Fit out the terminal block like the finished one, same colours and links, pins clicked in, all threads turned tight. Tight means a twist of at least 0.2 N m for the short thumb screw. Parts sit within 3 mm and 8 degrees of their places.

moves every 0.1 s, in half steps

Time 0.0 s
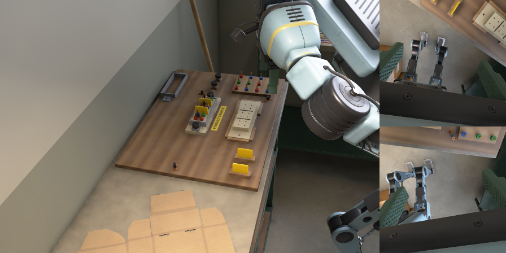C537 R568656555499600500495500600110e626616604 L542640476500600501495499600110e563617409

R500500500500500500460
R493510506500502500460 L501506487
R483526516500506500460 L501514467e504494460
R471544529500512500460 L502524442e506496433
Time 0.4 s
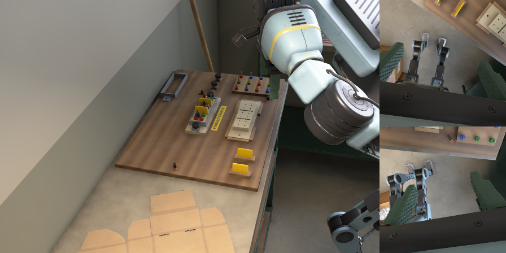C537 R565660558499600500498500600072e625618605 L542642471500600501495499600110e564617404

R461558539500516500460 L504532423e504512413
R455568545500518500460 L505538413e502524407
R453572547500518500460 L505540409e506530407
R457574546502518500460 L505538409e515526411
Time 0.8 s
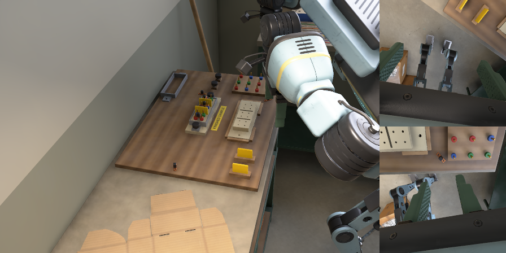C537 R555675568500600499512501599032e621626609 L543651452500600501495499600110e565621385

R458574544502518500473 L505538409e530512412
R465578536500518500500 L504532423e529508428
R472582531500518500500 L504522444
R480572521500516502500 L502514471
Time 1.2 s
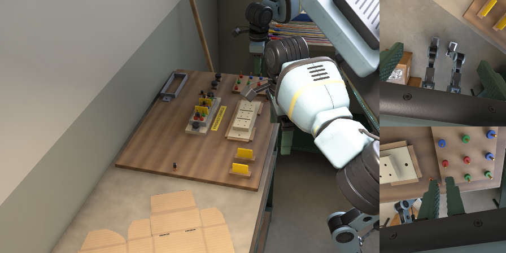C537 R548692576501600500525500597012e617632611 L544657437500600501495499600110e570624368

R490556510500512502500 L500506490498500500500
R497540503
R500526500
R500514500
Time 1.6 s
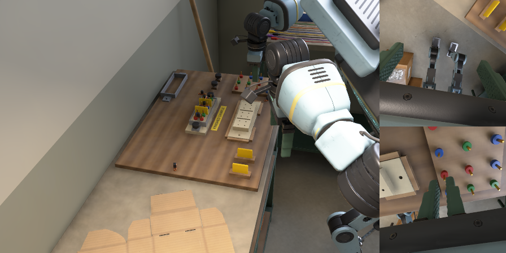C537 R547700576500600500529500596012e615636612 L544657437500600500495500600110e571625367

hold
hold
R500502500
R500518502
R500534502
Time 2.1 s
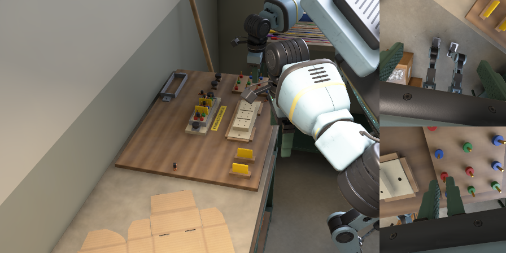C537 R547702577500600500529500596012e615637612 L544657436500600500495500600110e571625367

R500540502
R502538502
R502524500
hold
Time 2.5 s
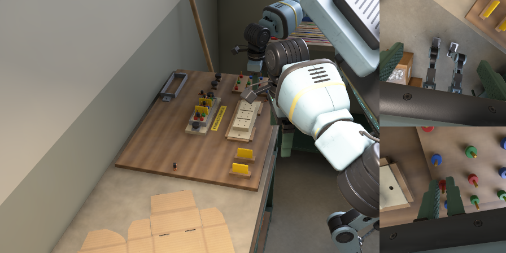C537 R548710577500600500529500596012e614640613 L544657437500600500495500600110e571625367

hold
R498498500500500500488
hold
R500500500
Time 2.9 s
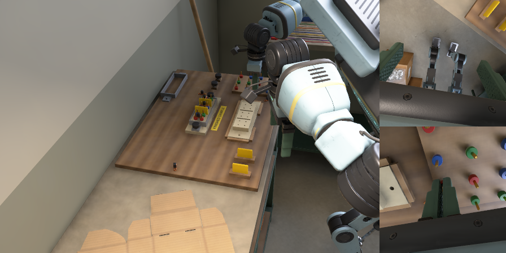C537 R547710577500600500529500596003e614640613 L544657437500600500495500600110e571625368

hold
R500496500
R500474500
R497448497
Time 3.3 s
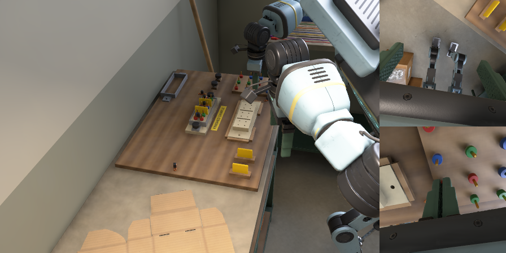C537 R547707577500600500529500596003e614639613 L544657437500600500495500600110e571625368

R491432479
R482432455
R472456428
R463484408
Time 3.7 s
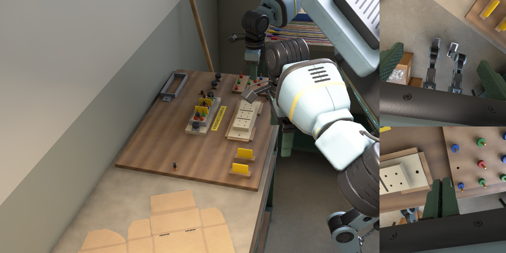C537 R544694567500600500529500596003e608626606 L544657437500600500495500600110e571625368

R459498398500502500500
R457500399
R459502398498500500500
R459502396e423478429
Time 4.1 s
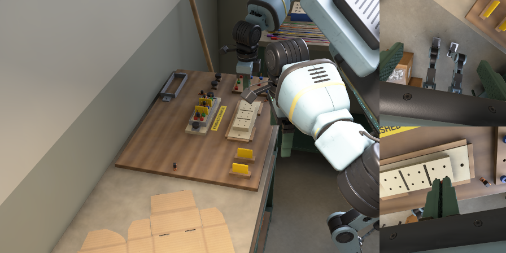C537 R534694545500600501529499596003e590613591 L544657437500600500495500600110e571625368

R457504397e422504441
R458506401e422526452
R467514423e435538467
R478522447e450542478
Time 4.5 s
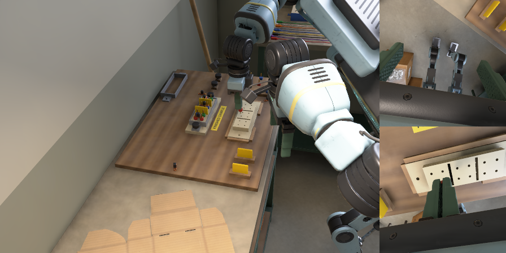C537 R526695524501600500529500596003e574617579 L544657436500600500495500600110e571625368

R488524472e470536494
R496522493e486524503
Re497512507
R500504502
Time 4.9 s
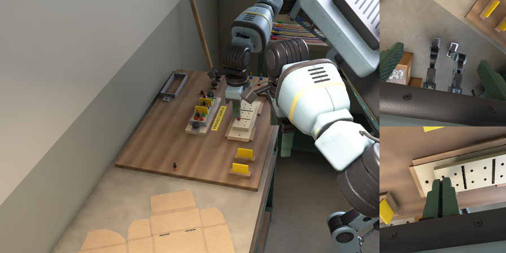C537 R525700520500600500529500596003e570622579 L544657437500600500495500600110e571625368

hold
hold
R498504498
R498508498e495514503
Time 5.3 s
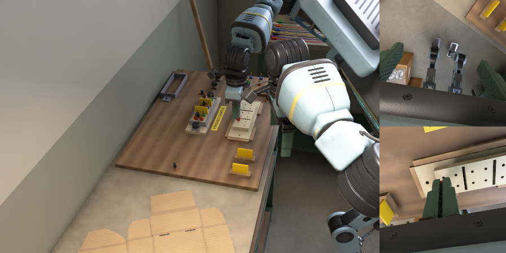C537 R524700520500600500529500596003e570623579 L544657437500600500495500600110e571625368

R500510500e493520508
R500510500e495516507
R500510500e497510503
R500514500e497510503
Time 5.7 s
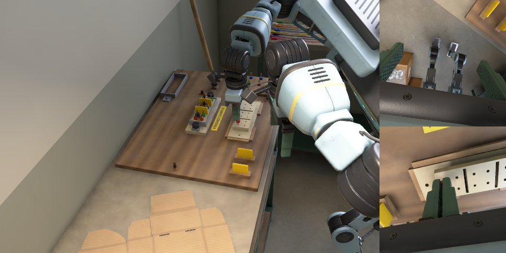C537 R524703520500600500529500596003e568626580 L544657437500600500495500600110e571625368

R500516500
R500518500
R500522500
R500522500
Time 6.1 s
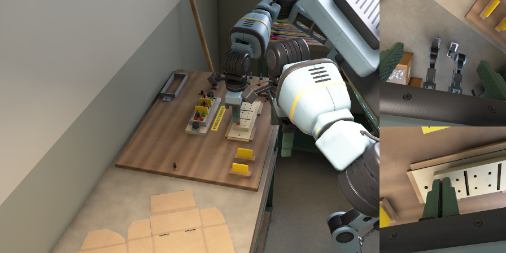C537 R524705520500600500529500596003e568627580 L545657437499600500495500600110e571625368

R500524500
R500522500
R500522500
hold
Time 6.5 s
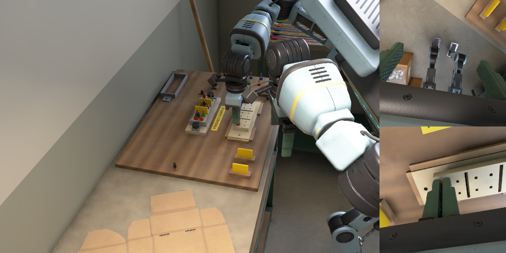C537 R524706520500600500529500596003e567628580 L545657437500600500495500600110e571625368

hold
R500512500
R500504500500500500510
hold
hold
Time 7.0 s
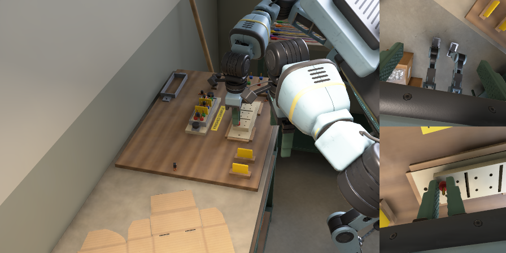C537 R524706520500600500529500596013e568628580 L544657437500600500495500600110e571625367

hold
R500500498
R500482500
R499462506
R502460536
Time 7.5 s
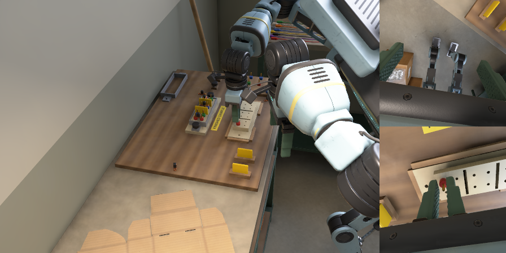C537 R524702521500600500529500596013e569626580 L544657437500600500495500600110e571625367

R505472571
R506488593
R506496601
R506500603e554534562
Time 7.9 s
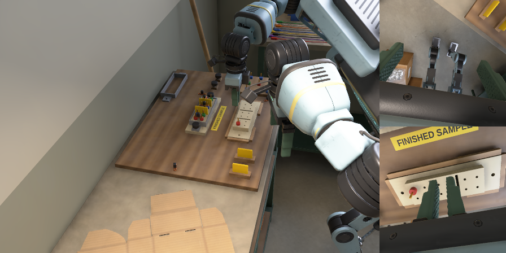C537 R526698540500600500529500596013e580628593 L544657437500600500495500600110e571625368

R504500603
R505500607
R505500607
R505502605
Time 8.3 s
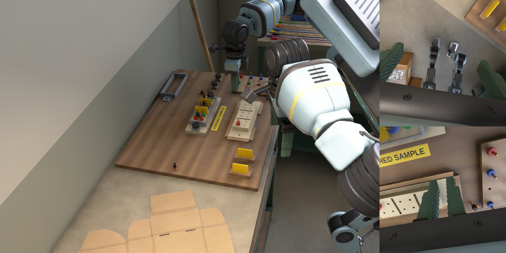C537 R527698563500600500529500596013e592636604 L544657437500600500495500600110e571625367

R506504601
R506508583
R502512557
R501518531
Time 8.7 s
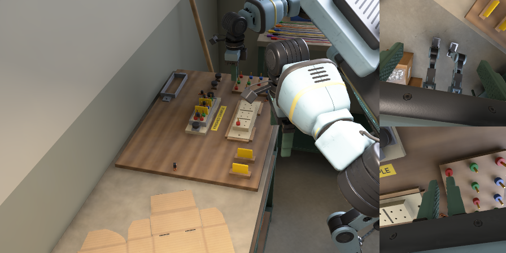C537 R528700581500600500529500596013e600642609 L544657437500600500495500600110e571625367

R500518508
R500512500
hold
hold
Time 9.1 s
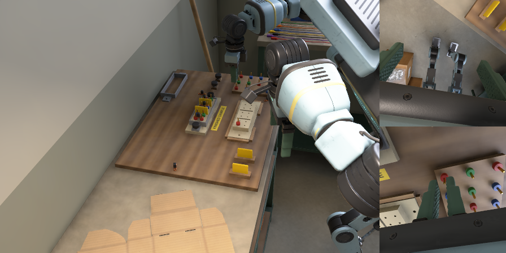C537 R528703583500600500530500596013e600643610 L544657437500600500495500600110e571625367

hold
R500514502
R500528502
R502534502
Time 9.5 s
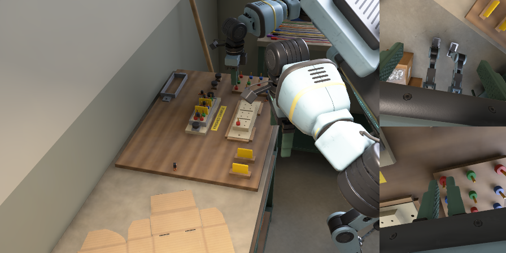C537 R528707583500600500530500596013e600644610 L544657437500600500495500600110e571625368

R502530500
R500518500
hold
hold
R500500500500500500488
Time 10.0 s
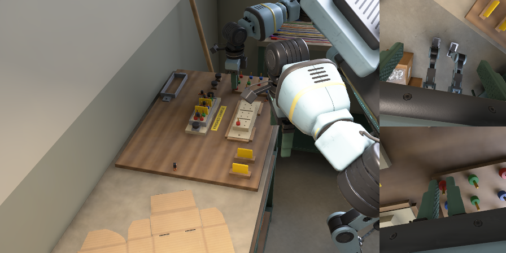C537 R528710583500600500530500596013e600644610 L544657437500600500495500600110e571625368

hold
hold
hold
R500496500e500508502
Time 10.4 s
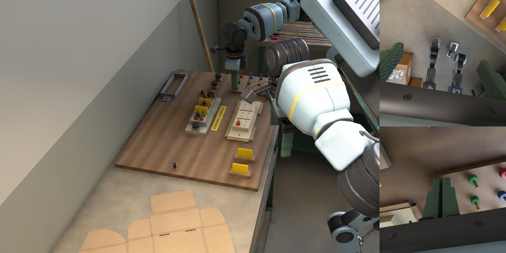C537 R528710583500600500530500596003e600644610 L544657437500600500495500600110e571625368

R500476500
R500456498
R500436482
R502428461
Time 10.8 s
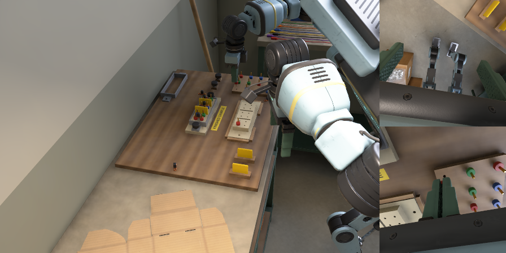C537 R528701581500600500530500596003e600643610 L544657437500600500495500600110e571625367

R502450434
R503480411
R503496401
R502500397
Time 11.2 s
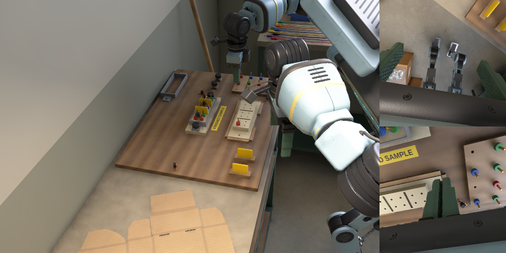C537 R529694564500600501530499596003e594635605 L544657437500600500495500600110e571625367

R502500397e453468461
R502500399e449472456
R502500399e451472453
R502502399e450472448
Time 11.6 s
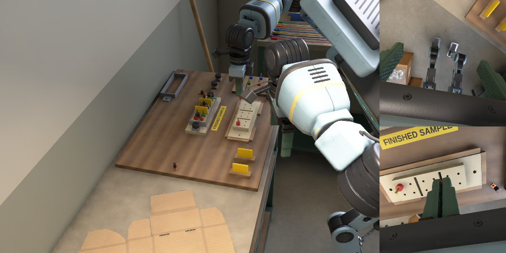C537 R529694541500600501529499596003e583628595 L544657437500600500495500600110e571625368

R503506401e448474442
R502510407e452478441
R501520430e461490451
R501528459e473502471
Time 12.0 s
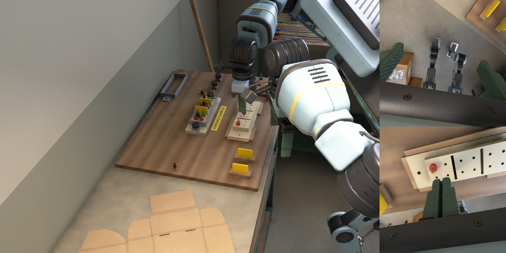C537 R530697521500600501529499596003e572623583 L544657436500600500495500600110e571625368

R500528482
R499522496
R500512500
hold
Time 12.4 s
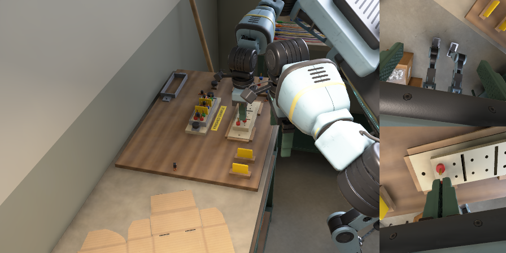C537 R530701519500600500529500596003e570625581 L544657437500600500495500600110e571625368

hold
R500502502
R500506502
R502510500
R502514500
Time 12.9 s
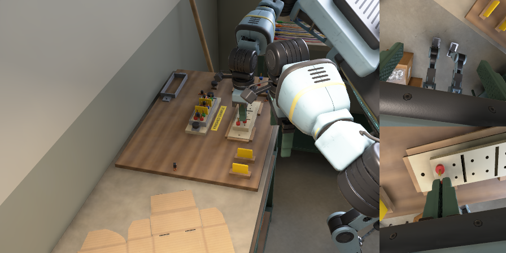C537 R530703519500600500529500596003e570625581 L544657437500600500495500600110e571625367

R500516500
R500518500
R500522500
R500522500
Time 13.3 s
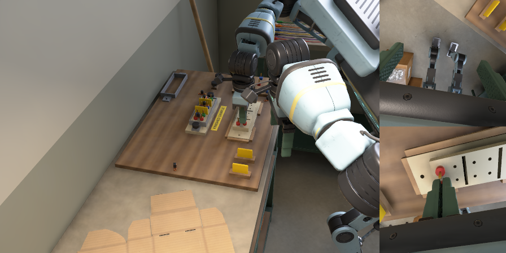C537 R530705519499600500529500596003e569626580 L545657437500600500495500600110e571625367

R500526500
R500528502
hold
hold
R500512500
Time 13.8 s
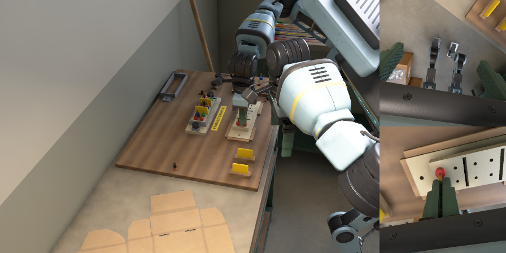C537 R530706519499600500529500596003e569626580 L545657436500600500495500600110e571625367

R500504500500500498510
hold
R500504500500500500500
hold
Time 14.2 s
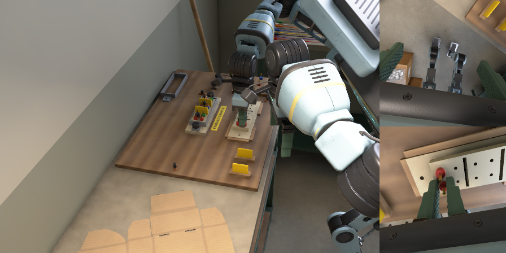C537 R530706519500600500529500596013e569626580 L544657436500600500495500600110e571625367

R502500502
R502482502
R503462505
R515460532
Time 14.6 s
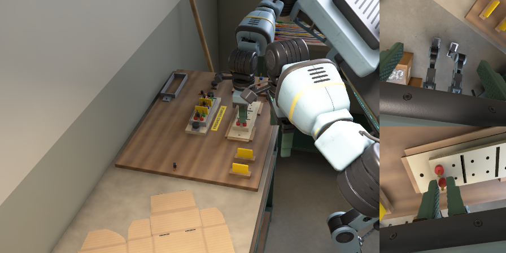C537 R530702519500600500529500596013e570625581 L544657437500600500495500600110e571625367

R530472561e549508557
R539486584e566522576
R542496591e574532578
R547500594e580540575
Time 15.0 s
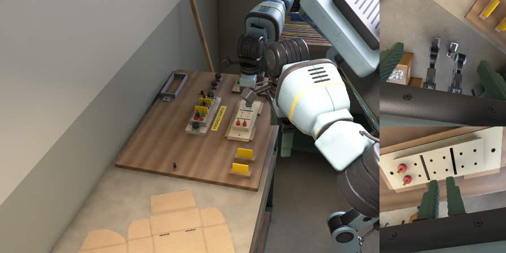C537 R538698536500600499529501596013e584629596 L544657437500600500495500600110e571625368

R547500592e585550571
R547500594e588564565
R545500595
R544502597
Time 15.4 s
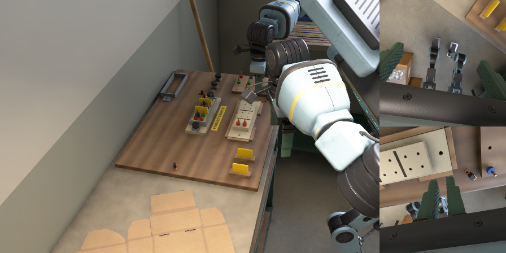C537 R548698557500600499529501596013e604642611 L544657437500600500495500600110e571625367

R543506593
R537512574
R526518552
R512520526
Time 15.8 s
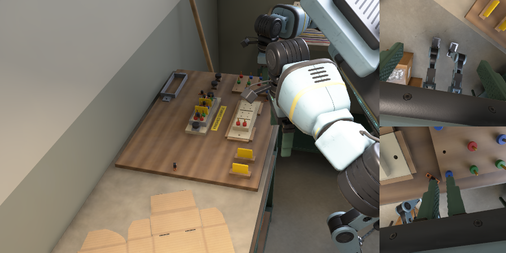C537 R556701573500600499529501596013e619661616 L544657437500600500495500600110e571625367

R502518510
R500512502
R500504500
hold
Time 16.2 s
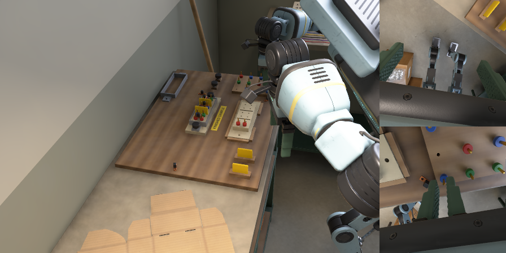C537 R557703574500600500529500596013e620663616 L544657437500600500495500600110e571625367

hold
R500512502
R502526502
R502532500
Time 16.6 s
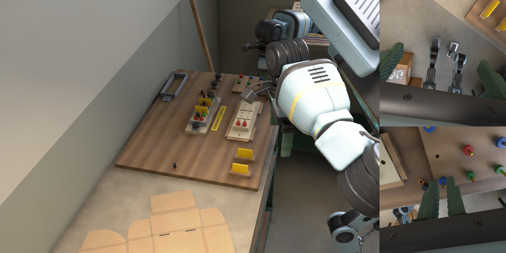C537 R557707574500600500530500596013e620664616 L544657437500600500495500600110e571625368

R500528500
R500516500
hold
hold
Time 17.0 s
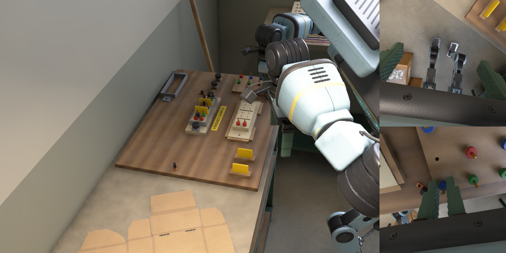C537 R557710574500600500530500596013e621665616 L544657437500600500495500600110e571625368

R500500500500500502487
hold
R500500500500500500500
hold
R500496500
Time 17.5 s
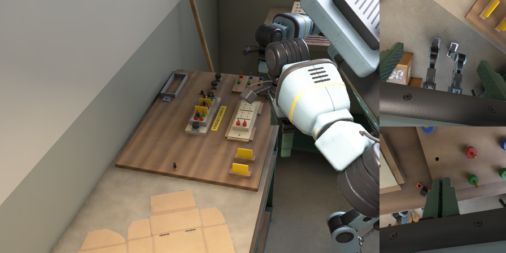C537 R557710574500600500530500596003e621665616 L544657437500600500495500600110e571625368

R500474500
R497450497
R488432482
R476430464
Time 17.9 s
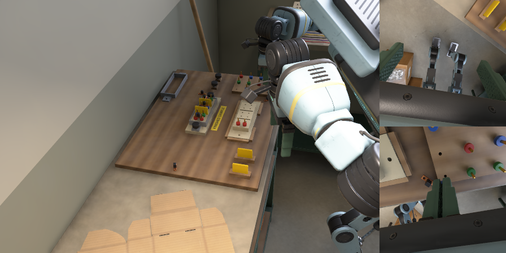C537 R556700573500600500530500596003e618660616 L544657437500600500495500600110e571625368

R460454439
R449482417e419398467
R443498410e413410456
R443502410e412422445
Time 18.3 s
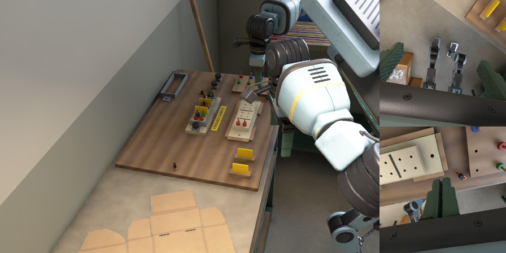C537 R546694556500600501529499596003e601638609 L544657437500600500495500600110e571625368

R443502410e413436437
R442502410
R442506410
R444510412
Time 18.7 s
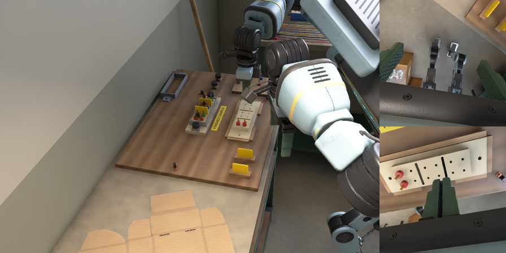C537 R533694536500600501529499596003e582626594 L544657437500600500495500600110e571625368

R457522434
R473530459
R487530480
R495524495
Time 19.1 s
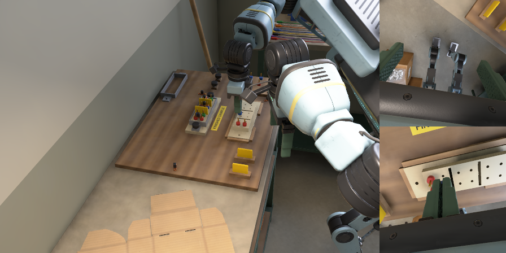C537 R526699526500600500529500596003e573624584 L544657437500600500495500600110e571625368

R500514500
hold
hold
hold
R498502502
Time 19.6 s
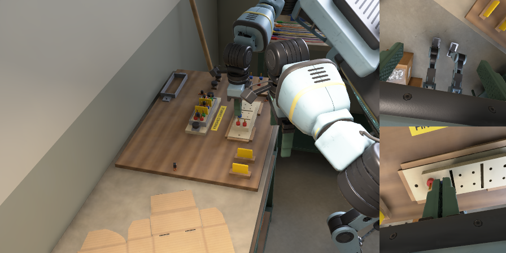C537 R526701526500600500529500596003e572625584 L544657437500600500495500600110e571625367

R498506502
R500512500
R500514500
R500516500
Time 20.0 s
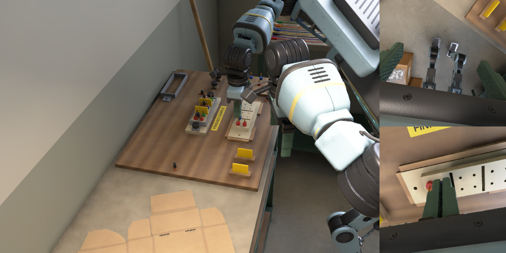C537 R526703526499600500529500596003e572626584 L544657437500600500495500600110e571625367

R500518500
R500524502
R500524502
R500528502
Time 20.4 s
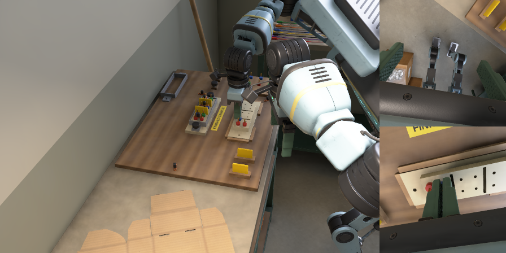C537 R526705526499600500529500596003e571626584 L545657436499600500495500600110e571625368

R500528502
R500528502
hold
hold
R500512500
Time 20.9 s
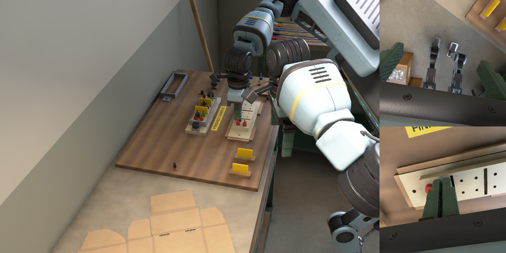C537 R526706526499600500529500596003e571627583 L545657436500600500495500600110e571625367

R500504500500500498510
hold
hold
R500502500
R500500500
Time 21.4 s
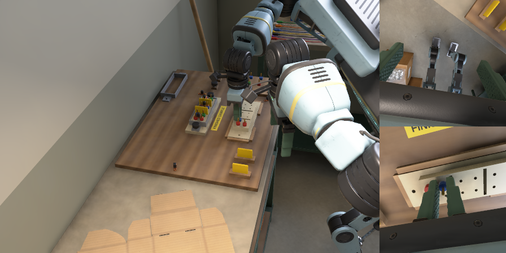C537 R526706526500600500529500596013e571627584 L544657437500600500495500600110e571625368

R500482500
R503464503e512492508
R516462525e529496529
R530472553e548504549
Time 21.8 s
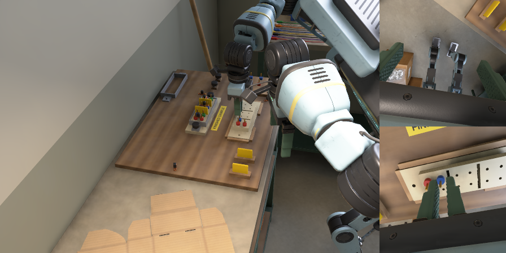C537 R527700528500600500529500596013e574626586 L544657436500600500495500600110e571625367

R541484575e563516564
R549494583e573528570
R551498585e577540569
R550500587
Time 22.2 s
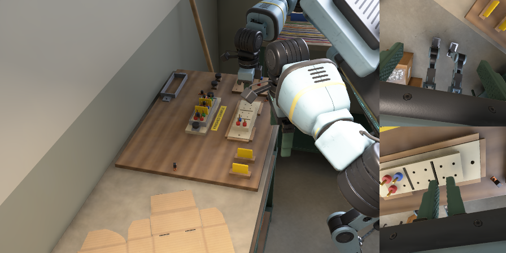C537 R538698546500600499529501596013e590632601 L544657437500600500495500600110e571625367

R550502587
R550500587
R550500587
R550500587
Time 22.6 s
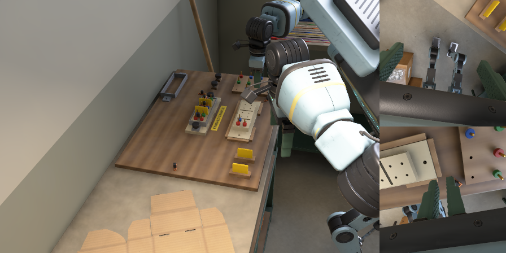C537 R549698565500600499529501596013e609647613 L544657437500600500495500600110e571625367

R548502588
R545506582502500500500
R537512566
R526518545
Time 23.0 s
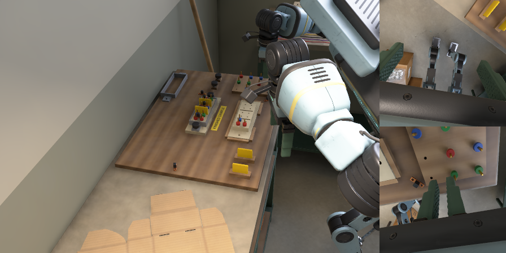C537 R559700582500600499529501596013e624670616 L544657437500600500495500600110e571625367

R511520522
R504518507
R500510502
hold
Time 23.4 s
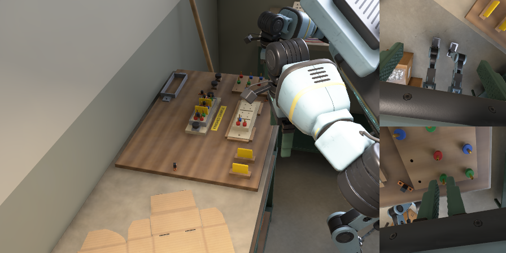C537 R560703585500600500529500596013e626674615 L544657437500600500495500600110e571625367

hold
R500514500e506498501
R502528500
R502532500
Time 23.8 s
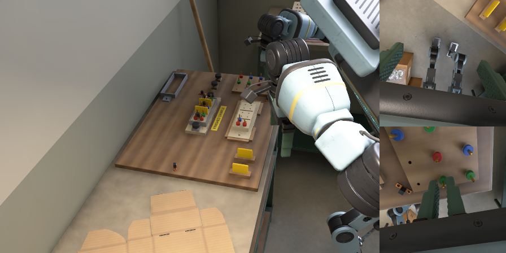C537 R561706585500600500529500596013e628674615 L544657437500600500495500600110e571625367

R500528500
R500516500
hold
hold
R500500500500500500488
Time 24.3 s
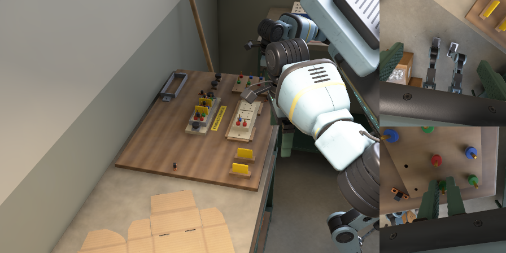C537 R561710585500600500529500596013e629676615 L544657437500600500495500600110e571625367

hold
hold
hold
R500496500
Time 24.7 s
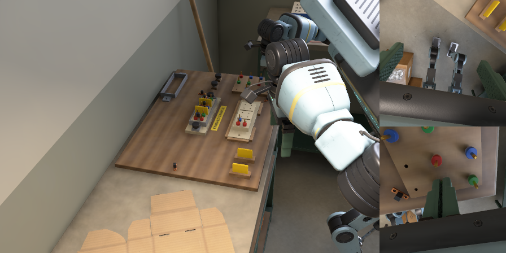C537 R561710585500600500529500596003e629676615 L544657437500600500495500600110e571625367

R500474500
R497450497
R490434482
R484430463
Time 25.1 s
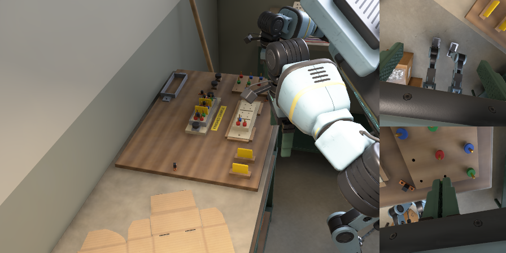C537 R560701583500600500529500596003e625671616 L544657437500600500495500600110e571625367

R470450437
R459480415
R457498405
R456502403e421398466
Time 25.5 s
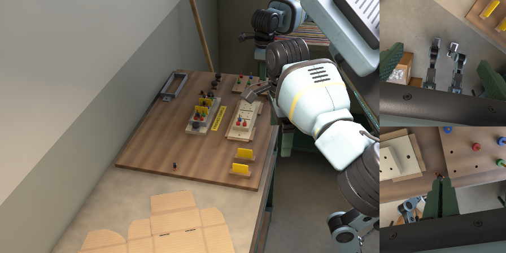C537 R552694566500600501529499596003e611648614 L544657437500600500495500600110e571625368

R457502405e416414455
R454502404498500500500e414420445
R453502406e415432437
R452502404e415446431
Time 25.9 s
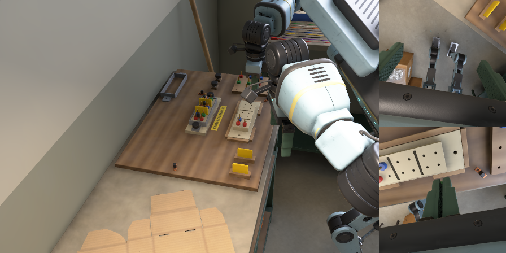C537 R542694545500600501529499596003e592630602 L544657437500600500495500600110e571625368

R453506406
R456512411
R466522430
R478530456
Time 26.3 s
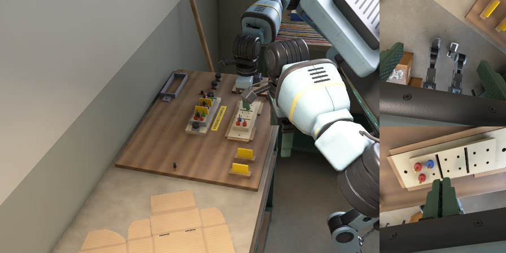C537 R533696527500600501529499596003e577623587 L544657436500600500495500600110e571625368

R489528480
R497524495
hold
hold
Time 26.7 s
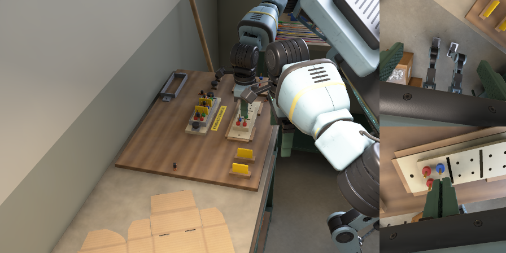C537 R531701524500600500529500596003e574624584 L544657437500600500495500600110e571625368

R500500500
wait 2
R500504500
R500508500
R500512500
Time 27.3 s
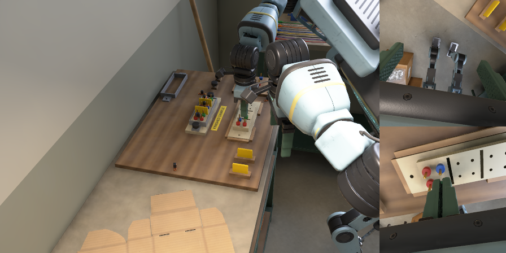C537 R531702524500600500529500596003e573624584 L544657437500600500495500600110e571625367

R500514500
R500516500
R500518500
R500522500
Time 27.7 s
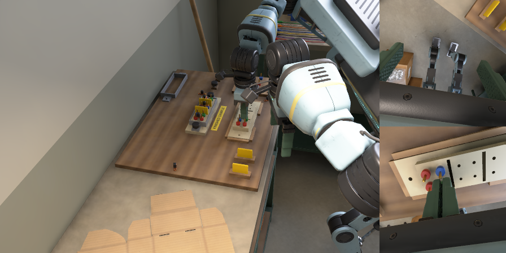C537 R531704524500600500529500596003e573625584 L544657437500600500495500600110e571625368

R500524500
R500526500
R500522500
hold
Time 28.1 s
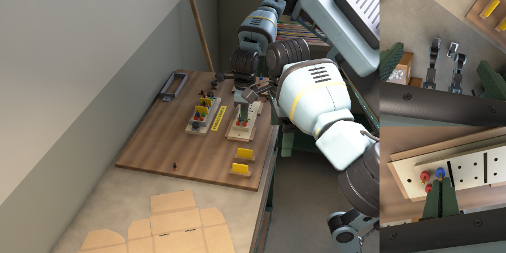C537 R531706524499600500529500596003e572625584 L545657437499600500495500600110e571625368

hold
hold
R500512500
R500506500500502498510
R500504500
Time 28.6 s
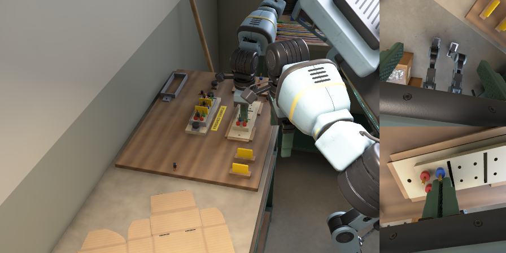C537 R531706524500600500529500596011e572625584 L544657437500600500495500600110e571625367

R500504500500500500500
hold
R500500498
R500484500
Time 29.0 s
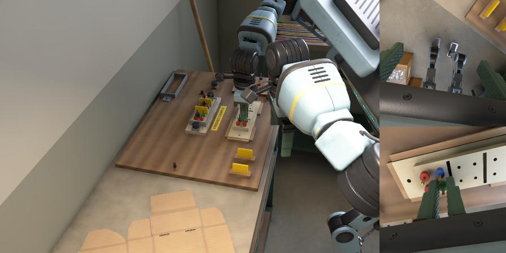C537 R531706524500600500529500596013e572625584 L544657437500600500495500600110e571625367

R501466504e513496512
R504462530
R509472559
R512484581
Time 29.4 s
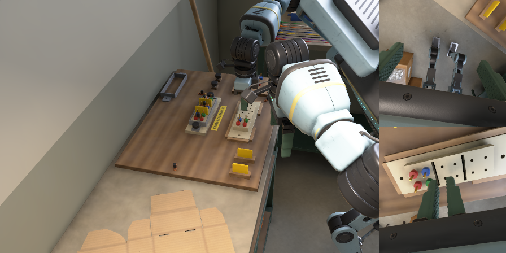C537 R533698533500600500529500596013e578625590 L544657437500600500495500600110e571625367

R514494593
R516498599
R513500597
R513502597
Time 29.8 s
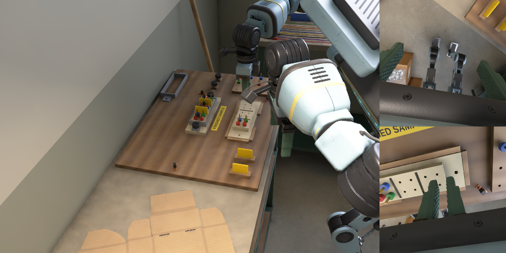C537 R536698555500600500529500596013e592632603 L544657437500600500495500600110e571625367

R513500597e561556546
R514500599
R514500599
R513502597
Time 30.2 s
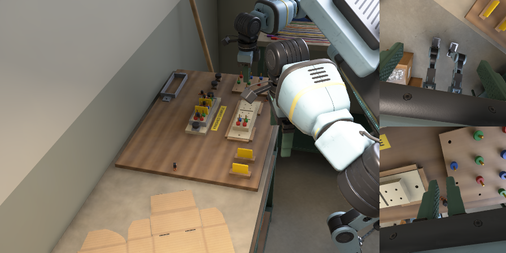C537 R539698577500600500529500596013e606645612 L544657437500600500495500600110e571625367

R512506592
R510512572
R507516550
R503518524
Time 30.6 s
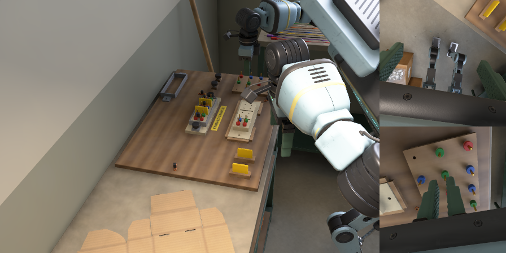C537 R542701591500600500530500596013e614654615 L544657437500600500495500600110e571625368

R499516506
R498510500
R500504500
hold
R500500500
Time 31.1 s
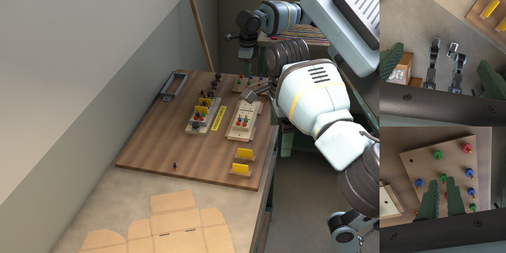C537 R541703591500600500530500596013e614655615 L544657437500600500495500600110e571625368

R500502500
R500514500
R500526500
R500532500
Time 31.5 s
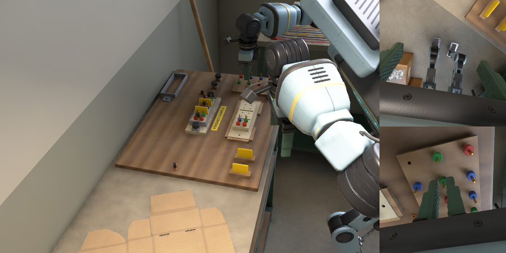C537 R541707591500600500530499596013e614655615 L544657437500600500495500600110e571625368

R500528500
R500516500
R502506500
hold
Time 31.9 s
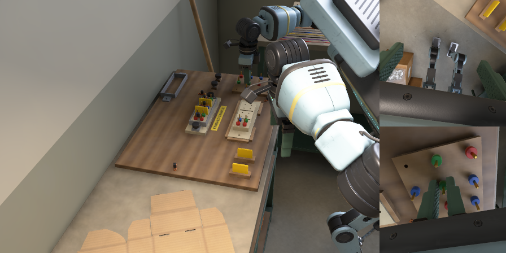C537 R542710591500600500530500596013e614656615 L544657437500600500495500600110e571625368

R500500500500500500488
hold
hold
hold
R500496500
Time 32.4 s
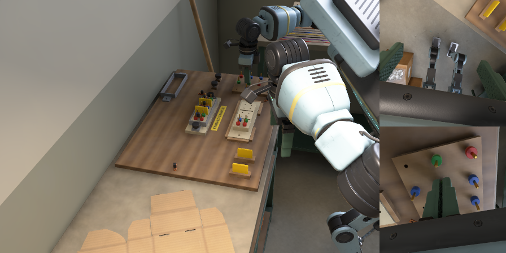C537 R541710591500600500530500596003e614656615 L544657437500600500495500600110e571625368

R500472500
R499446496
R495432477
R490430453
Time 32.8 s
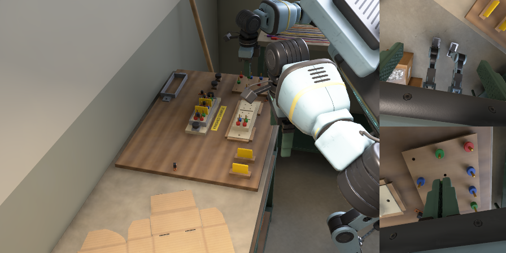C537 R541700589500600500530500596003e613653615 L544657437500600500495500600110e571625368

R483454424
R477484403e445440475
R477498394
R476502391
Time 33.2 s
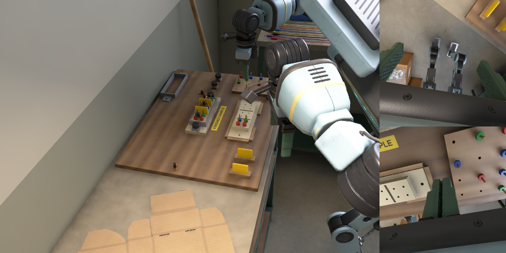C537 R537694569501600501529499596003e602639609 L544657437500600500495500600110e571625368

R476500393
R476502393
R476504391
R475510397e431468437
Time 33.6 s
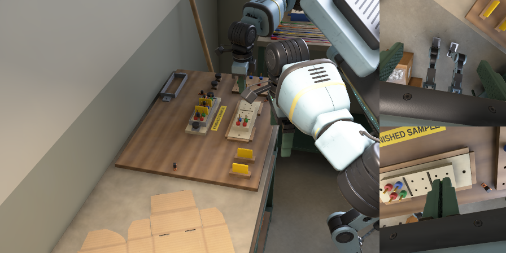C537 R531694545500600501529499596003e586627597 L544657437500600500495500600110e571625368

R481520420e444486451
R488530447
R494530475
R498524492
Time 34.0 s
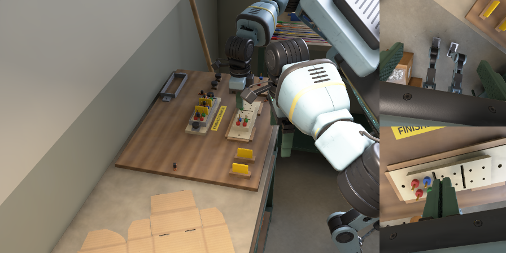C537 R528700532500600500529499596003e577625589 L544657437500600500495500600110e571625368

R498512500
R498504500
R500500500
hold
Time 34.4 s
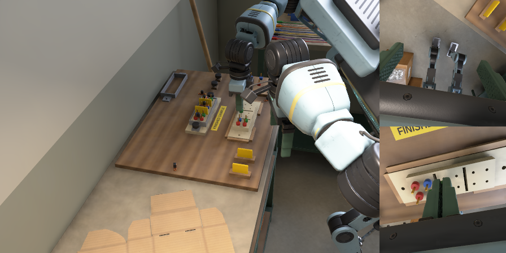C537 R528701532500600500529500596003e576626588 L544657437500600500495500600110e571625367

hold
R500504502
R500508502
R500512500
R502514500
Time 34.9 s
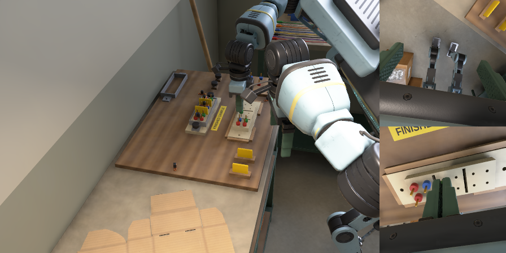C537 R528703533500600500529500596003e576626589 L544657437500600500495500600110e571625367

R502516500
R500518500
R500522500
R502522500
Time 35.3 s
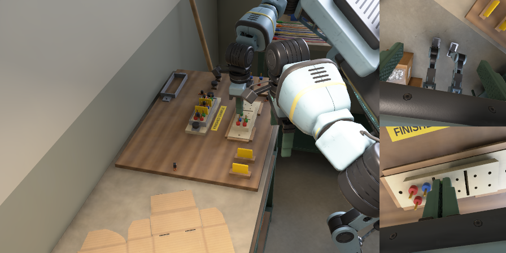C537 R528705532500600500529500596003e576627588 L545657437500600500495500600110e571625368

R502526502
R500528502
R500524500
hold
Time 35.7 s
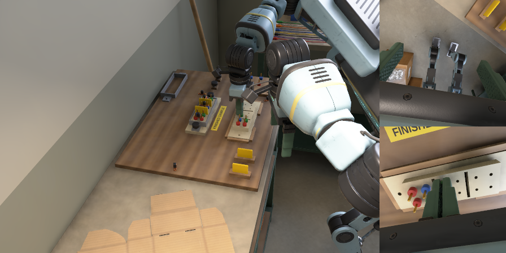C537 R528706532500600500529500596003e575627588 L545657437499600500495500600110e571625367

hold
R502512500
R502506500500500500510
R502504500
hold
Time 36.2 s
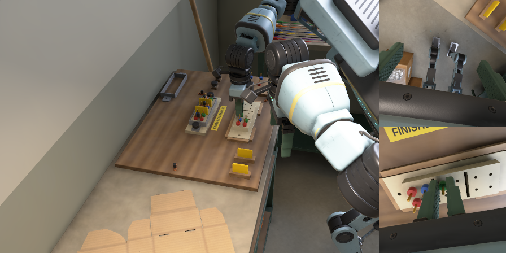C537 R528706533500600500529500596013e575627588 L544657437500600500495500600110e571625367

hold
R500500500
R500482500
R499462506
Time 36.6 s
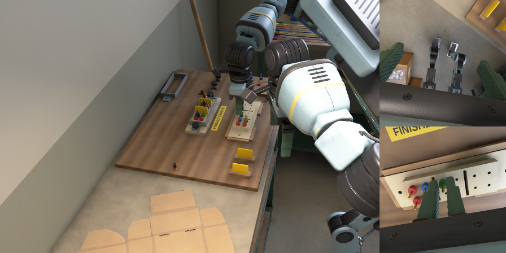C537 R528703533500600500529500596013e576627588 L544657437500600500495500600110e571625367

R501460534
R505472569
R506488593e553530556
R504496603e556542557
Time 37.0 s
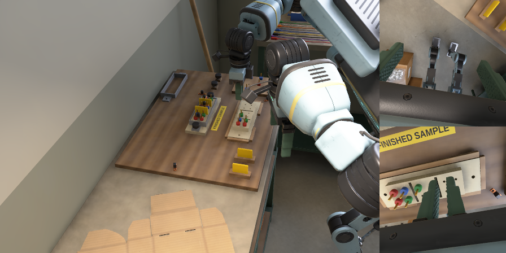C537 R529698549500600500529500596013e585629597 L544657437500600500495500600110e571625367

R504500603
R504500603
R505500605
R505500605
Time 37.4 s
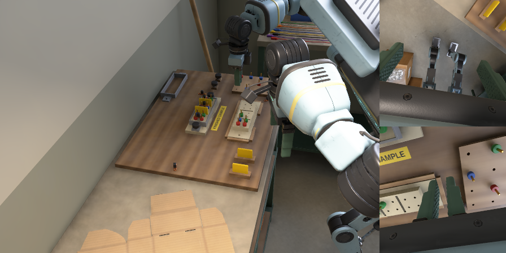C537 R531698572500600500529500596013e597637607 L544657437500600500495500600110e571625367

R505502605
R506506601
R503512581
R502518555
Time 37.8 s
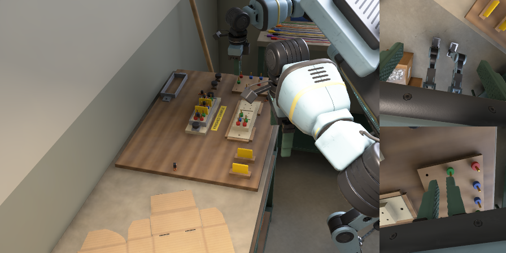C537 R532700592500600500529500596013e606645612 L544657437500600500495500600110e571625367

R500520529
R500520508
hold
hold
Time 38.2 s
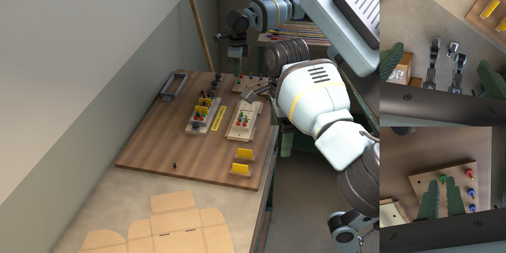C537 R532703594500600500529500596013e607647612 L544657437500600500495500600110e571625367

R500500500
hold
R500502500
R500512498
R500526498
R500530500
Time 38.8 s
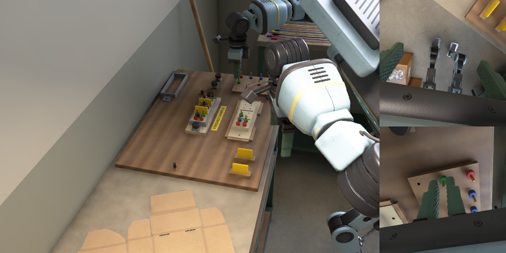C537 R532706594500600500529500596013e606647612 L544657437500600500495500600110e571625368

R500528500
R500516500
hold
R500500500
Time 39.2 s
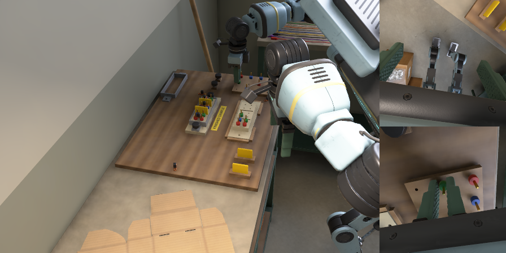C537 R532710594500600500529500596013e606648612 L544657437500600500495500600110e571625368

R500500500498500500488
hold
R500500500500500500500
hold
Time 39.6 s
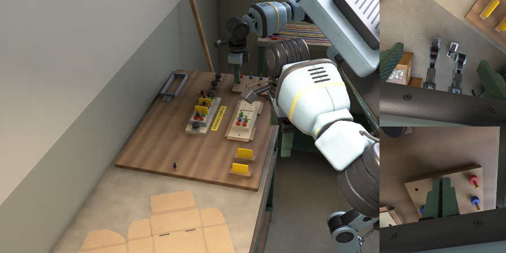C537 R532710594500600500529500596003e606648613 L544657437500600500495500600110e571625368

R500488500
R500466500
R500444492
R501430475
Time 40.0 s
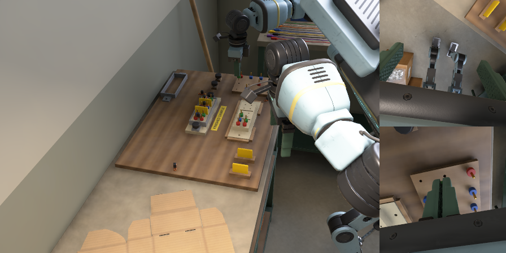C537 R532701592500600500530500596003e607646612 L544657437500600500495500600110e571625368

R501438451e486474491
R503464421e479474488
R504488405e469468482
R502498399e465466479
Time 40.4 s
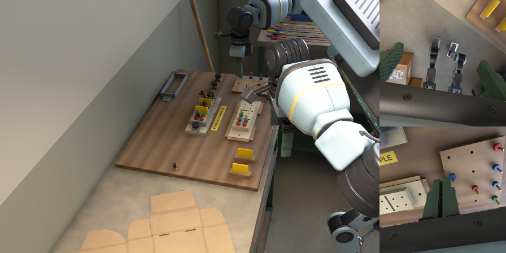C537 R532694575500600501529499596003e602640610 L544657437500600500495500600110e571625368

R502500399e460466474
R504502399
R505502401
R502500399
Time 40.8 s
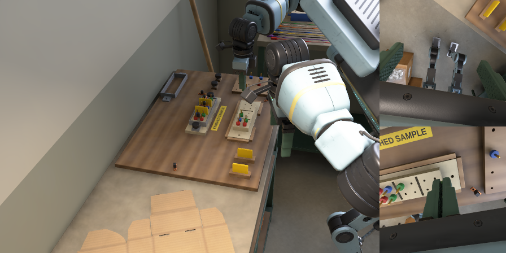C537 R533694552500600500529500596003e593632603 L544657437500600500495500600110e571625368

R503502401
R503508403
R503518420e451482453
R501526447e463498469
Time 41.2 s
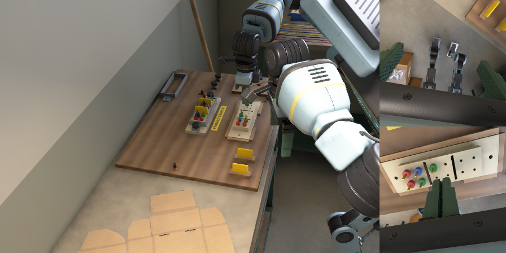C537 R533697533500600500529500596003e582624592 L544657436500600500495500600110e571625368

R500528471
R500524490
R502516500
hold
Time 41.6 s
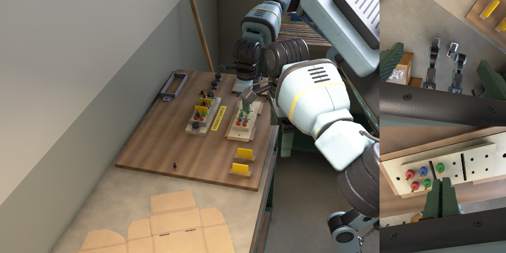C537 R534701531500600500529500596003e578625590 L544657437500600500495500600110e571625368

hold
R498500500
hold
R500502500
R500504500
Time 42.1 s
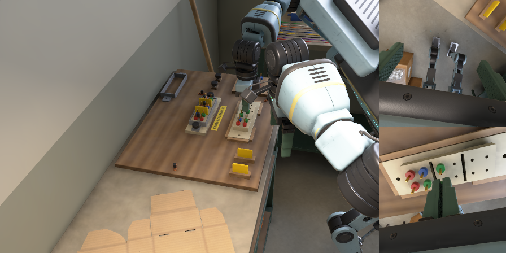C537 R533701531500600500529500596003e578625590 L544657437500600500495500600110e571625367

R498510500
R498514500
R500516500
R500518500
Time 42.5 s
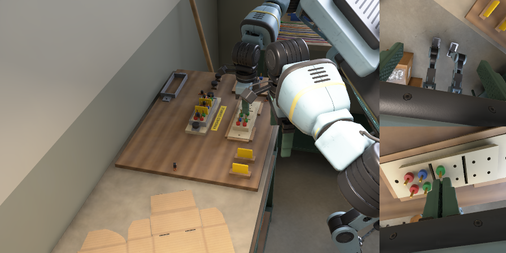C537 R533704531500600500529500596003e578626590 L544657437500600500495500600110e571625367

R500520500
R500522500
R500526500
R500528500
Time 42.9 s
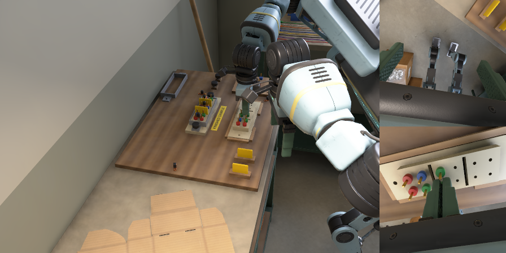C537 R533705531499600500529500596003e577626589 L545657437499600500495500600110e571625367

R500528500
hold
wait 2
R500512500
R500506500500500498510
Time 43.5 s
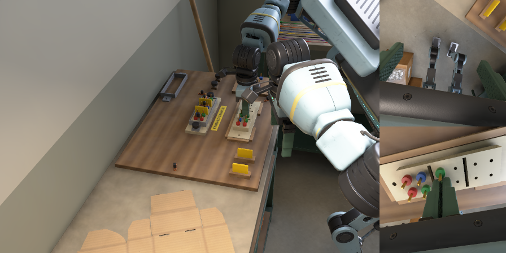C537 R533706531499600500529500596003e577627589 L545657437500600500495500600110e571625367

R500504500
hold
hold
R500500502
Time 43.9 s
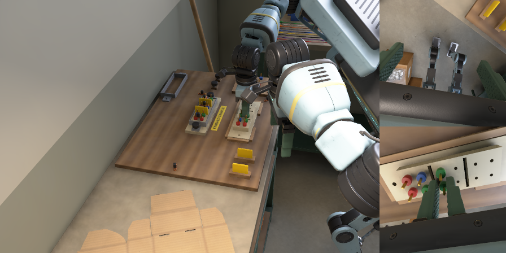C537 R533706531500600500529500596013e577626589 L544657436500600500495500600110e571625367

R500482502
R500462508
R503462534
R506472566
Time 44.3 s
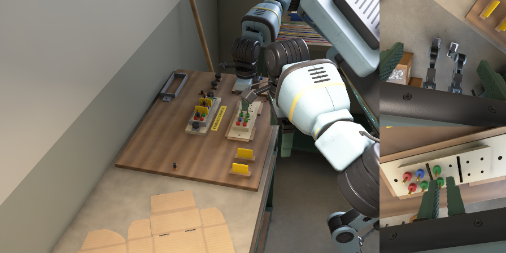C537 R533700534500600500529500596013e581625592 L544657436500600500495500600110e571625367

R507486589e558534559
R508496601
R511500604
R510500602
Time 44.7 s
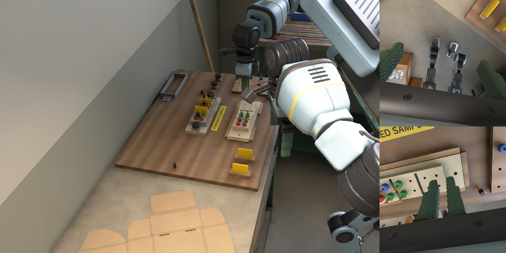C537 R536698555500600499529500596013e594634605 L544657437500600500495500600110e571625368

R508502603
R507506599
R507514580
R504518556
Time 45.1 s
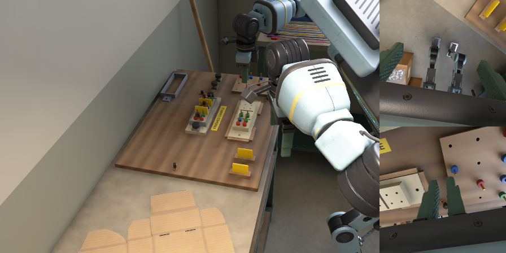C537 R538700576500600499529501596013e606644612 L544657437500600500495500600110e571625367

R501520531
R500518508
R500512500
hold
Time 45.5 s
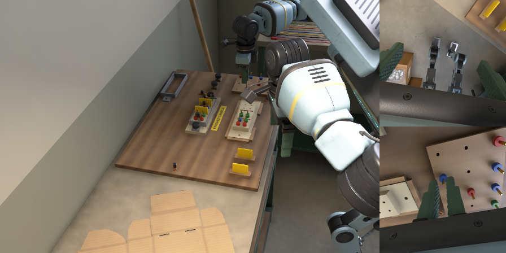C537 R538703580500600500529500596013e607647613 L544657437500600500495500600110e571625367

hold
hold
R500512500
R500526500
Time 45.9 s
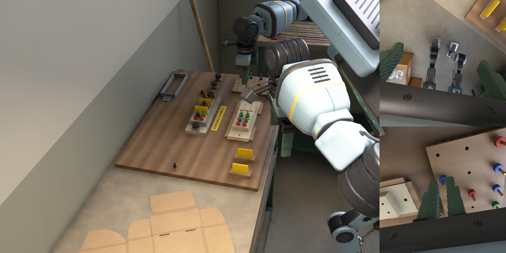C537 R538705580500600500529500596013e607647613 L544657437500600500495500600110e571625368

R500530500
R500528500
R500516500
hold
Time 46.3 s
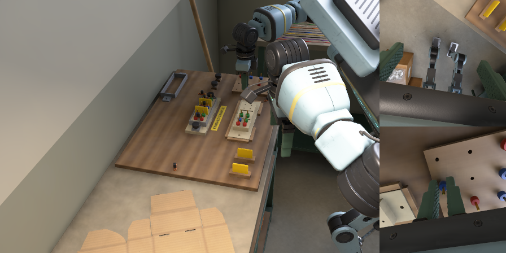C537 R538710580500600500529500596013e607648613 L544657437500600500495500600110e571625368

hold
R500500500500500500488
hold
hold
hold
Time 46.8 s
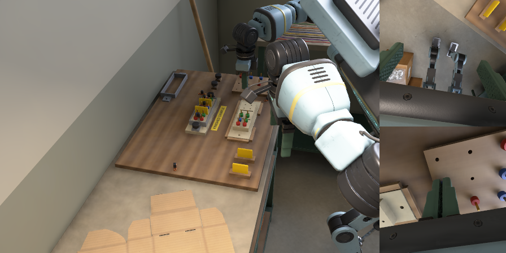C537 R538710580500600500529500596003e607648613 L544657437500600500495500600110e571625368

R500496500
R500476500
R499452496
R496434480e493482495
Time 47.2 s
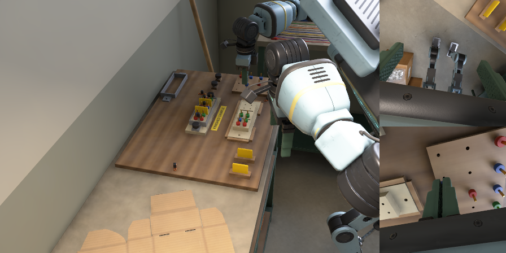C537 R538703579500600500529500596003e607647613 L544657437500600500495500600110e571625368

R493430460
R487452433
R482478410
R482496400
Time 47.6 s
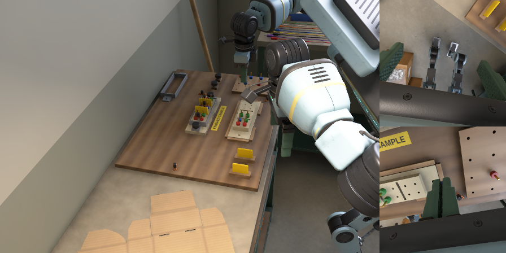C537 R535694563500600501529499596003e599637608 L544657437500600500495500600110e571625368

R480502400
R480506400
R481512404
R486522427
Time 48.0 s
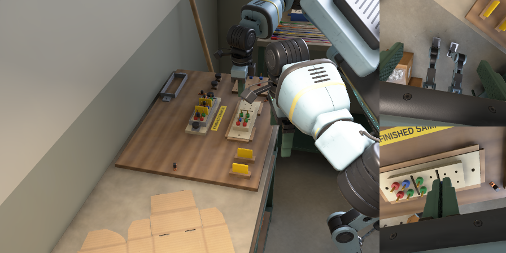C537 R530696542500600501529499596003e585626596 L544657437500600500495500600110e571625368

R492528453
R498528480498502500500e482510492
R499522496
R498512500 L500500500
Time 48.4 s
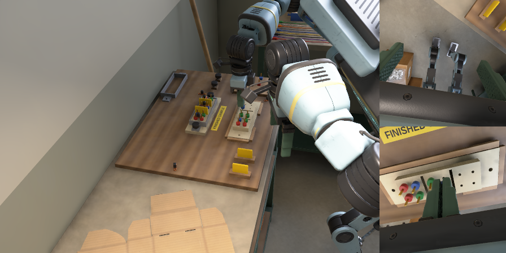C537 R530701538500600500530500595003e580627592 L544657437500600500495500600110e571625368

hold
hold
hold
R500502502
R500506502
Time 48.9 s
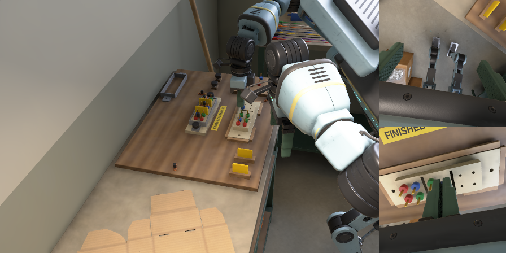C537 R530701538500600500530500595003e580627592 L544657436500600500495500600110e571625367

R500512502
R500514502
R500516500
R500518500
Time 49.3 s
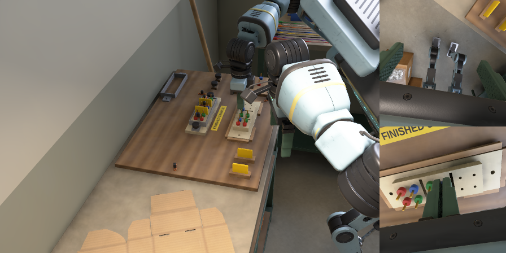C537 R530704538500600500530500595003e580628592 L544657436500600500495500600110e571625367

R500522500
R500522500
R500526502
R500528502
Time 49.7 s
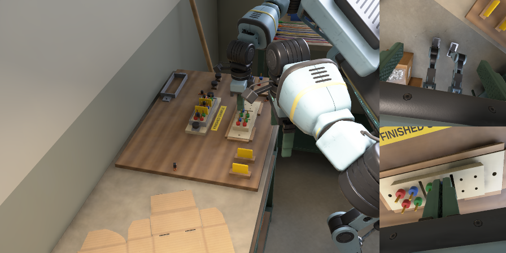C537 R530705538500600500530500595003e579628592 L545657436499600500495500600110e571625367

hold
hold
R500512500
R500504500500500500510
hold
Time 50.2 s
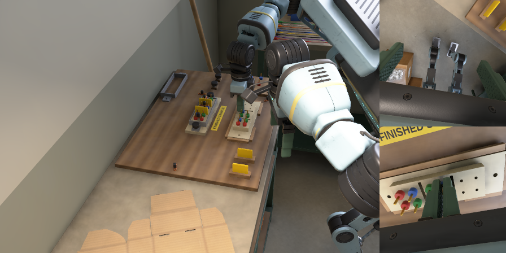C537 R530706538500600500530500595011e579628592 L544657436500600500495500600110e571625367

hold
hold
R500500500
R502480500
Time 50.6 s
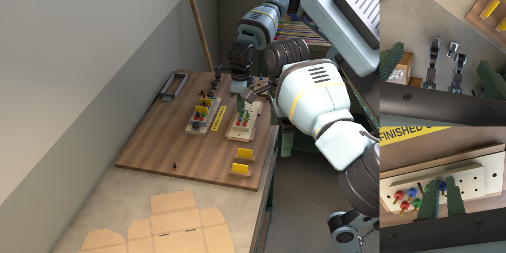C537 R530706538500600500530500595013e579628592 L544657436500600500495500600110e571625367

R503460505
R514462536
R528474570
R536488590e573542564
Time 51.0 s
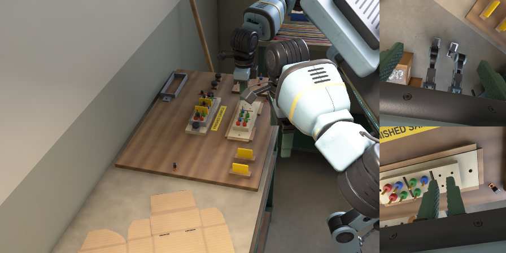C537 R534698548500600500530500595013e587628598 L544657436500600500495500600110e571625367

R538496600e580558564
R541500602e582568558
R541500602
R541500602
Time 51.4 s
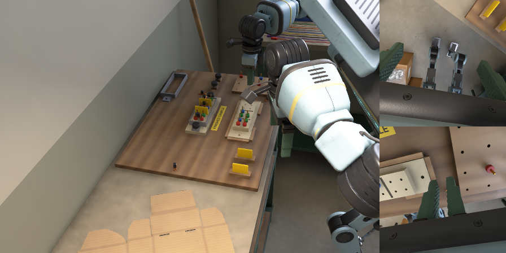C537 R543698571500600499530501595013e606643612 L544657436500600500495500600110e571625367

R541500602502498500500
R539502604
R537504603
R532510583
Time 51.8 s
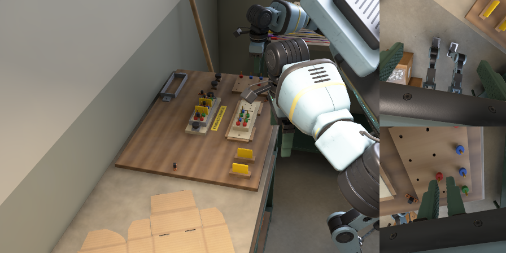C537 R552699592500600499529501596013e621665616 L544657437500600500495500600110e571625367

R523516560
R512518536
R503518514
R500512502
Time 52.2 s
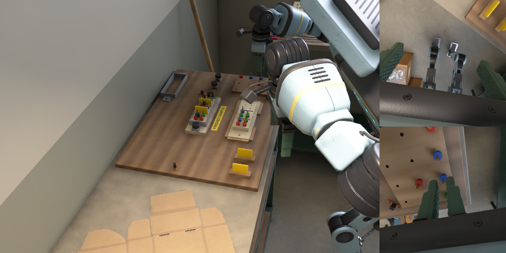C537 R554703599500600500529500596013e625673615 L544657436500600500495500600110e571625367

hold
hold
R502514500
R503528497
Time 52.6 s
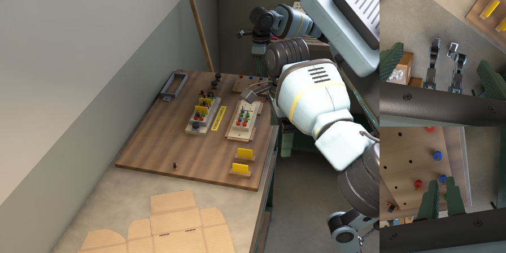C537 R555705599500600500529500596013e625674615 L544657436500600500495500600110e571625367

R502532500e512510499
R500528500e510504500
R500518500
hold
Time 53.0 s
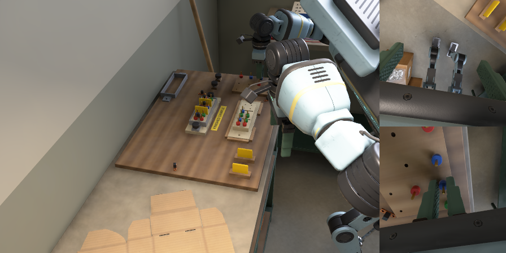C537 R555710599500600500529500596013e627675615 L544657437500600500495500600110e571625367

hold
R500498500500500500488
hold
hold
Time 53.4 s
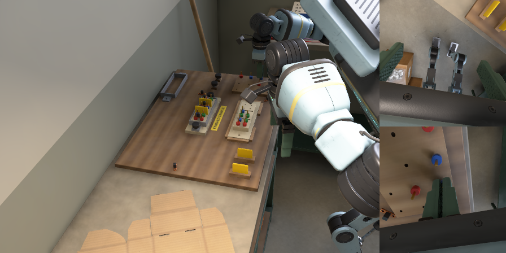C537 R555710599500600500529500596003e627675615 L544657436500600500495500600110e571625367

hold
R500496500
R500476500
R499454496
R494436483
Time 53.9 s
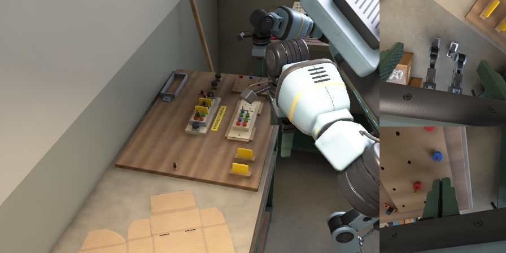C537 R555705598500600500529500596003e626674615 L544657437500600500495500600110e571625367

R488430464
R480450435
R474478411
R471496404
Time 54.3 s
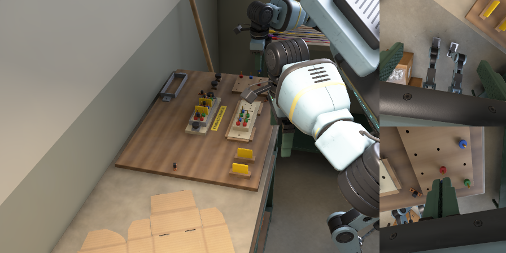C537 R550694585500600501529499596003e618659616 L544657436500600500495500600110e571625367

R470502400
R470502400e437418475
R470502400e434426467
R470502400
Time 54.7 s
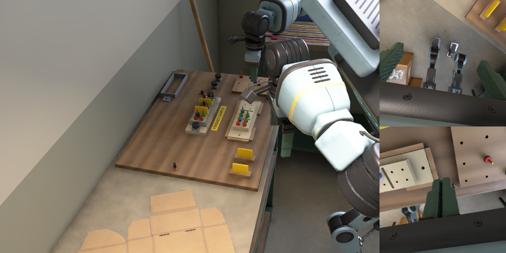C537 R544694563500600501529499596003e604640610 L544657436500600500495500600110e571625367

R470502400
R470506402498502500500
R469512406
R476522429498500500500
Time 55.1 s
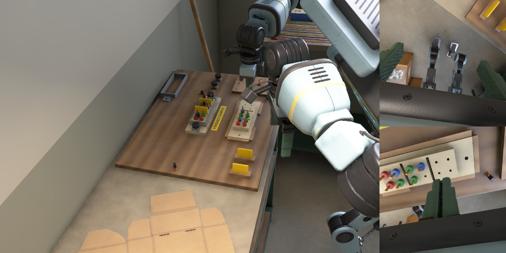C537 R537695542500600501530499595003e588626598 L544657436500600500495500600110e571625368

R486530456
R494530481
R497522495
R500512500
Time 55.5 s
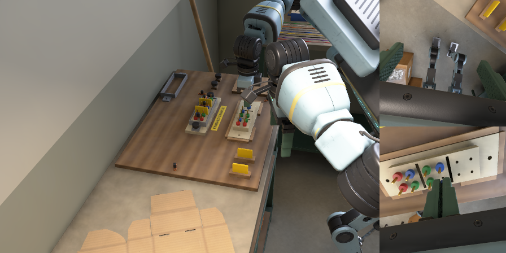C537 R535701536500600500530500596003e582625593 L544657437500600500495500600110e571625367

R500504500
hold
hold
R500502500
R500506500
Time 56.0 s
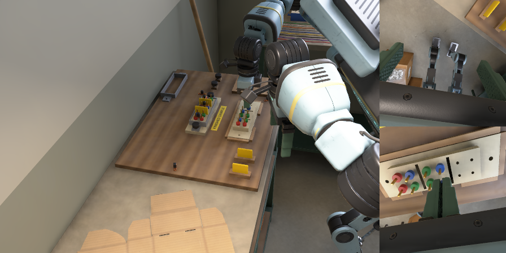C537 R535701536500600500530500596003e582626593 L544657436500600500495500600110e571625367

R500510500
R500514500
R502518500
R502518500
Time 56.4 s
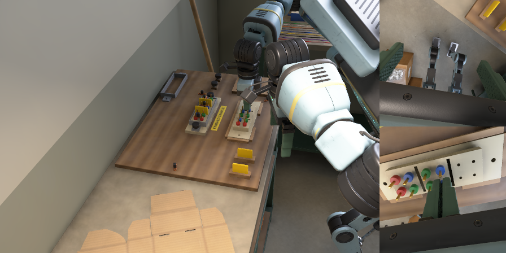C537 R535704536500600500530500596003e581626593 L544657436500600500495500600110e571625367

R500520500
R500522500
R500522500
R500520500
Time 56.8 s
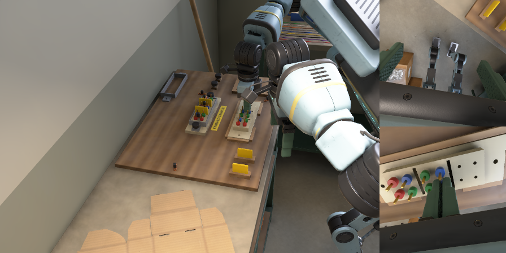C537 R535706536500600500530500596003e581627593 L545657436499600500495500600110e571625367

hold
R500520500
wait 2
R500512500
R500506500500500500510
R500504500
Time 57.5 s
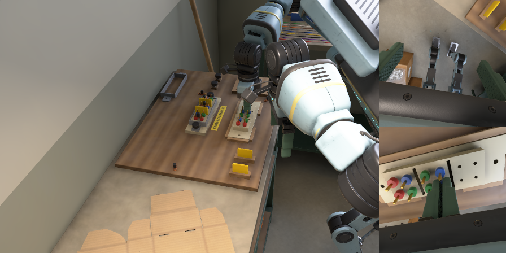C537 R535706536500600500530500596003e581627593 L544657436500600500495500600110e571625367

hold
hold
R500500498
R500484498e503502503
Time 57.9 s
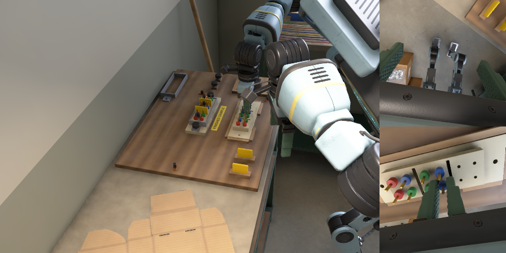C537 R535706536500600500529500596013e581627593 L544657436500600500495500600110e571625367

R501466504
R508462527
R515468552
R523484575
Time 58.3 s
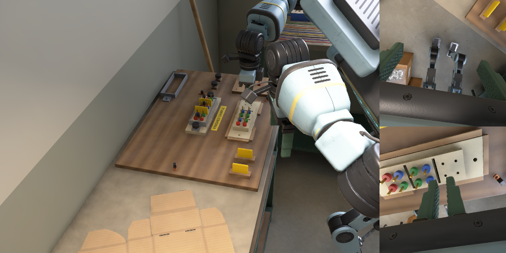C537 R538698544499600500530500596013e587627598 L544657436500600500495500600110e571625367

R526496589
R528500592
R529500594
R529500594
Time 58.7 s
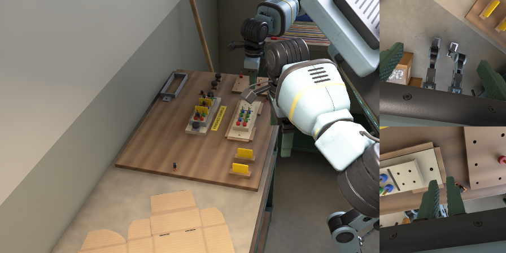C537 R544698564500600500530500596013e603639610 L544657436500600500495500600110e571625367

R527500594
R526502592
R525508587
R519514568
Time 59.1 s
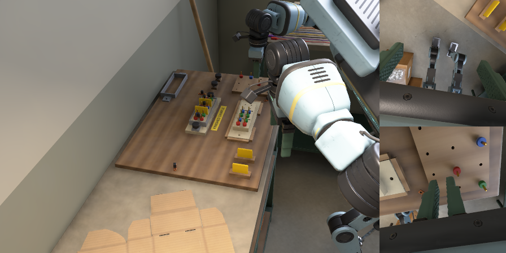C537 R550699583500600499530501595013e617658616 L544657437500600500495500600110e571625367

R512518545
R507520523
R502518508
hold
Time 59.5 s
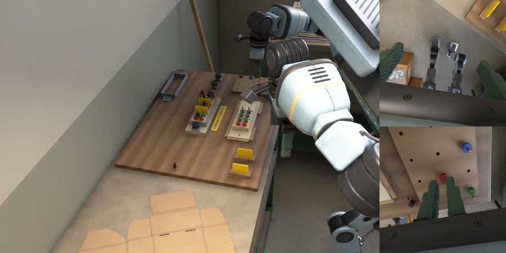C537 R551703588500600500530500595013e621666616 L544657436500600500495500600110e571625367

R500504500
hold
R500500500
R500500500
R498512500
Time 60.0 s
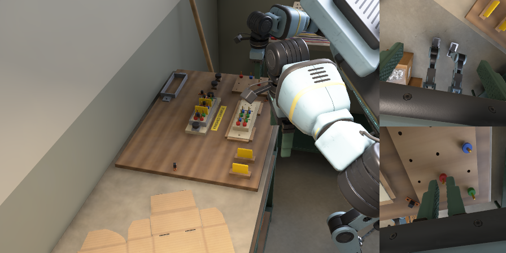C537 R551704588500600500530500595013e621666616 L544657436500600500495500600110e571625367

R498526500
R500530500
R502526500
R500516500
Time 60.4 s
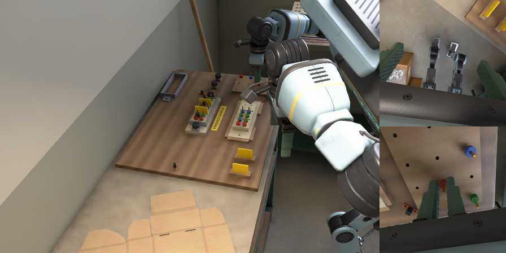C537 R551709588500600500530500595013e621668616 L544657437500600500495500600110e571625367

hold
hold
R500500500498500500487
hold
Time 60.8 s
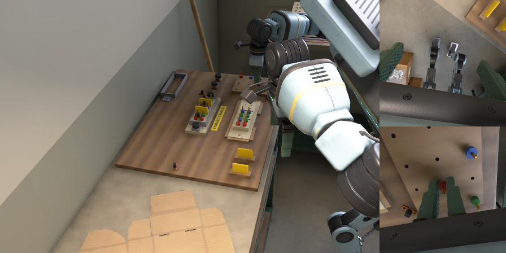C537 R551710588500600500530500595009e622668616 L544657436500600500495500600110e571625367

R500500500500500500500
hold
R500496500
R500472500
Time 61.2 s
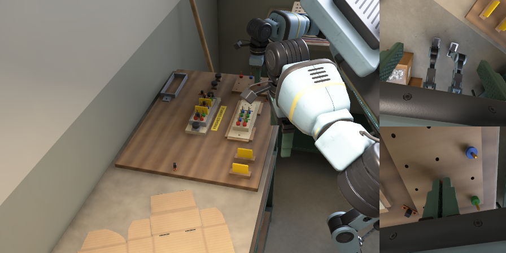C537 R551710588500600500530500595003e622668616 L544657436500600500495500600110e571625367

R499446496
R491432479
R480430457
R468454429e448404489
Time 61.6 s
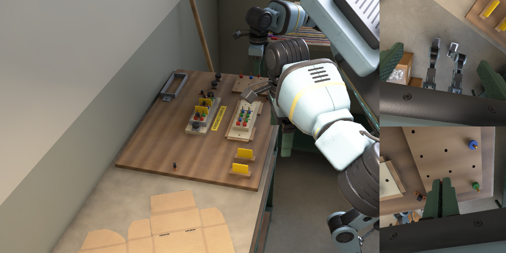C537 R549696583500600500530500596003e617657616 L544657437500600500495500600110e571625367

R460482409
R457500399
R455500399
R457504399
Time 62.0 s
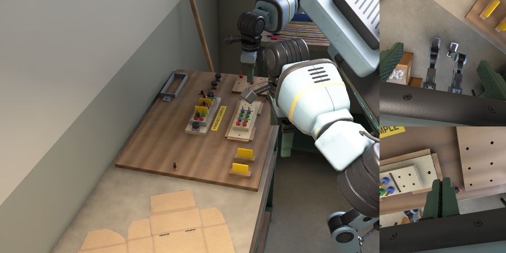C537 R540694562500600501530499596003e601636608 L544657437500600500495500600110e571625368

R458510403
R467522423
R477530450
R489530476
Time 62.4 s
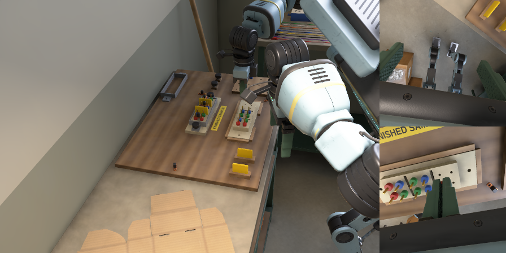C537 R532698545500600500529500596003e587626597 L544657436500600500495500600110e571625367

R497524495
R500514502
hold
hold
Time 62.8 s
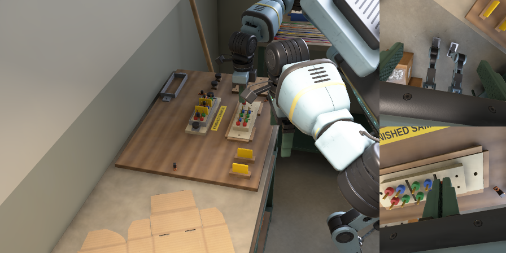C537 R532701544500600500529500596003e585627597 L544657436500600500495500600110e571625367

hold
R500504500
R500508500
R500512500
R500514500
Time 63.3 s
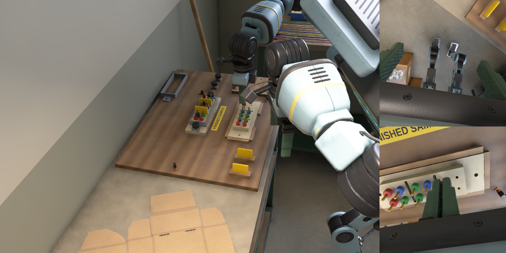C537 R532703544500600500529500596003e585628596 L544657436500600500495500600110e571625367

R500516500e494512501
R500518500
R500522500
R500524500
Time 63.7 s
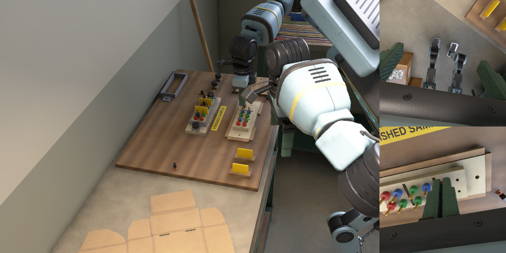C537 R532705544499600500529500596003e584629597 L545657437500600500495500600110e571625367

R500526500
R500528500
hold
hold
R500512500
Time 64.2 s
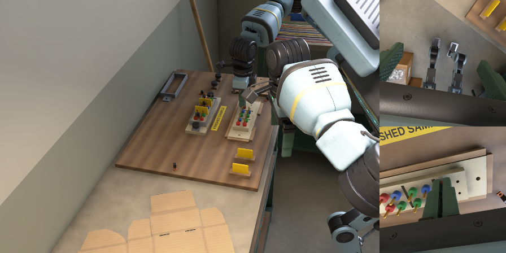C537 R532706544499600500529500596003e584629597 L545657436499600500495500600110e571625367

R500504500500500498510
R500502500
hold
hold
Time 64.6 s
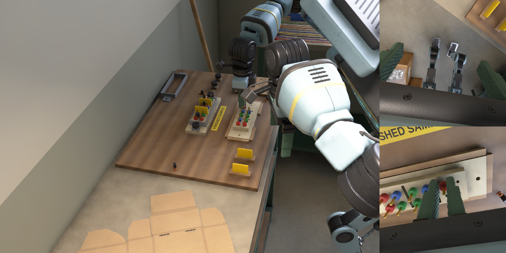C537 R532706544500600500529500596013e584629596 L544657436500600500495500600110e571625367

R500498500
R500482500
R501464506
R507462531
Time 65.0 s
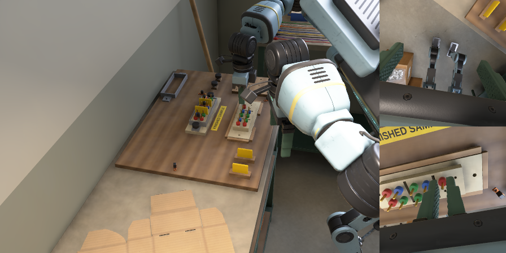C537 R532701546500600500529500596013e585628597 L544657436500600500495500600110e571625367

R514472563
R518486584
R521496596
R523500597
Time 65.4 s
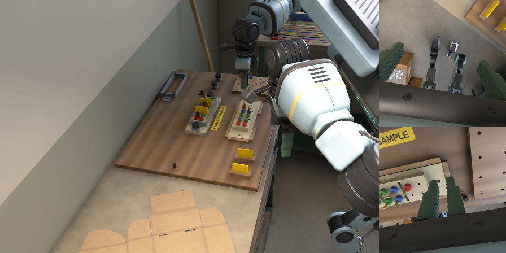C537 R536698565500600500529500596013e598635606 L544657437500600500495500600110e571625367

R524500599e564568541
R522500600
R520500600
R520502600
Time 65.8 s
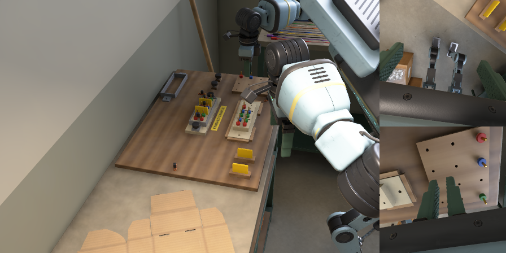C537 R541698586500600499529501596013e612650614 L544657437500600500495500600110e571625367

R521506594502500502500
R517512576
R510518553
R504520528
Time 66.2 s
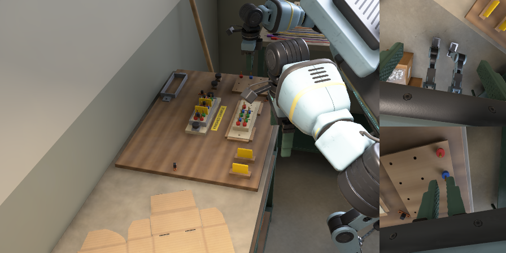C537 R545702601500600500529501596013e619662616 L544657437500600500495500600110e571625367

R502518508
R500510500
hold
hold
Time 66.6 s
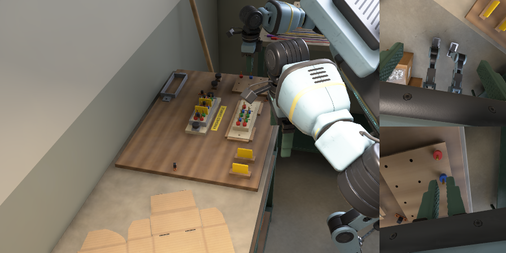C537 R545703601500600500529500596013e619663616 L544657436500600500495500600110e571625367

R500514500
R500526500
R500530500
R500528500
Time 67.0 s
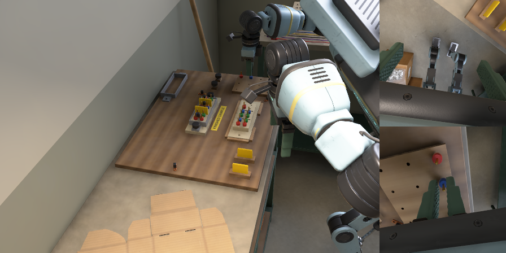C537 R545709601500600500529500596013e620665616 L544657437500600500495500600110e571625368

R500516500
hold
R500500500
R500500500500500500488
hold
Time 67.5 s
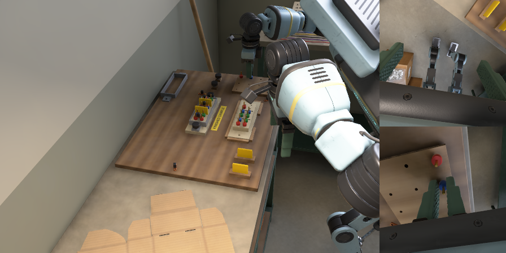C537 R545710601500600500529500596010e620665616 L544657436500600500495500600110e571625368

hold
hold
R500486500
R500460500
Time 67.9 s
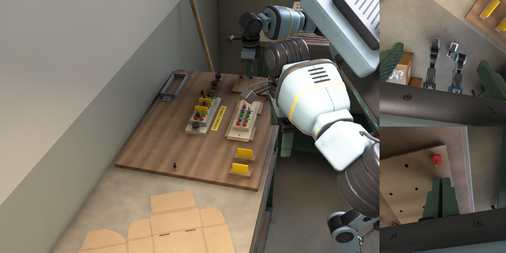C537 R545709602500600500529500596003e620665616 L544657437500600500495500600110e571625367

R499438488
R497428466
R492442436
R489470410
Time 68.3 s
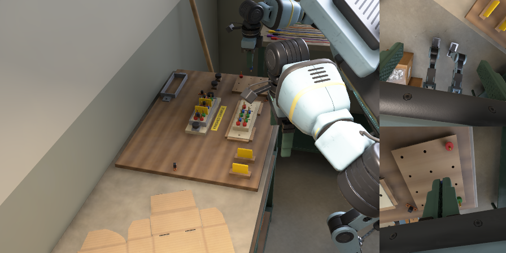C537 R544695594500600501529500596003e616656615 L544657437500600500495500600110e571625368

R488492396
R487500392498500498500e455432481
R486502390e445434473
R486502390e439438466
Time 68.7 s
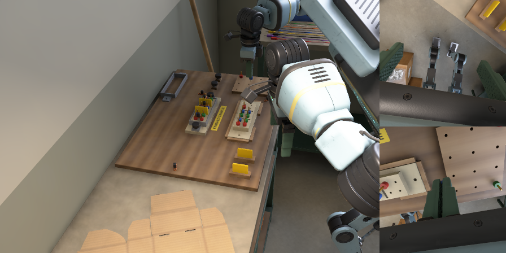C537 R541694571500600501529499596003e606641611 L544657437500600500495500600110e571625368

R486504390
R487508392
R488514406
R491526432
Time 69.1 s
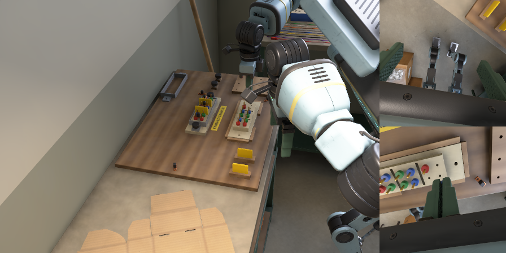C537 R538695548500600501529499596003e592628601 L544657436500600500495500600110e571625368

R493532460
R497528484
R500518498
R500508500
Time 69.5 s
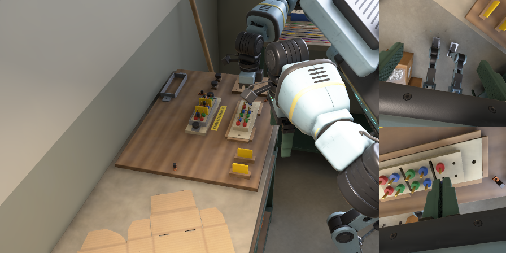C537 R537701543500600500529500596003e588627598 L544657437500600500495500600110e571625367

hold
hold
hold
R500502500
R500506500
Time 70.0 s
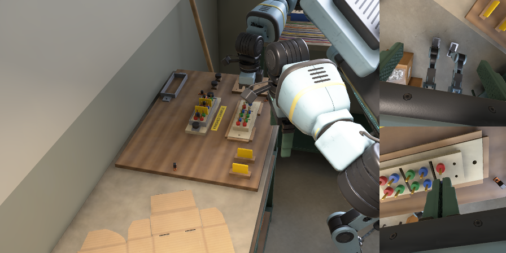C537 R537701543500600500529500596003e587628598 L544657436500600500495500600110e571625367

R500512500
R500514500
R500516500
R500518500
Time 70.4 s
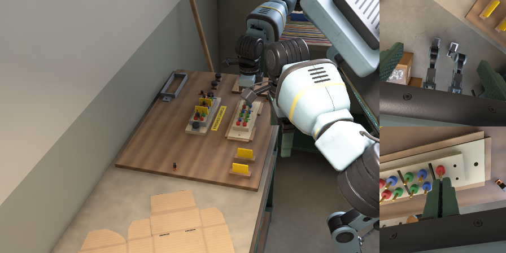C537 R537704543500600500529500596003e587628598 L544657436500600500495500600110e571625367

R500520500
R500522500
R500526500
R500522500
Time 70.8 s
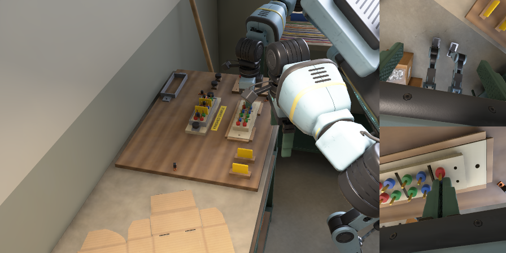C537 R537706543500600500529500596003e586629598 L545657436500600500495500600110e571625367

R500520500
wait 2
R500512500
R500504500500502500510
R500502500
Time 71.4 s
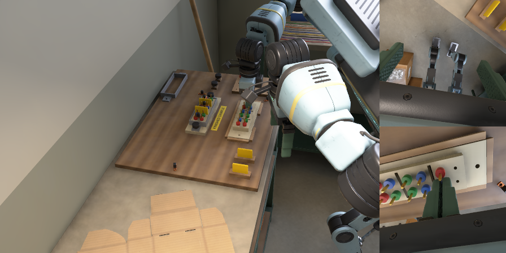C537 R537706543500600500529500596004e586629598 L544657436500600500495500600110e571625367

hold
hold
R500498500
R500482502
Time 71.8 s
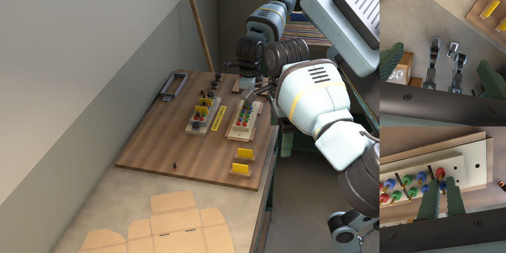C537 R537705543500600500530500595013e586628598 L544657436500600500495500600110e571625367

R500462508
R497462535e529510522
R497472568
R497486591
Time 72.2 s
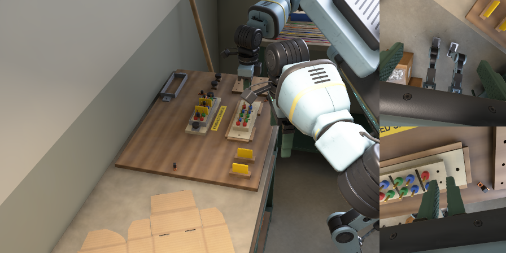C537 R537698553500600500530500595013e593630602 L544657436500600500495500600110e571625367

R498496601
R494500606
R494500606
R496500605
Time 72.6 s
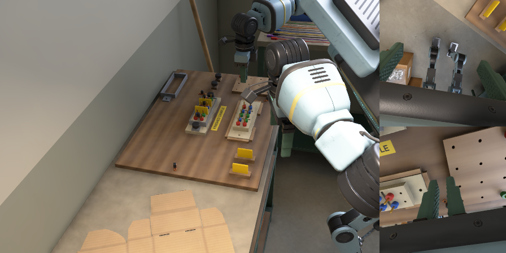C537 R536698577500600500530500595013e604640610 L544657436500600500495500600110e571625367

R495502608
R494504606
R496506601
R498510582
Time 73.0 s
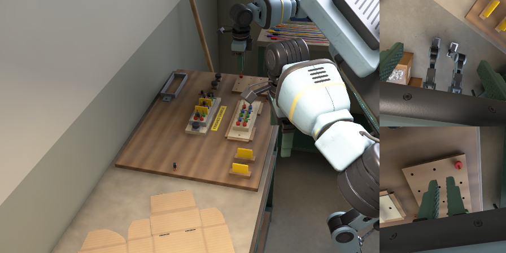C537 R536699599500600499530501595013e611648614 L544657437500600500495500600110e571625367

R496518558
R496520529
R498518509
R500512500
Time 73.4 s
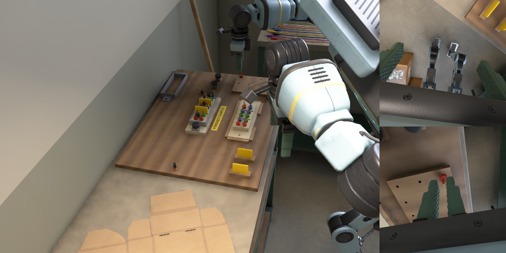C537 R535703604500600500530500595013e611650614 L544657436500600500495500600110e571625367

hold
hold
hold
R500512500
R500526500
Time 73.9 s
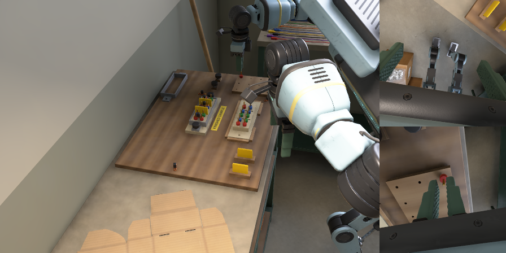C537 R535704604500600500530500595013e612651614 L544657436500600500495500600110e571625367

R500532502
R500528500
R500516500498498500500
hold
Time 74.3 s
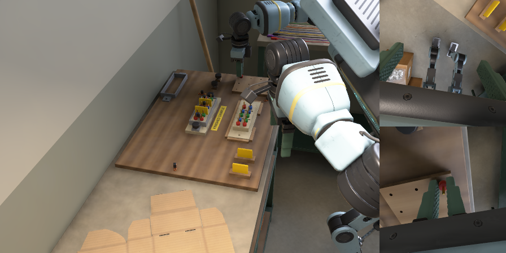C537 R535710605500600500529500596013e612652614 L544657436500600500495500600110e571625367

R500500500500500500500
R500500500500500500488
hold
R500500500
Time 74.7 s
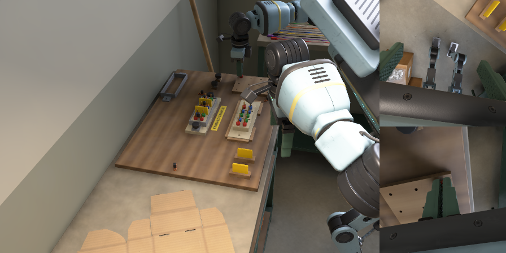C537 R535710605500600500529500596003e612652614 L544657436500600500495500600110e571625367

hold
R500496500
R500474500
R499452496
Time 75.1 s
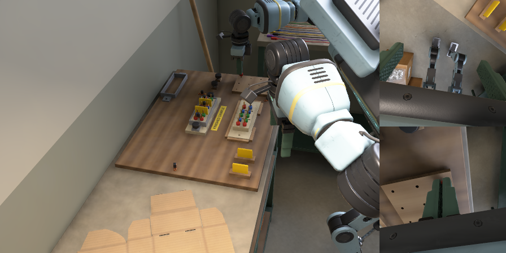C537 R535706604500600500529500596003e612652614 L544657437500600500495500600110e571625367

R500434480
R499428459e487478495
R497452431
R496482409
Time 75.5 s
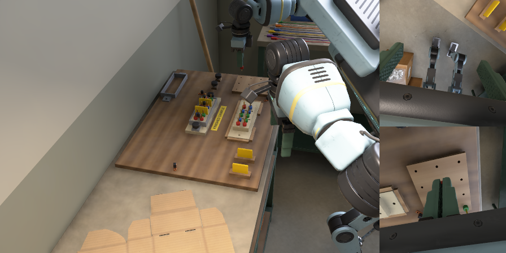C537 R535694593500600500529500596003e610647613 L544657436500600500495500600110e571625367

R498496396
R499498394
R497500394
R496502397
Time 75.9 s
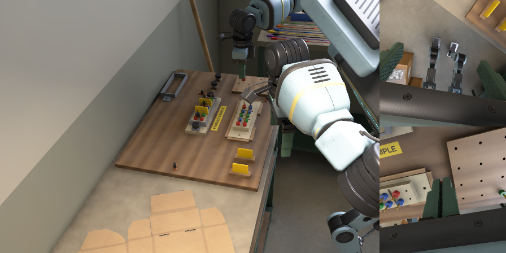C537 R534694570500600500529500596003e602637609 L544657436500600500495500600110e571625367

R498504398
R499510402500502500500
R498522427
R498530453498500500500e469498482
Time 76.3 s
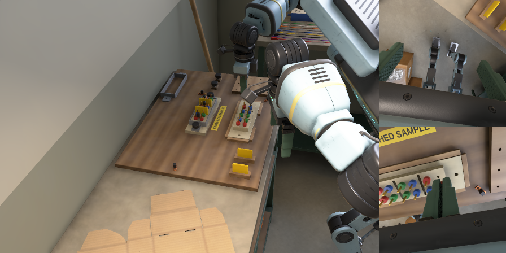C537 R534697551500600501530499595003e592628601 L544657436500600500495500600110e571625367

R500528480
R499522496
hold
R500504500
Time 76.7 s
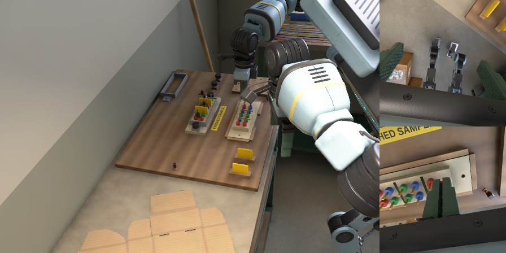C537 R533701550500600500530500596003e589630600 L544657436500600500495500600110e571625368

hold
hold
R500504502
R500506500
R500510500
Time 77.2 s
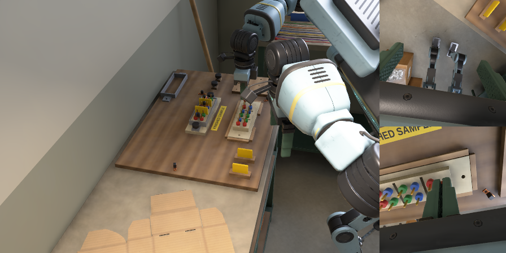C537 R534702550500600500530500596003e589630600 L544657437500600500495500600110e571625367

R500514500
R500518500
R500518500
R500522500
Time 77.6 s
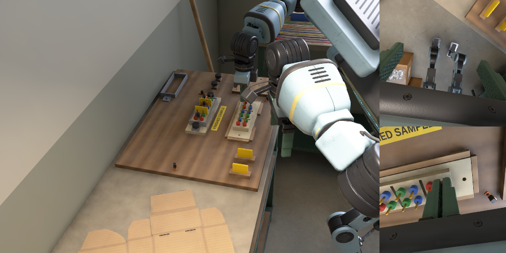C537 R533704550500600500530500596003e589631600 L544657436500600500495500600110e571625367

R500524500
R500526500
R500528500
hold
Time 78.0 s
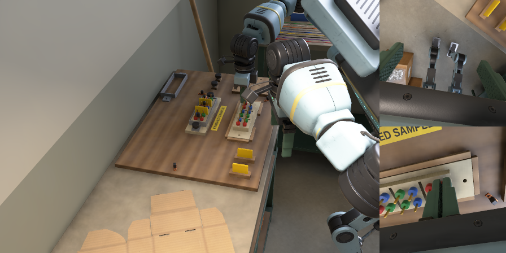C537 R533706550500600500530500596003e588631600 L545657436500600500495500600110e571625367

hold
R500512500
R500504500500500500510
hold
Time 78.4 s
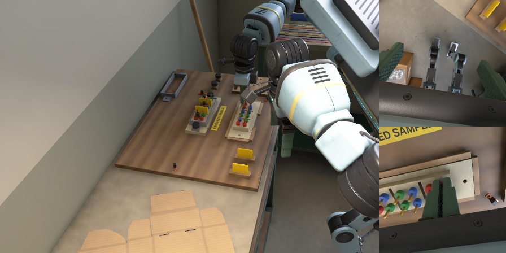C537 R533706550500600500529500596010e588631600 L544657436500600500495500600110e571625367

hold
hold
R500500498
R500484498
R503466503
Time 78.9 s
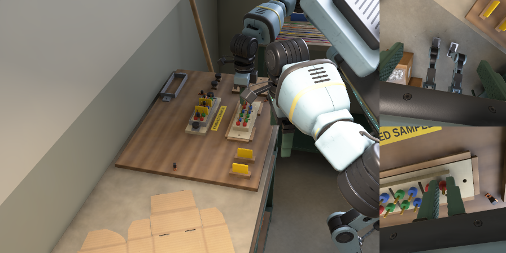C537 R533705550500600500529500596013e588630600 L544657436500600500495500600110e571625367

R518462525
R533470548
R544484568
R550494579
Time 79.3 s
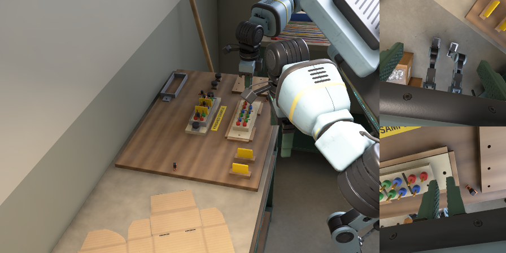C537 R540698559499600500530500596013e600635607 L544657436500600500495500600110e571625367

R552500581
R552500581
R555500582
R553500583e566626512
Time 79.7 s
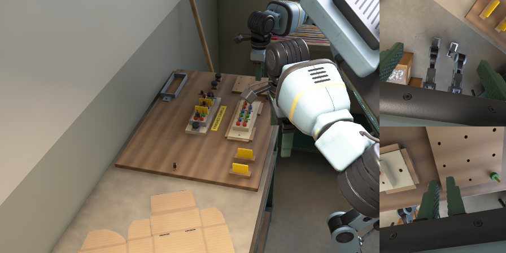C537 R552698577499600499530501596013e617658616 L544657436500600500495500600110e571625367

R553504583e557612498
R550508579e554584492
R538512559e546548494
R527518541e538522496
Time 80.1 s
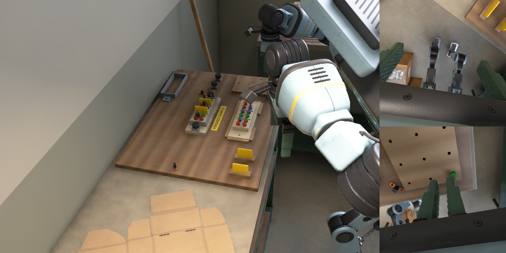C537 R562700593500600499530501595013e629678615 L544657437500600500495500600110e571625367

R513520522e526508498
R504518507e512500499
R500510500e504496501
hold
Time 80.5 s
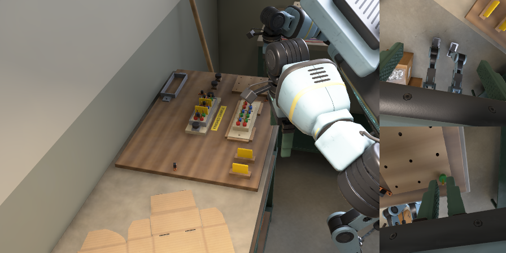C537 R564704596500600500530500595013e632678614 L544657436500600500495500600110e571625367

hold
hold
R500514500e508498500
R502526500e515492501
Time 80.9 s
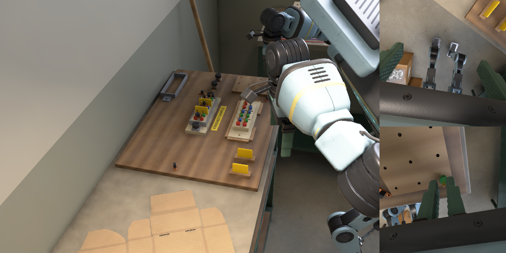C537 R564705596500600500530500595013e633678614 L544657436500600500495500600110e571625367

R502530500e515490501
R500526500e513492501
R500516500e508496500
Re502500500
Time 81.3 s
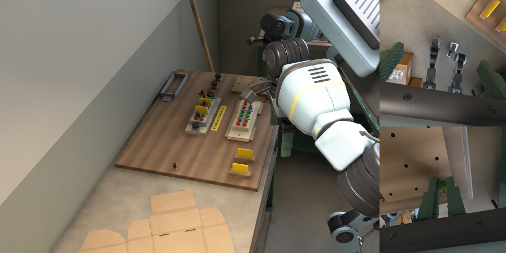C537 R564710596500600500530500595013e636676615 L544657437500600500495500600110e571625367

hold
R500500500498500500488
hold
hold
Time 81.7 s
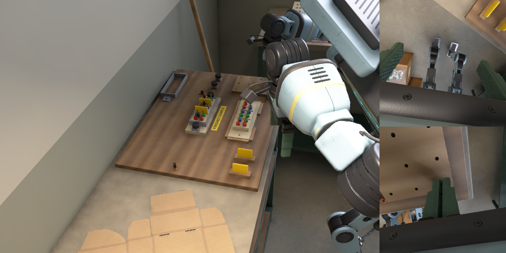C537 R564710596500600499530501595003e636677614 L544657437500600500495500600110e571625367

hold
R500496500
R500476500
R497454497
R490436484
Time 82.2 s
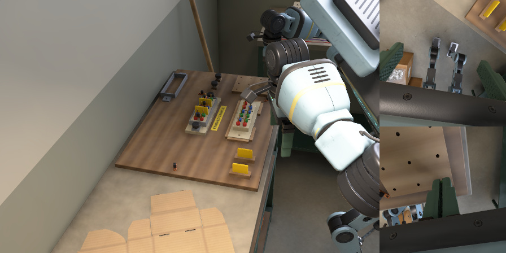C537 R564705595500600499530501595003e634675615 L544657437500600500495500600110e571625367

R482430465502500500500
R470450439
R458478419
R452496410
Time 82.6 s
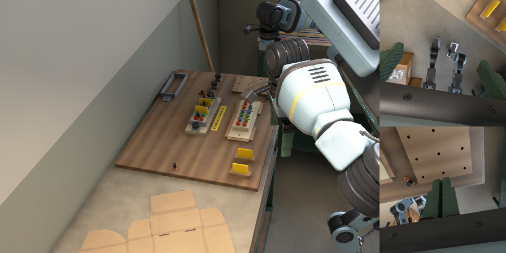C537 R558694583500600501530499595003e622663616 L544657436500600500495500600110e571625367

R451500408
R454502410498500500500
R454502410e420432472
R452506410e417442465
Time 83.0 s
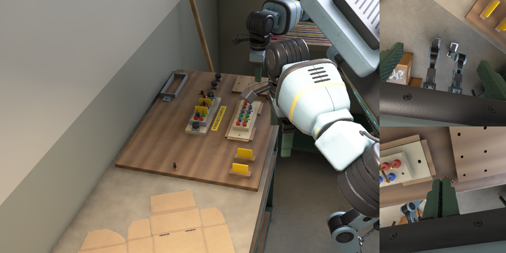C537 R547694563500600501530499596003e605647612 L544657436500600500495500600110e571625368

R455514414
R465522434
R479530460
R490530484
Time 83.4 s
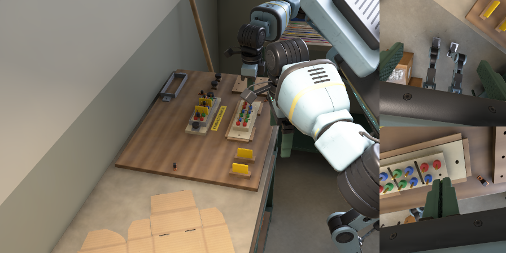C537 R539698549500600500529500596003e592639605 L544657436500600500495500600110e571625367

R497522497
R500512500
hold
hold
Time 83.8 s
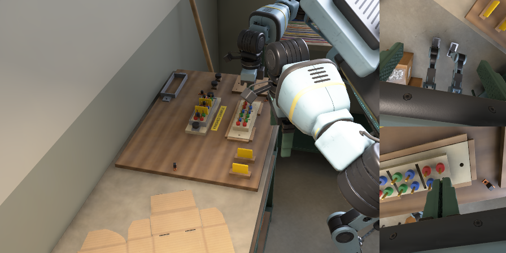C537 R539701548500600500530500596003e591640605 L544657436500600500495500600110e571625367

hold
R500502500
R500504500
R500510500
R500514500
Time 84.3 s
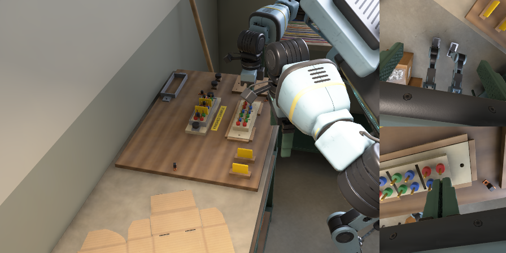C537 R539702548500600500530500596003e591640605 L544657436500600500495500600110e571625367

R500518500
R500518500
R500522500
R500522500
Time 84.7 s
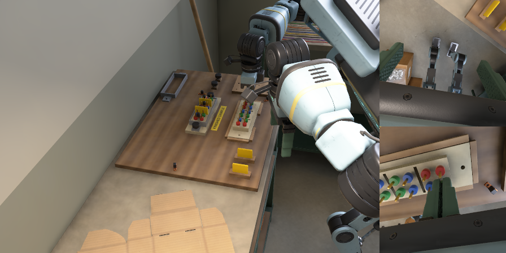C537 R539705548499600500530500596003e590640605 L545657436500600500495500600110e571625367

R500526500
R500528500
hold
hold
R500512500
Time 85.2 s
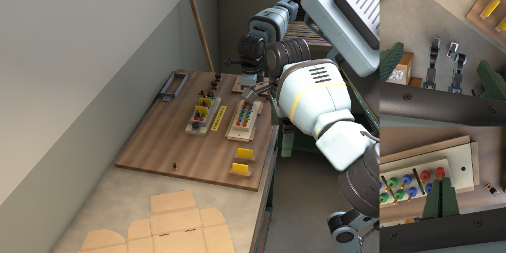C537 R539706548500600500530500596003e590641604 L545657436500600500495500600110e571625367

R500504500500500498510
hold
hold
hold
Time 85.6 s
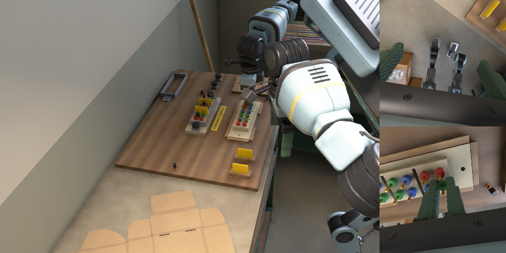C537 R539706548500600500529500596013e590640604 L544657437500600500495500600110e571625367

R500500498
R500484498
R502466502500498502500
R518462517500486502500
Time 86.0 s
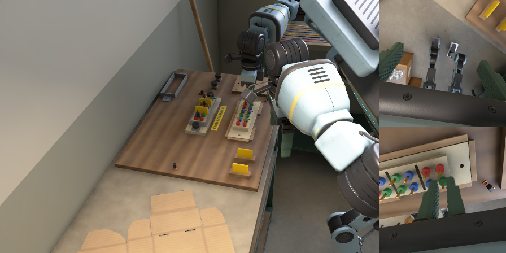C537 R539701549500600500527500596013e591639605 L544657436500600500495500600110e571625367

R536470533500470500509
R549484547500456498500
R556500551500448498500
R556518551500444500500
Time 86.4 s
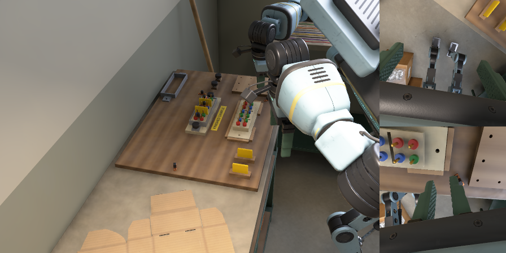C537 R551699559500600500493500600022e604646612 L544657437500600500495500600110e571625367

R549532545500446500500
R531538530500454500500
R515538513500466500500
R505530503500482500500
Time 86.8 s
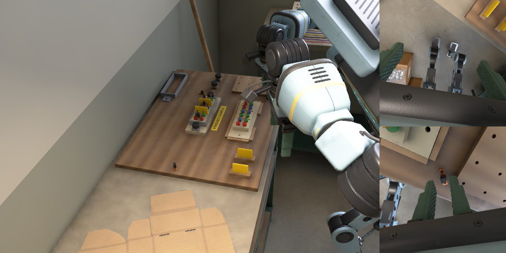C537 R557707564500600500464500593022e614657615 L544657437500600500495500600110e571625367

R500522502
hold
R500504500500500500500
hold
hold
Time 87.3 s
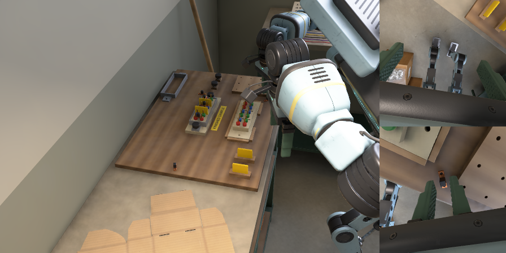C537 R557709565500600500462500593022e615657615 L544657436500600500495500600110e571625367

R500512498
R500524498500502500478
R500518500
R500506500
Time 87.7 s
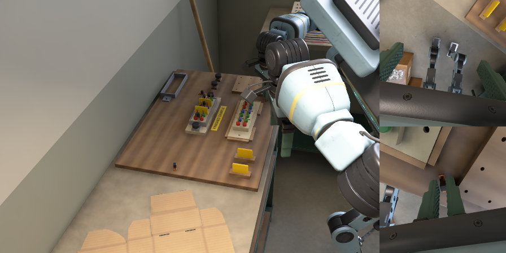C537 R557713564500600500463500593009e615658615 L544657437500600500495500600110e571625367

hold
R500498500
R500480500
R498456498500498500500
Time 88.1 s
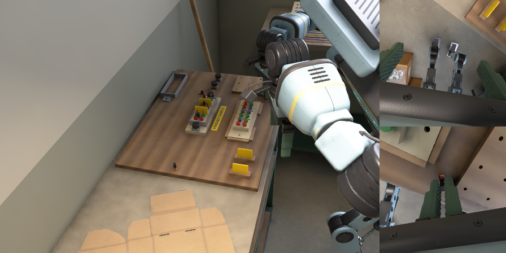C537 R556709564500600500463500593008e615658615 L544657437500600500495500600110e571625367

R490438494500490500500
R483432487500480498500
R471444478502462498500e456456487
R460462468500446500500e447458481
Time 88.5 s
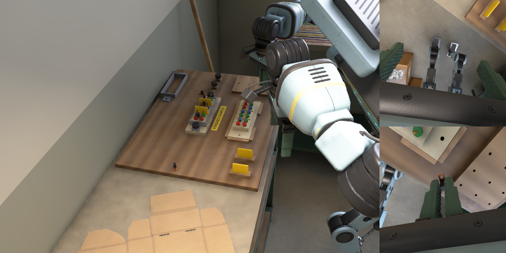C537 R552697560501600500444500583008e609650613 L544657436500600500495500600110e571625367

R455482463500440500500
R450494460500438500500
R450500460500440500500
R450502460498442500500
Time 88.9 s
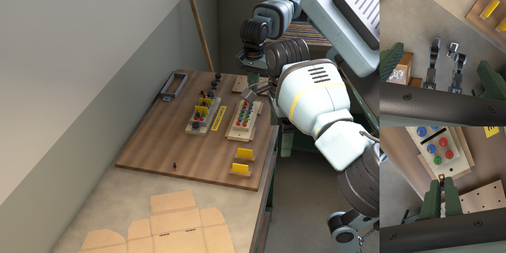C537 R541695552501600500413501548008e596641607 L544657436500600500495500600110e571625368

R457504464498454500500
R463506471498468502500
R475510481500484502500
R488512490
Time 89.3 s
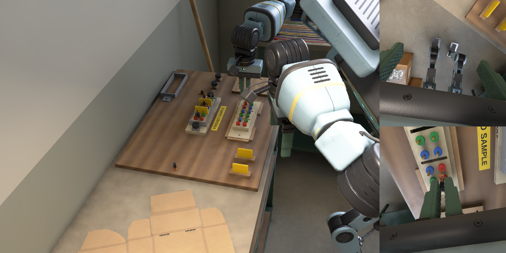C537 R534697546500600500404500529008e587637602 L544657436500600500495500600110e571625368

R495508497
hold
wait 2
R502504500
R502506498
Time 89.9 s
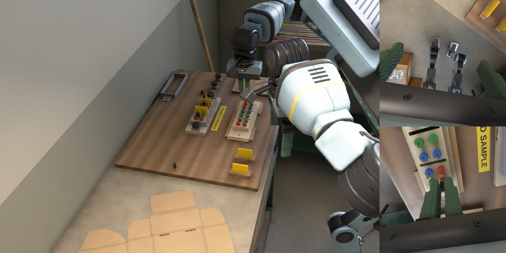C537 R534698546500600500405500530008e586637601 L544657436500600500495500600110e571625367

R502508498
R500510500
R500512500
R500512500
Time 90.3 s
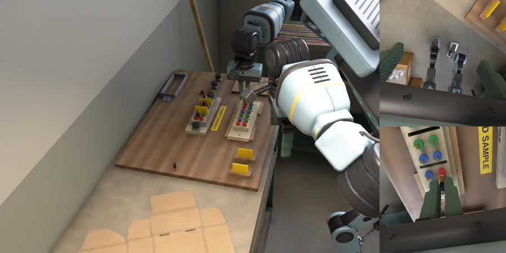C537 R534700546500600500405500530008e586638601 L544657436500600500495500600110e571625367

R500512500
R500512500
R500512500
R500510500
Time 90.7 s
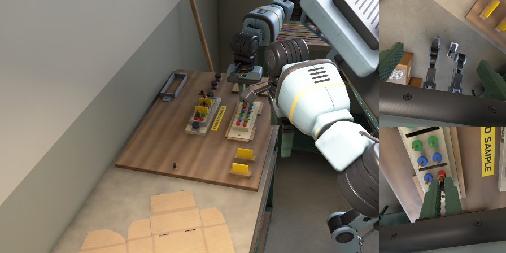C537 R534702546500600500405500530008e586638601 L544657436500600500495500600110e571625367

R500508500
hold
hold
R500500500
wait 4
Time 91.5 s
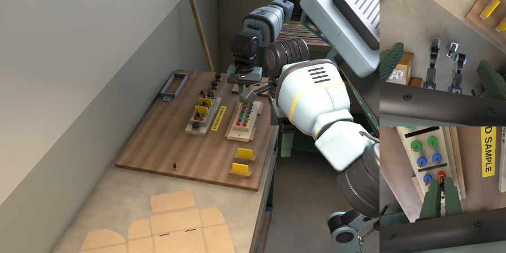C537 R534703546500600500405500530008e586638601 L544657436500600500495500600110e571625367

R500500500500500500510 L501500477
R500498500500500500505 L503500450
R500482498500504500500 L504500423
R497466495500510500509 L504500405
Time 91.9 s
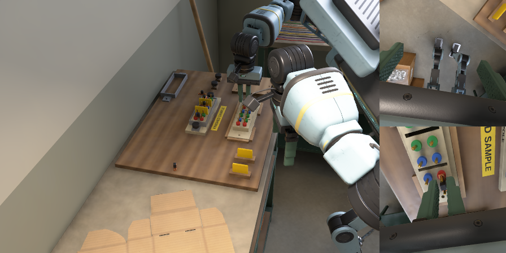C537 R534701546500600500405500531013e586638601 L545657427499600500495500600110e574628360

R487460488500532500500 L506500398e551520432
R477460480500554500500 L506500398500500498500e553522435
R470468474500562500500 L504498399e551524444
R465476471500564500500 L503500403e550524450
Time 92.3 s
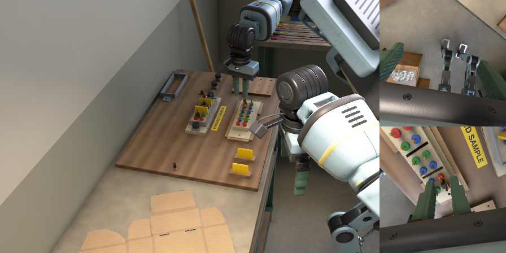C537 R529693542500600500421500561022e582633597 L546657404500600500495500600110e586633345

R462482467500564500500 L503500421e541518462
R462486465500564500500 L505500446
R462490465500566500500 L502500473
R462492465502566500500
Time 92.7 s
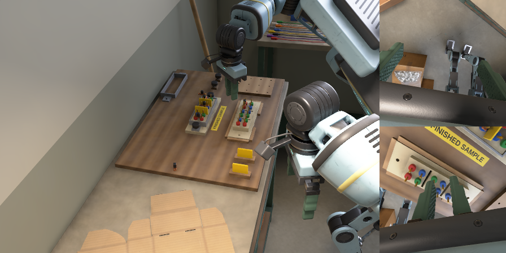C537 R521690534500600500460501592022e575627588 L547657391500600500495500600110e593636339

R460490466502564500500e468486456
R462490465500562502500
R467492470500548502500
R472492475500530500500
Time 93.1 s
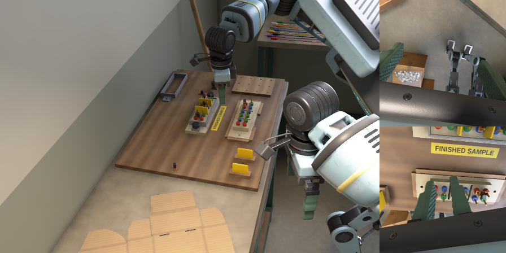C537 R513687527500600500503500600022e569624578 L547657391500600500495500600110e592636339

R482496485500514500500
hold
hold
hold
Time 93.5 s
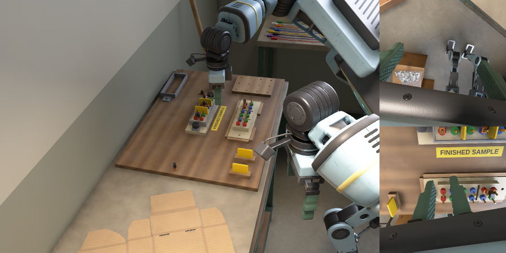C537 R511687525500600500509500600022e567623576 L547657391500600500495500600110e592636339

hold
B501497499
B504492498
B506486496
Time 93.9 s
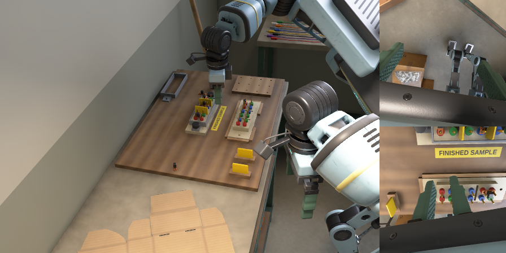C537 R510687526500600500509500600022e567623578 L546657393500600500495500600110e591636341

B508480494
B511475493
B513471492
B513468491
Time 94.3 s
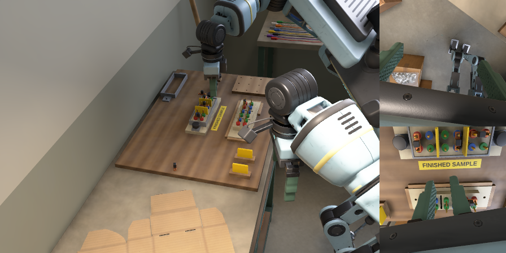C537 R506687539500600500511500599022e564623589 L539657405500600500497500600110e584636352

B514465491
B515465491
B515465490
B514466490
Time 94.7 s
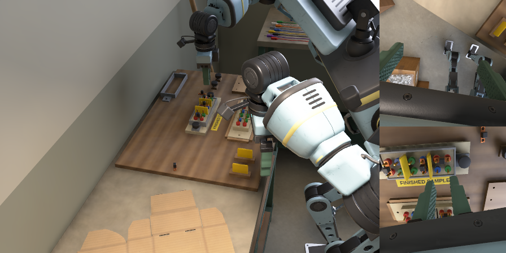C537 R501687559500600500514500599022e560623607 L530657424500600500500500600110e573636369

B513468491
B512471492
B511474493
B509479494
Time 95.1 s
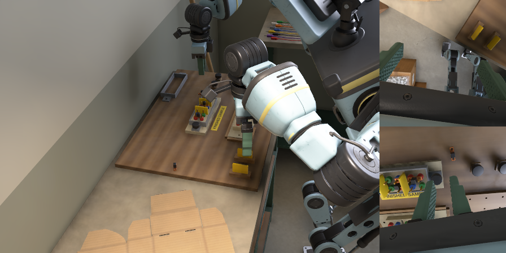C537 R497687576500600500516500599022e558623622 L523657440500600500502500600110e564636385

B507485496
B504491497
B502496499
R502498498
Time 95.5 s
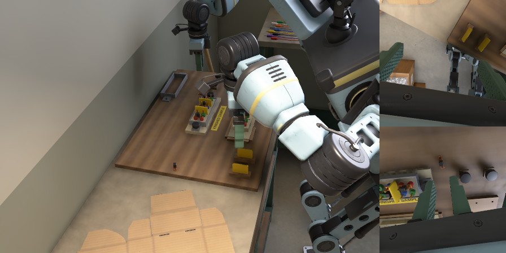C537 R496687582500600500517500598022e557623628 L520657446500600500503500600110e561636390

hold
hold
hold
R500518500
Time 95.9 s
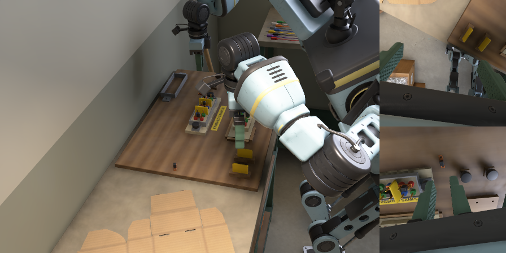C537 R496687582500600500517500598022e557623628 L520657446500600500503500600110e561636390

R498540500
R498562498e487530505
R498570498e484544510
R498560498e486542509
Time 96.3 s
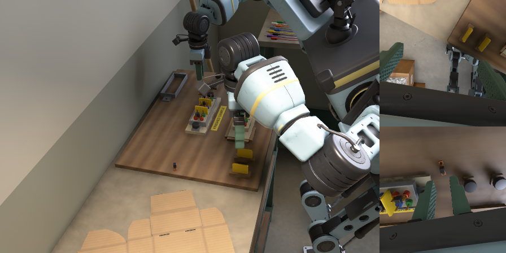C537 R495699581500600500517500598022e554629629 L520657446500600500503500600110e561636390

R498544500
R500528498
R500520498
hold
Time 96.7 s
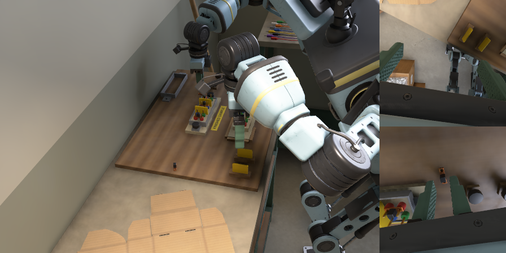C537 R495706581500600500517500598022e553633629 L520657446500600500503500600110e561636390

hold
R500500500
hold
R500504500
R500516500
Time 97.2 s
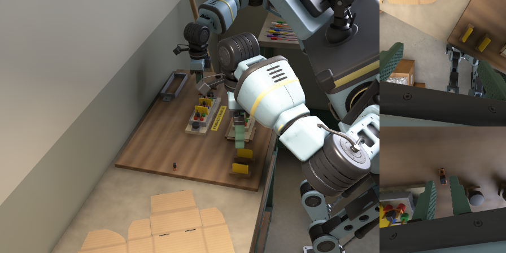C537 R495707581500600500517500598022e552633629 L520657446500600500503500600110e561636390

R500528500498502500500
R500534500
R500532502
R500518500
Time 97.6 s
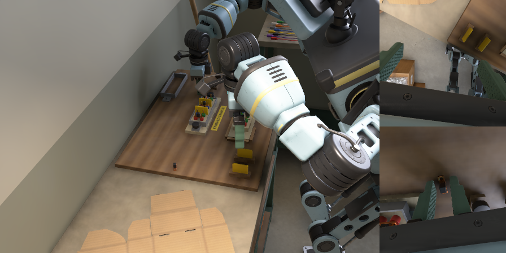C537 R495714582500600500518500598022e551636629 L520657446500600500503500600110e561636390

hold
hold
R500500500500500500478
hold
hold
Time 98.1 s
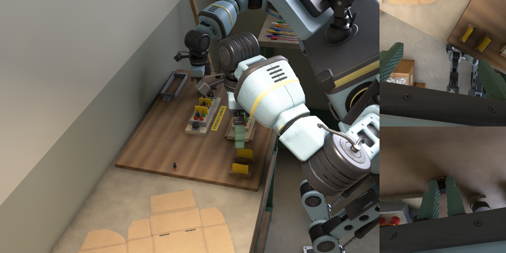C537 R495714581500600500518500598009e551636629 L520657446500600500503500600110e561636390

hold
hold
hold
R500486500
R500462500
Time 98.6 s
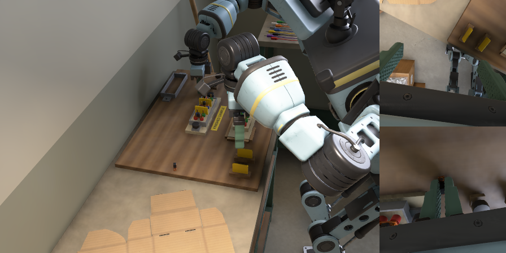C537 R495712581500600499518501598008e552636629 L520657446500600500503500600110e561636390

R507438492
R516418480
R535426462502504500500
R550456440502506500500
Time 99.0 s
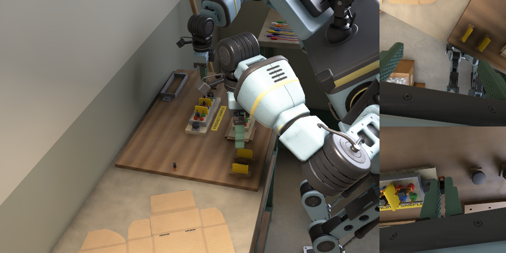C537 R501697575500600500520500598008e555628628 L520657446500600500503500600110e561636390

R563482425500506500500e497488488
R567494422500506498500e487506487
R567500422500506498500e483502479
R568502420500506500500e478506474
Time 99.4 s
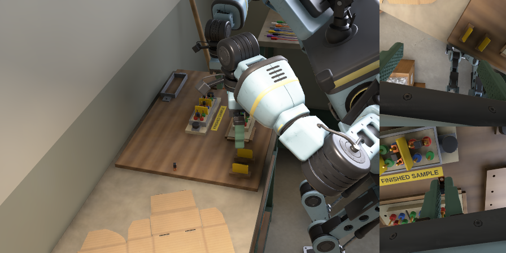C537 R515695558500600500525500597008e552626624 L520657446500600500503500600110e561636390

R562500427500506500500e472522475
R546500447e467556489
R531500465498502498500e461602498
R515500482e466616503
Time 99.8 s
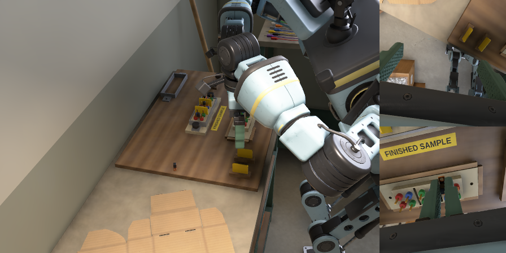C537 R524695547500600500527500596008e545639621 L520657446500600500503500600110e561636390

R502500498498502500500e484570500
R498502500500502500500
hold
hold
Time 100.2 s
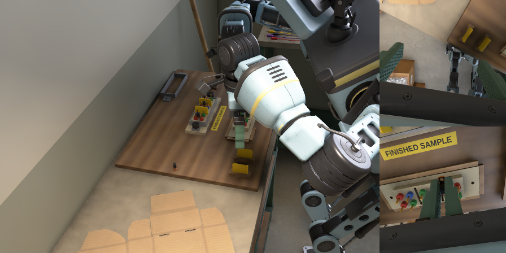C537 R524695547500600500528500596008e543648621 L520657446500600500503500600110e561636390

hold
R502500500
hold
R502502500
R500502500500502500500
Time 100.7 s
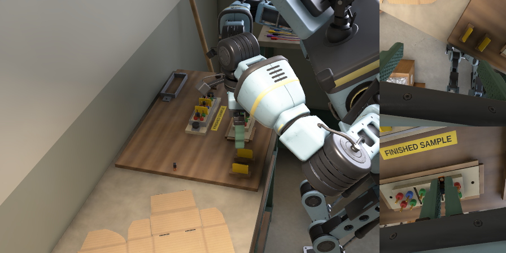C537 R525696547500600500528500596008e543647621 L520657446500600500503500600110e561636390

R500500500
hold
hold
R500486500
R500474500e509464502
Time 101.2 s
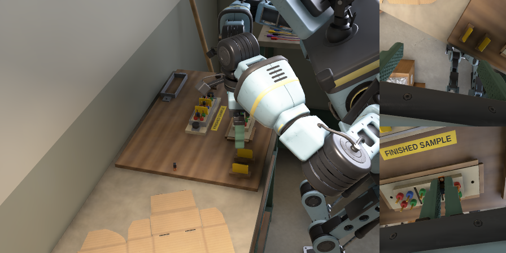C537 R525694547500600500529500596008e543647621 L520657446500600500503500600110e561636390

R500472500e513448501
R500476502e512454499
R498484500e508470500
Re502494502
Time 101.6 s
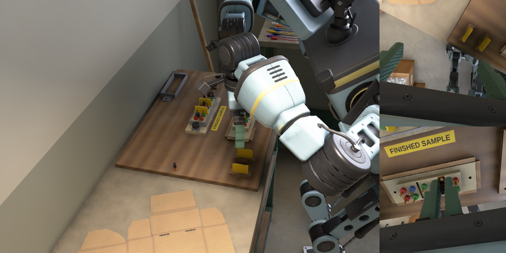C537 R525689547500600500529500596008e545637621 L520657446500600500503500600110e561636390

R500500500
hold
hold
hold
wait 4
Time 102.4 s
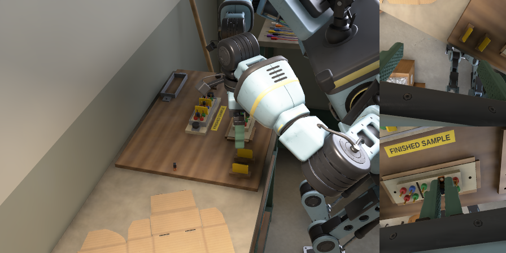C537 R525689547500600500529500596008e545638621 L520657446500600500503500600110e561636390

R500486500e500500502
R498472502e504488501
R498472502e506482501
R500478500e502492500
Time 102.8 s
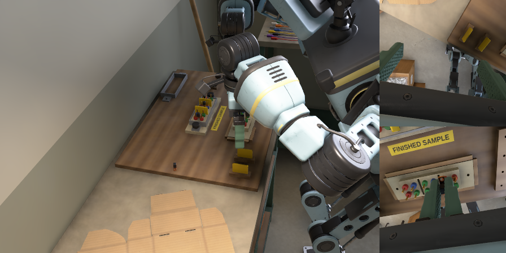C537 R525684547500600499529500596008e546636621 L520657446500600500503500600110e561636390

R500486500
hold
hold
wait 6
R500486500
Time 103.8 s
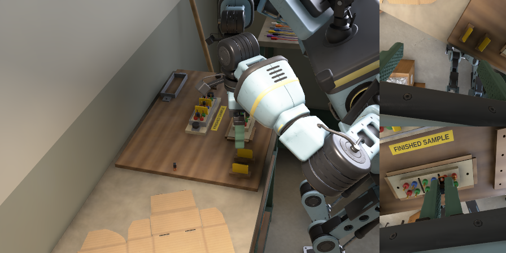C537 R525683547500600500529500596008e546635621 L520657446500600500503500600110e561636390

R500474502498502502500e510476500
R500480502e513472501
R500494502500500500500
hold
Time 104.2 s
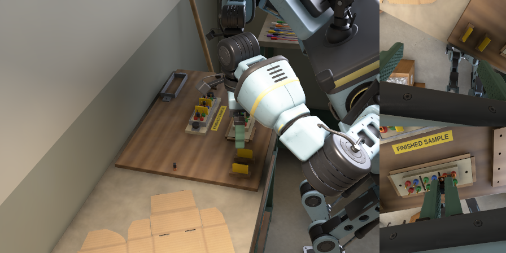C537 R525679548499600499529501596008e548631621 L520657446500600500503500600110e561636390

hold
hold
R502504498
R502508498500502500500e496510501
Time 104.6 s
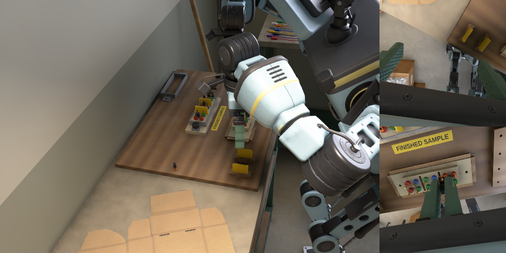C537 R525680547499600499529501596008e548631621 L520657446500600500503500600110e561636390

R502506498
hold
hold
R500500500
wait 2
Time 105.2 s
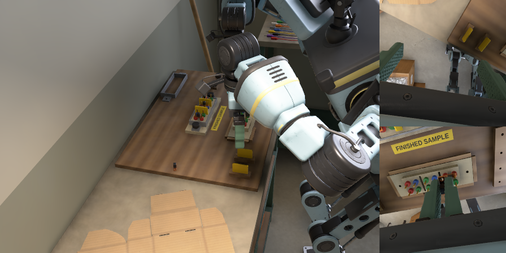C537 R525681547499600499530501595008e547632621 L520657446500600500503500600110e561636390

R500488502e506486501
R500474502498500500500e515468501
R500474502e511480502
R500484502e498506500
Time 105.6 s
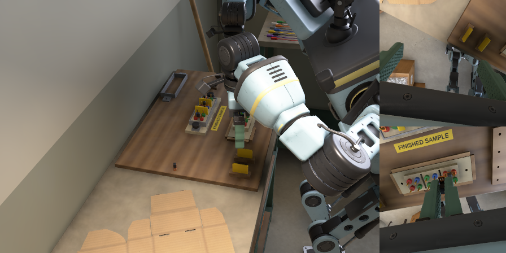C537 R525677547499600498530502595008e549628621 L520657446500600500503500600110e561636390

R500494500e494514499
hold
R500500500
hold
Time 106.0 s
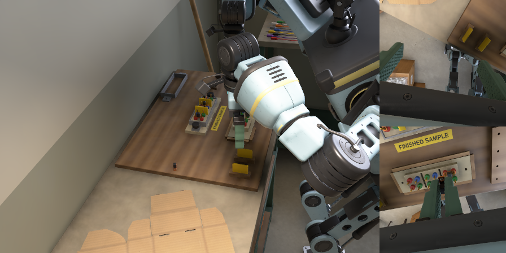C537 R525676547499600498530502595008e548630621 L520657446500600500503500600110e561636390

hold
B502505502
B504513505
B507520509
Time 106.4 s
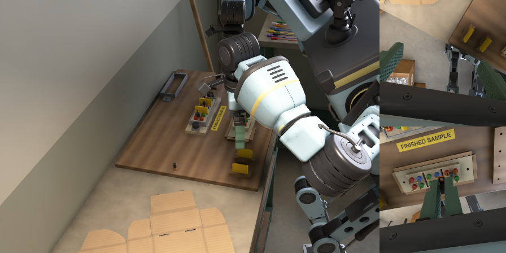C537 R524676545499600498529502596008e547630618 L520657443500600500503500600110e561636387

B509525511
B509525510
B507520508
B504511505
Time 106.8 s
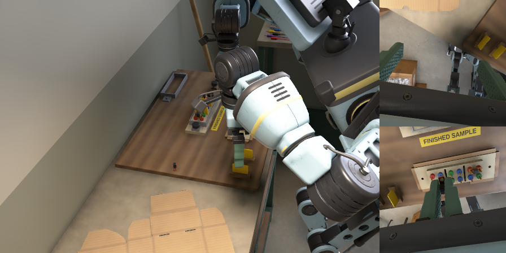C537 R519676531500600499526502596008e540630606 L518658429500600500500500600110e561636375

hold
hold
hold
hold
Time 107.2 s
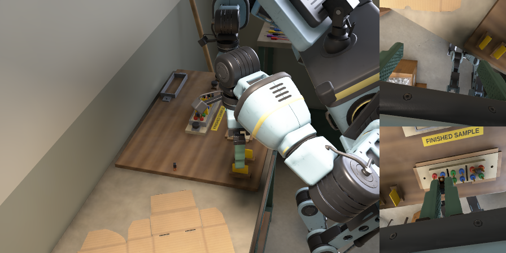C537 R519676531499600498526502596008e539630605 L518657429500600500499500600110e561636374

hold
hold
hold
R521514510500502500500
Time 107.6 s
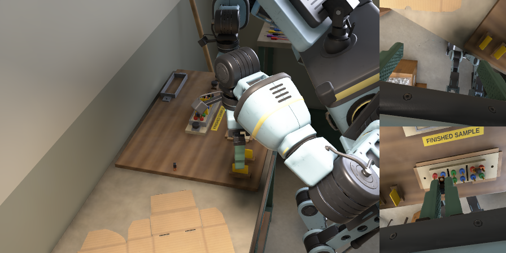C537 R519676530499600498526502596008e539630605 L518657428500600500499500600110e561636374

R541532520500504500500
R557552528500504500500
R564568529500504500500e513534540
R545570521
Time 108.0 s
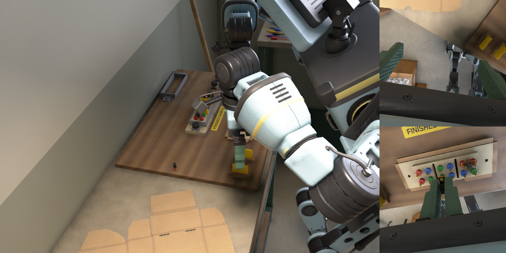C537 R530687535499600498529502596008e542634612 L518657428500600500499500600110e561636374

R521560510
R507542503500500498500
R502528500
R500514500
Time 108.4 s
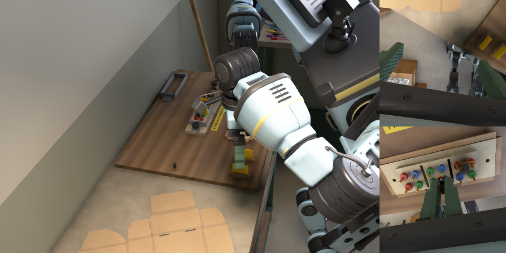C537 R533697537500600498529502596008e542639614 L518657428500600500499500600110e561636374

hold
hold
hold
R500504500
R500508500
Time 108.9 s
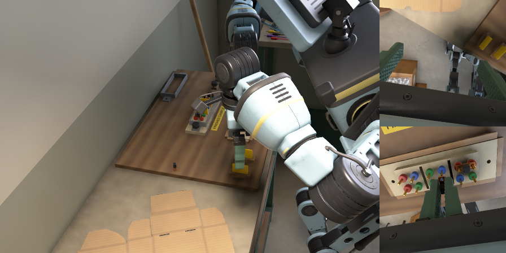C537 R533698537499600498529502596008e542639614 L518657428500600500499500600110e561636374

R498512500
R498512500
R500512500
R500512500
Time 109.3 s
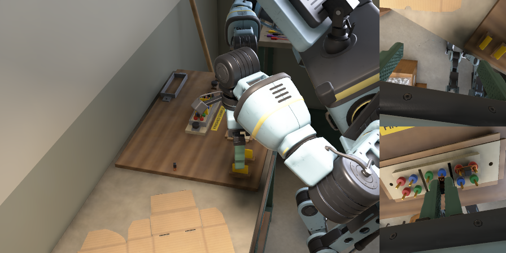C537 R532701537499600498529502596008e542640614 L518657428500600500499500600110e561636374

R500512500e496514501
R502510500
R500510500
R500512500
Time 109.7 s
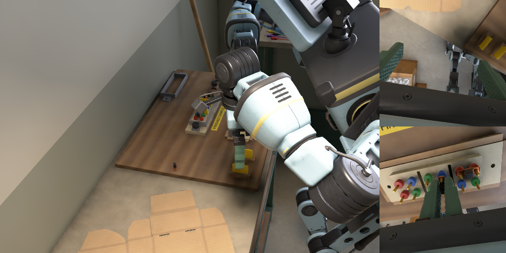C537 R532703537499600498530502596008e541642614 L518657428500600500499500600110e561636374

R500512500
R500510500
hold
hold
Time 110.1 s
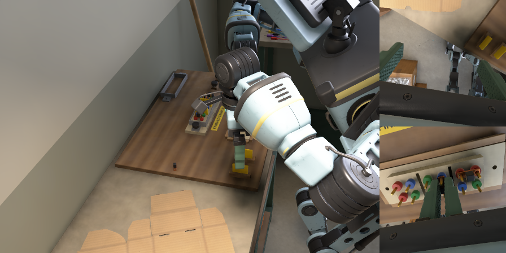C537 R532705537499600498529502596008e541643614 L518657428500600500499500600110e561636374

R500502500500502500510 L485512516500486500460
R500498500500502500505 L469524535500470500460
R498476502500500500500 L453536555500456500460
R500450510 L443544566500446500460
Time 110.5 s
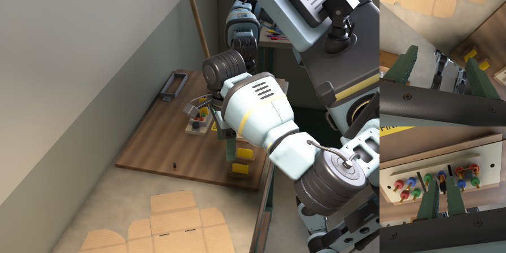C537 R532701537499600498530502595013e541642614 L510663437500600500474500596064e555636379

R502440538e534482534 L438550571500440500460
R503442569e557492563 L438550571500440502465
R504456593e572504576 L438548573500440502500e454498559
R506472603e582516576 L438546571500440502500
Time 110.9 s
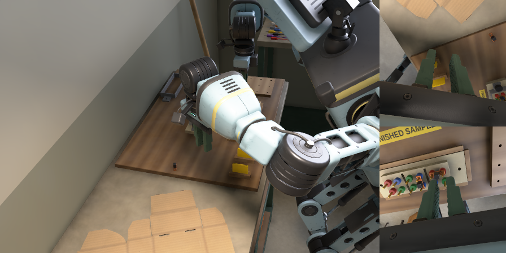C537 R533690553499600498530502595013e553639626 L497674453501600500433500575022e544636391

R507480605502500500500e585524571 L438548571500440502500
R505480605e587528563 L436550571500440502500
R505480605e590530556 L437552569500440502500
R505480605e585528543 L441556566500442502500
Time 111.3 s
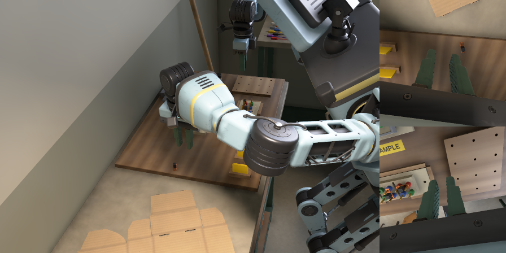C537 R535686577499600498530502595013e573645640 L483685468500600500407500538022e533638407

R505480605502500500500e581528535 L447566559500440502500
R505480605e576530528 L457576548500442502500
R505480605e568532522 L472570531500458502500
R505480605 L487558513500474500500
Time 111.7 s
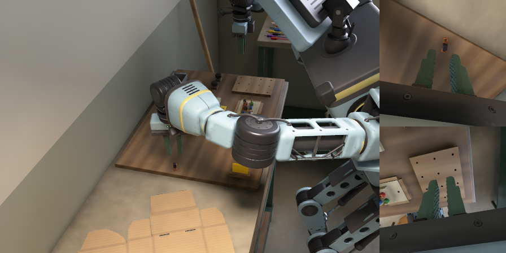C537 R536681600500600498530502595013e590652647 L475700477500600500400500502022e528645420

R503480606 L495540503500486502500
R503482600504500499500 L500526502
R502488565 L500512500500500500500
R500494529
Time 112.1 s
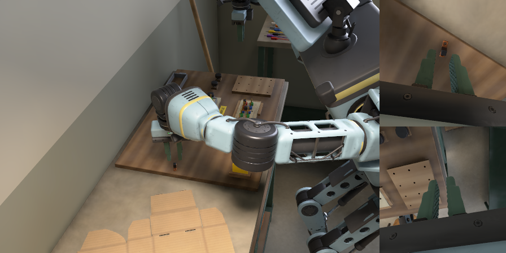C537 R537678618500600499530500595013e599656649 L475705477500600500400500498022e527648421

R499498513
R500498510
R500498510
R498498511
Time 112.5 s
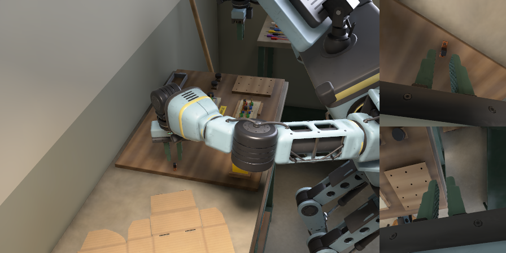C537 R538678620500600500530500595013e600657649 L475705477500600500400500498022e527648421

R498500511
R500500510
R500498510
hold
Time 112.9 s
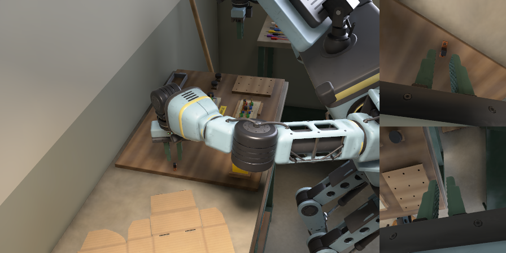C537 R537677623500600500530500595013e601657649 L475705477500600500400500498022e527648421

hold
hold
L498518500
L496534499
L498540498
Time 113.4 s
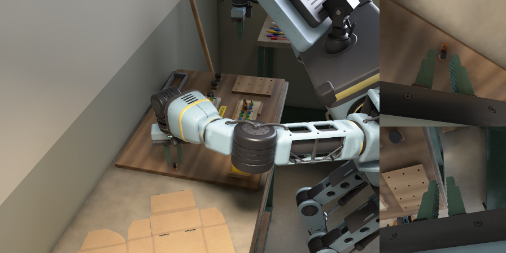C537 R537677623500600500530500595013e601657649 L474709477500600500400500498022e527650421

L498536500500498500478
L500524500
hold
hold
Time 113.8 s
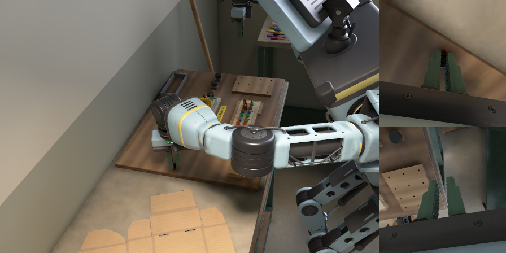C537 R537677623500600500530500595013e601657649 L474714477500600500400500497008e526652421

L500496500
L500476500
L502448502
L514424509500490500500
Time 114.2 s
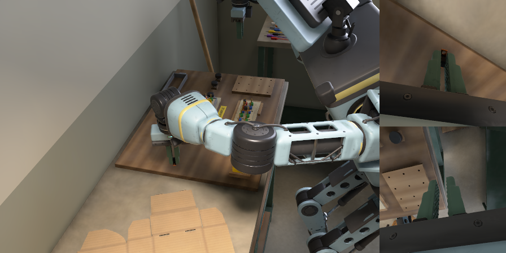C537 R537677623500600500530500595013e601657649 L475706477500600500400500496008e527650421

L529416522500476500500
L551438538500462500500
L571470554500452500500
L583490560500446500500e506472507
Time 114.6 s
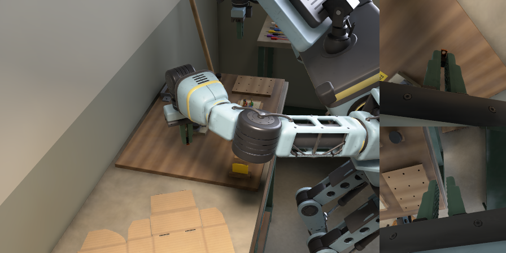C537 R537677623500600500530500595013e601657649 L487695487500600500406500466008e528642421

L585498563502444500500e503472516
L585500563502444500500
L585500563500444500500
L585500563500442500500
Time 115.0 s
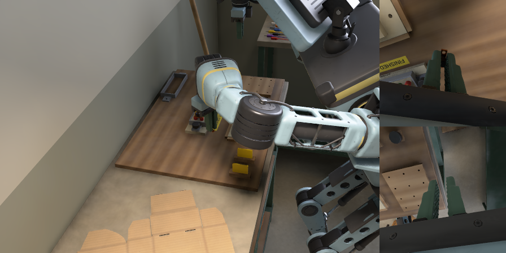C537 R537677623500600500530500595013e601657649 L506695501499600500429499430008e528636426

L586500565502442500500
L585500563502444498500
L583500560500446498500e508468554
L568502549500458500500e508474545
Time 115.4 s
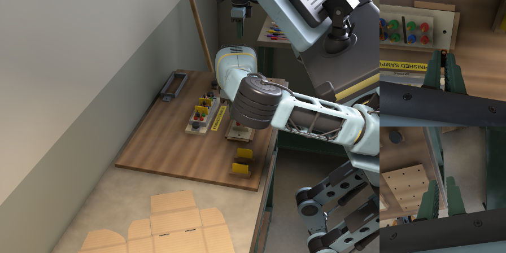C537 R537677623500600500530500595013e601657649 L524695514500600500462500408008e529630437

L551504538500472500500
L530508524
L515510511500496500500
L507508505
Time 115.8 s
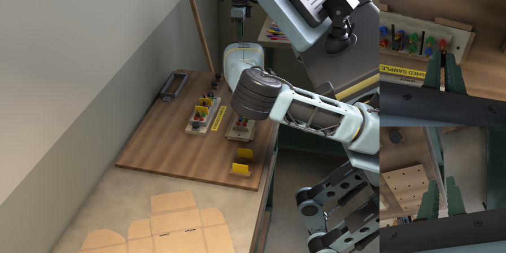C537 R537677623500600500530500595013e601657649 L531697519500600500470500404008e530629443

hold
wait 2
L498502498
L498506498
L498510500
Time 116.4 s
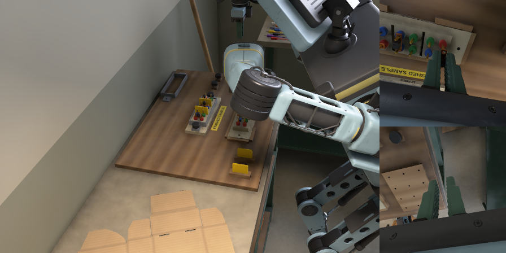C537 R537677623500600500530500595013e601657649 L530698519500600500470500404008e530629443

L498512502
L498512500
L498512500
L500510500
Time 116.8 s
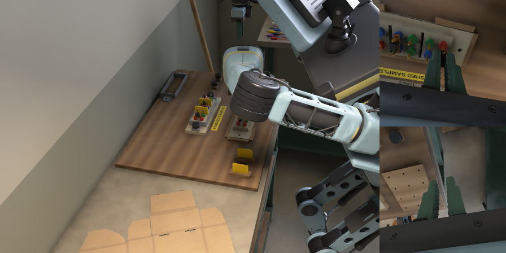C537 R537677623500600500530500595013e601657649 L530700519500600500470500404008e529631443

L500510500
L500512500
L500512500
L500510500
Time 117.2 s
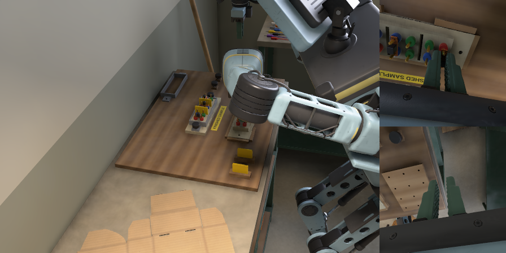C537 R537677623500600500530500595013e601657649 L530703519500600500470500404008e529632444

L500512500
L500512500
hold
hold
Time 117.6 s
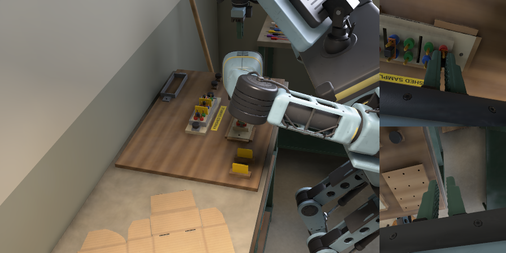C537 R537677623500600500530500595013e601657649 L530705519500600500470500404008e528633444

L500502500500498500510
L500502500500498500505
hold
hold
L500496500
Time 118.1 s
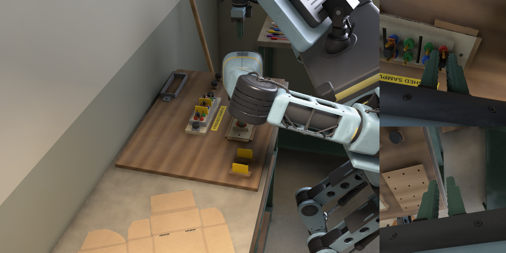C537 R537677623500600500530500595013e601657649 L530705519500600500471500404013e528633444

L500482498
L500466492500504500500
L498468474500526500500
L499478457500548500540
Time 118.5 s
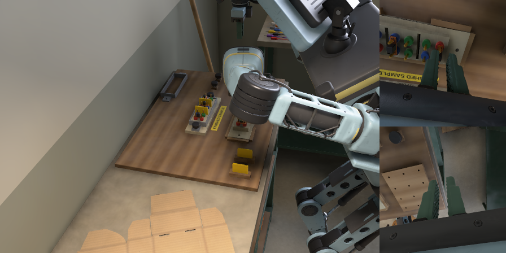C537 R537677623500600500530500595013e601657649 L530700516500600500463500407013e529631440

L499490449500562500540
L499496447500570500540e500510445
L497498447500572498500e502510444
L497500447500572498500
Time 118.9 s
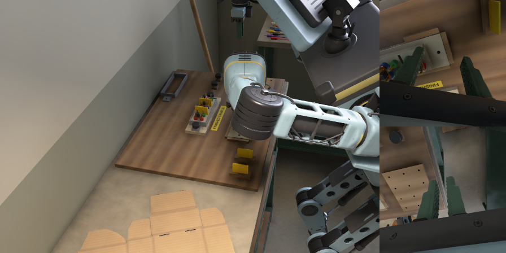C537 R537677623500600500530500595013e601657649 L530698505500600500423500436060e529633428

L499500447500572500500
L499500447500574500500
L499500449500572500500
L499502447498572500500
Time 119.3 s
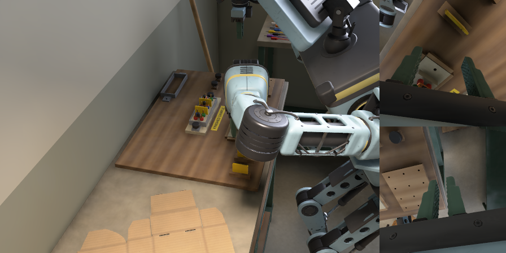C537 R537677623500600500530500595013e601657649 L529698493500600501401500487060e530637416

L498504451500568500500
L498504455500560498500e513514458
L499506469500538498500e510506473
L500508482
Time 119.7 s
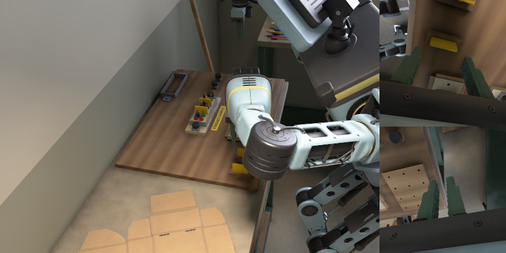C537 R537677622500600500530500595013e601657649 L529699484500600501404500528060e533641407

L498506492
hold
hold
hold
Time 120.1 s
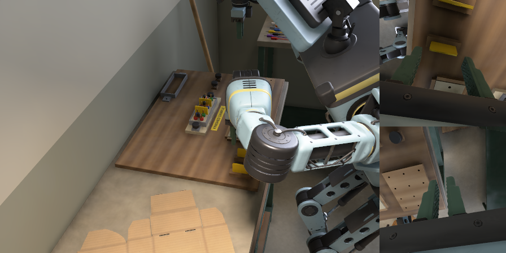C537 R537677623500600500530500595013e601657649 L529700483500600500404500529060e533641406

L500516500
L498534500
L498540500
L500534500
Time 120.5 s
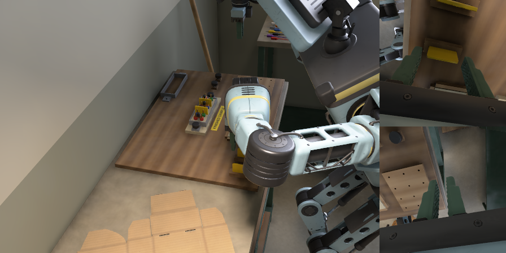C537 R537677623500600500530500595013e601657649 L528707483501600500404500529060e532644406

L500520500
hold
hold
L500500500498500502460
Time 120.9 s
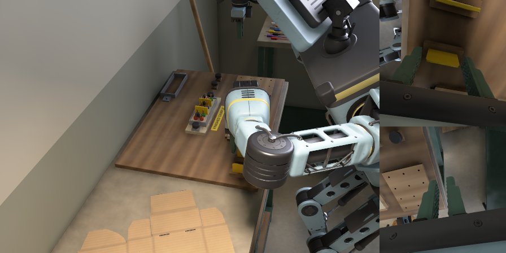C537 R537677623500600500530500595013e601657649 L528708483500600500404500529057e532646406

L500500500498500502460
L500500500500500500460
L500500500500500500490
L500500500500500500490
L500500500500500500490e498514498
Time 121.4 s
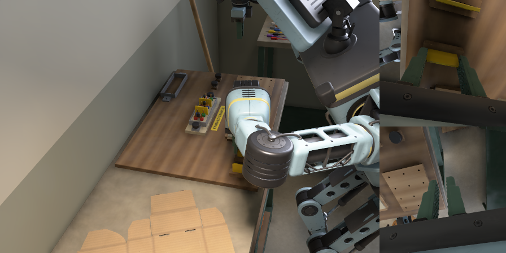C537 R537677623500600500530500595013e601657649 L528708483499600500404500529045e532646406

Le497528497
Le497532495
L500490500
L500468502
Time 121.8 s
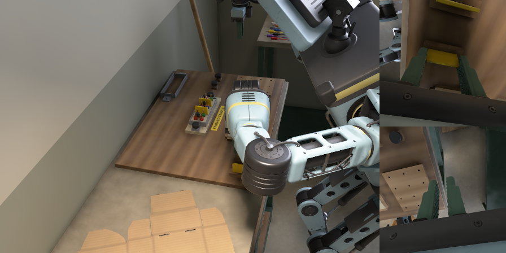C537 R537677623500600500530500595013e601657649 L528707483500600500404500529045e532650406

L502444508
L502424520e500452520
L505428542e493452542
L510456574e482466569
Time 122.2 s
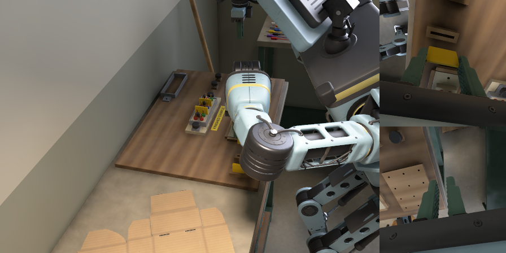C537 R537677622500600500530500595013e601657649 L529693488500600500404500529045e531642411

L511482596e478476595
L512494602
L512498604
L512502602
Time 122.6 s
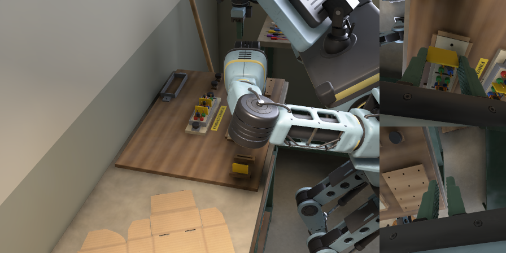C537 R537677623500600500530500595013e601657649 L532691509500600499404500529045e527638433

L512502602
L514500601
L513502597
L511510586
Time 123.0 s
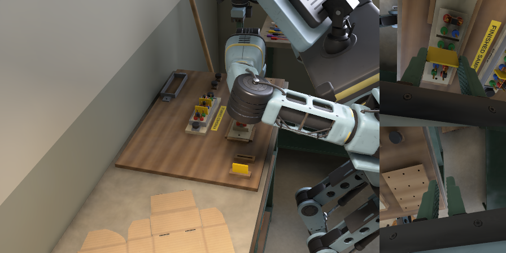C537 R537677623500600500530500595013e600657649 L535691532500600499404500529045e528638455

L507522562
L503534530
L499538506
L500532498
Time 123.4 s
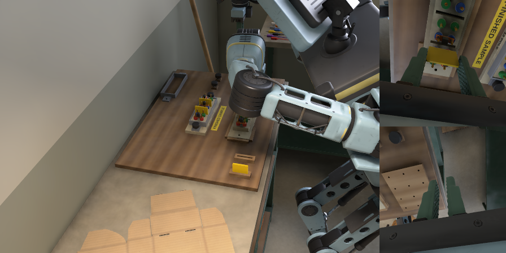C537 R537677623500600500530500595013e601657649 L536697540500600500404500529045e529642463

L500520500
L500508500
hold
hold
hold
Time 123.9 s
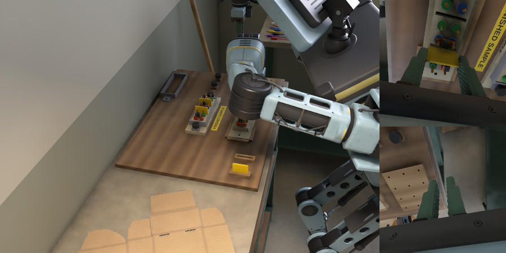C537 R537677623500600500530500595013e601657649 L536700540500600500404500529045e529644463

L498502498
L497506497
L497508497
L500510500
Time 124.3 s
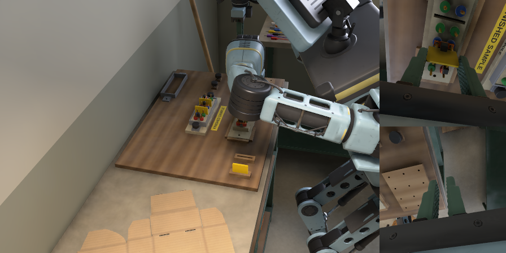C537 R537677623500600500530500595013e601657649 L535701539500600500404500529045e529644463

L502510500
L502512500
L500512500
L500510500
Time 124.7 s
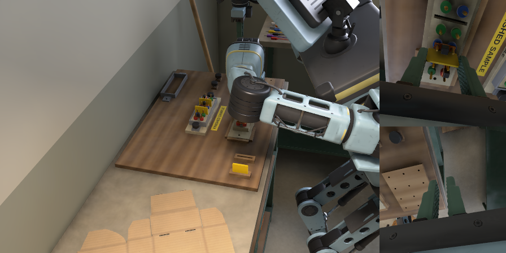C537 R537677623500600500530500595013e601657649 L535704539500600500404500529045e528645463

L500510500
L500510500
L500506500
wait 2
L500502500500500500510
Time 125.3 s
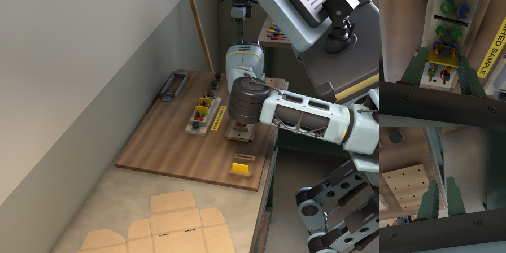C537 R537677623500600500530500595013e601657649 L535705539500600500404500529045e528646463

L500502500500500500507
hold
hold
L500492498
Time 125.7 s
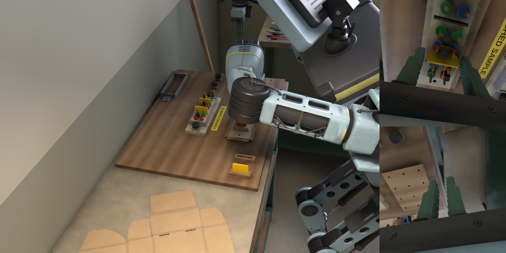C537 R537677623500600500530500595013e601657649 L535705539500600500404500529052e528646463

L499472496
L496462480
L491470449
L486482419500500500508
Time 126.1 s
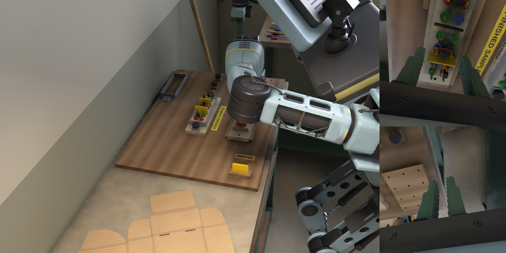C537 R537677623500600500530500595013e601657649 L535699534500600500404500529052e527643457

L483492401
L483498395
L484500397
L484500397
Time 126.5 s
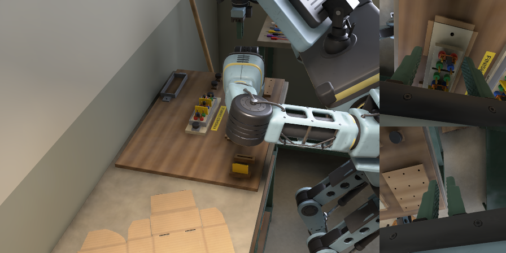C537 R537677623500600500530500595013e601657649 L531698512499600500404499529060e526643435

L484500397
L484500397
L482500398
L482502400500502498500
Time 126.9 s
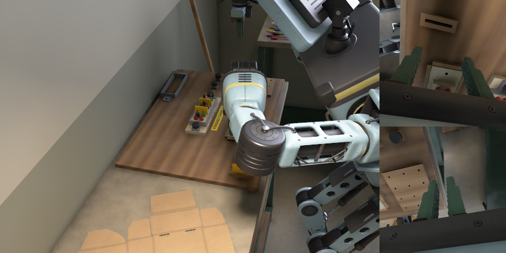C537 R537677623500600500530500595013e601657649 L527698489499600500404499529060e530645412

L484502397
L486502407e543506417
L489504429
L492508453
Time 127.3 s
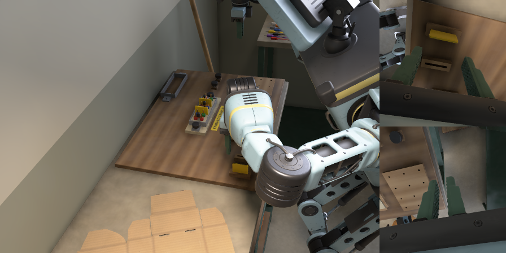C537 R537677622500600500530500595013e601657649 L524699469500600501405500530060e539648394

L497514476
L498512492
L498506498
hold
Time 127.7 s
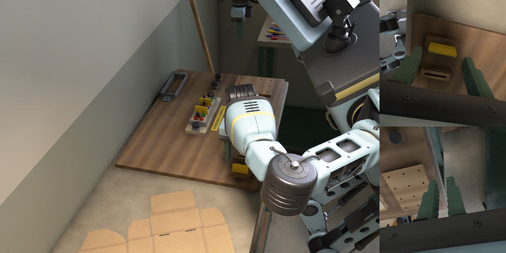C537 R537677623500600500530500595013e601657649 L523701466500600500405500530060e540649391

L500500500
hold
L500506500
L500520500
L502530500500498500500
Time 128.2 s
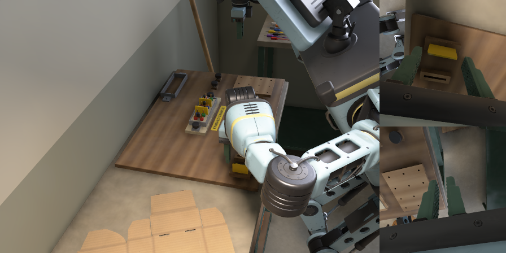C537 R537677623500600500530500595013e601657649 L523704466500600500404500530060e540650391

L502532500
L500526500
L500512500
L500504500
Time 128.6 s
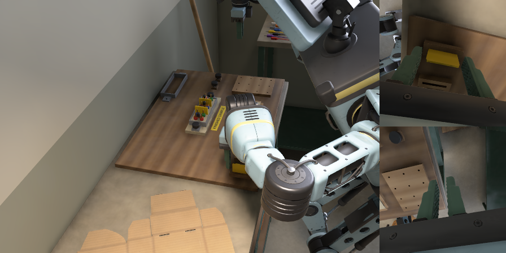C537 R537677623500600500530500595013e601657649 L523708466500600500404500529060e540653391

hold
L500500500500500500460
L500500500500500500460
L500500500500500500460
L500500500500500500490
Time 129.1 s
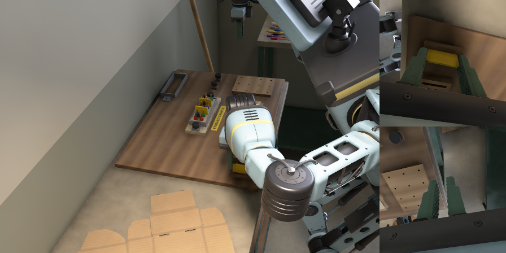C537 R537677623500600500530500595013e601657649 L523708466500600500404500529045e540653391

L500488500500500500490
L500464500500500500490
Re500502500 L500440508e500462508
L503422524
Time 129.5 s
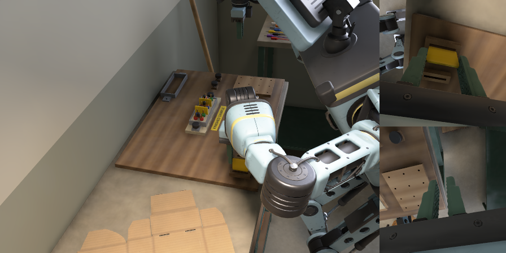C537 R537677622500600500530500595013e601657649 L523701467500600500404500529045e540649391

L507430550
L512458581
L512484602
L513496608e461480601
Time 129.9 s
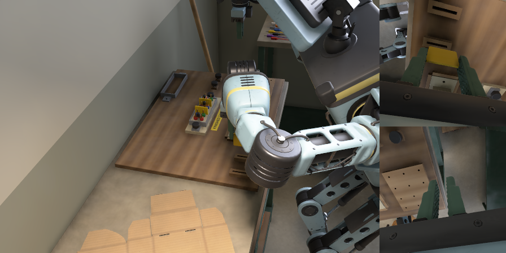C537 R537677623500600500530500595013e601657649 L526691483500600500404500529045e533642406

L515500607
L515500607
L515500607
L515502607
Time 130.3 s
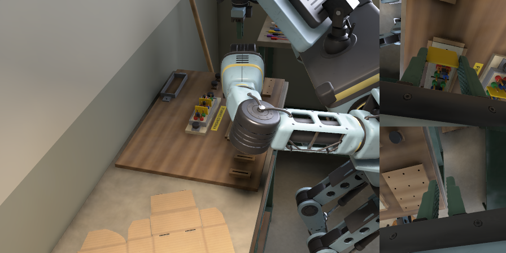C537 R537677623500600500530500595013e600657649 L529691506500600500404500529045e527640429

L514504603
L512508594
L510518572e505498571
L506534536e501508534
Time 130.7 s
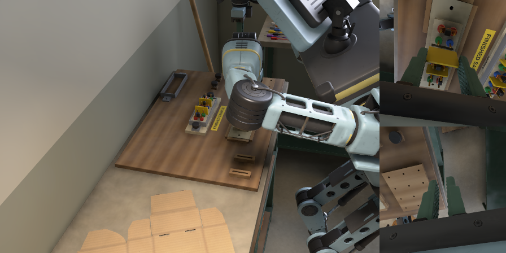C537 R537677623500600500530500595013e601657649 L532693526500600500404501529045e527640450

L502540508
L500534498
L500520498
L500508500
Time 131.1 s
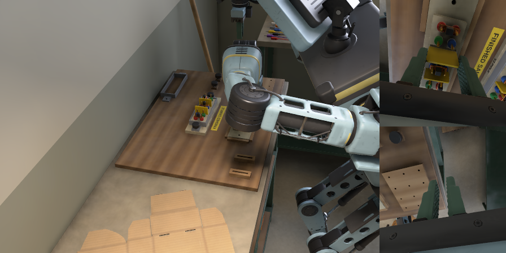C537 R537677622500600500530500595013e601657649 L532700527500600500404500529045e526643451

hold
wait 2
L498502500
L498506500
L498510500
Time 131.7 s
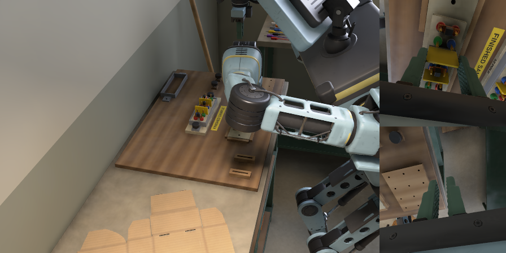C537 R537677623500600500530500595013e601657649 L532701528500600500404500529045e526643451

L500510500
L500510500
L502512500
L500512500
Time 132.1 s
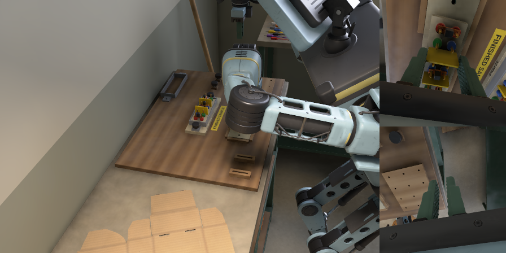C537 R537677623500600500530500595013e601657649 L532703528500600500404500529045e526645451

L500510500
L500510500
L500510500
L500506500
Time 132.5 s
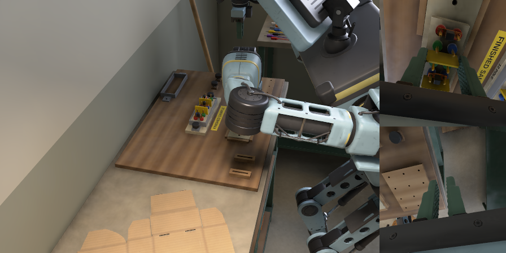C537 R537677623500600500530500595013e601657649 L532705528500600500404500529045e526646451

hold
hold
L500500500
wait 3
R480504500500482500540 L500500500500500500510
R455510502500462498540 L500496500500500500507
R437514502500448498540 L500478500
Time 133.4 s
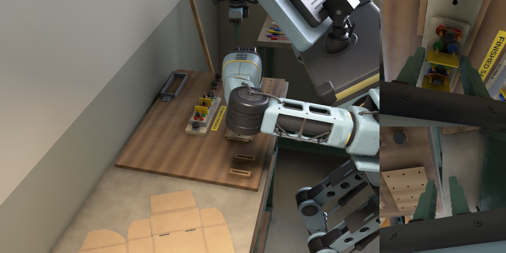C537 R533678623501600500516500599027e597655649 L532705528500600500404500529055e526646451

R427514502500436500540 L499458494
R423514503500432500537 L498440472
R423514503500432500500 L500432445
R422514501500432502500 L501444420
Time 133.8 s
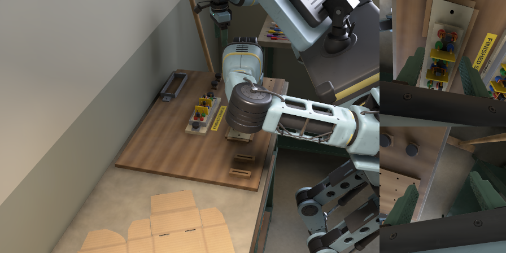C537 R516681623502600500467500595079e585650646 L532693521500600500404500529052e526640444

R420514501500430502500e438490479 L500462408
R421514503500430500500 L499470404
R421516503500432500500 L499472402
R421514503498432502500 L501472402
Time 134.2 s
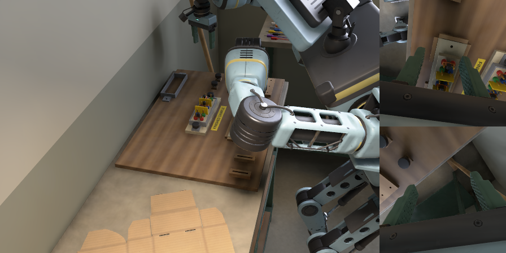C537 R499685624501600500424501565079e571648640 L532685500500600501404500529052e529637423

R425514502498436502500 L501472402e530490405
R437512502500454500500 L501472403
R453508502502476500500 L500474408
R476504501500490502500 L500478424
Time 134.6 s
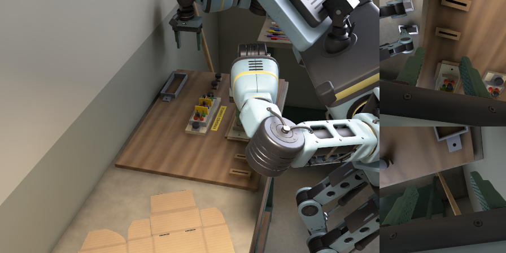C537 R485687624502600500406501535079e559646633 L532679479500600501404500529052e536637403

R494500501 L501484451
L501492475
hold
hold
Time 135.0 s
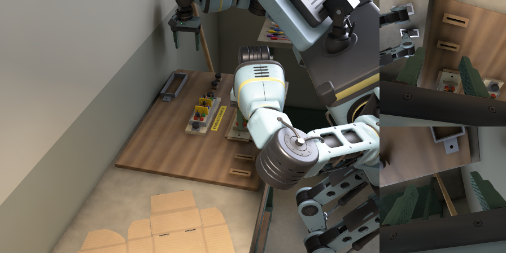C537 R484687625500600500406500534079e559646633 L532677472500600500404500529052e539637397

hold
hold
B499504501
B497511503
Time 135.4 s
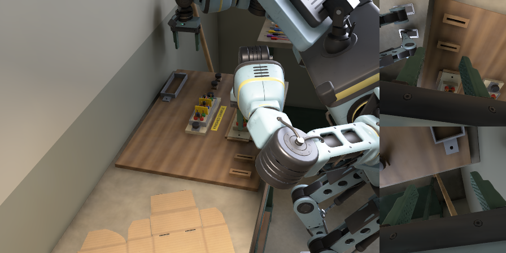C537 R484688624500600500406500534079e559646632 L532677472500600500404500529052e540637396

B495519505
R501496494 B494525507
B493529508
B493531508
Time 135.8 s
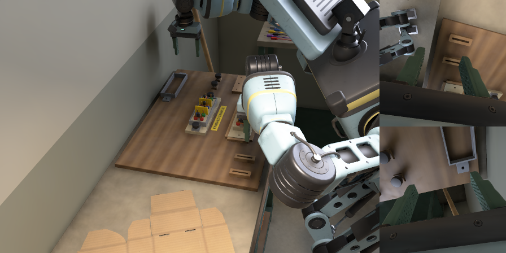C537 R484687609500600500405500532079e559646621 L536677458500600500404500527052e544637384

B493531508
B493528507
B494523506
B496517505
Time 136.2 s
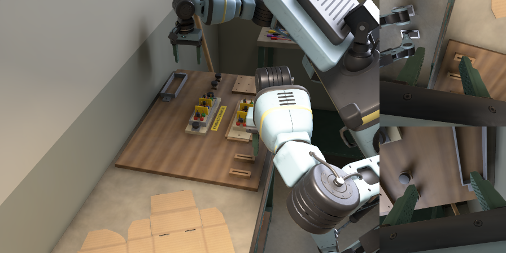C537 R485687594500600500405500530079e560646607 L540677444500600500403500525052e550637370

B498509503
hold
hold
hold
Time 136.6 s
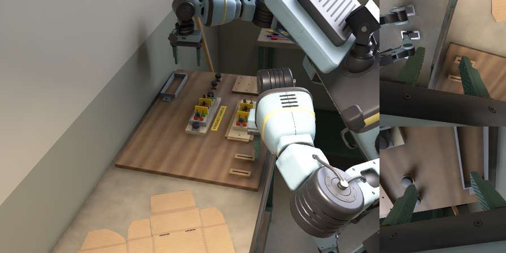C537 R485687593500600500404500530079e560646604 L540677443500600500403500525052e551637367

hold
hold
hold
hold
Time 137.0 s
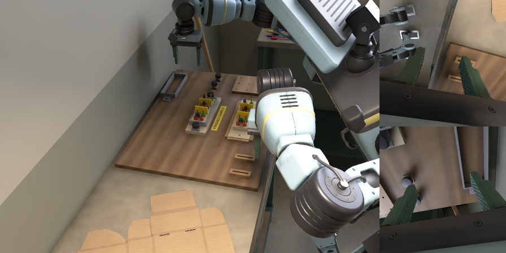C537 R485687592500600500404500530079e560646604 L540677443500600500403500525052e551637368

R483514518
R466528534
R451546550
R445560557
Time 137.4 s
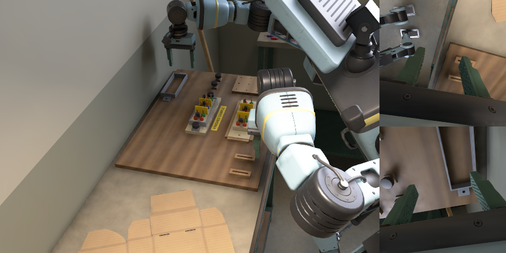C537 R477695601501600500405501530079e555648601 L540677443500600500403500525052e551637368

R455560547
R470554529500500502500
R485540514
R495526503
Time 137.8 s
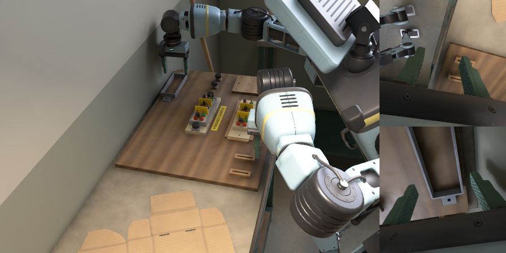C537 R472705606500600500404500530079e548652594 L540677443500600500403500525052e551637368

R500512500
hold
hold
R500500500
R500504500
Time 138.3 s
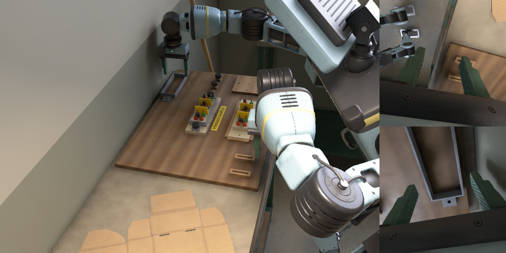C537 R472706606500600500405500530079e548653594 L540677443500600500403500525052e551637368

R500518502
R500532502
R502538500
R502534500
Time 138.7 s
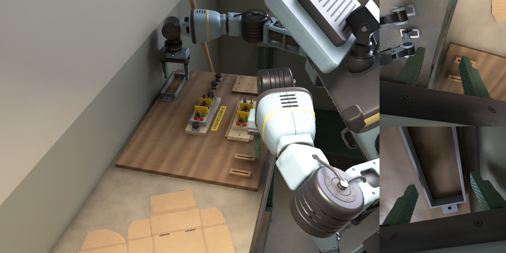C537 R472712606500600500405500530079e548655595 L540677443500600500403500525052e551637368

R500520500
hold
hold
R500500500500500500460
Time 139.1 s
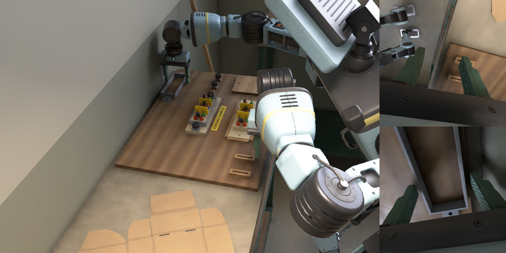C537 R472715606500600500405500530079e548657595 L540677443500600500403500525052e551637368

R500500500500500500460
R500500500500500500460
R500500500500500500460
R500496500500500500490
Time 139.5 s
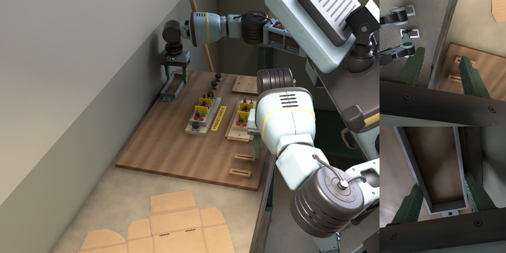C537 R472715606500600500405500530060e548657595 L540677443500600500403500525052e551637368

R500476500500500500490
R502450498500500500490
R512428487
R525420476
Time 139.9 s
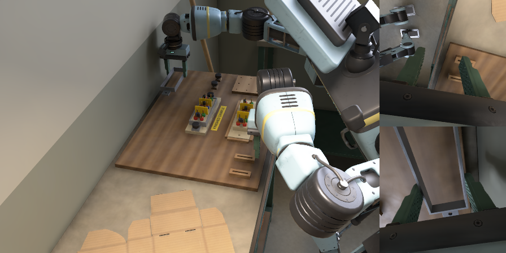C537 R473705605500600500404500530060e549652596 L540677443500600500403500525052e551637368

R544442460e544482542
R559472444
R568492436
R574498428
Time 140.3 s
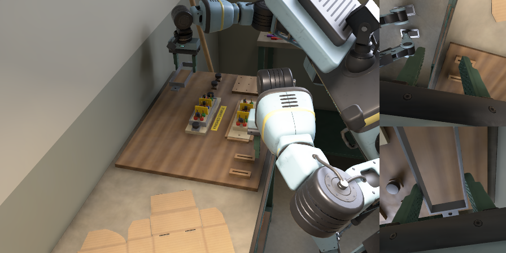C537 R484696594499600501405499530060e560649606 L540677443500600500403500525052e551637368

R576500426
R576502426
R576502426
R576502426e526510517
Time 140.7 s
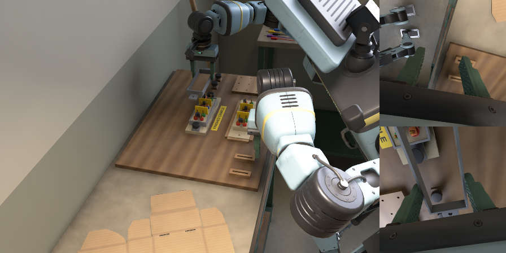C537 R501696578499600501405499530060e570650612 L540677443500600500403500525052e551637368

R574500426
R576502426
R576502426
R576502428
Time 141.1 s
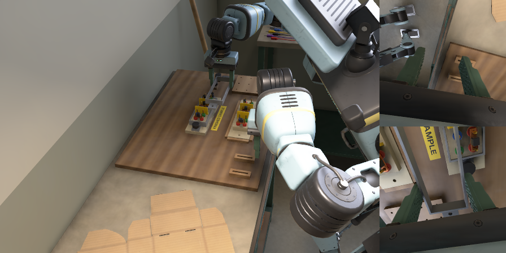C537 R517696562499600501405499530060e573650614 L540677443500600500403500525052e551637368

R574500428
R572500429
R561502440e487500495
R545506455e486500493
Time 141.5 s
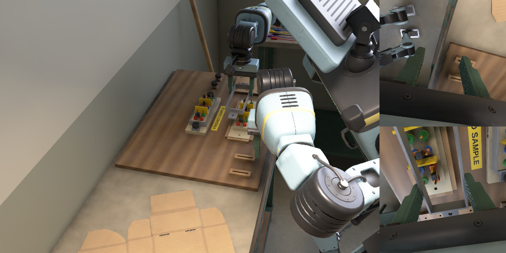C537 R532696547499600501405499530060e572649613 L540677443500600500403500525052e551637368

R529510471e488498492
R515510484
R507508492
hold
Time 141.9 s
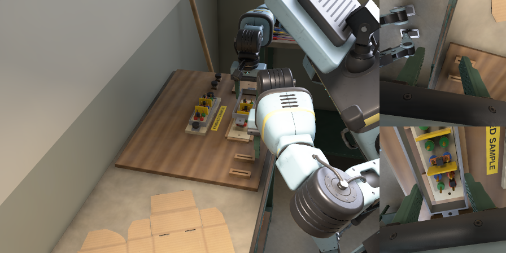C537 R536698543500600500405500530060e570649612 L540677443500600500403500525052e551637368

hold
R496512501
R494524501
R496530501
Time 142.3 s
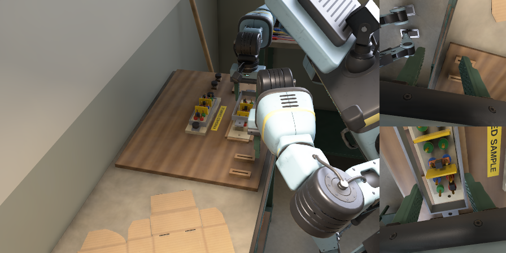C537 R536701543500600500405500530060e570649612 L540677443500600500403500525052e551637368

R498528498
R500520498
R502514500
hold
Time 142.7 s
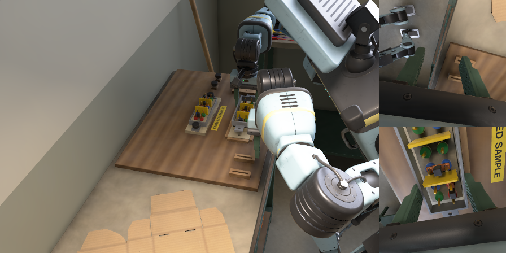C537 R536706543500600500405500530060e570651612 L540677443500600500403500525052e551637368

R500502500
hold
hold
R500500502499500504500
R502502502498500511500
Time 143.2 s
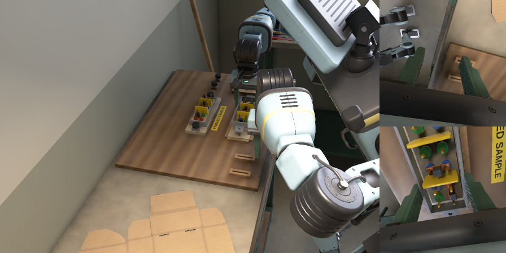C537 R536707543499600500405499530060e570651612 L540677443500600500403500525052e551637368

R502504502499500513500
R502506502500500508500
R500506500
R498504498
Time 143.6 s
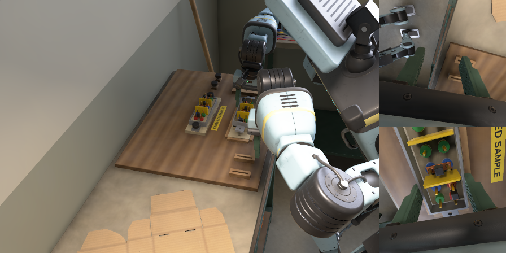C537 R536708543492600500405493530060e572652613 L540677443500600500403500525052e551637368

R495500497
R495500497
R498500498500500498500
R498502498499500496500
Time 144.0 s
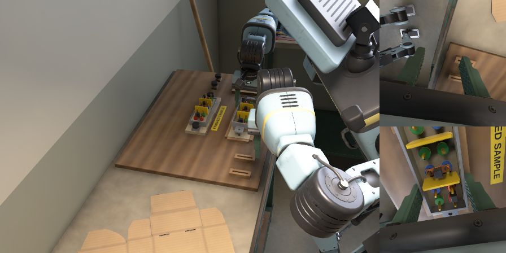C537 R536708543493600500405494530060e571652613 L540677443500600500403500525052e551637368

R498504498500500492500
R498506500500500492500
R500508500501500494500
R500510500
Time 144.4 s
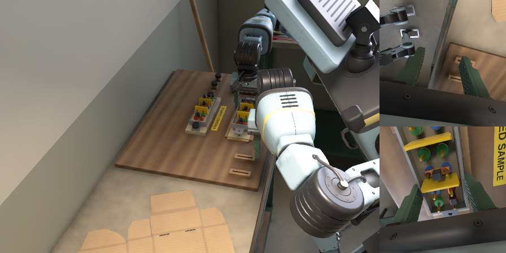C537 R535709543499600500405499530060e570652612 L540677443500600500403500525052e551637368

R500512500
R500512500
R500510500e500512502 Le500500500
R500506500
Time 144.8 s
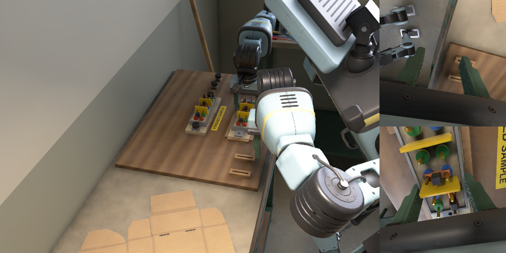C537 R535712543499600500405499530060e569653612 L540677443500600500403500525052e551637368

hold
hold
hold
hold
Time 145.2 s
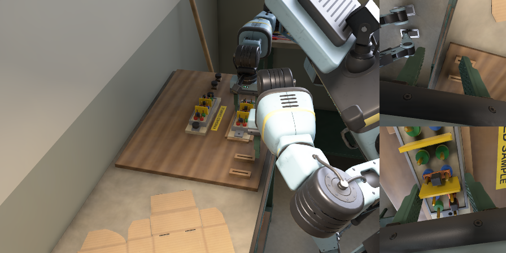C537 R535712543500600500405499530060e569653612 L540677443500600500403500525052e551637368

hold
hold
hold
hold
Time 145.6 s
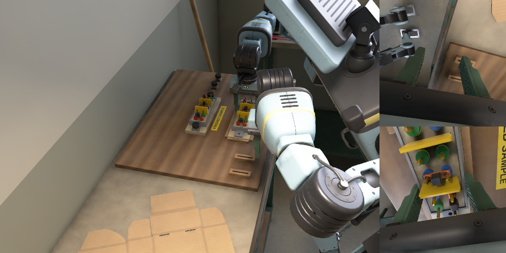C537 R535712543500600500405500530060e569653612 L540677443500600500403500525052e551637368

R500502502500500500510
R500502502500500500508
hold
hold
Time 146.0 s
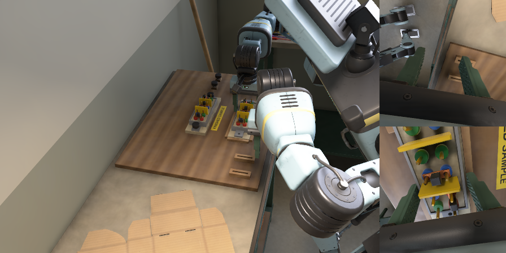C537 R535712543500600500405500530068e569654612 L540677443500600500403500525052e551637368

hold
R500478500
R500452500
R494442511500494500500
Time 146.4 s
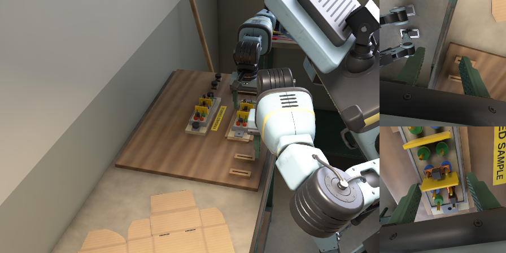C537 R536707543500600500405500530068e570652612 L540677443500600500403500525052e551637368

R485446526500484500470
R470464552500464500500
R457484575500442500500
R451496586500432500500
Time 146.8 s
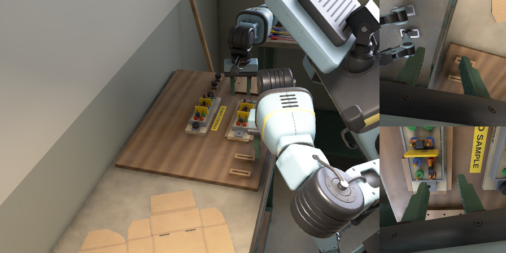C537 R530699554500600500400500503038e576651615 L540677443500600500403500525052e551637368

R450500589500428500500
R450500589500428500500e521518512
R452500588500428500500
R451504586500428502500
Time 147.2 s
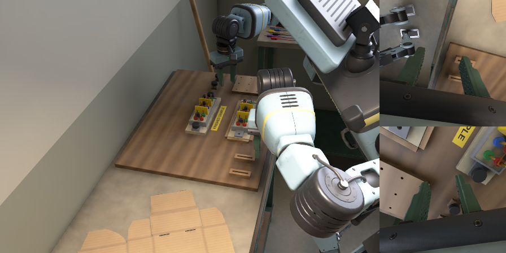C537 R519698573501600499412500452038e581654618 L540677443500600500403500525052e551637368

R449506587500428502500
R457514575502438502500
R468522558502452502500
R481524533500472502500
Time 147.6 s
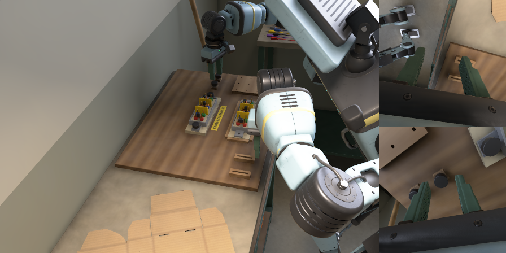C537 R510701590500600499443500418038e581654618 L540677443500600500403500525052e551637368

R492524512
R498516500
hold
R502500500
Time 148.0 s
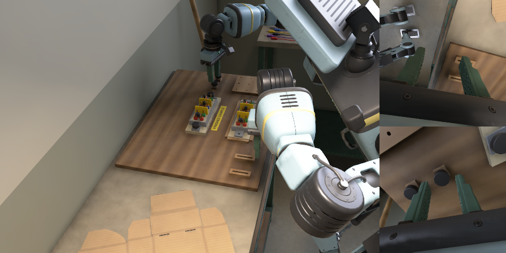C537 R509705591500600499446499416038e581655618 L540677443500600500403500525052e551637368

hold
R500500500
R500508500
R502520502
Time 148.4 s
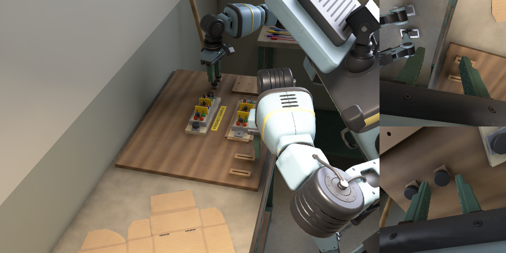C537 R509705591500600500446499416038e582655618 L540677443500600500403500525052e551637368

R502526502
R500524500500498500462
R500516500
R500506498500500500500
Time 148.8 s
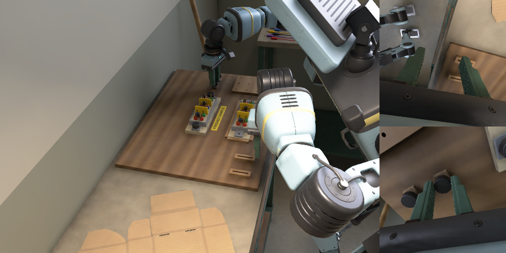C537 R509710592500600500447500415024e582656618 L540677443500600500403500525052e551637368

R500502500
R500500500
R500482500500498500500
R500456498500494500500
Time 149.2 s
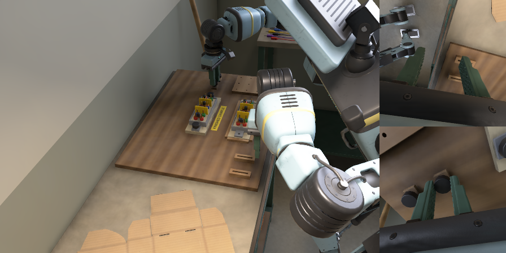C537 R510709592500600500447500415024e582655618 L540677443500600500403500525052e551637368

R503430485500476500500
R507420468500454500500
R511438438500440500500
R518470412500438498500
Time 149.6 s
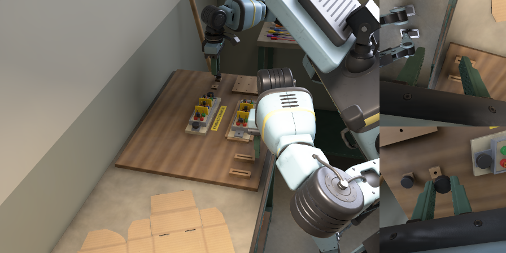C537 R511694584499600500475499403024e580651617 L540677443500600500403500525052e551637368

R521490399500438498500e466494485
R522498397500440500500
R522502395500440500500
R522500397498438500500
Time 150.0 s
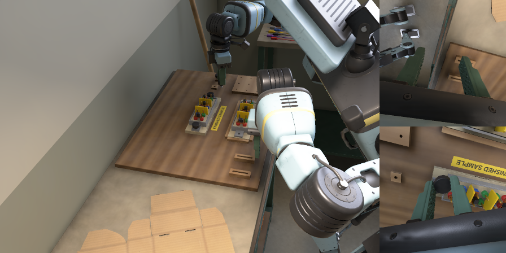C537 R515692561500600501522501402024e572649613 L540677443500600500403500525052e551637368

R522500397498438498500e448488466
R522500397500438498500
R522500395500438500500
R521500397498440500500
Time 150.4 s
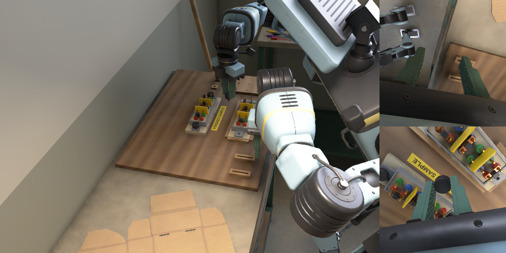C537 R520692538500600501564500424024e559645604 L540677443500600500403500525052e551637368

R522500395498440500500e438488440
R521500397498440498500e439492436
R518508412500452498500e446498438
R514518431500472500500
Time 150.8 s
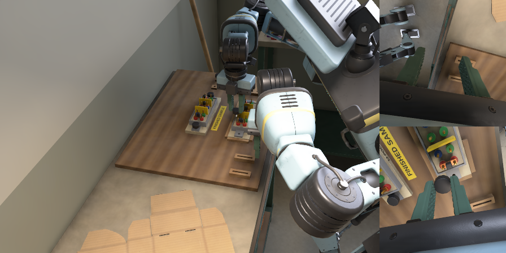C537 R525693516500600501591500458024e546643590 L540677443500600500403500525052e551637368

R509534459498488500500
R505548487498496500500
R500540500
R498528502
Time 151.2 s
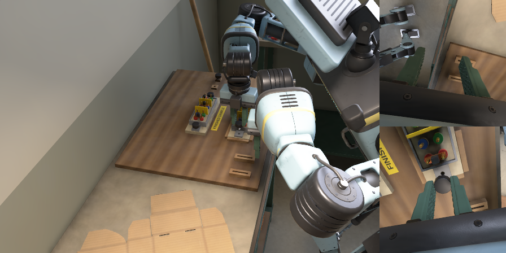C537 R526701511500600500593500463024e543646586 L540677443500600500403500525052e551637368

R500514500
hold
R500500500
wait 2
R500504500
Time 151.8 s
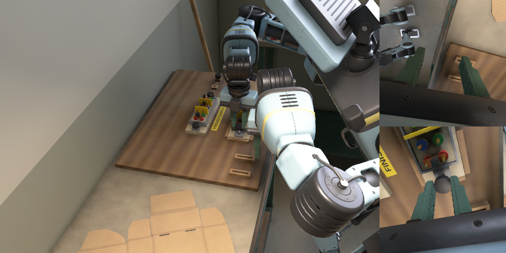C537 R526703511500600500593500463024e543646586 L540677443500600500403500525052e551637368

R500510500
R502512500
R502510500
R500510500
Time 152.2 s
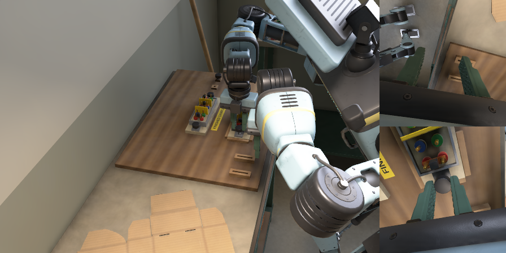C537 R526706511500600500593500463024e542647586 L540677443500600500403500525052e551637368

R500510500
R500510500
R500508500e498512500
hold
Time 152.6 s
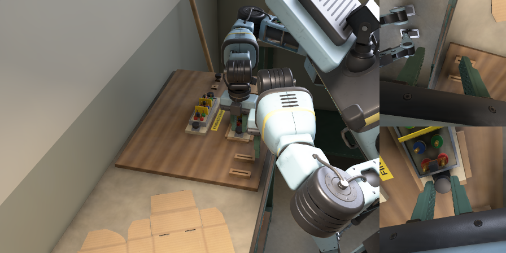C537 R526707511500600500593500463024e542648586 L540677443500600500403500525052e551637368

hold
R500506500
hold
hold
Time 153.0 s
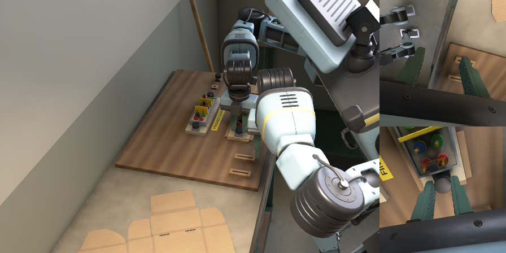C537 R526707511500600500593500463024e542649586 L540677443500600500403500525052e551637368

hold
R500506500500548500500
R500506500500594500500e500498498
R498506500502612500500
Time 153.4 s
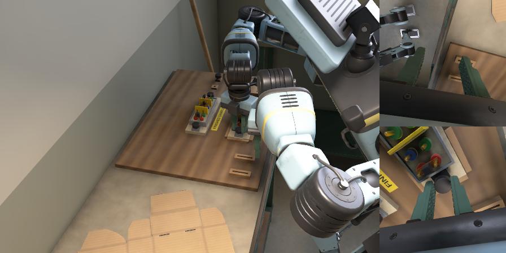C537 R526707511500600500575500434024e542648586 L540677443500600500403500525052e551637368

R498506500502614500500e500494500
R498506500502614500500
R498506502500614500500e502494500
R498506502502614500500e500498502
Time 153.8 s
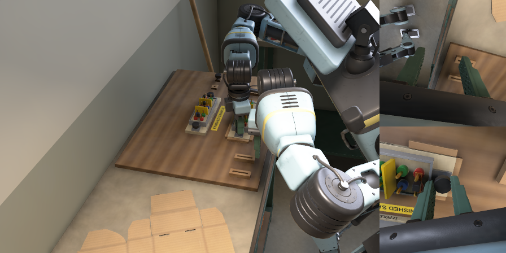C537 R526707511500600499500499400024e543646586 L540677443500600500403500525052e551637368

R498506502502614500500
R498506502502614500500e500496498
R498506502502616500500
R498506502502614500500e500496498
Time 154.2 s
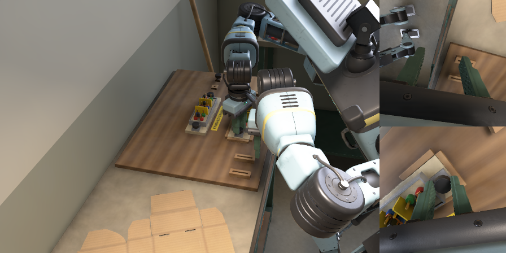C537 R526707511500600499425499434024e543645586 L540677443500600500403500525052e551637368

R499506504502612500500
R499506504502616500500e499496496
R499506504502616498500
R501506504502614498500
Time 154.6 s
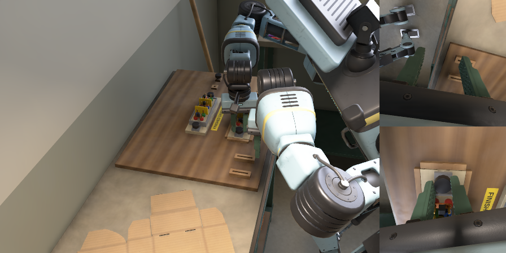C537 R526707511499600499401500513024e543643586 L540677442500600500403500524052e551637368

R501506504502612498500e502490498
R501506504502614498500e499500496
R501506504502614498500
R501506504502614498500e502490500
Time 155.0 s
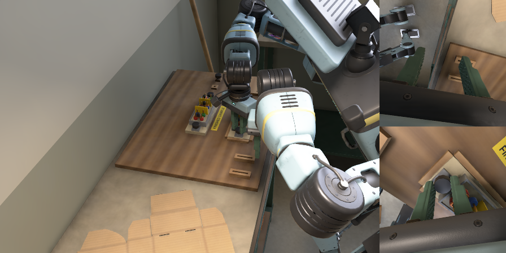C537 R526707511499600499444500583024e543641585 L540677443500600500403500525052e551637368

R501506504502614498500
R501506504502614498500e502492498
R503506503502616498500
R503506503502614500500e499496496
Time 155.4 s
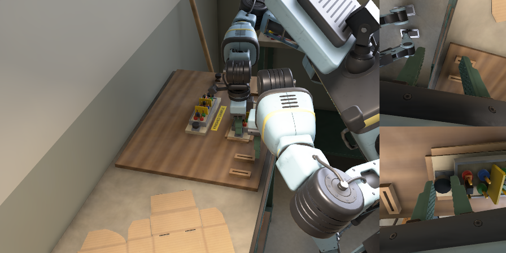C537 R526707511500600499526501597024e544638585 L540677443500600500403500525052e551637368

R502506502502614500500
R502506502502614498500
R502506502502608498500e502490498
R500506502502592498500
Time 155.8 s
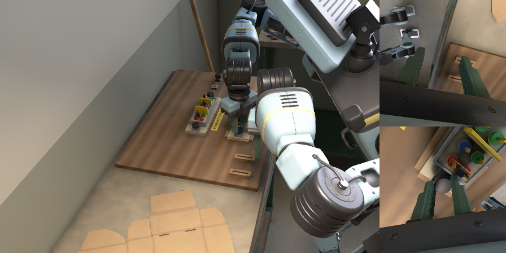C537 R526707511499600499589501546024e544635584 L540677443500600500403500525052e551637368

R500506502502570498500
R500506502502540500500
hold
hold
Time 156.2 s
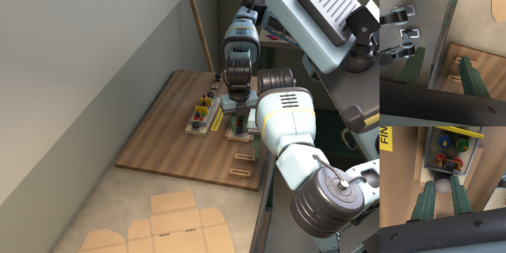C537 R526707511500600500599500515024e545634583 L540677443500600500403500525052e551637368

hold
R500500500500500500500
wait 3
R500500500500500500510
R500500500500500500507
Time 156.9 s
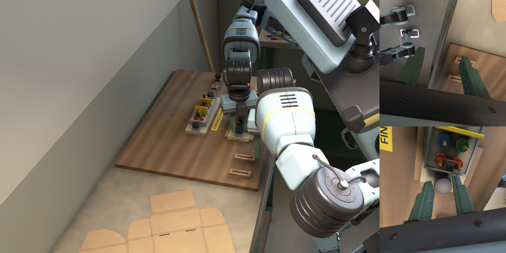C537 R526707511500600500599500515034e545634583 L540677443500600500403500525052e551637368

hold
hold
R500500500500484500500
R500498502500440498500
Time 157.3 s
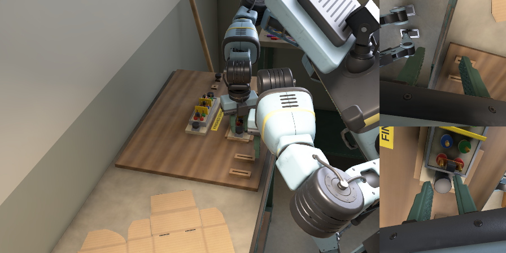C537 R526707511500600500597500525031e545634583 L540677443500600500403500525052e551637368

R500496502500404498500e499512506
R500496500500390500500
R500496500500388500500e497514505
R500496500498388500500
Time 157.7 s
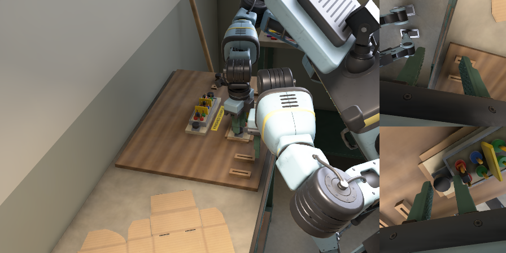C537 R526706511500600500547500588031e544636584 L540677443500600500403500525052e551637368

R498498502498386500500e499516506
R500498500500388500500
R500500500500388500500e496514499
R500500498500388500500
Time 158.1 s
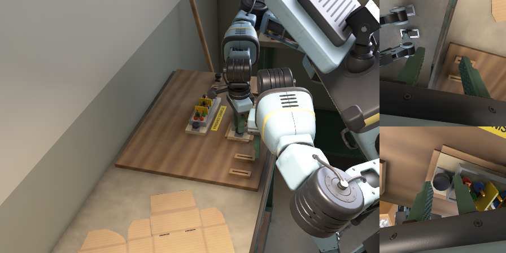C537 R526706511500600500465500594031e544639585 L540677443500600500403500525052e551637368

R500502500500388500500e499510504
R500500500500388500500
R500500500500386498500e497516503
R500498500500386500500
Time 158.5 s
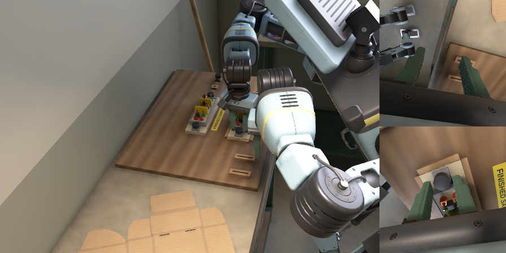C537 R526706511500600500406500534031e543641585 L540677443500600500403500525052e551637368

R500500500498388500500e498514500
R500500500498390500500
R500500500500388500500e498510502
R500500500500388500500
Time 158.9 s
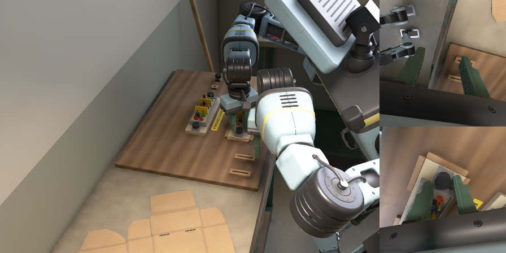C537 R526706511500600500412500452031e543644586 L540677443500600500403500525052e551637368

R500502500500388500500e498508500
R500500500500388500500
R500500500500388500500e499512504
R500500500498390500500
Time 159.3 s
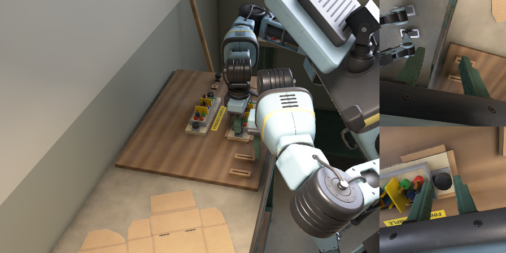C537 R526706511500600500477500403031e543645586 L540677443500600500403500525052e551637368

R500504500498388498500e498516500
R500504500500386500500
R500506500500388500500e498510502
R500504500500388500500
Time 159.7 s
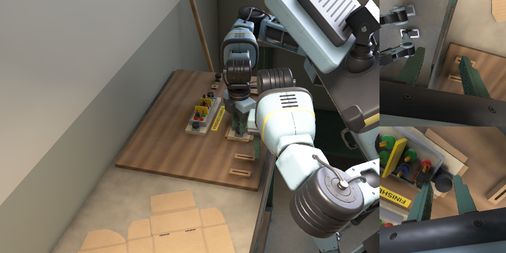C537 R526707511500600500558500419031e542648586 L540677443500600500403500525052e551637368

R500504500500396500500e496512501
R500502498498416500500
R500502500498440498469
R500500500500470500500
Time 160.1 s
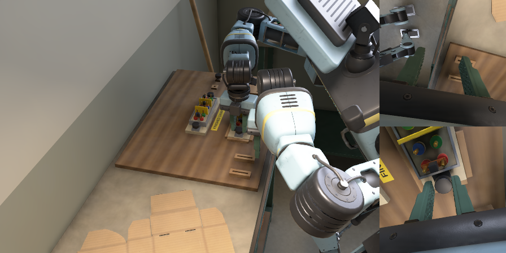C537 R526707511500600500593499462025e542649586 L540677443500600500403500525052e551637368

hold
hold
R500500500500518500500
R500500500500562500500e500500500
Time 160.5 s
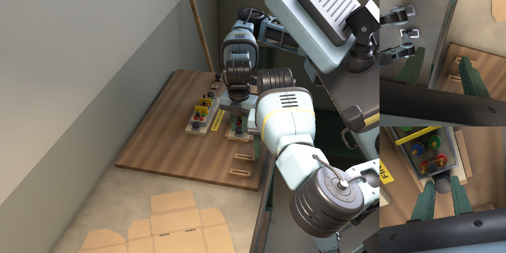C537 R526707511500600500588500452024e542649586 L540677443500600500403500525052e551637368

R500500500500598500500
R500500500500610500500e500498498
R498500500502612500500
R498500500502610500500e500494498
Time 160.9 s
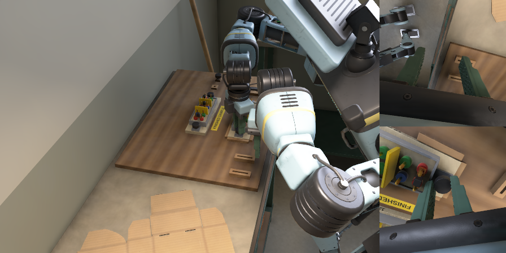C537 R526707511501600500525499403024e542648586 L540677443500600500403500525052e551637368

R498500500502612500500
R498500502502614502500e502490502
R498500502502612502500
R498500502502612500500e499494496
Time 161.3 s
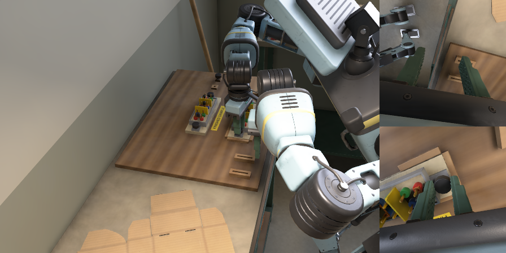C537 R526707511500600499444499417024e543646586 L540677442500600500403500525052e551638368

R498500502502614500500
R499500504502614500500e502488498
R499500504504612499500e500496498
R499500504504612499500
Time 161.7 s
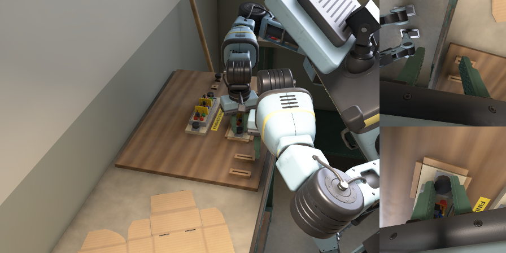C537 R526707511500600499401500489024e543645586 L540677442500600500403500524052e551637368

R501500504502612500500
R501500504502612500500e502490502
R501500504502612498500
R501500504502612498500e502490500
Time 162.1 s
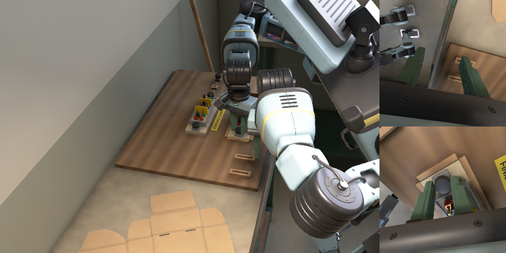C537 R526707511500600499426500567024e543642585 L540677443500600500403500525052e551637368

R501500504502612500500e502490500
R503500503502612500500
R503500503502612498500e502490498
R502500502502612498500
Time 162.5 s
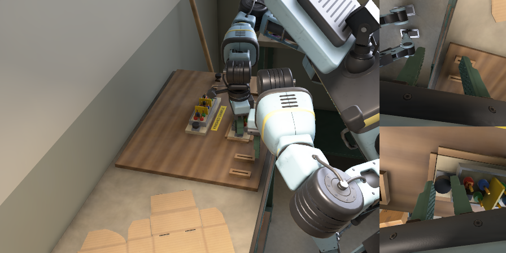C537 R526707511500600499501501600024e543640585 L540677443500600500403500525052e551637368

R502500502502614500500e502490500
R502500502502614500500
R502500502502612500500e502488498
R502500502502612500500
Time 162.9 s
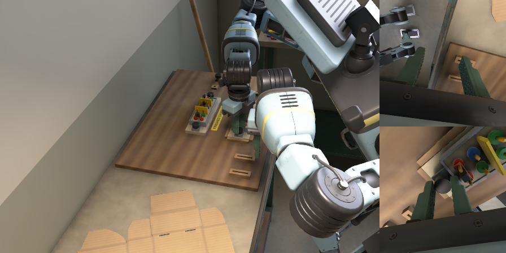C537 R526707511499600500576501565024e544637585 L540677443500600500403500525052e551637368

R502500500502604498500e502488498
R500500500502584498500
R500500500502558500500
R500500500500530500500e500500500
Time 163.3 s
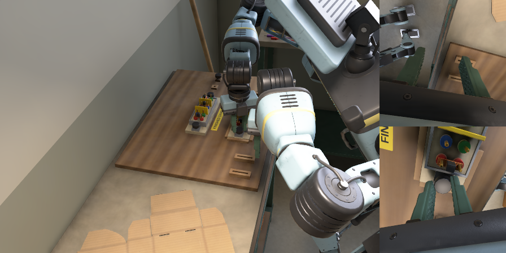C537 R526707511500600500599500515024e544634584 L540677443500600500403500525052e551637368

hold
hold
R500500500500500500510
R500500500500500500507
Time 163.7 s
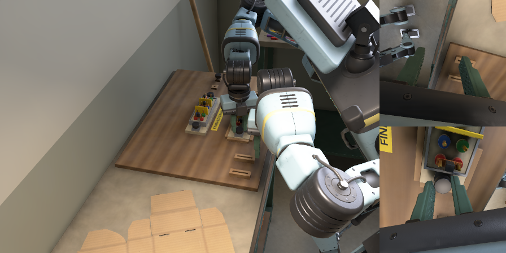C537 R526707511500600500599500514032e544635584 L540677443500600500403500525052e551637368

hold
hold
R500500500500496500500
R500498500500462500500
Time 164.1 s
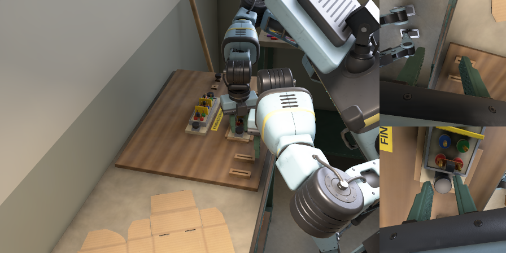C537 R526707511500600500598500519031e544635584 L540677443500600500403500525052e551637368

R500496500500418500500e498508502
R500494500500394498500
R500496500498390498500e499514504
R500496500498388500500
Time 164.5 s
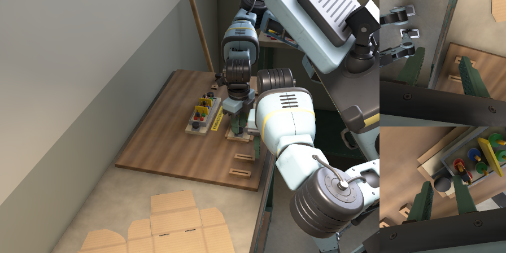C537 R526706511500600500556500583031e544637585 L540677443500600500403500525052e551637368

R500496500498388500500e498512502
R500496500500386500500
R500500500500388500500e496514501
R500500498500388500500
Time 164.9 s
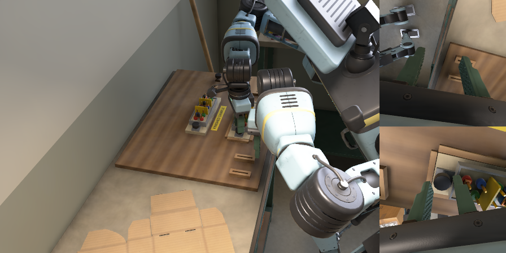C537 R526706511500600500475500597031e544639585 L540677443500600500403500525052e551637368

R500502500498388500500e498512502
R500500500498388500500e499514504
R500500500500390500500
R500500500500388500500e498510502
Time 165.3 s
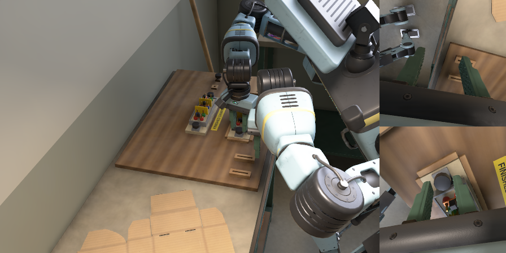C537 R526706511500600500411500545031e543642586 L540677443500600500403500525052e551637368

R500500500500388500500
R500500500500388500500e499512504
R500498500498388500500
R500500500500388500500e499510504
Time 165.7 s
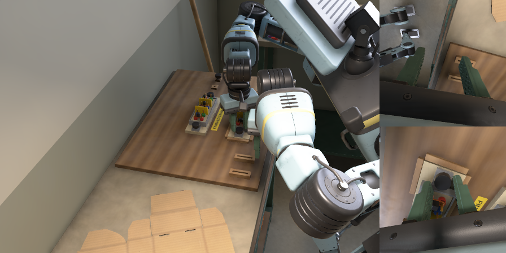C537 R526706511500600500407500463031e543644586 L540677443500600500403500525052e551638368

R500500500500388500500
R500500500500388500500e498510502
R500500500498388500500
R500502500498386500500e498516502
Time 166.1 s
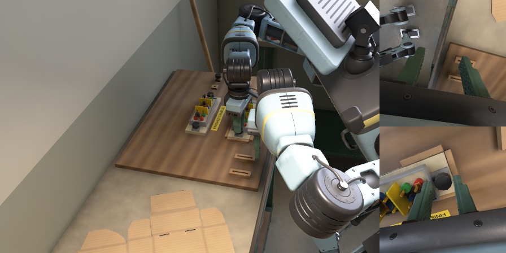C537 R526706511500600500468500405031e543646586 L540677443500600500403500525052e551638368

R500502500500388500500
R500504500500390500500e498508498
R500504498500390500500
R500504500500388500500e496512501
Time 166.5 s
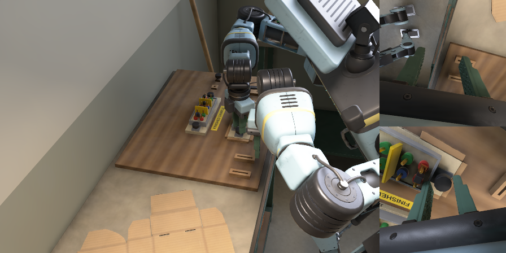C537 R526707511500600500549500413031e542648586 L540677443500600500403500525052e551637368

R500506500498390500500
R500504500498404498500e500510502
R500502500500426500469
R500500500500458500500
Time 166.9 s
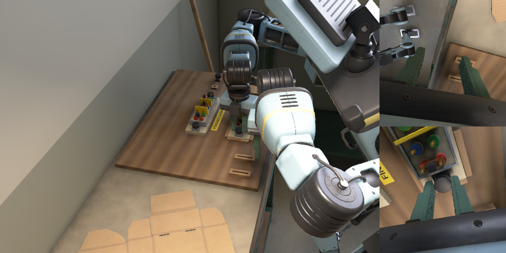C537 R526707511500600500592500460025e542650586 L540677443500600500403500525052e551637368

R500500500500484500500
hold
R500500500500504500500
R500500500500538500500e500502500
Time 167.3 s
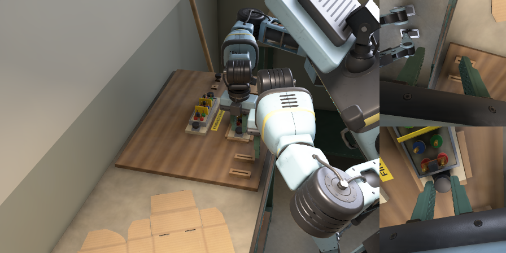C537 R526707511500600500591500458024e542650586 L540677443500600500403500525052e551637368

R500500500500584500500
R500500500500606500500e500496500
R500500500502610500500
R500500500502612500500e500494500
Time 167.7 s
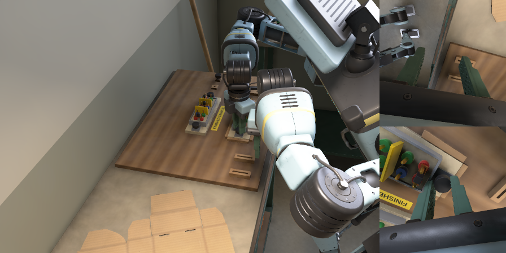C537 R526707511500600500535500406024e542649586 L540677443500600500403500525052e551637368

R500500500502612500500
R498500500502612500500e500496502
R498500500502614500500
R498500500502612502500e499492496
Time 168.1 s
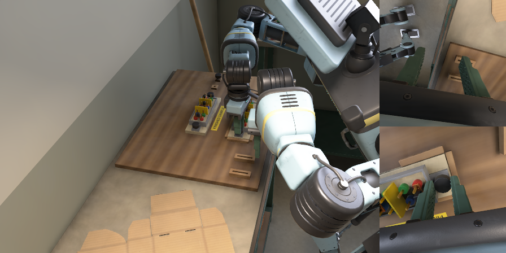C537 R526707511500600499452500412024e542647586 L540677443500600500403500525052e551637368

R500500502502612502500
R500500502502610500500e502490498
R500500502502612500500e500496498
R500500502502614500500
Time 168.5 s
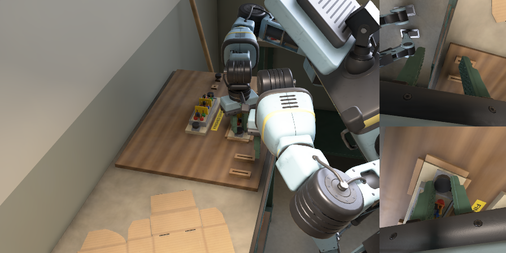C537 R526707511500600500403499478024e543646586 L540677443500600500403500525052e551638368

R500500502502612500500e499492496
R500500502502612498500
R500500502500612498500
R500500502502614500500e502490502
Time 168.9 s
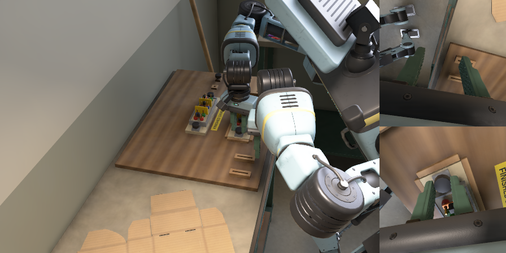C537 R526707511500600499419500559024e543643586 L540677443500600500403500525052e551637368

R500500502502614500500
R500500502502612500500e502490502
R500500502502612500500
R500500502502610500500e500494498
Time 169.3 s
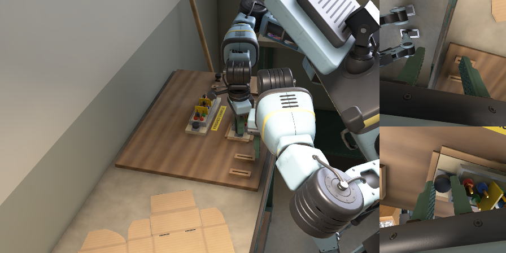C537 R526707511500600500490500599024e543641585 L540677443500600500403500525052e551637368

R500500502502612500500
R500500502502614500500e502488498
R500500502502614500500
R500500502502612500500e501490496
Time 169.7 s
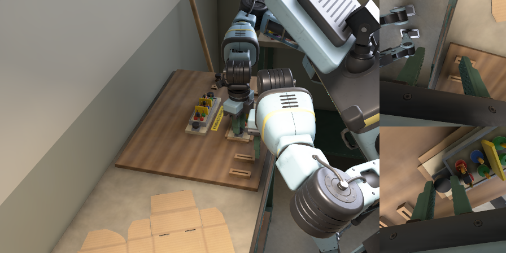C537 R526707511500600499569501573024e544639585 L540677443500600500403500525052e551637368

R500500502502610500500
R500500502502594500500e501488496
R500500502502574500500
R500500502502542500500
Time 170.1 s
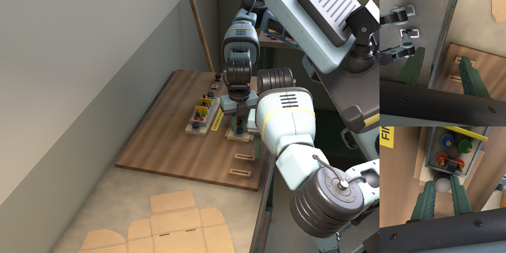C537 R526707511500600499598501517024e544637584 L540677443500600500403500525052e551637368

R500500502502516500500
hold
hold
R500500502500500498510
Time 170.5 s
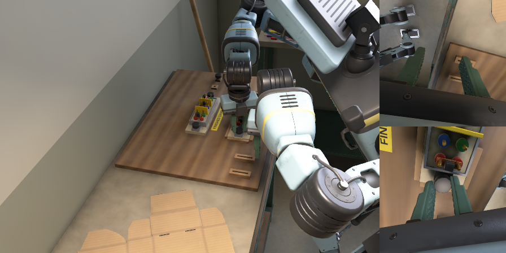C537 R526707511500600500599500514025e544636584 L540677443500600500403500525052e551637368

R500500502500500498507
R500500500500498500500
hold
R500500498500482500500e498506500
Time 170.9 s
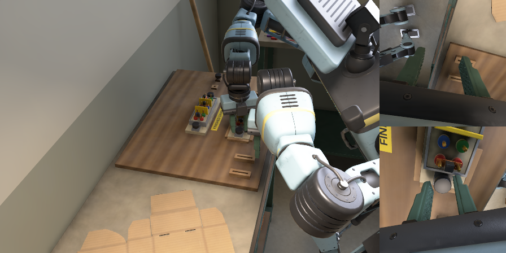C537 R526708511500600500599500516031e544636584 L540677443500600500403500525052e551637368

R500496500500438500500
R500496500500404500500e497514503
R500494500500390500500
R500496500500388500500
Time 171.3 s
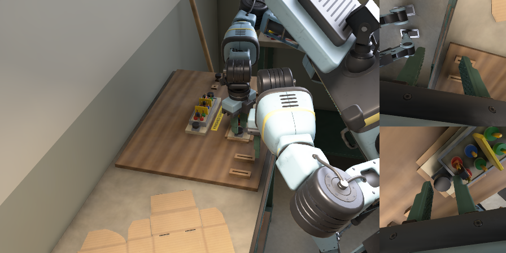C537 R526706511500600500565500576031e544638585 L540677443500600500403500525052e551637368

R500496500500388500500e499512504
R500496500498386500500
R500500500500388498500e497516505
R500498500500388500500
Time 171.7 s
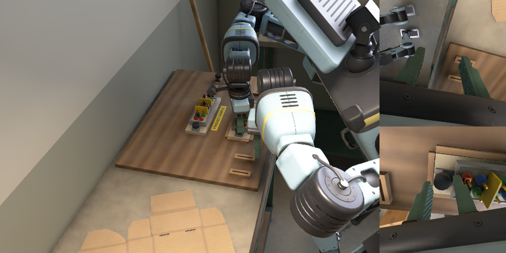C537 R526706511500600500485500599031e543641585 L540677443500600500403500525052e551637368

R500502500500388500500
R500500500500388500500e498512502
R500500500498388500500
R500500500500388498500e499510504
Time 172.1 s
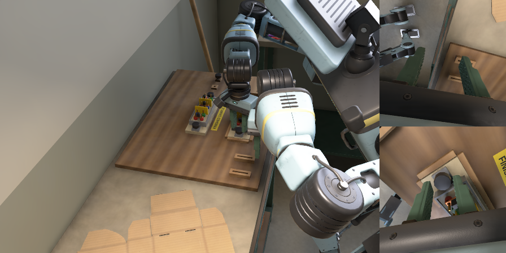C537 R526706511500600500415500553031e543643586 L540677443500600500403500525052e551637368

R500498500500388500500
R500500498500390500500e496514501
R500500500498388500500
R500502500498388500500e500508502
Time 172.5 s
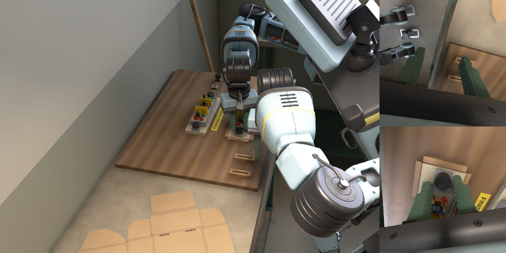C537 R526706511500600499404500472031e543645586 L540677443500600500403500525052e551637368

R500502500500388500500e498510500
R500498500500388500500
R498498500498388500500e500506500
R500502500500388500500
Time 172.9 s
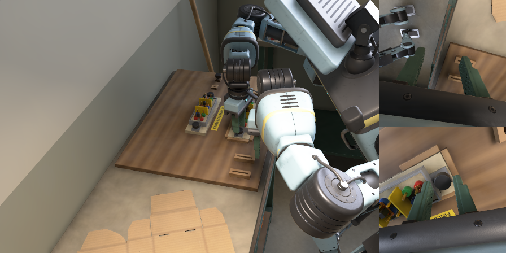C537 R526706511500600500457500410031e543647586 L540677443500600500403500525052e551638368

R500502500500386500500e496514499
R500502500500388500500
R500506500498390500500e498512502
R502508500498388500500
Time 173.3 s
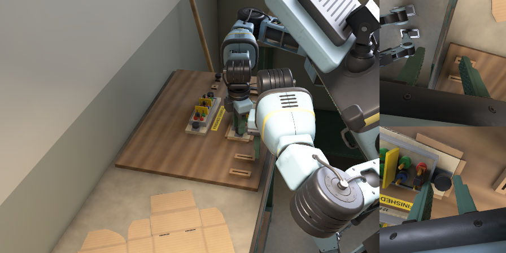C537 R526707511500600500540500408031e542649586 L540677443500600500403500525052e551637368

R500504500500388500500e498508500
R500502500500396500500
R500502500500416500500e500508500
R500500500498442500469
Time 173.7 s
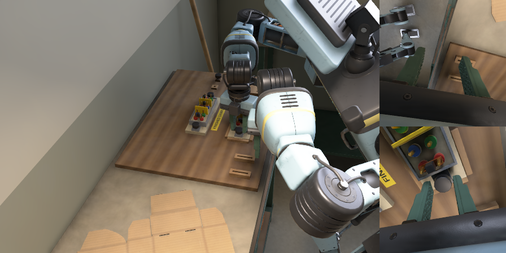C537 R526707511500600500590500456030e542650586 L540677443500600500403500525052e551637368

R500502500500472500500
R500502500500492500500
hold
R500502500500518500500e500490500
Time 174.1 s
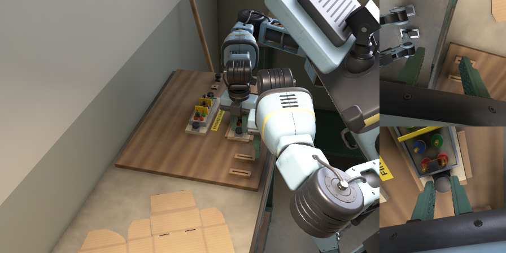C537 R526707511500600500592500462024e542651586 L540677443500600500403500525052e551637368

R500502500500562500500
R500502500502598500500
R500502500502610500500
R500502500500614500500
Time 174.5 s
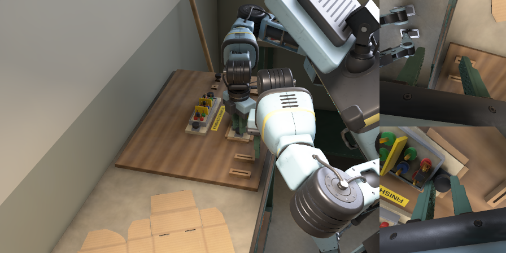C537 R526707511500600500545500411024e542647586 L540677443500600500403500525052e551637368

R500502500500612500500e502490500
R500502500502612500500e500496502
R500502500502612500500
R500502502502612500500e500496498
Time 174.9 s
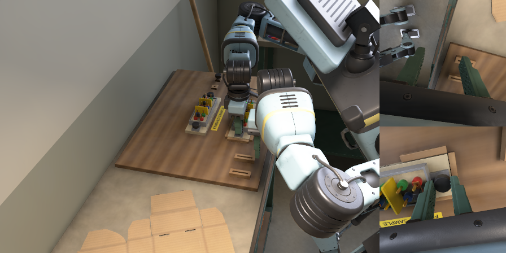C537 R526707511500600499462499408024e543644586 L540677443500600500403500525052e551637368

R500502502502612500500
R500502502502612500500
R500502502502614500500e502490498
R500502502502612500500
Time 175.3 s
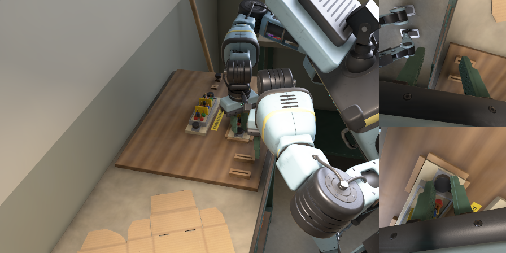C537 R526707511499600499405499468024e543642586 L540677442500600500403500525052e551637368

R500502502502608498500e497506497
R500502502502608498500
R500502502502610498500e500498500
R500502502502612500500
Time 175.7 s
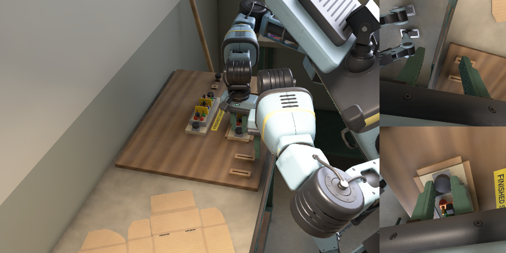C537 R526707511500600500412500548024e543642585 L540677443500600500403500525052e551637368

R500502502502612500500e500496498
R500502502502612500500
R500502502500612500500
R500502502500612500500e504488499
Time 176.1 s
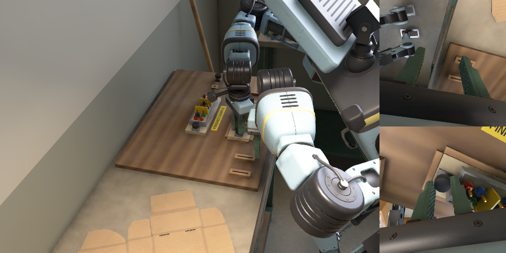C537 R526707511500600500478500597024e544639585 L540677443500600500403500525052e551637368

R500502502502614500500e502492500
R500502502502614500500
R500502502502612500500e502488500
R500502502502612500500
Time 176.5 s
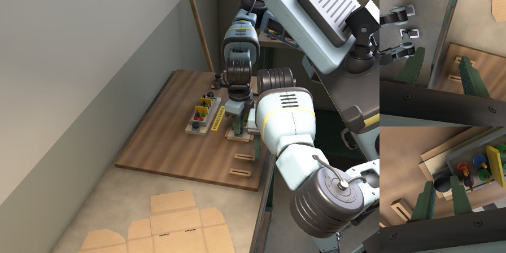C537 R526707511500600499559501581024e544637584 L540677443500600500403500525052e551637368

R500502502502612500500e502488498
R500502502502606500500
R500502502502586498500e499496496
R500502502502562498500
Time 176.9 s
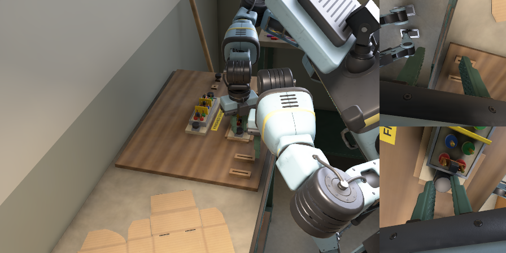C537 R526707511500600499597500523024e544635584 L540677443500600500403500525052e551637368

R500502502502532500500
hold
hold
R500500500500500500500
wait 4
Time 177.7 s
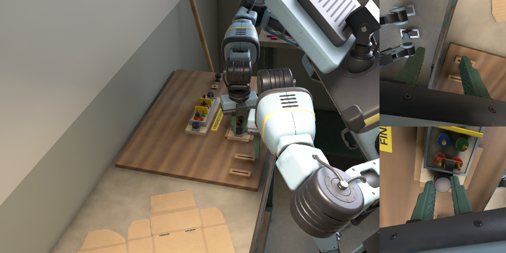C537 R526707511500600500599500513024e544634583 L540677443500600500403500525052e551637368

R500500500500500500510
R500500500500500500507
hold
hold
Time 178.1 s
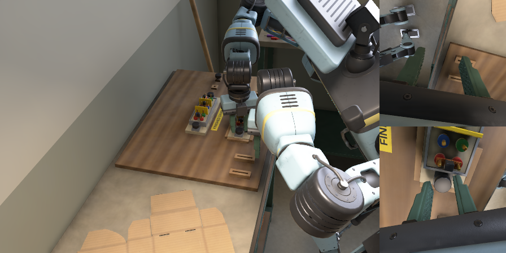C537 R526708511500600500599500513031e544634583 L540677443500600500403500525052e551637368

R500498500500474500500
R500498502500432500500
R500496502500404498500e499512506
R500494500500396498500
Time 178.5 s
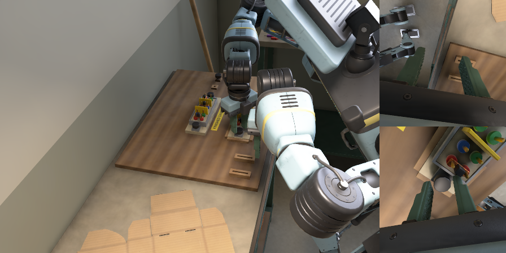C537 R526707511500600500578500562031e544635584 L540677443500600500403500525052e551637368

R500496500498394500500e499514504
R500496500498394500500
R500498500500394500500e497514503
R500500498500394500500
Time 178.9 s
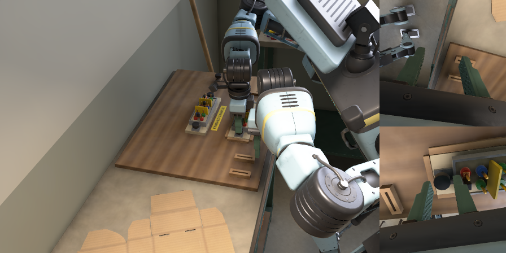C537 R526706511500600500510500599031e544638585 L540677443500600500403500525052e551637368

R500504500500394500500
R500506500500394500500e497516503
R500506500500394500500
R500506500498394498500e499514504
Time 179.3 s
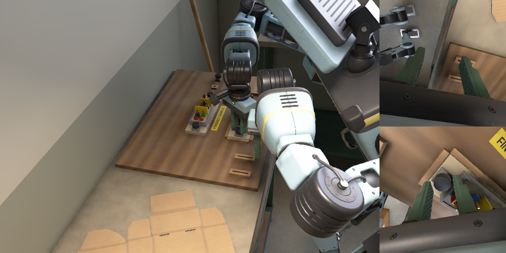C537 R526707511500600500436500577031e543640585 L540677443500600500403500525052e551637368

R500504500498406498500
R500502500500424500500e498508500
R500500500500450502469
hold
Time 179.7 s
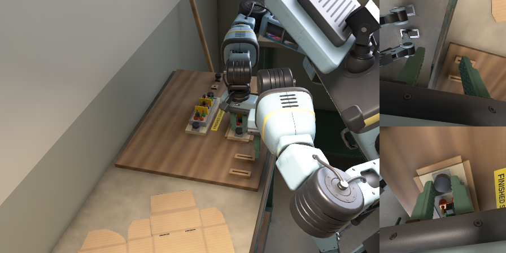C537 R526708511500600500407500537024e543642585 L540677443500600500403500525052e551637368

R500500500500496500500
hold
R500500500500524500500
R500500500500568500500e500500498
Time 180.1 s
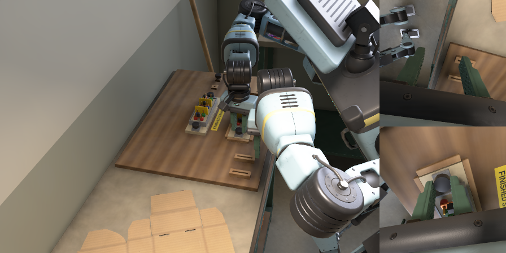C537 R526708511500600500413500550024e543642585 L540677443500600500403500525052e551637368

R500500500502596500500
R500502500502604500500
R498502500500606500500e502492500
R498502500500606500500
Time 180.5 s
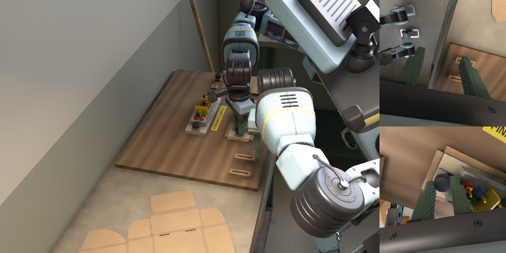C537 R526708511500600500474500597024e543640585 L540677443500600500403500525052e551637368

R498502500502606500500e502490500
R498502502502608500500
R498502502502606502500e502490500
R498502502502604502500
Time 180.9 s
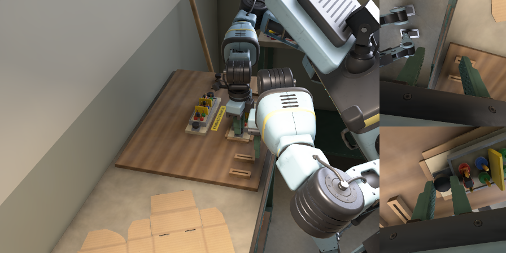C537 R526708511500600499552501586024e544638585 L540677443500600500403500525052e551637368

R498502502502594500500e499494494
R498502502502578500500
R498502502502550500500
R498502502502522500500
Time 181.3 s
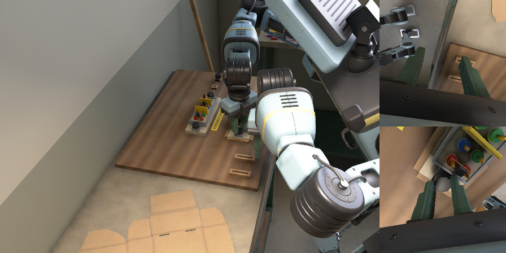C537 R526708511500600499586501551024e544636584 L540677443500600500403500525052e551637368

hold
hold
R500500500500500500500
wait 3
R500500500500500500510
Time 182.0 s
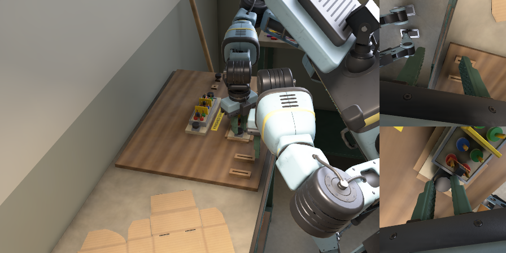C537 R526708511500600499586501550024e544636584 L540677443500600500403500525052e551637368

R500500500500500500508
hold
hold
R500500500500496500500
R500498502502466500500
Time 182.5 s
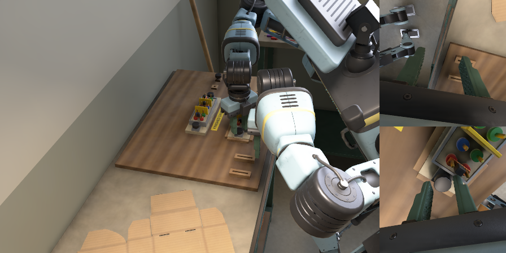C537 R526708511500600499586501551032e544636584 L540677443500600500403500525052e551637368

R498496502502426500500
R498494500500404500500e499510504
R500494500498398500500
R500500502498398500500e499516506
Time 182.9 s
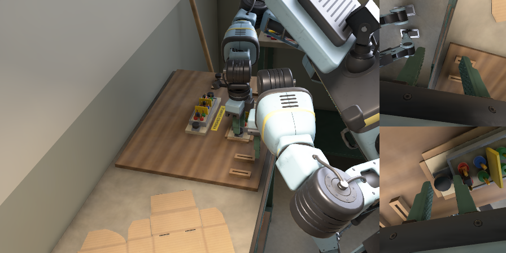C537 R526707511500600500537500593032e544637585 L540677443500600500403500525052e551637368

R500502500500398500500
R500506500500398500500e496514501
R500506500500400500500
R500508500500414500500
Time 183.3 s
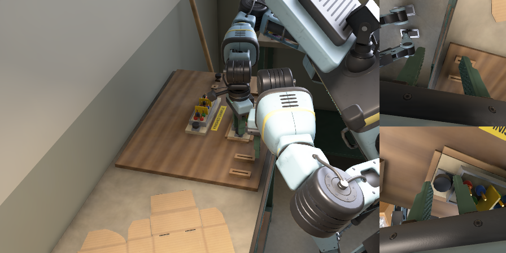C537 R526707511500600500462500592032e543640585 L540677443500600500403500525052e551637368

R502508500500434500469e498510500
R500506500500460500500e498512502
hold
hold
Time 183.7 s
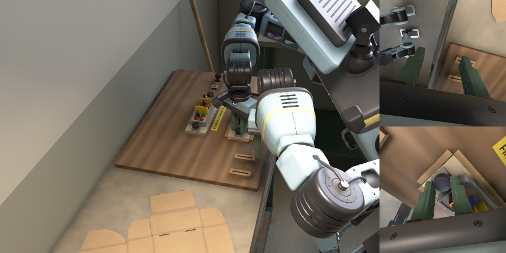C537 R526708511500600500434500575024e543641585 L540677443500600500403500525052e551637368

R498506498500504500500
R498506498500534500500
R498506498500574500500e500496502
R498506500500598500500
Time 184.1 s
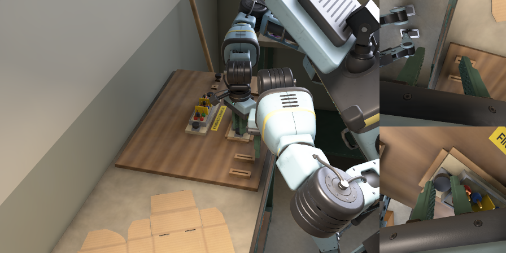C537 R526708511500600500456500590024e543640585 L540677443500600500403500525052e551637368

R498506500500604500500e500498498
R498506500500604500500
R498506500500602500500
R498506502500604500500e501494496
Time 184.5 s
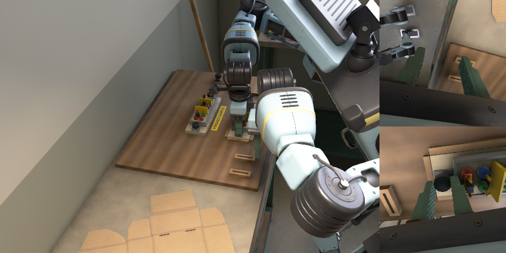C537 R526708511500600500528500596024e543638584 L540677443500600500403500525052e551637368

R498508502500604500500
R498508502500582500500
R500508502502556500500
R500508502500540498500e500502500
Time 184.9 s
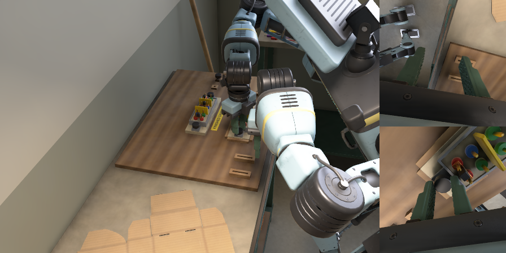C537 R526708511499600500576500565024e544636584 L540677443500600500403500525052e551637368

R502508502500538498500e498508500
R502508502500538500500
R502508500500538500500
R502508500500544498500
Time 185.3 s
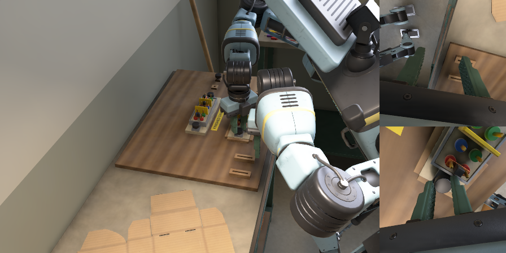C537 R526708511500600500590500544024e544636584 L540677443500600500403500525052e551637368

R502508500500552498500
R500508502500540500500
hold
hold
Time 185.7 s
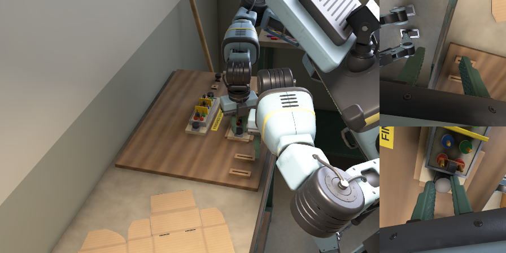C537 R526708511500600500598500521024e544634583 L540677443500600500403500525052e551637368

R500506502500504500500
R500504502500504500510
R500502502500504500508
Re498510500
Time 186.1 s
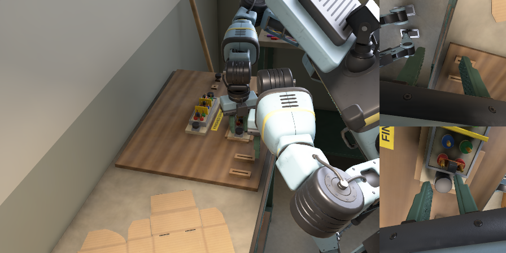C537 R526708511500600500598500520032e544634583 L540677443500600500403500525052e551637368

hold
R502500500
R502480500
R499458504500498500500
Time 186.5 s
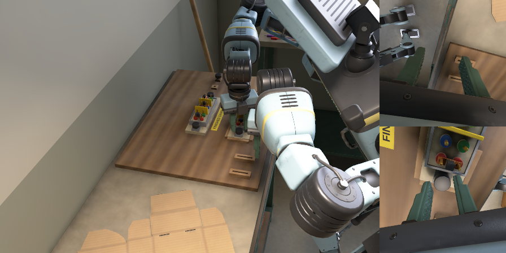C537 R526705511500600500598500520032e544634584 L540677443500600500403500525052e551637368

R496454528500484500500
R492464557500466500507
R489480582500446498500e548522569
R487492601500428498500e558536577
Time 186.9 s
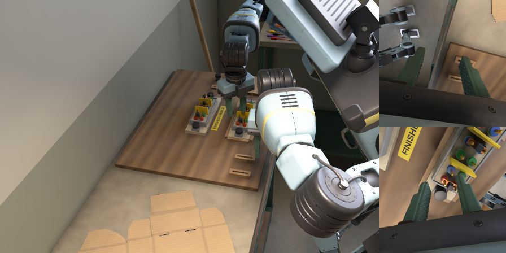C537 R524698525500600500587500549039e552634594 L540677443500600500403500525052e551637368

R486500605500420500500e563538574
R484500604500420502500e563538564
R485500601500420500500
R486502603500420500500
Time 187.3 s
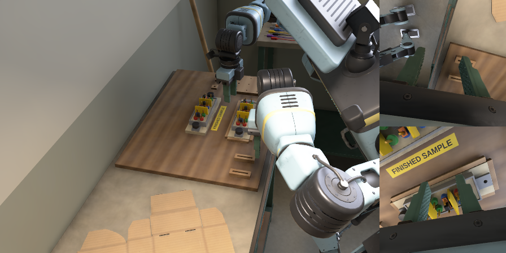C537 R521698549500600500544500590039e566643608 L540677443500600500403500525052e551637368

R486500603500422500500
R485500601500422500500
R485500600500422500500
R485500600502422500500
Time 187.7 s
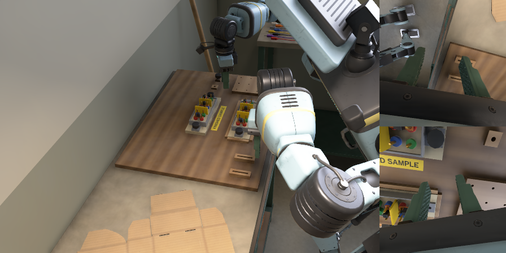C537 R518698571501600499486501599039e579648616 L540677443500600500403500525052e551637368

R485500600502422502500
R485500601500424502500
R485504601500424500500
R485508600500422500500
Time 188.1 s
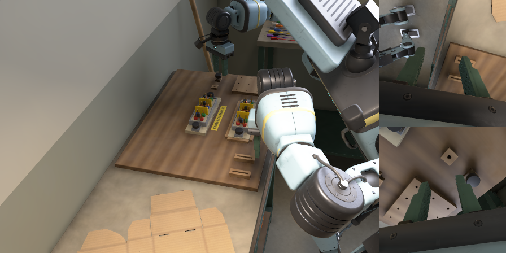C537 R515699594501600499434501575039e587652619 L540677443500600500403500525052e551637368

R488516585500434502500
R491528563502456502500
R496530536502476500500
R497526513
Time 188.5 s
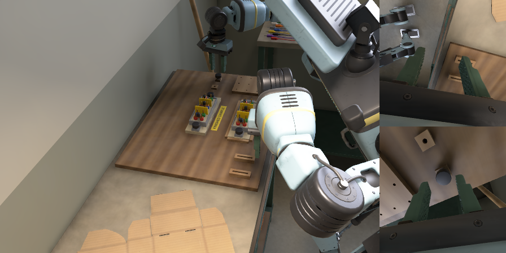C537 R514704606501600499415501553039e589654620 L540677443500600500403500525052e551637368

R498518502
R500508500
hold
hold
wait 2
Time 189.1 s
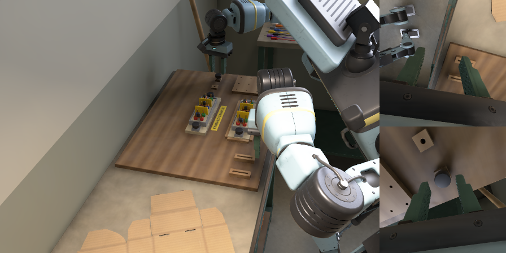C537 R514706606500600500415501553039e589654620 L540677443500600500403500525052e551637368

hold
R500516498
R498528498500500500462
R500522500
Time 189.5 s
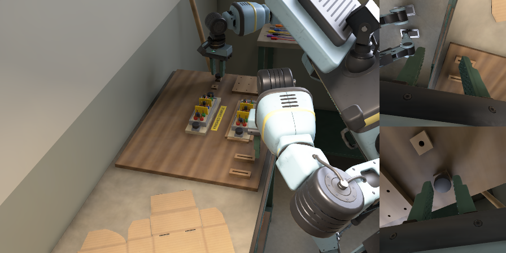C537 R513710606500600500415500553025e589655620 L540677443500600500403500525052e551637368

R500508500
hold
R500500500
R500480500500494500500
R502456500500484500500e500498502
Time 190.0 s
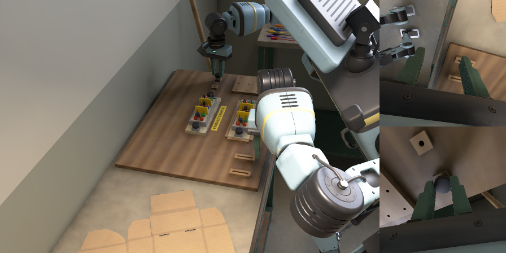C537 R513708606500600500414500552024e589654620 L540677443500600500403500525052e551637368

R505438493500450500500e500496500
R509434484500416500500e496492499
R516444468500402500500e502492500
R526460451500398500500e504496501
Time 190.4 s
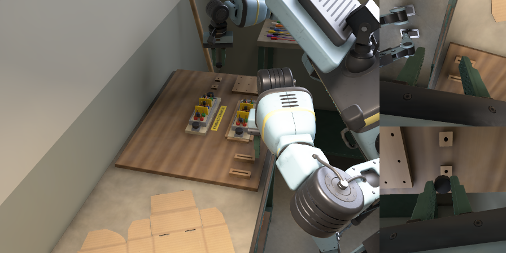C537 R515695602500600500400500501024e589653620 L540677443500600500403500525052e551637368

R532480442500398500500
R536494439500398498500
R537500437498398498500
R537500435498398500500
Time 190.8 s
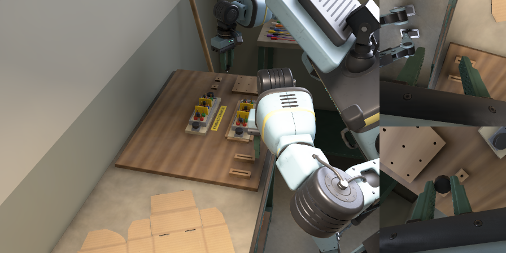C537 R523692588500600500429500430024e591653620 L540677443500600500403500525052e551637368

R535500435498400500500
R535500435500398498500
R535500435500398498500
R535500437498400500500
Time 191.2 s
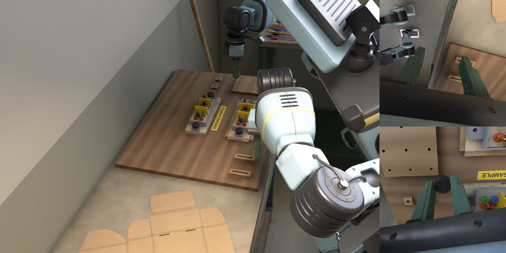C537 R531692574500600501498501400024e590652620 L540677443500600500403500525052e551637368

R537500437498400500500e487496497
R535502437500404498500e481494496
R533512444500426498500e478494493
R527520453498454498500
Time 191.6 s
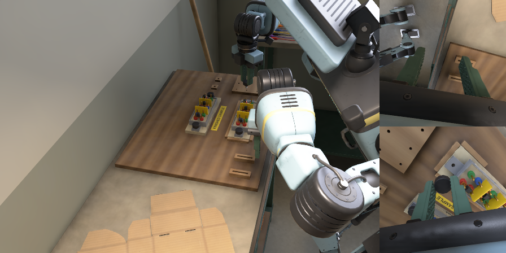C537 R538693560500600501562501422024e586651619 L540677443500600500403500525052e551637368

R516536472498476500500
R504546491
R500540500
R500526502
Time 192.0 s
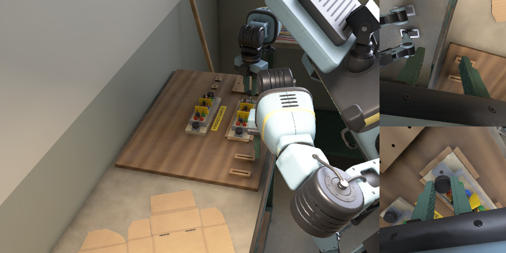C537 R540702557500600500570500429024e586652619 L540677443500600500403500525052e551637368

R500512500
hold
R500500500
hold
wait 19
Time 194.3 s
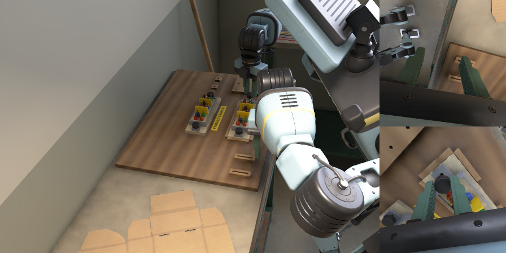C537 R540703557500600500570500428024e586652619 L540677443500600500403500525052e551637368

R500504502
R499510504
R501512504
R500510502
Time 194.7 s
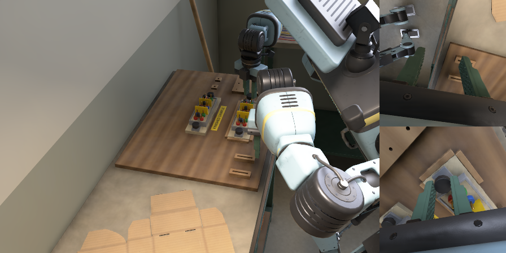C537 R540705558500600500570500428024e586653619 L540677443500600500403500525052e551637368

R500510500
R500510498
R500508500
R500506500
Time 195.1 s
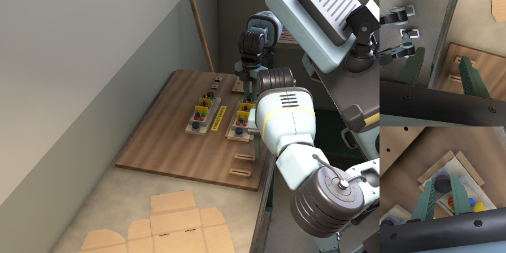C537 R540707557500600500570500428024e586653619 L540677443500600500403500525052e551637368

hold
hold
hold
R500500500
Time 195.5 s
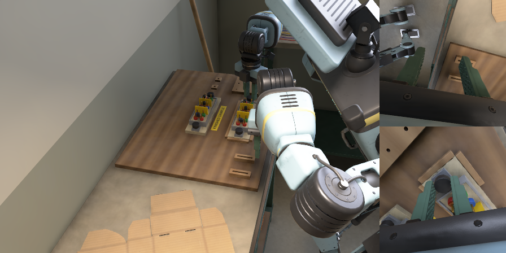C537 R540707557500600500570500428024e586653619 L540677443500600500403500525052e551637368

hold
hold
hold
R500500500500500500510
R500500500500500500507
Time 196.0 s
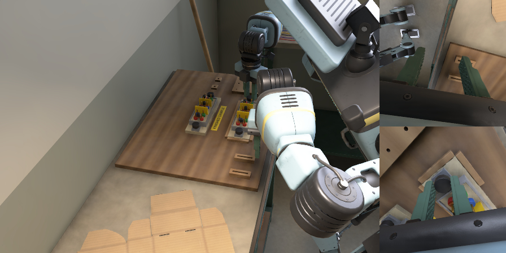C537 R540707557500600500570500428024e586653619 L540677443500600500403500525052e551637368

hold
hold
hold
R500502500
R500504500
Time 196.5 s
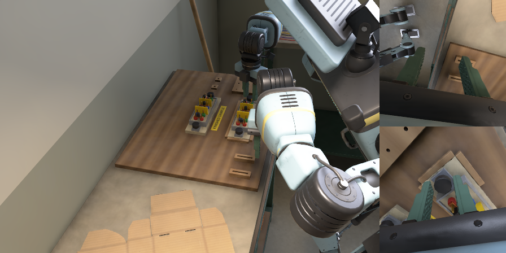C537 R540707557500600500570500428031e586653619 L540677443500600500403500525052e551637368

R500504500500500498500
hold
hold
R500500500500500500469
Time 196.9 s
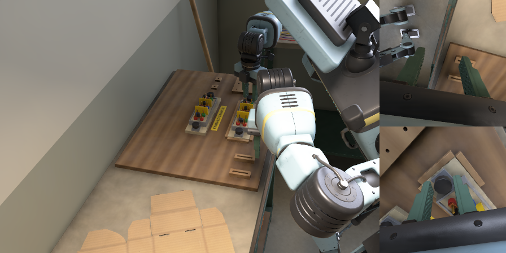C537 R540708557500600500570500428029e586653619 L540677443500600500403500525052e551637368

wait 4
R500502500
R500504500
hold
hold
hold
R500504500500546500500
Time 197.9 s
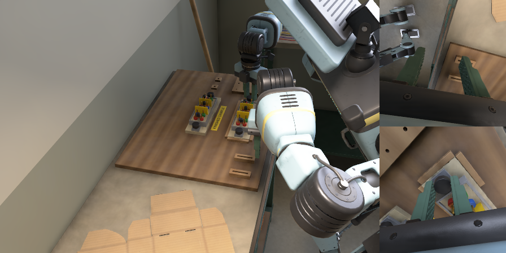C537 R540708557500600500566500425024e586653619 L540677443500600500403500525052e551637368

R500504500500594500500
R500504500502612500500
R500504500502614500500
R498504502502612500500
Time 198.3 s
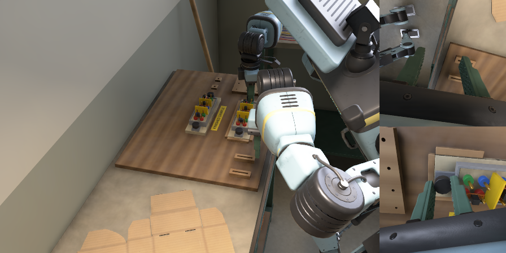C537 R540708557500600500491500400024e586653619 L540677443500600500403500525052e551637368

R498504502502614500500e498504500
R498504502502616500500
R498504502502614500500
R498504502502614500500
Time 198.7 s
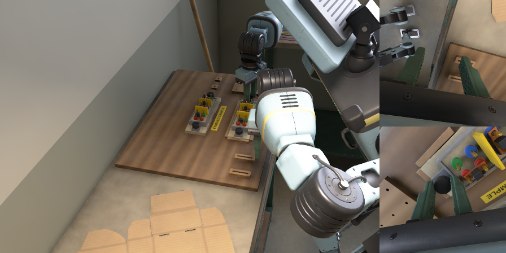C537 R540708557500600499419499441024e587653619 L540677442500600500403500525052e551637368

R500504502502616500500
R501504504502614498500e498504500
R501504504502614498500
R501504504502614498500
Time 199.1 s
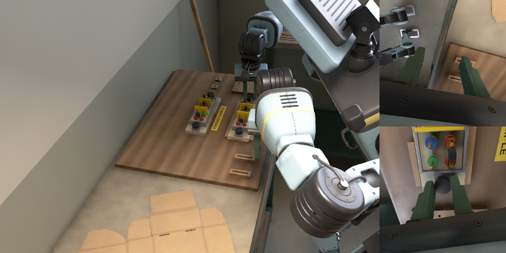C537 R540708557499600499403499522024e587653619 L540677442500600500403500525052e551637368

R501504504502614498500
R501504504502614498500
R503504503502614498500e496504499
R503504503502614498500
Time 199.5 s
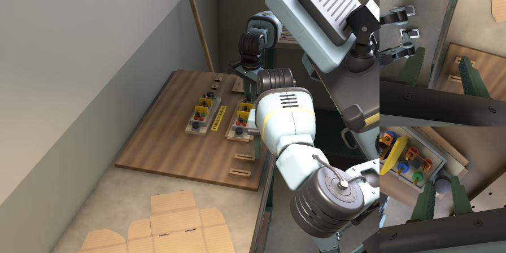C537 R540708557499600500453500588024e586653619 L540677442500600500403500525052e551637368

R503504503500614498500
R502504502500614498500
R502504502500612498500
R502504502500614498500
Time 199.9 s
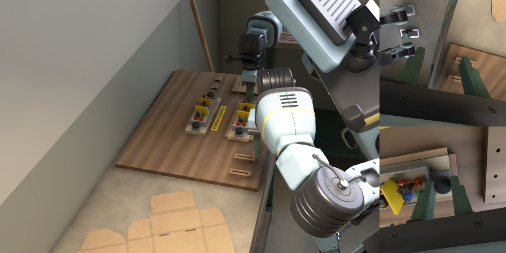C537 R540708557499600500535500594024e586652619 L540677443500600500403500525052e551637368

R502504502500614498500e500506502
R502504502500614498500
R502504502500614498500
R502504500500614498500
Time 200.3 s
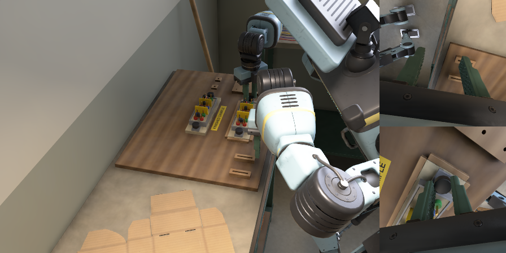C537 R540708557500600500594500535024e586653619 L540677443500600500403500525052e551637368

R502504500500610498500
R502504500502592498500
R502504500502570498500
R502504500500538500500
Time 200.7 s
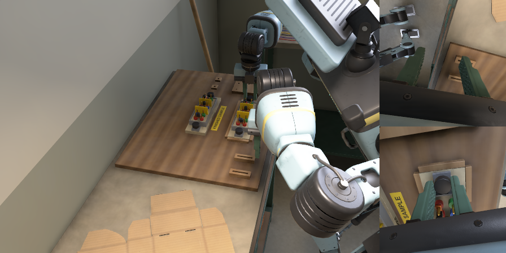C537 R540708557500600500597500476024e586652619 L540677443500600500403500525052e551637368

hold
R500504500500504498500
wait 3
R500500500500500500500
hold
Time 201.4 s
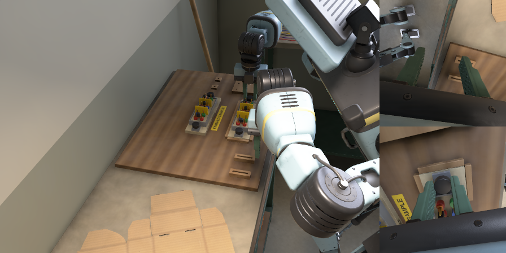C537 R540708557500600500596500473024e586652619 L540677443500600500403500525052e551637368

hold
hold
R500500500500500500510
R500500500500500500507
hold
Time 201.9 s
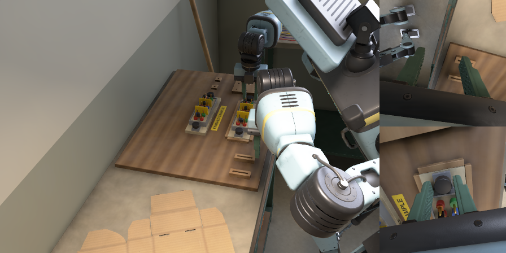C537 R540708557500600500596500473031e586652619 L540677443500600500403500525052e551637368

hold
R500500500500498500500
R500498500500464500500
R500496500500420500500
R500496500498396500500
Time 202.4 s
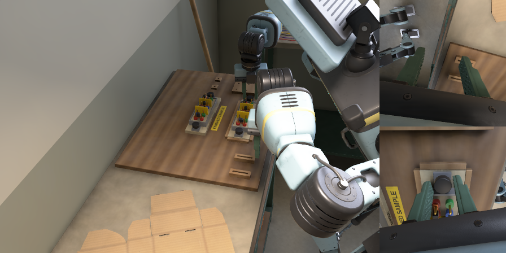C537 R540707557500600500600500502031e586652619 L540677443500600500403500525052e551637368

R500496500498390498500
R500496500500390500500
R500496500500386500500e498502500
R500498500500388500500
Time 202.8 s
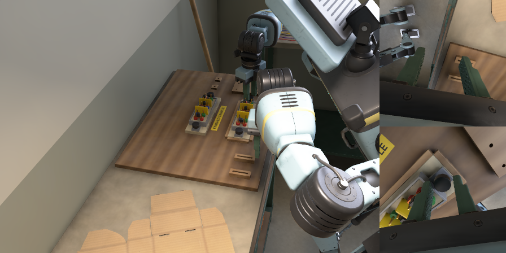C537 R540706557500600500565500576031e586651619 L540677443500600500403500525052e551637368

R500500500500388500500
R500498500500386500500
R500498500500388500500
R500500500500388500500e500504502
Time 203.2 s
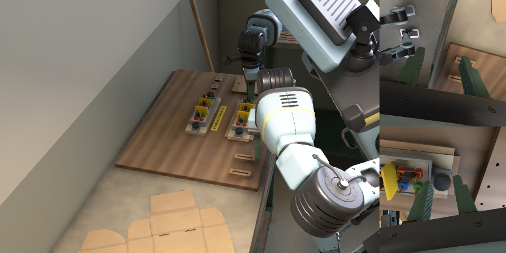C537 R540706557500600500486500599031e586651619 L540677443500600500403500525052e551637368

R500500500498388500500
R500500500500388498500
R500500500500390500500
R500500500500386500500
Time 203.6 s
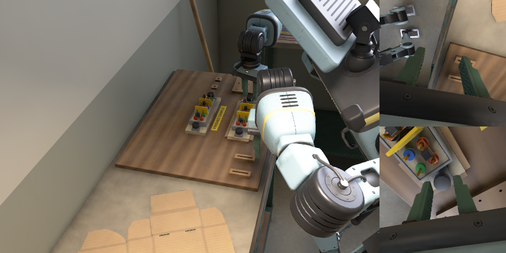C537 R540706557500600500416500555031e586651619 L540677443500600500403500525052e551637368

R500500500500388500500e501506504
R500500500498388500500
R502502500498388500500
R500500500500388500500
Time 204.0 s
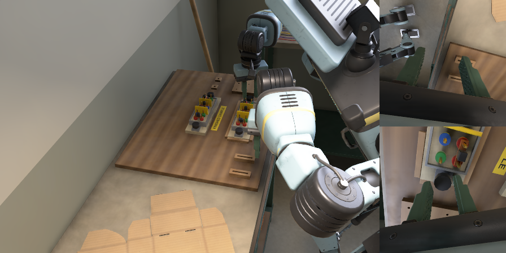C537 R540706557500600499403500474031e587652619 L540677443500600500403500525052e551637368

R500500500500386500500
R500500500500388500500
R500502500498390500500e500506500
R500502500498386500500
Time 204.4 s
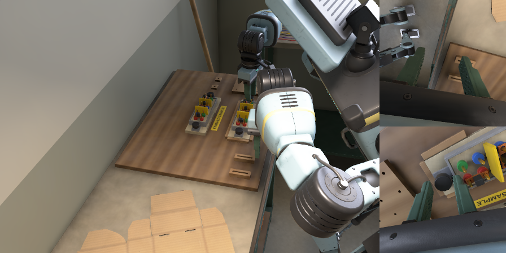C537 R540706557500600500456500410031e586652619 L540677443500600500403500525052e551637368

R500504502500388500500
R500504500500388500500
R500506498498390500500
R500504500498404500500
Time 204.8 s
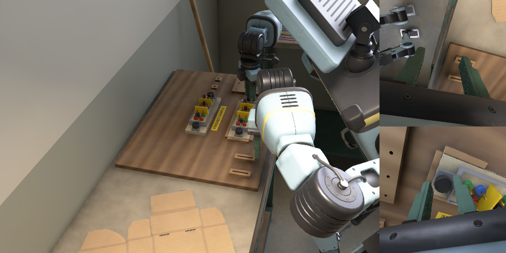C537 R540707557500600500538500408031e586652619 L540677443500600500403500525052e551637368

R500502500500424500469e498508502
R500500500500454500500
R500500500500482500500
hold
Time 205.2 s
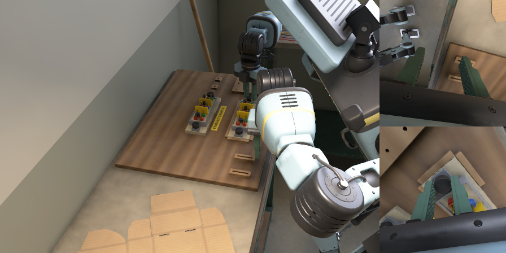C537 R540708557500600500570500428024e586653619 L540677443500600500403500525052e551637368

hold
R500500500500534500500
R500500500500580500500
R500500500500604500500
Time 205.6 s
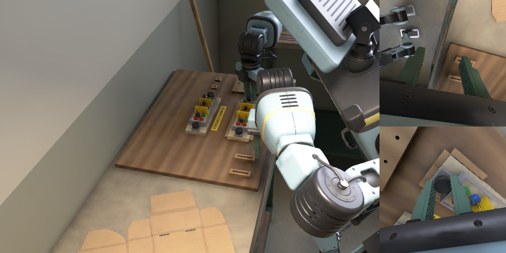C537 R540708557500600500546500411024e586653619 L540677443500600500403500525052e551637368

R500500502500610500500
R500500502502612500500
R500500502502612500500
R500500502502612500500e498504500
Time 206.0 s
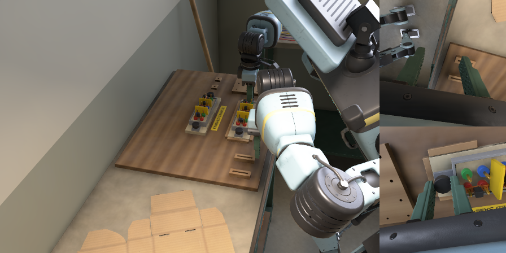C537 R540708557500600499465499406024e587652619 L540677442500600500403500525052e551637368

R500500502502612500500
R500500502502612500500
R500500502502612500500
R500500502502612498500
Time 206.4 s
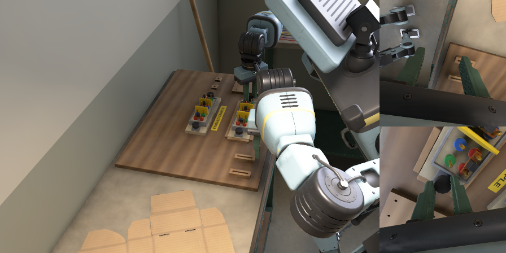C537 R540708557499600499407499464024e587652619 L540677443500600500403500525052e551637368

R500500502502614498500
R500500502502612498500e496502499
R500500502502612498500
R500500502502612498500
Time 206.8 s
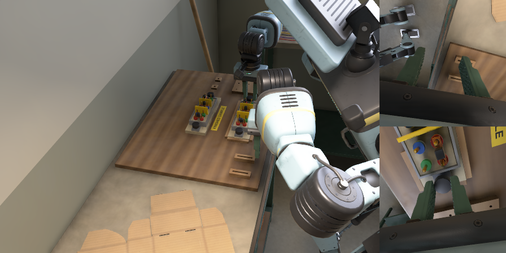C537 R540708557500600499412500547024e586652619 L540677443500600500403500525052e551637368

R500500502502612498500
R502500502502612500500
R502500502502612500500e500502502
R502500502500612498500
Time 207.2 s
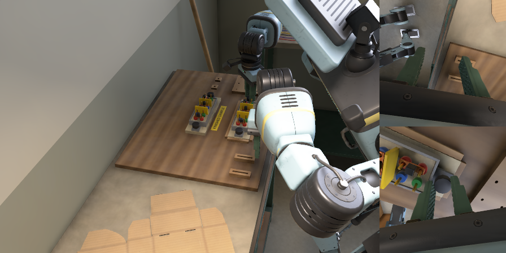C537 R540708557500600500477500597024e586652619 L540677443500600500403500525052e551637368

R502500502500612498500
R502500502502612500500
R502500502502612500500
R502500502502612498500e498502500
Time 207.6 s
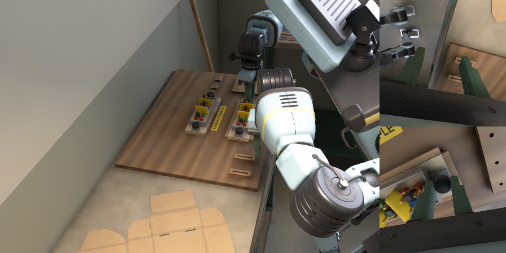C537 R540708557499600500558500582024e587651619 L540677443500600500403500525052e551637368

R502500502500612498500
R502500502500612500500
R502500500502612500500
R502500500502598498500
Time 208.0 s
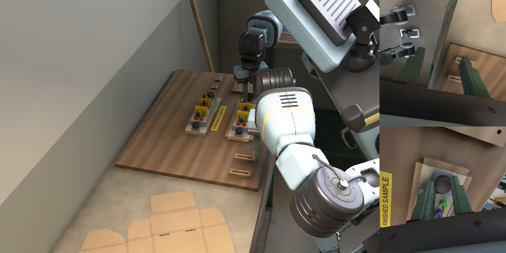C537 R540708557500600500599501511024e587651619 L540677443500600500403500525052e551637368

R500500500500576498500e498504500
R500500500500546500500
R500500500500518500500
hold
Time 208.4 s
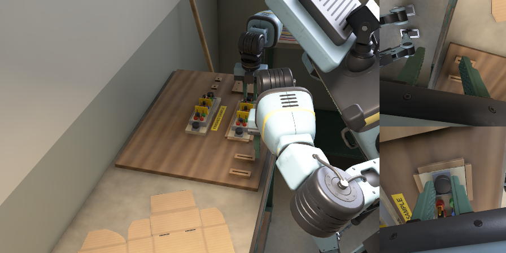C537 R540708557500600500596500473024e587652619 L540677443500600500403500525052e551637368

hold
hold
R500500500500500500510
R500500500500500500507
hold
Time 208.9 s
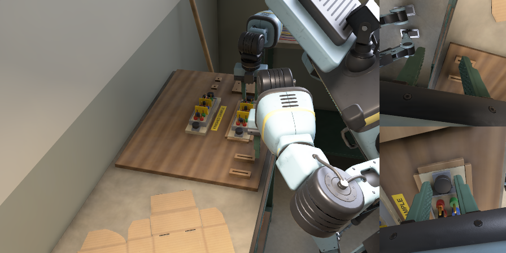C537 R540708557500600500596500473034e587652619 L540677443500600500403500525052e551637368

hold
R500500500500498500500
R500498500500466500500
R500496500500422500500
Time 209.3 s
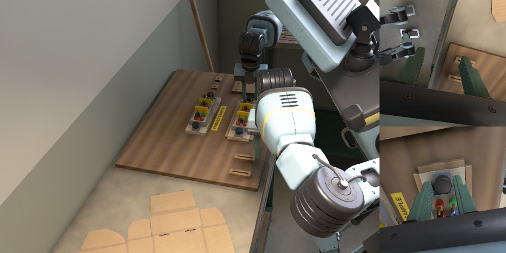C537 R540708557500600500599500483031e587652619 L540677443500600500403500525052e551637368

R500496500500394500500
R500494500500388500500
R500496500500388500500
R500496500500388500500e498506500
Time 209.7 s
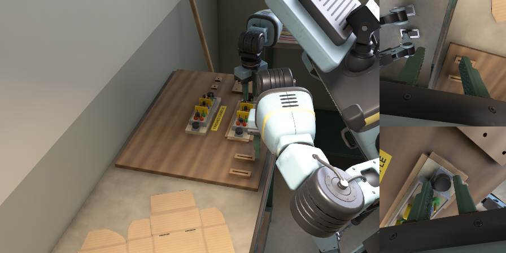C537 R540707557500600500580500561031e586651619 L540677443500600500403500525052e551637368

R500498500500388500500
R500500502500388498500
R500500500500388500500
R500500500500388500500
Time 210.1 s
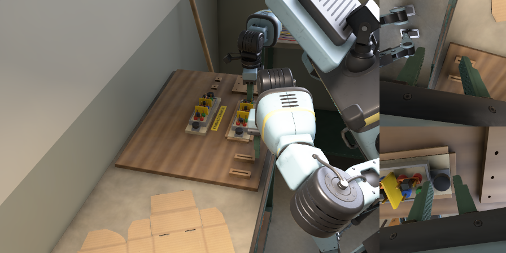C537 R540706557500600500507500600031e586652619 L540677443500600500403500525052e551637368

R500500500500388500500
R500500500498388500500
R500500500498386500500e500506500
R500500500500388500500
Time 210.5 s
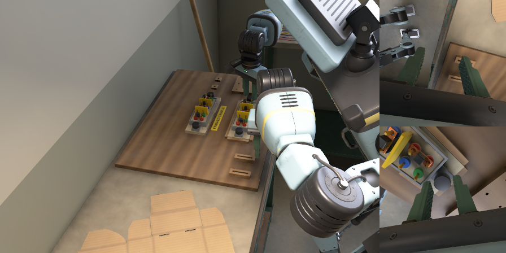C537 R540706557500600500430500571031e587652619 L540677443500600500403500525052e551637368

R500500500500388500500
R500498500500388500500
R500500500500388500500
R500500500500386500500e498504500
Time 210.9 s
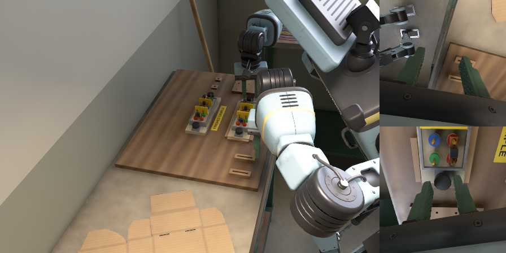C537 R540706557500600500400500495031e586651619 L540677443500600500403500525052e551637368

R500500500500388500500
R500500500500388500500
R500500500498388500500
R502502500498388500500
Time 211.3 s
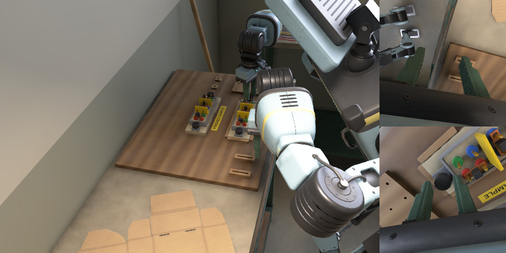C537 R540706557500600500439500421031e586652619 L540677443500600500403500525052e551637368

R500504500500388500500e498508502
R500504500500388500500
R500506500498390500500
R500504500498390500500
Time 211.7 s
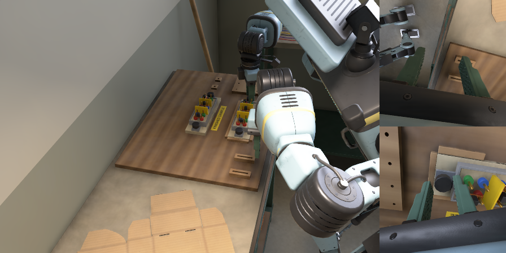C537 R540707557500600500519500402031e586653619 L540677443500600500403500525052e551637368

R500504500500404500500
R500502500500424500469
R500500500500454500500
R500500500500482500500
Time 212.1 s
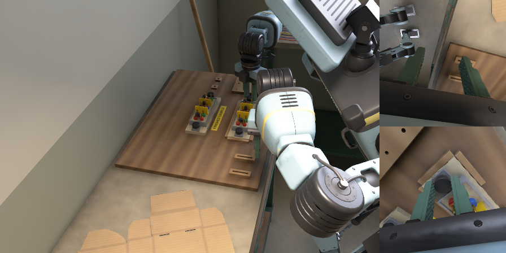C537 R540708557500600500569500427025e586652619 L540677443500600500403500525052e551637368

hold
hold
R500500500500534500500
R500500500500580500500
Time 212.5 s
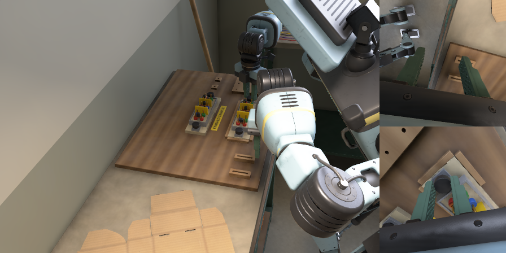C537 R540708557500600500562500422024e586652619 L540677443500600500403500525052e551637368

R500500500500606500500e500504500
R500500500500612500500
R500500502502612500500
R500500502502612500500
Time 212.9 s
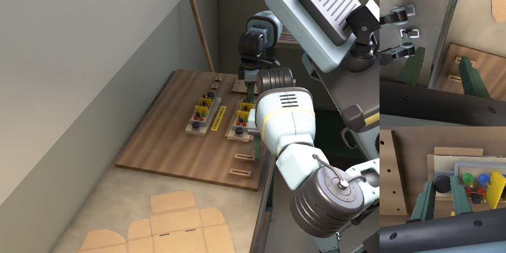C537 R540708557500600500486500401024e586652619 L540677443500600500403500524052e551637368

R500500502502612500500
R500500502502612500500e498504500
R500500502502612500500
R500500502502610500500
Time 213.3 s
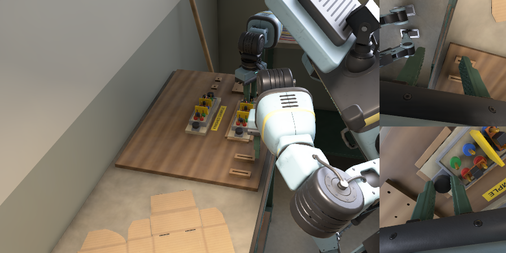C537 R540708557500600499416499445024e587653619 L540677443500600500403500525052e551637368

R500500502502612498500
R500500502502614498500
R500500502502612498500
R500500502502612498500e498504502
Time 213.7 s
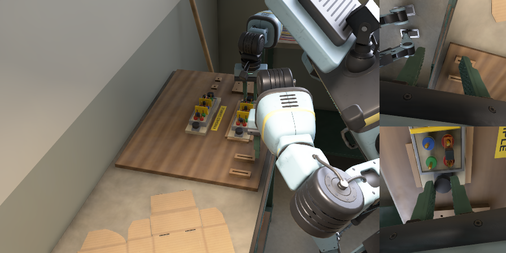C537 R540708557499600499404500527024e587652619 L540677443500600500403500525052e551637368

R500500502502612498500
R500500502502612498500
R502500502502612498500
R502500502500612500500
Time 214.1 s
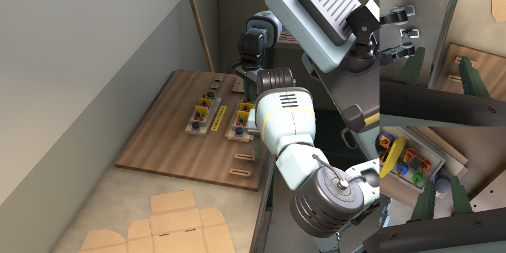C537 R540708557500600500456500590024e586652619 L540677443500600500403500525052e551637368

R502500502500614500500
R502500502502612498500
R502500502502610498500e498506502
R502500502502612500500
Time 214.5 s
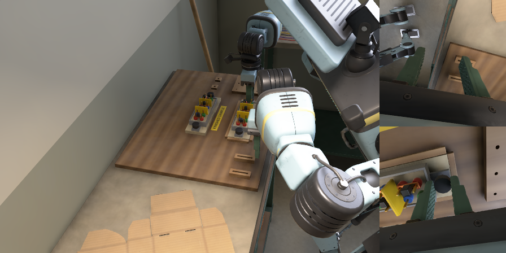C537 R540708557500600500539500592024e586652619 L540677443500600500403500525052e551637368

R502500502502612500500
R502500502502612500500
R502500502500612500500
R502500500500612498500
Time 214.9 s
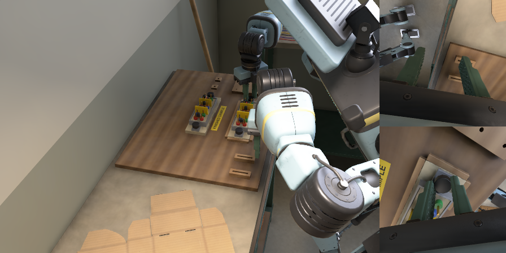C537 R540708557499600500595501531024e587652619 L540677443500600500403500525052e551637368

R502500500502598498500
R500500500502576500500
R500500500500546500500
R500500500500518500500
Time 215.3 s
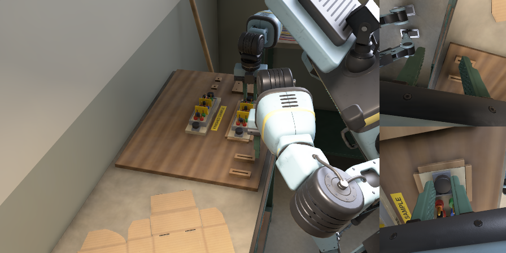C537 R540708557500600500597500475024e586651619 L540677443500600500403500525052e551637368

hold
hold
R500500500500500500510
R500500500500500500507
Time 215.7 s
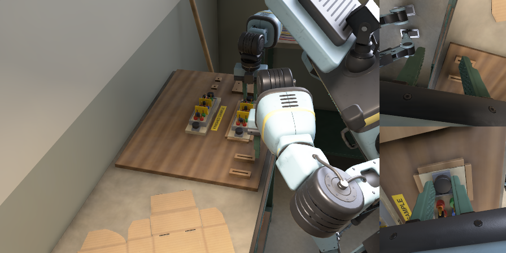C537 R540708557500600500596500473033e586651619 L540677443500600500403500525052e551637368

hold
hold
R500500500500484500500e498508500
R500498500500442500500
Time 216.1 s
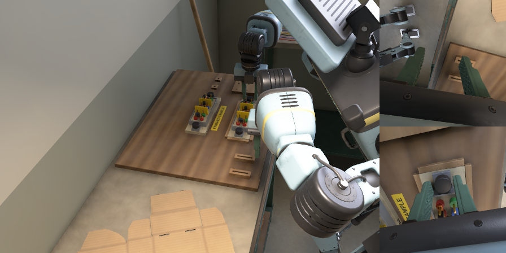C537 R540708557500600500597500477031e586652619 L540677443500600500403500525052e551637368

R500496500500406500500
R500494500500392500500
R500494500500388498500
R500494500498386498500
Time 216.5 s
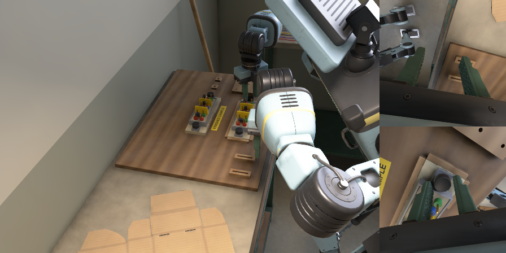C537 R540707557500600500586500552031e586651619 L540677443500600500403500525052e551637368

R500498500498388500500e502504502
R500500500500390500500
R500500500500388500500
R500498500500388500500
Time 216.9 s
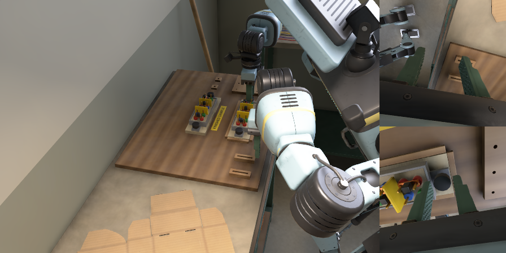C537 R540706557500600500518500598031e586651619 L540677443500600500403500525052e551637368

R502500500498388500500e502506502
R500500500498388500500
R500500502500388500500
R500500500500386500500
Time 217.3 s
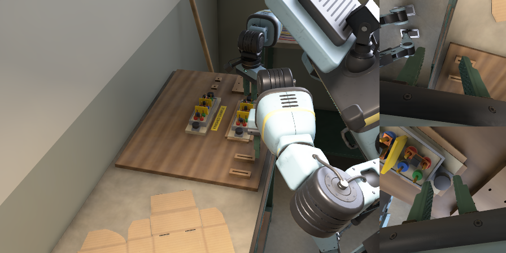C537 R540706558500600500438500578031e587652619 L540677443500600500403500525052e551637368

R500500500500388500500
R500500500500388500500e498508502
R500500500500388500500
R500500500498388500500
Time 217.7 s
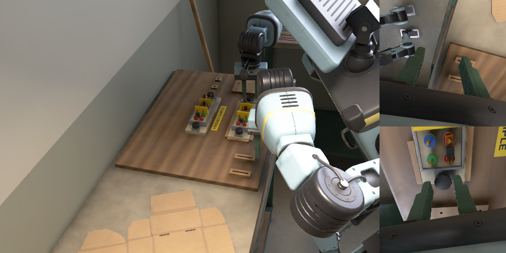C537 R540706558500600500400500505031e586653619 L540677443500600500403500525052e551637368

R500498500498388500500
R500500500500390500500
R500500500500388500500
R500502500498388500500
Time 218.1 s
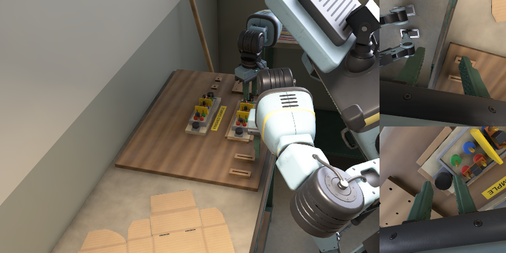C537 R540706557500600500430500428031e586652619 L540677443500600500403500525052e551637368

R500504500498388500500
R500504500500388500500
R500504500500386500500e498506502
R500504500498388500500
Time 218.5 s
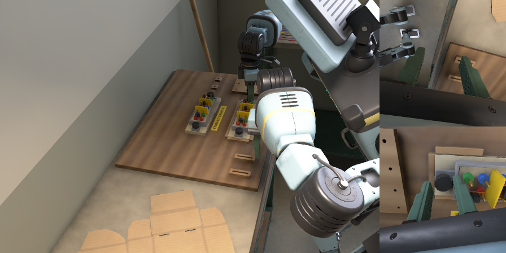C537 R540707557500600500508500400031e586652619 L540677443500600500403500525052e551637368

R500506500498396500500
R500502500500414502500
R500500500500438500469
R500500500500468500500
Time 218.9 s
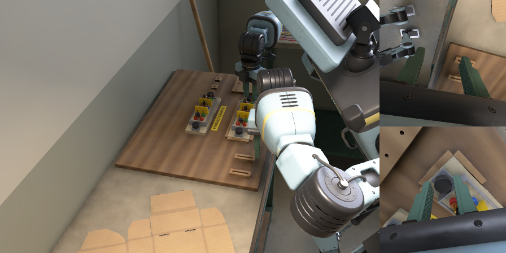C537 R540708557500600500567500426029e586652619 L540677443500600500403500525052e551637368

hold
hold
R500500500500514500500
R500500500500556500500
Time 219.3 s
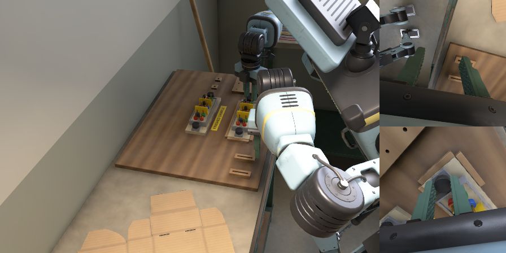C537 R540708557500600500567500426024e586652619 L540677443500600500403500525052e551637368

R500500500500596500500
R500500500500610500500e498508500
R498500500502612500500
R498500500502614500500
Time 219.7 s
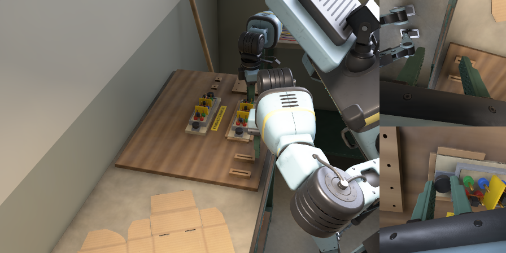C537 R540708557500600500496500400024e586653619 L540677443500600500403500525052e551637368

R498500502502612500500
R498500502502612500500
R500500502502612500500
R500500502502612500500
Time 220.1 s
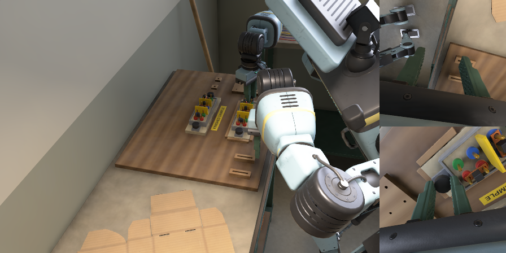C537 R540708557500600499422499437024e587652619 L540677442500600500403500525052e551637368

R500500502502612500500
R500500502502612500500e498504500
R501500504502612498500
R501500504502612498500
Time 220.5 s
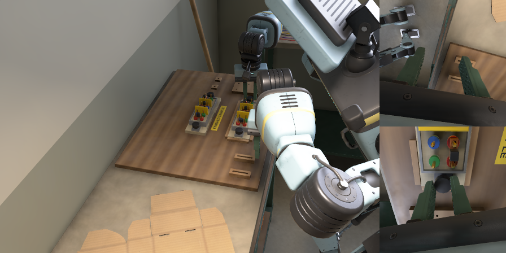C537 R540708557499600499401499517024e587653619 L540677442500600500403500524052e551637368

R501500504502612498500
R503500503502612498500
R503500503502612498500
R503500503502612498500e496504499
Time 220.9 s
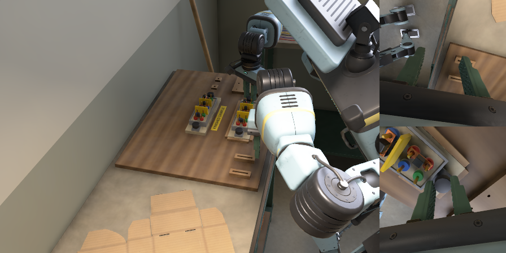C537 R540708557499600500448500585024e587652619 L540677442500600500403500524052e551637368

R502500502502612498500
R502500502502612498500
R502500502500612498500
R502500502500612500500
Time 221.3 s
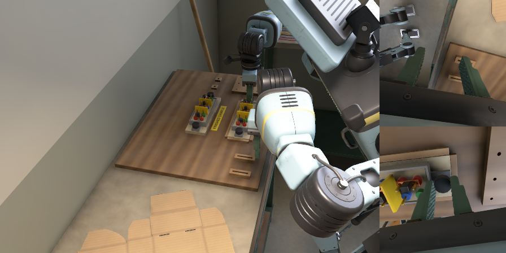C537 R540708557500600500529500596024e586652619 L540677443500600500403500525052e551637368

R504500501502612500500
R502500502502612498500e498502500
R502500500500612498500
R502500500502612500500
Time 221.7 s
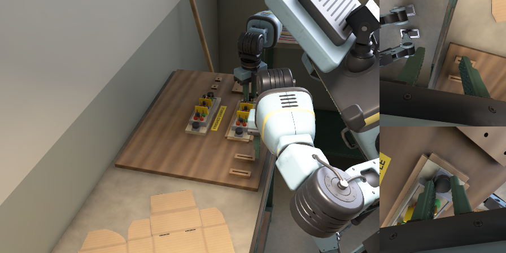C537 R540708558500600500591500541024e587652619 L540677443500600500403500525052e551637368

R502500500502606500500
R502500500500588498500
R502500500500562498500
R502500500500532500500
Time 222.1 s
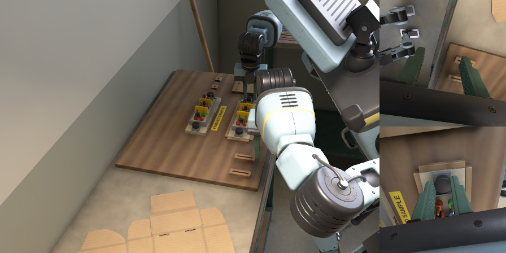C537 R540708558500600500597500477024e586651619 L540677443500600500403500525052e551637368

hold
hold
R500500500500498500510
R500500500500498500508
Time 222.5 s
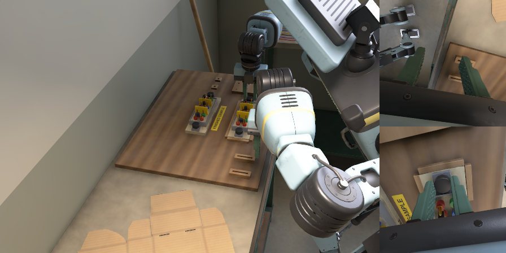C537 R540708557500600500596500473031e586651619 L540677443500600500403500525052e551637368

R500500500500498500500
R500498500500468500500
R500496500500426500500e498506500
R500494500500400500500
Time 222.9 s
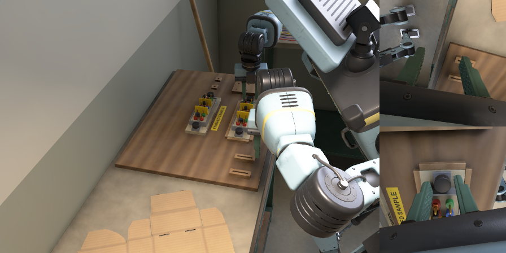C537 R540707557500600500600500500032e586652619 L540677443500600500403500525052e551637368

R500496500500396500500
R498496500498394500500
R500496500498394498500
R500498500500396500500
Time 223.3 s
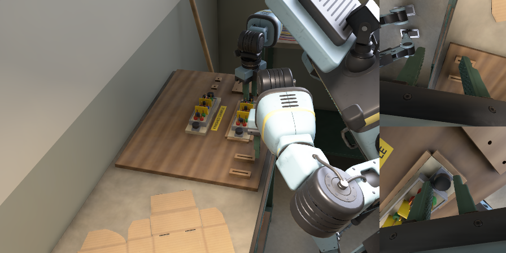C537 R540706557500600499570500571032e587652619 L540677443500600500403500525052e551637368

R500502500500394500500
R500504500500394500500e498510502
R500504500500394500500
R502506500500394500500
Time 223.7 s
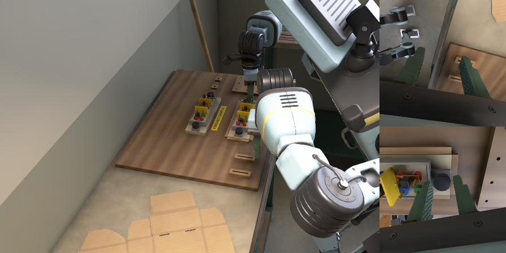C537 R540707558500600500498500600032e586653619 L540677443500600500403500525052e551637368

R500504500498396500500
R500504500500410500500
R500502500500430500469
R500500500500456500500
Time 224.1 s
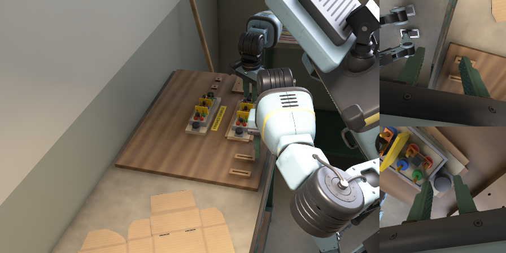C537 R540708557500600500436500577029e586652619 L540677443500600500403500525052e551637368

R500500500500484500500
hold
hold
R500500500500532500500
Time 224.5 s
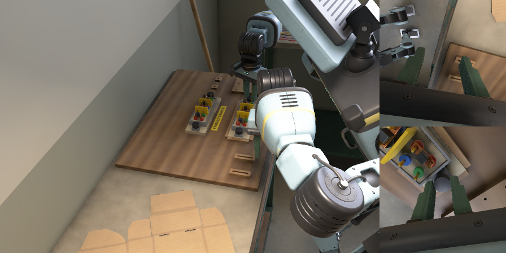C537 R540708557500600500430500572024e586652619 L540677443500600500403500525052e551637368

R500500500500576500500
R500502500500598500500
R500502500500604500500e500504500
R498502500502606500500
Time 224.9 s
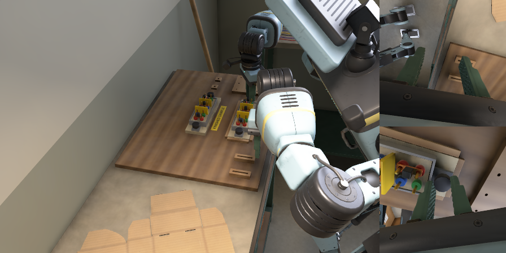C537 R540708557500600500489500599024e586652619 L540677443500600500403500525052e551637368

R498502500502606500500
R498502502502606500500
R498502502502606500500
R498502502502608500500e498504500
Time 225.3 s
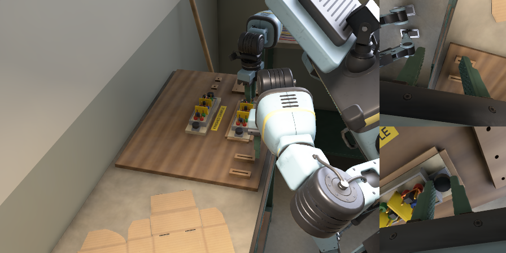C537 R540708557500600499565500576024e587652619 L540677442500600500403500525052e551637368

R498502502502606500500
R500502502502592500500
R500502502502572500500
R501502504502544500500
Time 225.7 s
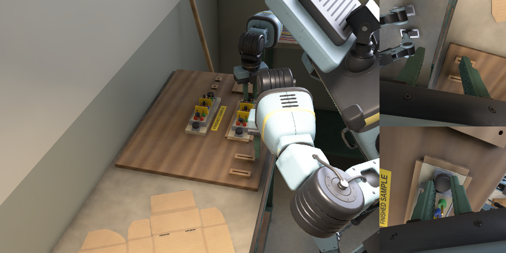C537 R540708557500600499598501519024e586652619 L540677443500600500403500525052e551637368

hold
hold
R500500500500500500500
hold
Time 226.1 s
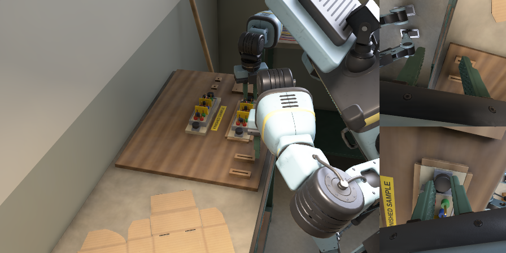C537 R540708557499600499599501512024e586652619 L540677443500600500403500525052e551637368

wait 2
R500500502
R500500502500500500510
R500500502500500500508
hold
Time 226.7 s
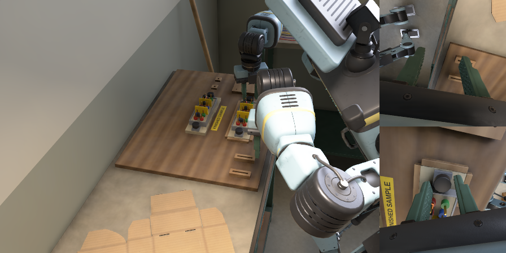C537 R540708557499600499599501511032e587652619 L540677443500600500403500525052e551637368

hold
R500498500502478500500
R500496500502436500500
R500494502500406500500
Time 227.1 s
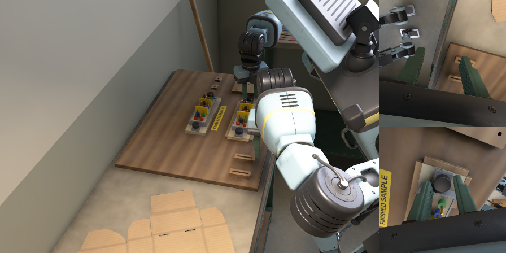C537 R540707557500600500594500533032e586652619 L540677443500600500403500525052e551637368

R500494502500398498500
R500496500500398498500
R500498500498398500500
R500502500498396500500e503508503
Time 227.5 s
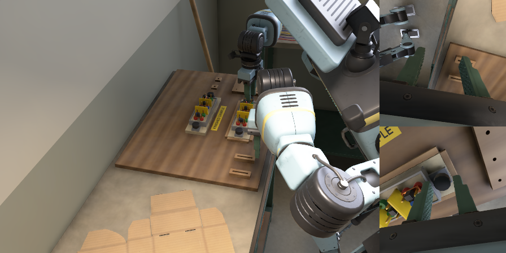C537 R540706558500600500544500590032e587651619 L540677443500600500403500525052e551637368

R502504500500396500500
R500506500500396500500
R500506500500396500500
R500506500500408500500
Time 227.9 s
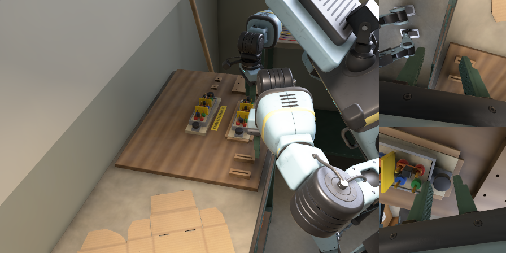C537 R540708558500600500468500595032e586652619 L540677443500600500403500525052e551637368

R500506500498426500500
R500506500498452500469
R502506500500478500500
hold
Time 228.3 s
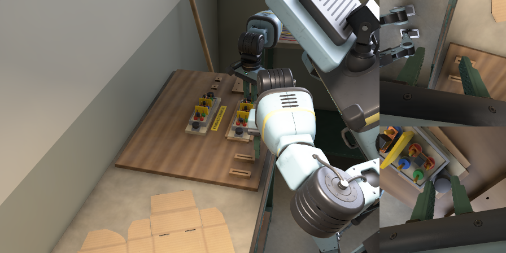C537 R540708557500600499434500575024e587652619 L540677442500600500403500525052e551637368

hold
R502506502502524498500
R502506502502564498500e498504500
R502506502502592500500
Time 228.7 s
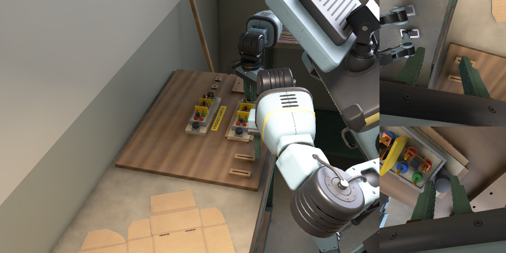C537 R540708557500600499451501587024e586652619 L540677443500600500403500525052e551637368

R502506502502600500500
R500508502502604498500
R500508502502604498500
R500508502502604498500e498508502
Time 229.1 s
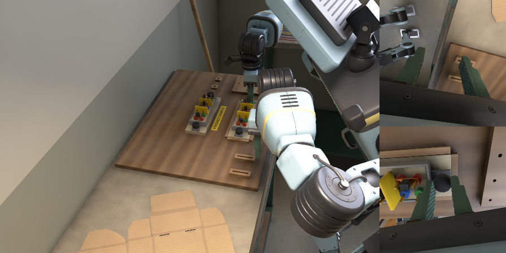C537 R540708557500600500523500597024e586651619 L540677442500600500403500525052e551637368

R500508502502604500500
R500508502500590500500
R500508502500562500500
R500508502502546498500
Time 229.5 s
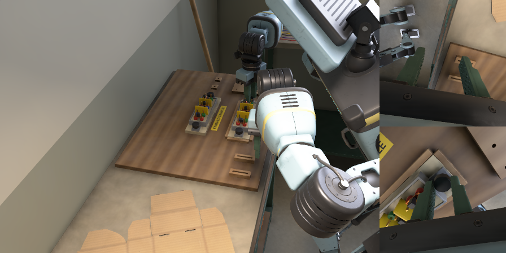C537 R540708557499600499575501567024e587652619 L540677442500600500403500525052e551637368

R499508504502538498500
R499508504502538498500
R501508504502538500500
R501508504502542500500
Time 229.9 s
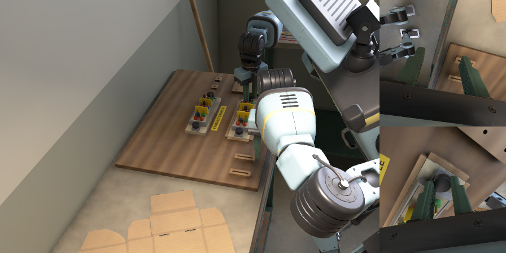C537 R540708557499600500589501545024e587652619 L540677442500600500403500525052e551637368

R501508504502550498500
R501508504502544498500
R500508502502524498500
hold
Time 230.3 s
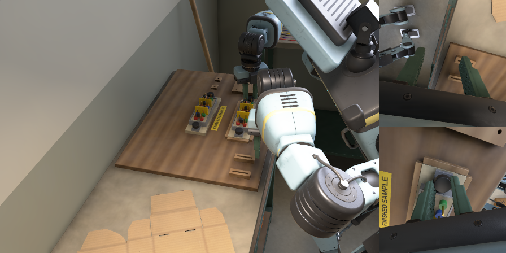C537 R540708557500600500598500521024e586651619 L540677443500600500403500525052e551637368

hold
R500506502500504500500
R500504502500504500510
R500504502500504500507
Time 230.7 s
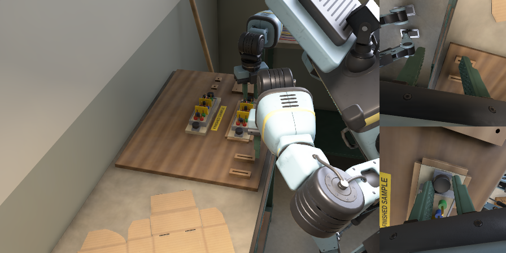C537 R540708557500600500598500520034e586651619 L540677443500600500403500525052e551637368

hold
hold
R500500502
R500484502
R500460502
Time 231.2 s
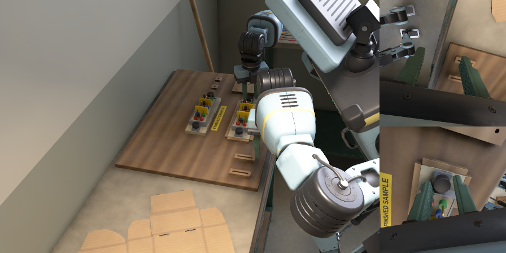C537 R540707558500600500598500519031e587651619 L540677443500600500403500525052e551637368

R499434506
R503418516502500500539
R506414529
R509418541
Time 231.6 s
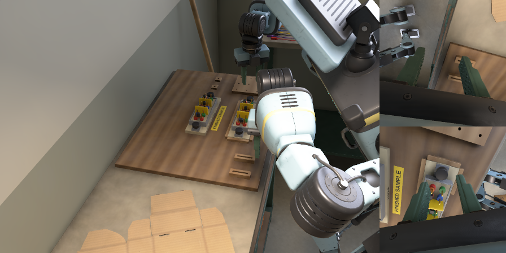C537 R541690561499600500598501519047e589649620 L540677443500600500403500525052e551637368

R510422547
R509428549
R507446541
R506464527
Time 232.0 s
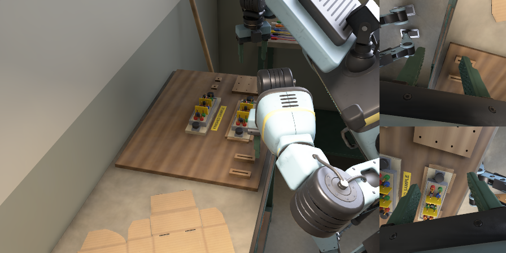C537 R543675571500600500598500519070e594649621 L540677443500600500403500525052e551637368

R503482514
R501494504
hold
hold
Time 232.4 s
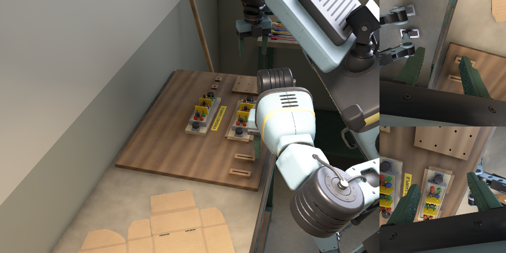C537 R544672573500600500598500519070e595649621 L540677443500600500403500525052e551637368

hold
hold
hold
hold
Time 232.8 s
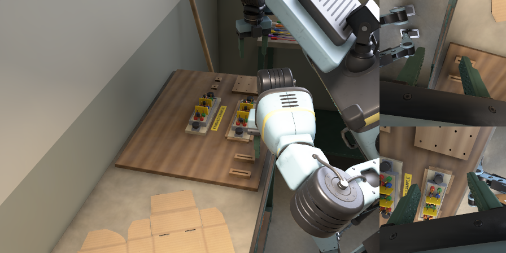C537 R544672573500600500598500519070e595649621 L540677443500600500403500525052e551637368

hold
hold
hold
hold
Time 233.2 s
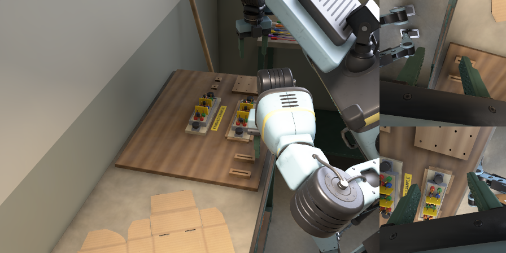C537 R544672573500600500598500519070e595649621 L540677443500600500403500525052e551637368

done
